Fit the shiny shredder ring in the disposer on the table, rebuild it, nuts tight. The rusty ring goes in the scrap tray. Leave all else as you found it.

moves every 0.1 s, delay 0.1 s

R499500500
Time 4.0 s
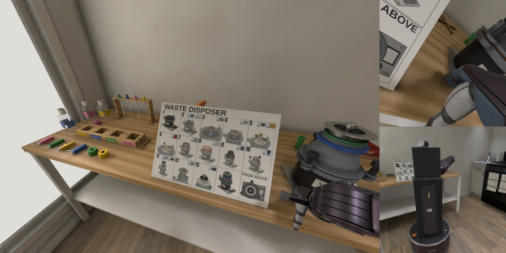C529 R582602305500600500555500584081t513490603i518589604m503590605r489590602l476588586e610538234 E534529

E491501
E468504
R499499500 E435508
E402513
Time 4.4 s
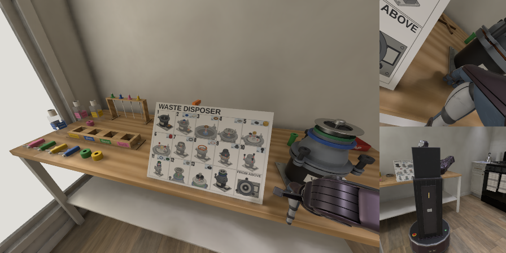C530 R576602310500600500549500587081t513490603i518589604m503590605r489590602l476588586e609538241 E531529

E376516
E363517
E364517
E379515
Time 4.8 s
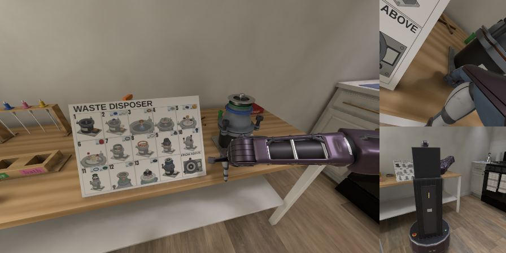C534 R519600337500600500493500600081t513490603i518589604m503590605r489590602l476588586e584536298 E497534

E407512
E443508
hold
hold
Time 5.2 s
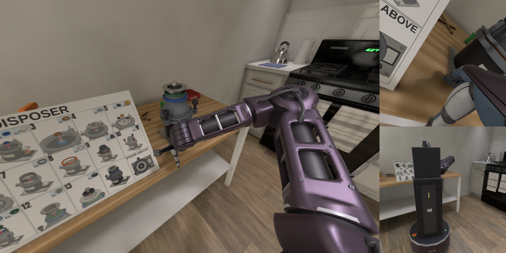C536 R484599337500600500463500593081t513490603i518589604m503590605r489590602l476588586e559535319 E479536

hold
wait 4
Ri499500500m500494500r500499500
Ri497500500m500472495r500483501l501493503
Ri496500500m501453477r501456489l503469505
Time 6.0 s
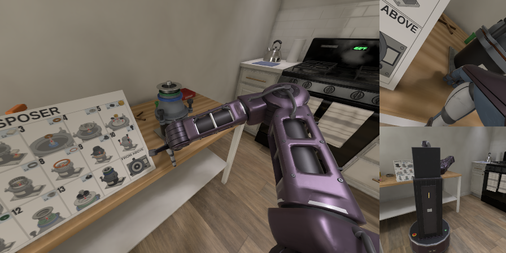C537 R482599336500600500461500592081t513490603i517589604m503585605r489589602l476588586e557535320 E478536

Ri496500500m502457464r502447464l506449488
Rm502477467r502465456l505455464
Rm501493481r501488468l505478461
Rm500498493r501499486
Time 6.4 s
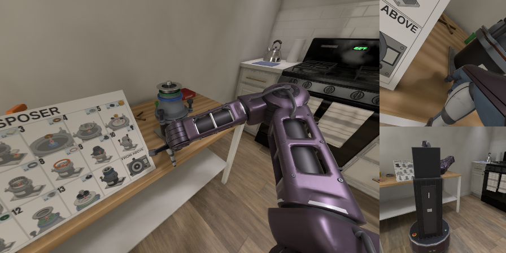C537 R482599336500600500461500592061t513490603i513589604m505538572r491534571l482536575e557535320 E478536

Rm500499495
R500498499t500505501i500492501r500500497l500500498
R500489499t500512501i500484501l500500499
R499478499t500515501i500485501
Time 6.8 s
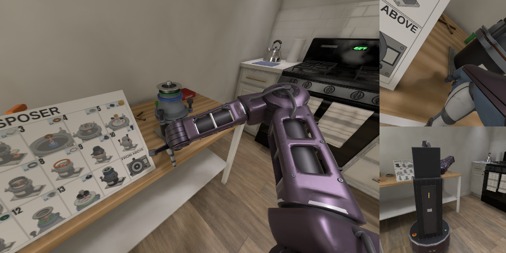C537 R482599336500600500461500592058t513491604i513587604m505536563r492533557l482533551e557535320 E478536

R499470499502497498500t500512500i500487500
R499467499504493496500t500512500i500487500
R499465499506489494500t500512500i500489500
R499464499507487492500t500512500i500495500e502476489
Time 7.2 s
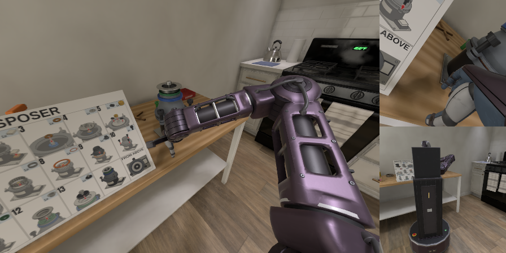C537 R482588336502600502456499590032t513507605i513567605m505536562r492533556l482533550e558530318 E478536

R499463498508486491500t500502500i500496500e500469485
R499461497508485491500t501517496i502481495m500500498r500501498l500500498e500469483
R497460499508485491500t500504499i500495499m500501500r500501500l500500499e501475485
R494459503508485491500t501521494i502482494m500500499r500500499l500500499e498481488
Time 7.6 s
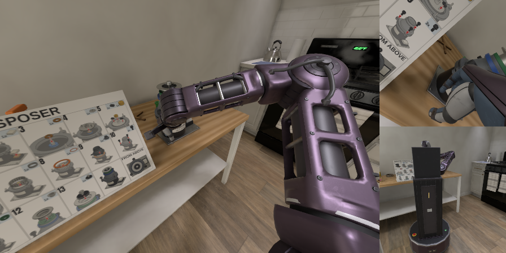C537 R482573336512598515439496579016t513518604i513557605m505536562r492534555l482533550e559519313 E478536

R490460509508485491500t499494501i499510502m500500501r500500501l500500501e494486492
R487462515508485491500t499493502m500500501e490488495
R482468523508485491500r500500501e484493499
R479475529508485492500t500495501e479497503
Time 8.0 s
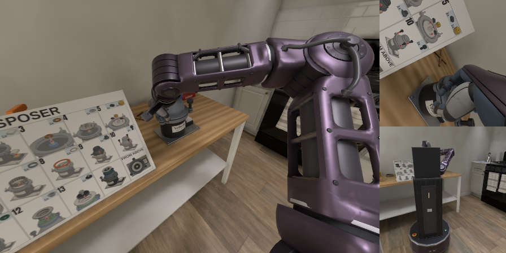C537 R478555341520593531422496562013t512521604i513558605m505536562r492534555l482533550e554511309 E478536

R479486530507486492500
R482496526507489493500
R489506515505493496500
R495512505503496498500e498510507
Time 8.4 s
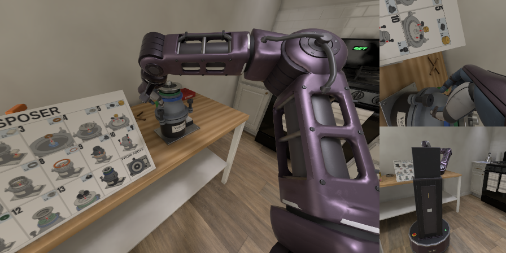C537 R470550353523587543412500547017t512519604i513560605m505536562r492534556l482533550e547513311 E478536

R499509500
hold
hold
hold
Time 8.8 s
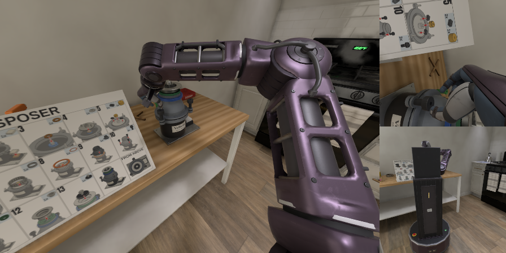C537 R470553354523586545411500545017t512519604i513560605m505536562r492534556l482533550e547514312 E478536

hold
hold
R499499498
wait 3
R499503499
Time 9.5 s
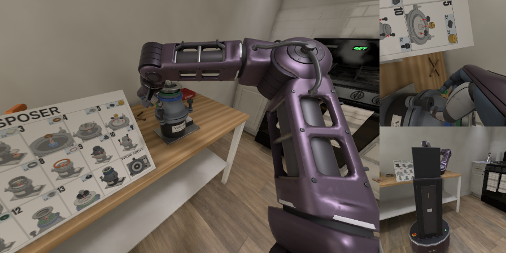C537 R470553354523586545411500545017t512519604i513560605m505536562r492534556l482533550e547514312 E478536

R500506499
R500509499
R500510499
R499510499
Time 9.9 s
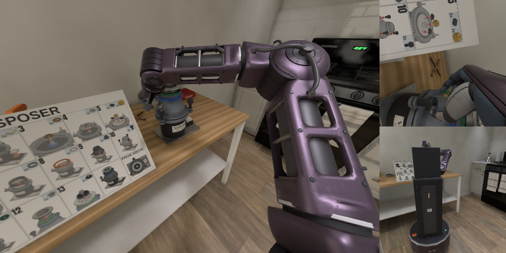C537 R470556354523586545411500545017t512519604i513560605m505536562r492534556l482533550e547516313 E478536

R499510499
R499509499
R500507500
hold
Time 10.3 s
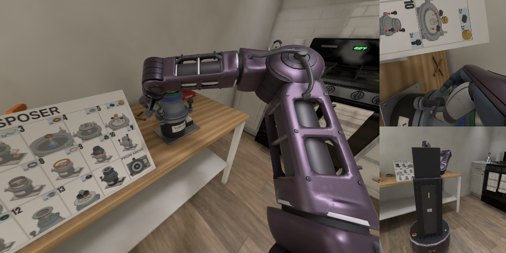C537 R470560354523586545411500545017t512519604i513560605m505536562r492534556l482533550e547517314 E478536

R498502500
R490501503
R485500509
R495499520
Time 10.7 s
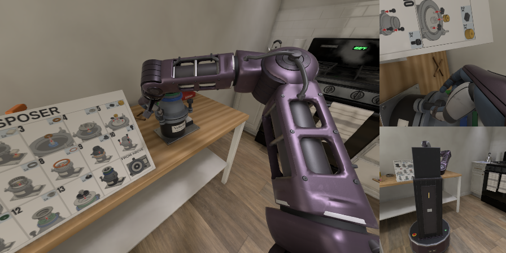C537 R467561356523586545411500545018t513518604i513560605m505536562r492534556l482533550e544518315 E478536

R512499527
R530501516t495505500e526504499
R537504499500500500500t490507500
R519503478t491508499
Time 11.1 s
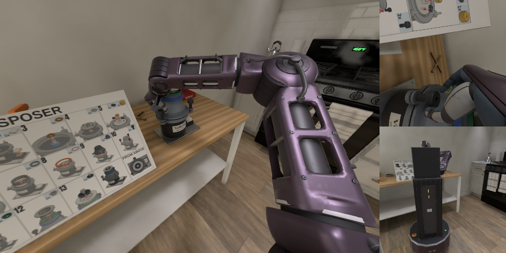C537 R475561361523587544411500545019t514517605i513560605m505536562r492534556l482533550e551520315 E478536

R493499467t498502500
R469498479t499500500i501492500
R464497501i503486500
R483499526i501494500
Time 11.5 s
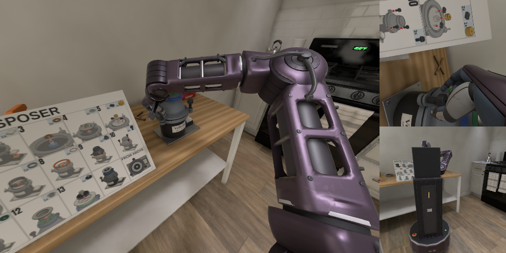C537 R470560354523587545411500545018t512519604i512562605m505536562r492534556l482533550e549518314 E478536

R509501534i500499500e502508504
R531501520e525504499
R537503499t490509500
R516503474t494507499
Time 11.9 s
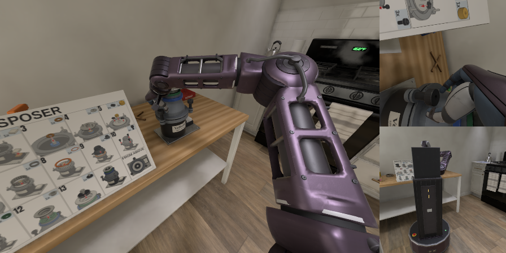C537 R474561362523587544411500545020t514516605i513560605m505536562r492534556l482533550e548520316 E478536

R490499462t499502500
R467498477
R464497500i503485499
R484499527i501494499e480505505
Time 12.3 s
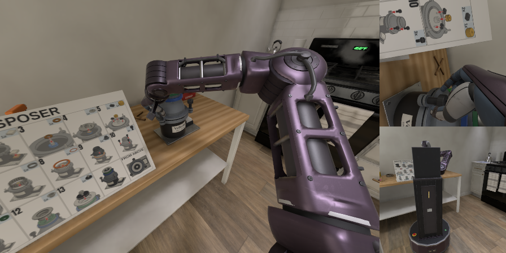C537 R469561354523586545411500545018t512519605i512562606m505536562r492534556l482533550e549518315 E478536

R510501536i500499500e503508504
R532500520
R538503499
R517503475t492507499
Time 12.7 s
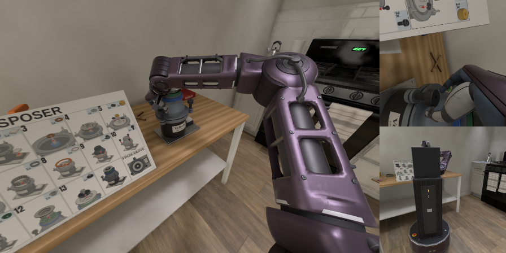C537 R474561362523587544411500545020t516516605i513560605m505536562r492534556l482533550e548520316 E478536

R490499463t498502499
R467499477
R463497499t501499500i503484499e465496503
R484499527i501494499
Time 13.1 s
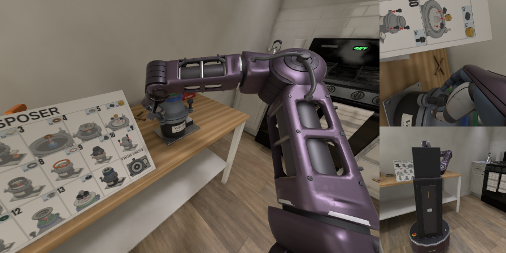C536 R468560355523586545411500545017t512519604i513561605m505536562r492534556l482533550e545518315 E478536

R509501536i500499500
R531501520t495503500
R537503499t490509500
R517502474t493508499
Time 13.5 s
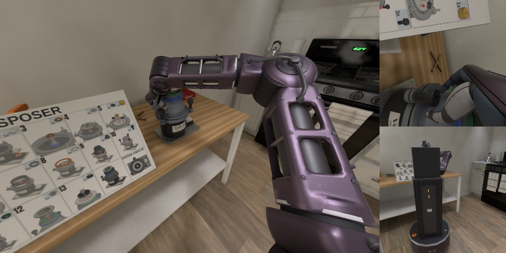C537 R474561362523587544411500545020t515515605i513560605m505536562r492534556l482533550e548520316 E478536

R490498463t498502500e498488494
R467499476t499500500e474489499
R463498499i503484499e465497504
R484499527i501494499e480507507
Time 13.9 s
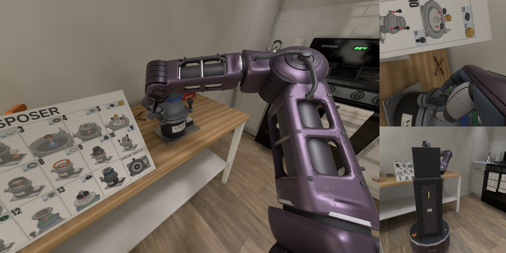C537 R470561353523586545411500545018t512519605i512562605m505536562r492534556l482533550e549517314 E478536

R509501537i500499500e503511506
R532501521e527507500
R538503499t487508500
R517502475t493507499i500501500
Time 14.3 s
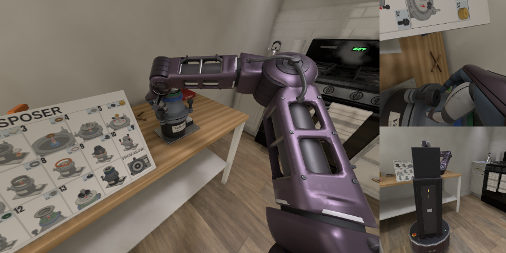C537 R476561361523587544411500545019t513517605i513560605m505536562r492534556l482533550e552520315 E478536

R489498463t499502500
R467499476i502494500
R463498499i503485499
R483499527
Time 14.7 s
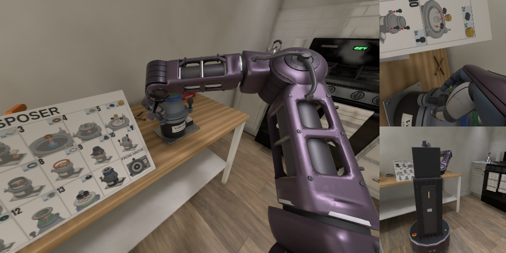C536 R468560355523586545411500545017t512519605i513561605m505536562r492534556l482533550e545518315 E478536

R509501536i500499500e502509505
R532501520e526505499
R538503500t487508499e537502494
R517503475t493507499e524496493
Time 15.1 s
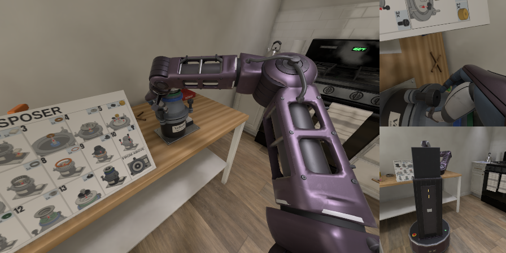C537 R476561361523587544411500545019t514517605i513560605m505536562r492534556l482533550e552520315 E478536

R492498462t499502500e500490494
R477498473
R479498491t501499500i503484499
R488500504
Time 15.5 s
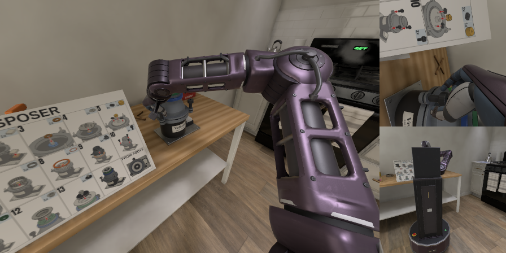C537 R472560352523586545411500545018t512519605i513563606m505536562r492534556l482533550e551517314 E478536

Ri500499500
hold
R499499499
R499499499
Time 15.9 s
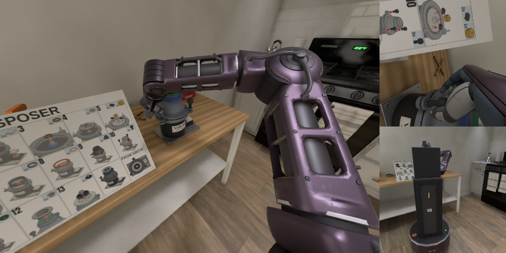C537 R470561354523587545411500545017t513518604i513560605m505536562r492534556l482533550e547518314 E478536

R494499501
R485497504
R488497514
R504498529
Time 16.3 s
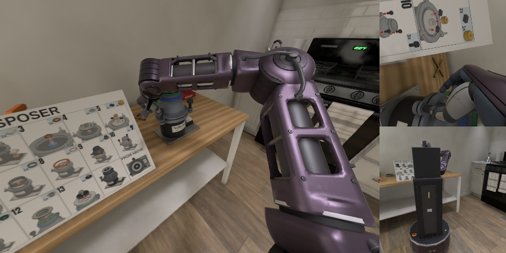C537 R466560356523587544411500545019t514517605i513560605m505536562r492534556l482533550e543518315 E478536

R524499527
R539503511501501500500t492506500e534504497
R530505489t485510500e532497493
R503501465t495505499e511491493
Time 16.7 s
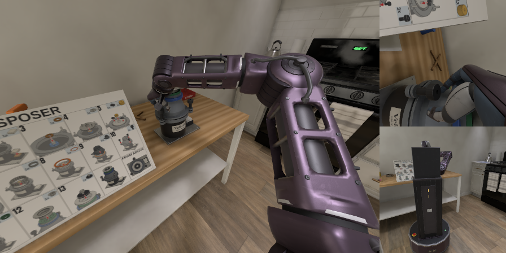C537 R477560360522587545411500546018t514518605i513560605m505536562r492534556l482533550e552520314 E478536

R478498469t499501500e485491498
R462498488t501499500i502490499e467495503
R472498515i502489499e471503506
R497500535i500497500e491509506
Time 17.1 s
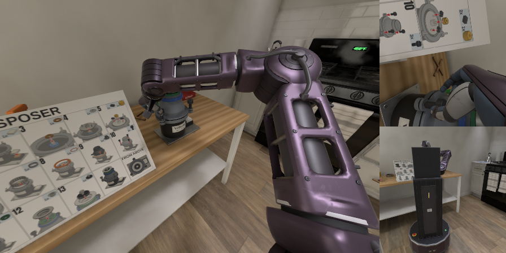C536 R467560356523586545411500546017t513518605i513560605m505536562r492534556l482533550e544518315 E478536

R521500529i500500501
R538502510i499502500
R529504488t489511500
R503501465t496505500
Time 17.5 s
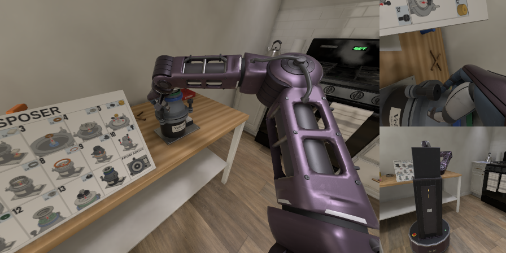C537 R476560361523587544411500546019t514516605i513560605m505536562r492534556l482533550e549520315 E478536

R477498469t499501500
R462497487i503488500e467492502
R473497514i502488500e472500504
R497501535i500497500e491509506
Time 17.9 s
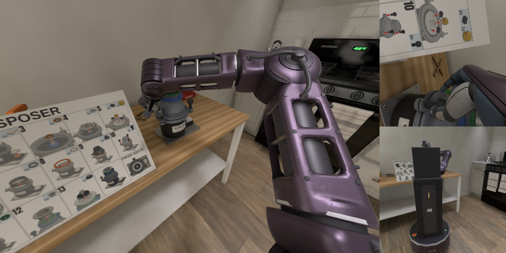C536 R467560356523586545411500546017t513519605i513560606m505536562r492534556l482533550e544518315 E478536

R521501529e515510504
R537503511t492507499e534506498
R528504487t491511499i500501500e532500494
R503500465t497504499e511492493
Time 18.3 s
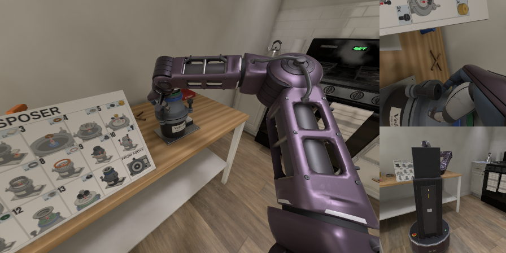C537 R477560360523587545411500546018t513518604i512560605m505536562r492534556l482533550e552520314 E478536

R480497467t500501500
R468496484t500499500i502488499
R480497511i502487499
R501503533i500497500
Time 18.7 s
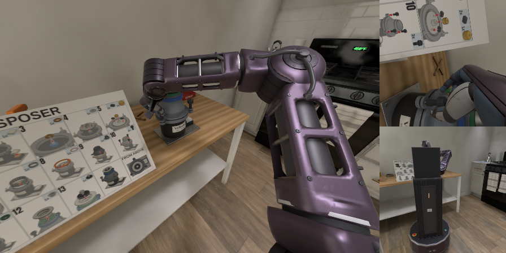C536 R469559354523586545411500546017t512519604i512561605m505536562r492534556l482533550e548517315 E478536

R517504529
R522499513i500502500
R511498489t499504500
R494499468e502490494
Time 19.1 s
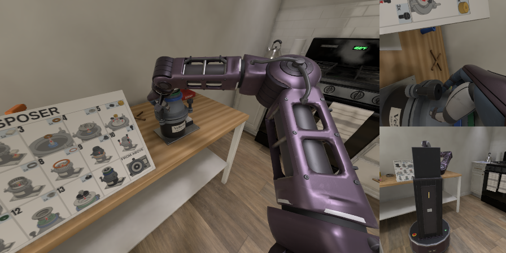C537 R475560362523587544411500546018t512518604i513560605m505536562r492534556l482533550e550521315 E478536

R481501469t500501500e489489496
R477498487i500498500e481493499
R487497511
R505501530
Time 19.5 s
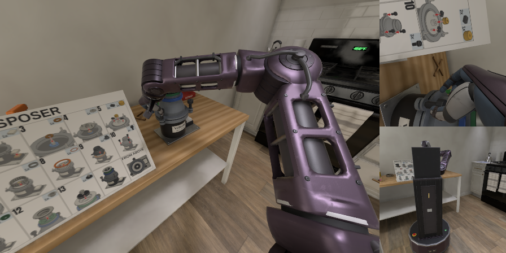C537 R468560356523586545411500546017t513519604i513561605m505536562r492534556l482533550e546518315 E478536

R518502528
R523499511
R512499489
R494500469
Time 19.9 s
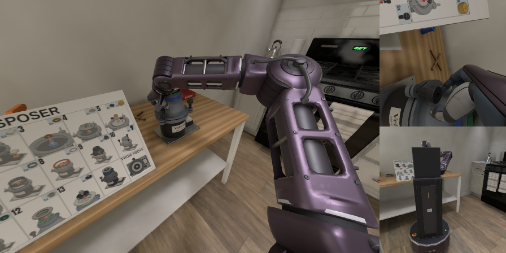C537 R475560362523587544411500546017t513518604i513560605m505536562r492534556l482533550e550520315 E478536

R482501469e490490496
R481500487
R491498505
R503499514
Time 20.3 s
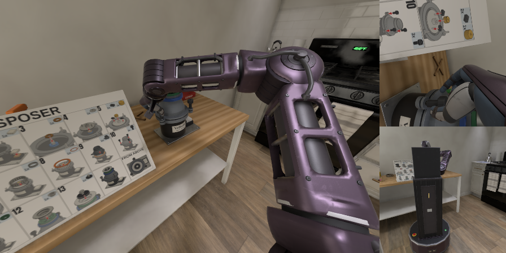C537 R470560355523586545411500546017t513519604i512561605m505536562r492534556l482533550e547518315 E478536

R509500512
hold
hold
hold
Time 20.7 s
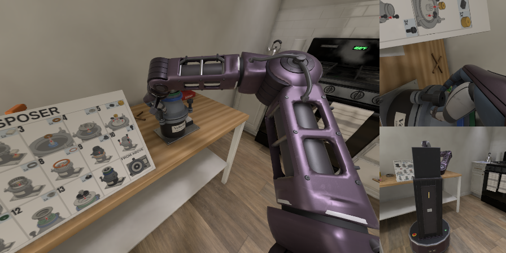C537 R472560358523587545411500546017t513519604i512561605m505536562r492534556l482533550e548519315 E478536

R499499499
Rt500504500i500495500
hold
Rt500504500i500494500
Ri500496499
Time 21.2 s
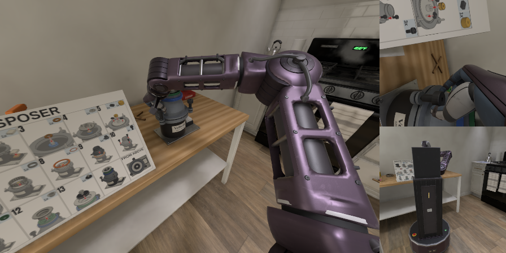C537 R472560358523586545411500546014t513520605i512558606m505536562r492534556l482533550e548519315 E478536

Rt501508498i502491497m500500498r500500498l501500498
Rt501514496i502486495m500500497
Rt501515496i502486496r500500497
Rt501515496i502486496m500500497l501500498
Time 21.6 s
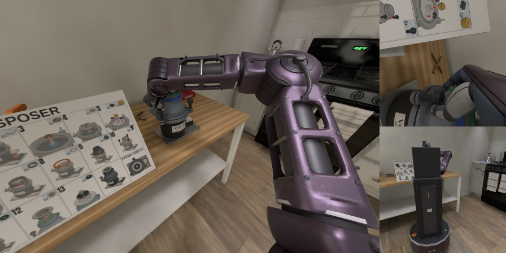C537 R472560358523586545411500546013t513521604i513556605m505537560r492534554l482533549e548519315 E478536

Rr500500498
Rm500500497r500500498l500500498
Rr500500498l500500498
R500498499
Rm500500498r500500498l500500498
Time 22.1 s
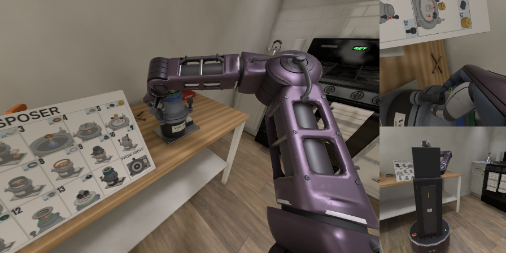C537 R472560358523586545411500546012t513522604i513556605m505537556r492534551l482533546e548519315 E478536

R499497499
R499495499
R499490499m500501498r500501498l500501499
R500485498
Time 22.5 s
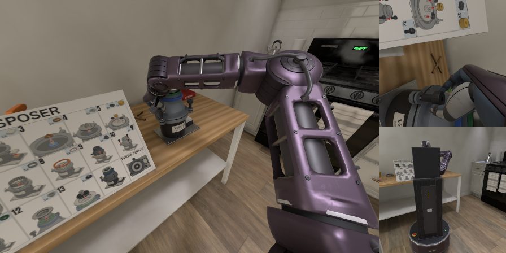C537 R472559358523587545411500546012t513522604i513556605m505537555r492534549l482533544e548519315 E478536

R504482495500502500500
R510483492500505500500
R521494484500509500500e515490491
R530510478500512500500r499501499l500501499e523494491
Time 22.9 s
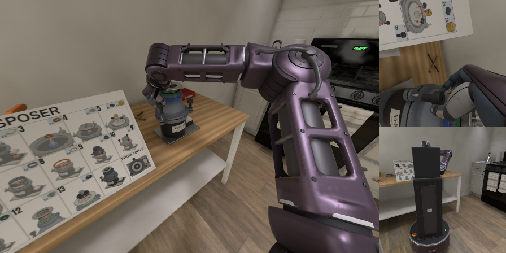C537 R475552356525587544413500550013t513522604i513556605m505538553r492535548l482534543e551515312 E478536

R533528478500513500500e524503495
R530542484500512500500e518506498
R525551493500511499500e510507501
R522553500500511499500e505513507
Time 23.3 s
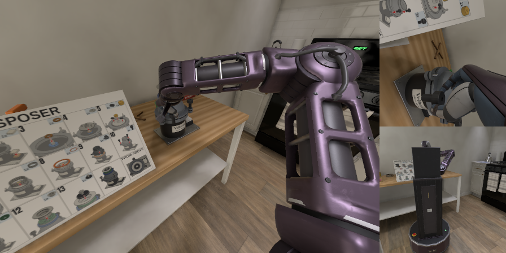C537 R488565349531586539423499564013t513522604i513556605m505538553r491535547l482535543e559517311 E478536

R518551506499509500500e502520511
R515546509499508500500
R510537508500506500500
R505527505500505500500
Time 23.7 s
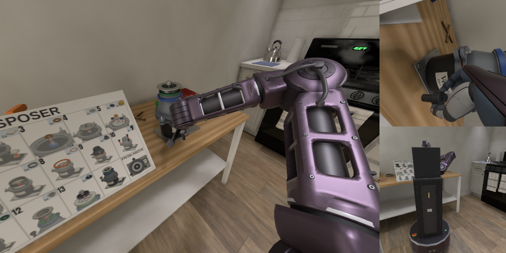C537 R496586352536587534432500573013t513522604i513556605m505538553r491535547l482535543e559525315 E478536

R501519502
R500514500
R499509499
R499503499
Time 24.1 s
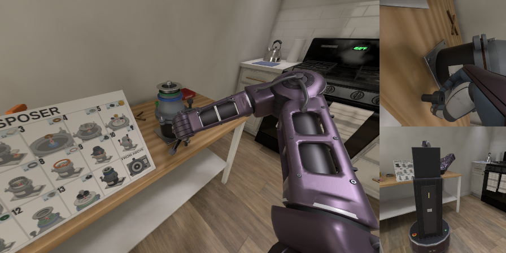C537 R496593353537587533434500575013t513522604i513556605m505538553r491535547l482535543e558528317 E478536

hold
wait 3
Rt501507498i501493498
Rt499500500i500499500
Rt500498500i500502500
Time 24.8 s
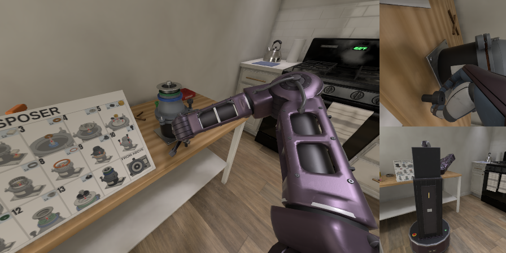C537 R496594353537587533434500575013t513521604i513557605m505538553r491535547l482535543e558529318 E478536

Rt500496500i500504500
Rt500490500i500511500m500499502r500500501l500500501
Rt500490500m500500505r500499505l500498504
Rt500493500m500500505r500499504l500499503
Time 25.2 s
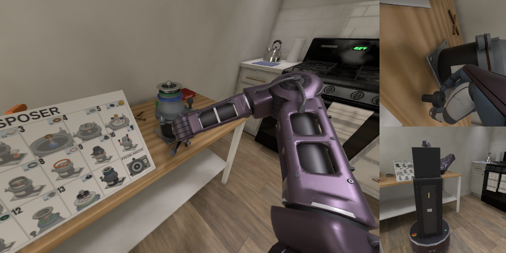C537 R496594353537587533434500575026t512513604i513566605m505537555r491535548l481534544e558529318 E478536

Rm500500505l501498503
Rm500500504r500498503l501500504
Rm500499504
hold
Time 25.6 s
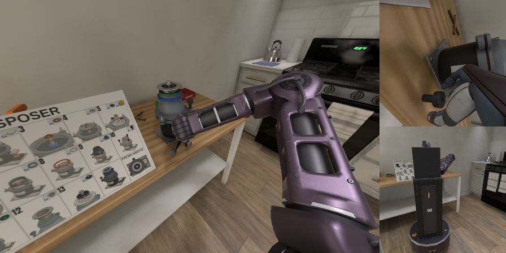C537 R496594353537587533434500575030t512510604i513569605m505537561r491533553l482533549e558529318 E478536

Rr500500501l500500501
R500493499r500501501
R500481499e502488494
R500477499r500501501
R499486499
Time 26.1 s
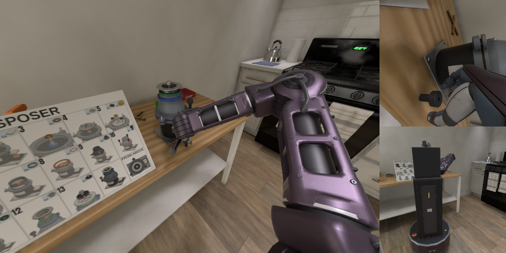C537 R496589353537587533434500575030t512510604i513569605m505536562r491533554l482533550e559525316 E478536

hold
Rr500500501
hold
hold
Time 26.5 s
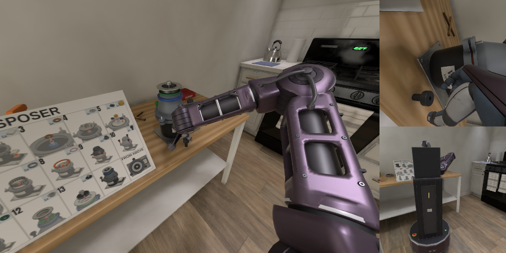C537 R496587353537587533434500575030t512510604i513569605m505536562r491534556l482533550e559525316 E478536

R500498499
R500495499e500495500
R499490499e500491500
R499487499e500487500
R499484499e500485500
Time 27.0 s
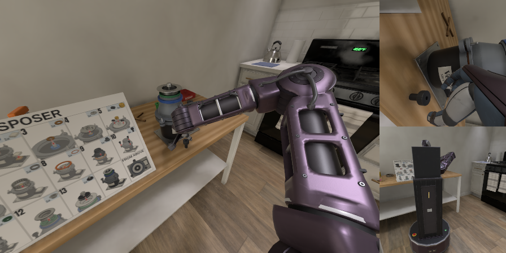C537 R496587353537587533434500575030t512510604i513569605m505536562r491534556l482533550e559525316 E478536

R500480499e500481500
R500478499e500479500
R500475499e501477499
R499472499e501476499
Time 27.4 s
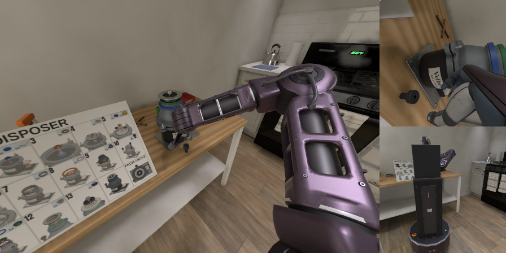C537 R497587353537587533434500575030t512510604i513569605m505536562r491534556l482533550e559524315 E478536

R499473499e501476499
R499477499e500478500
R499477499e500478500
R499477499e500478500
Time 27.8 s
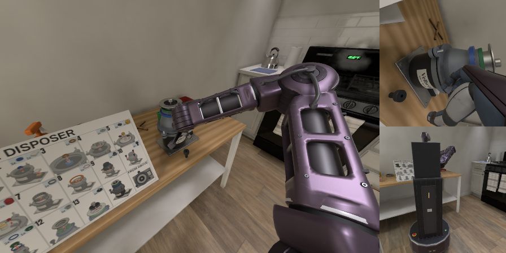C537 R496586353537587533434500575030t512510604i513569605m505536562r491534556l482533550e559524315 E478536

R500477499e501478500
R500478499e501478500
R499476499e500477500
R499478499e500478500
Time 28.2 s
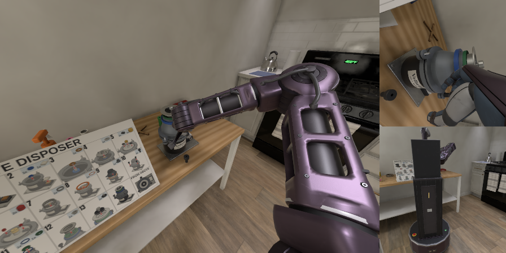C537 R496586353537587533434500575030t512510604i513569605m505536562r491534556l482533550e559525315 E478536

R499477499e500478500
R500478499e500478500
R500476499e501478500
R499477499e500478500
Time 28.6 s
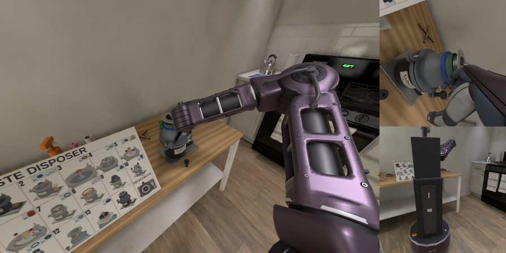C537 R496586353537587533434500575030t512510604i513569605m505536562r491534556l482533550e559525315 E478536

R499479499e500479500
R499479499e500479500
R499479499e500480500
R500479499e501480500
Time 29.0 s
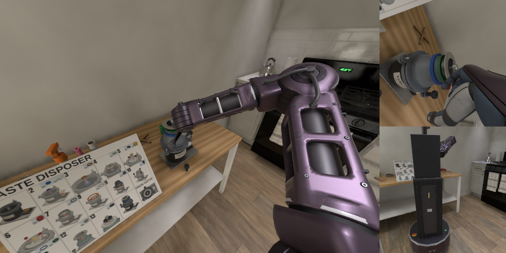C537 R496586353537587533434500575030t512510604i513569605m505536562r491534556l482533550e559524315 E478536

R500477499e501479500
R499477498e500478500
R499478498e500478500
R499478499e500478500
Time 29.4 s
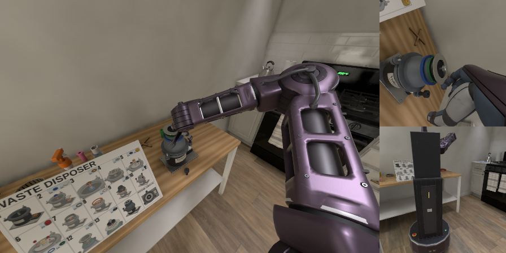C537 R496586353537587533434500575030t512510604i513569605m505536562r491534556l482533550e559524315 E478536

R499477499e501478500
R499477499e500478500
R500478499e500479500
R500478499e501479500
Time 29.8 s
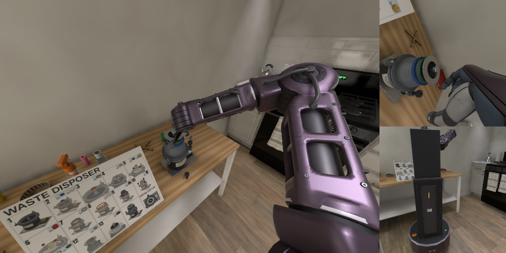C537 R496586353537587533434500575030t512510604i513569605m505536562r491534556l482533550e559524315 E478536

R499477499e501478500
R499477498e500478500
R499477498e500478500
R499477499e500478500
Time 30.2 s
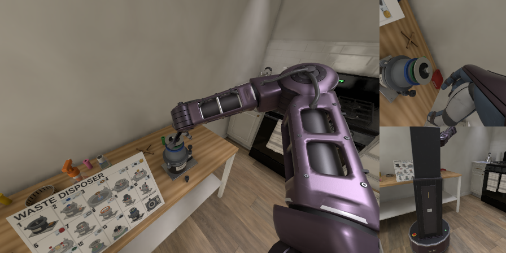C537 R496586353537587533434500575030t512510604i513569605m505536562r491534556l482533550e559525315 E478536

R499477499e500478500
R499478499e500478500
R499477499e501478500
R500477499e501478500
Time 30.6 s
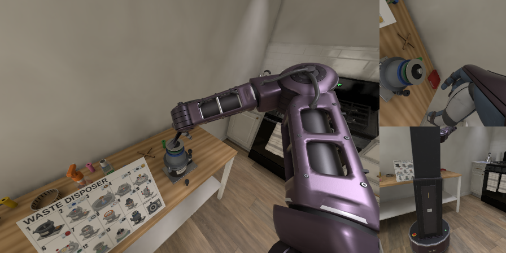C537 R496586353537587533434500575030t512510604i513569605m505536562r491534556l482533550e559524315 E478536

R500480498e500478501
R499484498e499480501
R499487499e499485501
R499490499e500492501
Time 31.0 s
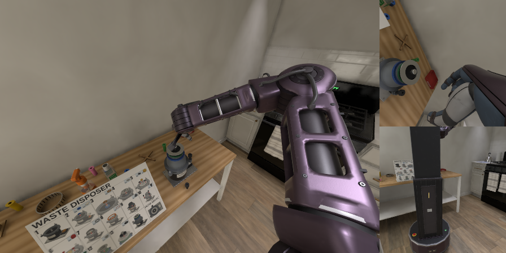C537 R496587353537587533434500575030t512510604i513569605m505536562r491534556l482533550e559525316 E478536

R500494499e501495500
Re501498499
hold
hold
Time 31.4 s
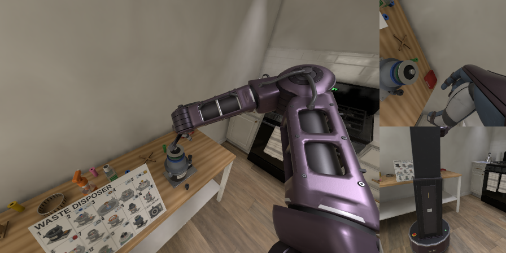C537 R496587353537587533434500575030t512510604i513569605m505536562r491534556l482533550e559525315 E478536

hold
hold
B502500499
B508502497
B517504492
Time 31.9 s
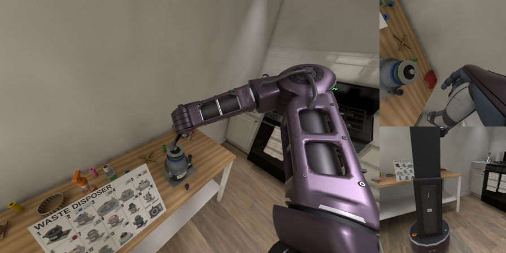C537 R496587353537587533434500575030t512510604i513569605m505536562r491534556l482533550e559525316 E478536

B528506488
R496501503 B538508483
B547510480
B554511477
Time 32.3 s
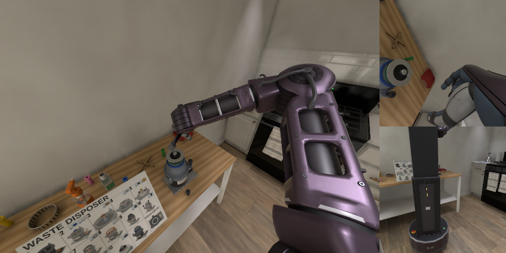C536 R496587353537587533434500575030t512510604i513569605m505536562r491534556l482533550e558525316 E478536

B559512475
B560513473
B563513472
B562512472
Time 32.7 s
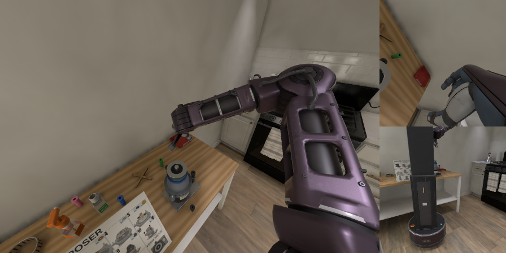C537 R496587353537587533434500575030t512510604i513569605m505536562r491534556l482533550e559525316 E478536

B560512474
B557512475
B551511478
B543509481
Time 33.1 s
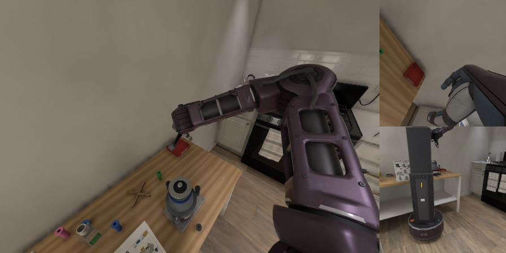C537 R497587353537587533434500575030t512510604i513569605m505536562r491534556l482533550e560525315 E478536

B534507485
B525505489
B514503494
hold
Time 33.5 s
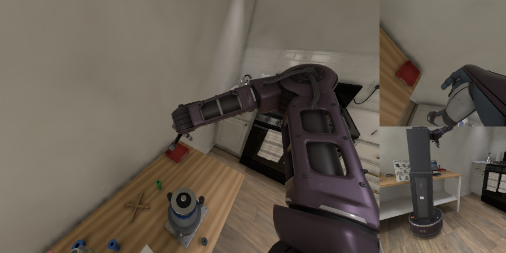C537 R497587352537587533434500575030t512510604i513569605m505536562r491534556l482533550e560524314 E478536

hold
hold
hold
hold
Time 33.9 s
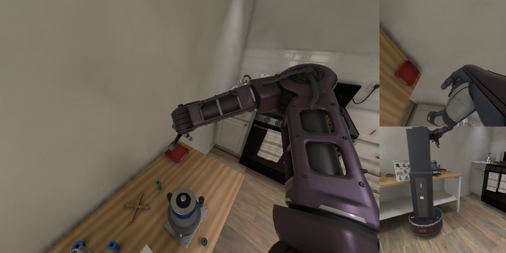C536 R496587353537587533434500575030t512510604i513569605m505536562r491534556l482533550e559525316 E478536

hold
hold
hold
R504508492499501503500
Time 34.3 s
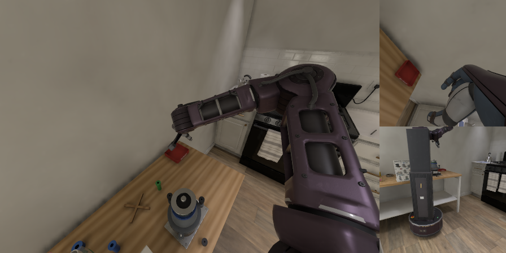C537 R496587353537587533434500575030t512510604i513569605m505536562r491534556l482533550e559525315 E478536

R508519486497503506500
R514530480494504509500
R517535477492505512500
R519539475491506514500
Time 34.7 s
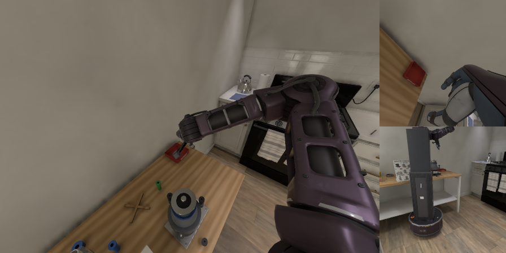C537 R501596347530592526437498578030t512510604i513569605m505536562r491534556l482533550e564530316 E478536

R520541473491506515500
R520542473491506515500e538542488
R519542473491506514500e539547483
R520542474491506514500e534540479
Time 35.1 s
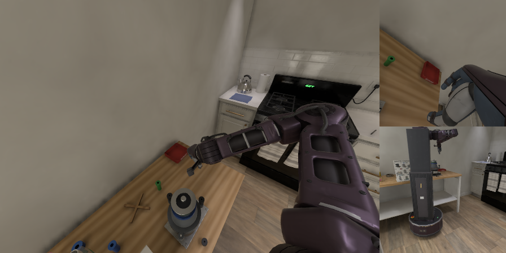C537 R508614337512599512445497583030t512510604i513569605m505536562r491534556l482533550e578544313 E478536

R520543475491506514500e532533477
R518544475491506514500
R516544475492506513500
R514541480493505512500
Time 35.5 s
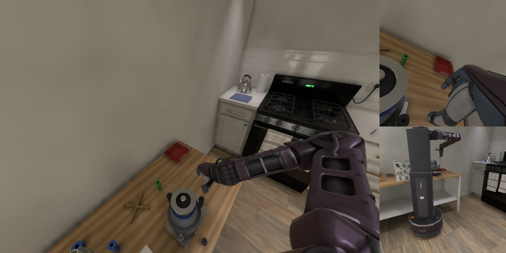C537 R516631326493600498453498588030t512510604i513569605m505536562r491534556l482533550e591559305 E478536

R511537484493505510500
R506529491495503507500
R502522496
R499512499
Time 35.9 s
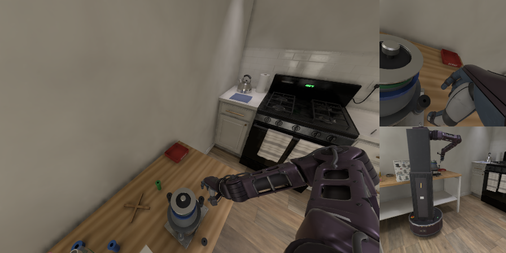C537 R520645321480598491458500591030t512510604i513569605m505536562r491534556l482533550e595566300 E478536

R499504499500500500500
R499500500
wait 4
R498500500
hold
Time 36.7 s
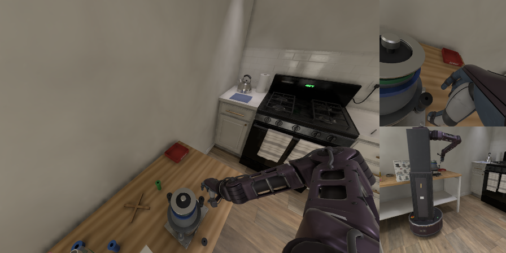C537 R520647321480598491458500591030t512510604i513569605m505536562r491534556l482533550e594567300 E478536

hold
hold
E508505
E531520
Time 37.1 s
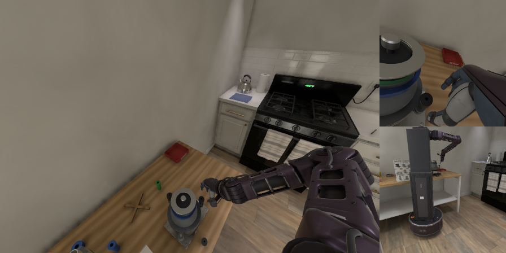C537 R519647321480598491458500591030t512510604i513569605m505536562r491534556l482533550e594567300 E478536

R499499500 E564541
E596562
E615575
E616575
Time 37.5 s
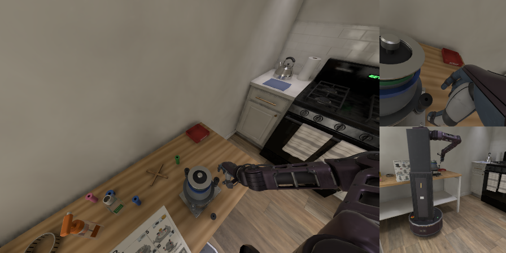C549 R549643313478598498491500600030t512510604i513569605m505536562r491534556l482533550e613563268 E497549

E599564
E565542
hold
hold
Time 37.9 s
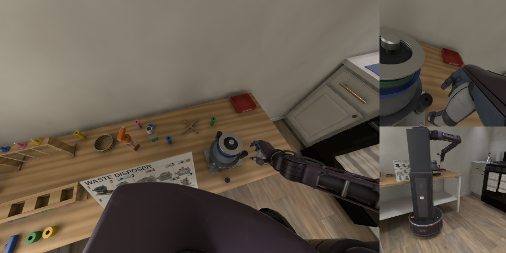C561 R574639297479598505524500597030t512510604i513569605m505536562r491534556l482533550e620559234 E516561

R499500500
hold
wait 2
R499503500t500504500i499496500
R499506500t500505500i499495500
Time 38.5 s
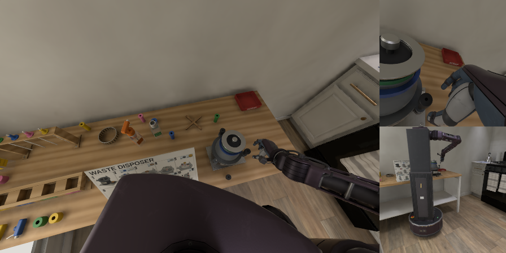C562 R575638295479598506526500597030t512510604i513569605m505536562r491534556l482533550e620559231 E518562

R499509500t500505500i500495500
R499510500t500504500i500495500
R500511500t500504500
R499510500t500504500i500497500
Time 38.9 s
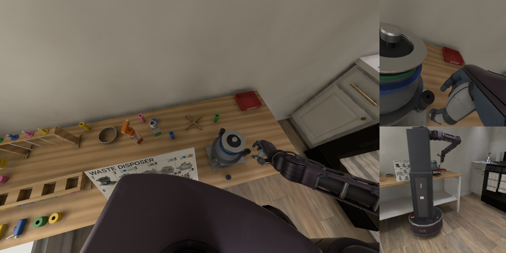C562 R575642295479598506526500596022t513515604i512563605m505536562r491534556l482533550e619560232 E518562

R499508501t501511498i502489498m500500499r500500499
R499506501t500501500i500499500m500501500r500501500
R499504500t501511498i501489498m500501499r500500499
R499503498t499496501i499505501m500500501r500500501
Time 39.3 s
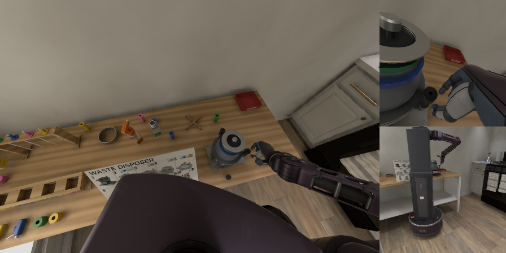C562 R575646295479598506526500597012t513522604i513557605m505536562r492534555l482533550e619562234 E518562

R497501491m500500501
R492500485
R478499491
R468500505t500499500
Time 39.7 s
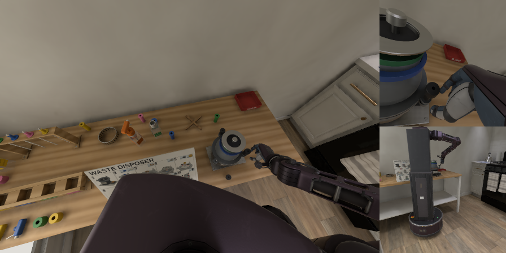C562 R574646292479598506526500597016t512519604i513560605m505537562r492534556l482533550e619563232 E518562

R475500525i501496500r500500499
R493500535i503486499
R519499523e501491504
R532499499i500498500e506485481
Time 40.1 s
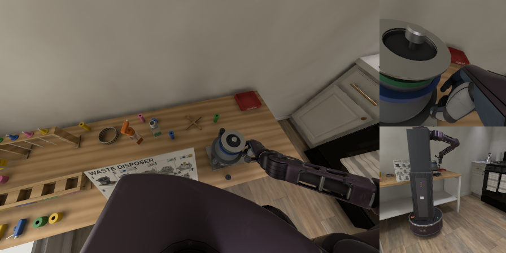C562 R568646299479598506526500596018t512519604i512561605m505537563r492534555l482533550e617566241 E518562

R525500474e506489468
R507500464t492507499i500501500e504495468
R479500478t494507499e499506494
R462499503500500500500t498502500e495514522
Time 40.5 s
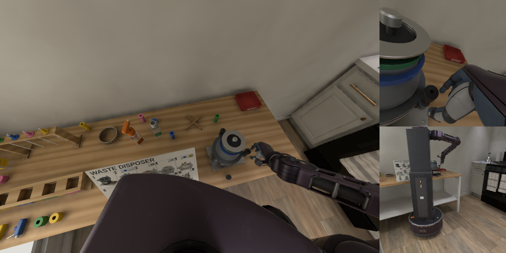C562 R574647291479597506527500596018t514518604i513560605m505537563r492534555l482533550e618564233 E518562

R470499527e494511534
R487500537i502489500e495503530
R520499523i501493500e502491502
R537499497i500498500e507485476
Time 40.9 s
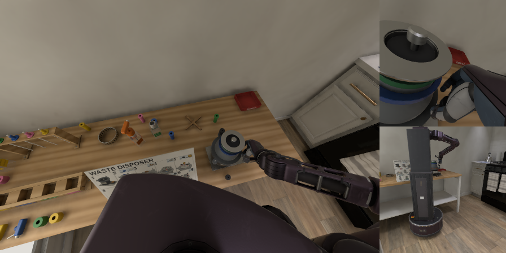C562 R567647299479598506527500596018t512519605i513561605m505537563r492534555l482533550e617567242 E518562

R527500472t498500500
R508500462t490502500i500501500
R479500478t490507499
R463500503t497502499
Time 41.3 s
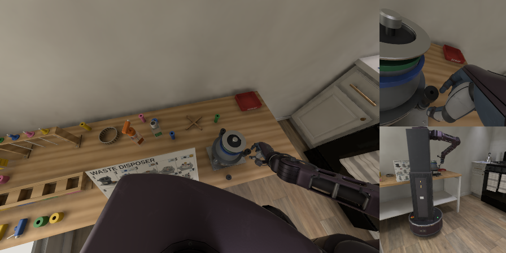C562 R574647292478597506527500596019t514517605i513560605m505537563r492534555l482533550e618564232 E518562

R470499527t499501500e494510536
R488500537i503488500
R520499522
R537499497i500498500
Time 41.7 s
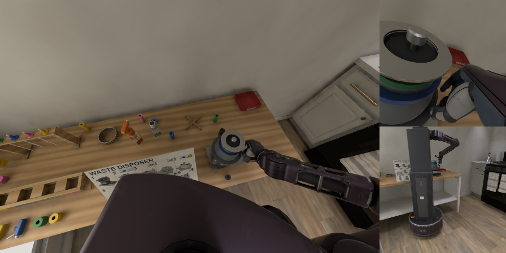C562 R567647299479598506527500596018t512519605i513561605m505537563r492534555l482533550e617567242 E518562

R527500472i499500500
R507500462t485503500i499501500
R479500477t489507499e499505496
R463500503t497502499e495513525
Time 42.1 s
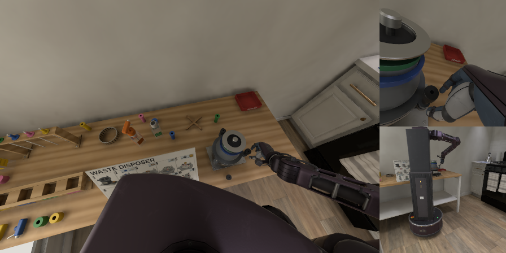C562 R574647292478597506527500596018t513517605i513560605m505537563r492534555l482533550e618564232 E518562

R470499528t500501500e494511535
R487500537t501500500i502489499e495503530
R520499522t501500500i501493499e502490502
R537499497i501498500
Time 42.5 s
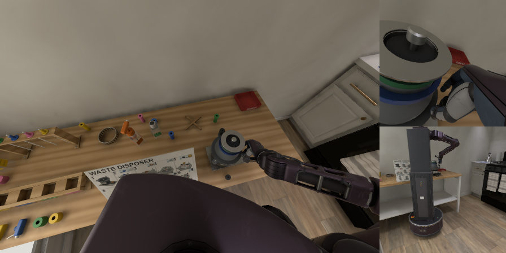C562 R567647299479598506527500596018t512519605i512562605m505537563r492534555l482533550e617567242 E518562

R527500472
R508500462t490502500
R479500477t489507499
R462500503t497502500i499500500e495514524
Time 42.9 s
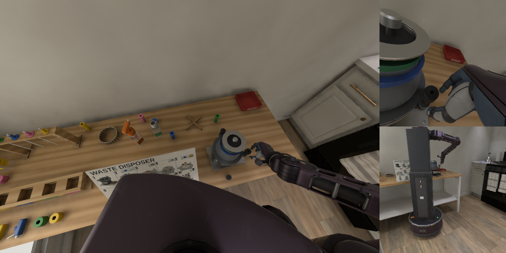C562 R576647293478597506527500596019t515517605i513560605m505537563r492534555l482533550e619563232 E518562

R469499528e494511536
R488500537t501500500i503488500e496501530
R520499522e502490502
R537499496i500498500e507485475
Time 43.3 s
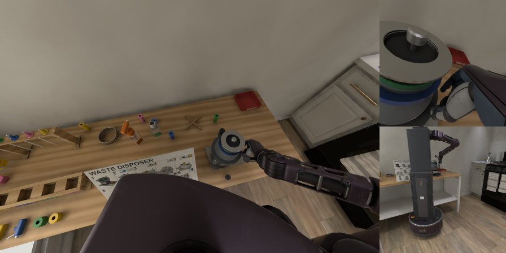C562 R567647299479598506527500596018t512519605i512561606m505537563r492534555l482533550e617567242 E518562

R527500472i499500500e507489464
R508500462e504495468
R479500478t490507499
R462500503t497502500
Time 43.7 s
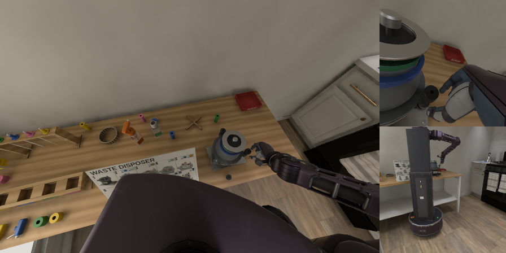C562 R574647291478597506527500596018t513517605i512560606m505537563r492534555l482533550e618564233 E518562

R470499528t500501500i501500500
R487500537t501500500i502489499
R520499522i501493499
R538499498i500498500e507483478
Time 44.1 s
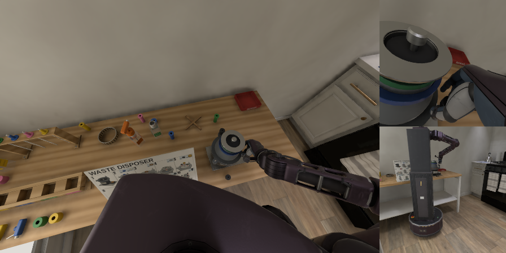C562 R568646301479598506526500596017t512519605i512561605m505537563r492534555l482533550e618566240 E518562

R529500482
R514500479t490504500i500501500
R501500487t490510499
hold
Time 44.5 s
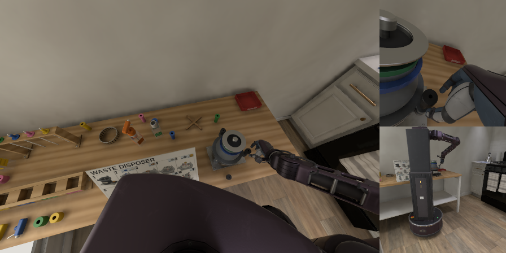C562 R576647297479597506527500596020t515516605i512560606m505537563r492534555l482533550e619563235 E518562

Rt498501500
hold
hold
hold
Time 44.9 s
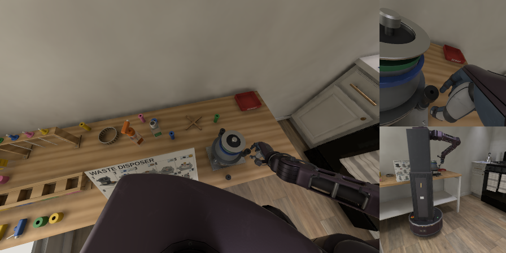C562 R576647295478597506526500596017t512519605i513560605m505537563r492534555l482533550e619563233 E518562

hold
R499500499
R499500499
hold
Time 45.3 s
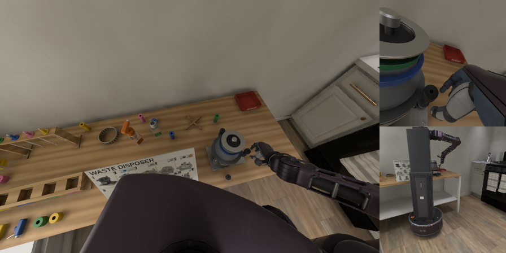C562 R576647295478597506526500596017t512519605i513560605m505537563r492534555l482533550e619563233 E518562

hold
R498499491
R493498484
R477498491
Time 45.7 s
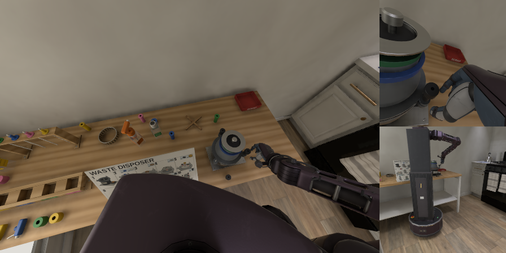C562 R575647292478597506526500596017t512519605i513560605m505537563r492534555l482533550e619563232 E518562

R464499507
R471499527i501498500e494510537
R491500536499498501500i503486500
R521499523
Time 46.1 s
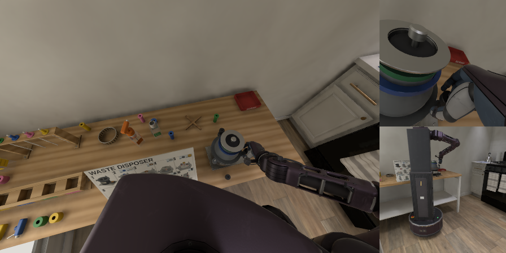C562 R566646297478597506527500596019t512519605i512563605m505537563r492534555l482533550e617567239 E518562

R537499498i500498500
R527500473i500501500
R507500463t490504499
R478500477t492507499e499505496
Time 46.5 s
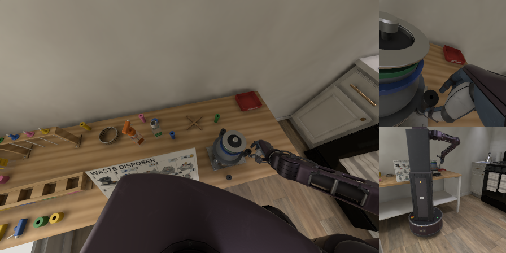C562 R576646293478597506526500596019t514517605i513560605m505537563r492534555l482533550e619563231 E518562

R462500503t498502500
R470499528
R487500537i502489500
R520499522
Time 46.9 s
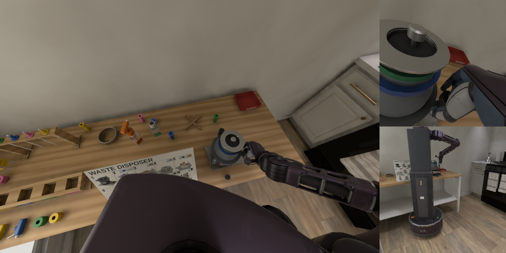C562 R567646299478597506526500596018t512519605i513562606m505537563r492534555l482533550e617567241 E518562

R538499497
R529498477
R510498472t490504499i500500499e504492476
R480501486t491508498
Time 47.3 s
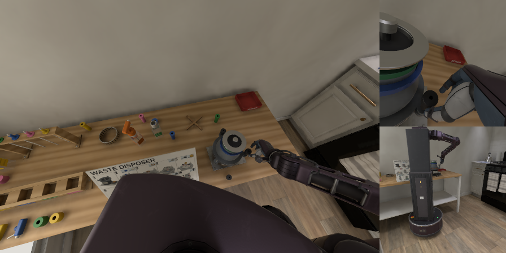C562 R577646296478597506526500596021t516515605i513560606m505537563r492534555l482533550e619564235 E518562

R463504505t497502499i500501500
R471500518t499500500
R492497519i501497500
R520499507
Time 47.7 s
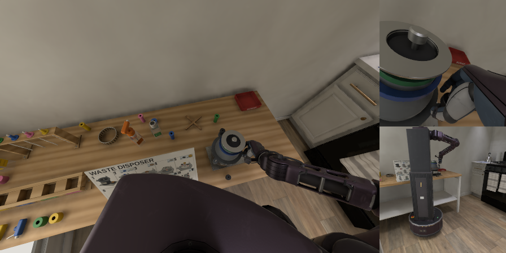C562 R567646298478597506526500597018t512518604i513561605m505537563r492534555l482533550e618567240 E518562

R535503493i500499500
R526500482
R504497481t498504500
R477499493t500501500e499504507
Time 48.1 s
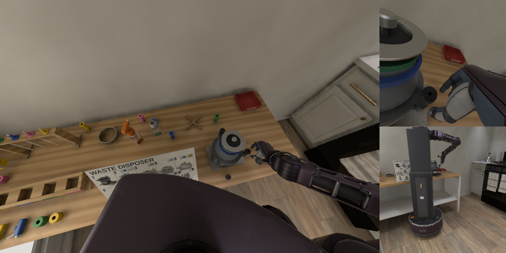C562 R576646294478597506526500597018t513518605i513560605m505537563r492534555l482533550e618563232 E518562

R463503507
R474500518
R494498519
R520499508
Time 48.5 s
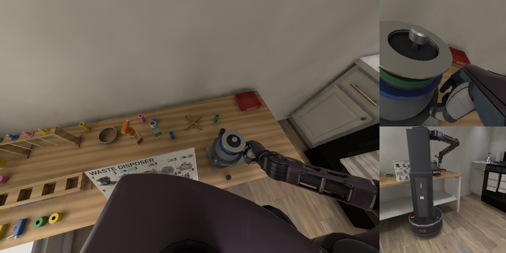C562 R567646298478597506526500597018t513518605i513560605m505537563r492534555l482533550e617566240 E518562

R534503493
R525500482t499500500
R504496481t498503500
R478499493e499504506
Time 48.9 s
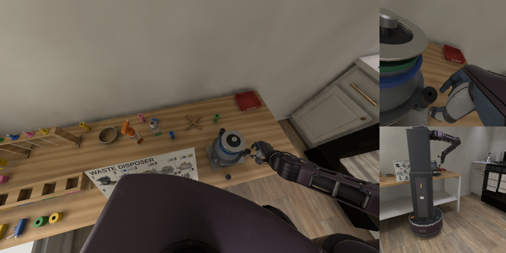C562 R576646295478597506526500597018t513517605i513560605m505537563r492534555l482533550e618563234 E518562

R464503507e495513527
R474501518e495510527
R494498519e498501515
R520498508e503491493
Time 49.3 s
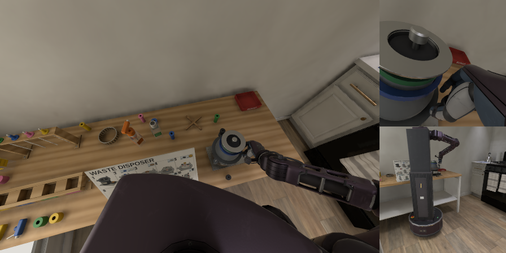C562 R567646298478597506526500597017t513519605i513560605m505537563r492534555l482533550e617566240 E518562

R534503494e506488476
R525502485e504491476
R506499486t496503499
R488498496
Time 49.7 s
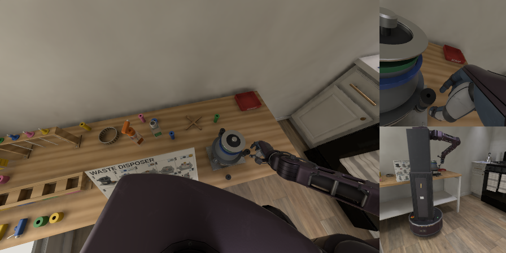C562 R576647296478597506526500597018t513518605i513560605m505537563r492534555l482533550e618564235 E518562

R482499505
R487499507
Rt501500500
R499500500
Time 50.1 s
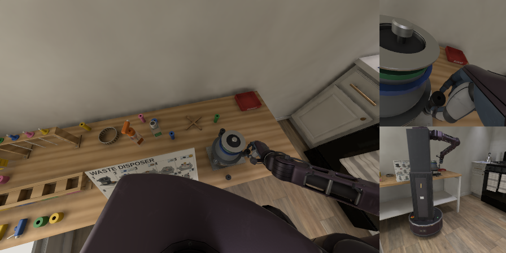C562 R571646296478597506526500597017t512519604i513560605m505537563r492534555l482533550e618565236 E518562

hold
hold
hold
hold
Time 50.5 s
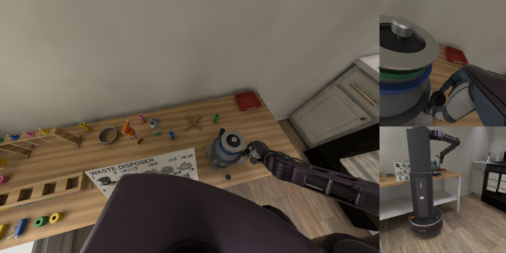C562 R571646296478597506526500597017t513519604i513560605m505537563r492534555l482533550e618565236 E518562

R498499501
hold
hold
hold
R499502500t500504500i500495500
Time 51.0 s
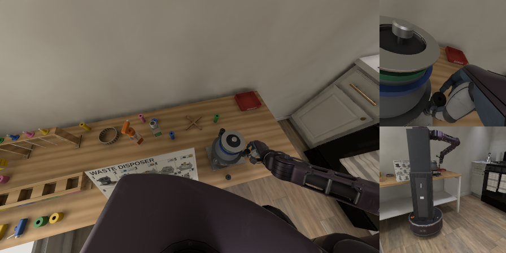C562 R571646296478597506526500597017t513519604i513560605m505537563r492534555l482533550e618565237 E518562

R499503500
R499503500t500504500i500494500
Ri500496499
Rt500508498i501491498m500500498r500500499l500500499
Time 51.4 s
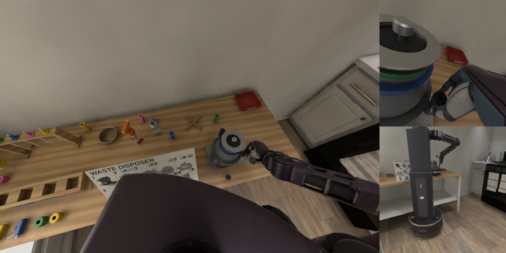C562 R571647296478597506526500597014t513521605i513557606m505537563r492534555l482533550e618566237 E518562

Rt501514496i502487496m500500497r500500497l501500498
R499500500t501515496i502486496
R499499500t501516496i502485495m500500497l501500498
R499497500t501515496r500500498l500500498
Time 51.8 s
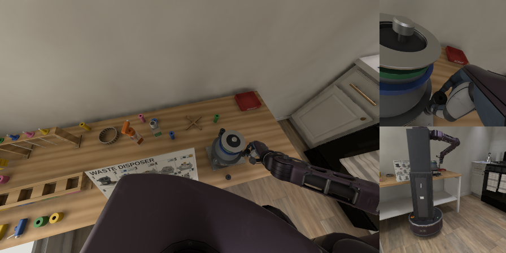C562 R571647296478597506526500597012t513522604i513556605m505537560r492534553l482533548e618566237 E518562

R499496500m500500497r500500498
R499491500r500500498l500500498
R499486500
R502484496m500500498r500500498l500501498
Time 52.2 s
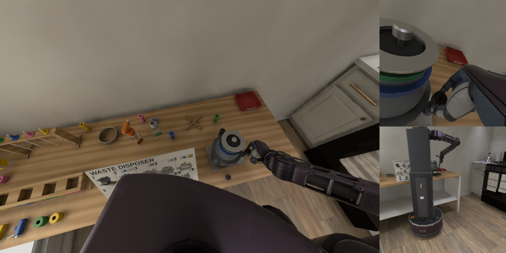C562 R571644296478597506526500597012t513522604i512556605m506537557r492533550l482533545e618564235 E518562

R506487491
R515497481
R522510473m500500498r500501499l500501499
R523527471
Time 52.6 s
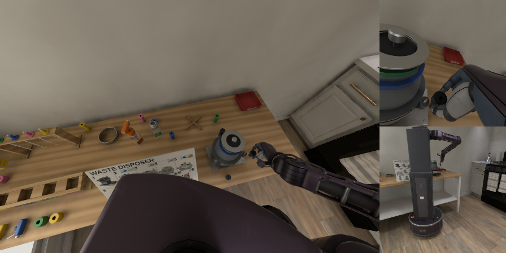C562 R577643289478597506526500597012t513522604i512556605m506537555r492534549l482534544e620561225 E518562

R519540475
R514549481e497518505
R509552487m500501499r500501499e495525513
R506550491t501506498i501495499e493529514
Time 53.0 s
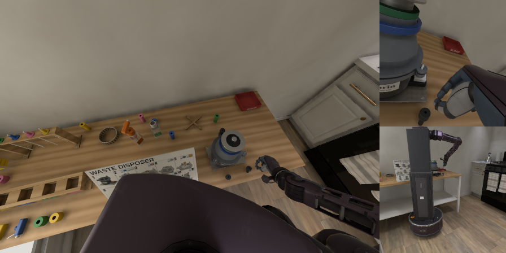C562 R584658282478597506526500597000t514534601i514544602m506537553r492534548l482535543e619564224 E518562

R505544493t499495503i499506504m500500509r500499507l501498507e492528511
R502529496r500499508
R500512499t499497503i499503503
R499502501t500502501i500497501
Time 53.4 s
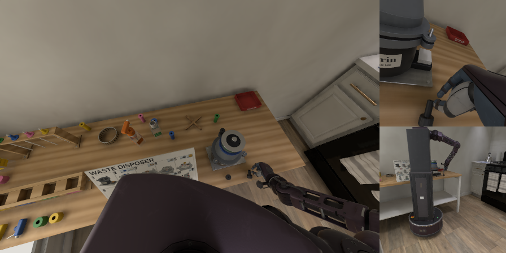C562 R585674279478597506526500597001t513530604i513549606m506537561r492534555l482533550e615575229 E518562

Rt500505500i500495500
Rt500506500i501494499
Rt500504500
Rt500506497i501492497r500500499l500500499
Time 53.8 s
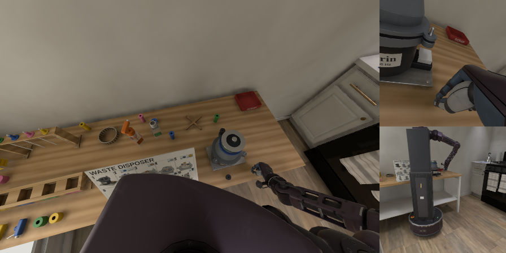C562 R585674279478597506526500597000t513534605i514544606m506537562r492534556l482533550e616575229 E518562

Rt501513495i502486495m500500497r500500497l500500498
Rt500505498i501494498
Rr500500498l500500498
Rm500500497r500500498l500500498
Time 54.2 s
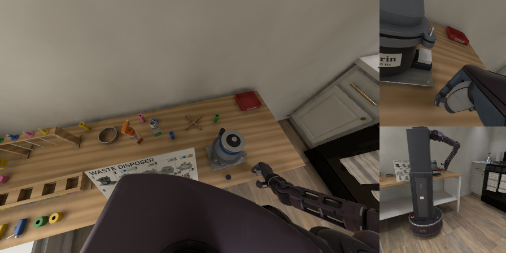C562 R586674279478597506526500597000t512534605i514542605m506537559r492534553l482533548e616575229 E518562

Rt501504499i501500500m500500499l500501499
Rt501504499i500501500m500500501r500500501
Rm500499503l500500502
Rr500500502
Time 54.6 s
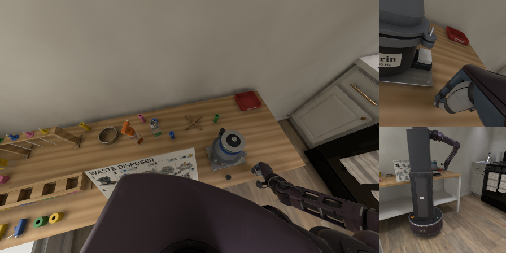C562 R586674279478597506526500597000t512533605i515541605m506537559r492534552l482534547e616575229 E518562

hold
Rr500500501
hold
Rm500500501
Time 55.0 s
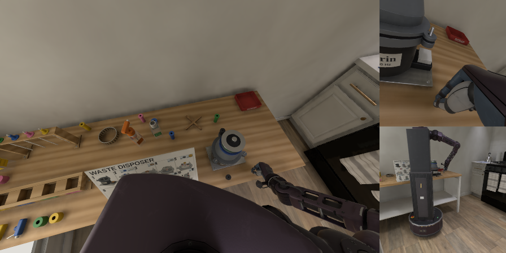C562 R586674279478597506526500597000t512533605i514542605m506536561r492534554l482533549e616575229 E518562

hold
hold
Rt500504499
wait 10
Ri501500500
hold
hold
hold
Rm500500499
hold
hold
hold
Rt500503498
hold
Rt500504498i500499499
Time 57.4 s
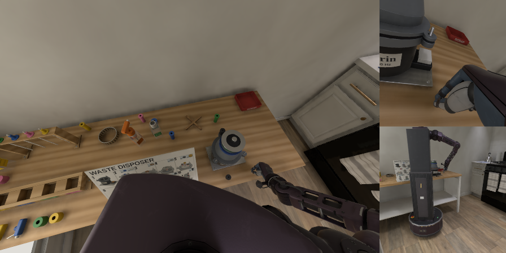C562 R586674279478597506526500597000t512533605i515542605m506536561r492534554l482533549e616575229 E518562

Rt500506498i500498499m500500499r500500499l500500499
R500498495499500499500t500504499i500500499
R503495484495501497500t500493501i499512502m500501500
R507492472492503495500t500480501i498526502m500500502r500500502l500500501
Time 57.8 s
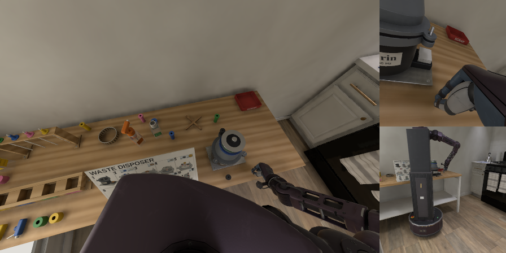C562 R586673276480598503527502596000t512532604i515542605m506536560r492534553l482533548e616574228 E518562

R509489462489504493500t500476500i498528501
R510488456486505492500i498522499
R511487454485505492500t500491499i499509497l501500501
R512487452485505492500t501498499
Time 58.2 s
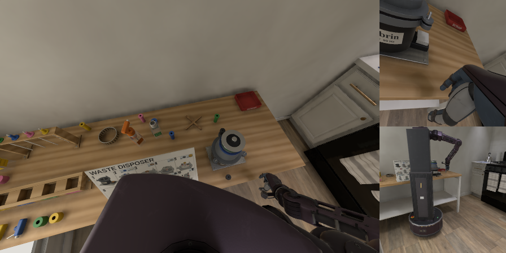C562 R592668259490599487534516593031t512509604i513569606m506536562r492534555l482533549e618566220 E518562

R512487453485504491500t501500500
R511488454485504491500
R510489457486504492500
R509491462488504493500t500501500i500499500
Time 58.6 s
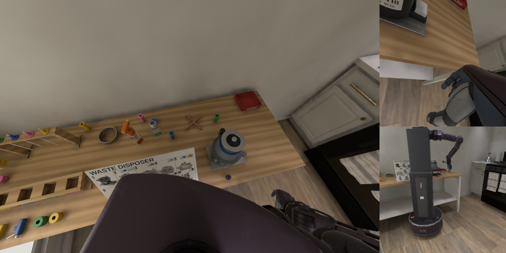C562 R597664242500595470541528587031t512509604i513570605m506536562r492534555l483533550e618560213 E518562

R508493471491503495500
R505495481494502497500
R502497492497501498500
R500499498
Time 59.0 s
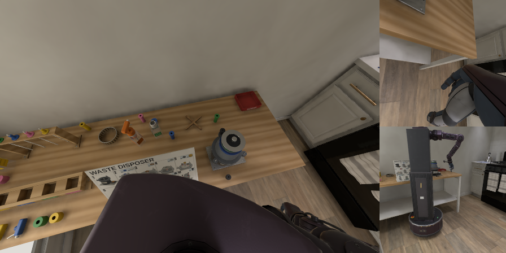C562 R600661230505591459546534582030t512509604i513569605m506536562r492534555l483533550e617556208 E518562

R499500501
hold
hold
hold
R496498492496498502500
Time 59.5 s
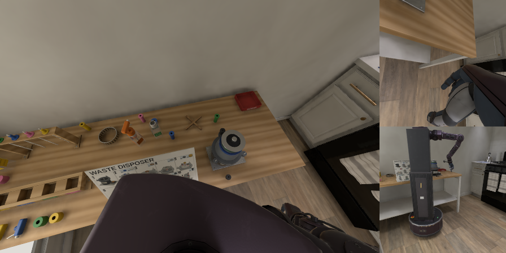C562 R600661230505591459547534582030t512509604i513569605m506536562r492534555l483533550e617556207 E518562

R493497483492497504500
R490495474489496506500
R488494470487495508500
R488494467485495508500
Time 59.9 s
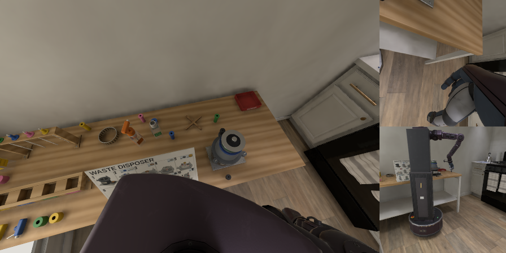C562 R597660222502586449541546579030t512510604i513569605m506536562r492534555l483533550e617553204 E518562

R487494466484495508500
R487494466484495508500
R487494466485494509500
R487495468486495508500
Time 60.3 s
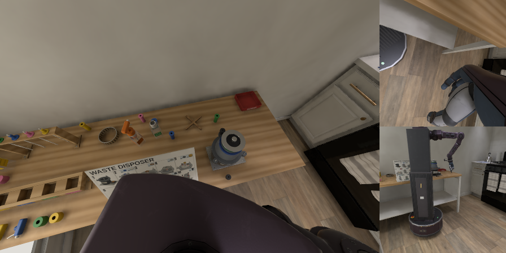C562 R593657207498572431529567569030t512510604i513569605m506536562r492534555l483533550e616551202 E518562

R488495470486495507500
R490496476489496506500
R493497483492497504500
R496498491495499502500
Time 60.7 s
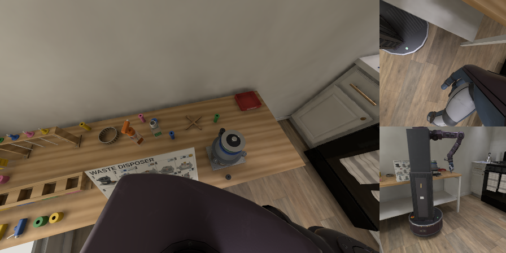C562 R589655196496560420518579559030t512510604i513569605m506536562r492534555l483533550e616551202 E518562

hold
hold
hold
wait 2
R500500502
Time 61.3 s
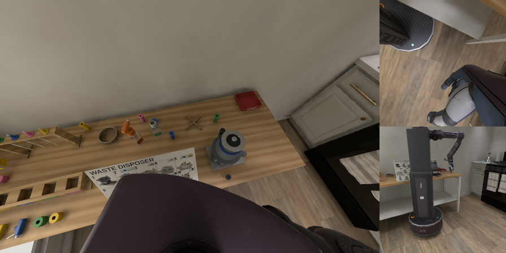C562 R588654193496557418516581556030t512510604i513569605m506536562r492534555l483533550e616551202 E518562

hold
hold
hold
B499499500
B495496502
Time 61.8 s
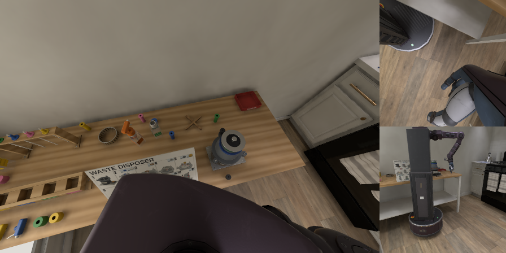C562 R588654193496557418517581556030t512510604i513569605m506536562r492534555l483533550e616551202 E518562

B489490504
B482485506
B476480507
B471475509
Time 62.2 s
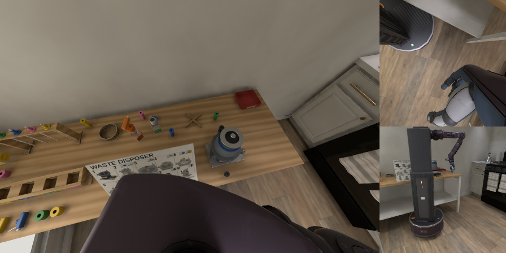C562 R589654193496557418516582555030t512510604i513569605m506536562r492534555l483533550e616551201 E518562

B466471511
B461467513
B457463514
B454460515
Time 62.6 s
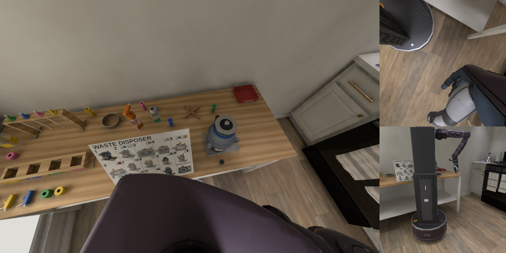C562 R589654193496557418517582555030t512510604i513569605m506536562r492534555l483533550e615551204 E518562

B451458515
B449456516
B446453517
B446453518
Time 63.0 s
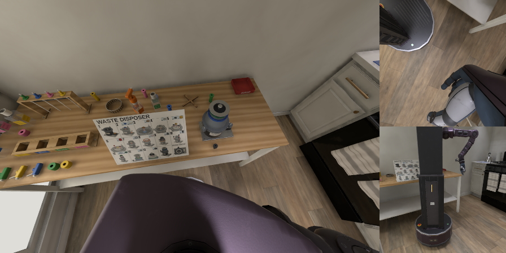C562 R588654193496557418517581556030t512510604i513569605m506536562r492534555l483533550e616551202 E518562

B444452518
B446453518
B446454517
B447454517
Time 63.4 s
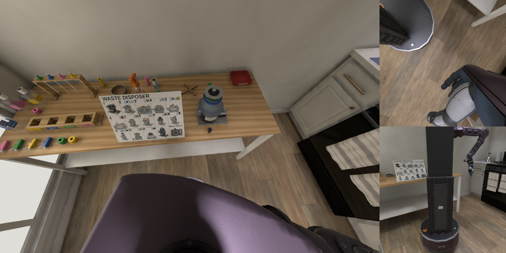C562 R588654193496557418517581556030t512510604i513569605m506536562r492534555l483533550e616551202 E518562

B450457516
B453459515
B456462514
B460465513
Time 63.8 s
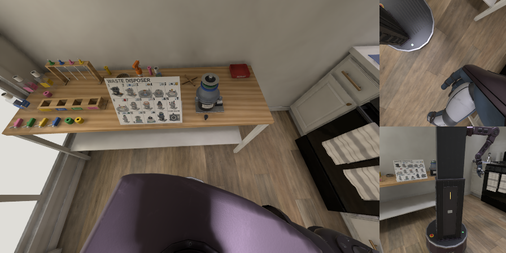C562 R588654194496557418517581556030t512510604i513569605m506536562r492534555l483533550e616551203 E518562

B464469512
B469474510
B475479508
B481483506
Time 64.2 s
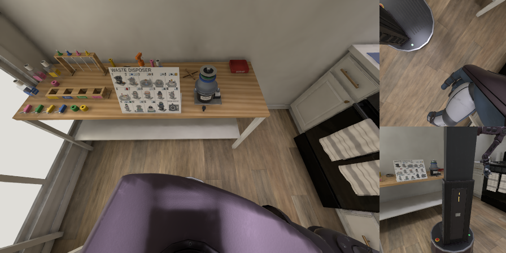C562 R588654194496557418516581556030t512510604i513569605m506536562r492534555l483533550e616551203 E518562

B486488505
B492493503
hold
hold
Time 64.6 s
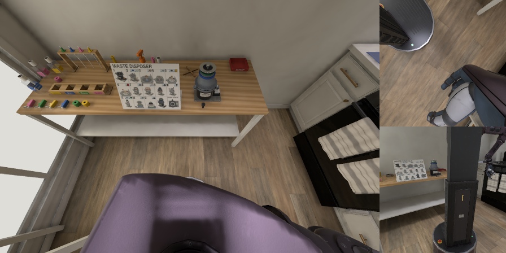C562 R588654194496557418516581556030t512510604i513569605m506536562r492534555l483533550e616551203 E518562

hold
hold
hold
hold
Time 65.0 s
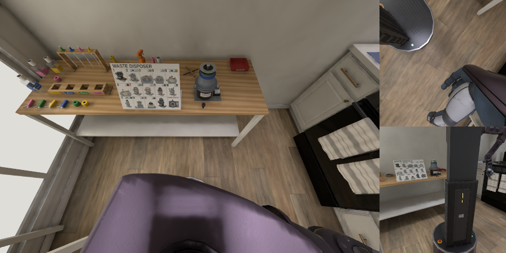C562 R588654193496557418516581556030t512510604i513569605m506536562r492534555l483533550e616551202 E518562

R499501501
R499503502e500504500
R499507501e500507499
R499511501e500511499
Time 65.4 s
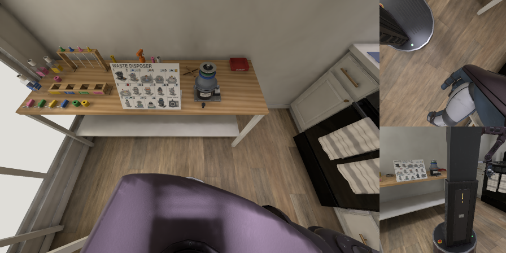C562 R588654193496557418517581556030t512510604i513569605m506536562r492534555l483533550e616551202 E518562

R499514501e500514499
R499517501e500517499
R499520500e500520499
R499522500e500522500
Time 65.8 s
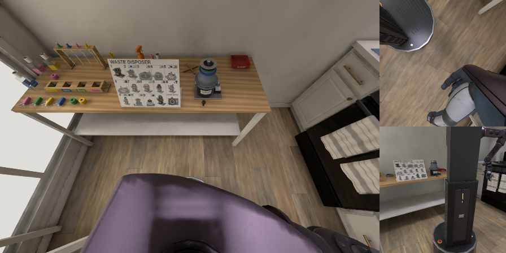C562 R588654193496557418517581556030t512510604i513569605m506536562r492534555l483533550e616551202 E518562

R499526501e500526501
R500529501e501528503
R500527501e501527503
R499525501e501525502
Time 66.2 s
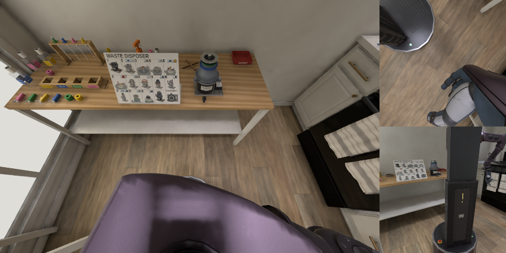C562 R588656193496557418516581556030t512510604i513569605m506536562r492534555l483533550e616553203 E518562

R499523501e500524501
R499521501e500522499
R499522500e500523499
R499523500e500523499
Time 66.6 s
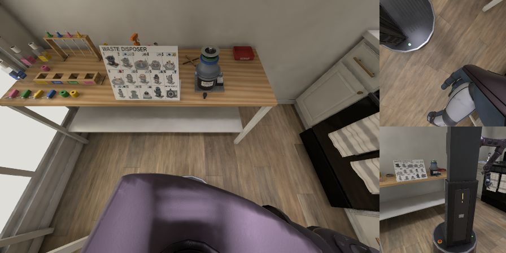C562 R588656194496557418517581556030t512510604i513569605m506536562r492534555l483533550e617551203 E518562

R499524501e500524500
R499523501e500523500
R499522501e500522500
R499521501e500521499
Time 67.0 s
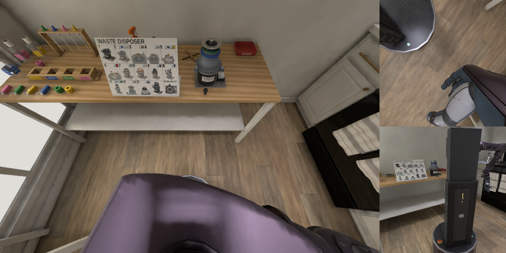C562 R588656193496557418516581556030t512510604i513569605m506536562r492534555l483533550e617553203 E518562

R500522501e500522499
R500524501e500524500
R499523501e500523500
R499522500e500522500
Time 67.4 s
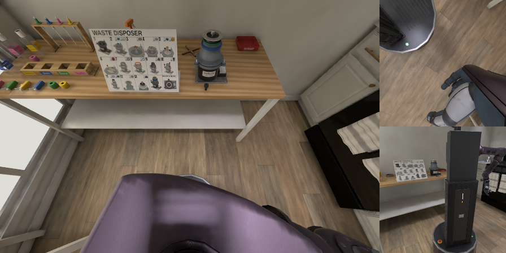C562 R588656194496557418516581556030t512510604i513569605m506536562r492534555l483533550e617553203 E518562

R499521500e500521500
R499521500e500521500
R499521501e500521500
R500520501e500520500
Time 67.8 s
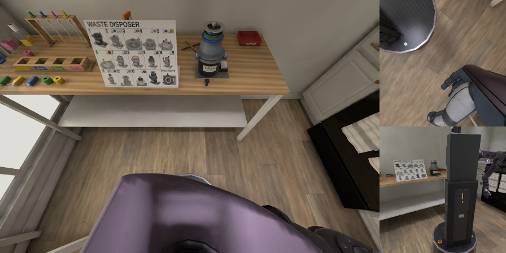C562 R588656193496557418517581556030t512510604i513569605m506536562r492534555l483533550e617553203 E518562

R500518501e500518499
R499518501e500518499
R499521501e500521500
R500521500e500521500
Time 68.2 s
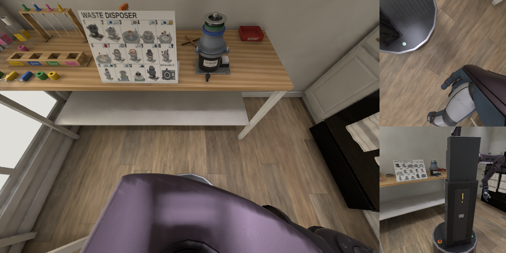C562 R588656194496557418517581556030t512510604i513569605m506536562r492534555l483533550e617553203 E518562

R500520500e500520499
R499521500e500522500
R499522501e500523501
R499521501e500521500
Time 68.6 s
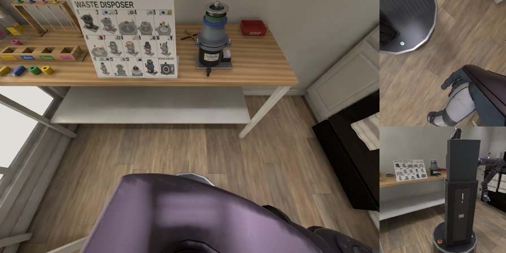C562 R588656193496557418517581556030t512510604i513569605m506536562r492534555l483533550e617551203 E518562

R500521501e500521500
R499520500e500520499
R499520500e500521500
R500520501e500520500
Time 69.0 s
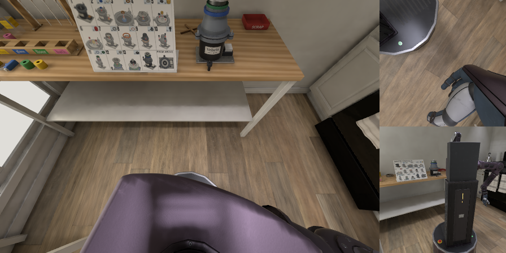C562 R588656193496557418517581556030t512510604i513569605m506536562r492534555l483533550e617553203 E518562

R500520501e500520500
R499520500e500520499
R499521500e500521499
R499520500e500521499
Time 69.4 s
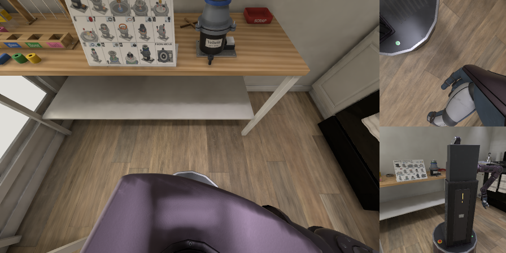C562 R588656193496557418517581556030t512510604i513569605m506536562r492534555l483533550e617551203 E518562

R500518501e499518498
R500515501e499515496
R499512501e499512497
R499508500e501508499
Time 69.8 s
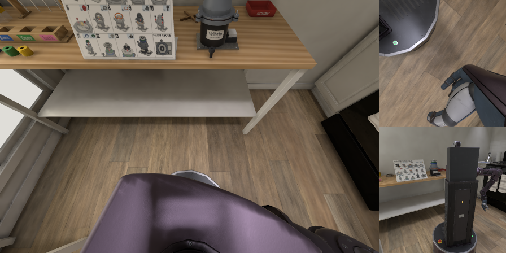C562 R588654194496557418516581556030t512510604i513569605m506536562r492534555l483533550e616551202 E518562

R500504500e501504501
hold
hold
hold
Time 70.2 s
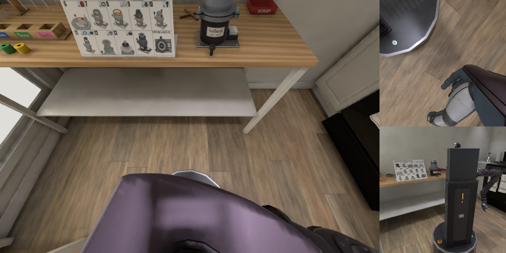C562 R588654193496557418517581556030t512510604i513569605m506536562r492534555l483533550e616551202 E518562

R500506506504500503500
R501513511508501506500
R502519516512501509500
R503521519514502511500
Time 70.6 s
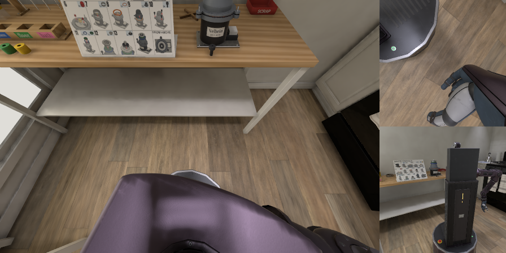C562 R589658196492562422513578561030t512510604i513569605m506536562r492534555l483533550e617551202 E518562

R503523521515502512500
R503523521515502512500
R502524521516502512500
R503524521516502512500
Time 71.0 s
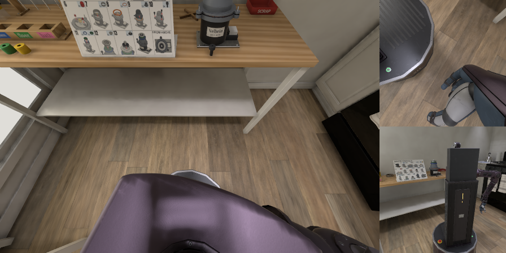C562 R589669206476576439500563578030t512510604i513569605m506536562r492534555l483533550e617557207 E518562

R503524520516501512500
R503523521516502512500
R503523520516502512500
R503524521516502512500
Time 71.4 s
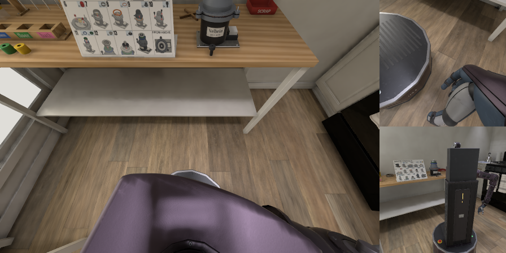C562 R590679215461581457493544590030t512510604i513569605m506536562r492534555l483533550e616568212 E518562

R503525521515502512500
R503525521515502512500
R503524520515502511500
R503522518514502510500
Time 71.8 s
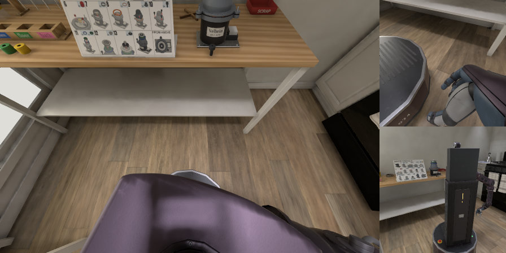C562 R591689224445580475489522597030t512510604i513569605m506536562r492534555l483533550e610585217 E518562

R502518515512501508500
R501513511508501506500
R501507505504500503500
hold
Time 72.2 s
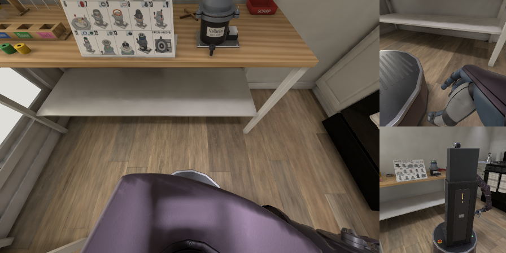C562 R591695228437577486489510599030t512510604i513569605m506536562r492534555l483533550e602598219 E518562

hold
hold
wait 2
R498500501
R496502500500501499500
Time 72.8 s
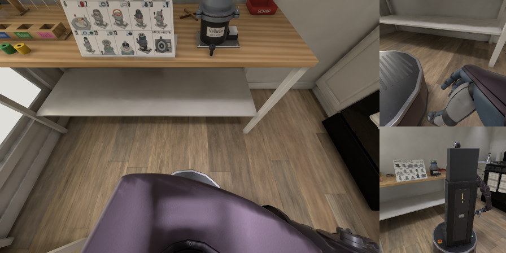C562 R591695229437577486489509599030t512510604i513569605m506536562r492534555l483533550e600600219 E518562

R493505499499502499500
R489507498498503498500e498502492
R486510498498504498500e496502490
R484511497498504497500e496502489
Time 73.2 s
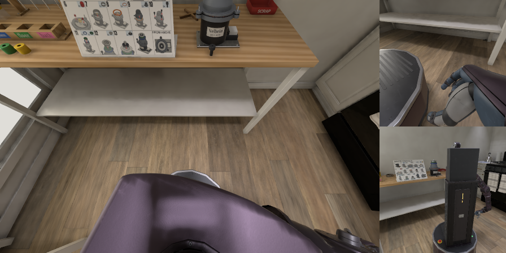C562 R587698228439578487493511599030t512510604i513569605m506536562r492534555l483533550e600601217 E518562

R480513498497504497500e495502489
R479512499496505496500e496501487
R479512501496505495500e495500485
R480511503496505493500e495499484
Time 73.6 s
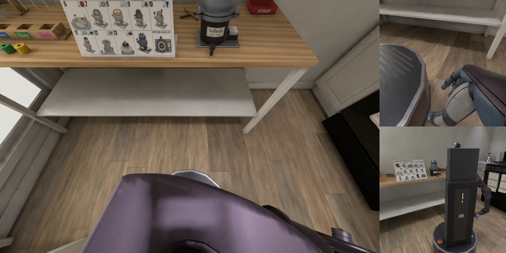C562 R579704227442580487500516599030t512510604i513569605m506536562r492534555l483533550e598601211 E518562

R483509505496505492500e495499483
R487506508496505492500e495498482
R492504510496505490500e495497480
R498502510494506489500e495496479
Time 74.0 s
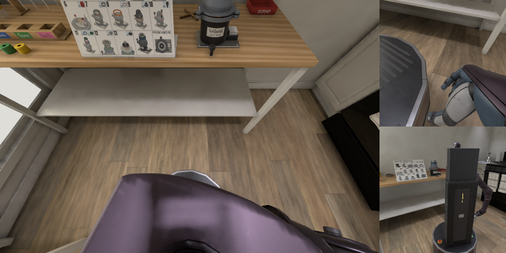C562 R574707230451586486509521597030t512510604i513569605m506536562r492534555l483533550e596600204 E518562

R503501506489511489500e493495478
R506500499484518490500
R507500495481522490500
R510499496484522489500e479503476
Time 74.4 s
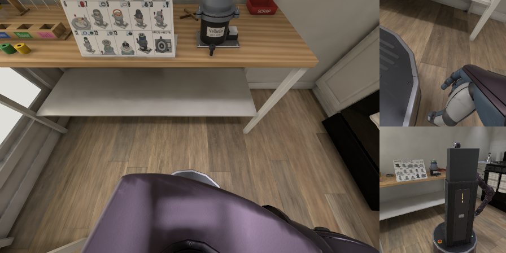C562 R575707230459589479530534589030t512510604i513569605m506536562r492534555l483533550e594599197 E518562

R518497501489520486500
R529495502493519481500
R539491495494519477500
R548486483493521475500
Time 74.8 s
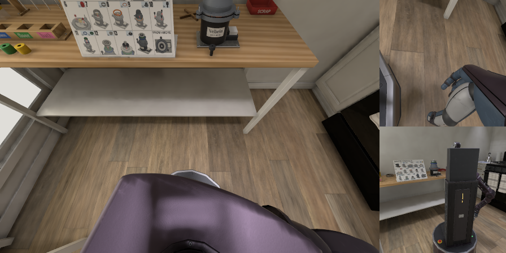C562 R585706230473593476561536571030t512510604i513569605m506536562r492534555l483533550e584601187 E518562

R553479472492523474500
R554473461491524473500
R551467452490523473500e470499482
R546463447490522474500e471498483
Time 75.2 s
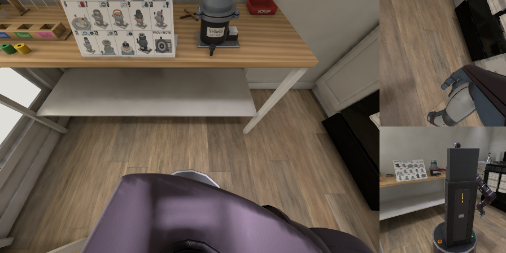C562 R607697217499595470589514543030t512510604i513569605m506536562r492534555l483533550e572601178 E518562

R540460444490521475500e474497486
R532460446490519477500e477496488
R524461450490517479500e480496490
R517465457491514482500e484497493
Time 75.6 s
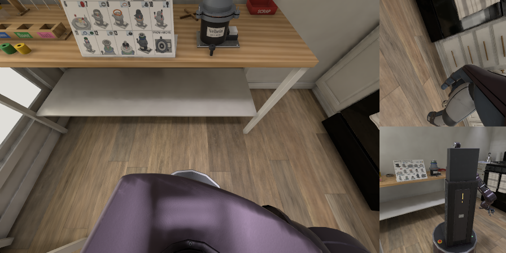C562 R625678192521586453598483513030t512510604i513569605m506536562r492534555l483533550e560598170 E518562

R512471466493511486500e487497495
R508478476495508490500
R504487486497504494500
R501495495
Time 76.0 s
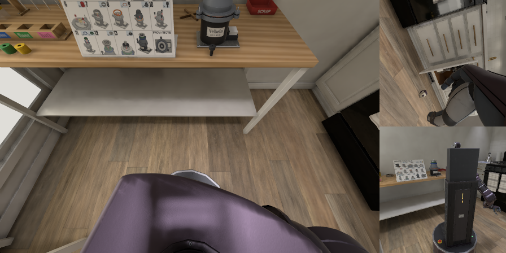C562 R629668181527579445595469502030t512510604i513569605m506536562r492534555l483533550e556597168 E518562

R500499500499500499500
hold
hold
hold
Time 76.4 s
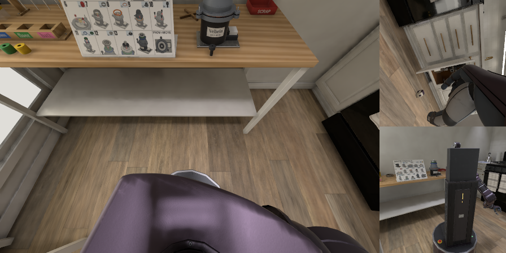C562 R630668180528578444595468503030t512510604i513569605m506536562r492534555l483533550e556597168 E518562

B500499501
B502494503
B503486506
B505477510
B507469514
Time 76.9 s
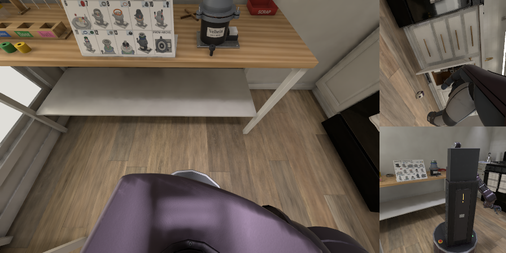C562 R630667180528578444595468503030t512510604i513569605m506536562r492534555l483533550e557597168 E518562

R500500500 B509462517
B511455520
B512450522
B513445524
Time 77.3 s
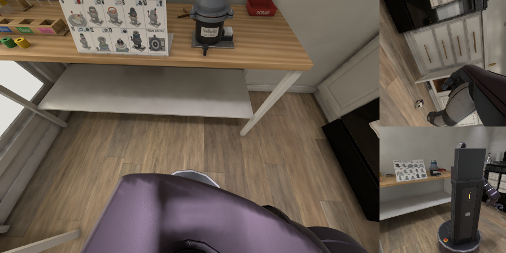C562 R630668180528578444595468503030t512510604i513569605m506536562r492534555l483533550e560597169 E518562

B514441526
B515437528
B516434530
B517433530
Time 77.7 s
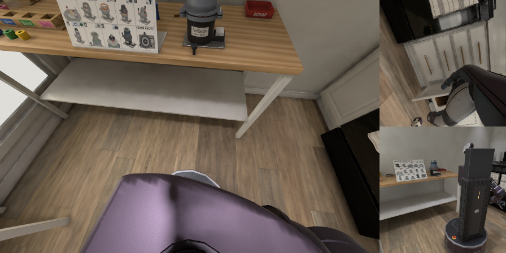C562 R630668180528578444595468503030t512510604i513569605m506536562r492534555l483533550e556597168 E518562

B517433530
B516433530
B516435529
B515438528
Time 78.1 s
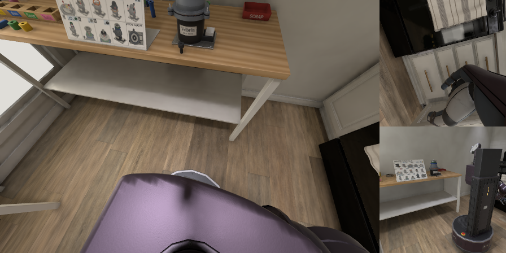C562 R629668180528578444595468503030t512510604i513569605m506536562r492534555l483533550e560597169 E518562

B514441526
B513446524
B512450522
B510457520
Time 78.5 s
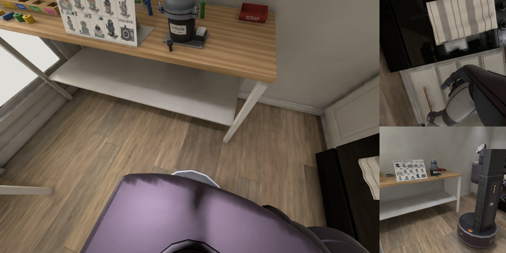C562 R629668180528578444595468503030t512510604i513569605m506536562r492534555l483533550e559597169 E518562

B509463517
B507471513
B505479509
B503487506
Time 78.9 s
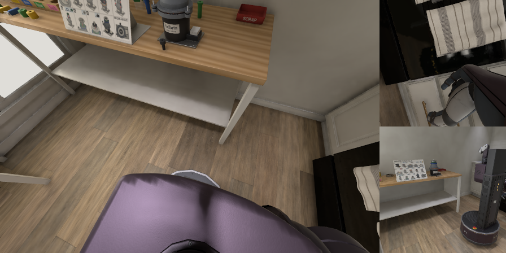C562 R629668180528578444595468503030t512510604i513569605m506536562r492534555l483533550e555597168 E518562

B501494503
B500497503
B499495507
B499490514
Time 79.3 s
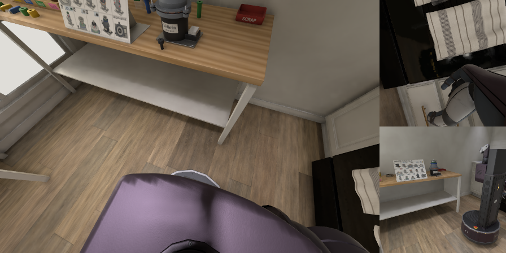C562 R630667180528578444595468503030t512510604i513569605m506536562r492534555l483533550e557597168 E518562

B499485520
B499480526
B498476531
B498472537
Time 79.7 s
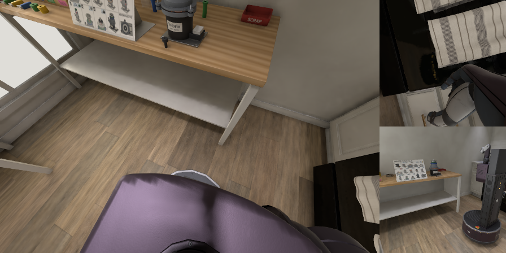C562 R630668180528578444595468503030t512510604i513569605m506536562r492534555l483533550e558597168 E518562

B498469542
B498465548
B498461552
B498457556
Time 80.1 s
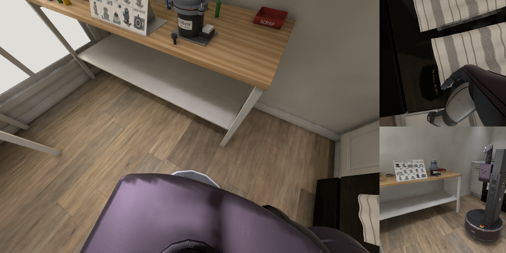C562 R630668180528578444595468503030t512510604i513569605m506536562r492534555l483533550e556597168 E518562

B498454561
B499452565
B499449569
B499446572
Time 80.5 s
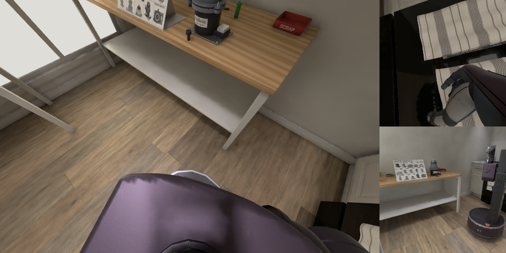C562 R630668180528578444595468503030t512510604i513569605m506536562r492534555l483533550e560597169 E518562

B498444576
B498442578
B499439581
B499437583
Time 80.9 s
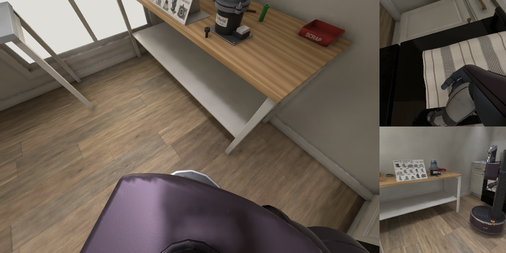C562 R630668180528578444595468503030t512510604i513569605m506536562r492534555l483533550e556597169 E518562

B499437585
B499436586
B499436586
B499435587
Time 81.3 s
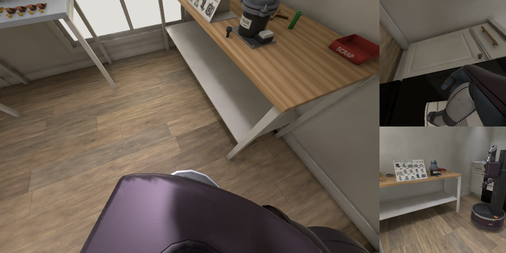C562 R630668180528578444595468503030t512510604i513569605m506536562r492534555l483533550e561597169 E518562

B499434589
B499435587
B499436586
B499437585
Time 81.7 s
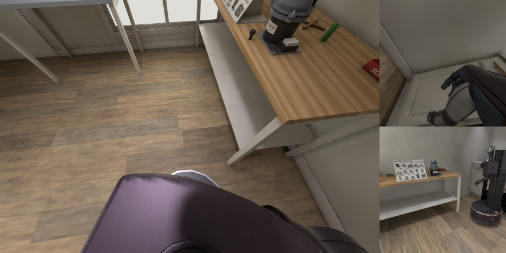C562 R629668181528578444595468503030t512510604i513569605m506536562r492534555l483533550e561597169 E518562

B499437585
B499438583
B499440580
B499443577
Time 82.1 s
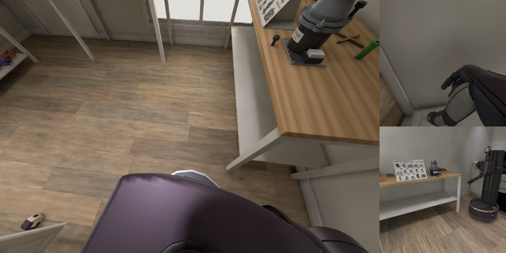C562 R630668180528578444595468503030t512510604i513569605m506536562r492534555l483533550e556597169 E518562

B498445574
B498448570
B498449567
B498452564
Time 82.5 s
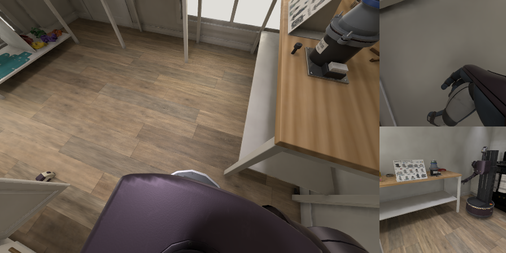C562 R630668180528578444595468503030t512510604i513569605m506536562r492534555l483533550e560597169 E518562

B498457559
B499459555
B499463549
B498467544
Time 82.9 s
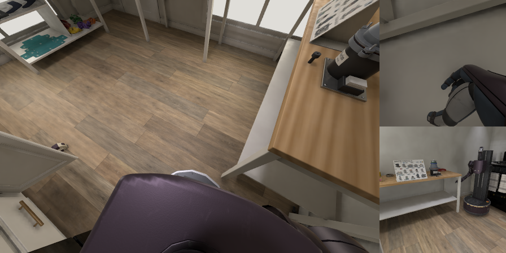C562 R629668180528578444595468503030t512510604i513569605m506536562r492534555l483533550e558597169 E518562

B498471540
B498475534
B498479528
B499482523
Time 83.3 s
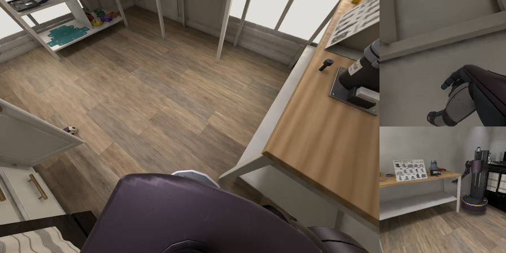C562 R629668180528578444595468503030t512510604i513569605m506536562r492534555l483533550e556597169 E518562

B499487517
B499492512
B499496506
hold
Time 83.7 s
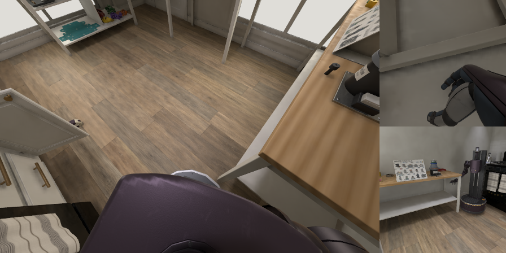C562 R629668180528578444595468503030t512510604i513569605m506536562r492534555l483533550e556597168 E518562

hold
hold
R500501501
R500503501e500504500
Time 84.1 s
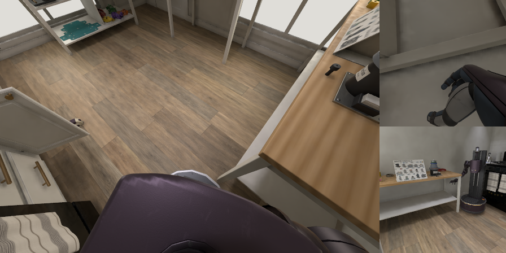C562 R630668180528578444595468503030t512510604i513569605m506536562r492534555l483533550e556597168 E518562

R500506500e500507500
R499510500e500511499
R499513500e501514500
R500517501e501518500
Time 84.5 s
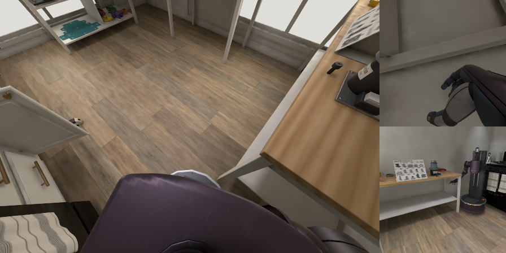C562 R629668180528578444595468503030t512510604i513569605m506536562r492534555l483533550e556598168 E518562

R500520501e501521500
R500523501e500524500
R500525500e500525501
R500528500e500526503
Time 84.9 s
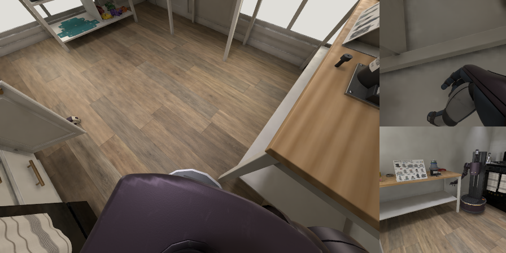C562 R630668180528578444595468503030t512510604i513569605m506536562r492534555l483533550e556597168 E518562

R499526501e500525503
R499523501e500523501
R500520501e500521500
R500520500e501521500
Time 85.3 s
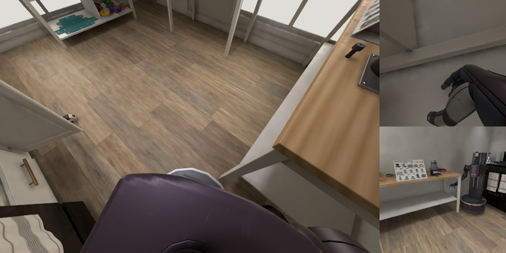C562 R629670180528578444595468503030t512510604i513569605m506536562r492534555l483533550e556598169 E518562

R500520501e501521499
R500522501e500523500
R500521500e500522500
R499521500e500521500
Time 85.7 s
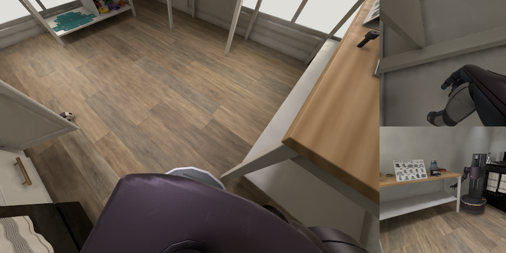C562 R630669180528578444595468503030t512510604i513569605m506536562r492534555l483533550e556598169 E518562

R499521500e500521500
R500521501e500522500
R500520501e500522500
R500520500e500521500
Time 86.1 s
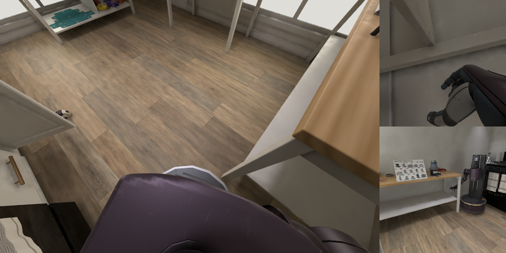C562 R630669180528578444595468503030t512510604i513569605m506536562r492534555l483533550e556599169 E518562

R500520500e500521500
R500520501e501521500
R499522501e501522500
R500522500e500522500
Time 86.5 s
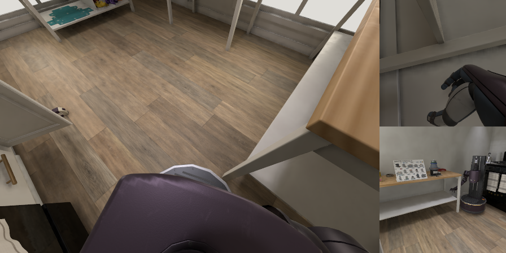C562 R630669180528578444595468503030t512510604i513569605m506536562r492534555l483533550e556598169 E518562

R500521500e500522500
R500522500e500523501
R499522501e500522500
R500521500e500522500
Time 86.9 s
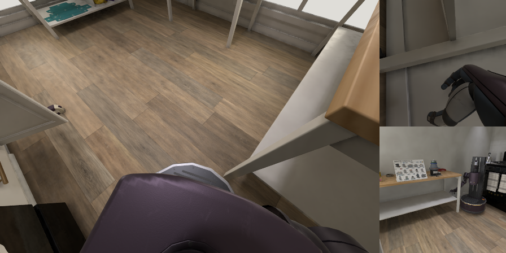C562 R630670180528578444595468503030t512510604i513569605m506536562r492534555l483533550e556599169 E518562

R500521500e500522500
R500520500e500521500
R500520501e500521500
R500520500e501521500
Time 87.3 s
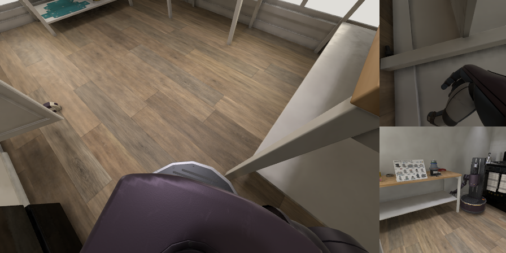C562 R630669180528578444595468503030t512510604i513569605m506536562r492534555l483533550e556599169 E518562

R500521500e501522500
R499522500e500522500
R500521501e500522500
R500522501e500522500
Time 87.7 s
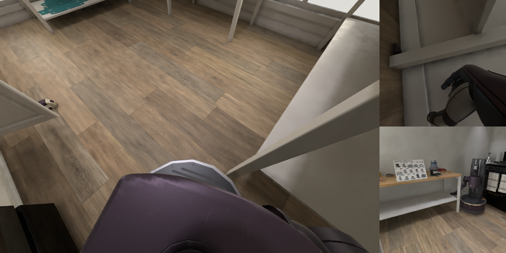C562 R629669180528578444595468503030t512510604i513569605m506536562r492534555l483533550e556599169 E518562

R500522500e500522500
R500522500e500522500
R500521500e500522500
R500521500e500522500
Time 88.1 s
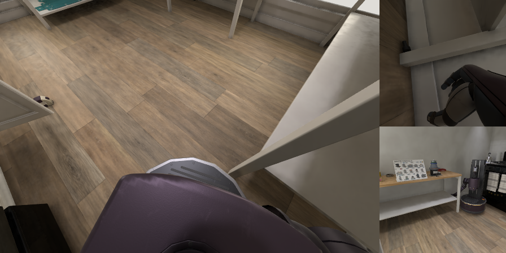C562 R630669180528578444595468503030t512510604i513569605m506536562r492534555l483533550e556599169 E518562

R500521500e500522500
R500520500e500521500
R500519500e500520499
R499516500e500519497
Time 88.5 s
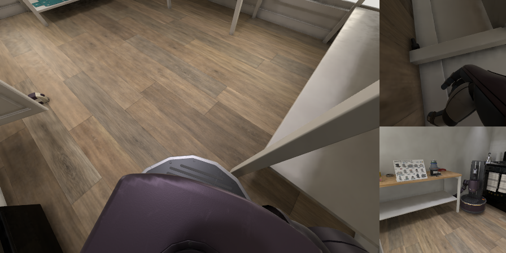C562 R630669180528578444595468503030t512510604i513569605m506536562r492534555l483533550e556598169 E518562

R500512500e500515497
R500509500e500511499
R500506500e500507501
Re500503501
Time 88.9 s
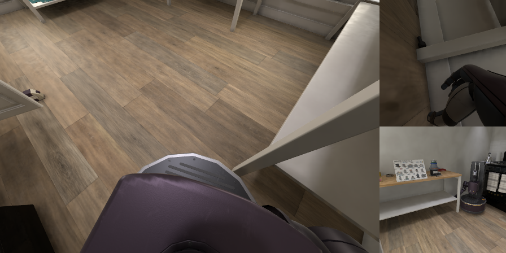C562 R630667180528578444595468503030t512510604i513569605m506536562r492534555l483533550e556597168 E518562

hold
hold
R509498508501500501500t500511500i500489500
R518496515502501502500t500504500i500496500
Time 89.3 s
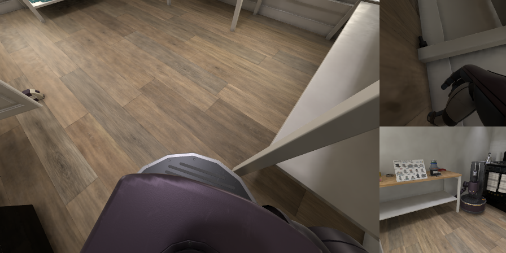C562 R631668181528579445595469502027t512512604i513566606m506536562r492534555l483533550e557597169 E518562

R524495520502501502500t500503500i500497500
R525496521502501502500t500503500i500496500
R525497522502501501500
R525497524503501501500t500504500e523506515
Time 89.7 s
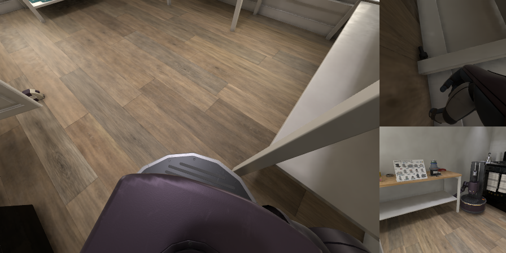C562 R641666190525581447596471500018t512517604i513560606m506536562r492534555l483533550e565600174 E518562

R524498524t500502500i500497500e523506516
R524499524502501501500t501507499i501491498m500500499r500500499l500500499e523507518
R524501523502501501500t500502499i500497499m500500501r499500500l500499500
R525501523502502500500t500501500i500502500
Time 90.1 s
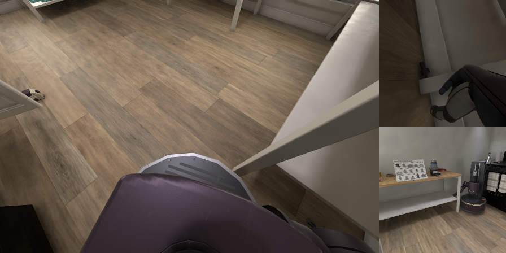C562 R650666200522583449596473498010t513522604i513553604m506536561r492534555l482533549e574603181 E518562

R523501520502502500500l500500501
R519502516
R512501509501500500500
R504500504
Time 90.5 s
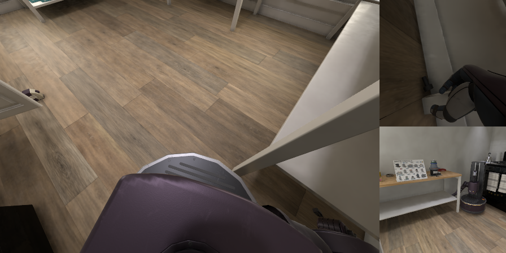C562 R658667206521584450596473495013t513521604i513558605m506536563r491534556l482533550e579605188 E518562

hold
Rr501500500
hold
hold
R500500500
R500500499
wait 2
R500500500
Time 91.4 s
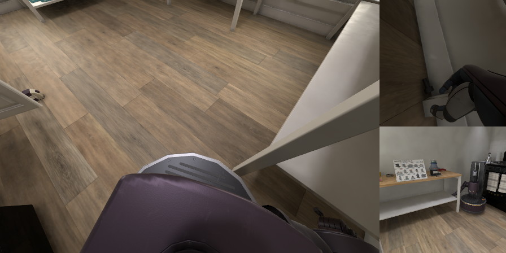C562 R658667206521584451596473495014t513521604i513558605m506536563r492534556l482533550e580605189 E518562

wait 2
R508502501502502500500
R516505501504503499500
R520506501506504499500
R521506499506504499500
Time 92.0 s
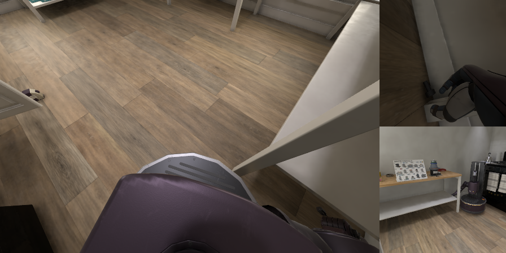C562 R663669207520587454596473490014t513521604i513558605m506536563r492534556l482533550e583606193 E518562

R521506497506504499500
R520506495505504499500
R519505494505503499500
R518505493505503499500
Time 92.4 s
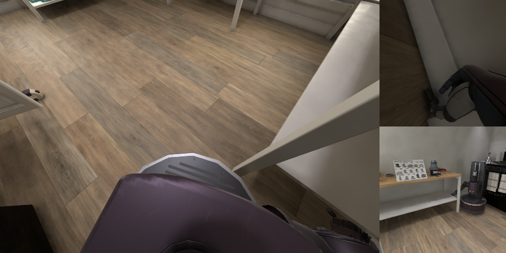C562 R670671206519589459595473484014t513521604i513558605m506536563r492534556l482533550e586606198 E518562

R516504492504503499500
R513503493504502499500
R508502496
R503500498
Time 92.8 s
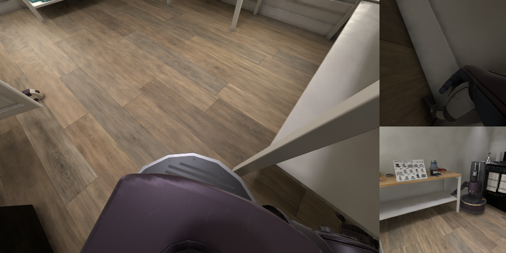C562 R677673203518592465594473479014t513521604i513558605m506536563r492534556l482533550e592604204 E518562

hold
hold
hold
R501504497
R503510494
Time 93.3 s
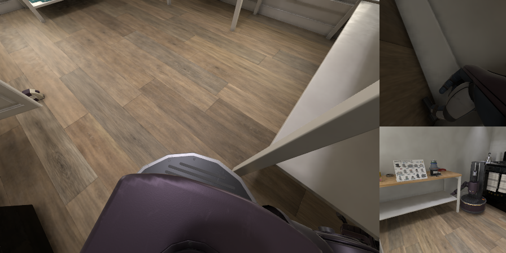C562 R677674203518592464594473479014t513521604i513558605m506536563r492534556l482533550e592604205 E518562

R502511495
R501511498
R500510499
R499509500
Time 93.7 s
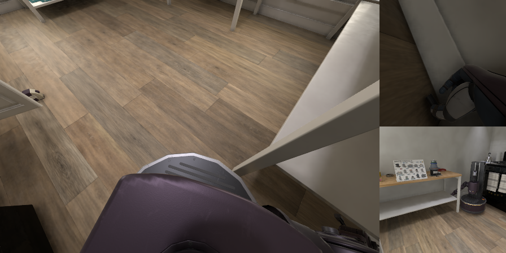C562 R678678201518592464594473479014t513521604i513558605m506536563r492534556l482533550e594605211 E518562

R499505500
hold
hold
hold
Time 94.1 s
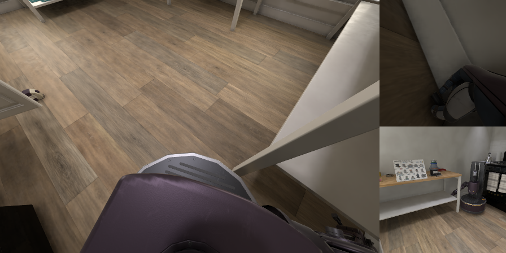C562 R678680201518592465594473479014t512521604i513558605m506536563r492534556l482533550e595604213 E518562

Rt501504500i500496500
R499501499499500500500
Ri500495500
Rt501504500i500495500
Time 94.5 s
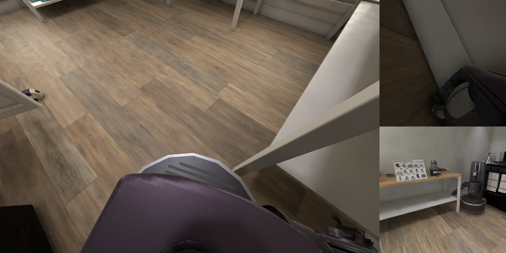C562 R678680201518592464594474479010t511523604i513555605m506536563r492534556l482533550e595604214 E518562

Ri500495500
Rt501503500i500495500
Rt501502500i500499500
Rt502504499i501495498m500500499l500500499
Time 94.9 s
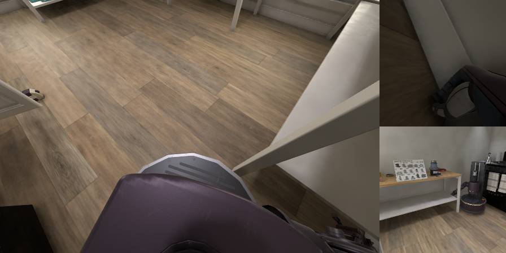C562 R678680201518592464594473479006t511525604i513551606m506536563r492534556l482533550e595604214 E518562

Rt502510497i502489496m500500498r500500498l500500498
Rt503514495i503485494m500500497
Rt502514496i502487495r500500497l501500498
Ri502487495m500500497l501500498
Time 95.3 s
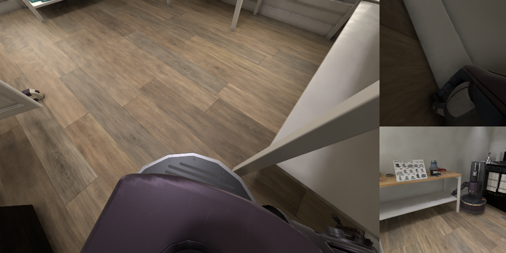C562 R678680201518591464594473479003t512527604i514549605m506536560r492534554l482533548e595604214 E518562

Rm500500497r500500498
Rr499500498l500500498
Rm500500497r499500498l500500498
hold
Rm500500497r500500498l500500498
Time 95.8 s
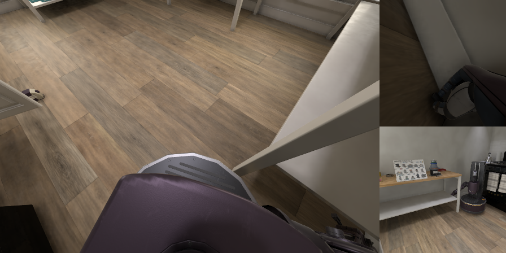C562 R678680201518591464594473479002t512527604i514548605m506536556r491534550l482533545e595604214 E518562

R499499500
R499498500
R498496501m500501499r500501498l500501499
R498495501t502508498i501492497
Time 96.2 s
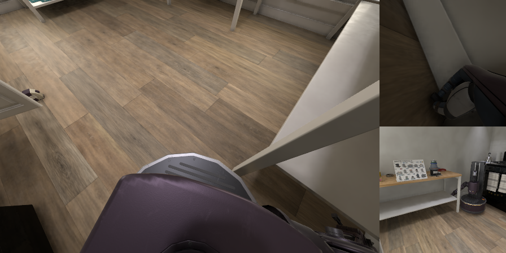C562 R678680201518591464594473479002t511527604i514548605m506536554r492534549l482533544e595604213 E518562

R499493501t502504499i500496499r500501499
R499493501r500502500l500501500
R498494502m500500501
R498496501t501506498i501494498l500500501
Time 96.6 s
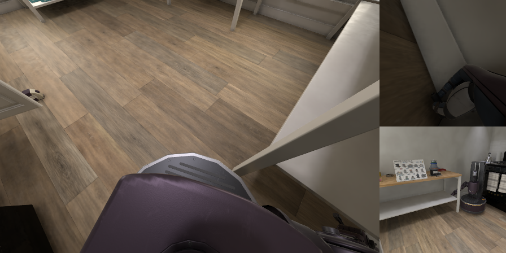C562 R677678201518591464594473479004t512527604i513549605m506537553r492535548l482534543e593605209 E518562

hold
R500498500
hold
hold
hold
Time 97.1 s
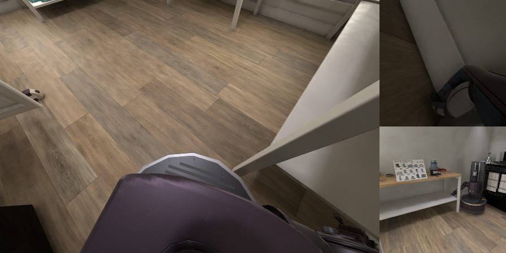C562 R677677202518591464594473479004t512527604i513548605m506537554r492536548l482534544e592605207 E518562

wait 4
R497494503
R492489507
R486488511
R482490514e488501482
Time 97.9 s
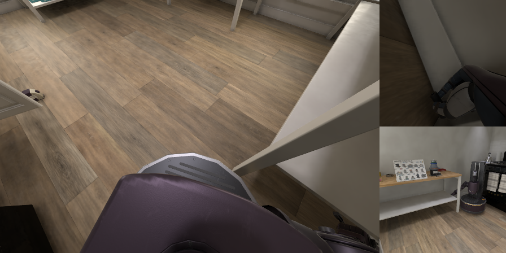C562 R674674204518591464594473479004t512527604i513548605m506537554r492536548l482534544e589606202 E518562

R477492517500499501500t501507498i501493498r500499501
R475493518500497501500t501509498i501492498r499500500
R473496515501495502500t501510497i501491497m500500499r500500499l500501499
R471498510501493502500t502512497i502489496
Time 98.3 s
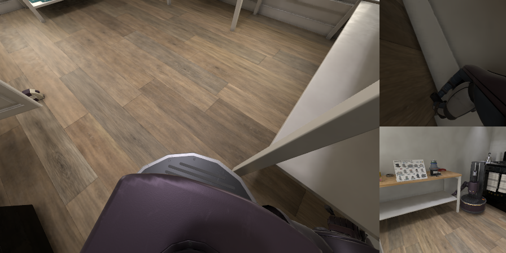C562 R664671211518592465595474483003t512527604i513548605m506537554r491536548l481534544e583607195 E518562

R470500500501492503500t502513496i502488495
R472501490501492503500t502514496i502487495
R475502482501493502500
R477502477501494502500t502509497i501492497
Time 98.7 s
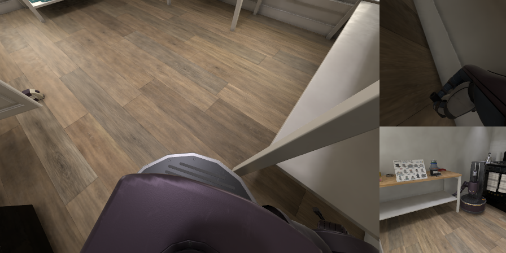C562 R654671209518593468597478492002t511528604i513547605m506537553r492536547l481535543e577606187 E518562

R481502475501494502500t502505499i501495499
R483503474500495502500e487487478
R486504475500496501500i501495498m500500501r500500501l501499501e489489483
R488505478500497501500t502507498i501493498e490492488
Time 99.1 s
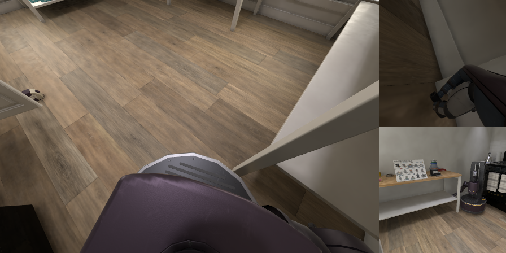C562 R646673199519594470598480499003t512527604i514548606m506537553r492536547l481535543e570601177 E518562

R490505479500498501500e490494491
R491506480500498501500e491495492
R493507485500498500500e493498495
R496508491
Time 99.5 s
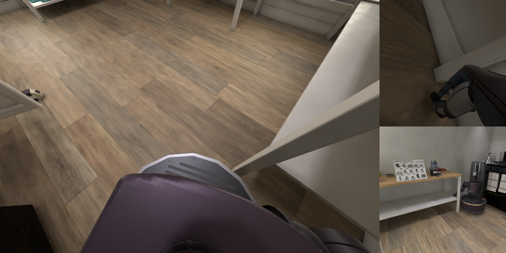C562 R642676190519594471598482503003t512527604i514548606m506537554r492536548l482534544e565598172 E518562

R498509497
R499509499
hold
hold
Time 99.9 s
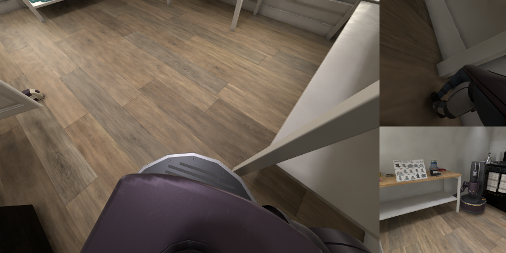C562 R642679188519594471598481503003t512527604i514548606m506537554r492536548l482534544e565600173 E518562

R500500501
hold
hold
R500500500
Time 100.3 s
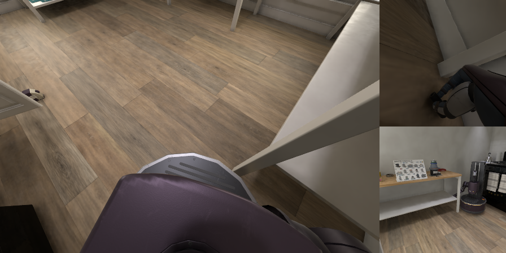C562 R642679189519594471598481503003t512527604i514548606m506537554r492536548l482534544e565600173 E518562

R500501500
hold
R500501500
hold
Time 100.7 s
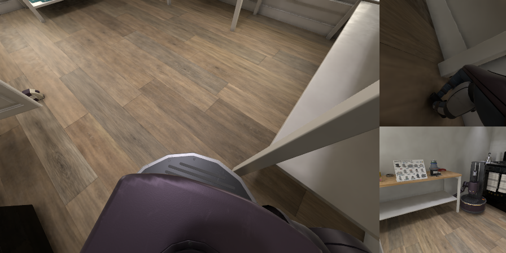C562 R642680189519594471598481503003t512527604i514548606m506537554r492536548l482534544e565600174 E518562

hold
Rt501505499i501494498
Rt500502500i500498500
Rt500499500i500501500
Rt500497500i499503500
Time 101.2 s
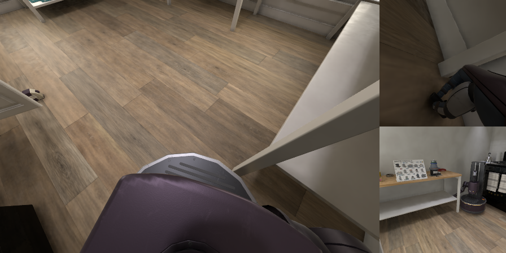C562 R642680189519594471598481503004t512527604i514548606m506537554r492536548l482534544e565600174 E518562

Rt500495500i499505500
Rt501483500i500520499m500499503r500498502l500500501
Ri500519499m500498504r500499504
Rt501490500i500513499l500499504
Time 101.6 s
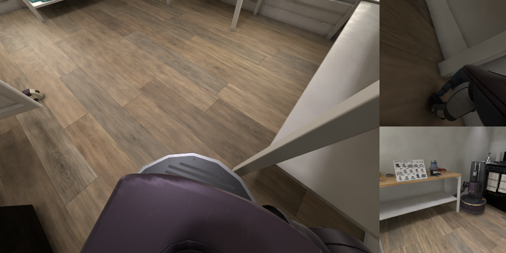C562 R642680189519594471598481503020t512516605i513561606m506537556r492535550l482534545e565600174 E518562

Rm499500505r500500503
hold
Rr500500502
Rl500500501
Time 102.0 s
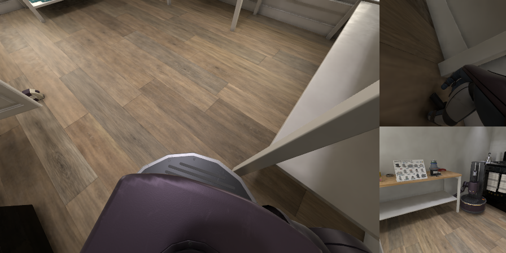C562 R642680189519594471598481503029t512511605i513569605m505536561r492534553l482533548e565600174 E518562

Rt501499500r500500502l500500501
Rm500500501l500500501
R500499500501500500500r500499501
R500493499504500500500l501500501
R500488498508500500500
R499488496513500500500
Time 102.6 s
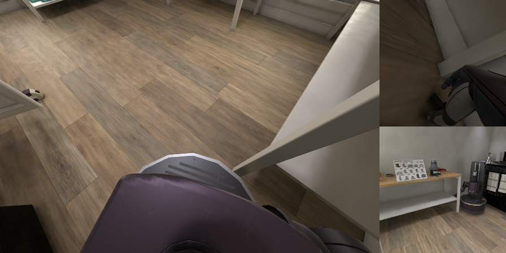C562 R642678188519595475598481503030t513510605i513569605m505536562r492534556l482533550e564598172 E518562

R499492495516501500500
R499495494518501500500
R500497493519501500500
R499498492519501500500
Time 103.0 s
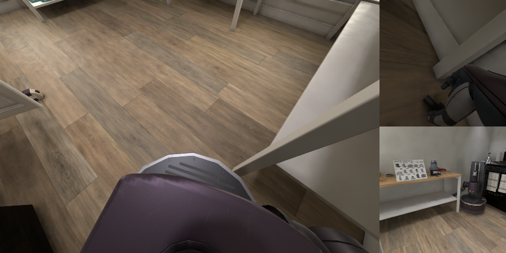C562 R641675187518598497598482497030t513510605i513569605m505536563r492534556l483533550e562594168 E518562

R499498492519501500500
R499498492520501500500
R500499492520501500500
R499499493520501500500
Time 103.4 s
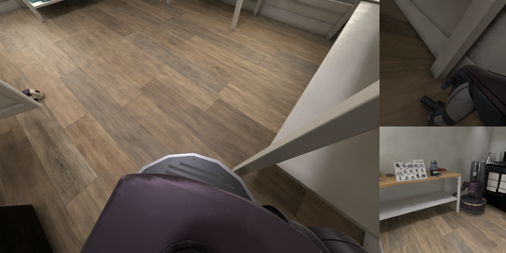C562 R641675185517596521598484492030t513510605i513569605m505536563r492534556l483533550e562593166 E518562

R499499493519501500500
R499499494517501500500
R499500495514501500500
R500500497509500500500
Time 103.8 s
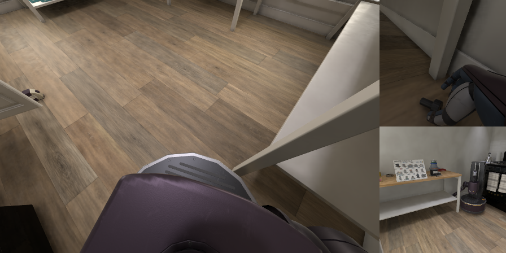C562 R641675183517587546598488486030t513510605i513569605m505536563r492534556l483533550e564592167 E518562

hold
R500499500
hold
hold
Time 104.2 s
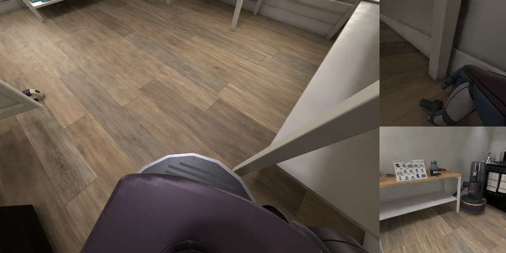C562 R641674182517583553598489486030t513510605i513569605m505536563r492534556l483533550e566593168 E518562

R497505501501506501500
R495511501502510502500
R496513501501508501500
R499511501500504500500
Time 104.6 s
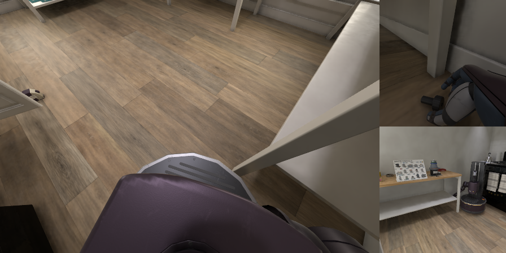C562 R640678183520583552597491476030t513510605i513569605m505536563r492534556l483533550e564596170 E518562

R500506501
R500502500
R500500500
hold
hold
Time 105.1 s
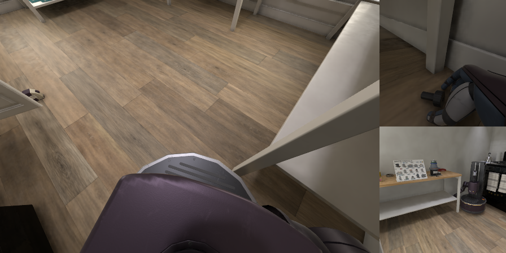C562 R640680183521583552596491475030t513510605i513569605m505536563r492534556l483533550e564598171 E518562

Rt500505500i500495500
hold
Rt499505500i500495500
Rt499504500i500495500
Rt500504500i500495500
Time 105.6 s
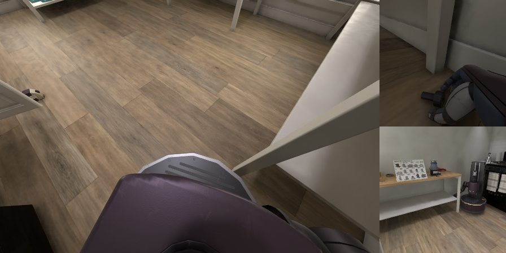C562 R640680183521583552596491475024t513514605i513564605m505536563r492534556l483533550e564598171 E518562

Rt500504500i500495500
Rt500504500i500495500
Rt500505500i500495500
Rt500505500i500495500
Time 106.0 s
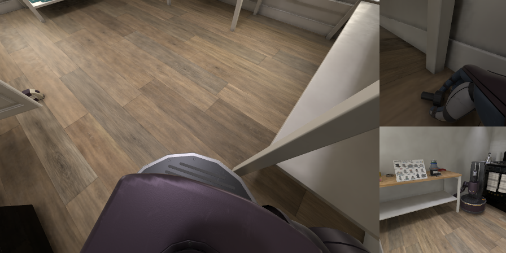C562 R640680183521583552596491475016t513519605i513559605m505536562r492534556l483533550e564598171 E518562

Rt500505500i500495500
Rt500505499i500495499m500500499
Rt501510497i502490497m500500498r500500498l500500498
Rt501515495i502485495m500500497
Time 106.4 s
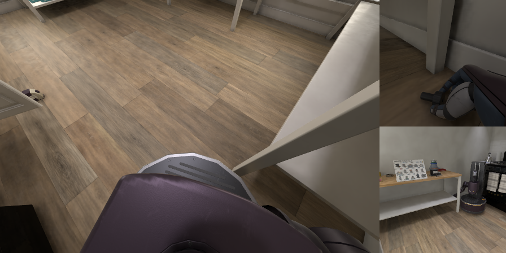C562 R640680183521583552596491475012t513521605i513556606m505536562r492533555l482533550e564598171 E518562

Rr500500497l500500498
Rt501516495i502485495m500500497l500500498
Rt501516496r500500498
Rm500500497r500500498l500500498
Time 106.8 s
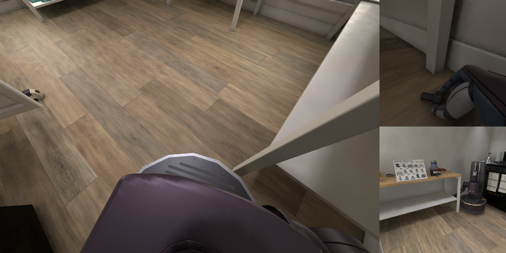C562 R640680183521583552596491475011t512522604i513555605m505536558r492533552l482533547e564598171 E518562

hold
R500499500m500500497r500500498l500501498
R500498500
R500497500m500500498r500500498l500501498
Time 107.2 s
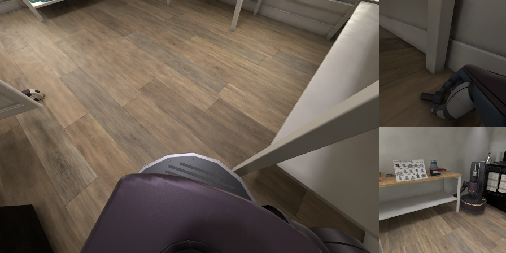C562 R640680183521583552596491475011t512522604i513555605m505536555r492533550l482534545e564598171 E518562

R500497500
R499494499
R497488497t503516495m500501499r500501499l500501499
R496483495
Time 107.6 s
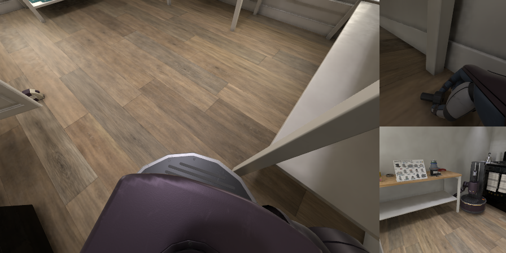C562 R639678183521583552596491475011t512522604i513555605m505536554r492533549l482534544e563597170 E518562

R495480494
R495483496
R497490498t501515496m500501499r499501499
hold
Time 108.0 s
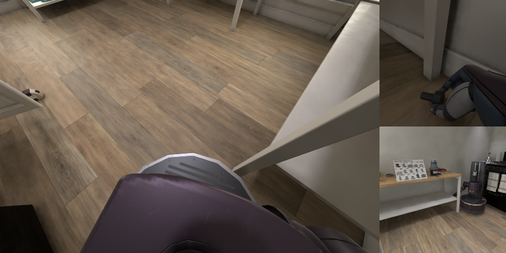C562 R638671181521583552596491475012t513522604i513555605m505538553r492534548l482535543e559591164 E518562

hold
hold
R500498500
R500495500e500497501
R500491500e500493502
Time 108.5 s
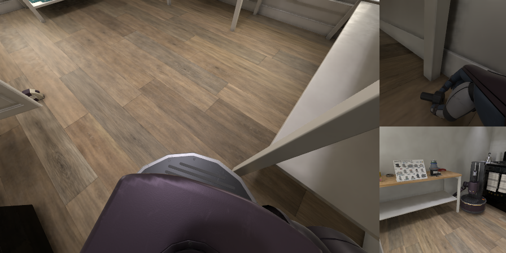C562 R638671181521583552596491475012t513522604i513555605m505538552r491535547l482535543e559591164 E518562

R500488500e501489502
R500485500e501486501
R500481500e501482500
R500478500e501479500
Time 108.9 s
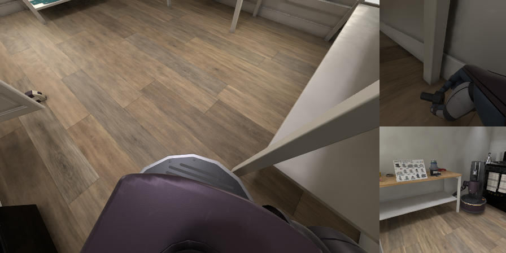C562 R638671181521583552596491475012t513522604i513555605m505538552r491535547l482535543e559590164 E518562

R500476500e500477499
R500473501e499475497
R500473500e499475497
R500477500e500478499
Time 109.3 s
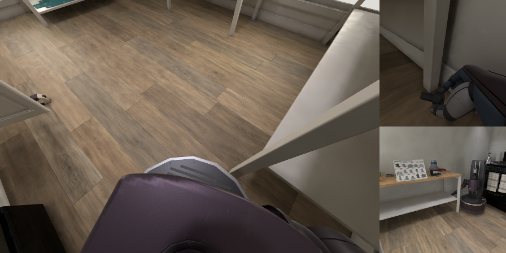C562 R638669181521583552596491475012t513522604i513555605m505538552r491535547l482535543e559588163 E518562

R500479501e500480501
R500479501e501480501
R499478500e500479501
R499478500e501479501
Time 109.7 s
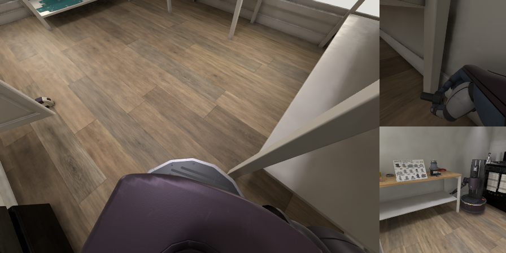C562 R638669181521583552596491475012t513522604i513555605m505538552r491535547l482535543e559590164 E518562

R500477500e501478501
R500477501e501478500
R500478501e501479500
R500479500e501480500
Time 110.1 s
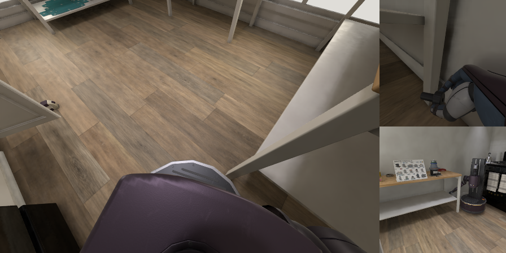C562 R638670181521583552596491475012t513522604i513555605m505538552r491535547l482535543e559590164 E518562

R500479500e501480500
R500478500e500479500
R500479501e500480501
R500479501e501480501
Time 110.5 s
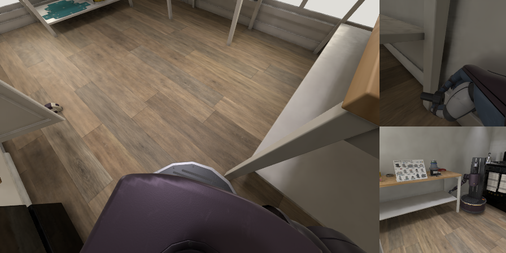C562 R638669181521583552596491475012t513522604i513555605m505538552r491535547l482535543e559589164 E518562

R500479500e501479501
R499477500e500478500
R499477500e500478500
R500478500e501479500
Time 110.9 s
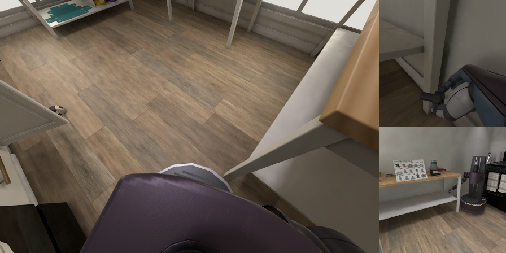C562 R638670181521583552596491475012t513522604i513555605m505538552r491535547l482535543e559590164 E518562

R500479501e501479500
R500479501e501480500
R500478500e500479500
R500479500e500480501
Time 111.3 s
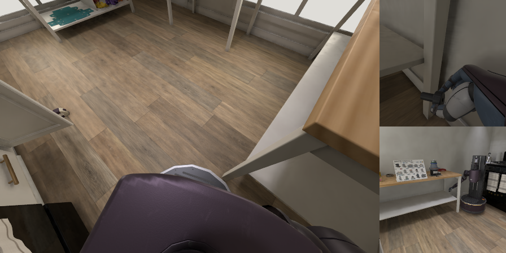C562 R638669181521583552596491475012t513522604i513555605m505538552r491535547l482535543e559590164 E518562

R499479500e501480501
R499478501e501479501
R500476501e501477500
R500476501e501478500
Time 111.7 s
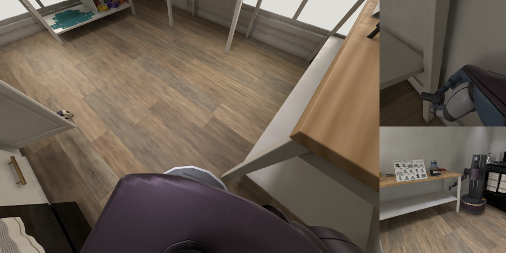C562 R638670181521583552596491475012t513522604i513555605m505538552r491535547l482535543e559589164 E518562

R500478500e501479500
R500478500e501479500
R500479501e501479500
R500479501e501479500
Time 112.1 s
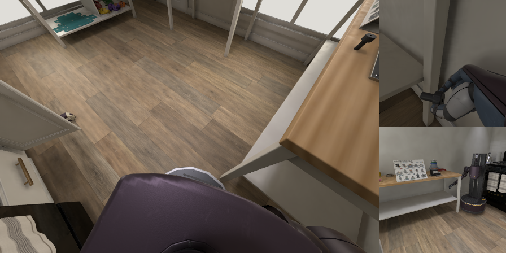C562 R638669181521583552596491475012t513522604i513555605m505538552r491535547l482535543e559589164 E518562

R499480501e500480501
R499479500e500480501
R499478500e500479501
R500477501e501478500
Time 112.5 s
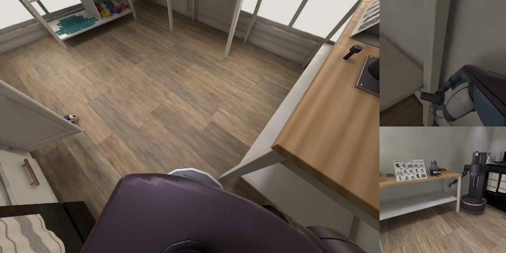C562 R638670181521583552596491475012t513522604i513555605m505538552r491535547l482535543e559589164 E518562

R500478501e501479500
R500478501e501479500
R500481500e501481502
R500484500e502484504
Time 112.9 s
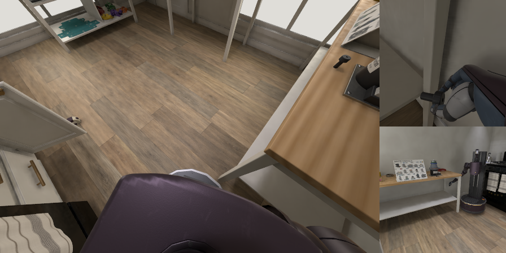C562 R638670181521583552596491475012t513522604i513555605m505538552r491535547l482535543e559589164 E518562

R500487501e502487504
R499490501e502490501
Re501495500
hold
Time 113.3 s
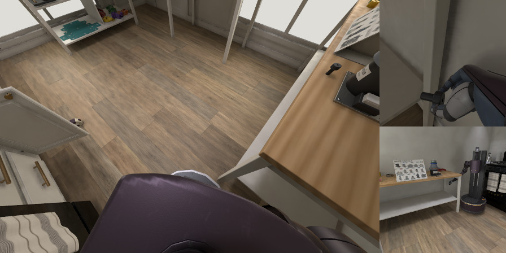C562 R638671181521583552596491475012t513522604i513555605m505538552r491535547l482535543e559591165 E518562

R500498500
hold
hold
hold
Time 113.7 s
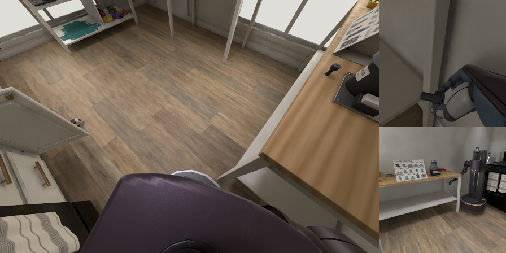C562 R638671181521583552596491475012t513522604i513555605m505538552r491535547l482535543e559591165 E518562

hold
R500496501
R500493501e501494500
R499489501e501490501
R499486501e501487502
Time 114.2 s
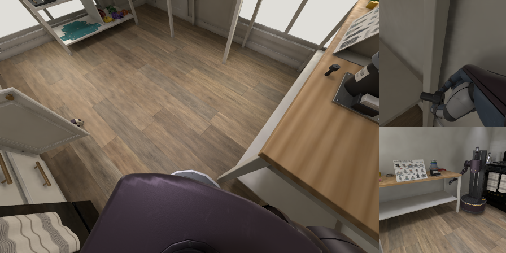C562 R638671181521583552596491475012t513522604i513555605m505538552r491535547l482535543e559591165 E518562

R499483501e501484501
R500480500e501480500
R500476500e500478499
R500472501e499475498
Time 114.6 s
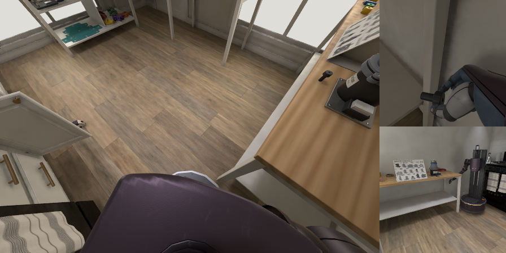C562 R638671181521583552596491475012t513522604i513555605m505538552r491535547l482535543e559591164 E518562

R499473501e500474498
R499475501e501475499
R500476501e501477500
R500476501e501478500
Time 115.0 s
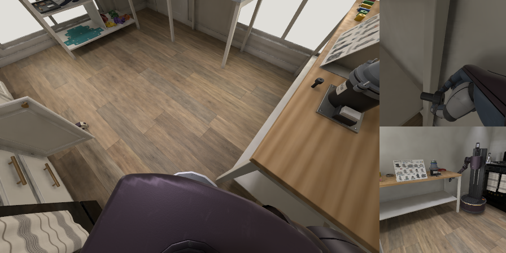C562 R638670181521583552596491475012t513522604i513555605m505538552r491535547l482535543e559590164 E518562

R499477501e501478500
R499477501e501478500
R500479501e501480501
R500477501e501479500
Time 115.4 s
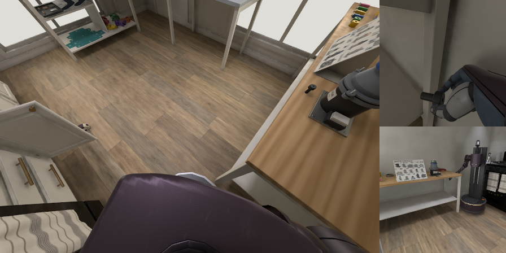C562 R638669181521583552596491475012t513522604i513555605m505538552r491535547l482535543e559591164 E518562

R500478501e501479500
R499479501e501480500
R499479501e501480501
R499477501e501478500
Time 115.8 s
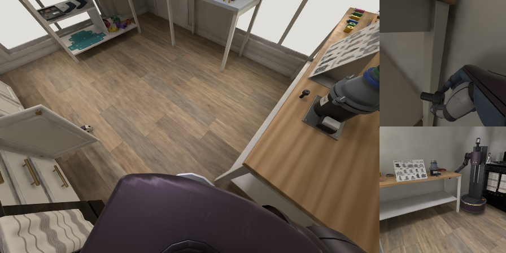C562 R638669181521583552596491475012t513522604i513555605m505538552r491535547l482535543e558590164 E518562

R500477501e501478500
R500480501e502481501
R500480501e501481501
R499479501e501480501
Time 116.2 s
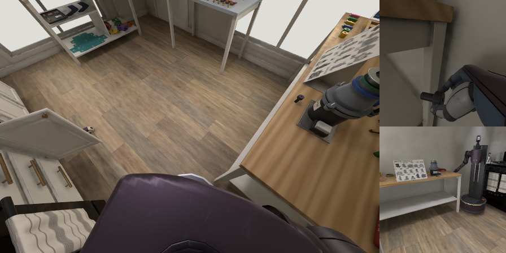C562 R638670181521583552596491475012t513522604i513555605m505538552r491535547l482535543e559591164 E518562

R499477500e501478500
R499477501e501478500
R500478501e501479501
R500478501e501479501
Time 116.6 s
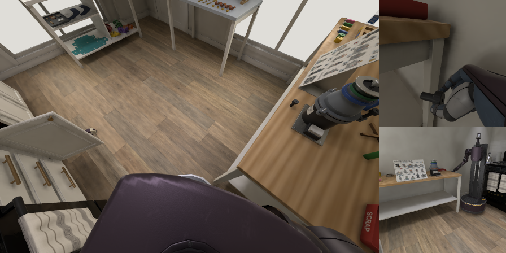C562 R638670181521583552596491475012t513522604i513555605m505538552r491535547l482535543e558590164 E518562

R500476501e501477500
R499477501e501478500
R499478501e501478500
R499479501e501480501
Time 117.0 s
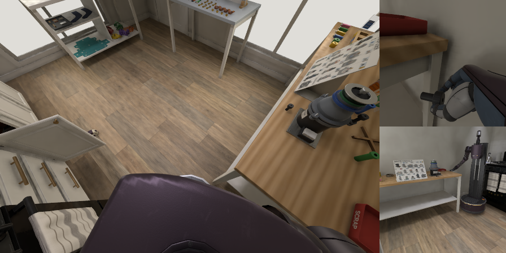C562 R638669181521583552596491475012t513522604i513555605m505538552r491535547l482535543e558591164 E518562

R500477501e501478500
R499478501e501479501
R499478501e502478501
R499476501e501477500
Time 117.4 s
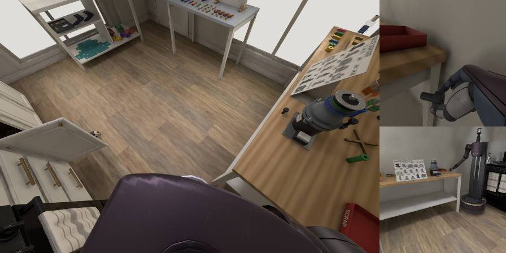C562 R638670181521583552596491475012t513522604i513555605m505538552r491535547l482535543e558591164 E518562

R500476501e501477500
R500476501e501478500
R500478501e501478501
R499478501e501479501
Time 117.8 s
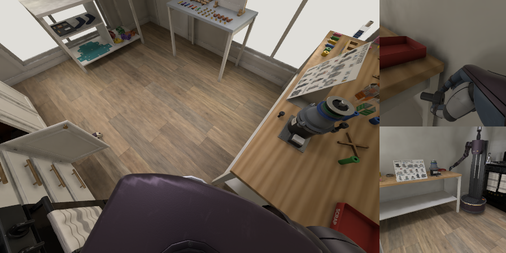C562 R638669181521583552596491475012t513522604i513555605m505538552r491535547l482535543e558591164 E518562

R499478501e502479501
R499480501e502480502
R499484501e503483504
R500487501e503487503
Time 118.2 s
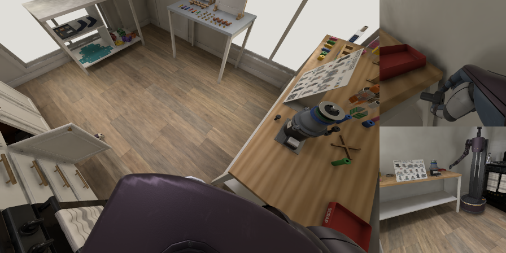C562 R638671181521583552596491475012t513522604i513555605m505538552r491535547l482535543e559591165 E518562

R500491501e502491501
R499494501e501495499
Re500498499
R499498501
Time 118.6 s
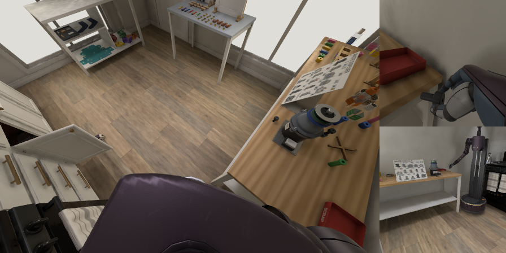C562 R638671181521583552596491475012t513522604i513555605m505538552r491535547l482535543e559591165 E518562

hold
hold
hold
B501507492
B503520477
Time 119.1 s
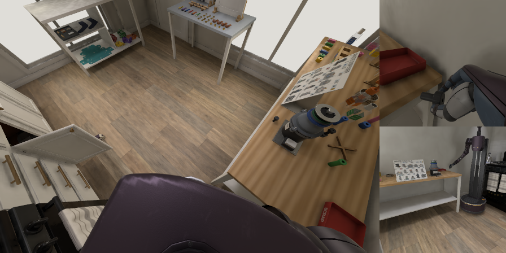C562 R637671181521583552596491475012t513522604i513555605m505538552r491535547l482535543e559591165 E518562

R498498502500500500500 B505535460
B507547446
R495496502 B508555438
B510559433
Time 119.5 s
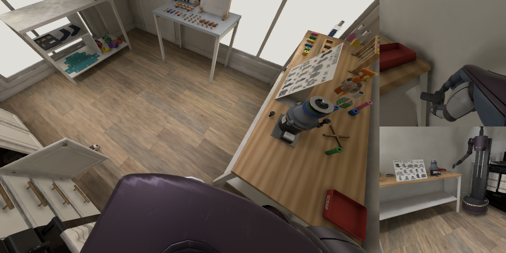C562 R637671181521583552596491475012t513522604i513555605m505538552r491535547l482535543e558591165 E518562

B509555437
B508548444
B506538456
B504524472
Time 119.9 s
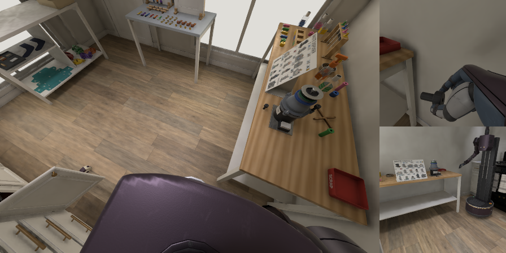C562 R638671181521583552596491475012t513522604i513555605m505538552r491535547l482535543e563591165 E518562

B501510488
B502503495
B505505491
B509510482
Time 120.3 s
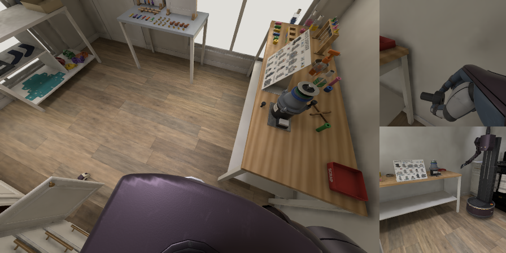C562 R637672181520583552597492475012t513522604i513555605m505538552r491535547l482535543e558591166 E518562

B513516475
B517521468
B520524462
B523527455
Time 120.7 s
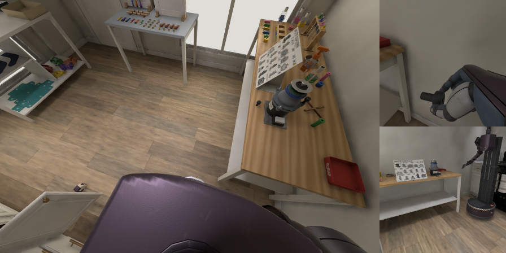C562 R638671181521583552596491475012t513522604i513555605m505538552r491535547l482535543e559591165 E518562

B526531449
B530534443
B533537439
B536540433
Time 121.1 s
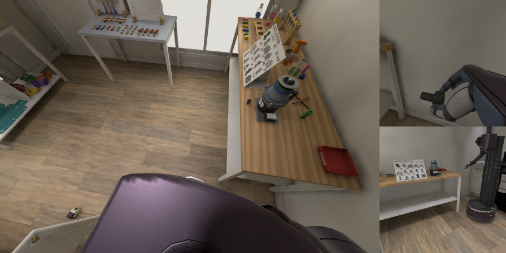C562 R637671181521583552597491475012t513522604i513555605m505538552r491535547l482535543e562591165 E518562

B537542430
B540544425
B543546421
B543547420
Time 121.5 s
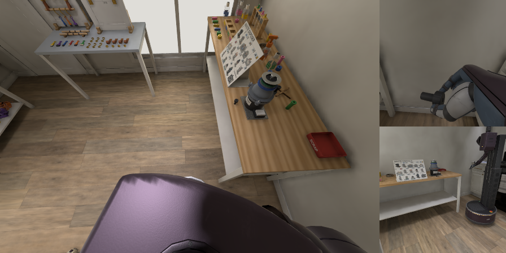C562 R638671181521583552597491475012t513522604i513555605m505538552r491535547l482535543e559591165 E518562

B545549417
B545549416
B546550415
B546550415
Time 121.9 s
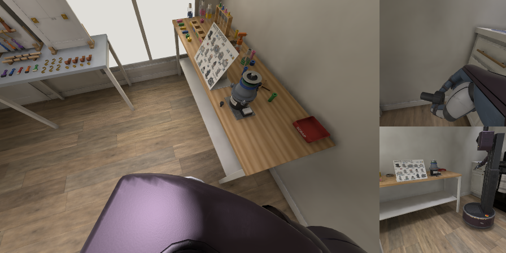C562 R638671181521583552596491475012t513522604i513555605m505538552r491535547l482535543e559591165 E518562

B547550415
B546550416
B545549417
B543547419
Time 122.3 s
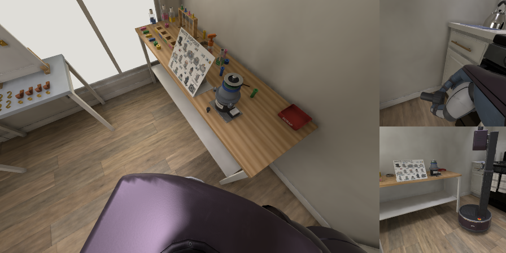C562 R638671181521583552596491475012t513522604i513555605m505538552r491535547l482535543e560591165 E518562

B542546422
B540544426
B538543429
B535539434
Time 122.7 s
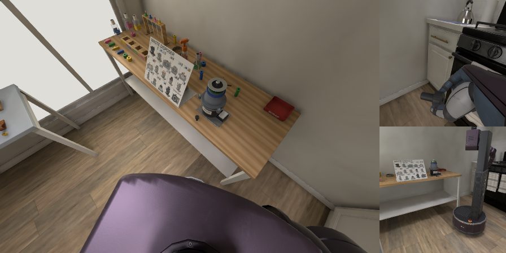C562 R638671181521583552597491475012t513522604i513555605m505538552r491535547l482535543e559591165 E518562

B532536439
B530534443
B527531449
B523527455
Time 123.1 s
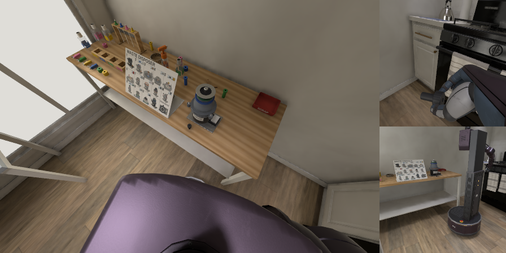C562 R638671181521583552597491475012t513522604i513555605m505538552r491535547l482535543e559591165 E518562

B520523462
B516519469
B513515476
B508511483
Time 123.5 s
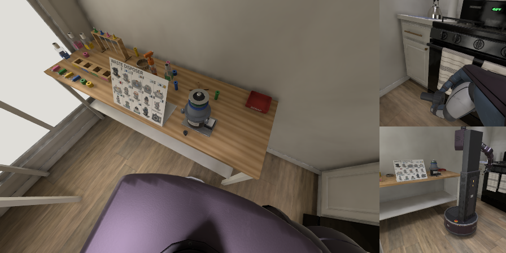C562 R638671180521583552596491475012t513522604i513555605m505538552r491535547l482535543e560591164 E518562

B505507490
B502504495
B503508492
B507517482
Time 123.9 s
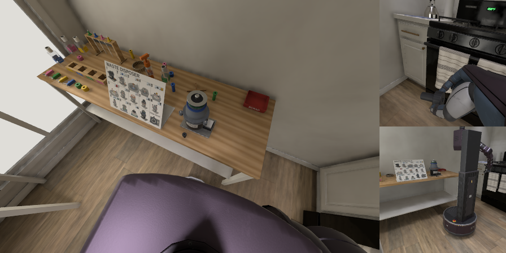C562 R637671181521583552597492475012t513522604i513555605m505538552r491535547l482535543e558591165 E518562

B512530471
B517540461
B521549453
B523555446
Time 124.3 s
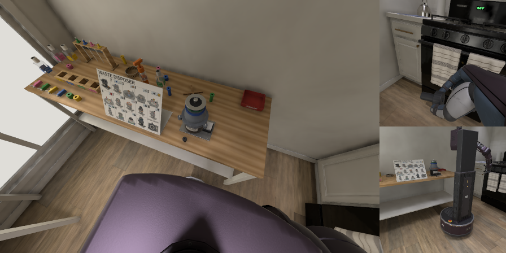C562 R637671181521583552596491475012t513522604i513555605m505538552r491535547l482535543e558591165 E518562

B525559442
B526559441
B526559442
B525556444
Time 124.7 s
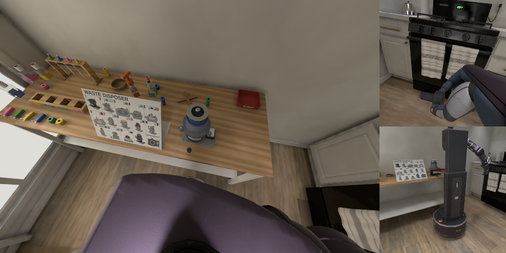C562 R638671181521583552596491475012t513522604i513555605m505538552r491535547l482535543e563591164 E518562

B523552448
B519544456
B514535466
B510525476
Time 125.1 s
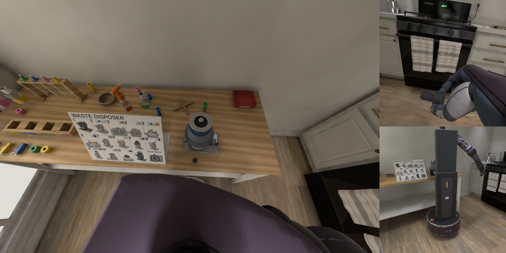C562 R638671180521583552596491475012t513522604i513555605m505538552r491535547l482535543e560591164 E518562

B505513487
hold
hold
hold
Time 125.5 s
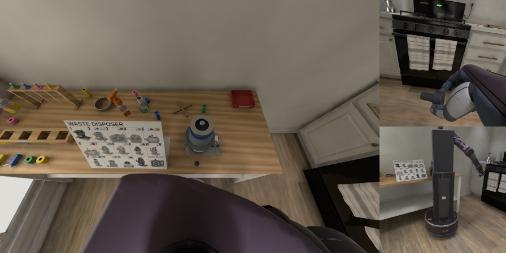C562 R638671180521583552596491475012t513522604i513555605m505538552r491535547l482535543e559591165 E518562

hold
hold
hold
hold
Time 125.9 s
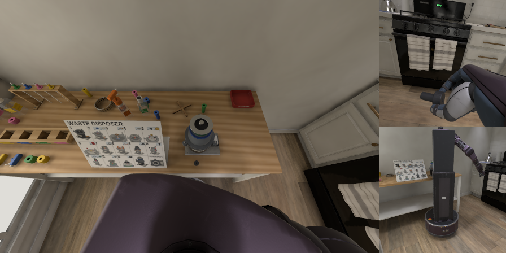C562 R638671181521583552596491475012t513522604i513555605m505538552r491535547l482535543e559591165 E518562

hold
hold
hold
R492497513498496497500
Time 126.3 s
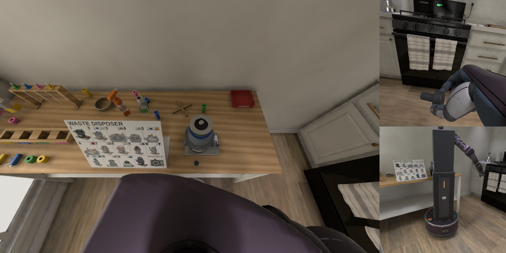C562 R638671181521583552597491475012t513522604i513555605m505538552r491535547l482535543e559591165 E518562

R484496525497492494500
R479494534496488491500
R478494537495486490500
R479494536495485489500
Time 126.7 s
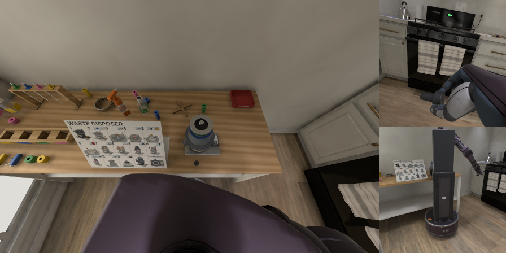C562 R630669192522583551597480491012t513522604i513555605m505538552r491535547l482535543e549594165 E518562

R480494534495484489500
R481494532495483489500
R483494530494484489500
R484493528494484489500
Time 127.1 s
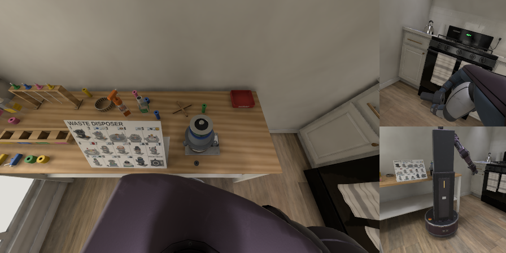C562 R622667205524584549592465515012t513522604i513555605m505538552r491535547l482535543e542597167 E518562

R485493527495484489500
R485494525495484489500
R486494524495484489500
R486494524495484489500
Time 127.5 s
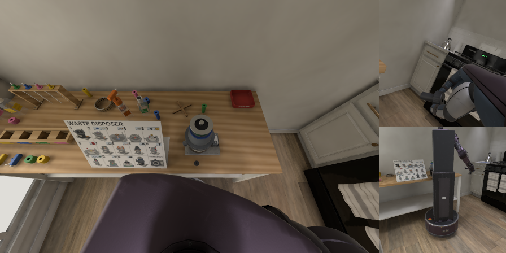C562 R617665214526583549582454535012t513522604i513555605m505538552r491535547l482535543e539598168 E518562

R486494523495484489500
R485494523494484489500
R485494522494485489500
R485494523495485489500
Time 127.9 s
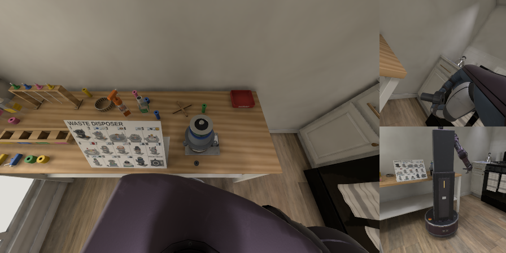C562 R611662224529583548561445557012t513522604i513555605m505538552r491535547l482535543e538598168 E518562

R485495523495484489500
R484495523494484489500
R483495523494484489500
R481496523495484489500e500500500
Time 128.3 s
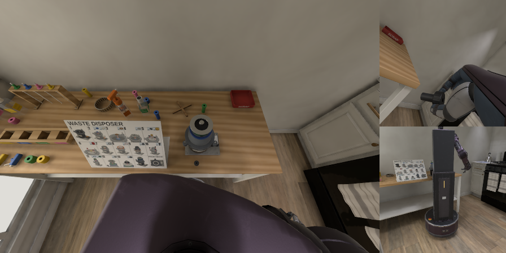C562 R604660233531582549537442573012t513522604i513555605m505538552r491535547l482535543e538598168 E518562

R480496523495484489500e501501501
R479496525494484489500
R479496525494484489500
R478498525495484489500
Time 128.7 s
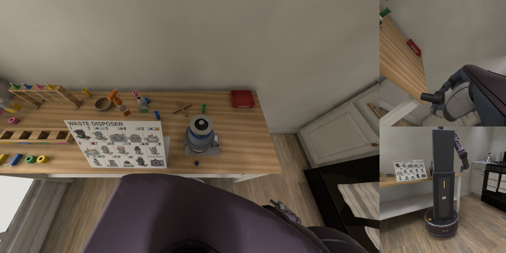C562 R596659242533580550510445583012t513522604i513555605m505538552r491535547l482535543e539598168 E518562

R476498526495484489500
R474498527495484489500
R472499527494484489500
R471500528494484489500
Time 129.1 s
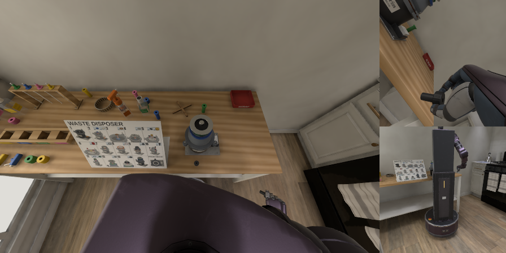C562 R585658253535578552482451586012t513522604i513555605m505538552r491535547l482535543e543597167 E518562

R471501528494485489500
R469502530494484489500
R467502531494484490500
R465503532495484490500
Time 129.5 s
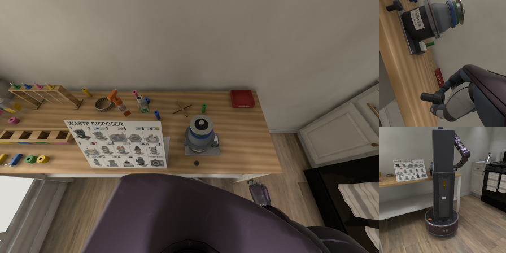C562 R574659263535577553459462583012t513522604i513555605m505538552r491535547l482535543e551597168 E518562

R465504532495484490500
R463505532495484489500
R464506530494484489500
R466508529494484489500
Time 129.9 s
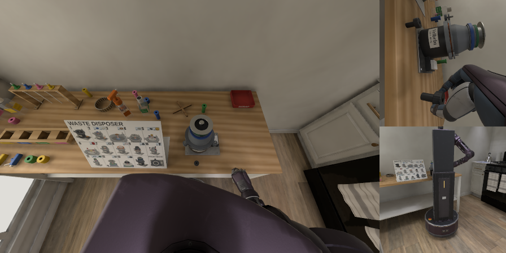C562 R559660275535575556437475573012t513522604i513555605m505538552r491535547l482535543e575599178 E518562

R467510527493484489500
R470512523493485490500
R476513518494486491500
R484513512496488493500
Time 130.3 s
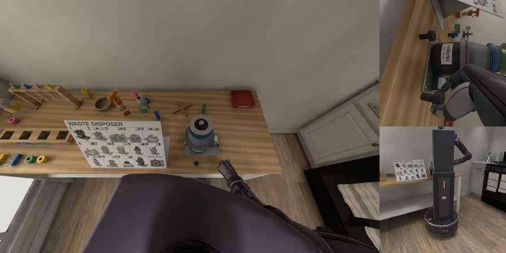C562 R546665286535574557419494558012t513522604i513555605m505538552r491535547l482535543e590605203 E518562

R491512507497491495500
R496513503
R498514501
R498510500
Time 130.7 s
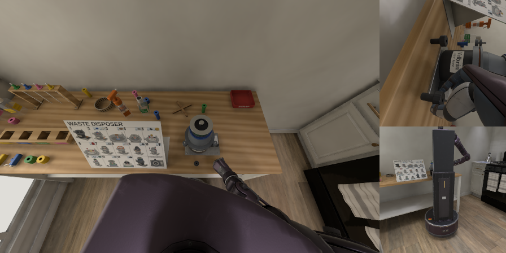C562 R543671287534574558414500551012t513522604i513555605m505538552r491535547l482535543e590607208 E518562

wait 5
R499500501
hold
hold
hold
R499505501498500500500
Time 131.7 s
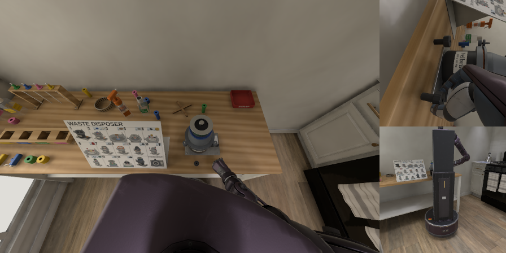C562 R543672288534574558414499551012t513522604i513555605m505538552r491535547l482535543e589608208 E518562

R500508502497500501500
R500506502
hold
hold
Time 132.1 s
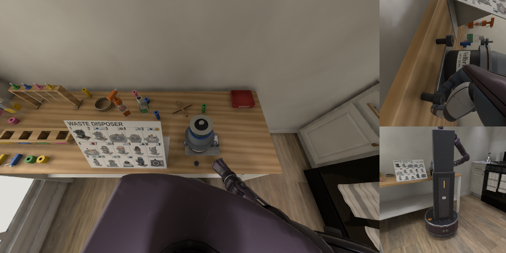C562 R543674288533576556414500551012t513522604i513555605m505538552r491535547l482535543e589608209 E518562

Rt502511497i501488496r500501500
Rt501504499i501496499
Rt500499500i500501500r500499500
Rt500497500i501503500r500499500
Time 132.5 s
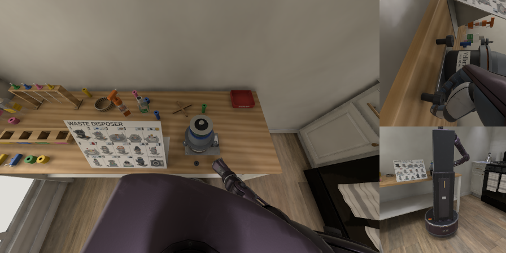C562 R543674288533576556414500551013t513521604i513555605m505538552r491536547l482535543e589608209 E518562

Rt500495500i500505500
Rt500488500i500513500m500499504r500499503l500498502
Rt500491500i499511500m500499505l500499502
Ri500507500m500500505r500500506l500498505
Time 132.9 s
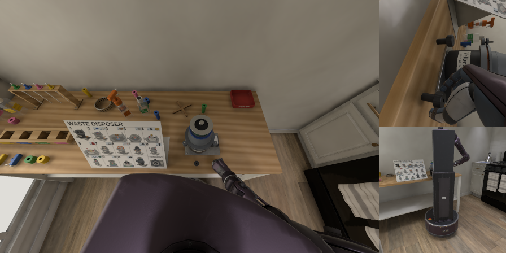C562 R543674288533576556414500551028t512511605i513567605m505537555r492534549l482534544e589608209 E518562

Rt500499500m500500505r500500504l500499503
Rm500500505r500500503l500500501
Rm500499504r500500502l501500501
hold
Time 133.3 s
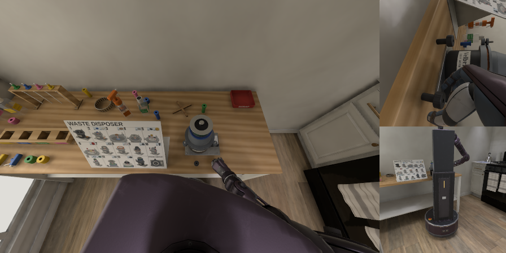C562 R543674288533576556414500551030t512510604i513569605m505537562r492534554l482533547e589608209 E518562

R499499500r500500502
R499489500l500500501
R500478501499500500500l500500501
R506469507496498502500l500500502
R513465514492497504500
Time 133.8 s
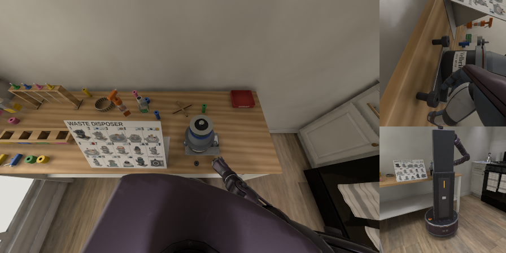C562 R543668288533576555414500551030t512510604i513569605m505536562r492534556l482533549e594605212 E518562

R519461522489496505500
R520459527487496505500
R518459533486495505500
R515459537485495506500
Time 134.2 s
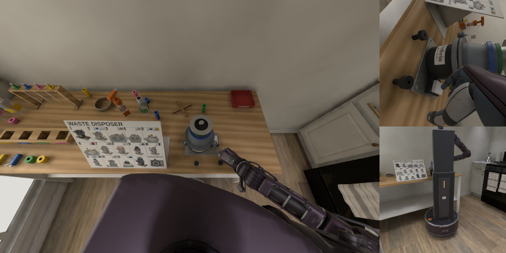C562 R550655295526585546412502547030t512510604i513569605m505536562r492534556l482533550e606594224 E518562

R509462541485495506500
R502464544484495507500
R492467546484495507500
R483470547483495507500
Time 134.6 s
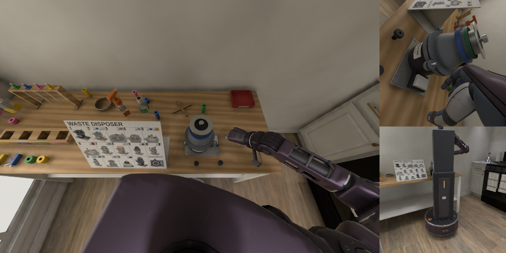C562 R553640311517594529408504539030t512510604i513569605m505536562r492534556l482533550e611581244 E518562

R473476545484495507500
R466481542484495507500
R460486538485495507500
R457490535486496506500
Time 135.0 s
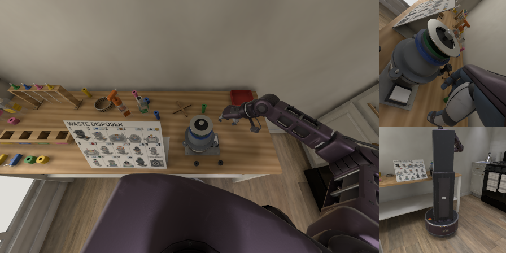C562 R544630328506600507405504531030t512510604i513569605m505536562r492534556l482533550e602577267 E518562

R455495531487496506500
R454500527487496505500
R457504522488496505500
R464509516489496504500
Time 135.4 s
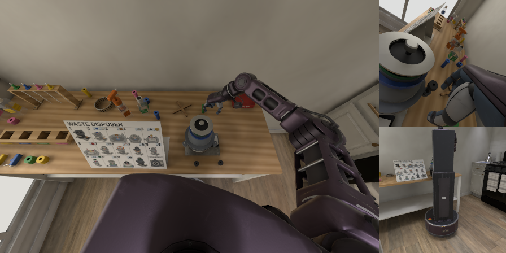C562 R525627340498599486403502524030t512510604i513569605m505536562r492534556l482533550e582578286 E518562

R478513508493498503500
R490515502496499502500
R498511500
hold
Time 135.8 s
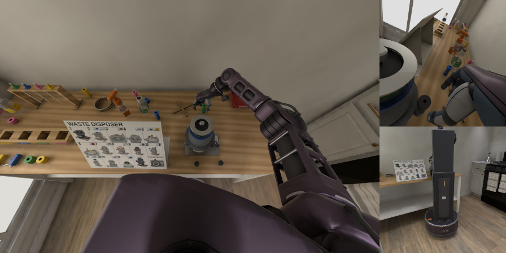C562 R515632344494596474402500520030t512510604i513569605m505536562r492534556l482533550e567580293 E518562

hold
hold
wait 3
R499499498
hold
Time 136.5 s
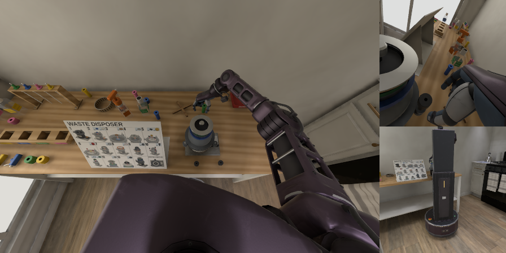C562 R515633344494596474402499520030t512510604i513569605m505536562r492534556l482533550e566580293 E518562

hold
hold
R499503499t500505500i499495500
R499505499500500499500
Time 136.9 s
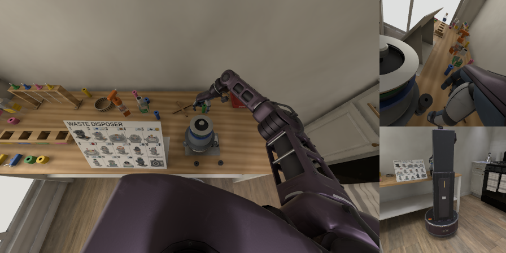C562 R515634344494596474402500520029t512511605i513568605m505536562r492534556l482533550e566581293 E518562

R499508499t500505500i500495500
R499509498t500504500i500495500
R500510498t500504500
R500509499t501511498i501488498m500500499r500500499l500500499
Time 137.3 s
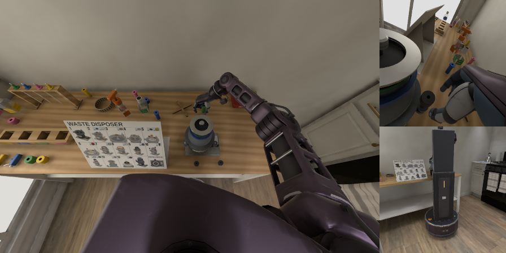C562 R515637344495597474402500520020t513517605i512561605m505536562r492534556l482533550e565582293 E518562

R499508499t500502500i500499500m500500501r500500499l500499500
R499506499r500501500
R499504499m500500501r500500501
R500502499
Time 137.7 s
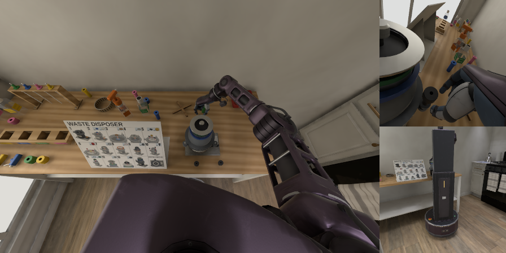C562 R516640344495597474402500520016t513519604i513560605m505536563r492534555l482532550e563583293 E518562

R508500497l500501500
R515500493e518498494
R509500479
R496500469
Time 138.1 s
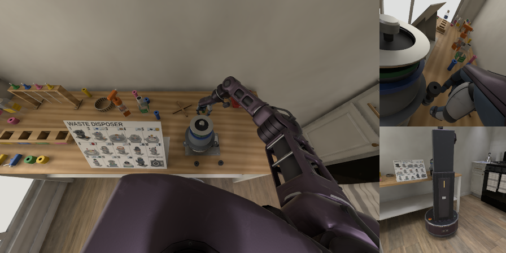C562 R519640341495597475402500521020t513519605i511567606m505536563r492534556l482533550e570583290 E518562

R476500474i502493500
R466500493i503486499
R475499519500500500500i501493499
R497500534i500499500
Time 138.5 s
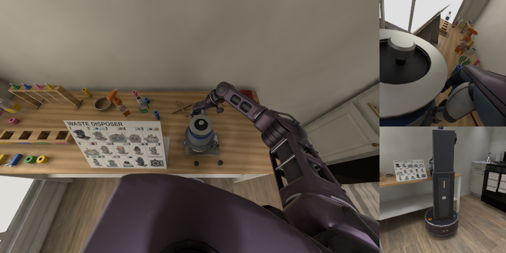C562 R510640338495596474402500520019t517516605i513559605m505536563r492534556l482533550e566585292 E518562

R521500525
R533499506t489510499
R523500480
R501499463t499502500e538507479
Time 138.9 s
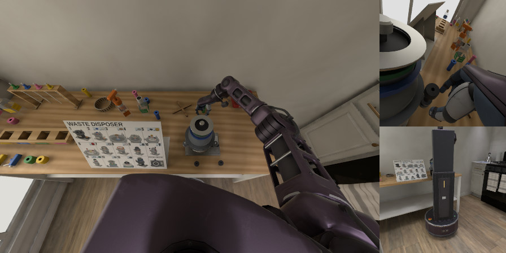C562 R519640342495597474402500521018t512518605i513560605m505536563r492534556l482533550e565583292 E518562

R476500469e514505490
R465500490t501499500i503486499
R475499522i501494499
R497500539i500499500
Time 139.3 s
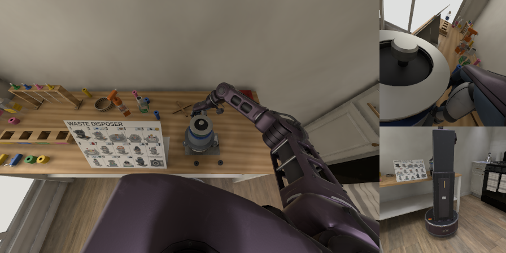C562 R510640336495597475402500521016t512519605i513559605m505536563r492534556l482533550e571586290 E518562

R522500527
R535499506t486507499
R524500478t493507499
R501499462t499502500e540508478
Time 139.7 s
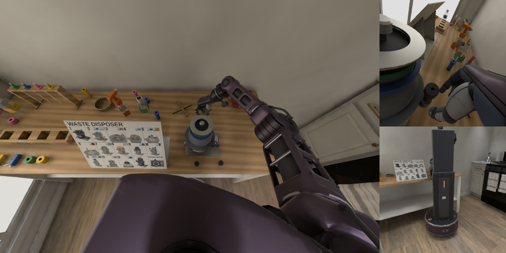C562 R519640343495597474402500521018t512518604i513560605m505536563r492534556l482533550e565583292 E518562

R475500469
R464500491i502488499
R474499522
R497500538i500499500
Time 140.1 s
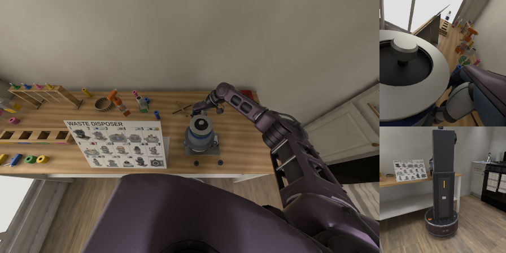C562 R510640337495597475402500521017t512519604i513560605m505536563r492534556l482533550e571586290 E518562

R523500526
R536499506
R524500479t492508499
R501500462t498502500e540508478
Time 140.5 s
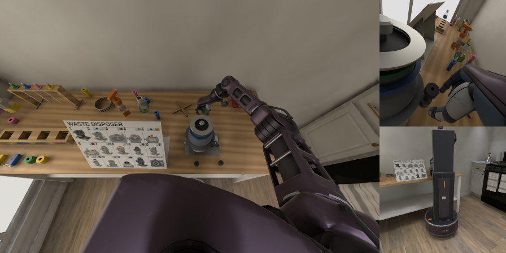C563 R519640341495597475402500521019t512518605i511563606m505536563r492534556l482533550e569584289 E518562

R475500469e514505490
R464500489t502499500i503486499
R475499521
R498500538i500499500
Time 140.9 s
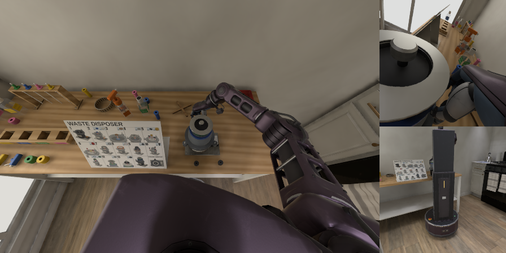C562 R510640338495597474402500521018t516517605i513559605m505536563r492534556l482533550e567585292 E518562

R522500528t497501500
R534499506t488507499
R523500478t493507499
R501499462t498502500e540507478
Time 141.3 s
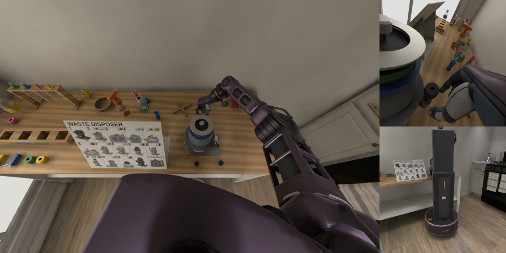C563 R519640341495597475402500521019t512518604i511563605m505536563r492534556l482533550e569584289 E518562

R476500469
R464500490t501499500i502488499
R475499522
R497500539t501500500i500499500
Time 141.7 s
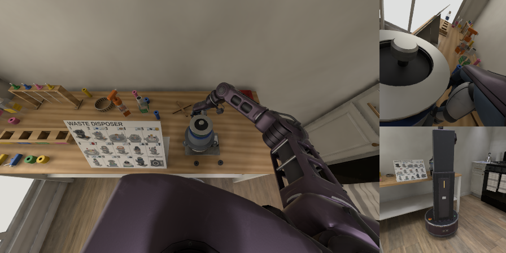C562 R510640336495597475402500521017t512519605i513560605m505536563r492534556l482533550e571586290 E518562

R523500527
R534499506t491510499
R523500478t495507499
R501499462t498502500e539508478
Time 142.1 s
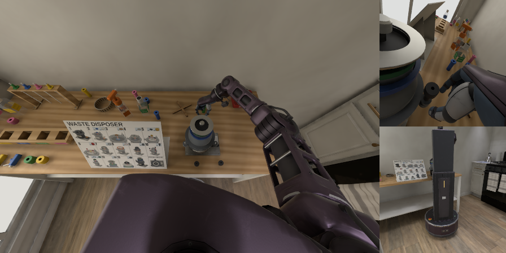C562 R519640343495597474402500521018t514518604i513560605m505536563r492534556l482533550e565583292 E518562

R475500469t499500500
R464500489i503486499
R475499521
R496500539i500499500
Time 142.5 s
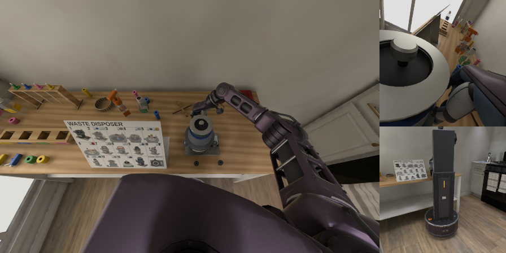C562 R510640338495597474402501521018t516517605i513559605m505536563r492534556l482533550e567585292 E518562

R512500528
R517499510t491509500
R512500499t494510499
Rt498503499
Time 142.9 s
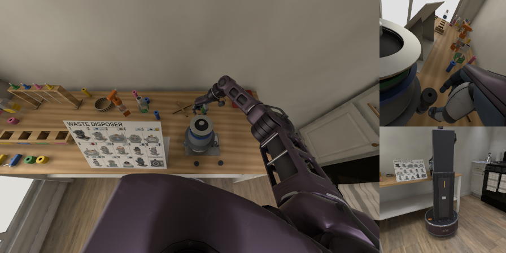C562 R515640344495596474402500521017t513518605i513560605m505536563r492534556l482533550e563583292 E518562

R500499497t499500500
hold
hold
R508499499
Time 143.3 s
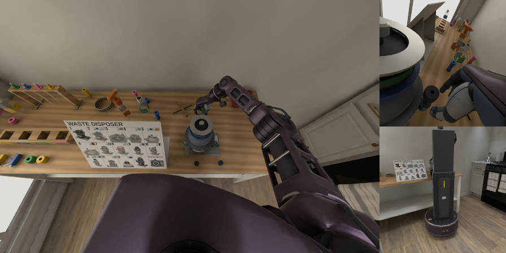C562 R515640344495597475402500521017t512518605i513560605m505536563r492534556l482533550e564583293 E518562

R516498496
R510498479501500500500
R495499465e535507480
R474500470
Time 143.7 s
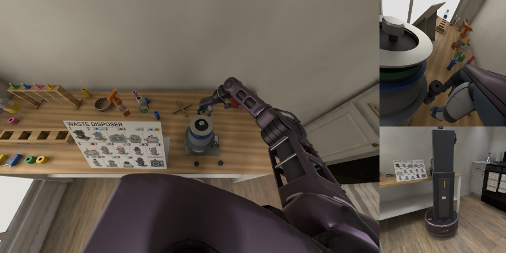C563 R519639340495597476402500522022t512518605i510569606m505536563r492534556l482533550e570584289 E518562

R465500490i503486500
R475499521
R497501538i500499500
R522500528
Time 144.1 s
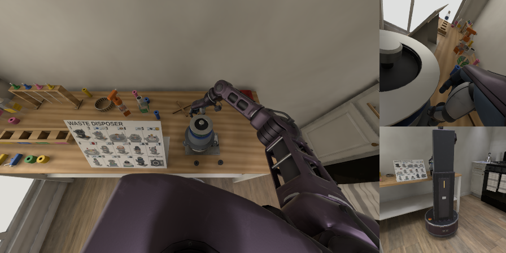C562 R510640340495597475402500521022t521513605i513559605m505536563r492534556l482533550e567585292 E518562

R534499506t491510499
R524500478t495508499
R501499462t499502500e538508478
R475500470499499500500e512505491
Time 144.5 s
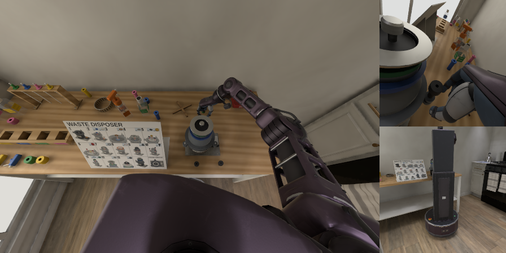C563 R519639340494597476402500522021t513519604i510569606m505536563r492534556l482533550e570584289 E518562

R464500490i503486499
R475499521
R497500539i500499500
R517499528
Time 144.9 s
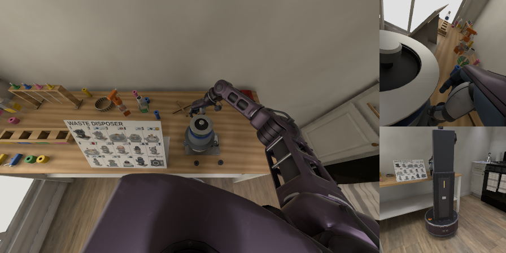C562 R511640342495597474402501521025t524510605i513559605m505536563r492534556l482533550e563584294 E518562

R525497507t491509499
R516501480t494508498
R500503464t498502499
R485500471t499500500
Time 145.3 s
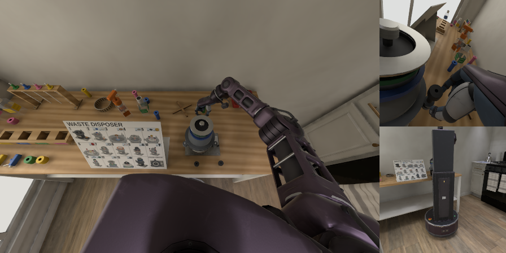C562 R517640339495597475402500521018t513519604i512564606m505536563r492534556l482533550e568584290 E518562

R481497492e497498502
R488499521
R501503536
R513501525
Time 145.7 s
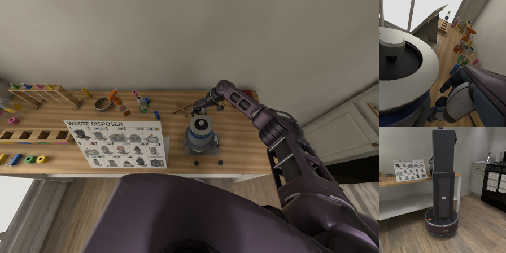C562 R512640340495597475402500520019t514517605i513560605m505536563r492534556l482533550e568585291 E518562

R517497503
R510498479
R497502464
R485501473
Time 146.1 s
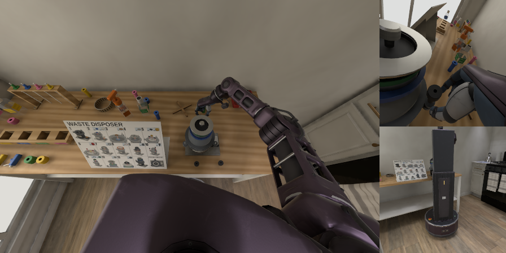C562 R516640337495597475402500520018t513518604i513562606m505536563r492534556l482533550e571585289 E518562

R481497494
R488499521
R501503535
R513501525
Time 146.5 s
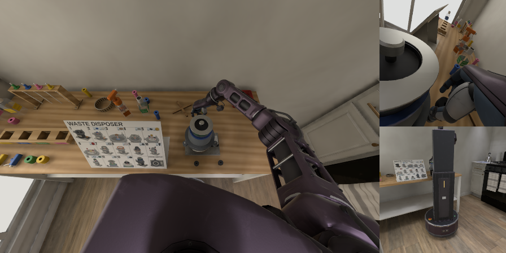C562 R513640342495597475402500520019t515517605i513560605m505536563r492534556l482533550e564584292 E518562

R518497504
R511499479e531503487
R497502464
R484500472
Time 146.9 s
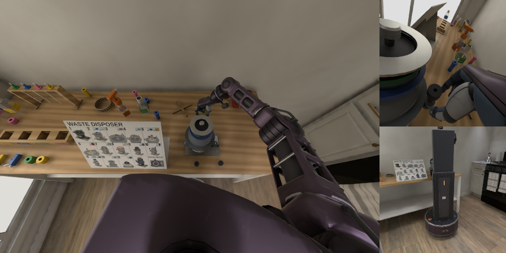C562 R516640337495597475402500520019t513518604i512562606m505536563r492534556l482533550e571585289 E518562

R480497493
R488499521
R501503535
R513501525
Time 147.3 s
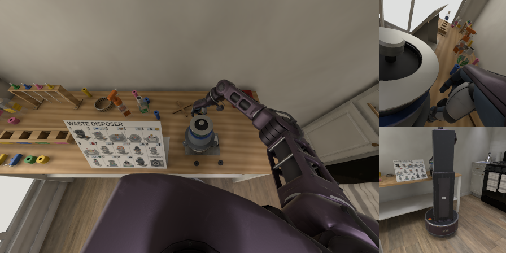C562 R513640342495597474402500520019t514517605i513560605m505536563r492534556l482533550e564584292 E518562

R518496504
R511498479
R497502464
R484501472
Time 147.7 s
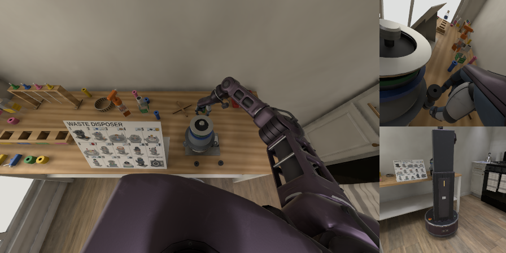C562 R517639339495597475402500520019t513518604i512562606m505536563r492534556l482533550e568584291 E518562

R481498494
R488499521
R500503535
R510502524
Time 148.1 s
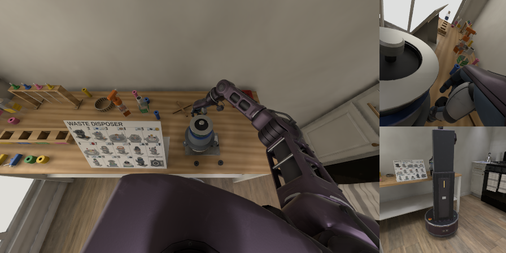C562 R513640342495597475402500520020t514516605i513560605m505536563r492534556l482533550e564585292 E518562

R512499505
R506498489e518500494
R498499482
R495499487
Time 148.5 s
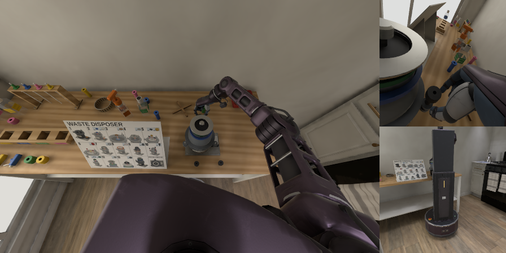C562 R515640342495597475402500520017t513518604i513560605m505536563r492534556l482533550e565584292 E518562

hold
hold
hold
hold
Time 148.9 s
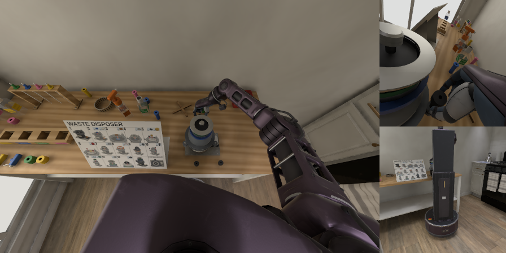C562 R515640340495597475402500520017t513518604i513560605m505536563r492534556l482533550e569584290 E518562

Rt500505500i500495500
hold
Rt500505500i500495500
Rt500502499i500497499r500500499
Rt500507498i501491498m500500498r500500498l501500499
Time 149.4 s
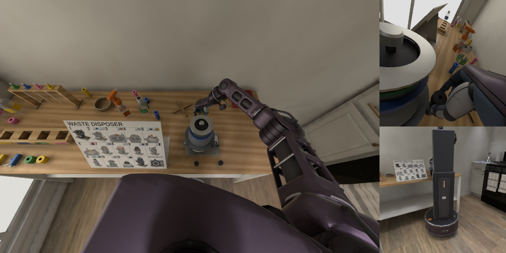C562 R514640340495597475402500520013t513521605i513558606m505536563r492534556l482533550e568584290 E518562

Rt501513497i502486496m500500497r500500497l501500498
Rt501515496i502485495
Rt502515496m500500497r500500497l500500498
Rt502515496i502485496m500500497l500500498
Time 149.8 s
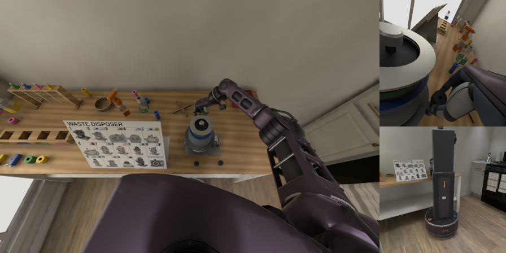C562 R514640340495597475402500520011t512522604i513556605m505536560r492534553l482533548e568584290 E518562

Ri502486496r500500498
Rm500500497r500500498l501500498
R499498499
Rm500500497r500500498l500500498
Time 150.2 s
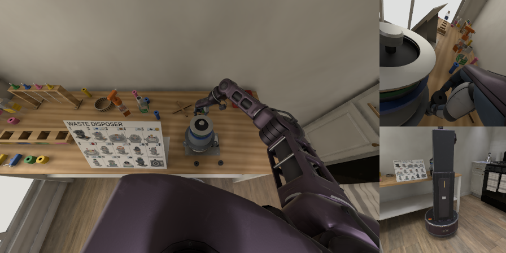C562 R514640340495597475402500520011t512522604i513556605m505536557r492533551l482533546e568584290 E518562

R499497499
R499495499
R499491499m500501499r500501499l500501499
R499488500
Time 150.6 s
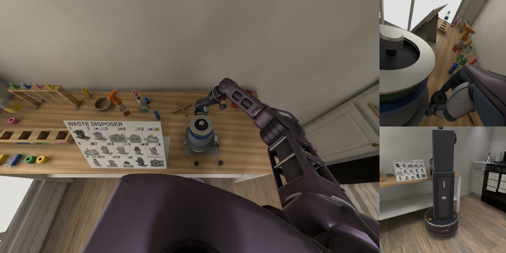C562 R514638339495597475402500520011t513522604i512556605m505536554r492533549l482533544e569584290 E518562

R499486500
R499489499
R499494499m500501499r500501499l500501499
hold
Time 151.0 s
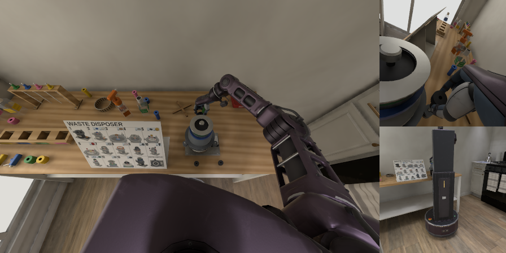C562 R514634339495597475402500520012t513522604i512556605m505537553r492534548l482534544e571582291 E518562

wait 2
Rr499501499
R500499499
R506494500500503500500
R515490499500506500500
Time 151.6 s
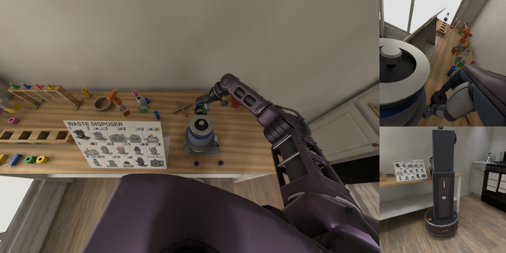C562 R515633339495597475402500521012t513522604i512556605m505538552r491536547l482535543e572582290 E518562

R530491494500509500500
R542494487500512500500
R547498477500513500500e548498465
R546501467500513500500
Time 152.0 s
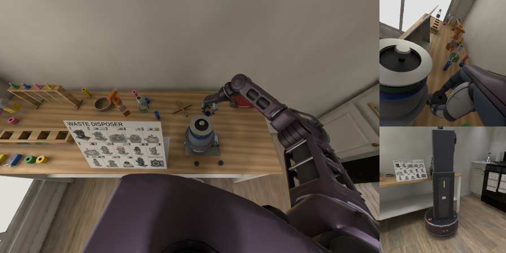C562 R528630337491597476406500534012t513522604i512556605m505538552r491536547l482535543e587581281 E518562

R539506457499513500500
R530509452499513500500
R520513448500512500500
R512516446500512500500
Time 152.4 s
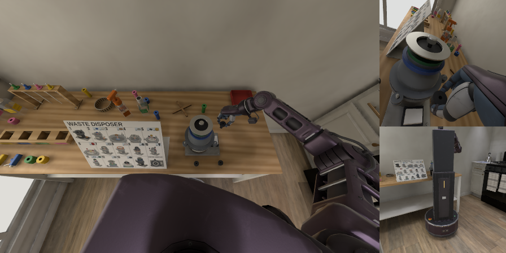C562 R543633322487597478413500550012t513522604i512556605m505538552r491536547l482535543e601581266 E518562

R503521446499512500500
R495524448499512500500
R486529452499512500500
R479533459499511500500
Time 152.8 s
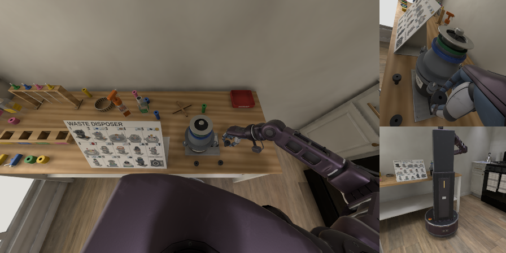C562 R545642298483597480425500566012t513522604i512556605m505538552r491536547l482535543e611583242 E518562

R472538469499511500500
R468541478500510500500
R468541490500508500500
R472539498500505499500
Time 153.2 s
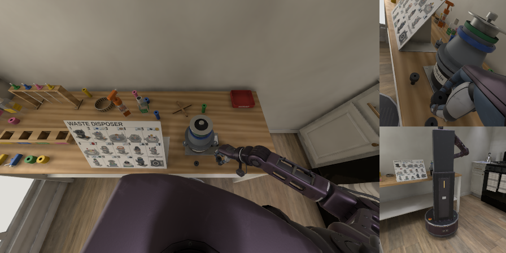C562 R534658286480596482435501576012t513522604i512556605m505538552r491536547l482535543e604595236 E518562

R482532502
R491525502e488512504
R496519502501501500500e493507504
R499515501
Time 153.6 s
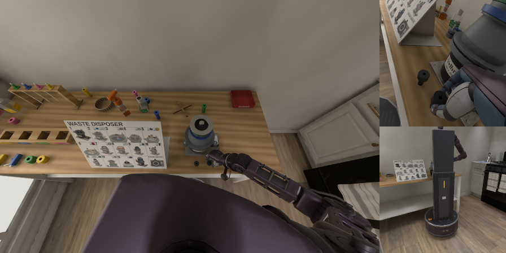C562 R528670287480596483438501578012t513522604i512556605m505538552r491536547l482535543e599602237 E518562

R499508500
hold
hold
hold
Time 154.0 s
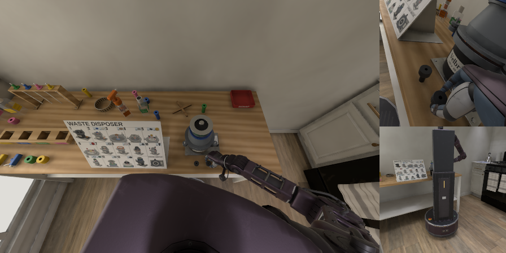C562 R528673287480597483438501579012t513522604i512556605m505538552r491536547l482535543e597603237 E518562

hold
R500501501
hold
R499501501
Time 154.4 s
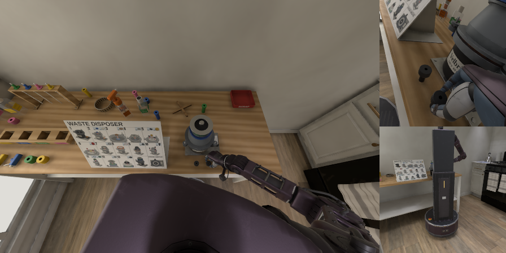C562 R528673287480597484438501579012t513522604i512556605m505538552r491536547l482535543e597603237 E518562

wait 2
Rt500512497i502489497
Rt500504499i501496499
Rt500499500i500501500
Rt500497500i500503500
Rt500495500i500505500
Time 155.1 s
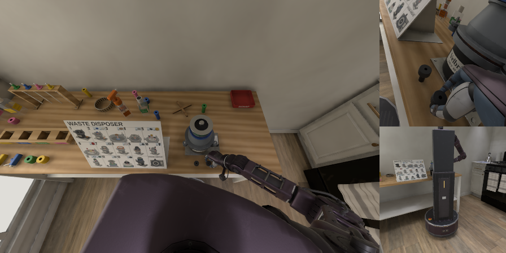C562 R528674287480597483438501579015t513520604i513557605m505538552r491536547l482535543e597603238 E518562

Rt500488500i500513500m500499504r500500503l501498502
Rt500491500i500510500m500500505r500499503l500499502
Ri500506500m500500505r500498506l500498505
Rm500500505r500499504
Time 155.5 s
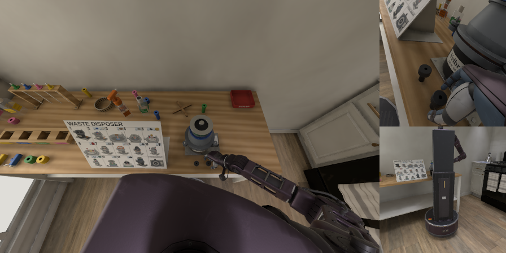C562 R528674287480597483438501579030t513511604i513568605m505538556r491535550l482534545e597603237 E518562

Rm500499504r500500503l500500502
Rm500499504r500500502l501500501
Rl501500501
R499498500r500500502
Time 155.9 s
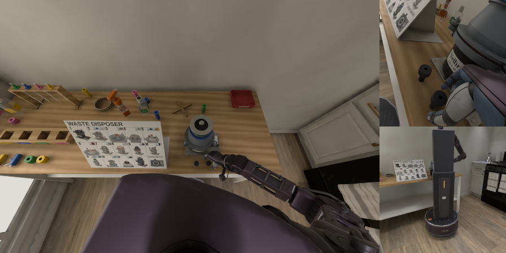C562 R528674287480597483438501579030t513510604i513569605m505537562r491534554l482533548e597603237 E518562

R499488500l500500502
R500478500r500500501
R501477500500504504500
R502482499499507509500
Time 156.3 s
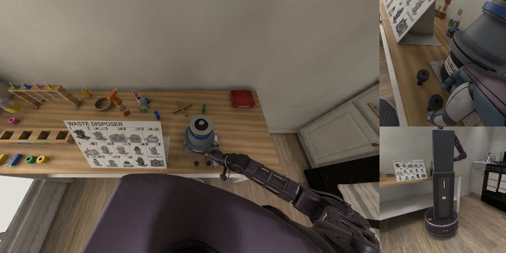C562 R528667287478596484440499580030t513510604i513569605m505537562r491534555l482533550e600601236 E518562

R505486497499510513500
R507485497499512515500
R509484498499513516500
R509484498499512515500
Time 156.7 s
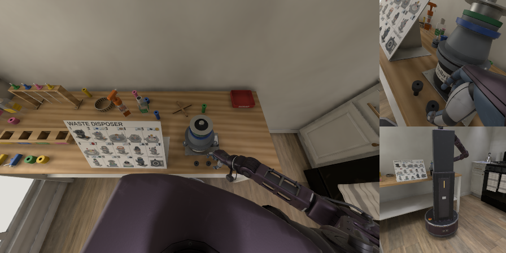C562 R530661286460591487452492587030t513510604i513569605m505537562r491534555l482533550e603598231 E518562

R509484500499512515500
R509484500499512515500
R509484502499512516500
R509485503500513516500
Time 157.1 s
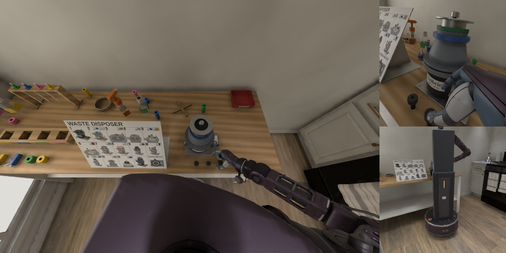C562 R533654286440579494470485594030t513510604i513569605m505537562r491534555l482533550e607592227 E518562

R509486505499513515500
R507486505499512515500
R506486507499512515500
R506487508499513516500
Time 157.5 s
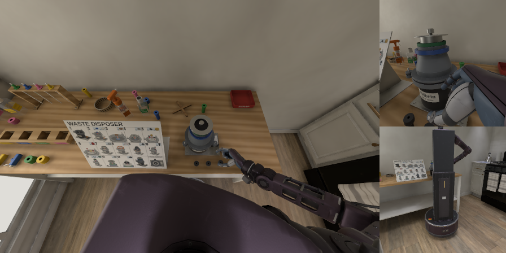C562 R537647289422562507494482598030t513510604i513569605m505537562r491534555l482533550e612584230 E518562

R506488509499513516500
R505489511499512515500
R504489513499512515500
R502490514500512515500
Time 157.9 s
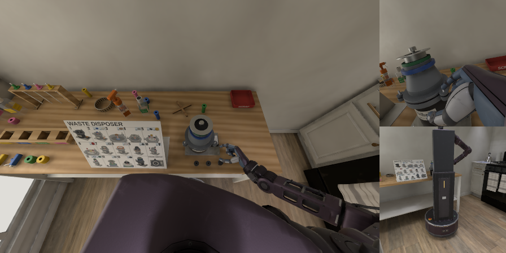C562 R539642293413546519513484598030t513510604i513569605m505537562r491534555l482533550e612584230 E518562

R501492514500513515500
R500493515499513515500
R498494515499512515500
R496495516499512515500
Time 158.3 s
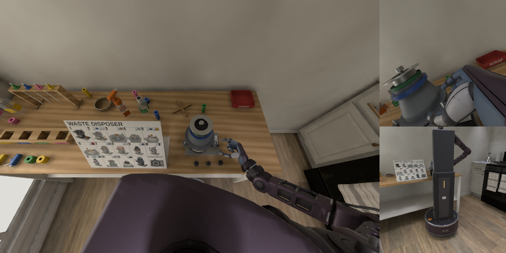C562 R539638301410525536535492593030t513510604i513569605m505537562r491534555l482533550e609589230 E518562

R494497514499511513500
R493499511499509511500
R489499509500506507500
R486500508
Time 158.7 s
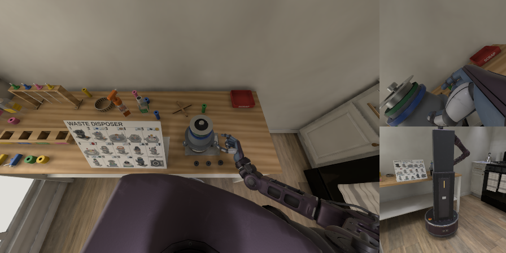C562 R537637306412511547547500588030t513510604i513569605m505537562r491534555l482533550e605595231 E518562

R489500506
hold
hold
hold
Rt500499501i500502500m500500501
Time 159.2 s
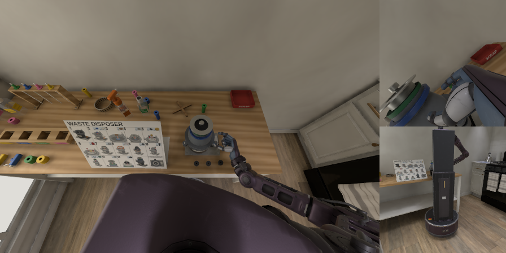C562 R534637307413511548548500588030t513510604i513569605m505537562r491534555l482533550e603597232 E518562

Rt500489501i501513498m499503510r500499505l501500501
Rt499474496i502528493m498523530r499507525l501499512
Rt498467489i504532489m498555532r497538541l497517534
Rt498471484i504528486m499567516r498568530l493553532
Rt500483487i503516490m500549500r499568507l491571506
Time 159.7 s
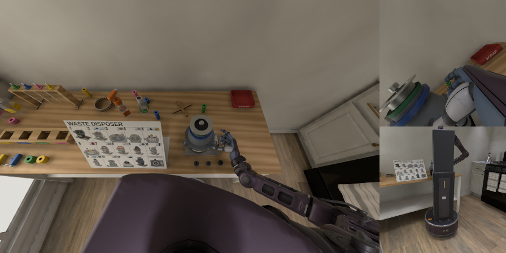C562 R534637307413511548548500588081t511481599i515599597m503572598r490553592l481538576e603597232 E518562

Rt502492493m500523494r501538493l494555486
Rt502497497m500509496r501515493l499525483
Rt501499499r500507495l500507492
R494500503
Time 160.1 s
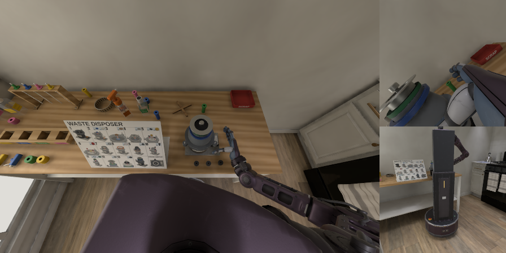C562 R534637307413511548548500588081t513469589i517610590m503609592r490607590l474604572e603597232 E518562

R485501508
R478502512
R474503514
R474502514
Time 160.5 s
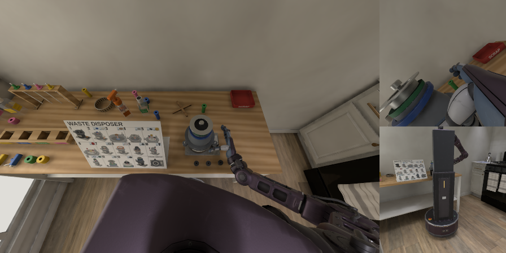C562 R528637310413511547548500588081t513469589i517610590m503610591r489611587l474605571e599602235 E518562

R474502514
R476502513e485512514
R479502511e487509513
R485502508
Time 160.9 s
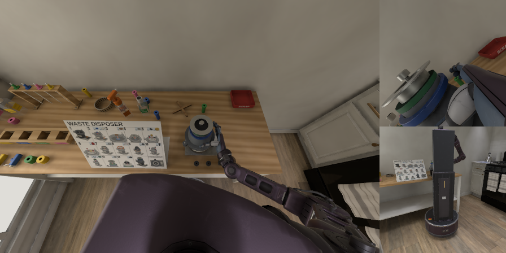C562 R518638316413510547548500588081t513469589i517610590m503610591r489611587l474605571e592607240 E518562

R492501504
hold
R499500500500501501500
hold
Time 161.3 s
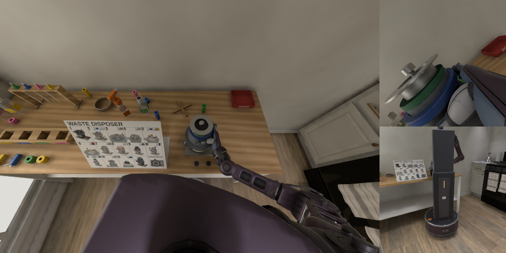C562 R516638317413511548548500588081t513469589i517610590m503610591r489611587l474605571e591608241 E518562

hold
Rt500503503i500495504m500495504r500495505l502495505
Rt500504504
Rt500504504i500495504m500495504r500495504l502495505
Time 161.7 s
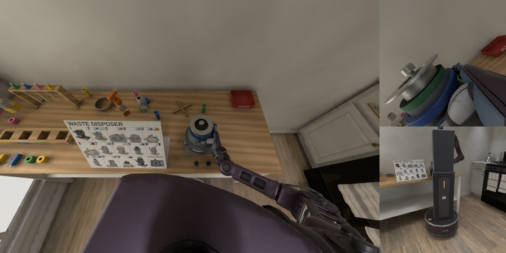C562 R516638317413511548548500588081t513470590i517607592m503608593r489609590l475601574e591608241 E518562

Rt500503503i500496504m500495504r500494504l500501500
Ri500496504m500495504r500494504
Rt500502502i500494504m500495504r500494504
Rt500503502i500492505m500495504r500495503
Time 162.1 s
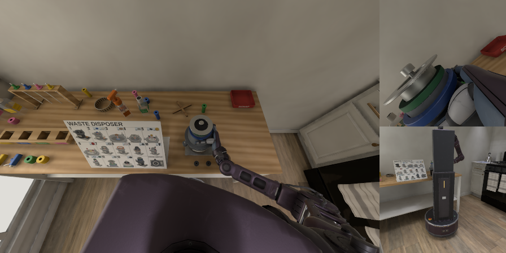C562 R516638317413511548548500587081t513474594i517603596m503602598r490603594l476600576e591608241 E518562

Rt500504502i500492504m500495503r500495503
Rt500504502i500494503m500494503r499500500l500501499
Rt500504503m500494503r500501500
Rt500504503i500501500m500495503
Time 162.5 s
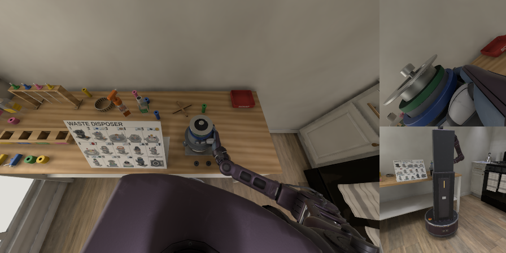C562 R516638317413511548548500587081t513478597i517594601m503596602r490599597l476601575e591608241 E518562

Rt500504502m500500499
Rt500504502m500500499
hold
Rt500502501
Rt500503501
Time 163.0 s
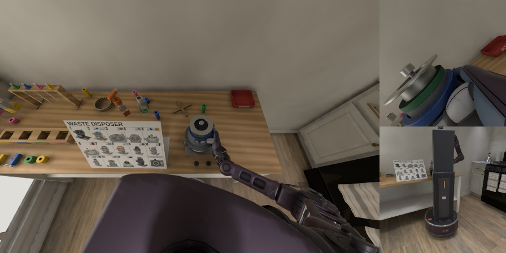C562 R516638317413511548548500587081t513484600i517596601m503596602r490600597l475601574e591608241 E518562

Rt500515504i500489504m500495501r500496502
Rt501534505i500479506m500489502r500493502l500500501
Rt502549501i500472505m500483502r500491503l500499501
R499501500t501548500i500475504
Rr500494502l500498502
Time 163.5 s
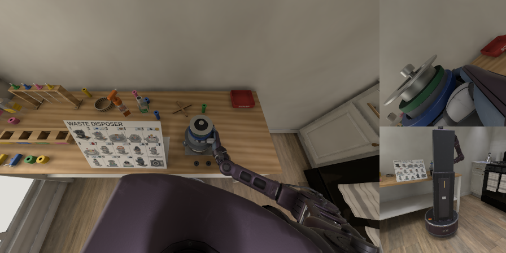C562 R516638317413511548548500588081t514487601i517589603m504594602r490598597l476600576e591608241 E518562

Ri501478504r500493502l500498502
hold
hold
hold
Rt499548499i501478503r500494502
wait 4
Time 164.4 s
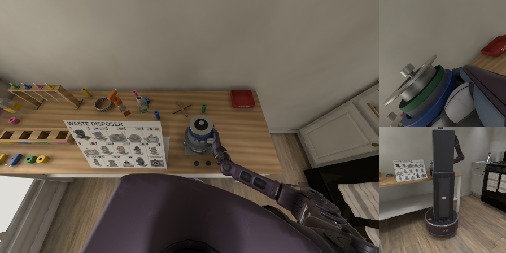C562 R516638317413511548548500588081t514488602i517589603m504594602r490598597l476598578e591608241 E518562

R499500500t498547499m499484502r500493503l500499501
R499494500
R499488500
R499482501
R499480500r500491503
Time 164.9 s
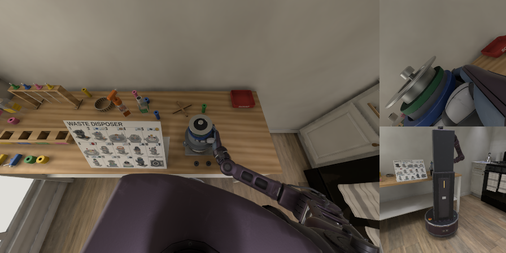C562 R516636317413511548548500588081t511488602i516589603m503594602r490599597l476599577e592607240 E518562

R499478500
R499479500
R500480500
R504483500
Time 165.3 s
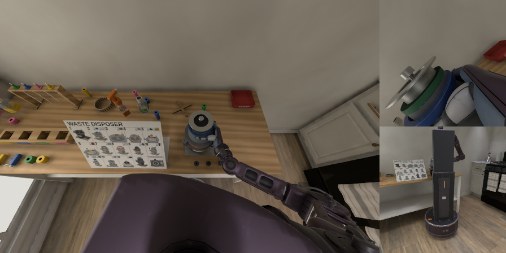C562 R516627317413511548548500587081t511488602i516589603m503594602r490599597l476599577e595605240 E518562

R515486500500501500500t503547499i502479504m500483502l499498501
R528490500500502500500
R542494500500502500500e522478486
R550497500500502500500e523475484
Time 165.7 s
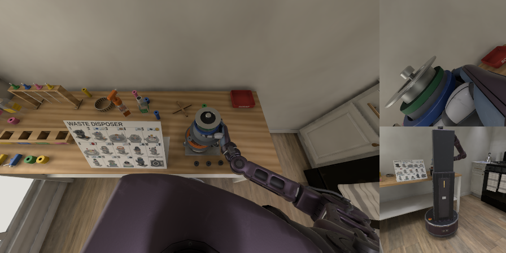C562 R527623317414511550550500586081t512488602i516589603m503594603r490598597l476599577e602598237 E518562

R554500500500503500500e521475482
R554504499501504500500e517478483
R554508498501504500500
R552513496500504500500t503546499i503480503r499491503
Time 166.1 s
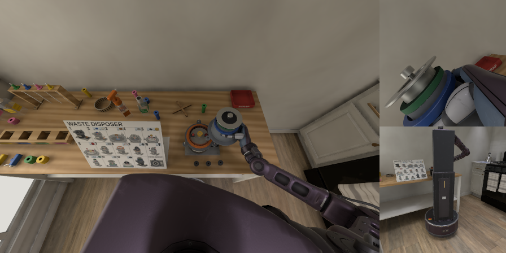C562 R547624318416511553553500584081t512488602i516589603m503594603r489598597l476599577e607591232 E518562

R549521494500505501500
R542530492500506501500
R534539490500506500500
R528544490500505500500
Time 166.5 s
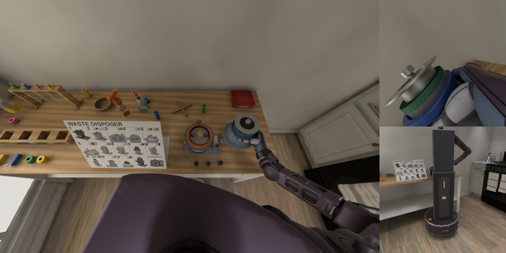C562 R566635316420511559559500581081t513488602i516589603m503594603r489598597l476598577e610587228 E518562

R522544492500505500500
R519542494500505500500
R513534496t500546499l499499501e485519513
R507526498500502500500e486515513
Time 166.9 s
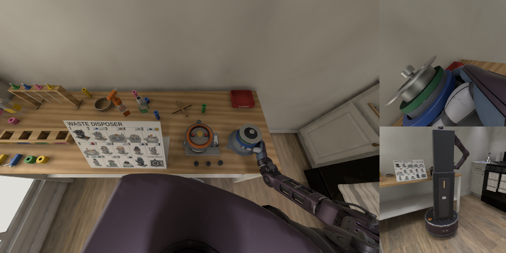C562 R577655313424511564564500577081t513488602i516589603m503594603r489598597l476598578e603597232 E518562

R502519500e487513510
R499516500e488512507
R499509500e493508504
Re498502501
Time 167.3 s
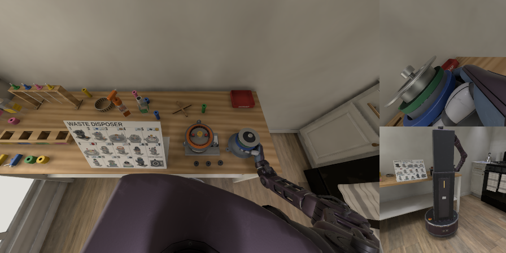C562 R578662313424510565565500576081t513488602i516589603m503594603r489598597l475598578e598602235 E518562

hold
R499498499
Rt500545499i503481503m501482502r500490504l499499501
hold
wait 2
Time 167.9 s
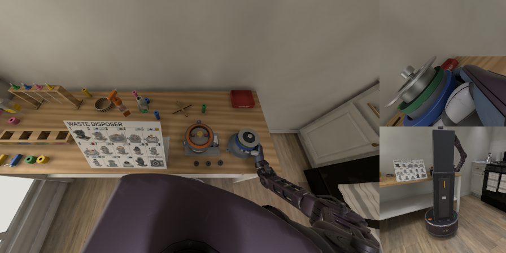C562 R578662313424511565565500576081t512488602i516589603m503594603r490598597l475599577e598602236 E518562

R498498499m500482502r499488504
hold
R499498499
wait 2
R500504500500500501500
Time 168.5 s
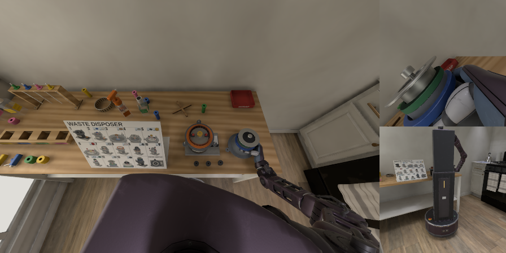C562 R578662313424511565565500576081t512488602i516589603m503594603r489598598l475599577e598602235 E518562

R501510500501500502500
R500512500501500502500
R500510499
R499508499
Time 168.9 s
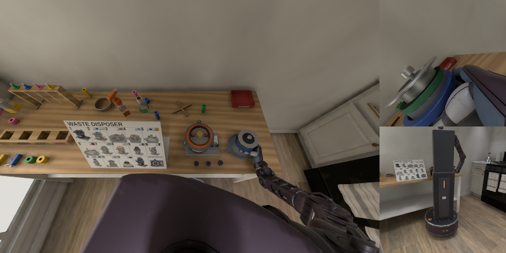C562 R578666313424508565565501576081t512488602i516589603m503594603r489598598l475599577e594605238 E518562

R499505499
R499502500i504482503
hold
hold
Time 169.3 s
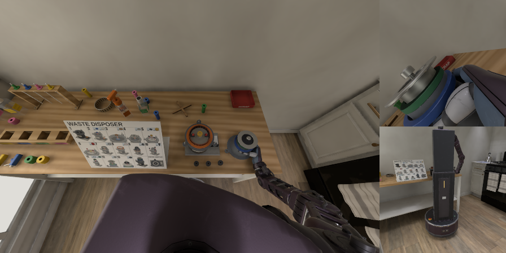C562 R579669313424509565565501576081t512488602i516589603m503594603r489598598l475599577e591608239 E518562

hold
R499499499t500523504i501491503m500491502r499494502
Rt500499500i500500501m500500501r500500501l500501500
Rt500498499i500502499m500502499r500502498l500502498
Rt500497498i501504497m500504497r500504497l499504496
R499499500500500500500t501494496i502512492m500511492r500509493l498507492
Rt502484488i502519486m500514489r500509493l499505494
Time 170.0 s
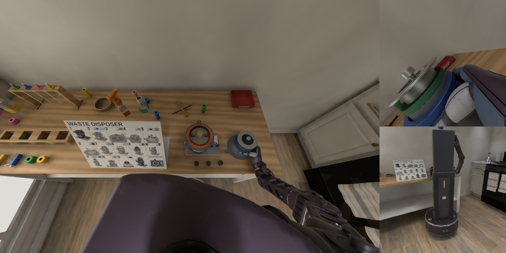C562 R579669313424508565565501576081t511484600i516593601m503597601r489601595l475601574e591608240 E518562

Rt500486488i501516489m501512491r500508493
Rt500491492i501508495
hold
hold
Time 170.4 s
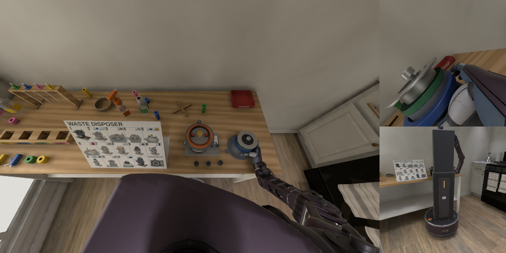C562 R579669313424508565565501576081t512469589i518610590m504611591r489611587l474605570e591608240 E518562

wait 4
R499500499
R500500498
R506499494
R515497486
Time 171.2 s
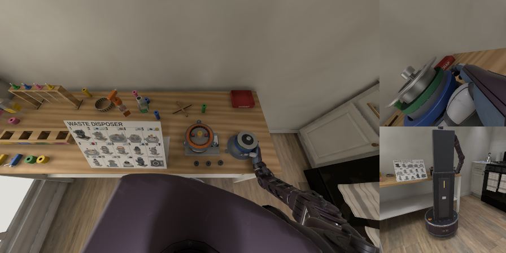C562 R579669312424508565565501576081t512468589i518610590m504611591r489611587l474605570e591608239 E518562

R522495480
R526494476
R525494477
R521495480
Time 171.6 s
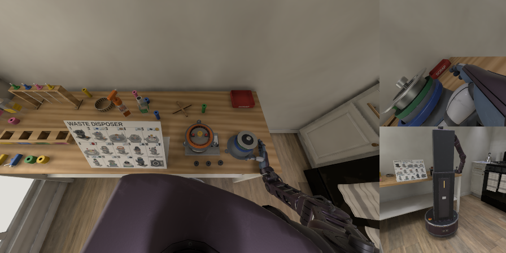C562 R587667306424508565565501576081t512468589i518610590m504611591r489611587l474605569e595606236 E518562

R514497487
R506498494
hold
hold
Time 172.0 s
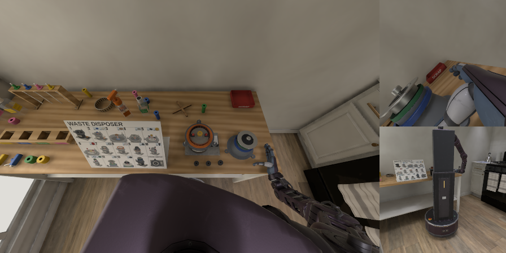C562 R594666300424508565565501576081t512468589i518610590m504611591r489611587l474605569e596604233 E518562

hold
hold
hold
R499500501
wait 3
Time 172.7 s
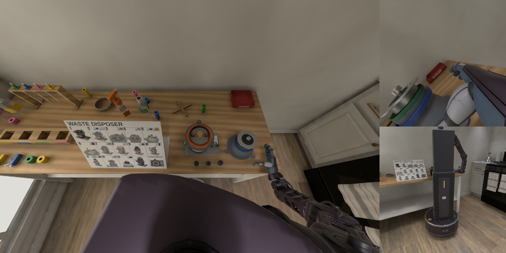C562 R594666300424508565565501576081t512468589i518610590m504611591r489611587l474605569e596604233 E518562

Rt500501500i500499500
Rt501504504i500495505m500497503r500499502
Rt500511510i500488510m500490508r500494506l501497503
Rt502516512i500480513m500483512r500490509l501492509
Rt501516510i500486509m500483511r500482512l501489511
Rt500511505i500490505m500488507l502487512
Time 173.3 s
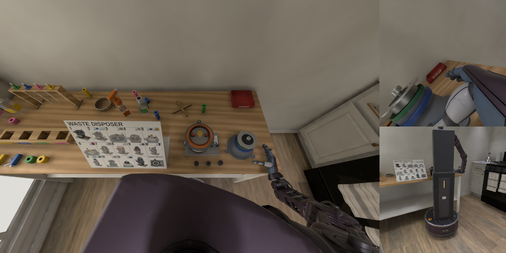C562 R594666300424508565565501576081t513481600i518595601m504598601r489603595l475600575e596604233 E518562

Rr500490505l501492507
Ri500498501r500496502
Rl500497502
R500493499500499498500t500517501i500488501m500488500r500487501l501489506
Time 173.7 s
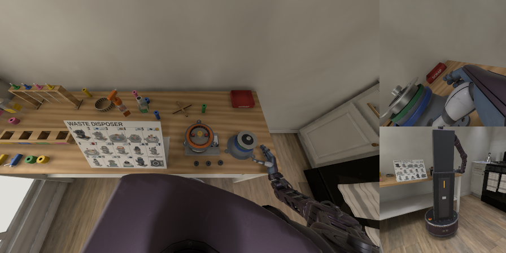C562 R594666300424508565565501576081t513489603i518589604m504590605r489591602l476590584e596604233 E518562

R500482496499496495500l501489506
R499470494498493490500t500514500i500487500m500489499r500489500e534463486
R497463492498490487500t500511500i500489500m500488500r500490499l500490503
R493462492498488485500t500512500i500488500m500488500r500489500l500489502
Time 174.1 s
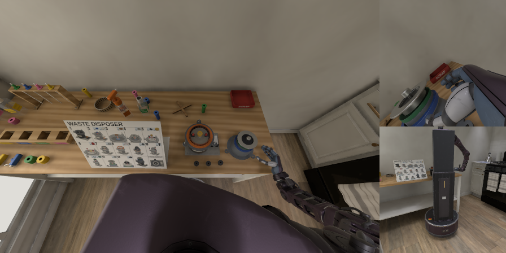C562 R593656298421519558558495581054t513507604i517573605m504575605r489576602l477577591e607591228 E518562

R490464495498487484500t500512500i500488500m500488500r500488500l500488501
R486467498498487483500t500510500i500488500m500488500r500488500l500488500
R483470500498487483500t500509500i500488500m500488500r500488500l500489500
R480473503498488483500t500509500i500494500m500488500r500488500l500489500
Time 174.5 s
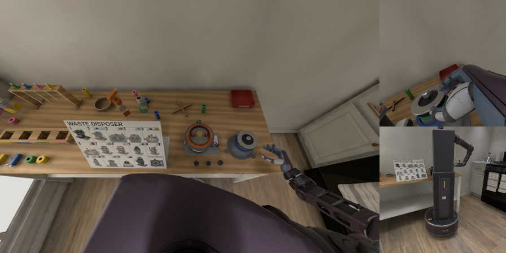C562 R588643296419539543541486590026t513520604i517558606m504559605r489560602l477561592e615575222 E518562

R477475505498488483500t500502500i500494500m499495500r500495500l500495500
R473478507497487483500t500503500m499496500r500496500l500496500
R470481509497487484500t500502499i500497499
R467483512498488484500t501517494i500491497m500494498
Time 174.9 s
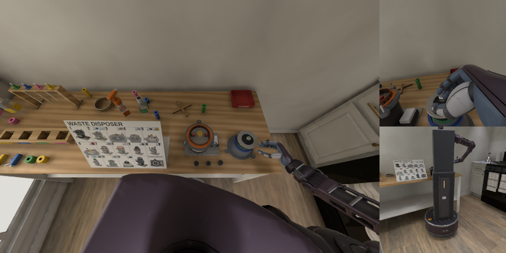C562 R578635298424559527520481596014t513525604i517552605m503552605r489553602l477555592e618566220 E518562

R464485513498488484500t500506498i500496499m501498499
R462486515497487484500t501514495i500492497m501496498
R459488517497487484500t499491503i500504501m500502501
R457490519498488483500t499492503i500506502m500503501
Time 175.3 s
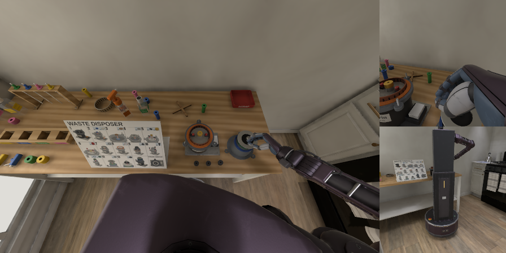C562 R565630302434574514501482598000t513537601i518546603m504549604r489553602l477554592e619565224 E518562

R455492519498488483500
R454493520497488483500
R452495522497488483500
R450497523498488484500
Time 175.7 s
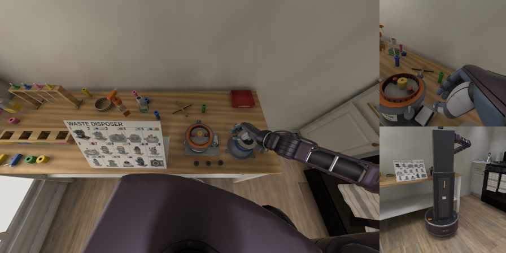C562 R545627310455589501478488597012t512527604i518552605m504552605r489553602l477554592e616562249 E518562

R448498524498488484500
R449500525497488483500
R450502525497488483500
R450503525498487483500
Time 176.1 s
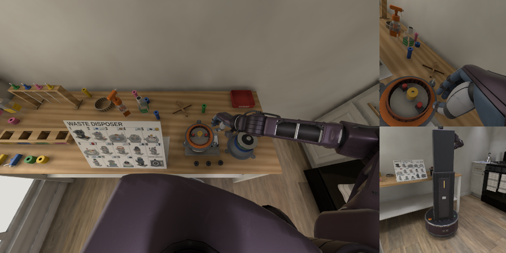C562 R528627318475597493462497592012t512527604i518552605m504552605r489553602l477554592e606561270 E518562

R452505524498487484500
R459507519498488485500
R469509514499490486500
R480511509499492489500
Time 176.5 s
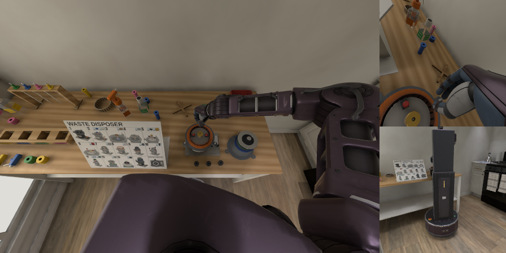C562 R511630327499599488447510584012t512527604i518552605m504552605r489553602l477554592e585555292 E518562

R490514504499495493500e480511509
R496513501500498497500e494516501
hold
hold
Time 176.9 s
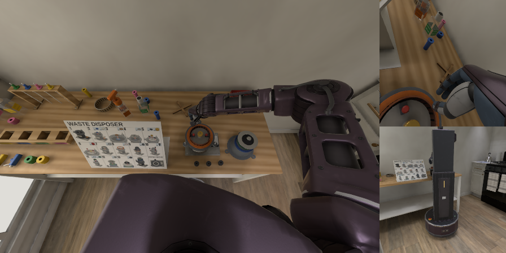C562 R508636329509599487443516581012t512527604i518552605m504552605r489553602l477554592e575558297 E518562

hold
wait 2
R499500499
R499500498
hold
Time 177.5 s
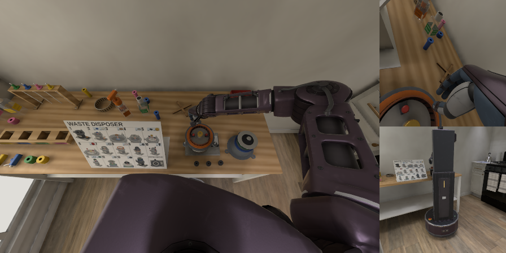C562 R508636329509599487443515581012t512527604i518552605m504552605r489553602l477554592e575559297 E518562

hold
hold
R499505499
R499511499
R499514499
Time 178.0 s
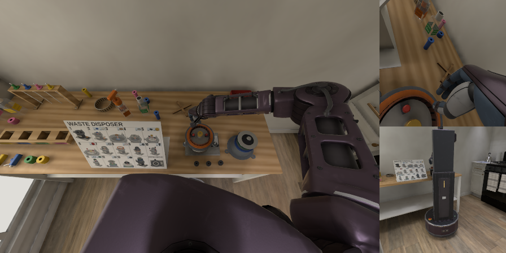C562 R508637328509599487443515581012t512527604i518552605m504552605r489553602l477554592e575559297 E518562

R499513500
R499513499500499499500
R499513500
R499514499
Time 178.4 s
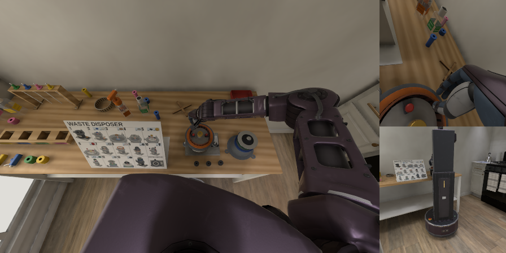C562 R508643328509599487442516580012t512527604i518552605m504552605r489553602l477554592e574564296 E518562

R499513499
R499513499
R499512499
R499507500
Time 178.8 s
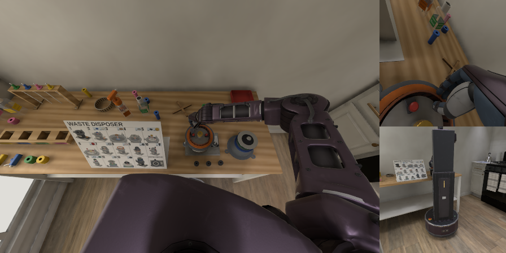C562 R508648328509599487443516580012t512527604i518552605m504552605r489553602l477554592e573567296 E518562

hold
hold
R499502499t500504500i500496500m500496500r500494500l500494500
R499502500
Ri500496500m500495500r500494500l500494500
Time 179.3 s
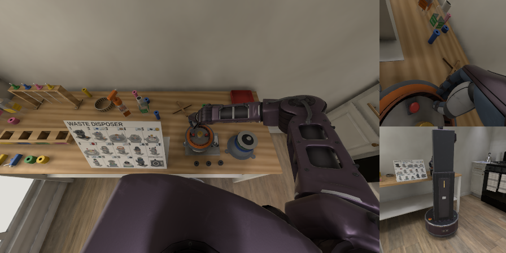C562 R507649329509599488442515580008t512529604i517548605m504550605r489550603l477551592e572569296 E518562

Rt500503500i500496500m500496500r500494500l500494500
Rt500503500m500496500
R500501499499500499500t500503500i500502500m500495500e500503499
R500501499497500497500t501506498i500497499m500499499r500497499l500497500e497502501
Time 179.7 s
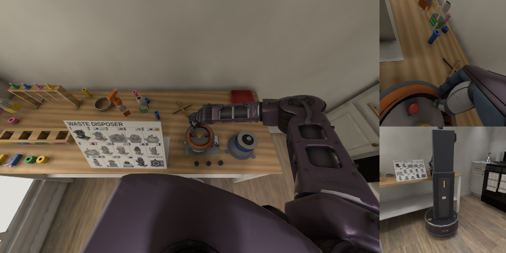C562 R507649329509599487442516580001t512532604i517545605m504545605r489543603l477544592e572569296 E518562

R499500500494500495500t503519491i499490495m500497497
R499497501492500494500t505530482i499482491m500493495e489496506
R498494501492500495500t505532480i499481490m500492495
R498490500495500497500t504531481m501492496
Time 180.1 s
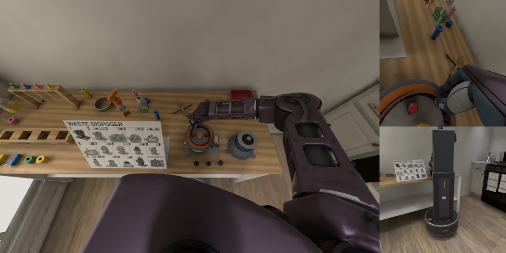C562 R507648329515597479444526579000t513535603i517545605m503544604r489541602l477542592e570568297 E518562

R499485500
R499478499m501491496
R499474499
R499472499
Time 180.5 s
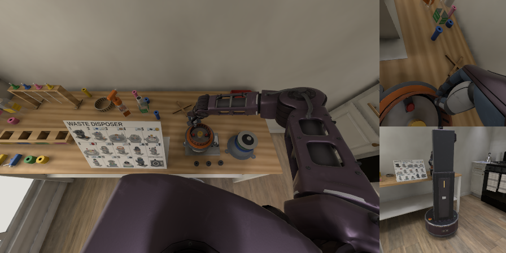C562 R507641329517596477444529578000t513535603i517545605m503545604r489541602l477542592e570563298 E518562

R499473500
R499483499
R498493499
hold
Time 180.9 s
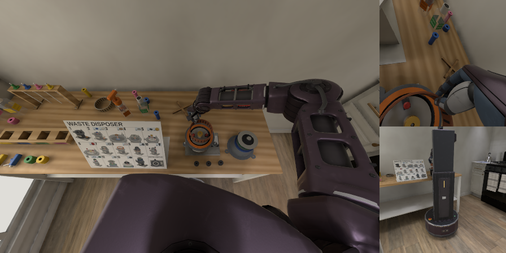C562 R507634329517596477444529578000t513535603i517545605m503544605r489541602l477542592e571559298 E518562

hold
hold
R499488499499500499500
R499479499
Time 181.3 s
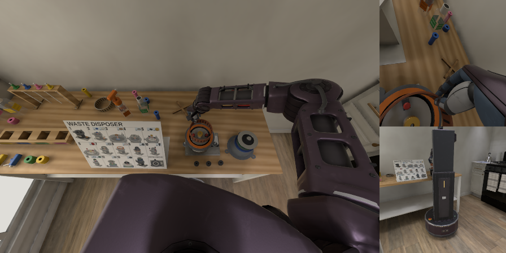C562 R507634329517596477444529578000t513535603i517545605m503545605r489541602l477542592e571559298 E518562

R499482499
hold
hold
hold
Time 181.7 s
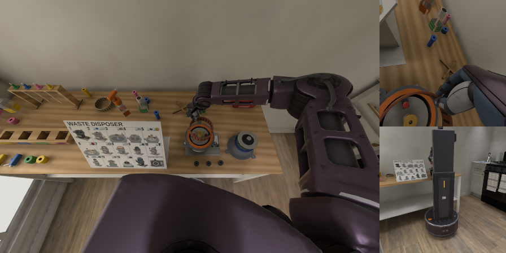C562 R507628329517596476444529578000t513534603i517545605m503544605r489541602l477542592e572555298 E518562

B502497504
B508490514
B517480529
B525471545
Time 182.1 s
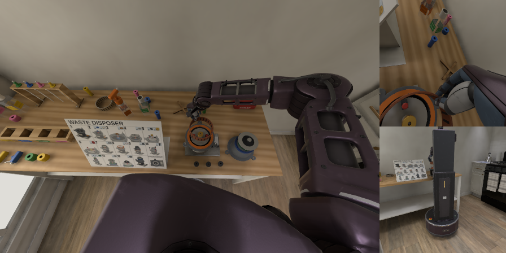C562 R508628329518596476445530578000t513534603i517545605m503544605r489541602l477542592e573555298 E518562

B533463558
B539457566
B541454570
B542453571
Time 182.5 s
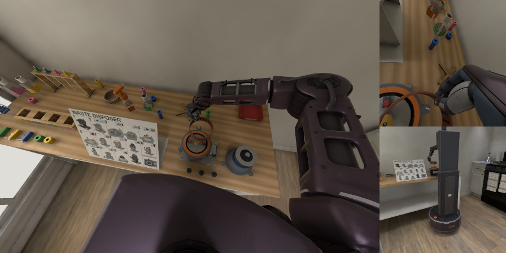C562 R507628329518596476445529578000t513534603i517545605m503544605r489541602l477542592e571555296 E518562

B541455570
Rt503530482i499481490m501491495 B537459564
B530466552
B523473540
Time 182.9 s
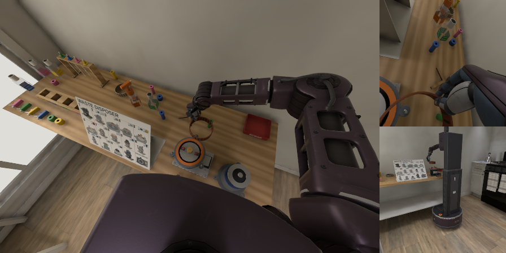C562 R507628329517596476444530578000t512534603i517545605m502544604r489541602l477542592e570555298 E518562

B513484525
hold
hold
hold
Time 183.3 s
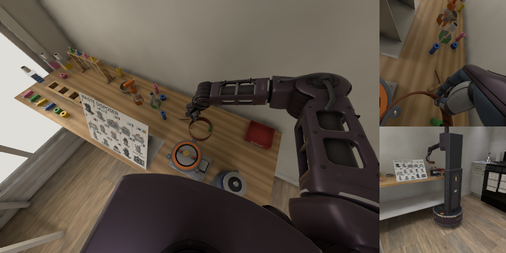C562 R506628328518596476444530578000t512534603i517545605m501544604r489541602l477542592e571555298 E518562

hold
hold
hold
Rm503490495
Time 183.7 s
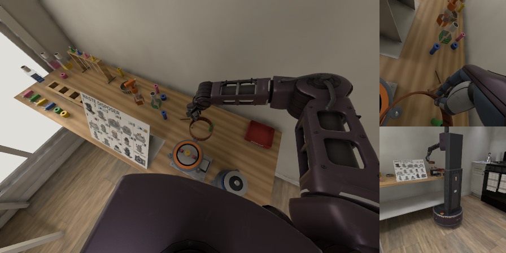C562 R507628329517596476445530578000t512534603i517545605m501544604r489541602l477542592e572555298 E518562

hold
hold
Rm499491494
hold
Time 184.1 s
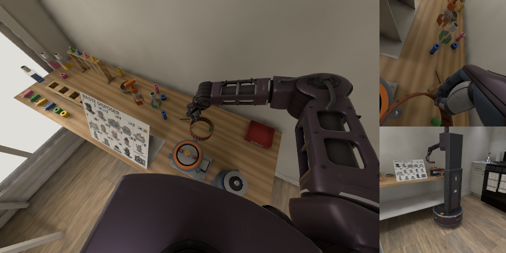C562 R507628329517596476445529578000t512534603i517544604m505545605r489541602l477542592e572555298 E518562

hold
R499498499m502490495r501495498
Re501501500
Re501503500
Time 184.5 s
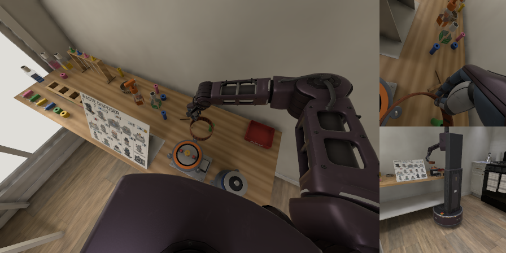C562 R507627329517596476444529578000t512534603i517544604m505545604r489540602l477542592e572555298 E518562

Rt503531481m499491495r501497499e502503500
hold
R499498499e502504500
Rr500499499e502505500
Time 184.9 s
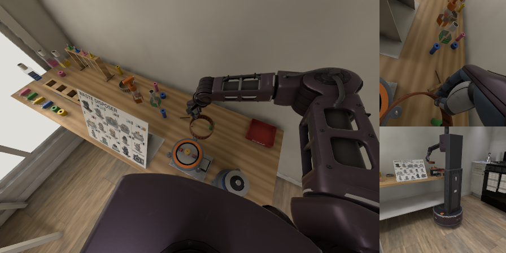C562 R507623329517596476444529578000t512534603i517544604m505545604r490539602l477542592e572552298 E518562

Re503508500
Re502507500
Rr501497499e501505500
Re500501499
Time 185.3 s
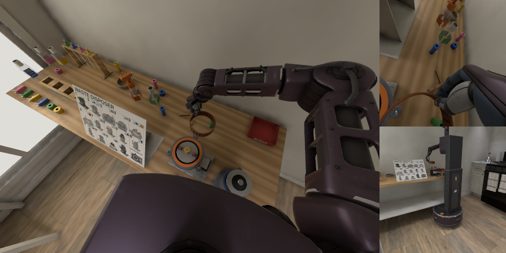C562 R507616329517596476444529578000t512534603i517544604m504545604r489539601l477542592e574548298 E518562

Re500501499
Re501505499
Re501508498
Re501508498
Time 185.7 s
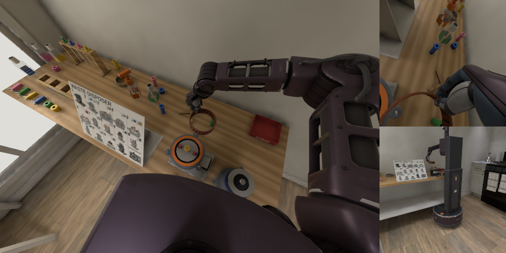C562 R507610329517596476445530578000t512534603i517544604m504545604r490539602l477542592e574543298 E518562

Re501508498
Re501509498
Re501508498
Re500507498
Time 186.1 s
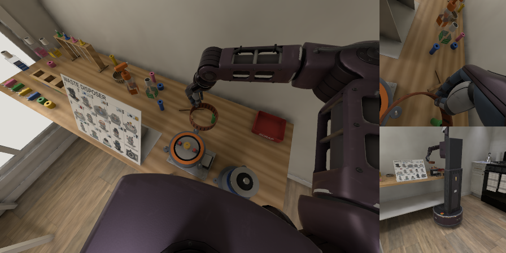C562 R507600329517596476444529578000t512534603i517544604m504545604r490539602l477542592e575538297 E518562

Re500508498
R498499499e500509498
Rt504531481m500491496r500498499e500508498
Re500506498
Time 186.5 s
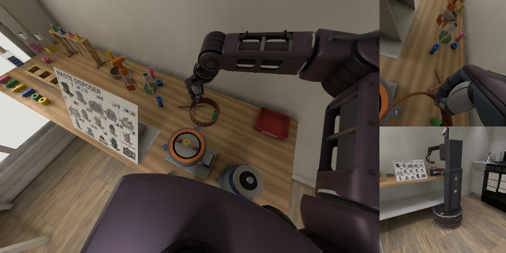C562 R507592329517596476444529578000t512534603i517544604m504545604r490539602l477542592e575533296 E518562

R499499499e500504498
R499500499
Rt504531481r501499499
hold
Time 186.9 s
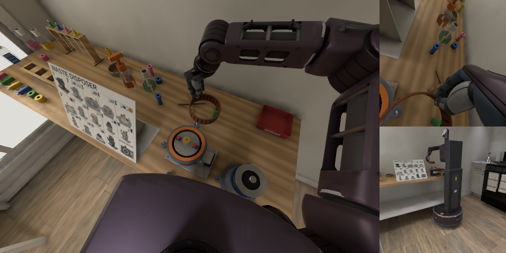C562 R507589329517596476445529578000t512534603i517544604m505545605r489539602l477542592e575531295 E518562

hold
Rr501496498
hold
hold
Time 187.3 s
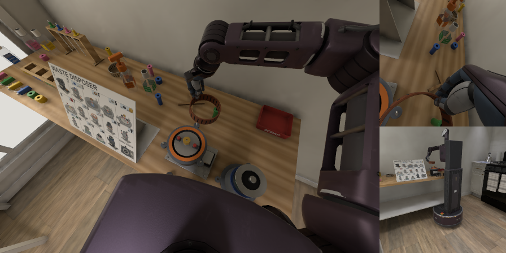C562 R507589329517596476445529578000t512534603i517544604m505545605r490539601l477542592e575531295 E518562

R512502501
R527505503499499499500
R542508504499497500500
R551510505499496500500
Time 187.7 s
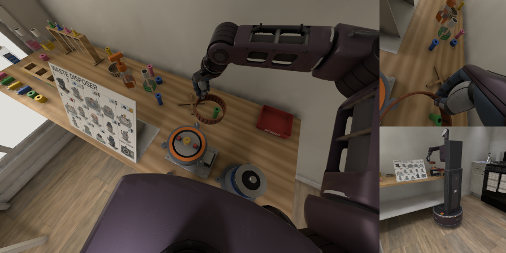C562 R517591330518595476443530577000t513534603i517544604m505545604r490538601l477542592e582534292 E518562

R555511505499494499500
R555512505499493499500
R555513505498492499500e527510477
R555514504498492499500
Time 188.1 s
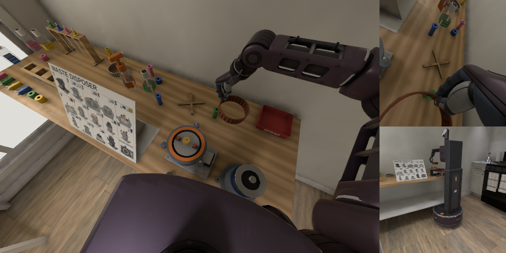C562 R537596333520595477437530572000t513534603i517544604m505545604r490538601l477542592e593539285 E518562

R555514505499493498500
R556515505499495498500
R555515505499496499500t505531481r500499499
R556515506499497499500e511511487
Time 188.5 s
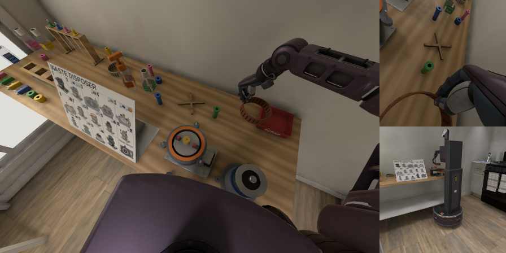C562 R564602336523595477431532565000t513534603i517544604m505545605r490538601l477542592e603545275 E518562

R555515507499497499500e508511489
R554516507500497499500e504511495
R553517507500497499500e501511498
R552517506500498498500
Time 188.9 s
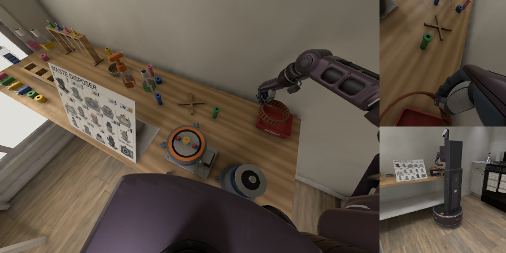C562 R584609339523595478429532562000t513534604i517544604m505545605r490538601l477542592e605549273 E518562

R542518505499498498500
R530519503
R515519502
R504518501
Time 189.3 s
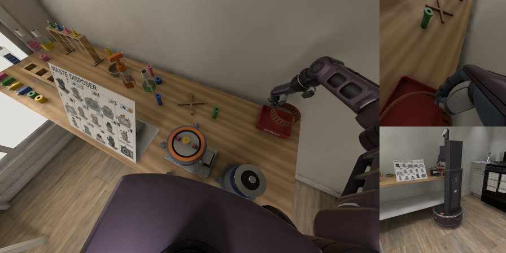C562 R600618341524594477428533561000t513534604i517544604m505545605r490539601l477542592e604555274 E518562

R498510500
hold
hold
hold
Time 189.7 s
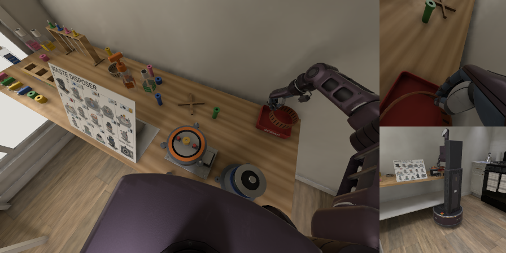C562 R601622341525594477428533561000t513534604i517544604m505545605r490539601l477542592e603558275 E518562

hold
hold
R498497500
hold
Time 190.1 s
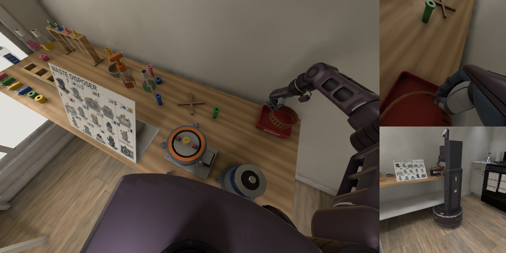C562 R601622341525594477428533561000t513534604i517544604m505545605r490539601l477542592e603558275 E518562

hold
hold
R500506500501500499500
R501514500502500498500
R501518500
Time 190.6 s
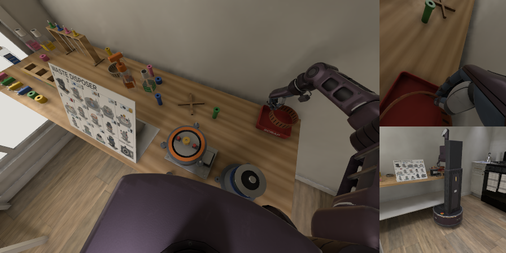C562 R601623342525594478428533561000t513534603i517544604m505545605r490538601l477542592e603558275 E518562

R500518500
R499516499
R498515499t504531481m499491495r501500500
R498511499
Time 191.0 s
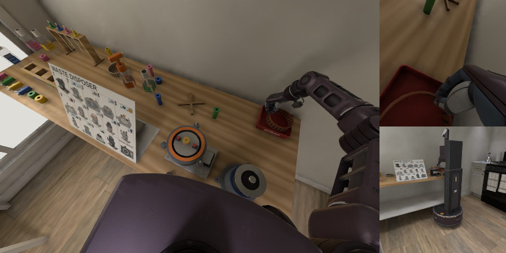C562 R601632342526594479428533561000t513534604i517544604m505545605r490538601l477542592e601564276 E518562

R498508499
R499503500
hold
hold
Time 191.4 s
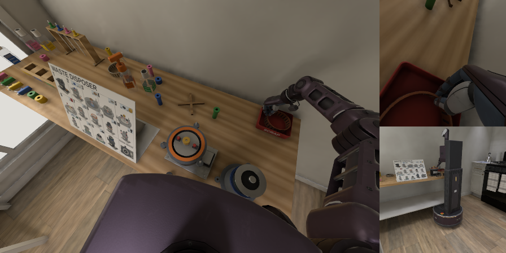C562 R601635342526594479428533561000t513534603i517544605m503544604r490539601l477542592e600565277 E518562

hold
R499499499t502517492i499490495m501496498
Rt501500500i500499500m500499500
Rt500498500i500502500m500502500r500502500l500502500
R499498499t500496500i501504500m499505500r500505500l499505500
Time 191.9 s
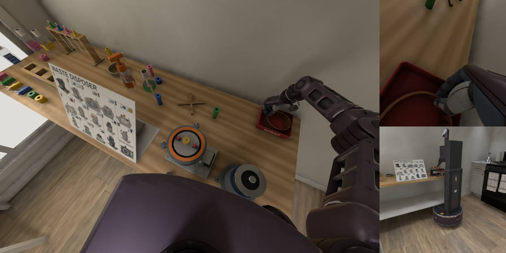C562 R601635342526594479428533561001t513532604i517546605m503545604r491539601l477542592e600565277 E518562

Ri500504500m500505500r500506500l500505500
Rt500497500i500503500l500504500
Rm500503500r500507501l501507500
Rt500498500i500501500r500506501l500507500
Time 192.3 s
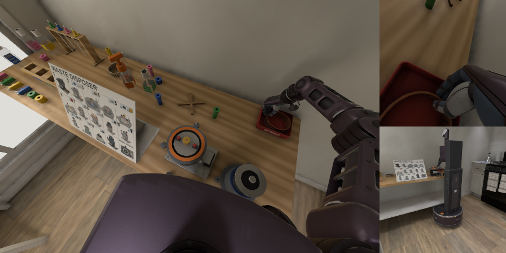C562 R602635342526594479428533561008t513529604i517550605m503549604r490546601l477549592e600565277 E518562

Rm500502501
R498498500m500502501
R498496500m500502501
R499494500m500502501
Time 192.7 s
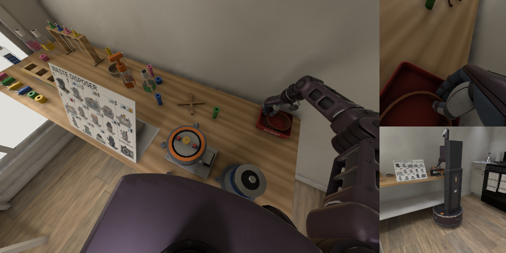C562 R601634342526594479428533561010t513527604i517550605m503551605r490551602l477554592e600565277 E518562

R499488499
R499478499i500501500r499501500e507485495
R499469498t500500501e509480494
R498465496e510480491
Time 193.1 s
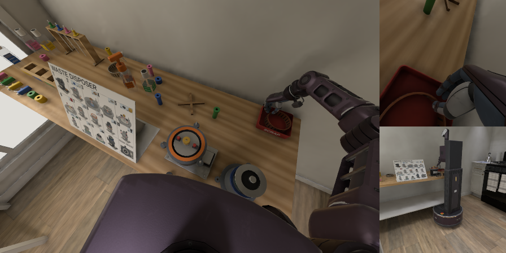C562 R601628342526594479428533561011t513527604i517551605m503552605r490551602l477554592e601561276 E518562

R495462492r500501500e512480486
R491459485e515477481
R490461482m501500500e515477480
R491468484
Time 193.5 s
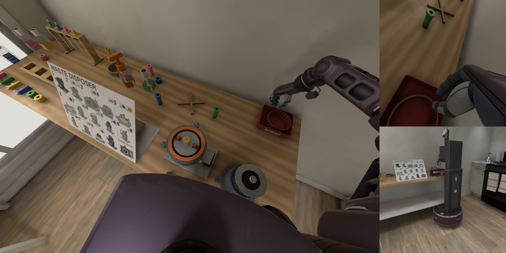C562 R599610337527594480428533561012t513527605i517551605m503552605r490552602l477554592e608550269 E518562

R494479489i500501501
hold
hold
hold
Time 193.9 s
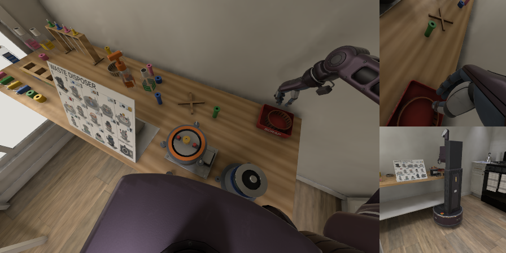C562 R598604334526594479428534561012t513527605i517552606m504552605r490552602l477554592e610546266 E518562

hold
R499499499
R499496499
R499494499e500494500
R498494500e500494499
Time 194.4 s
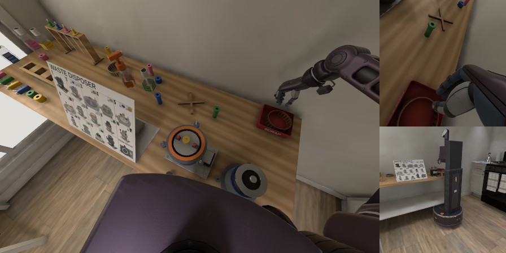C562 R598603334526594479428533561012t513527605i517552606m504552605r490552602l477554592e610546266 E518562

hold
hold
hold
hold
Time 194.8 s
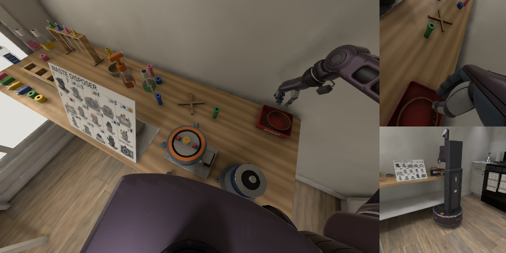C562 R598603334526594479428533561012t513527605i517552606m504552605r490552602l477554592e610546266 E518562

R499499499
hold
R499496499e501498498
R499491499e500491500
R499484499e501484499
R498479499e500479500
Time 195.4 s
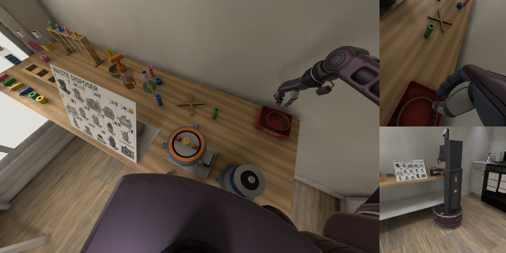C562 R598604334526594479428534561012t513527605i517552606m504552605r490552602l477554592e610546266 E518562

R499473500e500476499
R499473500e500478499
R499478500e500482499
R498482499e501484499
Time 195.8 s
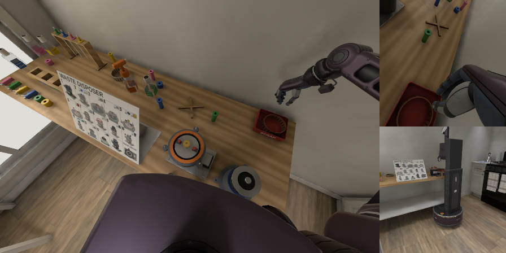C562 R598602334526594479428533561012t513527605i517552606m504552605r490552602l477554592e610545266 E518562

R498480499e501481499
R499478499e501477499
R499475500e500476500
R499476500e500477500
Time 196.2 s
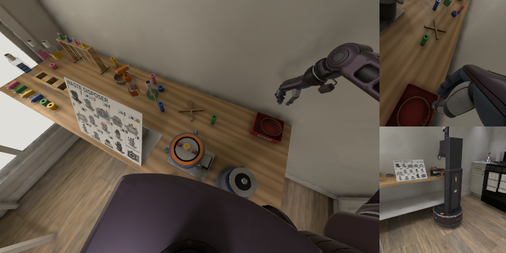C562 R598602334526594479428533561012t513527605i517552606m504552605r490552602l477554592e610546266 E518562

R499475499e501476499
R499476499e501476499
R498476499e501476499
R498475500e500476500
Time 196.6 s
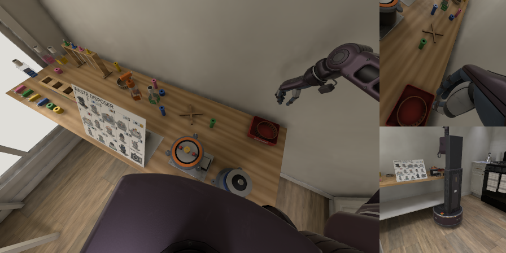C562 R598602334526594479428534561012t513527605i517552606m504552605r490552602l477554592e610546266 E518562

R498476499e501476499
R499478499e501477499
R499482499e500479500
R499488500e500487499
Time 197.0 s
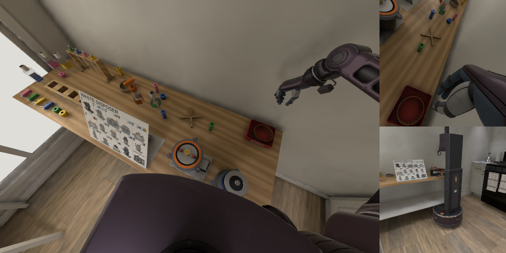C562 R598603334526594479428534561012t513527605i517552606m504552605r490552602l477554592e610545266 E518562

Re500495499
hold
hold
hold
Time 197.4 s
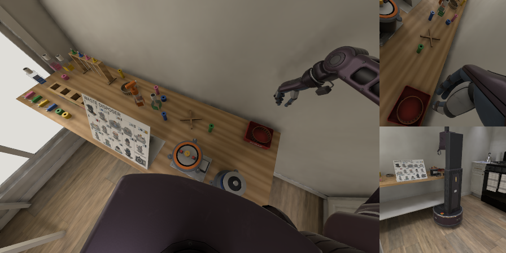C562 R598604334526594479428534561012t513527605i517552606m504552605r490552602l477554592e610547266 E518562

hold
B500502500
B501508501
B503516502
B505524503
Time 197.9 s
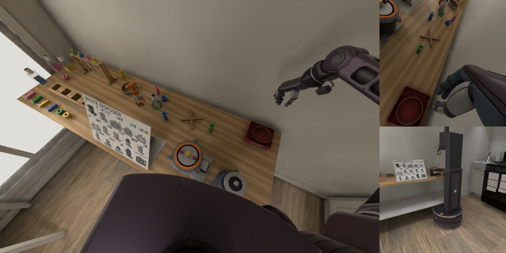C562 R597604335526594479428533561012t513527605i517552606m504552605r490552602l477554592e608547267 E518562

B506531505
B507538506
B509545506
B510551507
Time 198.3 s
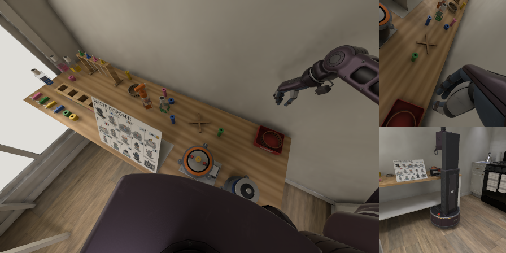C562 R597604335526594479428533561012t513527605i517552606m504552605r490552602l477554592e611546265 E518562

B510557508
B511561509
B512564509
B513568509
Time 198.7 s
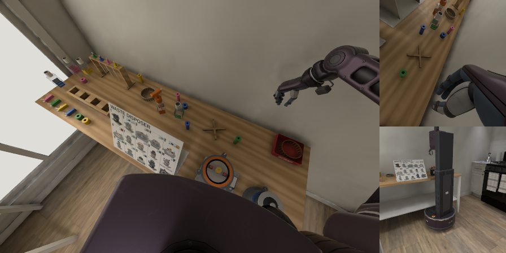C562 R597604335526594479428533561012t513527605i517552606m504552605r490552602l477554592e609547266 E518562

B513570509
R498499499 B513571510
B513571510
B513571510
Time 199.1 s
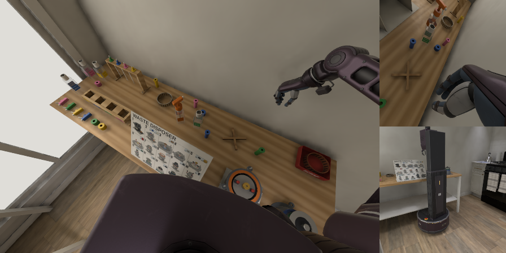C562 R598604334526594479428534561012t513527605i517552606m504552605r490552602l477554592e610547266 E518562

B513569510
B512566509
B512564509
B511560508
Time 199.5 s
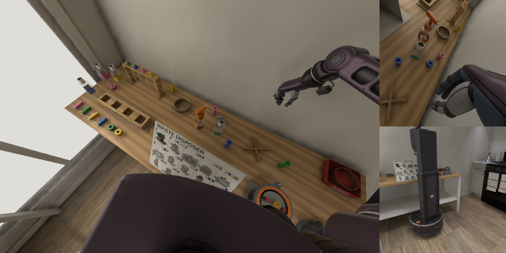C562 R598604334526594479428534561012t513527605i517552606m504552605r490552602l477554592e613547264 E518562

B510554508
B509548507
B508541506
B506534504
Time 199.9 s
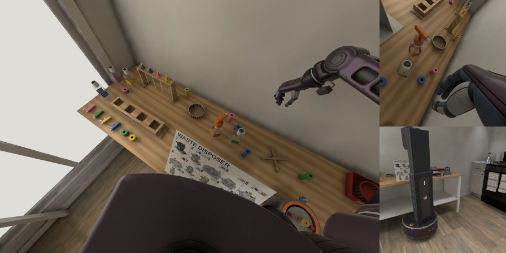C562 R598604334526594479428534561012t513527605i517552606m504552605r490552602l477554592e611547265 E518562

B505528504
B504520503
B503512502
B501506502
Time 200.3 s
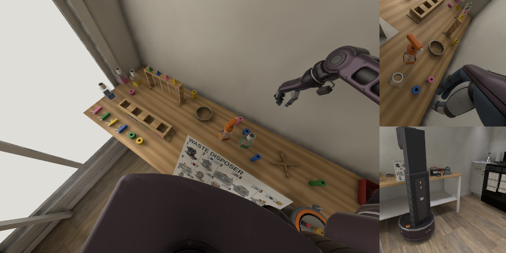C562 R598604334526594479429534561012t513527605i517552606m504552605r490552602l477554592e611547265 E518562

B504509511
B509521526
B515535543
B519546557
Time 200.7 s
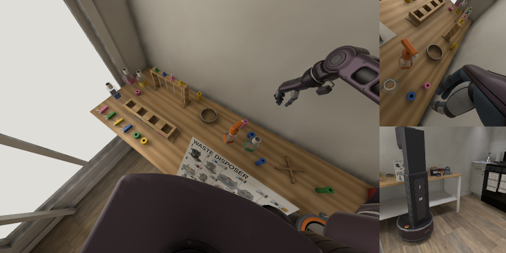C562 R597604335525595480428533562012t513527605i517552606m504552605r490552602l477554592e609547265 E518562

B522554566
B522555567
B520551562
B517542553
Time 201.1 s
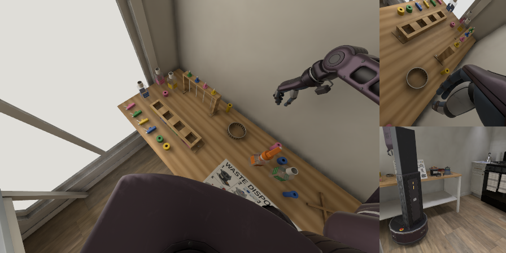C563 R598604334526594479428534561012t513527605i517552606m504552605r490552602l477554592e611546264 E518562

B513531539
B507517522
hold
hold
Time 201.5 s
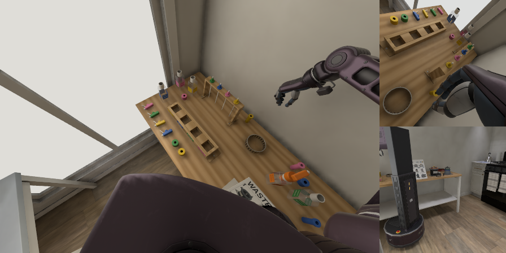C563 R598604333527594479429534561012t513527605i517552606m504552605r490552602l477554592e612546264 E518562

hold
hold
hold
hold
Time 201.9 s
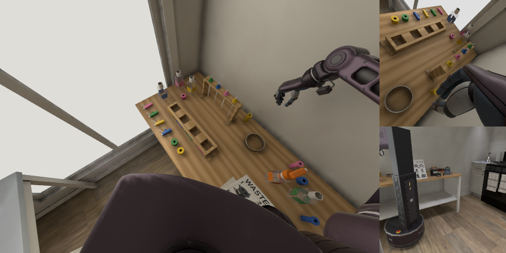C562 R598604334526594479428533561012t513527605i517552606m504552605r490552602l477554592e609547266 E518562

hold
hold
R500510498501504500500
R499521498502509501500
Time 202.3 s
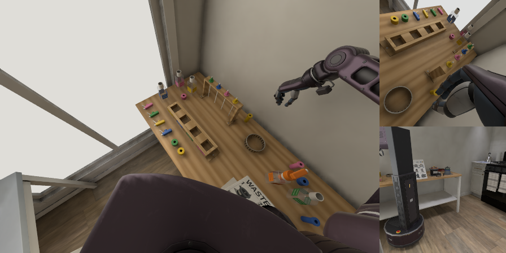C562 R598605334526594479430533563012t513527605i517552606m504552605r490552602l477554592e610547266 E518562

R500530497503514502500
R501532496504517502500
R502535495504519502500
R502536495504520502500
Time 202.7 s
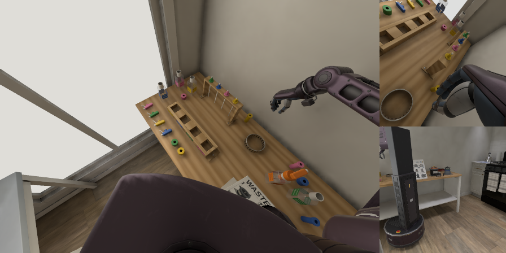C562 R598619333518596478445528579012t513527605i517552606m504552605r490552602l477554592e612553262 E518562

R501538496504520502500e502513493
R501540496505520502500
R501541496505519502500
R501543495504519502500
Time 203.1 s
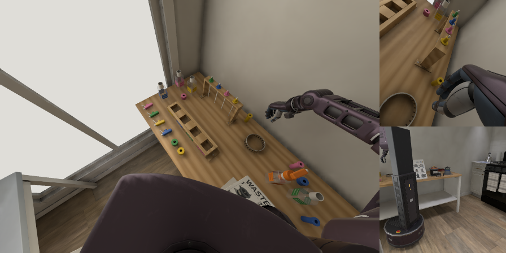C562 R599633332510597480465523591012t513527605i517552606m504552605r490552602l477554592e612557260 E518562

R501543496504519502500
R501541497504518502500
R501535497503514501500
R500529498502509500500e493514506
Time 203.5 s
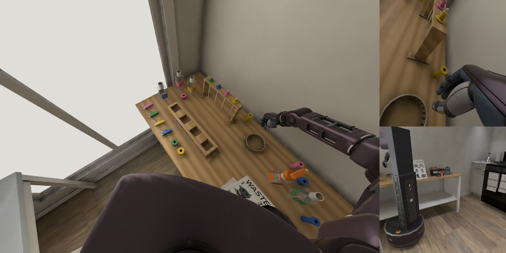C562 R600650331502599483490517598012t513527605i517552606m504552605r490552602l477554592e611566260 E518562

R499524499
R499521500501502500500
R499513500
hold
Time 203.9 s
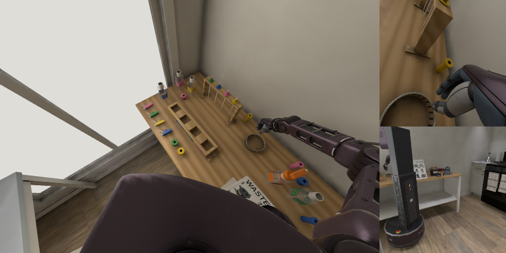C562 R600661331500599484496516599012t513527605i517552606m504552605r490552602l477554592e607573262 E518562

hold
hold
R498502504500499499500
R497505508
R497509507
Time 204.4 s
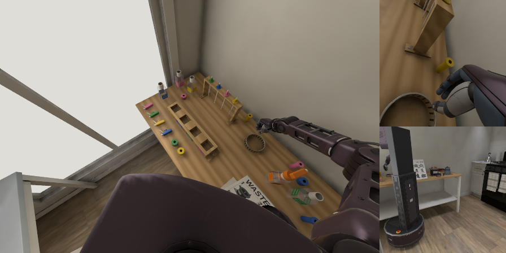C562 R600662332501599485495515599012t513527605i517552606m504552605r490552602l477554592e607573263 E518562

R499511503
R500512500500500500500
R499512499
R499513499
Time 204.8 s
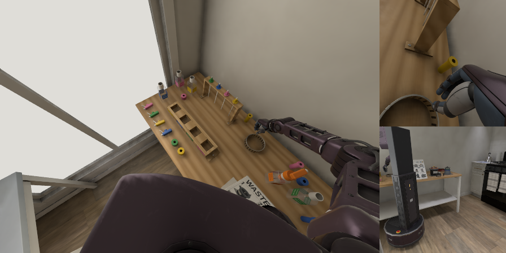C562 R600667333501599484495516599012t513527605i517552606m504552605r490552602l477554592e603578266 E518562

R499513500
R498512500
R499512499
R499512499
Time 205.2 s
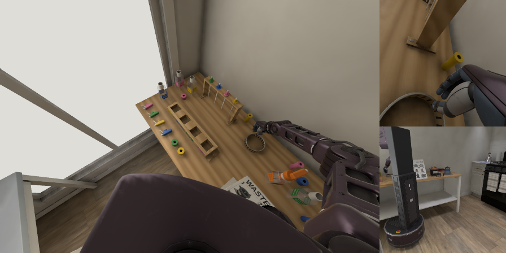C562 R600673333501599484495516599012t513527605i517552606m504552605r490552602l477554592e600582267 E518562

R499512500
R499512500
R499511500
R499507499
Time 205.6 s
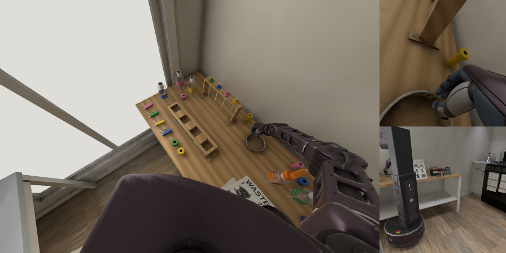C562 R600678333501599484495516599012t513527605i517552606m504552605r490552602l477554592e597586268 E518562

hold
hold
hold
R499499500t500506500i500493500m500495500r500496500l500494500
R499499501
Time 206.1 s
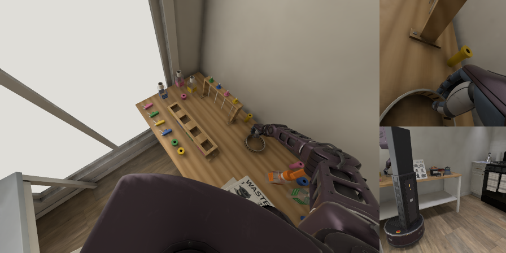C562 R600679333501599484495516599012t513528605i517552606m504552605r490552602l477554592e596588268 E518562

Rt500506500i500492500m500494500r500496500l500493499
Rt500506500i500497499m500494500r500496500l500494499
Rt500504500i500497499m500496500r500495500l500495500
R499499499499500500500t501514494i500489496m500497498r500492500l500495500
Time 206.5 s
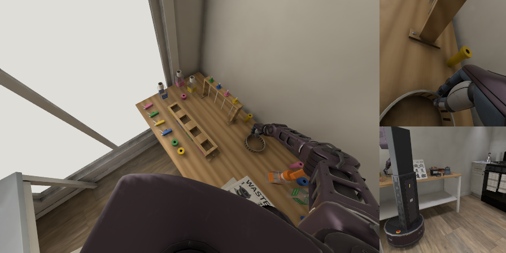C562 R600679333501599484495516599000t513533606i517547606m504545606r490546602l477545592e595588268 E518562

R499499500496500500500t503527485i499482492m500494495
R499498501493500500500t505535476i498477488m500491493
R499495502491500499500t505534478
R499492502491500499500i498476488m501491495r501495497l500499500
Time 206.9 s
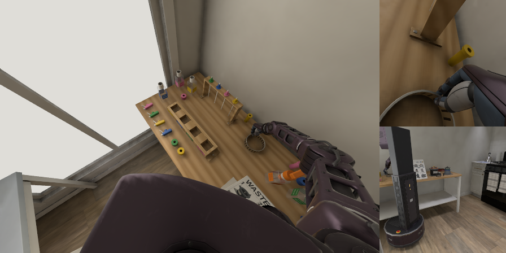C562 R600678333501597476495524597000t513536604i518545606m502545604r490540602l477541592e593588271 E518562

R498489501494500500500m502491496
R498486500r501496498
R499482498r500498499
R499478498e516480498
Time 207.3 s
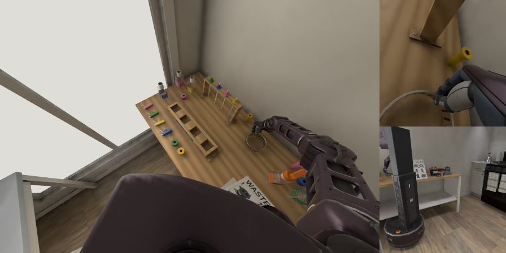C562 R600674333502596471495529596000t514535604i518545606m504544605r490539601l477540592e595584272 E518562

R499472499e518475498
R498467500499500500500
R498469500
R498475499
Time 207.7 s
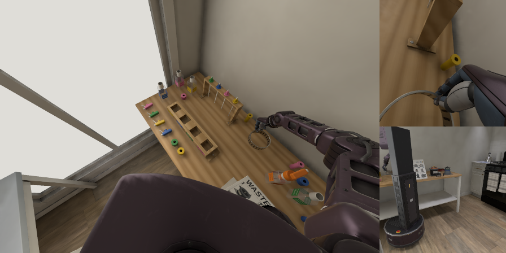C562 R599663334502596471495529596000t514535604i518545606m504544605r489539601l477540592e600576271 E518562

R499485499
R499493499
hold
hold
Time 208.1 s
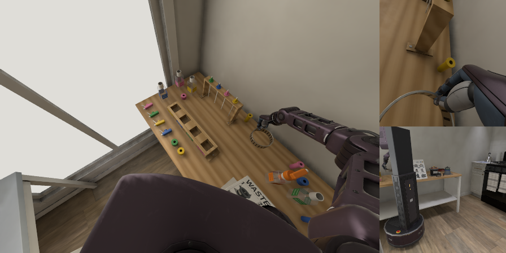C562 R600658333502596471495529596000t514535604i518545606m504544605r489539601l477540592e603571269 E518562

hold
hold
hold
R498499499
hold
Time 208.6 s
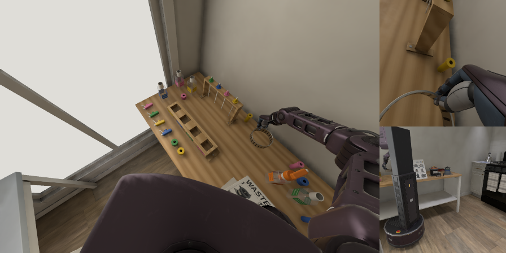C562 R600659333501596471495529596000t514535604i518545606m504544605r489539601l477540592e603571269 E518562

hold
hold
R499485499
R499471499
R499456500
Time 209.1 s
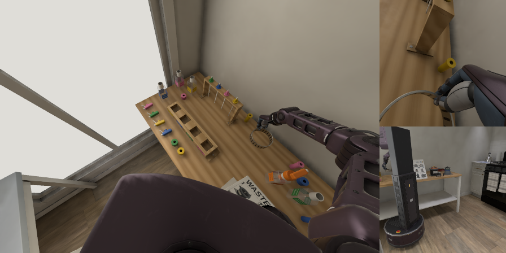C562 R599655333502596471495529596000t514535604i518545606m504544605r489539601l477540592e605568268 E518562

R498450499t503534478
R498445499e512467490
R499442499
R499441499500500499500
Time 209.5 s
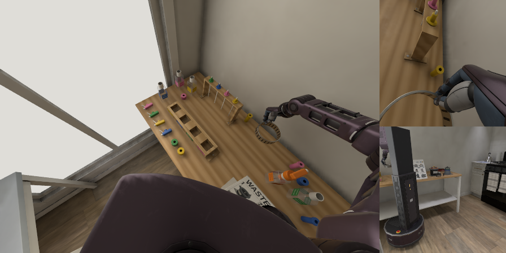C562 R599638333502596471495529596000t513535604i518545606m504544605r489539601l477540592e609559265 E518562

R498442499
R498444500
R498448500
R499458500
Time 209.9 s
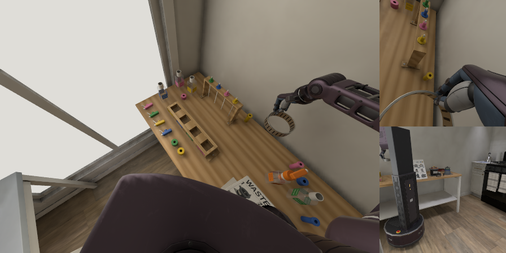C562 R599613334503596472495528596000t513535604i518545606m504545605r489539601l477540592e613547260 E518562

R499469499e501487496
R499482499e500490498
R498493499
Ri497476487m500492496
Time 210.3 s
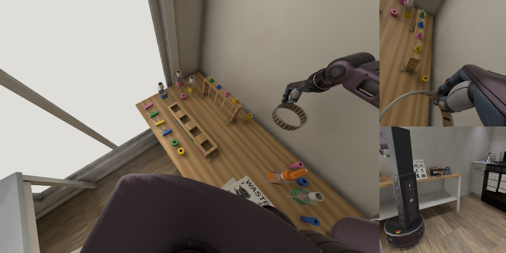C562 R600602333502596472495528596000t513535604i518545606m504545605r489539601l477540592e613543259 E518562

hold
hold
B499499499
B497495497
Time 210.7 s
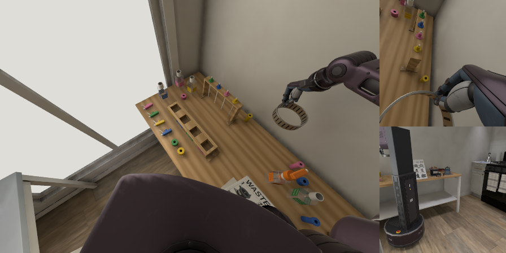C562 R600603333502596472495528596000t513535604i518545606m504544605r489539601l477540592e613543258 E518562

B493490495
B489484492
B485479488
B481473485
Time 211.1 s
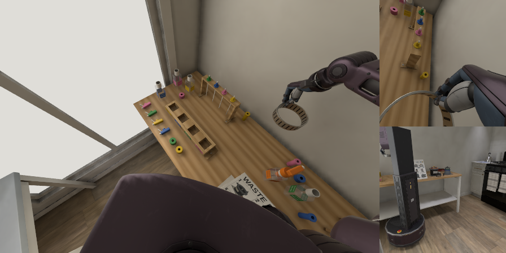C562 R600603333502596472495529596000t513535604i518545606m504544605r489539601l477540592e615543255 E518562

B478469482
B474464480
B472461477
B469457475
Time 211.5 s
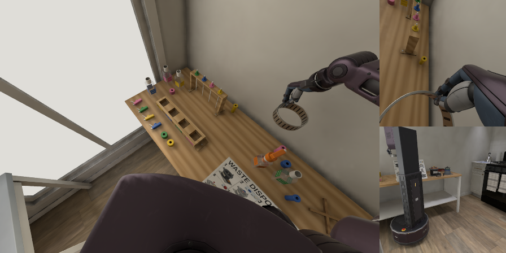C562 R600603333502596472495528596000t513535604i518545606m504545605r489539601l477540592e614543258 E518562

B466454473
B463450472
Ri497475486 B461447470
B460445468
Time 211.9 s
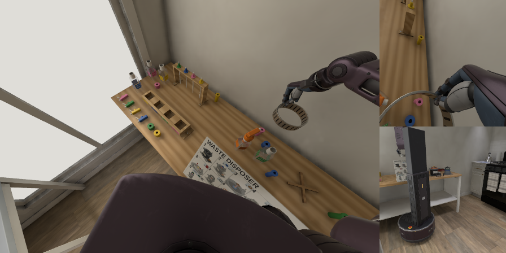C562 R600603333502596472495529596000t513535604i518545606m504545605r489539601l477540592e614543258 E518562

B458443467
B456441466
B457441466
B456440465
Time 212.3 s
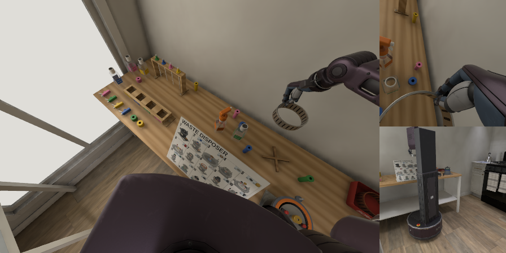C562 R599603333502596472495528596000t513535604i518545606m504544605r489539601l477540592e616543253 E518562

B456441466
B457442467
B457442467
B458443467
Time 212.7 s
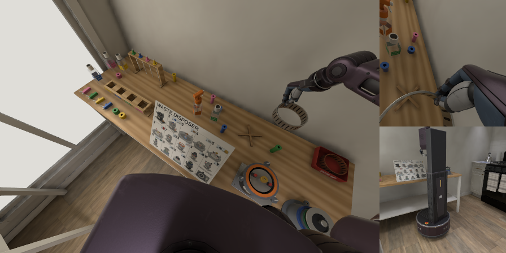C562 R599603333502596472495528596000t513535604i518545606m504544605r489539601l477540592e616543254 E518562

B460446468
B462448470
B464450471
B467454474
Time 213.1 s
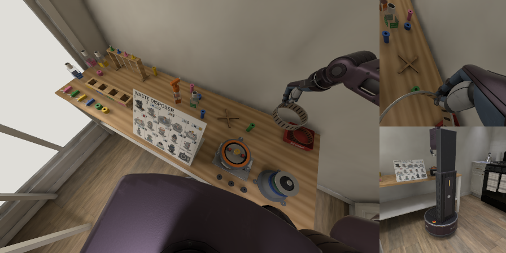C562 R599603334502596472495528596000t513535604i518545606m504544605r489539601l477540592e615543255 E518562

B469458476
B472461478
B475465480
B479471483
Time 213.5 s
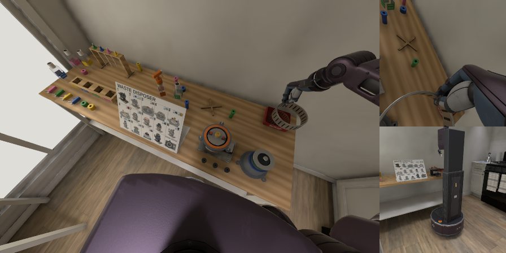C562 R599603334502596472495528596000t513535604i518545606m504544605r489539601l477540592e614543257 E518562

B482476486
B486481489
B490486492
B494491495
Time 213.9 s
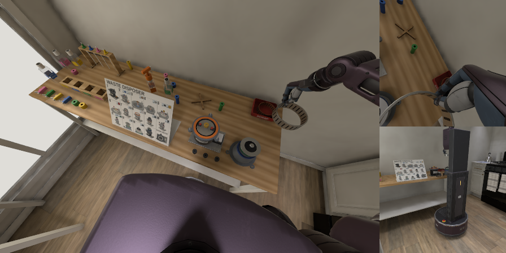C562 R599602334502596472495528596000t513535604i518545606m504544605r489539601l477540592e613543259 E518562

hold
hold
hold
hold
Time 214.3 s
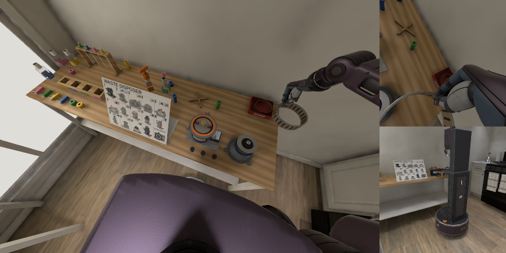C562 R599603334502596472495528596000t513535604i518545606m504544605r489539601l477540592e613543259 E518562

hold
hold
hold
hold
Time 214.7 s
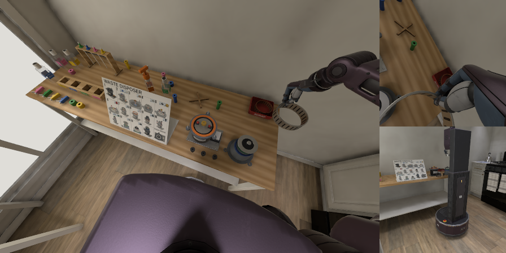C562 R600603333502596472495528596000t513535604i518545606m504544605r489539601l477540592e613543259 E518562

hold
R486502501t502535478i498474486
R473507504499499500500
R459511507498498500500
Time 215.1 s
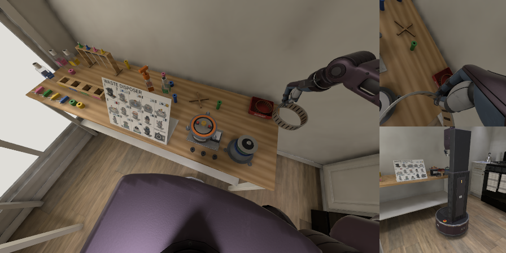C562 R598603334502596472495528596000t513535604i518545606m504544605r489539601l477540592e613543259 E518562

R450514508498497500500
R445516509498495501500e485504527
R445516509497494502500e482504529
R444517510497494502500e478506532
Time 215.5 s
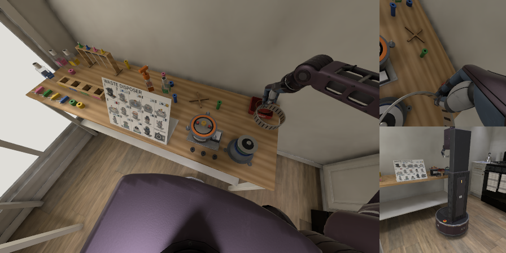C562 R577610337503595469489531595000t512535604i517545606m504545605r489539601l477540592e606545271 E518562

R444518511497495501500
R445519511498495501500
R446519511498496500500
R446519510498497500500
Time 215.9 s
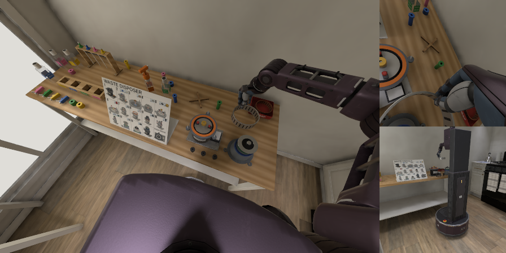C562 R555618341504594466482534592000t512535604i517545606m504545605r489539601l477540592e595550284 E518562

R445520511499498501500e464513528
R447521511499498501500e461513526
R448522510499498500500
R452522509499498500500
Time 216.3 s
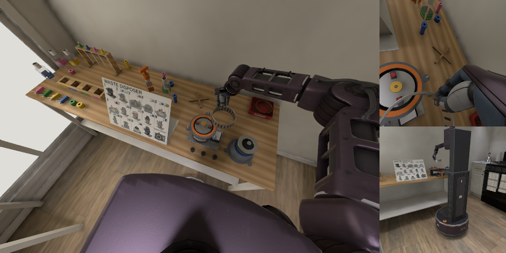C562 R533628345505593465479536591000t512535604i517545606m504545605r489539601l477540592e578557295 E518562

R458522508499498500500
R472521505
R484520502500499500500
R494519500
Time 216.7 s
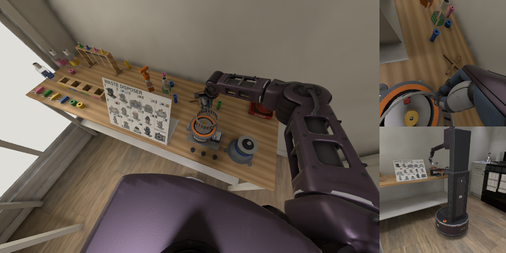C562 R519637348505593464477537590000t512535604i517545606m504545605r489539601l477540592e567565298 E518562

R499517500
R500510499
R499503499
hold
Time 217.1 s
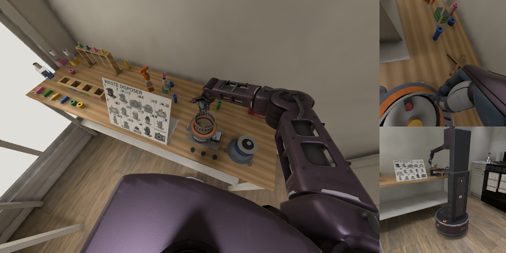C562 R518643348505593464476536590000t512535604i517545606m504545605r489539601l477540592e565568298 E518562

hold
hold
hold
hold
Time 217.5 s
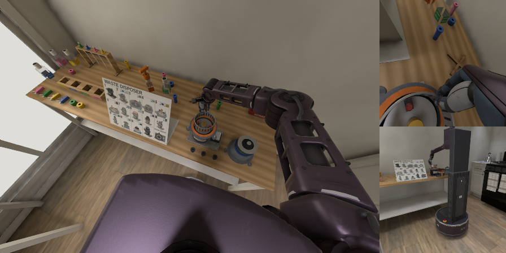C562 R518644348505593464476536590000t512535604i517544606m504545605r489539601l477540592e565568298 E518562

R500498499
hold
Rt504535478m500493497
hold
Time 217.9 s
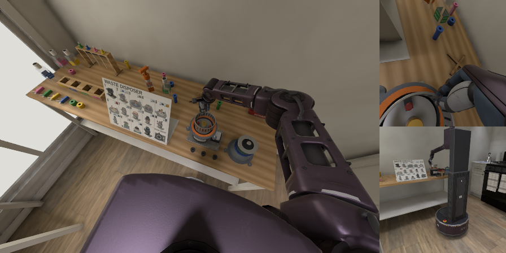C562 R518644348505593464476536590000t512535604i517545606m503545605r489539601l477540592e565568298 E518562

hold
R498498499
R497499498
R497501498500500499500
R498504498
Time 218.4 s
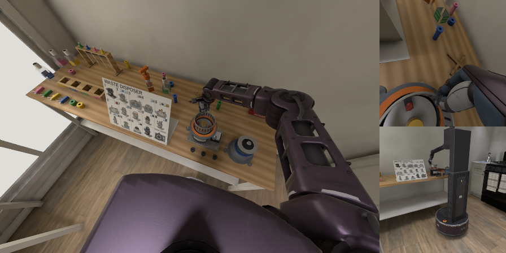C562 R517644348505593464476536590000t512535604i517545606m503544605r489539601l477540592e565568298 E518562

R498506499
R499507499
R499507499e497501501
R499506499
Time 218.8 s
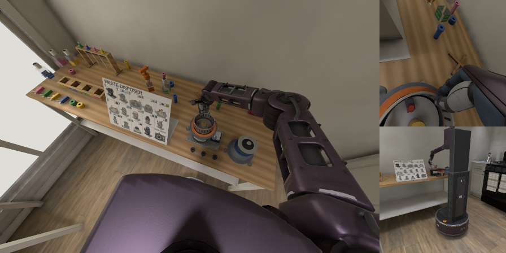C562 R517646348506593465477536590000t512535604i517545606m503544605r489539601l477540592e564570298 E518562

R499504500i498474485m501492496r501498500
R499503500
R498504500
R498504500
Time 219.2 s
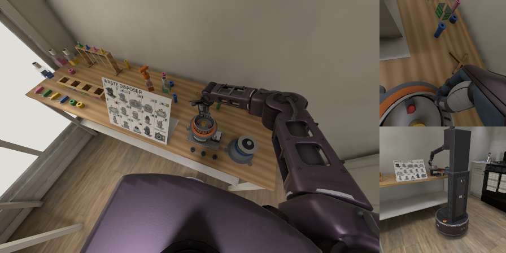C562 R517648348506593465477536590000t512535604i518544606m502544605r489540602l477540592e562570298 E518562

R498503500
R499503501i498474485r501496498
R499502500501500500500
R499502500503500501500
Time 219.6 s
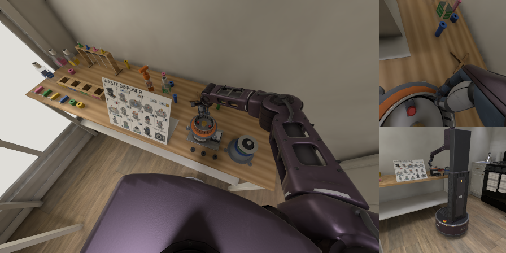C562 R517650349506593465476536590000t512535604i517544606m502544605r490539602l477540592e561572298 E518562

R500501499504500501500
R500501499504500501500r500498499
R499500498504500500500
R499500497503500500500
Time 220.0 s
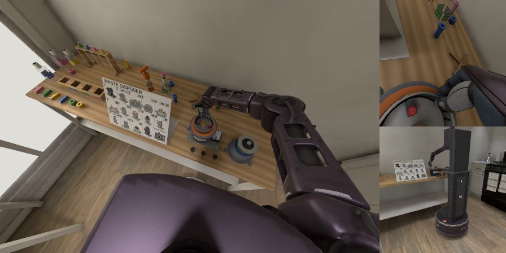C562 R517651349505595470476530592000t512534604i517544606m502544605r490539602l477540592e564572298 E518562

hold
Rr501497499
hold
hold
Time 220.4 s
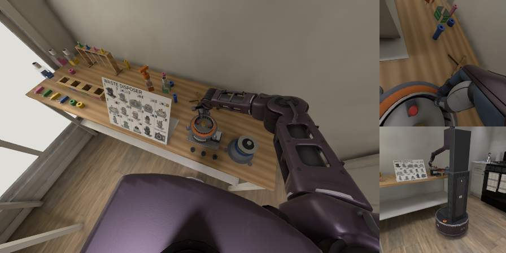C562 R517651348504596472476528593000t512535604i517544606m502544605r489539602l477540592e565572297 E518562

hold
hold
R499500498
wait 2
R499501499500500500500t502520491i499487494m501497498r500498499
Rt499500500i500499500m500499500r500500501
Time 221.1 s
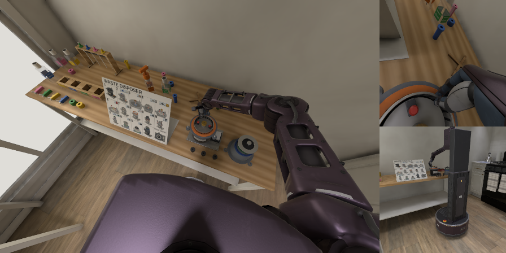C562 R517652348504596472476528593000t512534605i516544606m502544605r489539602l477540592e565572297 E518562

Rt500498500i501503500m500502500r500502500l500502500
R501501499t501497499i502505500m499505500r500504500l499505500
Rt501495499i501512500m500509500r500515501l499513501
Rt501495499i501513500m500506500r500511500l499509500
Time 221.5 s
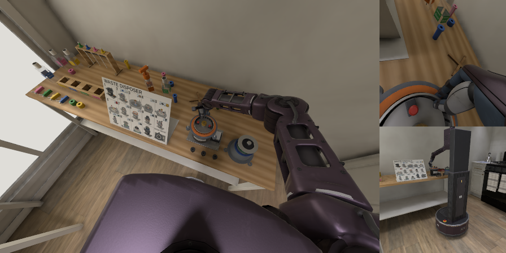C562 R517652348504596472476528593003t512530605i517544606m502547605r489542602l477544592e565572297 E518562

Ri501516499m501504501r500508499l500506500
R499501499t500499500i501511498r500502499l501503500
Ri501509499l501503500
R499500500m501501501
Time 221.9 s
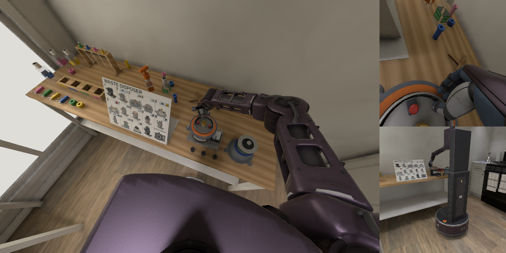C562 R517651348504596472476528593015t513526604i518556603m503551605r489552602l477553592e565572297 E518562

R499498499i500502501m501502501
R499496499i500498502
R499489500i499494502
R499479500t500501500i499494501
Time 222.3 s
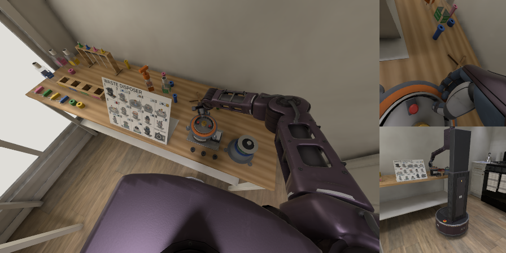C562 R517650348504596472476528593016t513526604i518556605m504552606r489552602l477554592e566571297 E518562

R500473499501500501500m500499499
R502472497501502502500i500498500m500499500
R507475492502504506500e524483494
R516480485504507510500
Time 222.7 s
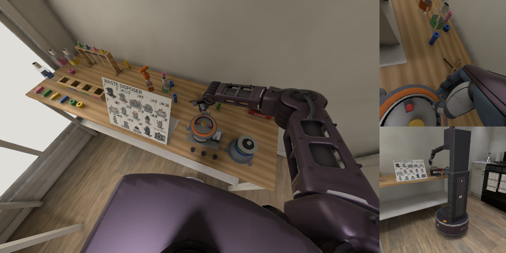C562 R518640347501596473477526594012t513527604i517552605m504552605r489552602l477554592e570566297 E518562

R525484476506509513500
R532485469506510515500
R535487464506511515500
R537488462506511515500
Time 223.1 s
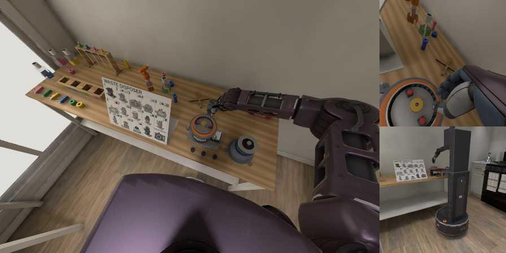C562 R528633338480596482485515598012t513527604i518552605m504552606r489552602l477554592e589563288 E518562

R537490460506511515500
R537492460506510515500
R536495460507510515500e533504431
R537497461507511515500
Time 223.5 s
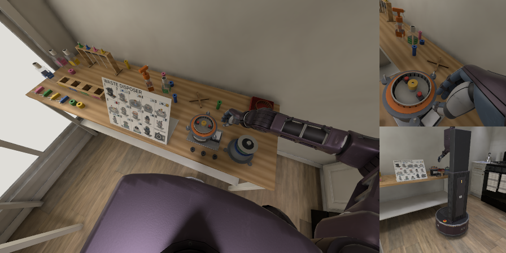C562 R546629321455589498501503600012t513527604i518552605m504552606r489552602l477554592e612567256 E518562

R536499462506511515500
R535502464506510515500
R531505468506509513500
R525506476504508510500
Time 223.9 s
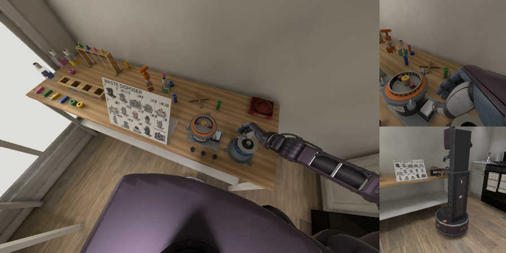C562 R560629307439578513515496599012t513527604i518552605m504552606r489552602l477554592e618567230 E518562

R519506482503506509500
R516506485503505508500
R515507486503505507500
R515508486503505507500
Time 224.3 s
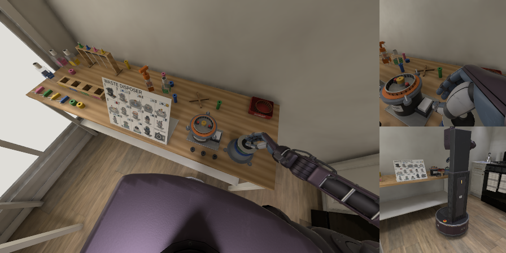C562 R567631301432571520523494597012t513527604i518552605m504552606r489552602l477554592e618568220 E518562

R515509486503505507500
R515510487503506507500
R518513487504507508500
R523519484505508511500
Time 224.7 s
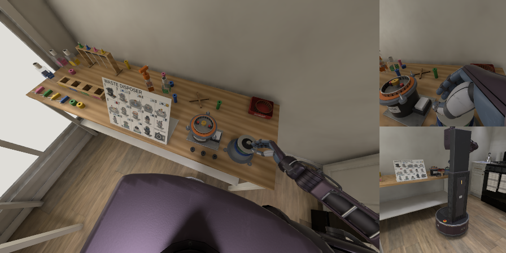C562 R573634296427562528531493595012t513527604i518552605m504552606r489552602l477554592e614573210 E518562

R529526481506510514500
R530532482507511515500e477534484
R529537486507512515500e475540494
R527541491506511515500e474543506
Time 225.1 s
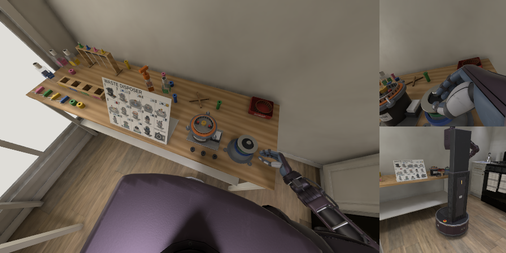C562 R585645290422544544545492589012t513527604i518552605m504552606r489552602l477554592e607583201 E518562

R524544496506511515500
R521545500506511514500
R517543503506510513500
R510536507505509512500
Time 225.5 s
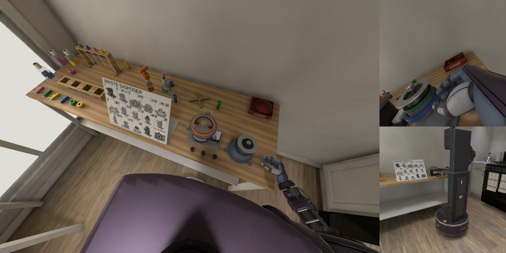C562 R596664289423520560561496579012t513527604i518552605m504552606r489552602l477554592e593606212 E518562

R501526510504507509500
R493514513502505505500
R490505512500502502500
R493501506
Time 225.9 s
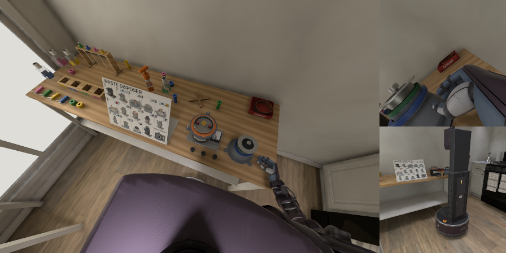C562 R595670293426510566566499575012t513527604i518552605m504552606r489552602l477554592e585613223 E518562

hold
hold
hold
hold
hold
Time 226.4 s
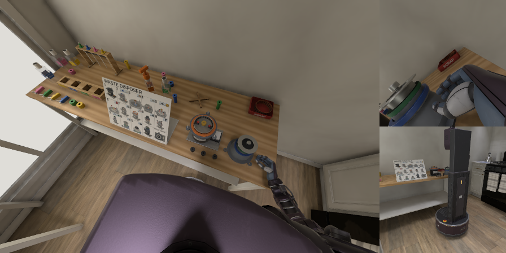C562 R594671294426511566566500575012t513527604i518552605m504552606r489552602l477554592e585613223 E518562

R499499501
R499499502
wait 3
Rt500496501i500505501m499502500
Rt500481502i501522500m499514501r500506501l499502500
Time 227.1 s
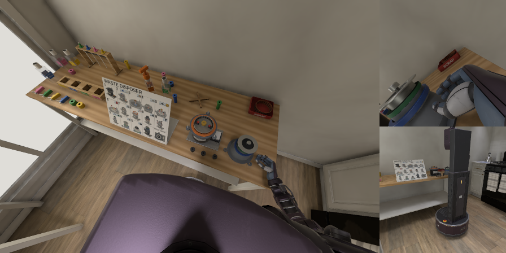C562 R594671294426511566566500575012t513527604i518552605m504552606r489552602l477554592e585613223 E518562

Rt499461498i500540495m499535498r499524501l498514500
Rt498452488i500549485m500545492r500541496l496529495
Rt499460483i499534486m501542485r501545489l495541484
Rt500478486i500519488r501535485l499534482
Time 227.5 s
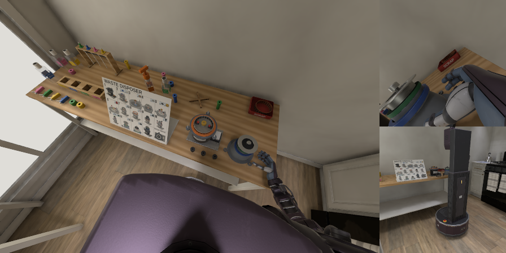C562 R594671294426511566566500575081t511484600i518598598m503591602r489584602l474575590e585613223 E518562

Rt502491492m500513492
Rr500509493l502509490
Rl501505494
R494500505i500501500m500501499
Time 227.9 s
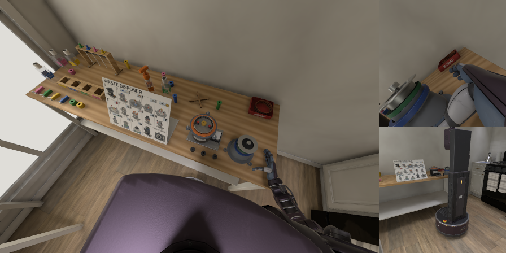C562 R594671294426511566566500575081t513470590i518609590m503610592r489610589l474602573e585613223 E518562

R487501512
R481501517500501500500
R478502519
R478502519
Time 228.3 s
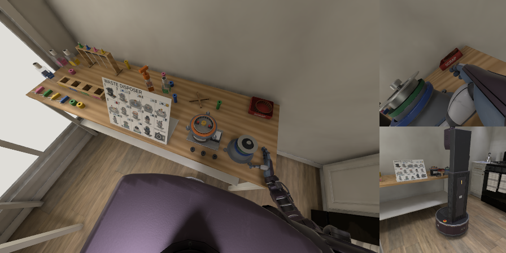C562 R589671299426511566567500574081t513469589i518610590m503611591r489611587l474606569e583615223 E518562

R479502520
R480502518
R483501515
R489500510
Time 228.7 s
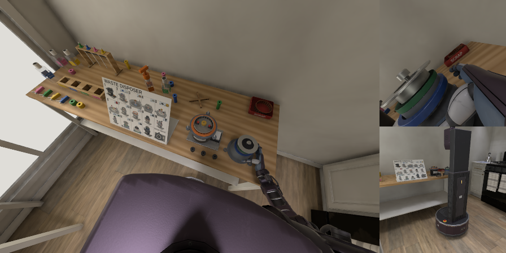C562 R581672306426510567567500574081t513469589i518610590m503611591r489611587l474606569e580616225 E518562

R494500504
hold
R500500500
hold
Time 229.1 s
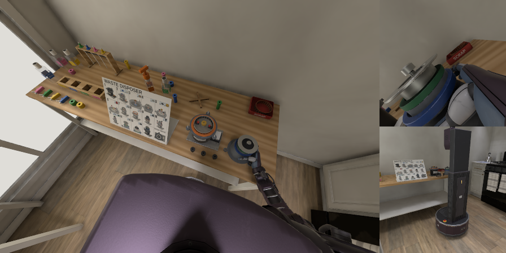C562 R579672308426511567567500574081t513469589i518610590m503611591r489611587l474606569e579617226 E518562

hold
Rt499504504i500494505m500495504r500495505l501496505
hold
Rt500504504i500493505m500495504r500495504l501496505
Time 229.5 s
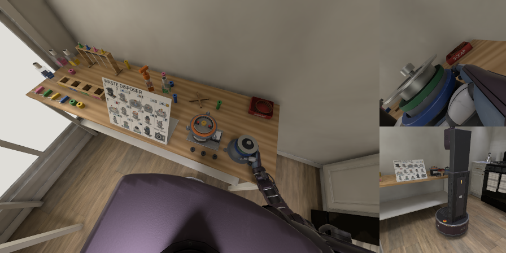C562 R579672308426511567567500574081t513471591i518608592m503608593r490609590l475604572e579617226 E518562

Ri500493505m500495504r500494504l501496504
Ri500494504m500495504r500494504l501496504
Rt500502501i500494504m500495504r500495504l501496504
Rt500503502i500494504m500495504r500495503l501496503
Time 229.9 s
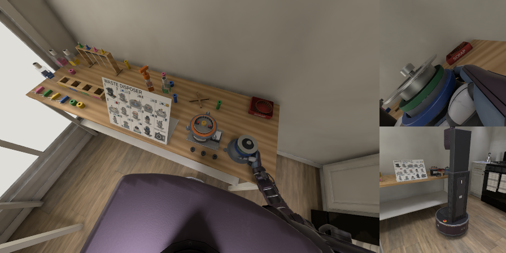C562 R579672308426511567567500574081t513474594i518599598m503602598r490602595l476599577e579617226 E518562

Rt500504502i500495503m500495503r500495503l500496504
Rt500503502i500494503m500494503r500499500l500501500
Rt500504502i500494503m500494503
Rt500504503i500495503m500495503
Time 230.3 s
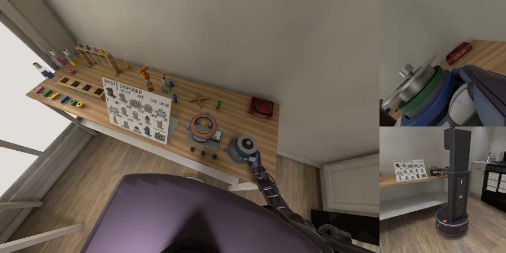C562 R579672308426511567567500574081t513479597i518592603m503595602r490599596l476597579e579617226 E518562

Rt500504503i500501500m500495503
Rt500504502i500501499m500501499r500501500
Rt500502501i500496502m500499500l500499500
Rt500520506i500485505m500493501r500498501l500499501
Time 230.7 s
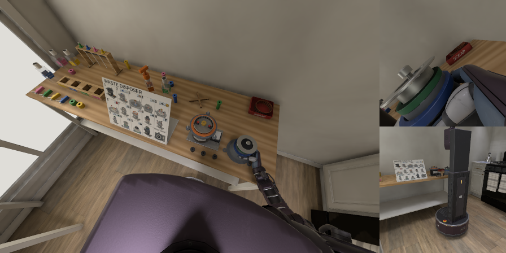C562 R579672308426511567567500574081t513482599i517591603m503593603r490600596l477596580e579617226 E518562

Rt501539505i500475505m500487502r500495502l500497503
Rt502550503i500472504m500484502r500493503l499492506
Rt501549502m500485501
Rt500551500i500472503m500482502r500496502
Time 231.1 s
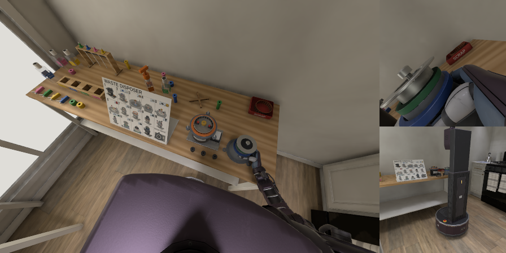C562 R579672308426511566567500574081t514485601i517586605m504590604r490596598l476592583e579617226 E518562

Rl501496502
Rt499551500r500496502
Rl502496502
hold
Rt498552500m499484501r500495502l502497502
hold
Rt497551499l502497502
hold
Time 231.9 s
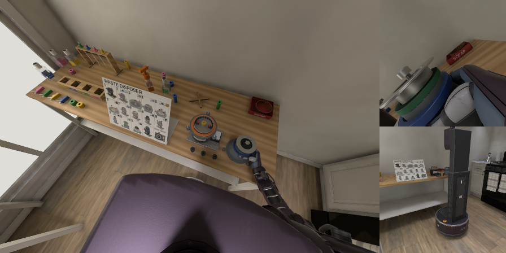C562 R579672308426511566567500574081t515485602i518585605m504590605r490594600l476590584e579617226 E518562

hold
R499498501t496550499m499482501r500494502l503497502
R499494501501501501500
R499490501
R499488500502500501500
R499486499502500502500
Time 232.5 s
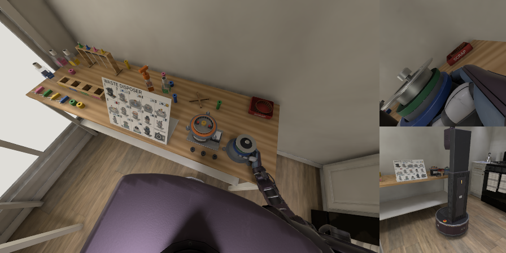C562 R578671308426510567567500574081t512486602i517586605m503591605r490596599l476592583e579617224 E518562

R499482500
R499480500
R499479500
R499481499t501546499m500481501r500492503l502493504
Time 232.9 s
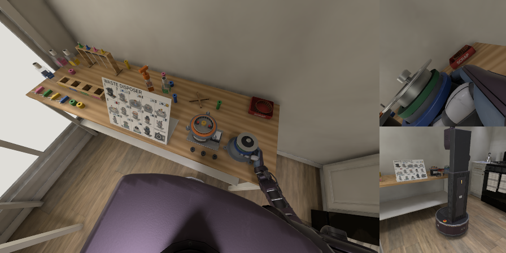C562 R578664308426508567567500574081t510488602i517585606m503590605r490595599l477592583e582615219 E518562

R499487499
R499494500
R499498500t504546499r500491503l500495503
hold
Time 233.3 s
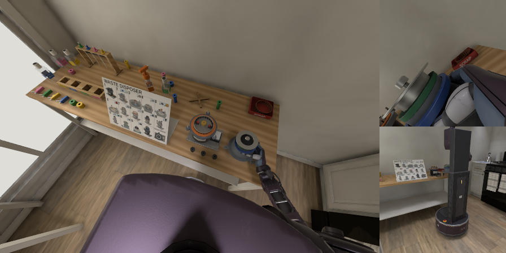C562 R579660308426508567567500574081t509488602i516584606m503590605r490595600l478592583e584613215 E518562

Ri501474502l500497502
hold
R499495500t504545499l500496502
R499487500
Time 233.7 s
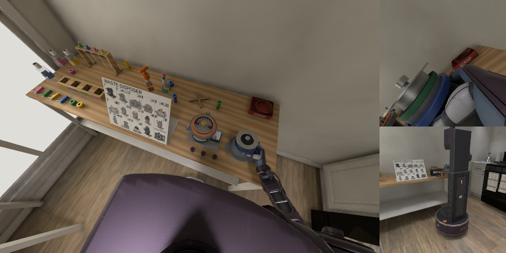C562 R579660308426508567567500574081t511489602i516585606m503590605r490595600l477593582e584613215 E518562

R497477501
R492468505501498501500i501473502r499490503l499496503
R486462510501496503500
R479458515502494503500
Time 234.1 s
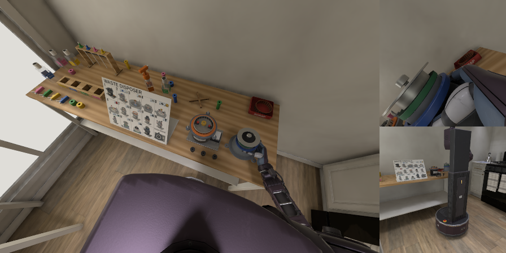C562 R577650309425507566566500575081t512489603i516585606m503590605r489595600l476592583e588609210 E518562

R473457518502493504500
R466461519501493504500
R461466520501493504500t502544499r500491503l501495503
R456473521502494503500
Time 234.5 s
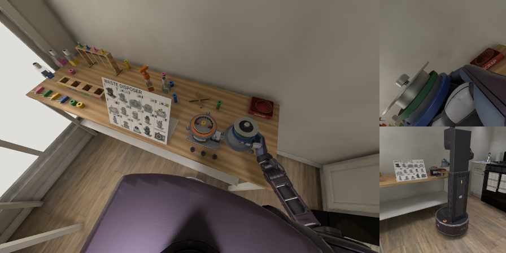C562 R567636315420503560560503580081t513489603i516585605m503590605r489595600l476592583e591607211 E518562

R452480522502494503500
R450486523501495502500
R449490523501496502500
R449494523501496502500t501543499l501495503
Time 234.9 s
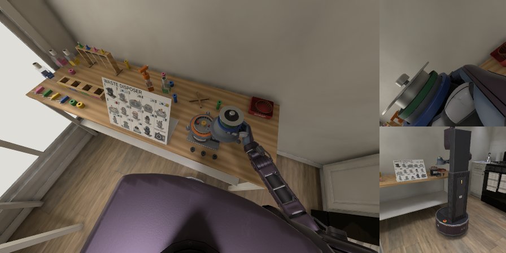C562 R548627324415499553553504585081t513489603i516585605m503590605r489595600l476591583e587611219 E518562

R452497521501496502500
R459501518501497502500
R470506513500497501500t500542499
R483511507500498501500
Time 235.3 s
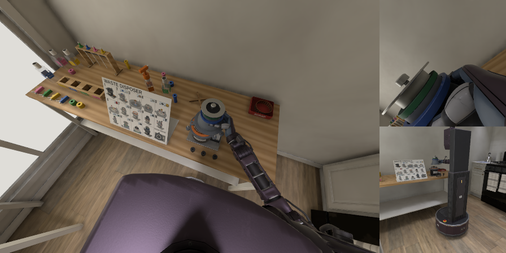C562 R529626332413496549548504587081t513489603i516585605m503590605r489595600l476591583e578618228 E518562

R493513502
R498514500
R498512500
R498506500t499542500m500480501r500490503l501494503
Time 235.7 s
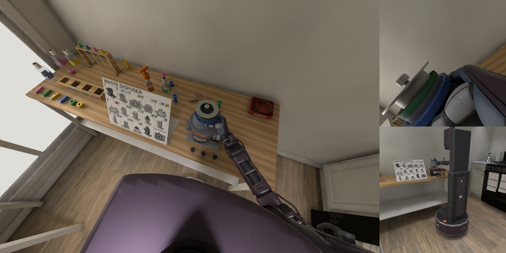C562 R525632333412495547547505588081t513489603i516585605m503590605r489595600l476591583e574619232 E518562

R499501499
hold
hold
hold
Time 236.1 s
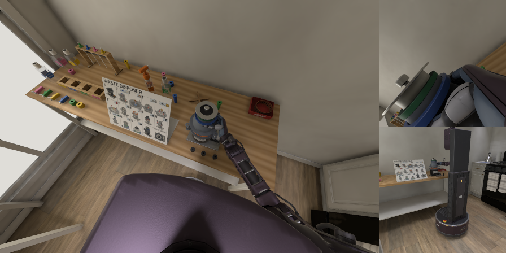C562 R525634333412495547547505588081t513488603i516585606m502590605r489594600l476591583e574619232 E518562

Rt498541500i502473502l502494504
R498498500
hold
R498498499l501492505
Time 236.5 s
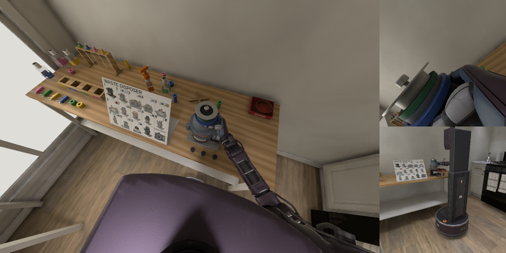C562 R525634334412495547547505588081t512489603i516584606m502590606r489595600l476591583e574619232 E518562

hold
Rl502491505
hold
hold
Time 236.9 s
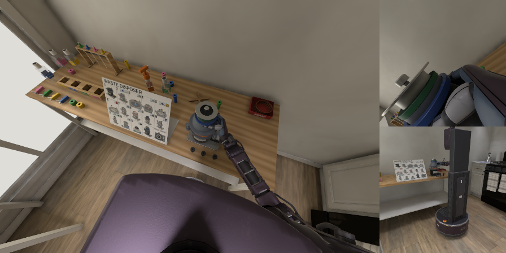C562 R525634333412495547547505588081t512488602i516584606m502590606r489594600l475591584e573619232 E518562

R499499500501500499500
R499500500501500497500
R499502500501499497500
R499503500
R499504500
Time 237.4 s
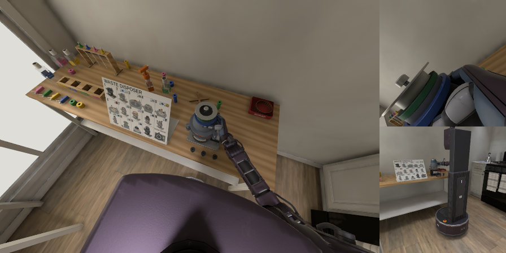C562 R525635334411498546546502589081t512488602i516584606m502590606r489594600l475591584e574619233 E518562

R499504499500500500500
R499505499
R499505500
R499504500
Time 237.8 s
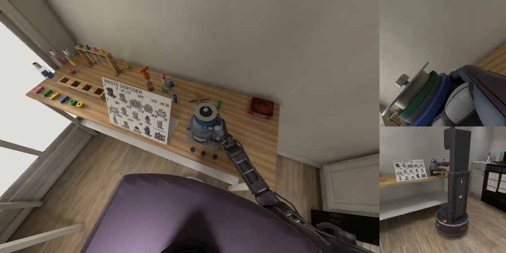C562 R525637334411498546546502589081t512488602i516584606m503590606r489594600l475591584e573619233 E518562

R499504500
R499504500
R499504500
R499504500
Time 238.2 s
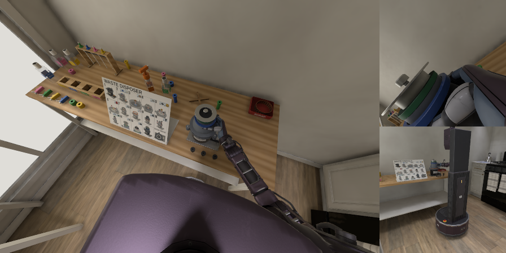C562 R525639334411498546546502589081t513488602i516584606m503590606r489594600l475591584e573620234 E518562

hold
hold
R499500500t498532503i501480503m500485501r500493502l502495503
Rt499510503i501493502m500495501r500498501l501498501
Rt500499500i500501500m500501500r500501499l500501499
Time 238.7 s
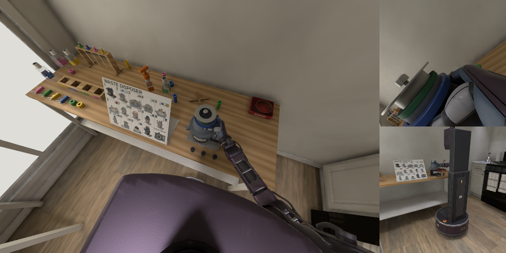C562 R525640334411498546546502589081t513488602i516584606m503590606r489594600l476591584e572620234 E518562

Rt500498499i500503499m500504498r500504498l500502498
Rt500496498i500506498m500506497r500505497l500505496
R498500499t500491494i501520488m500516489r500515489l498514486
R498500499500500499500t498484488i501526482m500518487l499515485
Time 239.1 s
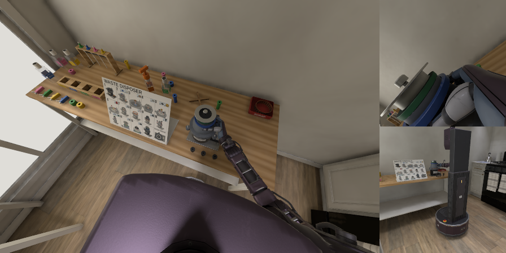C562 R525640334411498546546502589081t513482600i516588604m503594603r489598598l476593582e572620234 E518562

Rt498488490i501516488r500510492l499510490
Rt499494493i501508493m501506494l499504495
Rt501499497
hold
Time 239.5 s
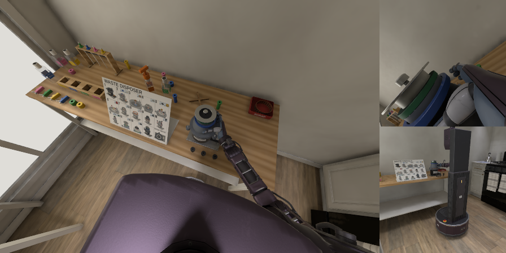C562 R525640334411498546546502589081t512469590i517609590m503610591r489610588l474605570e572620234 E518562

hold
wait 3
R500500500
R503499498
R512498493499500499500
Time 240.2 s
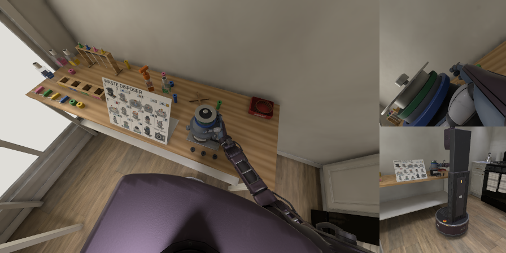C562 R525640333411499546546502589081t513469589i518610589m504610590r489611588l474605570e572620234 E518562

R522496487499500498500e517493485
R529495484499500497500
R530494483498500497500
R527494485498500497500
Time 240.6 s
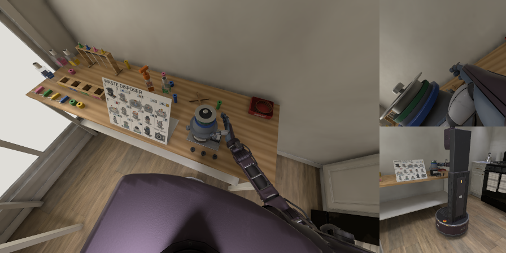C562 R535639328412502547547502588081t513469589i518610589m504610590r489611588l474605570e579617229 E518562

R521496488
R512498493500500499500
R504499497500500499500
hold
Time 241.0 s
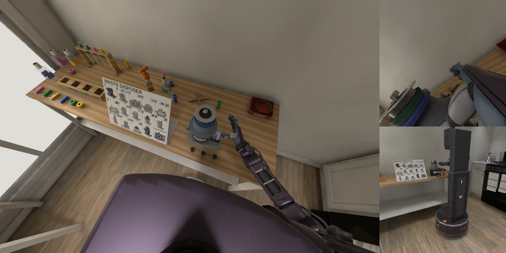C562 R543637324412505547547502588081t513469589i518610589m504610590r489611588l474605570e586613224 E518562

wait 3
R499500501
R499501501
hold
hold
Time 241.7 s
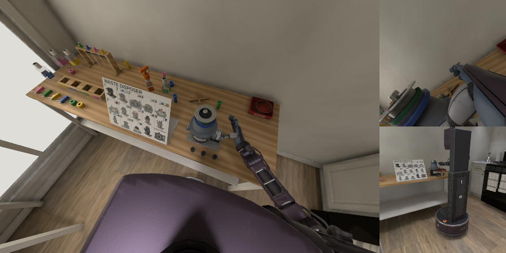C562 R543638324412505547547502588081t513469589i518610589m504610590r489611588l474605570e587612224 E518562

hold
Ri500499501m500499501
Rt500504505i498495506m499487505r500493504l500499501
Rt502510509i496487510m500450502r500461509l501485513
Rt501516512i496482512m501433482r501431490l505450516
Rt500516510i497484509m502446468r502436470l508432493
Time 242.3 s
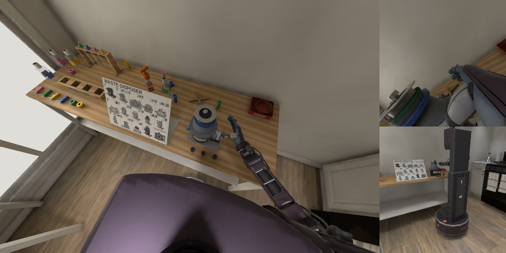C562 R543638324412505547547502588081t513473593i516605595m503591596r489598594l474601574e587613224 E518562

Rr505464463l506447468
Rr502492477l506476467
Rm500498495r500498489l502496481
Rm500499497r500499495l501500494
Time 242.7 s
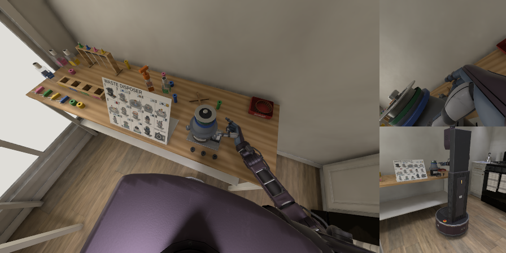C562 R543638324412505547547502588063t513488603i513590604m505538565r491534561l482533557e587613224 E518562

R499493496t500512502i500488502r500499497l500500497
R498481488
R498475481t500513501i500488501
R498477477t500510500i500490500
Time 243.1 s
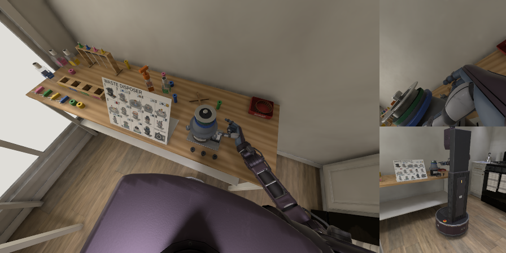C562 R543633321412505547547502588045t513499605i513578606m505537562r491533556l482533550e589610219 E518562

R498485482t500509499i500492499
R498493491t500504500i500495500
Rt501521497i502479497m500500498r500501498l501500498
Rt500506500i500493500m501500500r500501500l501500500
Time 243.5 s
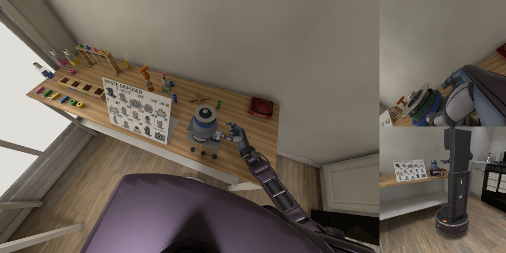C562 R542628315412506547547502588032t513508605i513569605m505537562r491533556l482533550e590609214 E518562

Rt499498500i499504500m500500501
Rt499491501m500500501r500500501l500500501
hold
R499498501t500498500i500502500
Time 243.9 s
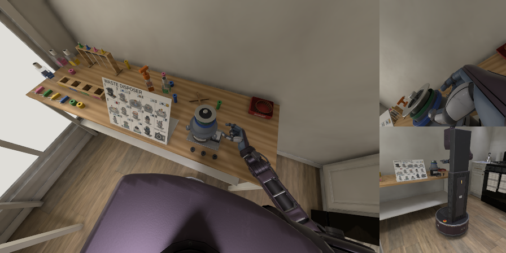C562 R542628315412505547547502588027t512512605i513566605m505537562r492534555l482533550e590609214 E518562

R499492501e500492500
R499484501e500483500
R499477500e501477500
R499474500e502477499
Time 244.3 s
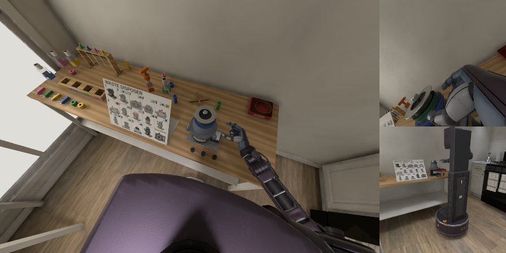C562 R542627315412505547547502588029t512510605i513568605m505537562r492534555l482533550e590608214 E518562

R499474500e502477499
R499477500e501478500
R499479500e500478500
R499479501e500478500
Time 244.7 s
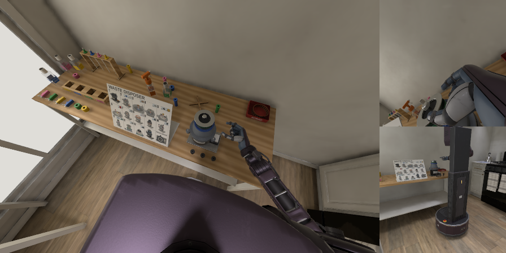C562 R542626315412505547547501588029t512510605i513568605m505537562r492534555l482533550e590607214 E518562

R499479501e500478500
R499479501e500478500
R499479500e500478500
R499480500e500478500
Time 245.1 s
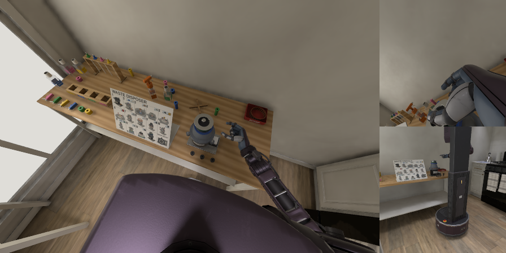C562 R542626315412505547547502588029t512510605i513568605m505537562r492534555l482533550e590608214 E518562

R499485500e498480500
Re498488501
hold
R499500501
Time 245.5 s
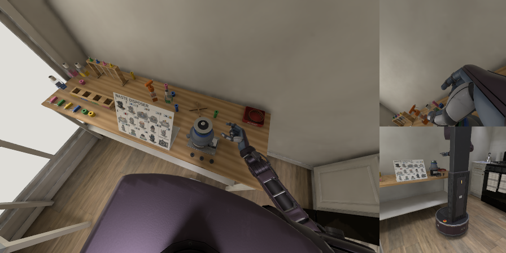C562 R542628315412505546547502588029t512510605i513568605m505537562r492534555l482533550e590609214 E518562

hold
hold
hold
B501501499
B503507497
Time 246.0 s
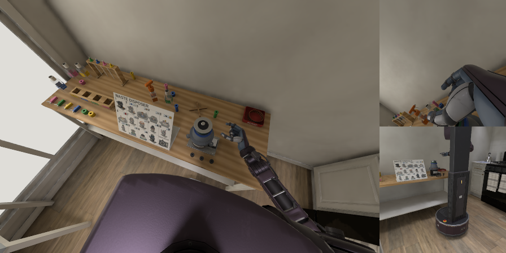C562 R542628315412505547547502588029t512510605i513568605m505537562r492534555l482533550e590609214 E518562

B507516493
B511525488
B515534483
B519542479
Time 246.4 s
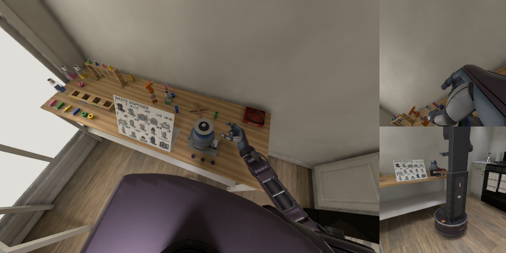C562 R542628316412505547547501588029t512510605i513568605m505537562r492534555l482533550e588609215 E518562

B522549476
B525554473
B527558471
B529561470
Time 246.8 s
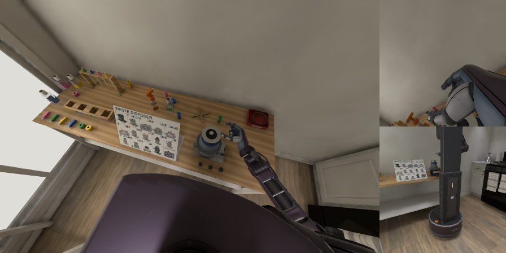C562 R542628316412505547547501588029t512510605i513568605m505537562r492534555l482533550e587609216 E518562

B529563469
B529563469
B528561470
B528559470
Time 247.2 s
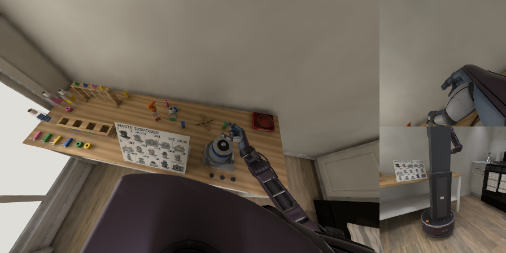C562 R543628315412505547547501588029t512510605i513568605m505537562r492534555l482533550e587609215 E518562

B526554473
B523549475
B519543479
B516536482
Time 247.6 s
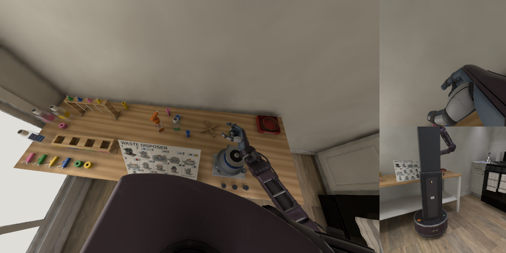C562 R543628315412505547547502588029t512510605i513568605m505537562r492534555l482533550e591609213 E518562

B512528486
B508519491
B504509496
hold
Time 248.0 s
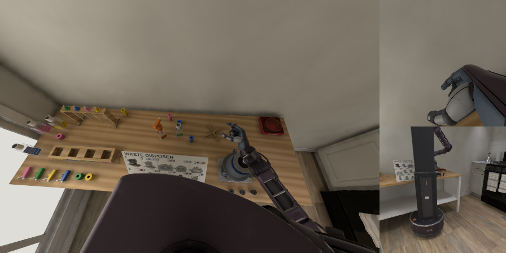C562 R543628315412506547547502588029t512510605i513568605m505537562r492534555l482533550e591609213 E518562

hold
hold
hold
hold
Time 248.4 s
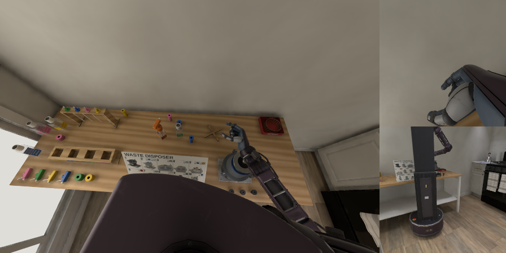C562 R542628315412505547547502588029t512510605i513568605m505537562r492534555l482533550e589609215 E518562

hold
hold
hold
R501502492499499496500
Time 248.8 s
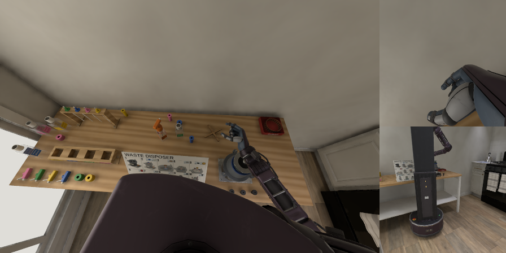C562 R542628315412505547547501588029t512510605i513568605m505537562r492534555l482533550e590609214 E518562

R501505483497499491500
R502507475496498486500
R502508471495497483500
R502508470495497482500
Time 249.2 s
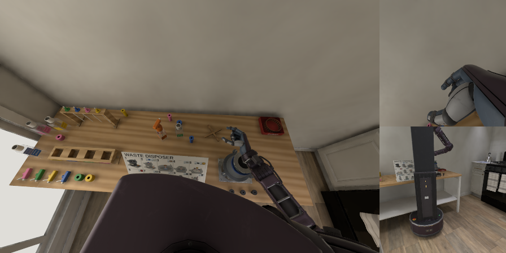C562 R543630309412517545545499589029t512510605i513568605m505537562r492534555l482533550e592605209 E518562

R501509470495497481500
R499510470495497481500
R498511471494497481500
R498512472494497481500
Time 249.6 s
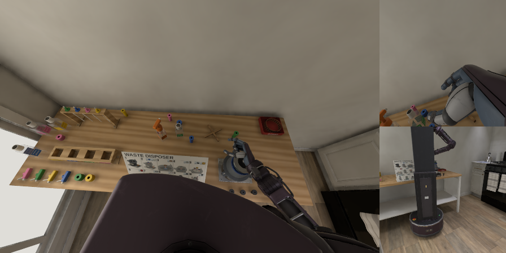C562 R545635297418542539541494591029t512510605i513568605m505537562r492534555l482533550e596598200 E518562

R499513472495497481500
R499514473495497481500
R498516473494497481500
R498517474494497481500
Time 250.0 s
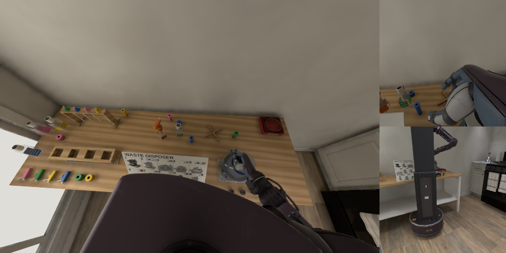C562 R545642283434568532534489593029t512510605i513568605m505537562r492534555l482533550e596592192 E518562

R499518475495497481500e497494489
R500520476495497481500e496496491
R501521477494497481500e493499491
R502523478494497481500
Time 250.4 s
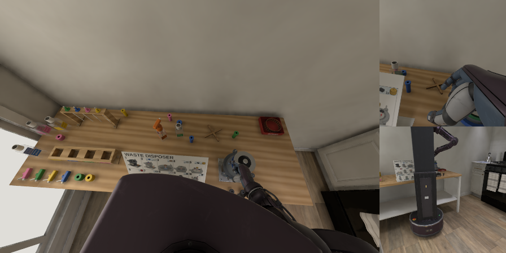C562 R547650272454586524527488596029t512510605i513568605m505537562r492534555l482533550e594591187 E518562

R502524480494497481500
R503526481494497481500
R504527482494497481500
R506528484494497481500
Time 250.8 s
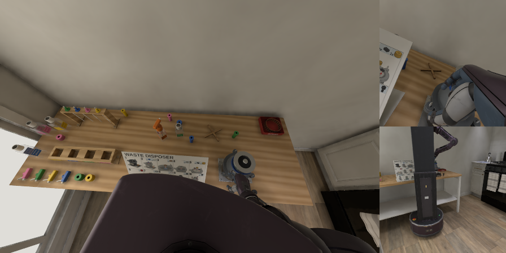C562 R549661263479596516520489597029t512510605i513568605m505537562r492534555l482533550e588593183 E518562

R507529485494497481500
R508531488494497480500
R509532490495497481500e482515501
R511533492495497481500e482516504
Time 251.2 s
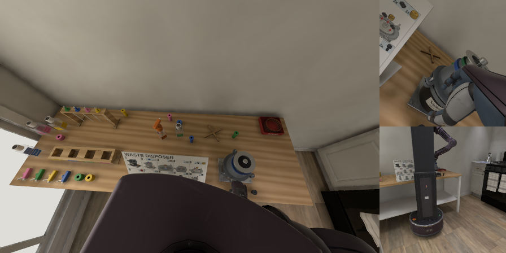C562 R553673257505600508513491599029t512510605i513568605m505537562r492534555l482533550e580599182 E518562

R512534494494497480500e481518506
R512534497494498481500e479519509
R512533499494498481500e479520511
R510529500495497483500e480518512
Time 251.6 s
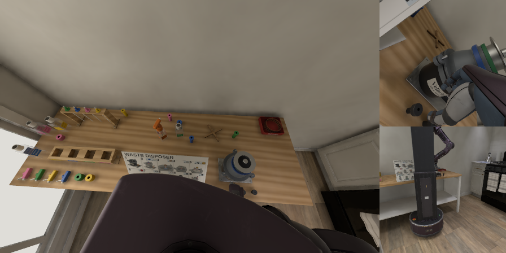C562 R560687254532595502507496600029t512510605i513568605m505537562r492534555l482533550e572607185 E518562

R507525501495498485500e482516512
R503520502497499490500e486513511
R500517501498499494500e490510510
R499510501
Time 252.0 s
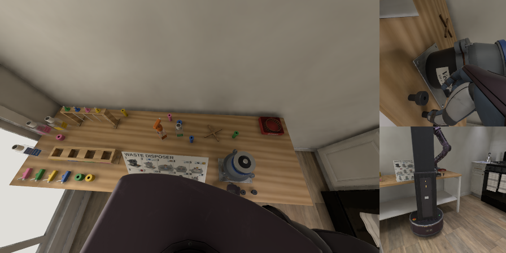C562 R563696254549587498504500600029t512510605i513568605m505537562r492534555l482533550e566612189 E518562

R500504501
hold
hold
hold
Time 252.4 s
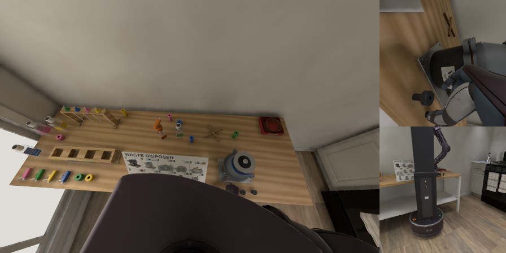C562 R563698254550587498503500600029t512510605i513568605m505537562r492534555l482533550e565613190 E518562

hold
R499505501
R500511501
R500513502
R499512502
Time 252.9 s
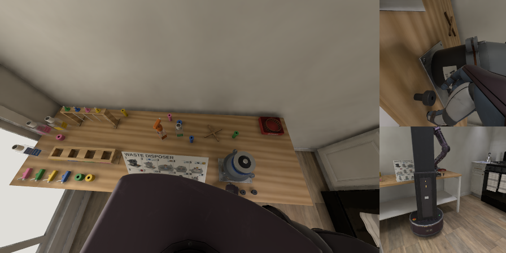C562 R563701254550587498503500600029t512510605i513568605m505537562r492534555l482533550e564614192 E518562

R499510501
R499508501
hold
hold
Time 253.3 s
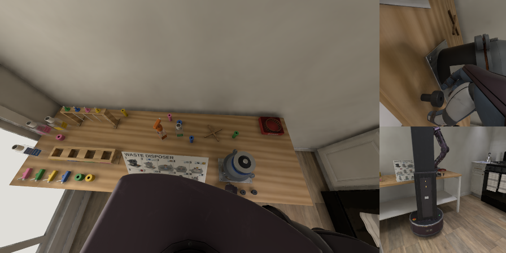C562 R563705254550587498503500600029t512510605i513568605m505537562r492534555l482533550e563615194 E518562

hold
R500500500
Rt500505500i500495500
hold
Rt500505500i500495500
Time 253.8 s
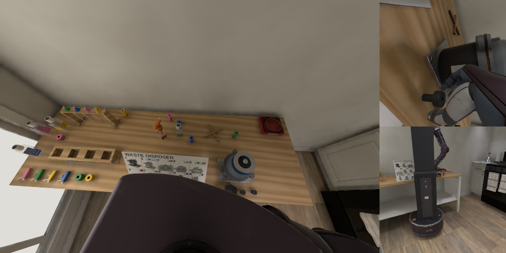C562 R563705254550587498503500600025t512514605i513565605m505537562r492534555l482533550e563615194 E518562

Rt500505500i500495500
Rt500504500i500495500
Rt500504500i500495500
Rt500505500i500494500
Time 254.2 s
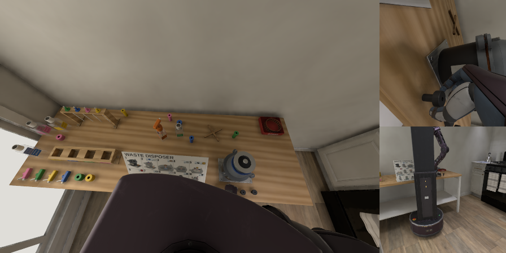C562 R563705254550587498503500600018t513518605i513560605m505536562r492534555l482533550e563615194 E518562

Rt500505500i500494500
Rt500505500i500496500
Rt501505498i501494498
Rt501511497i502489496m500500498r500500498l500500498
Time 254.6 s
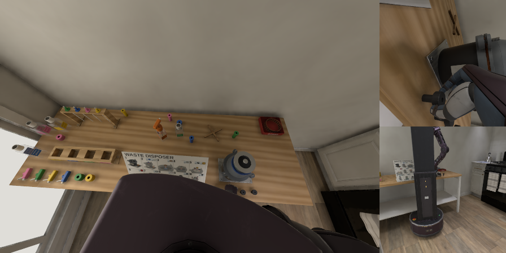C562 R563705254550587498503500600014t513521605i512557606m505536562r492534555l482533550e563615194 E518562

Rt501515496i502484495m500500497l501500498
Rt501515496r500500497l501500498
Rm500500497l501500498
Rr500500498
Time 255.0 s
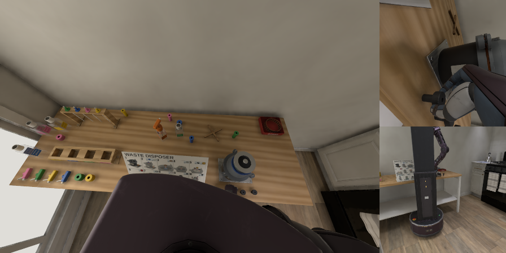C562 R563705254550587498503500600012t513522604i512555605m505537560r492534553l483533548e563615194 E518562

Rm500500497r500500498l500500498
hold
Rm500500497r500500498l500500498
R499499501
R499497501m500500498r500500498l500501498
R500495501
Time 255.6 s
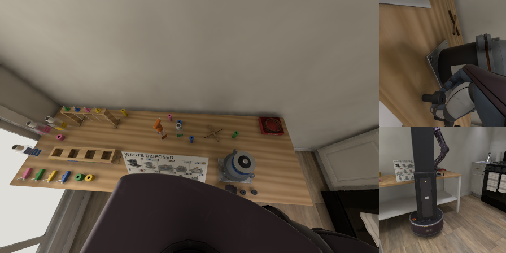C562 R563705254550587498503500600012t513522604i512556605m505537555r492534550l482533545e563615193 E518562

R499489501t500514496m500501498r500501498
R498480501500499500500
R493469500500496500500
R488460500501493500500
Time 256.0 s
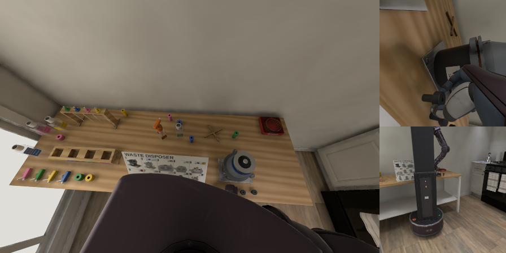C562 R563699254550587499502500600012t513522604i512556605m505538553r492534548l482534544e566612189 E518562

R485453504501491500500
R486450509500490499500e520484489
R488449516500489499500e523487497
R490452523500489500500e522492505
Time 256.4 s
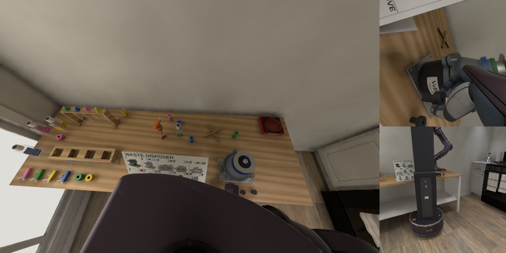C562 R558682256550587505491500600012t513522604i512556605m505538553r492535548l482534544e571607185 E518562

R489458532500488500500e518500514
R487469537500488500500e512508522
R486486535500489499500
R486500529500491500500
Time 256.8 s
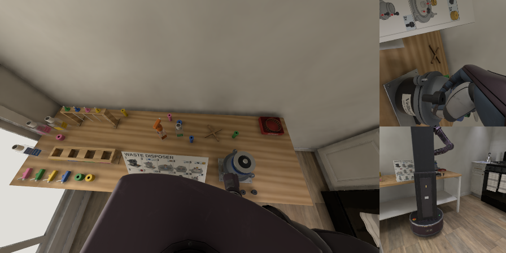C562 R553665267548587513475500597012t513522604i512556605m505538553r492535548l482534544e578606190 E518562

R490509518500494500500
R496513507
R499509501
hold
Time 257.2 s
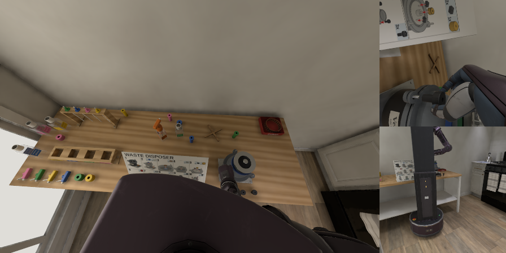C562 R549668275547586517466500594012t513522604i512556605m505538553r492535548l482534544e577611195 E518562

hold
R499501501
hold
hold
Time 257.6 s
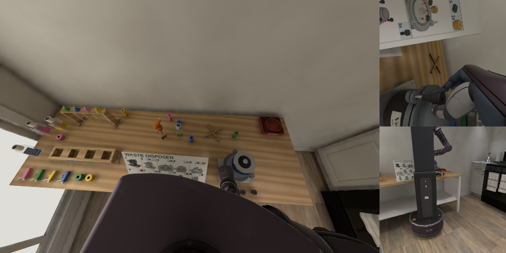C562 R549668275547586517467500594012t513522604i512556605m505538553r492535548l482534544e577611195 E518562

hold
R499501501
R499503501
R499504502
R499504502
R499505501
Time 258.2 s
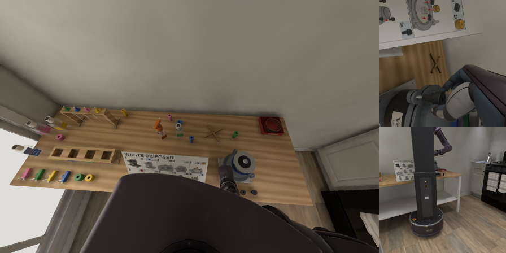C562 R549669275547586517467500594012t513522604i512556605m505538553r492535548l482534544e576611196 E518562

R499505500
R500506500
R500505501
hold
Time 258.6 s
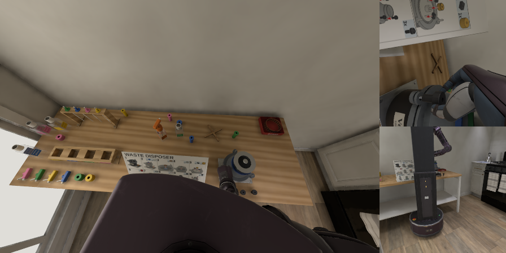C562 R549672275547587517467500594012t513522604i512556605m505538553r492535548l482534544e575611196 E518562

R499501501
hold
hold
R492501498500499500500t500510498i502489497r500501499l500501499
R486501494t500503499i501497499r500501500l500501500
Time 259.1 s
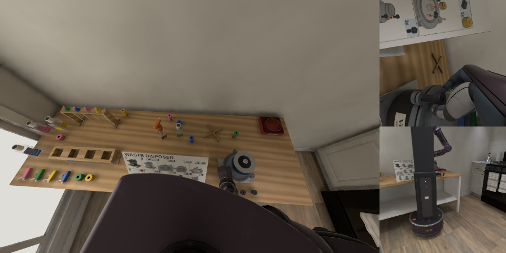C562 R549672275547586517467500594012t512522604i512556605m505538553r492535548l482534544e575612196 E518562

R489500487t501499500i500501500r500499500l500500501
R499499482t503496500i500504500r500499500l500499501
R518500492t501495500l500499500
R530501507t500497500
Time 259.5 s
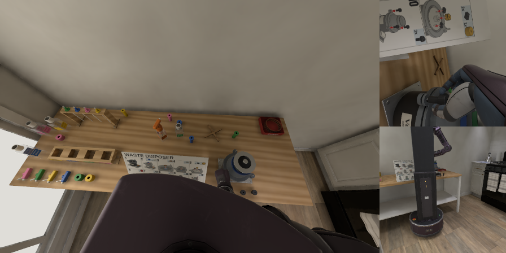C562 R546672270547586518466500594014t512522604i512560606m505538553r492534548l482534544e574610192 E518562

R524501527i499494499
R506502536i499486499e500514529
R479500523i500493499m500500501r500500501l501500501e485517519
R466499500i500499500m500499505l501499502
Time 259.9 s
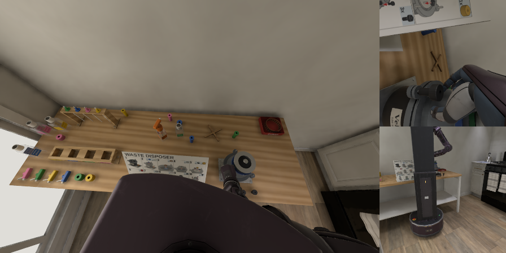C562 R552672278547587518466500594018t512519604i513560605m505538553r492534548l482534544e578611198 E518562

R474499476t504505500i500502500m500499506r500501504
R493497465t509512500
R521499479t505508500r500500503l500500501
R537501504t501502500m500500502l500500501
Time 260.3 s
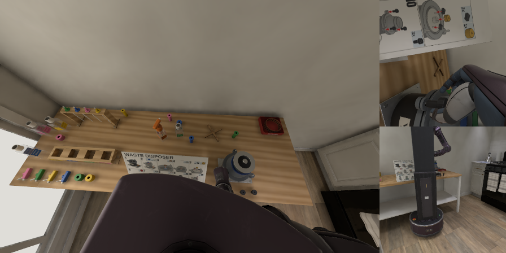C562 R545672272547586518466500594018t512517604i513560605m505537558r492535551l482533546e574611194 E518562

R529502528t499500500m500500502r499500502l500500501
R507502537t499499500i498487500m500500502r499500502l500500501
R475500522i499494500l500500501
R460499497i500499500m500500501l500500501
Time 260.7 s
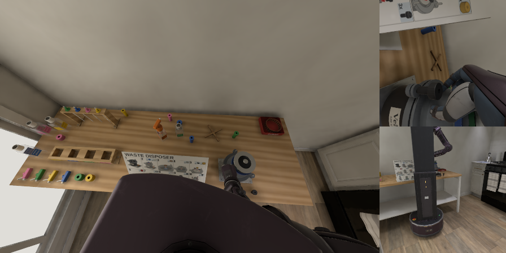C562 R553672278547587518466500594017t513519604i513561605m505537560r491534553l482533547e578611199 E518562

R471499474m500500501r500500501l500500501e488498483
R494498465t509512500i500501500l500500501
R524499480l501500501
R538501504t501502500m500500501r500499501l501500501
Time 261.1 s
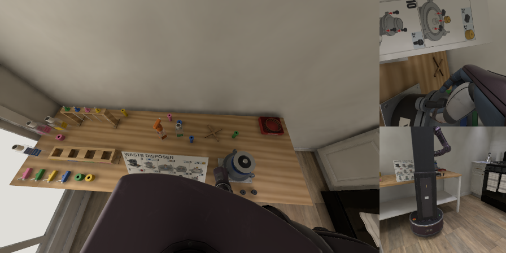C562 R547672270547586518466500594017t513518604i513560605m505536561r491534554l482533548e578609193 E518562

R529501528t499499500l500500501
R507502537t499499500i499487499l500500501
R476500521i499494499
R460499497i500499500
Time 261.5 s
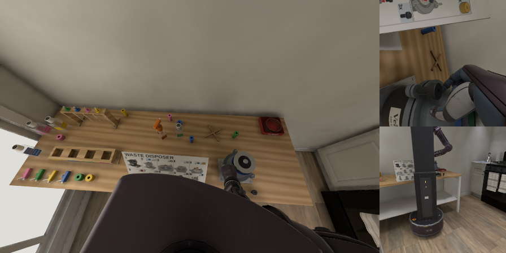C562 R551672280547587518466500594017t513518604i513560605m505536562r491534555l482532549e576613200 E518562

R470499474e487498483
R494498466t509511500e507485477
R524500480t504507500
R539501504t501502500
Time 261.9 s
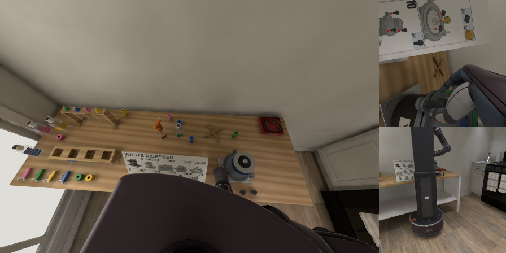C562 R545672272547586518466500594019t512517605i513560605m505536562r491533555l482532550e575611195 E518562

R529501528t499500500
R507502537499501499500t499499500i497487499
R476500522
R460499498i500499500
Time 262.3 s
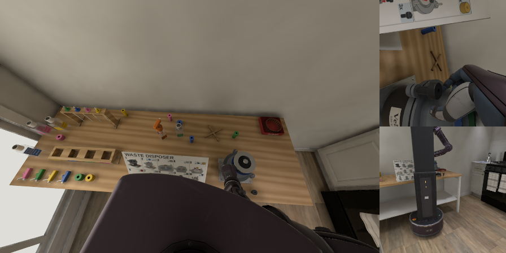C562 R551672280547587517465500594017t513518605i513560605m505536562r491533555l482532550e577613201 E518562

R471499474
R493498465t508511500
R523500480e524480486
R539501504t501502500e531485504
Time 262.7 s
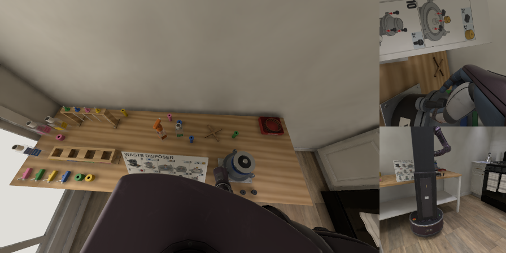C562 R545672272547586517465500594019t512517605i513560605m505536562r491533555l482532550e575611195 E518562

R529501528e517501520
R507502537i498487499
R476500521i499495499
R461499497
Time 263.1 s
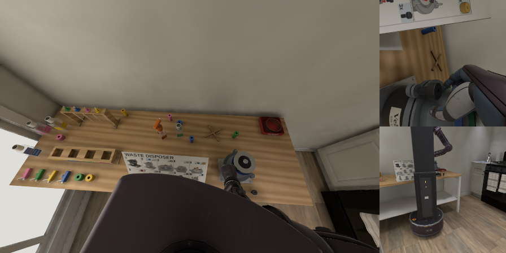C562 R553672278547587517465500594017t513519605i513561605m505536562r491533555l482532550e580611200 E518562

R471499474
R493498465t508510499i500501500
R523499480
R538501504t501502500
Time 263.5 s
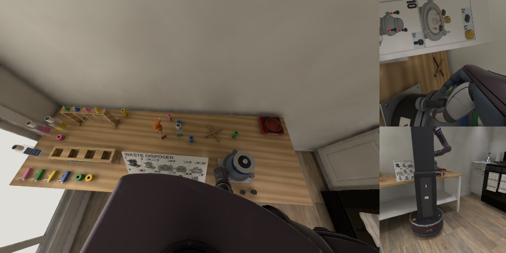C562 R547672270547587518465500594017t513518604i513560605m505536562r491533555l482532550e578609194 E518562

R529502529t499500500i499498500e518501521
R508502538i498487500
R477500521
R461499497t500499500i500499500
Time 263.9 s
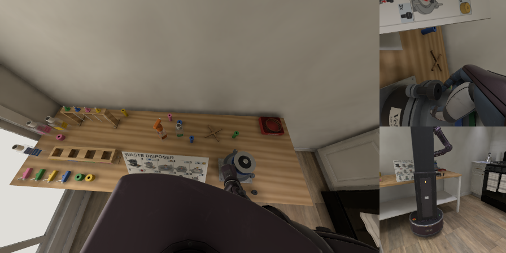C562 R553672278547587518465500594017t513519604i513561605m505536562r491533555l482532550e580611200 E518562

R472499474
R495497465t510510501
R522499479
R534501503t501502500
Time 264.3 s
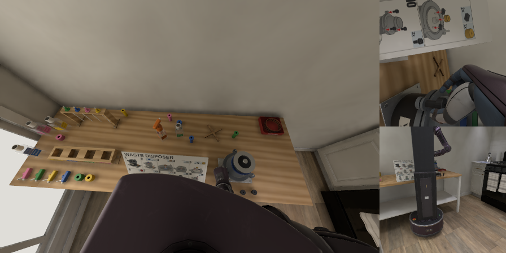C562 R546672272547587517465500594019t512517604i513560605m505536562r491533555l482532550e576611195 E518562

R527502524e516500518
R510502531i498487499
R492500520
R484499506i500498500
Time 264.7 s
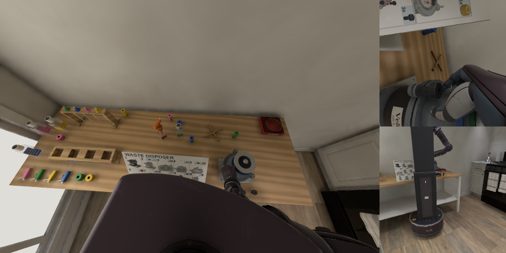C562 R552672278547587517465500594017t513519605i513560605m505536562r491533555l482532550e579611200 E518562

R483499497i500501500
R484500496
R489500498t504505500
Rt505507499
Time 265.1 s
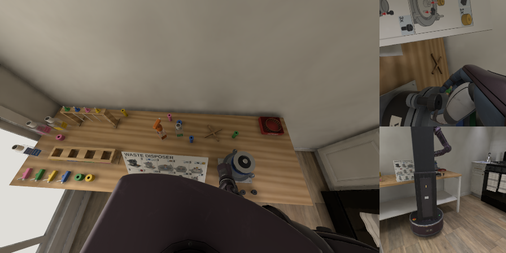C562 R547672278547586517465500594023t509513605i513560605m505536562r491533555l482532550e576613200 E518562

R497499502t506509499
Rt506510499
Rt506511499
Rt505513499
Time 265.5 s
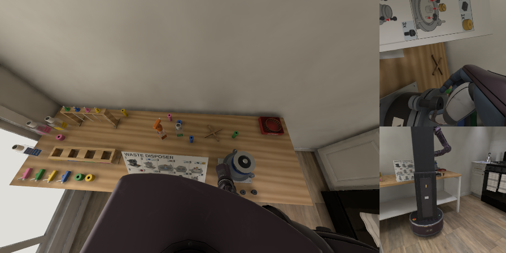C562 R547672277547586517466500594023t512513605i513560605m505536562r491533555l482532550e576613200 E518562

hold
Rt504514498
Rt504514498
Rt504515497
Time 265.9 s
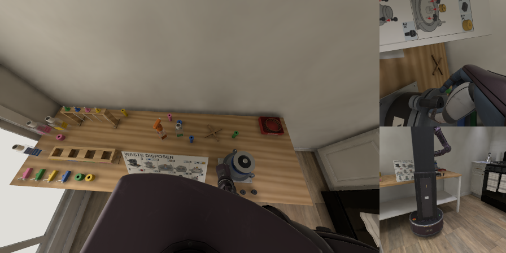C562 R547672277547586517466500594022t513514605i513560605m505536562r491533555l482532550e576613200 E518562

hold
R500500499t503516497
R501500494
R496501493t502515497
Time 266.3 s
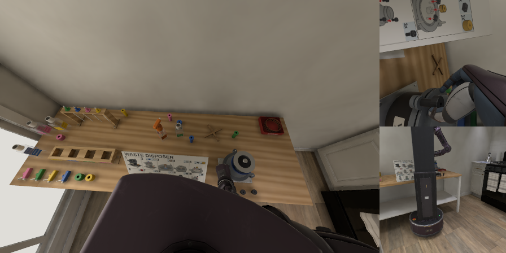C562 R547672277547587517466500594019t514517604i513560605m505536562r491533555l482532550e577612200 E518562

R489500494
R490500493t500506499
R497500490t498497501
R515500496t497490502
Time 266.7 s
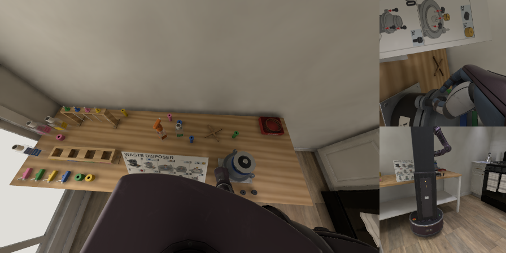C562 R545672272547587517466500594005t516531602i513560605m505536562r491533555l482532550e576611195 E518562

R533500507t498489502
R529500519t498492501
R511501525i499492500e506505520
R482501515
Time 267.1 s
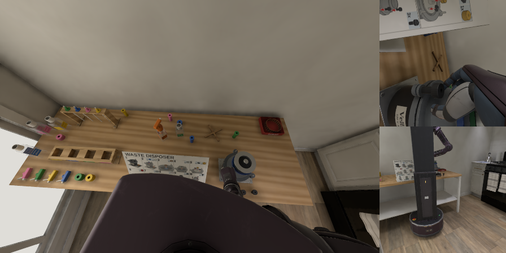C562 R554672276547587517465500594017t513520604i513562605m505536562r491533555l482532550e582610199 E518562

R462500498i500499500
R469499482
R488498476t506507500
R517500487
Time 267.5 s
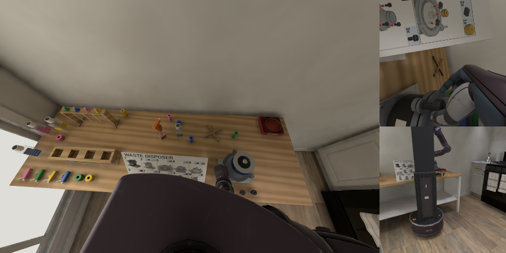C562 R544672274547587517465500594019t511517604i513560605m505536562r491533555l482532550e575612196 E518562

R536501505t501501500
R530500520
R513501525i499493499
R483500514
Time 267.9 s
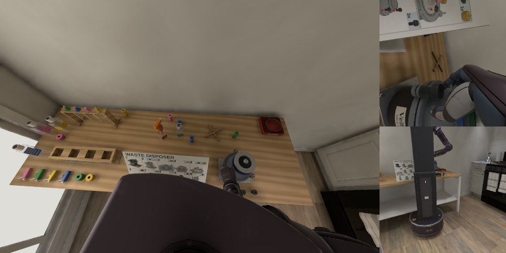C562 R554672276547587517465500594018t513519604i513561606m505536562r491533555l482532550e581610199 E518562

R462500497e476514500
R469500483e484505490
R490498478e500493485
R517499487t502504500
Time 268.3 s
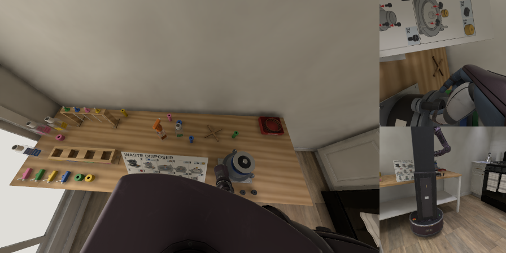C562 R544672275547587517465500594020t511515605i513560605m505536562r491533555l482532550e575613199 E518562

R533501503t500501500
R526501517
R511502524
R493500518
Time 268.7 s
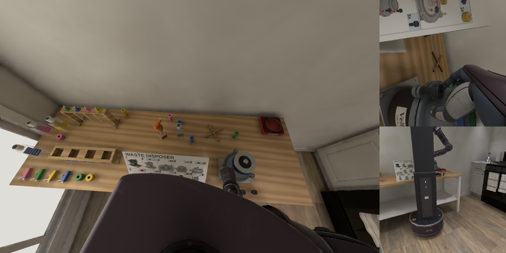C562 R553672276547587518465500594018t513519605i513561605m505536562r491533555l482532550e581610200 E518562

R486499506
R485499498
R485500496
R488500497t504503500
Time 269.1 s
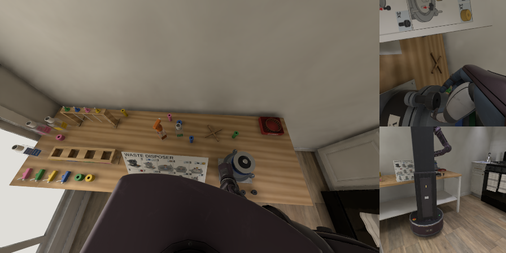C562 R550672278547586517465500594020t509516605i513560605m505536562r491533555l482532550e579612201 E518562

Rt505506499
Rt506508499
R497499502t507509499
Rt507510499
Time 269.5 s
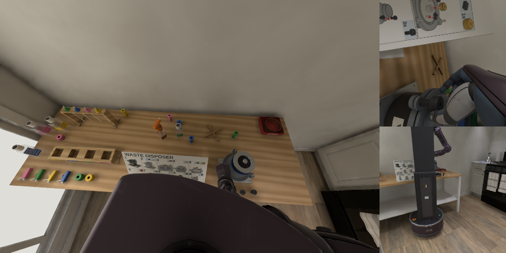C562 R547673277547586517465500594023t510513605i513560605m505536562r491533555l482532550e577613200 E518562

Rt507511499
Rt507512498
Rt506513498
Rt506514498
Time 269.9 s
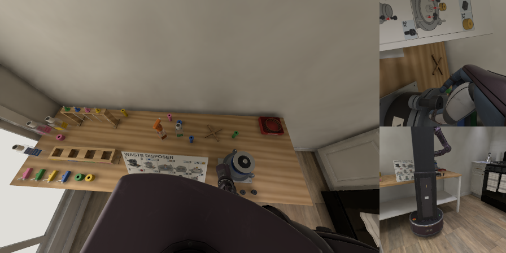C562 R547672277547586517465500594022t512513605i513560605m505536562r491533555l482532550e576613200 E518562

Rt506514498
Rt506515498
Rt505516498
R498500501
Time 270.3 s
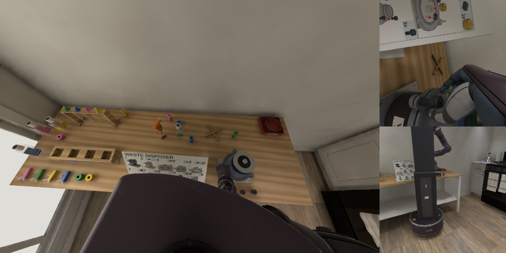C562 R547672277547586517466500594021t513515605i513560605m505536562r491533555l482532550e577613200 E518562

R500500496t505516497
R498500493t505516497
R491500493t504513497
R488500495
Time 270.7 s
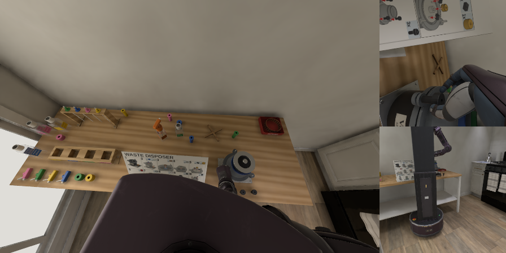C562 R547672274547587517465500594012t516524604i513560605m505536562r491533555l482532550e576612198 E518562

R493500496t499500500
R506500499t496490502
R524500506t496488502e520492506
R528500513
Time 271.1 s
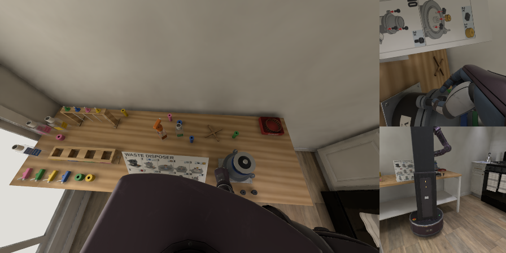C562 R547672273547587517465500594011t515525604i513560605m505536562r491533555l482532550e579610198 E518562

R516500518
R499500515
R489500507
R486500499
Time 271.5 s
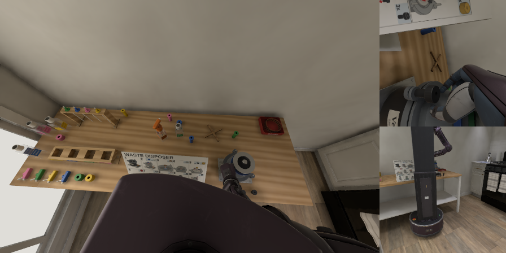C562 R552672278547587517466500594017t513519604i513560605m505536562r491533555l482532550e580611201 E518562

R485500496t501501500
R486499497
Rt505505500
Rt506507500
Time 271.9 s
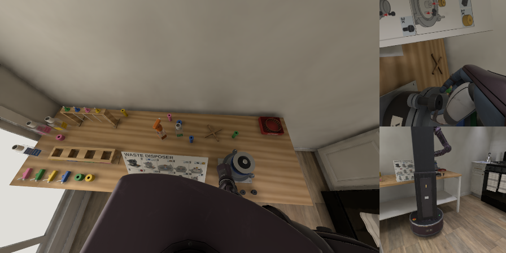C562 R548672278547586517465500594023t509513605i513560605m505536562r491533555l482532550e577612201 E518562

R496500501t507509500
Rt507510499
R496499500t508504499i500507500
R498499496t508502499i499508500
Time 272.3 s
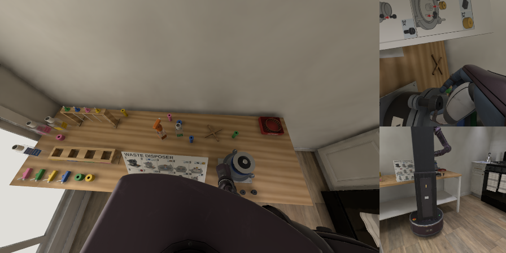C562 R547672277547586517465500594023t509513605i513560605m505536562r491533555l482532550e577612200 E518562

R499500492t508501499i500507500
R495499491
R490497493t498497500
R491489495499500501500t496496500
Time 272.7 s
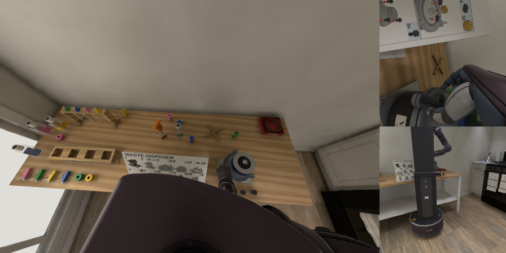C562 R547672274547587517465500594026t518514604i513568605m505536562r491533555l482532550e577611197 E518562

R497480496499499502500
R509478488497498506500t498498500
R519483476494496511500
R527492467492495515500e554451492
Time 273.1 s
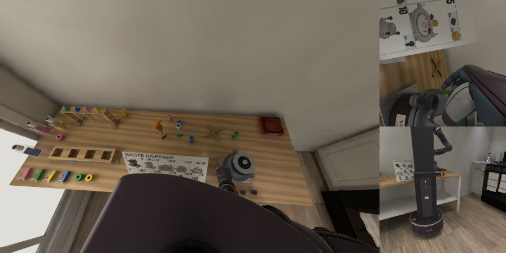C562 R547666271543589516464500593029t514511604i513568605m505536562r491533555l482532550e581608195 E518562

R531501463492494516500t499500500e553443496
R532512467492494517500e543448502
R532521472491494517500
R532530481491494516500
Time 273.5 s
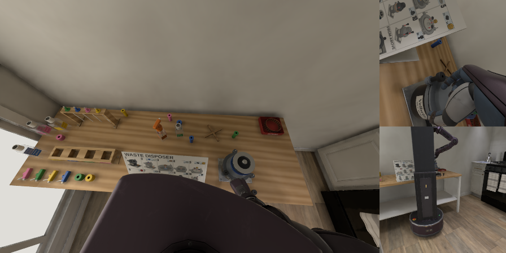C562 R559667255518598507455502589029t513510604i513568605m505536562r491533555l482532550e604584195 E518562

R531536488491494516500
R530540497492495517500
R531541504493495516500
R528539508493495515500e504519544
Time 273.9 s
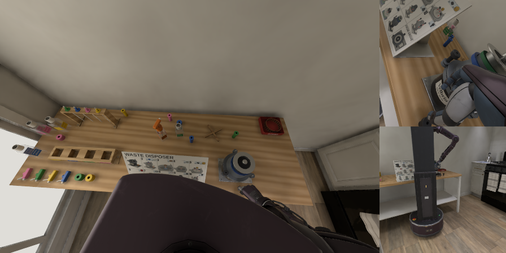C562 R570680250498600496449502586029t513510604i513568605m505536562r491533555l482532550e608582202 E518562

R524536510493495513500e495526540
R515530507494496509500e490525531
R507523504497498505500
R501514501
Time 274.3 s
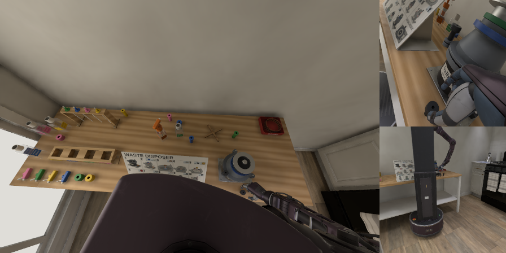C562 R580696253479597486443500582029t513510604i513568605m505536562r491533555l482532550e605594219 E518562

hold
hold
hold
hold
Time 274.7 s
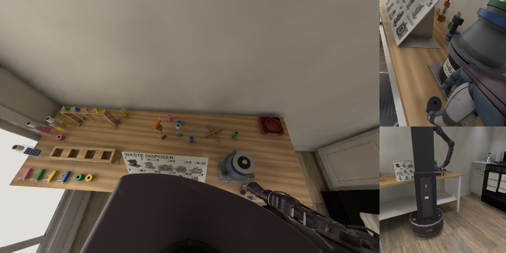C562 R580699254479597486443499582029t513510604i513568605m505536562r491533555l482532550e604595220 E518562

R500505501499500500500
R499510501
R499512501
R499512501
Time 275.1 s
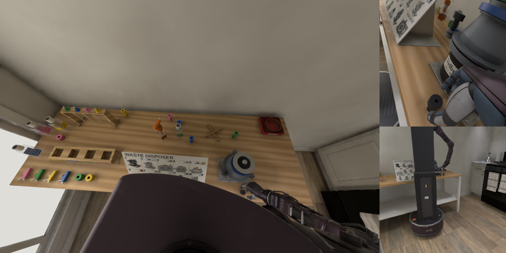C562 R580701254478596485443500582029t513510604i513568605m505536562r491533555l482532550e603597221 E518562

R499510501
R499507500
R499504500
hold
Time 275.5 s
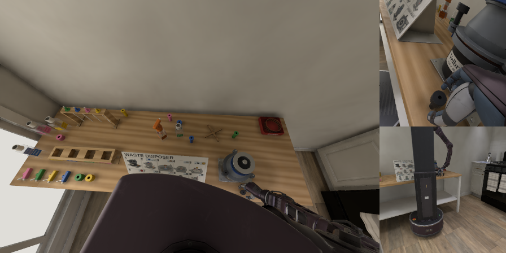C562 R580705254478596485443500582029t513510604i513568605m505536562r491533555l482532550e600601223 E518562

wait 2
Rt500506500i500495500
hold
Ri500495500
Rt500504500i500496500
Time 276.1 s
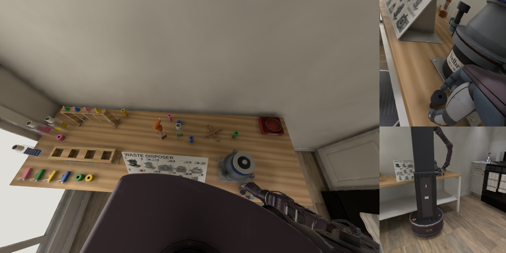C562 R580705254478596485443500582024t513514604i513565605m505536562r491533555l482532550e599601223 E518562

Ri500496500
Rt500503500i500496500
Rt500503500i500496500
Rt500503500i500496500
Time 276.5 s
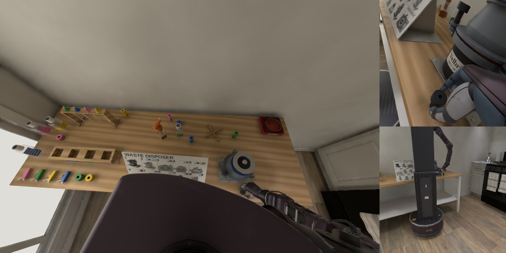C562 R580705254478596485443500582018t513518604i513560605m505536562r491533555l482532550e599601223 E518562

Rt500503500i500496500
Rt500503500i500496500
Rt500501500i500499500
Rt500506499i501493498m500500499r500500499
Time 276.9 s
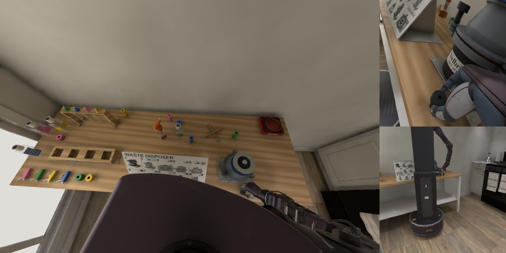C562 R580705254478596485443500582014t513520604i513557606m505536562r491533555l482532550e599601223 E518562

Rt501512497i502488496m500500497r500500497l501500498
Rt501514497i502486496
Rt501515496m500500497
Rm500500497r500500498l501500498
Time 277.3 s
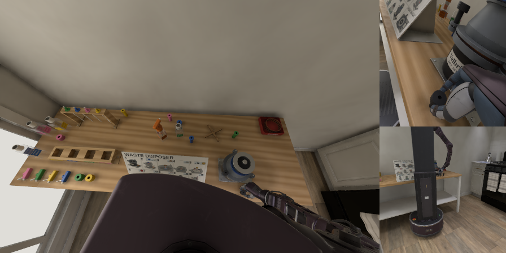C562 R580705254479597485443500582012t513521604i514555605m505537560r491533553l482532548e599601223 E518562

Rr500500498
Ri501486496m500500497r500500498l500500498
hold
R499498501t502513497m500500497r500500498l500500498
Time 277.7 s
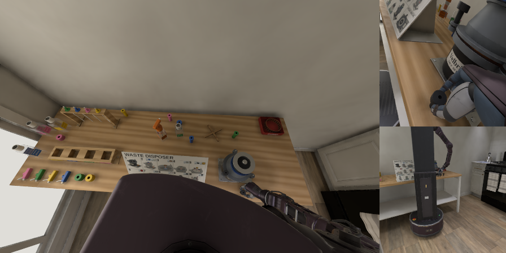C562 R580705254478596485443500582011t512522604i513556605m506537556r492533551l482533546e599601223 E518562

hold
R500497500
R500492500t502514496m500501499r500501498l500501499
R500484500500499499500
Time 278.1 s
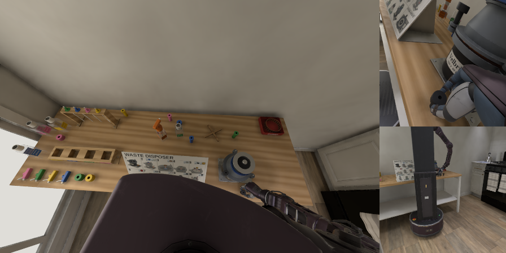C562 R580704254479597485443500582012t513522604i513555605m506537554r492533549l482533544e601600222 E518562

R505475499500496500500
R516467497500493500500
R525462500500490500500
R530460508500489500500
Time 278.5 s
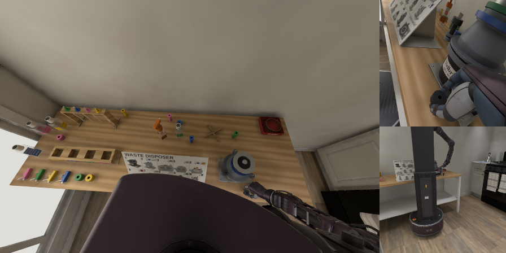C562 R585694253480597484437500578012t513522604i512555605m506538553r492534548l482533543e609588221 E518562

R530461519499489500500
R528463528499489500500
R522466537500489500500
R516469544500489500500
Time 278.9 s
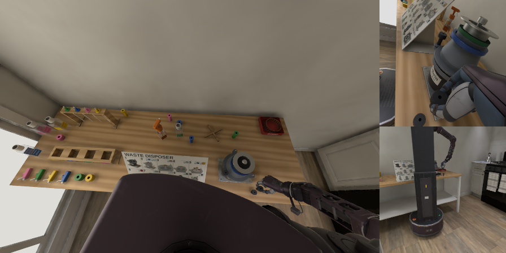C562 R597678262483597481426501567012t513522604i512555605m506538553r492534548l482533543e614578227 E518562

R507473548500489500500
R500477551500489500500
R491480552500489500500
R483484552500489500500
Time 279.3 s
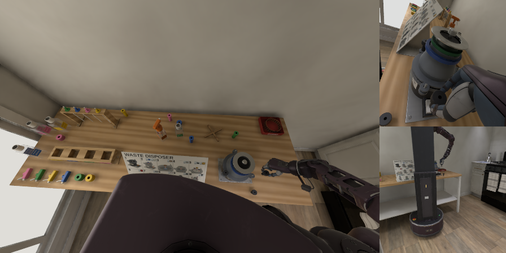C562 R599668279486597479417500556012t513522604i512555605m506538553r492534548l482533543e614577236 E518562

R474487548500489500500t500514496r500501499l500501500
R466490544500489500500
R459494537500490500500
R454499530500490500500
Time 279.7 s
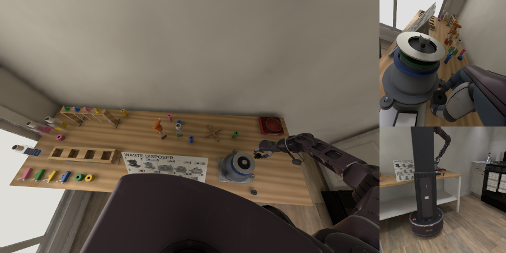C562 R588663300490597476409500540012t512522604i512555605m506538553r492535547l482534543e608579255 E518562

R455503520500490500500r500501500l500501499
R461507511501491500500
R474510504501493500500
R486513500
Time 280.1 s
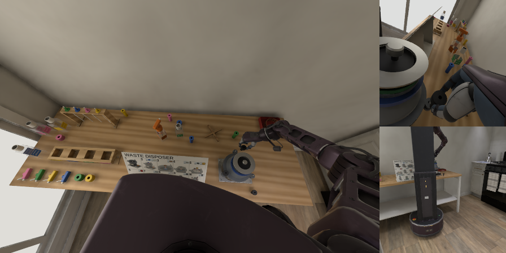C562 R571665307493597475404500528012t512522604i512555605m506538553r492536547l481535543e602582264 E518562

R496511499
hold
R499501500
hold
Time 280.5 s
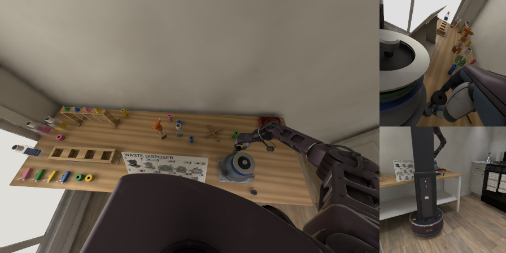C562 R570668307493597475403500526012t512522604i512555605m506538553r492536547l481535542e600584265 E518562

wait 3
R499499499
hold
R499499499
hold
hold
R498499499
R498500498
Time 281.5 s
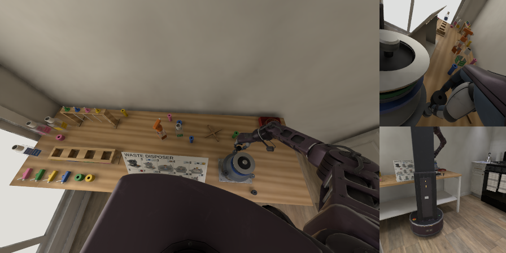C562 R570668307493597475403500526012t512522604i512555605m506538553r492536547l481535542e601584265 E518562

R498501498
R498502498
R498503499
R499505500
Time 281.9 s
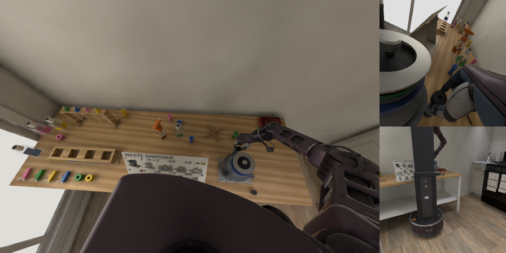C562 R569669307493597475403500526012t512522604i512555605m506538553r492536547l481535542e600584264 E518562

R499506500
R498506500
R498505499t502513497
hold
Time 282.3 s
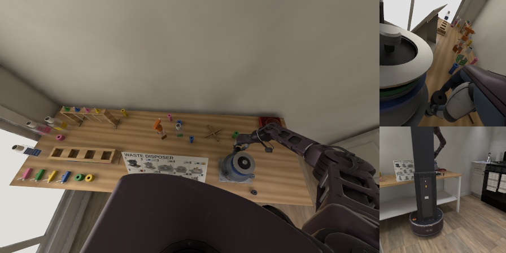C562 R569671307493597475403500526012t512522604i512555605m506538553r492536547l481535542e599586265 E518562

hold
hold
hold
Rt503514496
hold
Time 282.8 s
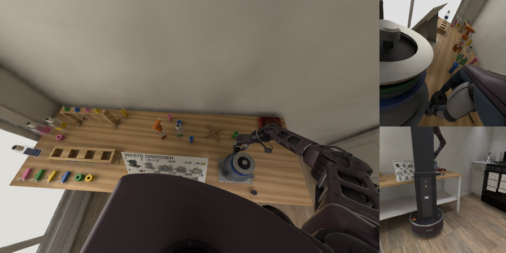C562 R569672307494597475404500526012t512522604i512555605m506538553r492536547l481535542e598586265 E518562

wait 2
R502499506t503510498i502490497
R503499514499499500500t501503499i501497499
R494498516t499498500i500501500
R485498511t496496500i499503500
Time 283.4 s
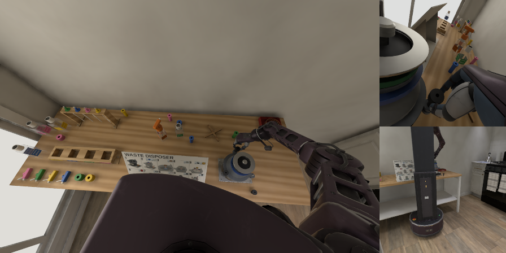C562 R569672311494597475403500525012t513522604i513555605m506538553r492536547l481535542e595588270 E518562

R481500490
R487500471
R507500466t503506500
R525501475t511510500
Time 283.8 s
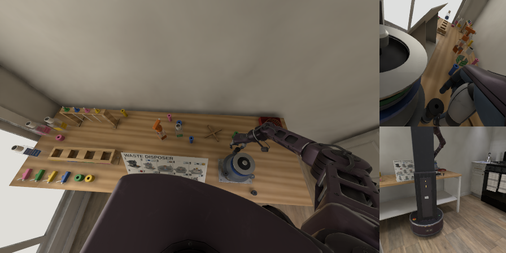C562 R566672303494597475403501525023t507513604i512559605m506538553r492536547l481535542e600585262 E518562

R528499504t506508500i500501500m500500501r500499501l500499501
R516499528t502502500m500499505r500498503l501498502
R491499535r500498503l501498502
R474499529t500499500i498491499r500500502l501499502
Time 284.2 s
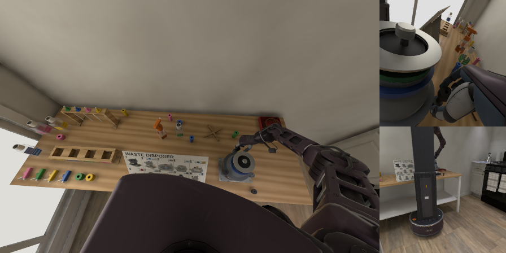C562 R574671309493597475403500525021t513520604i515569606m506537556r492534549l482534544e599587267 E518562

R471501497i499493499m500500502r500500502
R482500469t500499500i500499500m500500503l500500503
R506499461r500500502
R524500471t514507501r500500502
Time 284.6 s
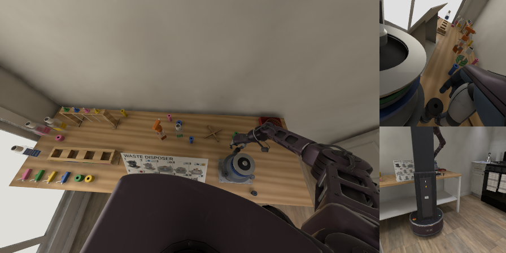C562 R566672303494597475403501525022t507513604i513560605m506536560r492534552l482533547e600585262 E518562

R528499506l500500501
R517500533t502502500m500500501r500500502l500500501
R490500538t499500500l500500501
R472499530i495495499r500500502l500500501
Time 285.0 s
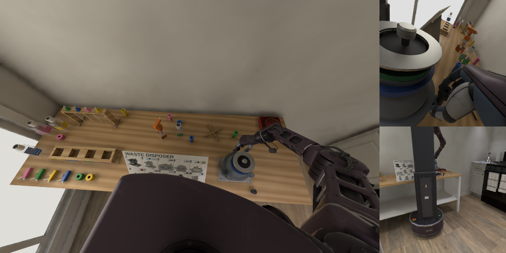C562 R573671311494597475403500525019t514519604i514565606m506536561r492534554l482533548e596588270 E518562

R470501496i498494499l500500501
R483500468
R507499461i500499500
R525500471t514505502i500501500
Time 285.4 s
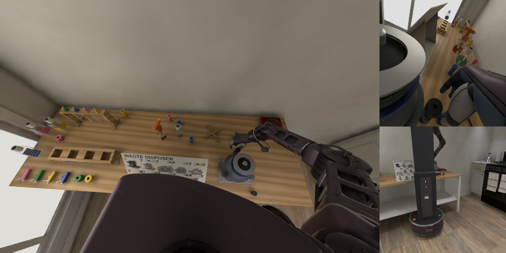C563 R566671305494597475403501525024t499512603i512560605m506536561r492534555l482533549e598586264 E518562

R527500505t510506501
R516500532t502502500m500500501l501500501
R490500538i499499500
R474500529i498491499
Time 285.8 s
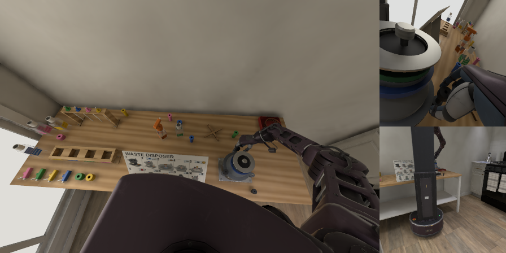C562 R574671310493597475403500525022t514519605i515570606m506536562r492534555l482533550e598588268 E518562

R471501495t499499500i499493499
R483499467i500498500
R506498461
R524500471t514505501i500501500
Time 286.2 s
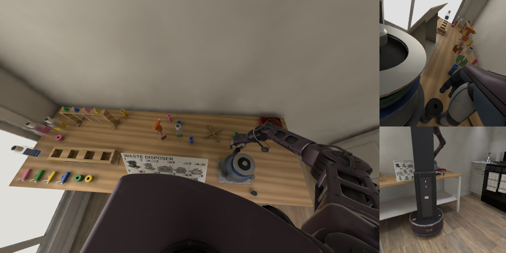C563 R565671304494597475403501525024t500511603i513560605m506536562r492534555l483533550e598586264 E518562

R528499506t509506500
R517500533t502502500
R490501538
R473500529t499500500i496493499
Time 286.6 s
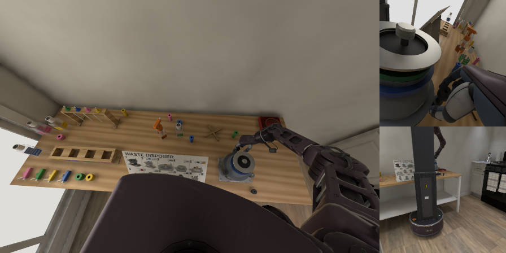C562 R573671311493597475403500525020t514519604i514565606m506536562r492534555l483533550e596588270 E518562

R470501495i498493499
R483499468i499498500
R506498461
R525500471t514506501i500501500
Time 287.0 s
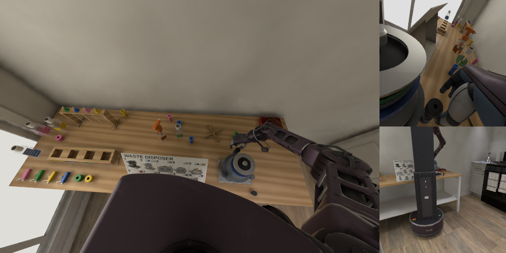C562 R566672302494596474403501525022t507514604i512560605m506536562r492534555l483533550e600586261 E518562

R528499506t508506500
R517500533t502502500
R489500538t499500500
R473500529i496493499
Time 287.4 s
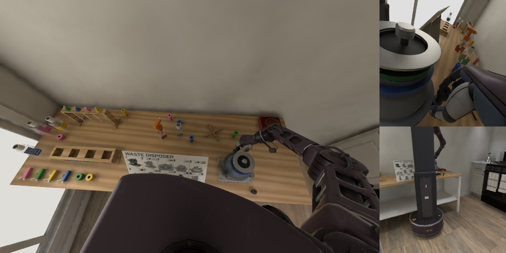C562 R573671311493597475403500525019t514519604i513565606m506536562r492534555l483533550e596588270 E518562

R470502495e507495495
R483500467i500498500e523489478
R506498461
R525500471t514505501
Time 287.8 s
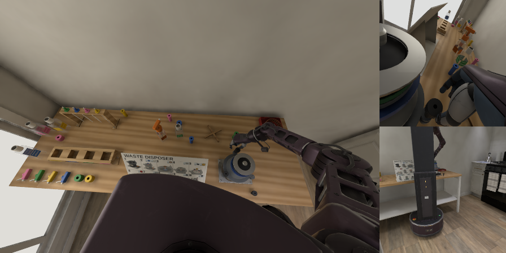C563 R566671304494597475403501525024t500512603i513560605m506536562r492534555l483533550e598585264 E518562

R528499506t510506500
R516500533t502502500
R490500538i499501500
R473499530i496496499
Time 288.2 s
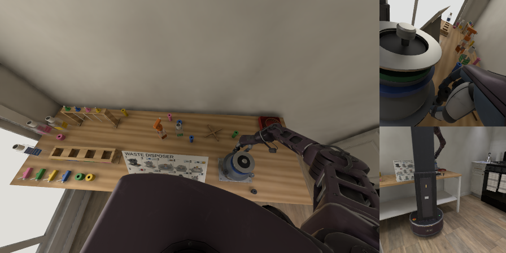C562 R573671311493597475403500525019t514519604i514565606m506536562r492534555l483533550e596587270 E518562

R471501496i498494499
R483500468i500498500
R506499461
R524500471t514506501
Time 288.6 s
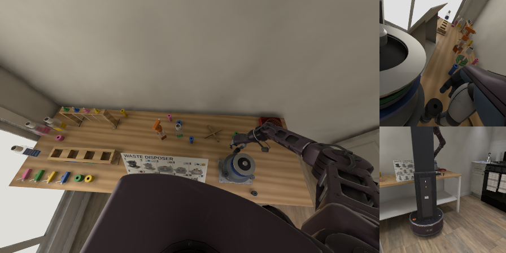C563 R565671304494597475403501525024t501511603i512560605m506536562r492534555l483533550e598585264 E518562

R528499505t509506500
R518500533t502502500
R498500533t499500500i499501500
R489499527i496498499
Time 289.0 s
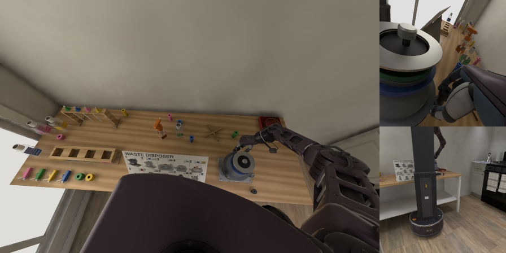C562 R574671310493597475403500524021t514519604i516568606m506536562r492534555l483533550e597587270 E518562

R492501513i497490498
R496501502i499497499
hold
hold
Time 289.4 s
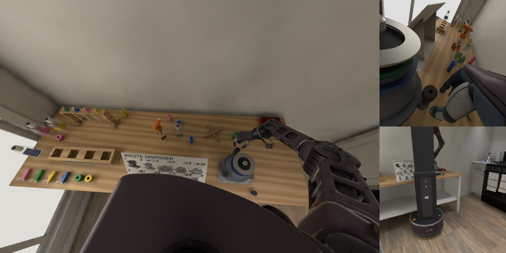C562 R571672311493596474403500525017t513519604i512559605m506536562r492534555l483533550e595587268 E518562

hold
hold
R499500501
R499500501
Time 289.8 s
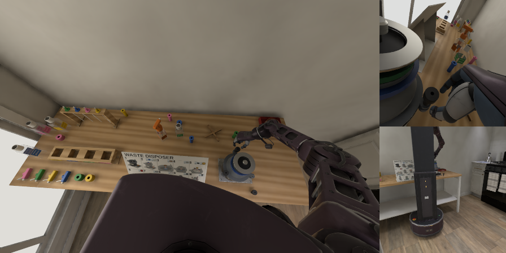C562 R571671311494596475403500525017t513519604i512559605m506536562r492534555l483533550e595587269 E518562

R498500501
hold
hold
hold
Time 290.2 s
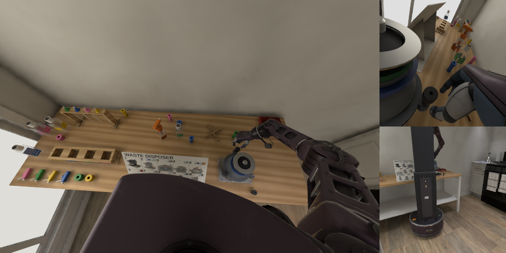C562 R571672312494596475403500525017t513519604i512559605m506536562r492534555l483533550e595587269 E518562

R491500504
R482501504501501500500
R480501487
R487500466
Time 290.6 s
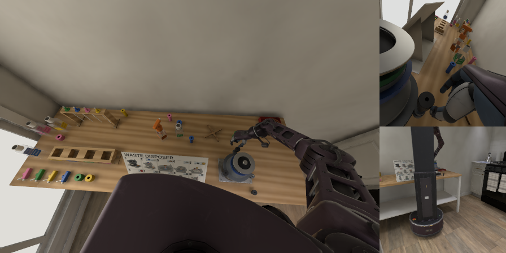C562 R566672311494597476404500526018t508517604i512559605m506536562r492534555l483533550e596587268 E518562

R508500463i500501501
R526501472t516503502
R528500503t516507501
R516499531t503502500
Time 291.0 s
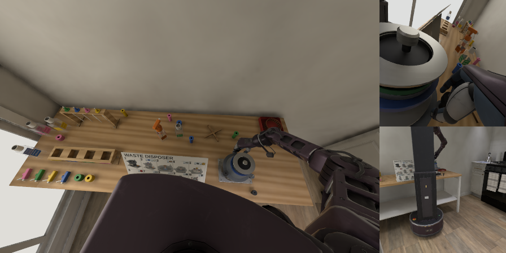C562 R572672302493597476403500526019t512518604i512561606m506536562r492534555l483533550e601585262 E518562

R491499538i499496499
R474499530t497500500i497489498
R471501496i499493499
R483500467i500499500
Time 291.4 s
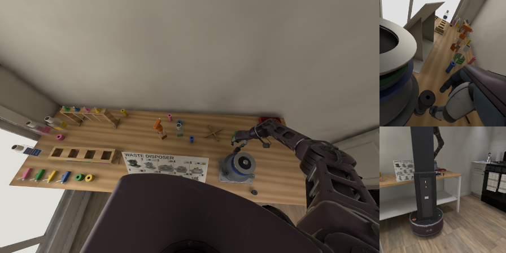C563 R566672310494597475403500526017t510518604i513559605m506536562r492534555l483533550e596587267 E518562

R507498461
R525500471t514501502i500501500
R527500503t516505501
R516500532t504502500
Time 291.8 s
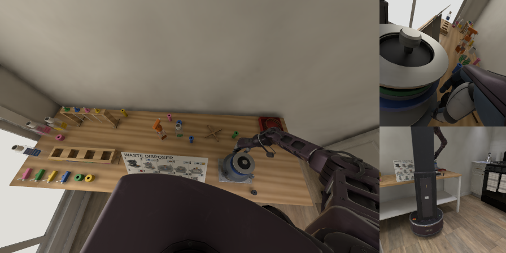C562 R572672302494597476403500526018t512518605i513560605m506536562r492534555l483533550e601585262 E518562

R491500539t500501500
R474499531t498500500i497492499
R471502496i498494499
R483499467i499499500
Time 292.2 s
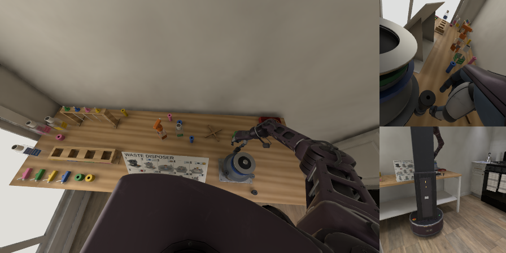C563 R566672310494597475403500526018t510518605i513560605m506536562r492534555l483533550e596587267 E518562

R507498461
R526500471t514502501
R529501497t524497504
R517499527
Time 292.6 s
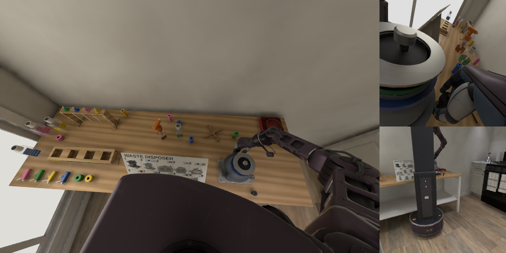C562 R573672304493597475403500526020t512519604i513567606m506536562r492534555l483533550e601586263 E518562

R492500536t502499500i500493499
R474500529t498500500i498488499
R471502496i499493499
R482499468t498500500i499499500e523488479
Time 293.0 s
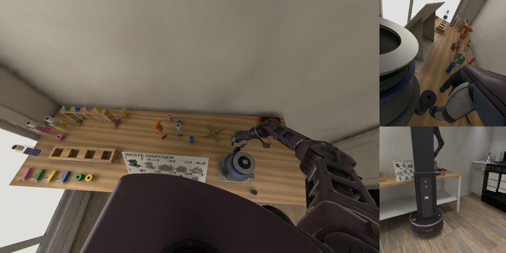C563 R566672310494597475403500526018t510517604i513559605m506536562r492534555l483533550e595587267 E518562

R506498461i500501500e523489476
R526500471t515502502i500501500e513497482
R530501497t522499504
R517499528t509501501
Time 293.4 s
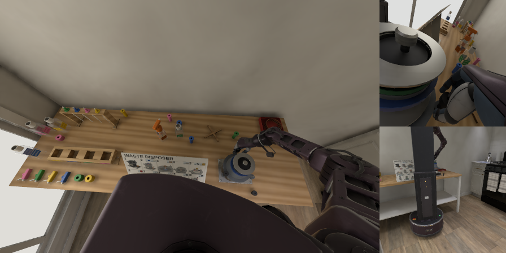C562 R573672303493597475403500525019t512518605i514564606m506536562r492534555l483533550e601586263 E518562

R492500538t501500500
R474499533i496492499
R471502500i497492499
R482500469t499500500i499498500
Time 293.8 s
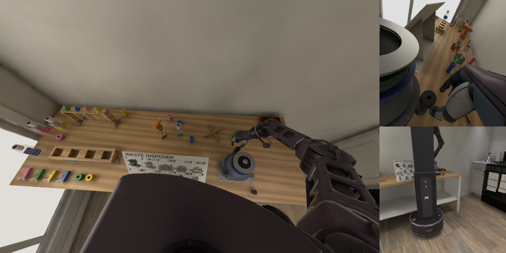C563 R566672310494597475403500526019t510516605i513559605m506536562r492534555l483533550e596587267 E518562

R507498461i499501500
R526500470t513503501i500501500
R529501497t523499504
R517499529t508501500
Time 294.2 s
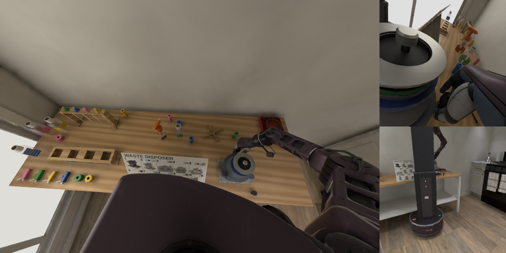C562 R573672303493597475403500525018t512519604i513563606m506536562r492534555l483533550e601586264 E518562

R491500537t501500500
R473499532i496495499
R473501505i496493499
R483501475t499500500i499498500
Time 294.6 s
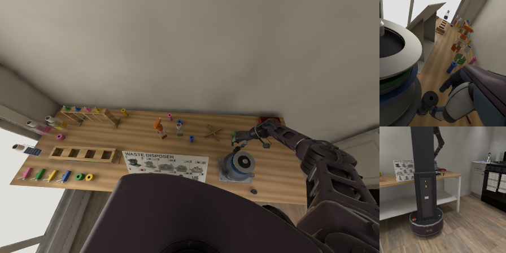C562 R567672312494597475403500526021t513515605i513560605m506536562r492534555l483533550e595588269 E518562

R506499464t501505500i499500500
R524500472t510507501
R526500501t510507500
R516499528t502502500
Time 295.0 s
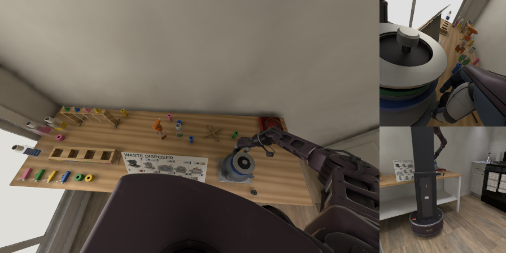C562 R573672304493597475403500526018t513519605i514563606m506536562r492534555l483533550e600586265 E518562

R492499535
R474499531t499499500i496494499
R472502500i498493499
R483500473i500499500
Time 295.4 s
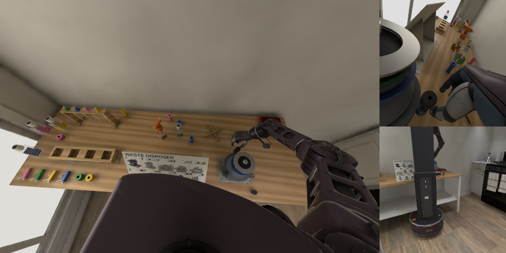C562 R567672311493597475403500526019t512517605i513560605m506536562r492534555l483533550e595588269 E518562

R507498465
R526500472t513504501
R528501496t521502503
R516499525t507501501
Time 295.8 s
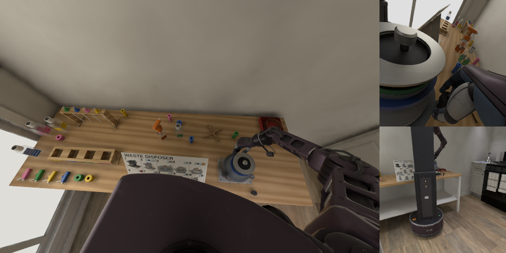C562 R573672304493597475403500526019t513519604i514565606m506536562r492534555l483533550e600586264 E518562

R495500533t501500500i499494499
R480500526t498499500i497489499
R479501503i498491499
R486499485i499498500
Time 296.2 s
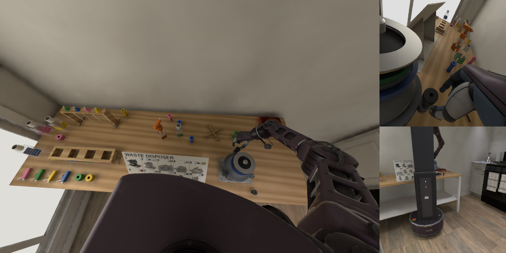C562 R569672311493597475403500526017t514519605i513560605m506536562r492534555l483533550e595588268 E518562

R492498482t500501500i500501500
hold
Rt508504500
Rt512506500
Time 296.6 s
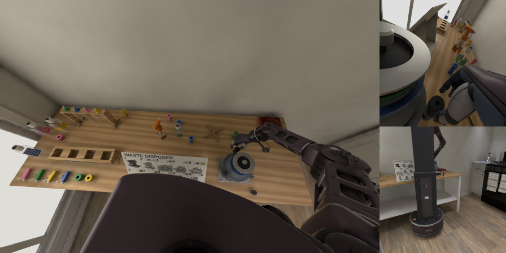C562 R566672308494597476404500526021t504514604i513560605m506536562r492534555l483533550e598586266 E518562

Rt513507500
R500500497t514499500i499509500
R506500498t515499500i500509500
R509499503t514498500
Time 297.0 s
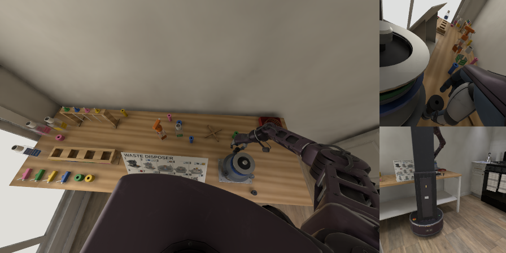C562 R568672307493597475403500526026t515513604i512566606m506536562r492534555l483533550e598587266 E518562

R508497511t502498500i500502500
R505492513t495498500
R502484507500502500500t493498500
R504479499500506499500
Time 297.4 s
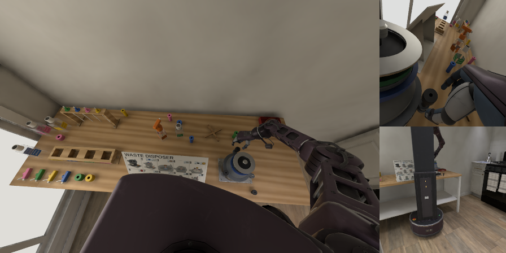C562 R571670312493597475404500526029t516511604i513568605m506536562r492534555l483533550e596587268 E518562

R507480492500512499500
R512484486500516500500t499500500
R517486483500519500500
R520488480500520500500
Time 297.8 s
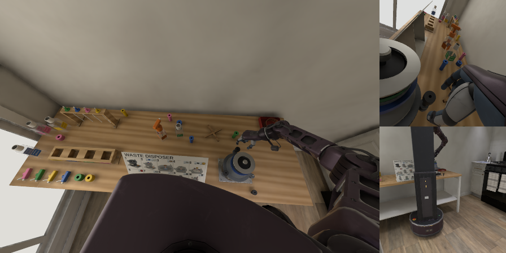C562 R575663308490597477410501543030t513510604i512568605m506536562r492534555l483533550e605580261 E518562

R521491478500520500500
R520495477500520500500
R519498476500520499500
R518501475500520499500
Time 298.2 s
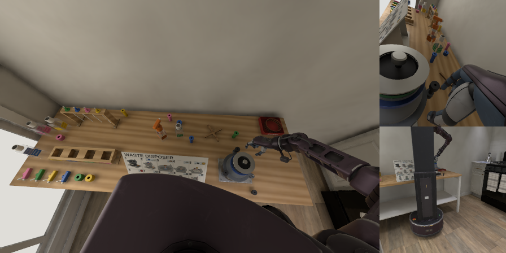C562 R585659299484597482428501570030t513510604i512568605m506536562r492534555l483533550e614573243 E518562

R517504475500520500500
R516507475500521500500
R514509475501520499500
R512511474501520499500
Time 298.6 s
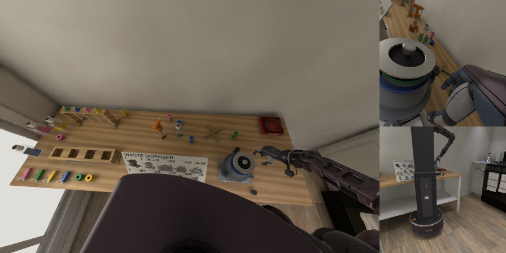C562 R591662290480597486449501586030t513510604i512568605m506536562r492534555l483533550e616571234 E518562

R509514474500520500500
R508516475500520500500
R506518475500520499500
R505519474500519499500
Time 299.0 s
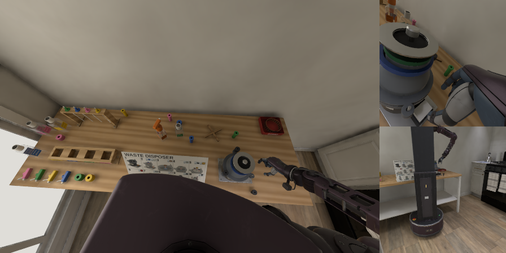C562 R596669279477597494479501598030t513510604i512568605m506536562r492534555l483533550e616573220 E518562

R503521474500519500500
R501523473500520500500
R500525473500520499500
R500526472500521499500
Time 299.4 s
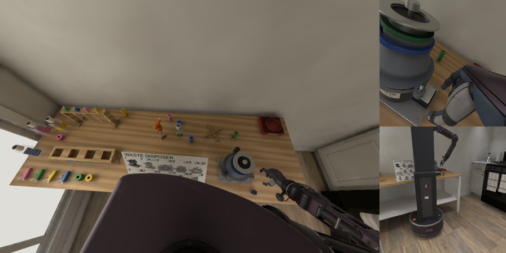C562 R597678268476597501506501600030t513510604i512568605m506536562r492534555l483533550e610581207 E518562

R499526473500521499500
R498526474500521499500
R497526476500520499500
R496524480501519499500
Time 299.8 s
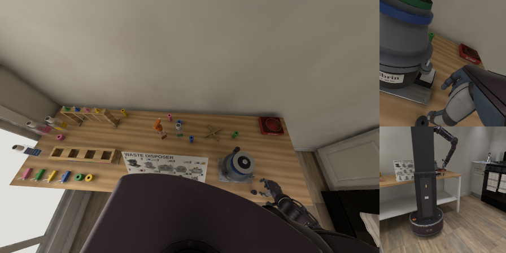C562 R597689258478597507535501594030t513510604i512568605m506536562r492534555l483533550e596593193 E518562

R496520485500518499500
R497518491500514499500
R498517496500508499500
R499513500
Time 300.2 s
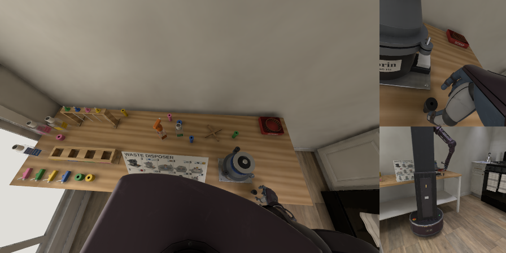C562 R597697253481597512553500585030t513510604i512568605m506536562r492534555l483533550e584602188 E518562

R499506502500501500500
hold
hold
hold
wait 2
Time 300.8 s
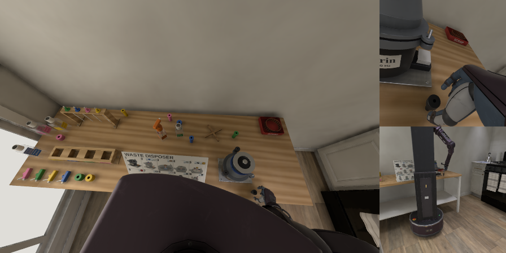C562 R596698253481597512553500585030t513510604i512568605m506536562r492534555l483533550e582603189 E518562

R500499501
hold
hold
R500500501
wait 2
R499506502
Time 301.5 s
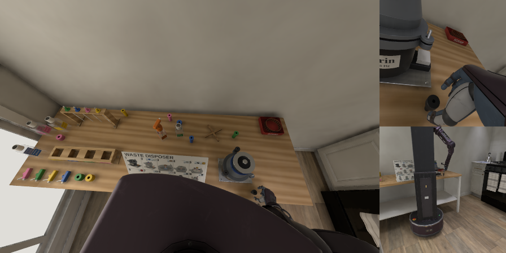C562 R597698253481597512553500585030t513510604i512568605m506536562r492534555l483533550e583603189 E518562

R499512504
R499514504
R499512502
R499509501
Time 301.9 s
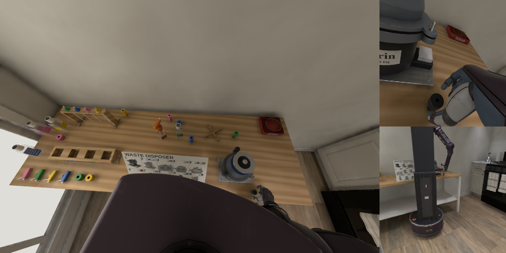C562 R597703254481597512553500585030t513510604i512568605m506536562r492534555l483533550e581606192 E518562

R499507501
R499504500
hold
hold
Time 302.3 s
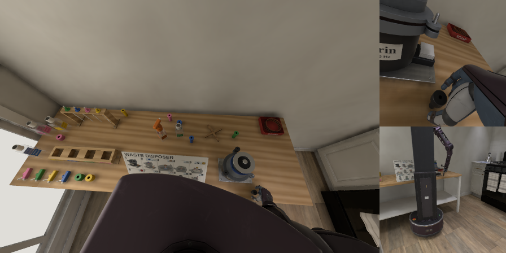C562 R596705254481597512553500585030t513510604i512568605m506536562r492534555l483533550e579608194 E518562

Rt500505500i500495500
hold
Rt500505500i500495500
Rt500504500i500494500
Rt500504500i500494500
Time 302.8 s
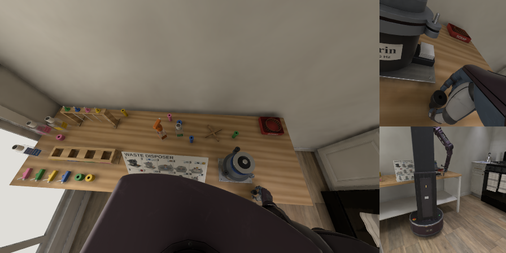C562 R596705254481597512553500585022t513515604i512563606m506536562r492534555l483533550e579608194 E518562

Rt500504500i500494500
Rt499504500i500494500
Rt499504500i500494500
Rt500504500i501494500
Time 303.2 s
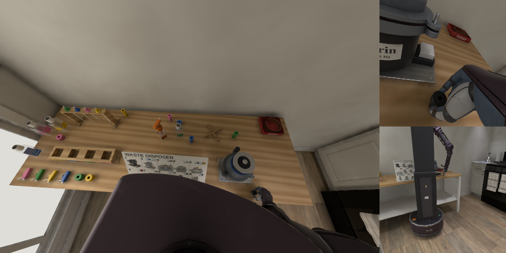C562 R596705254481597512553500585014t512519605i512556606m506536562r492534555l483533550e579608194 E518562

Ri501495498
Rt501509498i501490497m500500498r500500498l500500498
Rt502515496i502486495m500500497
Rt502516495i502486495r500500497l500500498
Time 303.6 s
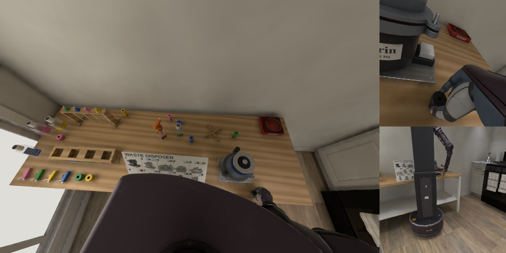C562 R596705254481597512553500585012t513520605i513554605m506536561r492534554l482533549e579608194 E518562

Rt502516495i503484495m500500497l500500498
Rt501516496r500500498
Rm500500497r500500498l500500498
Rr499500498
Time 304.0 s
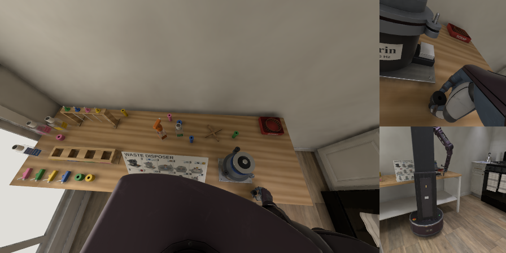C562 R596705254481597512553500585012t513521604i514554605m506537558r492534552l482533547e579608194 E518562

hold
R500499501m500500497r500500498l500501498
R500498501
R499495501
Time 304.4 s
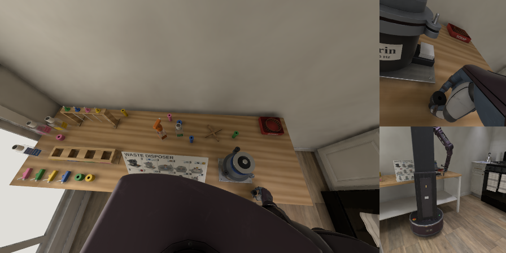C562 R597705254481597512553500585012t513521604i514554606m506537554r492534549l482534544e579608194 E518562

R499489501t502516496m500501499r500501499l500501498
R499481501
R498471504
R496462507
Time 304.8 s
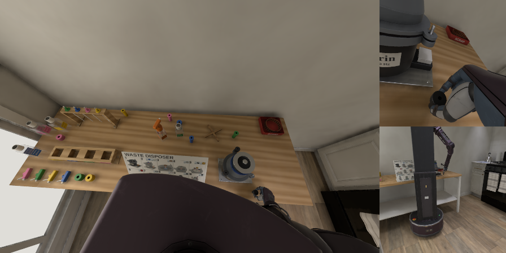C562 R596697254481597512553500585012t513521604i514554606m506537553r492535548l482535543e583603189 E518562

R495454509m500500499r499501499
R495450509
R494449512
R492452517
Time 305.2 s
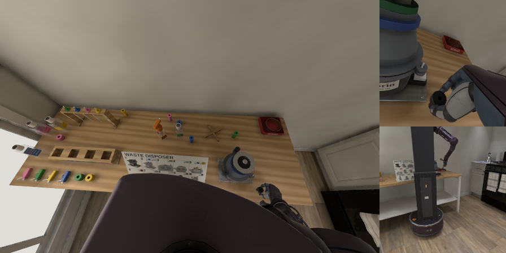C562 R595680257481598512553500585012t513521604i514554606m506537553r491535547l482535543e590593185 E518562

R489461526
R486472534
R486484534
R488495528
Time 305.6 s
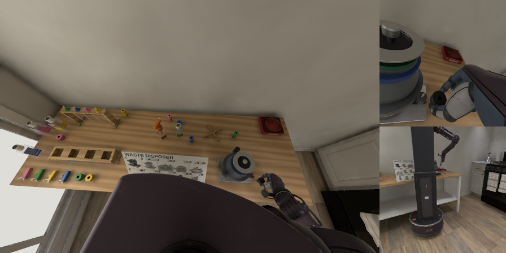C562 R589665269481598512553500585012t513521604i514554606m506537552r491535547l482535543e598587189 E518562

R493505517t503516496r500501499
R497511507
R499509501
hold
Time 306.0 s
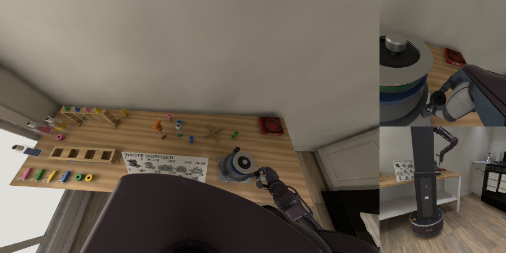C562 R588668274481597512553500585012t514521604i514554606m506537552r491536547l482535542e597591192 E518562

hold
hold
R500500502
R501501501
R501502501
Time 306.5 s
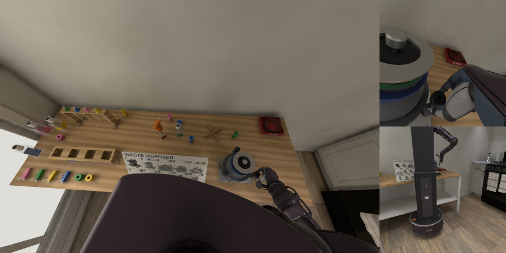C562 R588668274481597512553500585012t514521604i514554606m506537552r491536547l482535542e597592192 E518562

R501503501
R500504501
R499505501
R499505500
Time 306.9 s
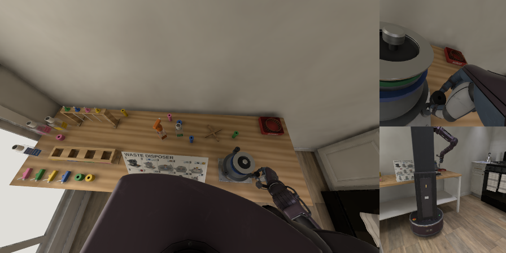C562 R588670274481597512553500585012t514521604i514554606m506537552r491536547l482535542e596592192 E518562

R499505501
R499505501
R499504501
hold
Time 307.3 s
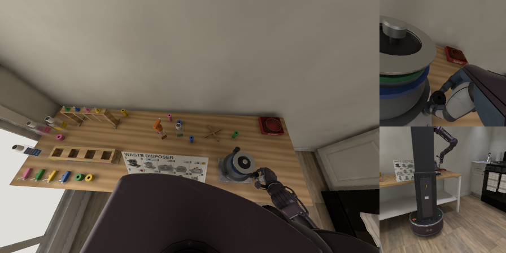C562 R588672274481597512553500585012t514521605i514554606m506537552r491536547l482535542e595594193 E518562

hold
R505500495t501511498i501489497
R511500493499500499500t500503499i500497499
R515501500499500499500t499498500i500501500
R514500511t496496500i500503500
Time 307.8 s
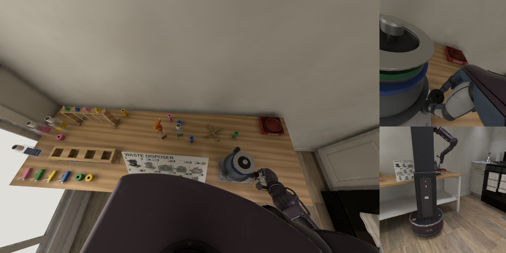C562 R591672272481598511553500585012t517520605i514553605m506537552r491536547l482535542e598592192 E518562

R495500521t499495500i500506500
R476500521
R466499502t504504500i500502500
R469500482t511509500
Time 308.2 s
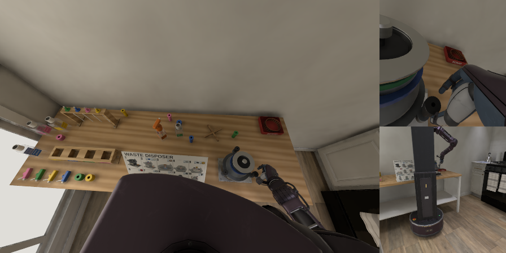C562 R587672278481598511553500585027t507508604i514558605m506537552r491536547l482535542e594597196 E518562

R494500470t505508500i500502500m500500502r500499501l500500501
R520500475t500504500m500499505l501498502
R535501498t498502500r500497503l501498504
R533501518i496489499m500499504
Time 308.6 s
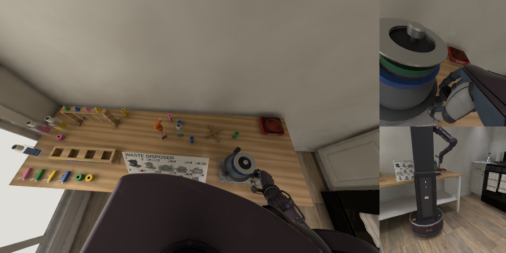C562 R586672269481597512552500585023t515518604i517570606m506537554r491535548l482534543e595593188 E518562

R504500530i498493499r500499502l500500502
R474499527i499498500m500500503r500501504l500500502e493519516
R461498504l500500502
R465499482t515504502i500501500
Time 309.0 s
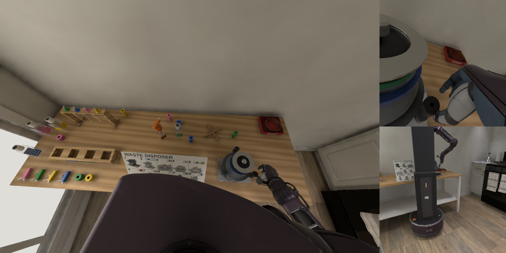C562 R587672278482598511553501585023t498512603i513559605m506536559r491534552l482533547e593596196 E518562

R496500471t512507501l500500501
R525500474t502502500m499500501r500500501l500500501
R538502497r500500501
R537502517i496490499m500500501l501500501
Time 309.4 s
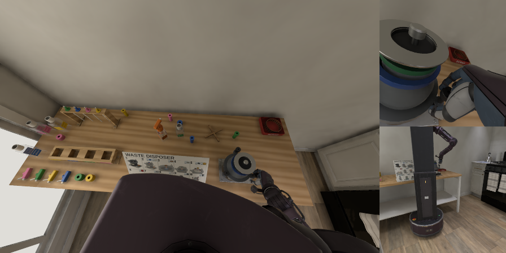C562 R589672268482598512552500585022t514519605i516570606m505536561r491534554l482533549e598591189 E518562

R504500530t499500500i498492499r500500501
R474499527i499498500m500500501
R460498505e485514496
R464499482t515503501i500501500
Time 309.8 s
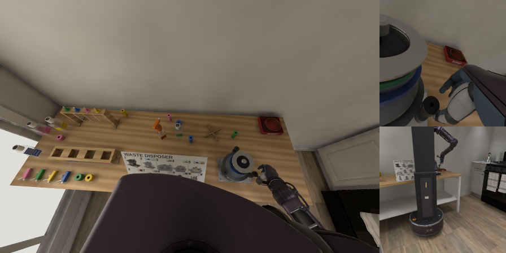C562 R587672278482598511553500585022t496514602i512559605m505536562r492534555l482533549e593596196 E518562

R495500471t515507501
R525500474t503502500
R539502497t499500500
R536502517i496490499
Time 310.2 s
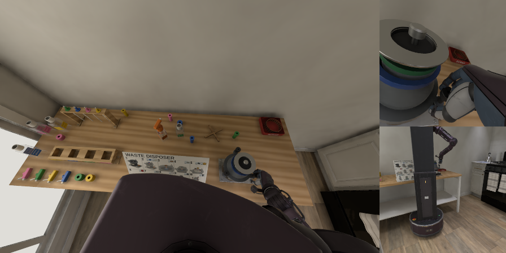C562 R589672269482598512552500585021t515519604i515570606m505536562r492534555l482533549e599591189 E518562

R504500530i499494499
R474499527i500498500l500500501
R460498504i499500500e485514496
R464499482t515503502i500501500
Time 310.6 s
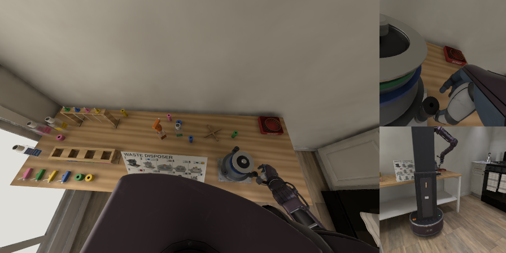C562 R587672278482598511553500585021t496514602i513560605m505536562r492534555l482533550e594596197 E518562

R494500471t517506501
R524500474t504502500
R538501496t499500500
R537501517i495489499
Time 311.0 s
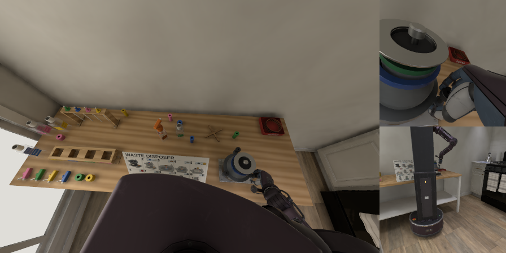C562 R586672269481597512552500585021t516519604i517569606m505536562r492534555l482533550e597592189 E518562

R504500531
R474499528i500498500
R460498505e486514496
R465499481t515504502i500501500
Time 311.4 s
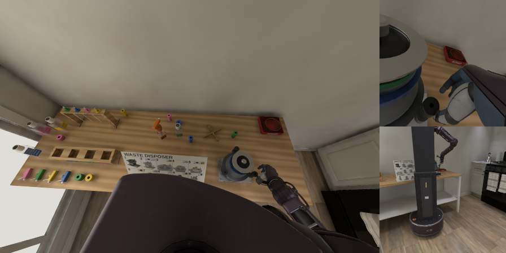C562 R587672279482598511553501585023t496513602i513560605m505536562r492534555l482533550e595596197 E518562

R495500471t515507501
R524501474t504502500r500500501
R538502497t499500500
R536502517i496489499
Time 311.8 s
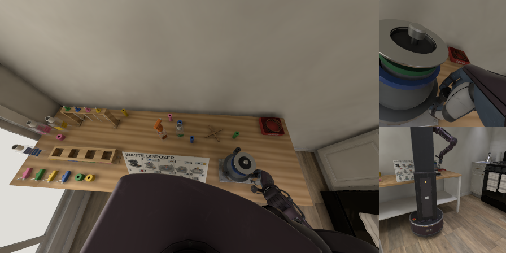C562 R589672268482598511552500585022t515519605i515570606m505536562r492534555l482533550e599590190 E518562

R504499530i499493499
R474499527i500498500
R460498505e486514496
R464499482t515503501i500501500
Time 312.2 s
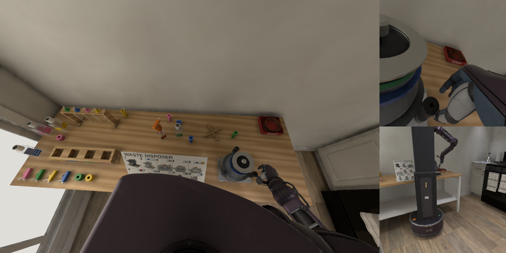C562 R589673278482598511553500585019t499516603i513559605m505536562r492534556l482533550e596594198 E518562

R494500471t517507501
R525500473t504502500
R539501496t499500500
R537502517i495490499
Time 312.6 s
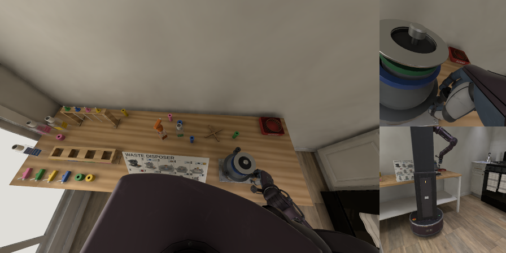C562 R589672268481598512552500585022t515519605i516571606m505536562r492534556l482533550e600590190 E518562

R504500531
R474499528i499498500
R460498505e487514497
R465499481t515503502
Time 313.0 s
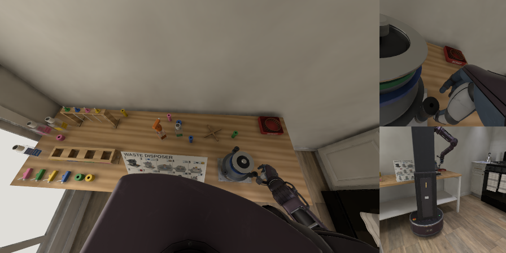C562 R589673278482598511553500585020t499516603i513560606m505536562r492534556l482533550e597594199 E518562

R494500471t516507501
R523500473t504503500
R532502489t499501500
R528502501i497490498
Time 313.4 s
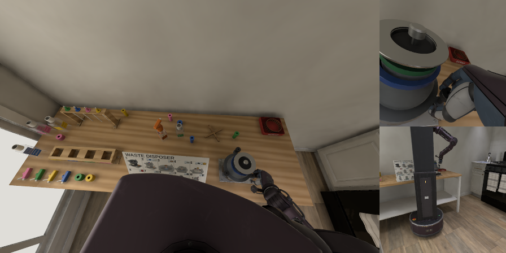C562 R589672268482598512552500585022t515519605i515571606m505536562r492534556l482533550e600589190 E518562

R511500507i499490498
Ri500498500
hold
hold
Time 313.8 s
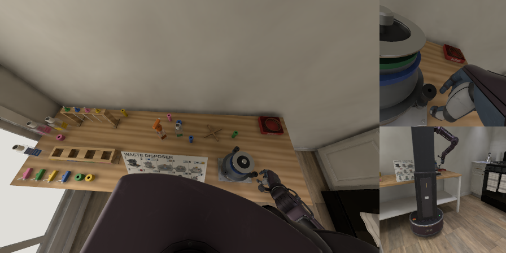C562 R591672271481598512553500585016t513519605i512559605m505536562r492534556l482533550e599590194 E518562

hold
R501500501
R502500502
R506500508
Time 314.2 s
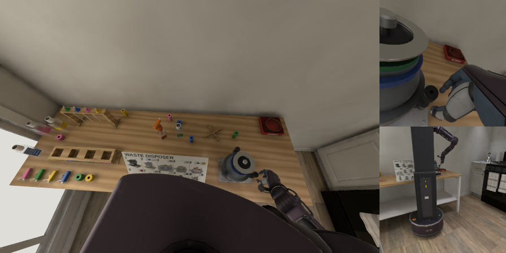C562 R591672271481598511553500585017t513519605i513560606m505536562r492534556l482533550e599590193 E518562

R508500516
R492500524
R473500523
R463500503501500501500
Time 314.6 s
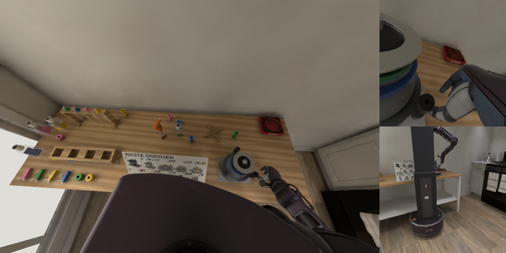C562 R591672277482598511553500585020t503516604i513560606m505536562r492534556l482533550e599593199 E518562

R466500481t517504502e486503480
R492500471t521507502
R522500475t506502500
R537502496t500500499i499497499
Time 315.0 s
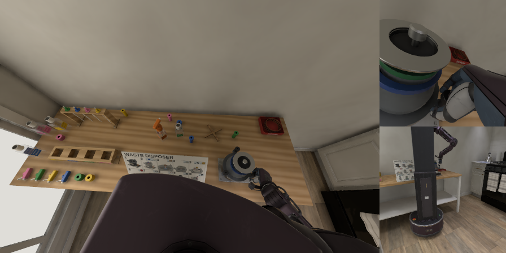C562 R583672272481597512553500585018t514519605i514563606m505536562r492534556l482533550e597593192 E518562

R533501517t497499500i498489499
R502499531i499495499
R473499528i500499500
R461499505e487514497
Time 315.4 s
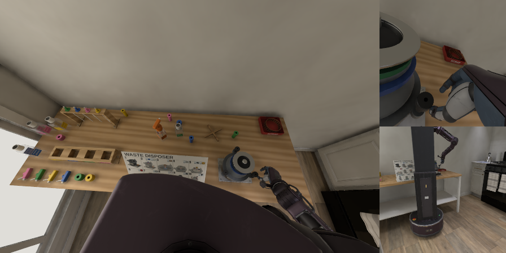C562 R592673276481597512553500585018t511518605i513560605m505536562r492534556l482533550e599591198 E518562

R465500481t515502501
R492500471t520506502
R523500474t506502500
R538501497t500501500
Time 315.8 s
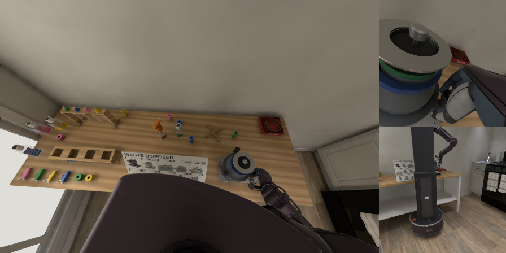C562 R583672271481597512553500585019t513518604i514562606m505536562r492534556l482533550e597592192 E518562

R534501518t498500500i496489498
R503500531i499494499
R474499527i500499500
R460498504e488513497
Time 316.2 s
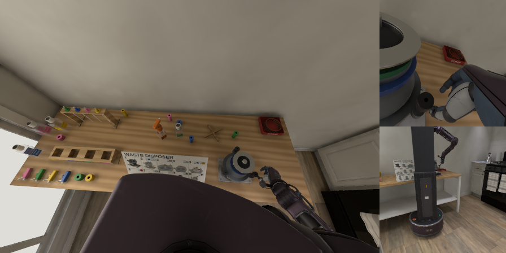C562 R591673278481598512553500585019t505517604i513559605m505536562r492534556l482533550e599593199 E518562

R465499481t515502502e487502481
R493500472t520505502
R523500474t505502500
R537502497t500501500
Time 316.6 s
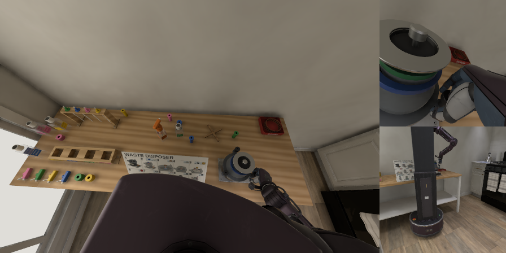C562 R583672271481597512553500585019t513518605i514562606m505536562r492534556l482533550e598592193 E518562

R533502517t497500500i496489499
R503499531i499494499
R474499527i500499500
R461498505e488513497
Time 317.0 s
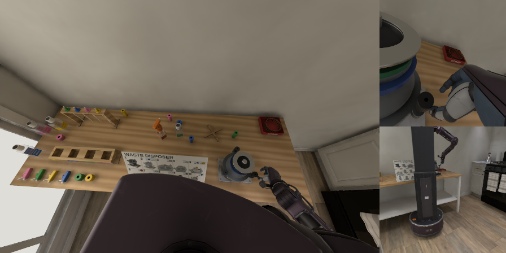C562 R592673276481597512553500585018t510518605i513560605m505536562r492534556l482533550e600590199 E518562

R465499481t515503501
R492500471t520506502
R523500474500500500500t506502500
R538501497t501500500
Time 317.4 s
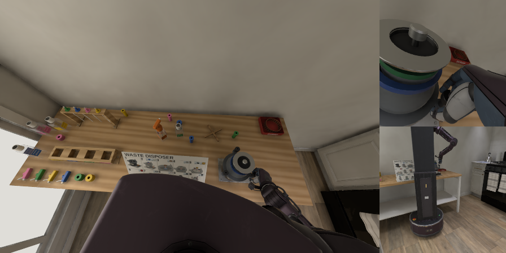C562 R583672271481597512553500585018t513519604i514563606m505536562r492534556l482533550e598592193 E518562

R536502517t498499500i496490498
R504500530i498494499
R474499527i499499500
R461498504t502502500e488514497
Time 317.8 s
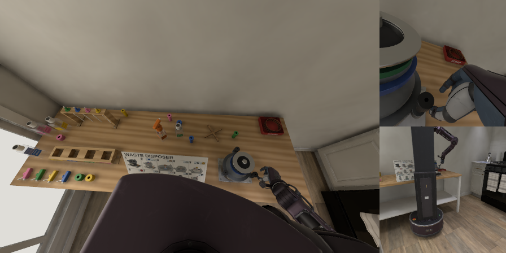C562 R592673276481597512553500585019t510517604i513560605m505536562r492534556l482533550e601590199 E518562

R465499482t514504502e488503481
R491499472t520505503e496488478
R522500474t506502500e507478486
R536502497t501500500e514485505
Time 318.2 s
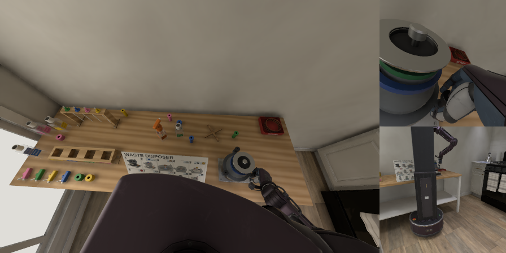C562 R583672271481597512552500585019t512518605i513564606m505536562r492534556l482533550e599591194 E518562

R535502518t499499500i497491499e515496520
R506500529i499493499
R479499525i500498500
R464498503i499500500
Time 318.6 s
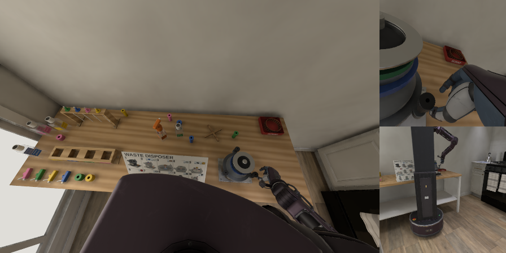C562 R592673276481597512553500585019t510516605i513560606m505536562r492534556l482533550e602589200 E518562

R465499481t513504501
R487500472t519501503
R517499477t510501501
R532501498t501500500
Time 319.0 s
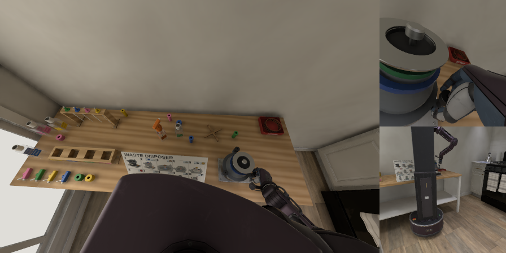C562 R585672270481597512552500585021t513519605i514569606m505536562r492534556l482533550e600589193 E518562

R530502518i499488498
R505500530i500494499e506509524
R479499525i500499500e497515516
R465498503
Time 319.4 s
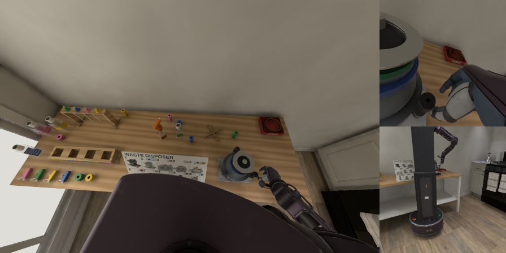C562 R591673278481598511553500585021t505514604i513559605m505536562r492534556l482533550e601591201 E518562

R467499481t514505501
R487500472t520502503
R516500476t509502501
R529501495t501500500
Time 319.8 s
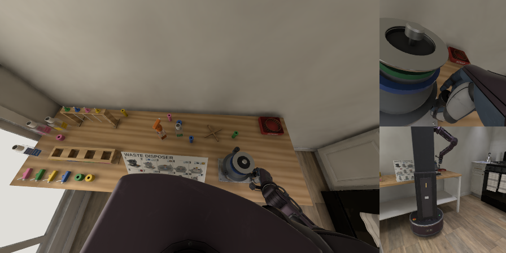C562 R583672272481597512552500585020t512519604i513567606m505536562r492534556l482533550e600591195 E518562

R528501512t499499500i498488498
R508500521t498499500i499492499
R489500519i500499500
R484499511
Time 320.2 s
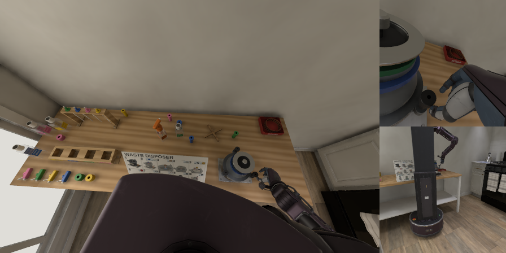C562 R591673275481597512553500585017t510517605i513559605m505536562r492534556l482533550e601590199 E518562

hold
R493500504t512502501
Rt516503501
Rt518503501
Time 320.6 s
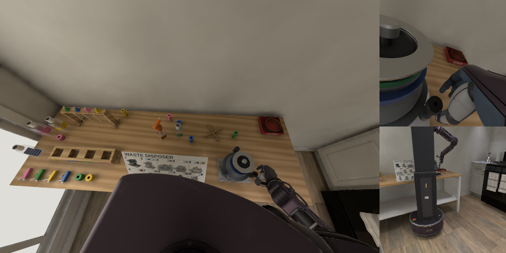C562 R589672277482598511552500585019t501517603i513560605m505536562r492534556l482533550e601590200 E518562

R494500500t520491501i499512500
R494500493t521476500i499524500
R497500489t522466497i500525499e501493492
R507498489t506477496i501517497
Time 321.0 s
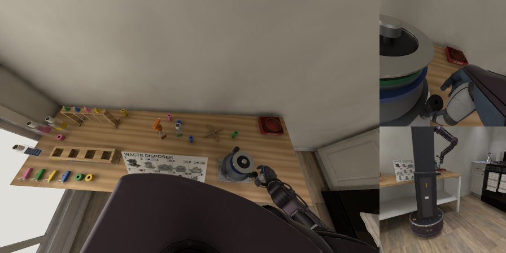C562 R588672275481597511552500585034t515507605i512572606m505536562r492534556l482533550e601590198 E518562

R510492491t494492499
R507483495t490502501
R500475494
R493471488
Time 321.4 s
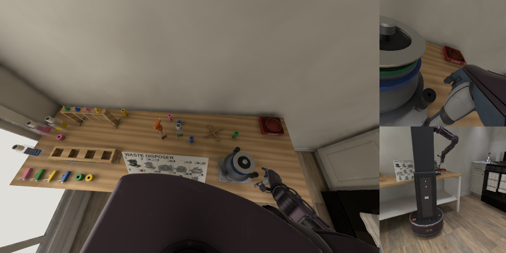C562 R592669271481597512553500585061t517487602i513586605m505536562r492534556l482533550e604584196 E518562

R489471480t498501500
R487476474e507468489
R488482473e505471490
R490488477e502479492
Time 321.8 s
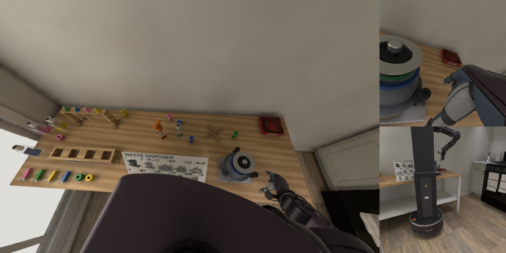C562 R589658263481597512553500585059t513490603i513585605m505536562r492534556l482533550e608572192 E518562

R493493485
R497497494
hold
hold
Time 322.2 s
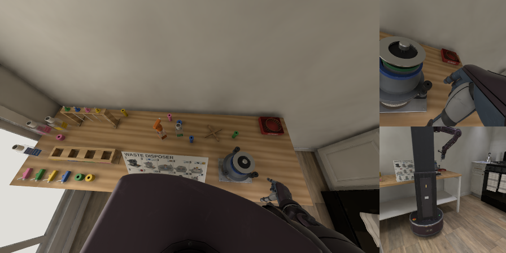C562 R586654257481597512553500585059t512489603i513585605m505536562r492534556l482533550e609565190 E518562

hold
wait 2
R498501500
hold
hold
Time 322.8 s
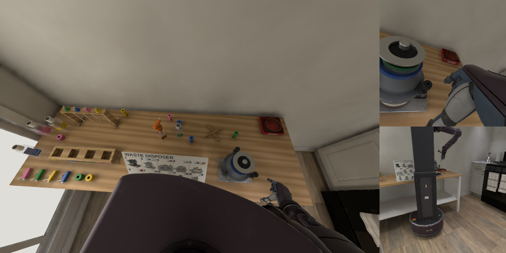C562 R586654256481597512553500585059t512489603i513586605m505536562r492534556l482533550e609566190 E518562

hold
hold
hold
hold
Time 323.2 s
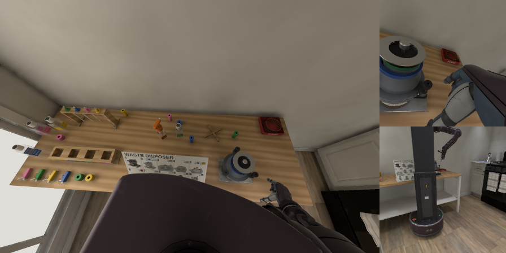C562 R586654256481597512553500585059t512489603i513586605m505536562r492534556l482533550e608566190 E518562

hold
hold
hold
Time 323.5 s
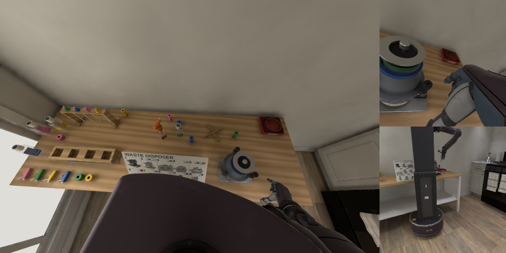C562 R586654256481597512553500585059t512489603i513586605m505536562r492534556l482533550e608566190 E518562

hold
hold
hold
hold
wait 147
done
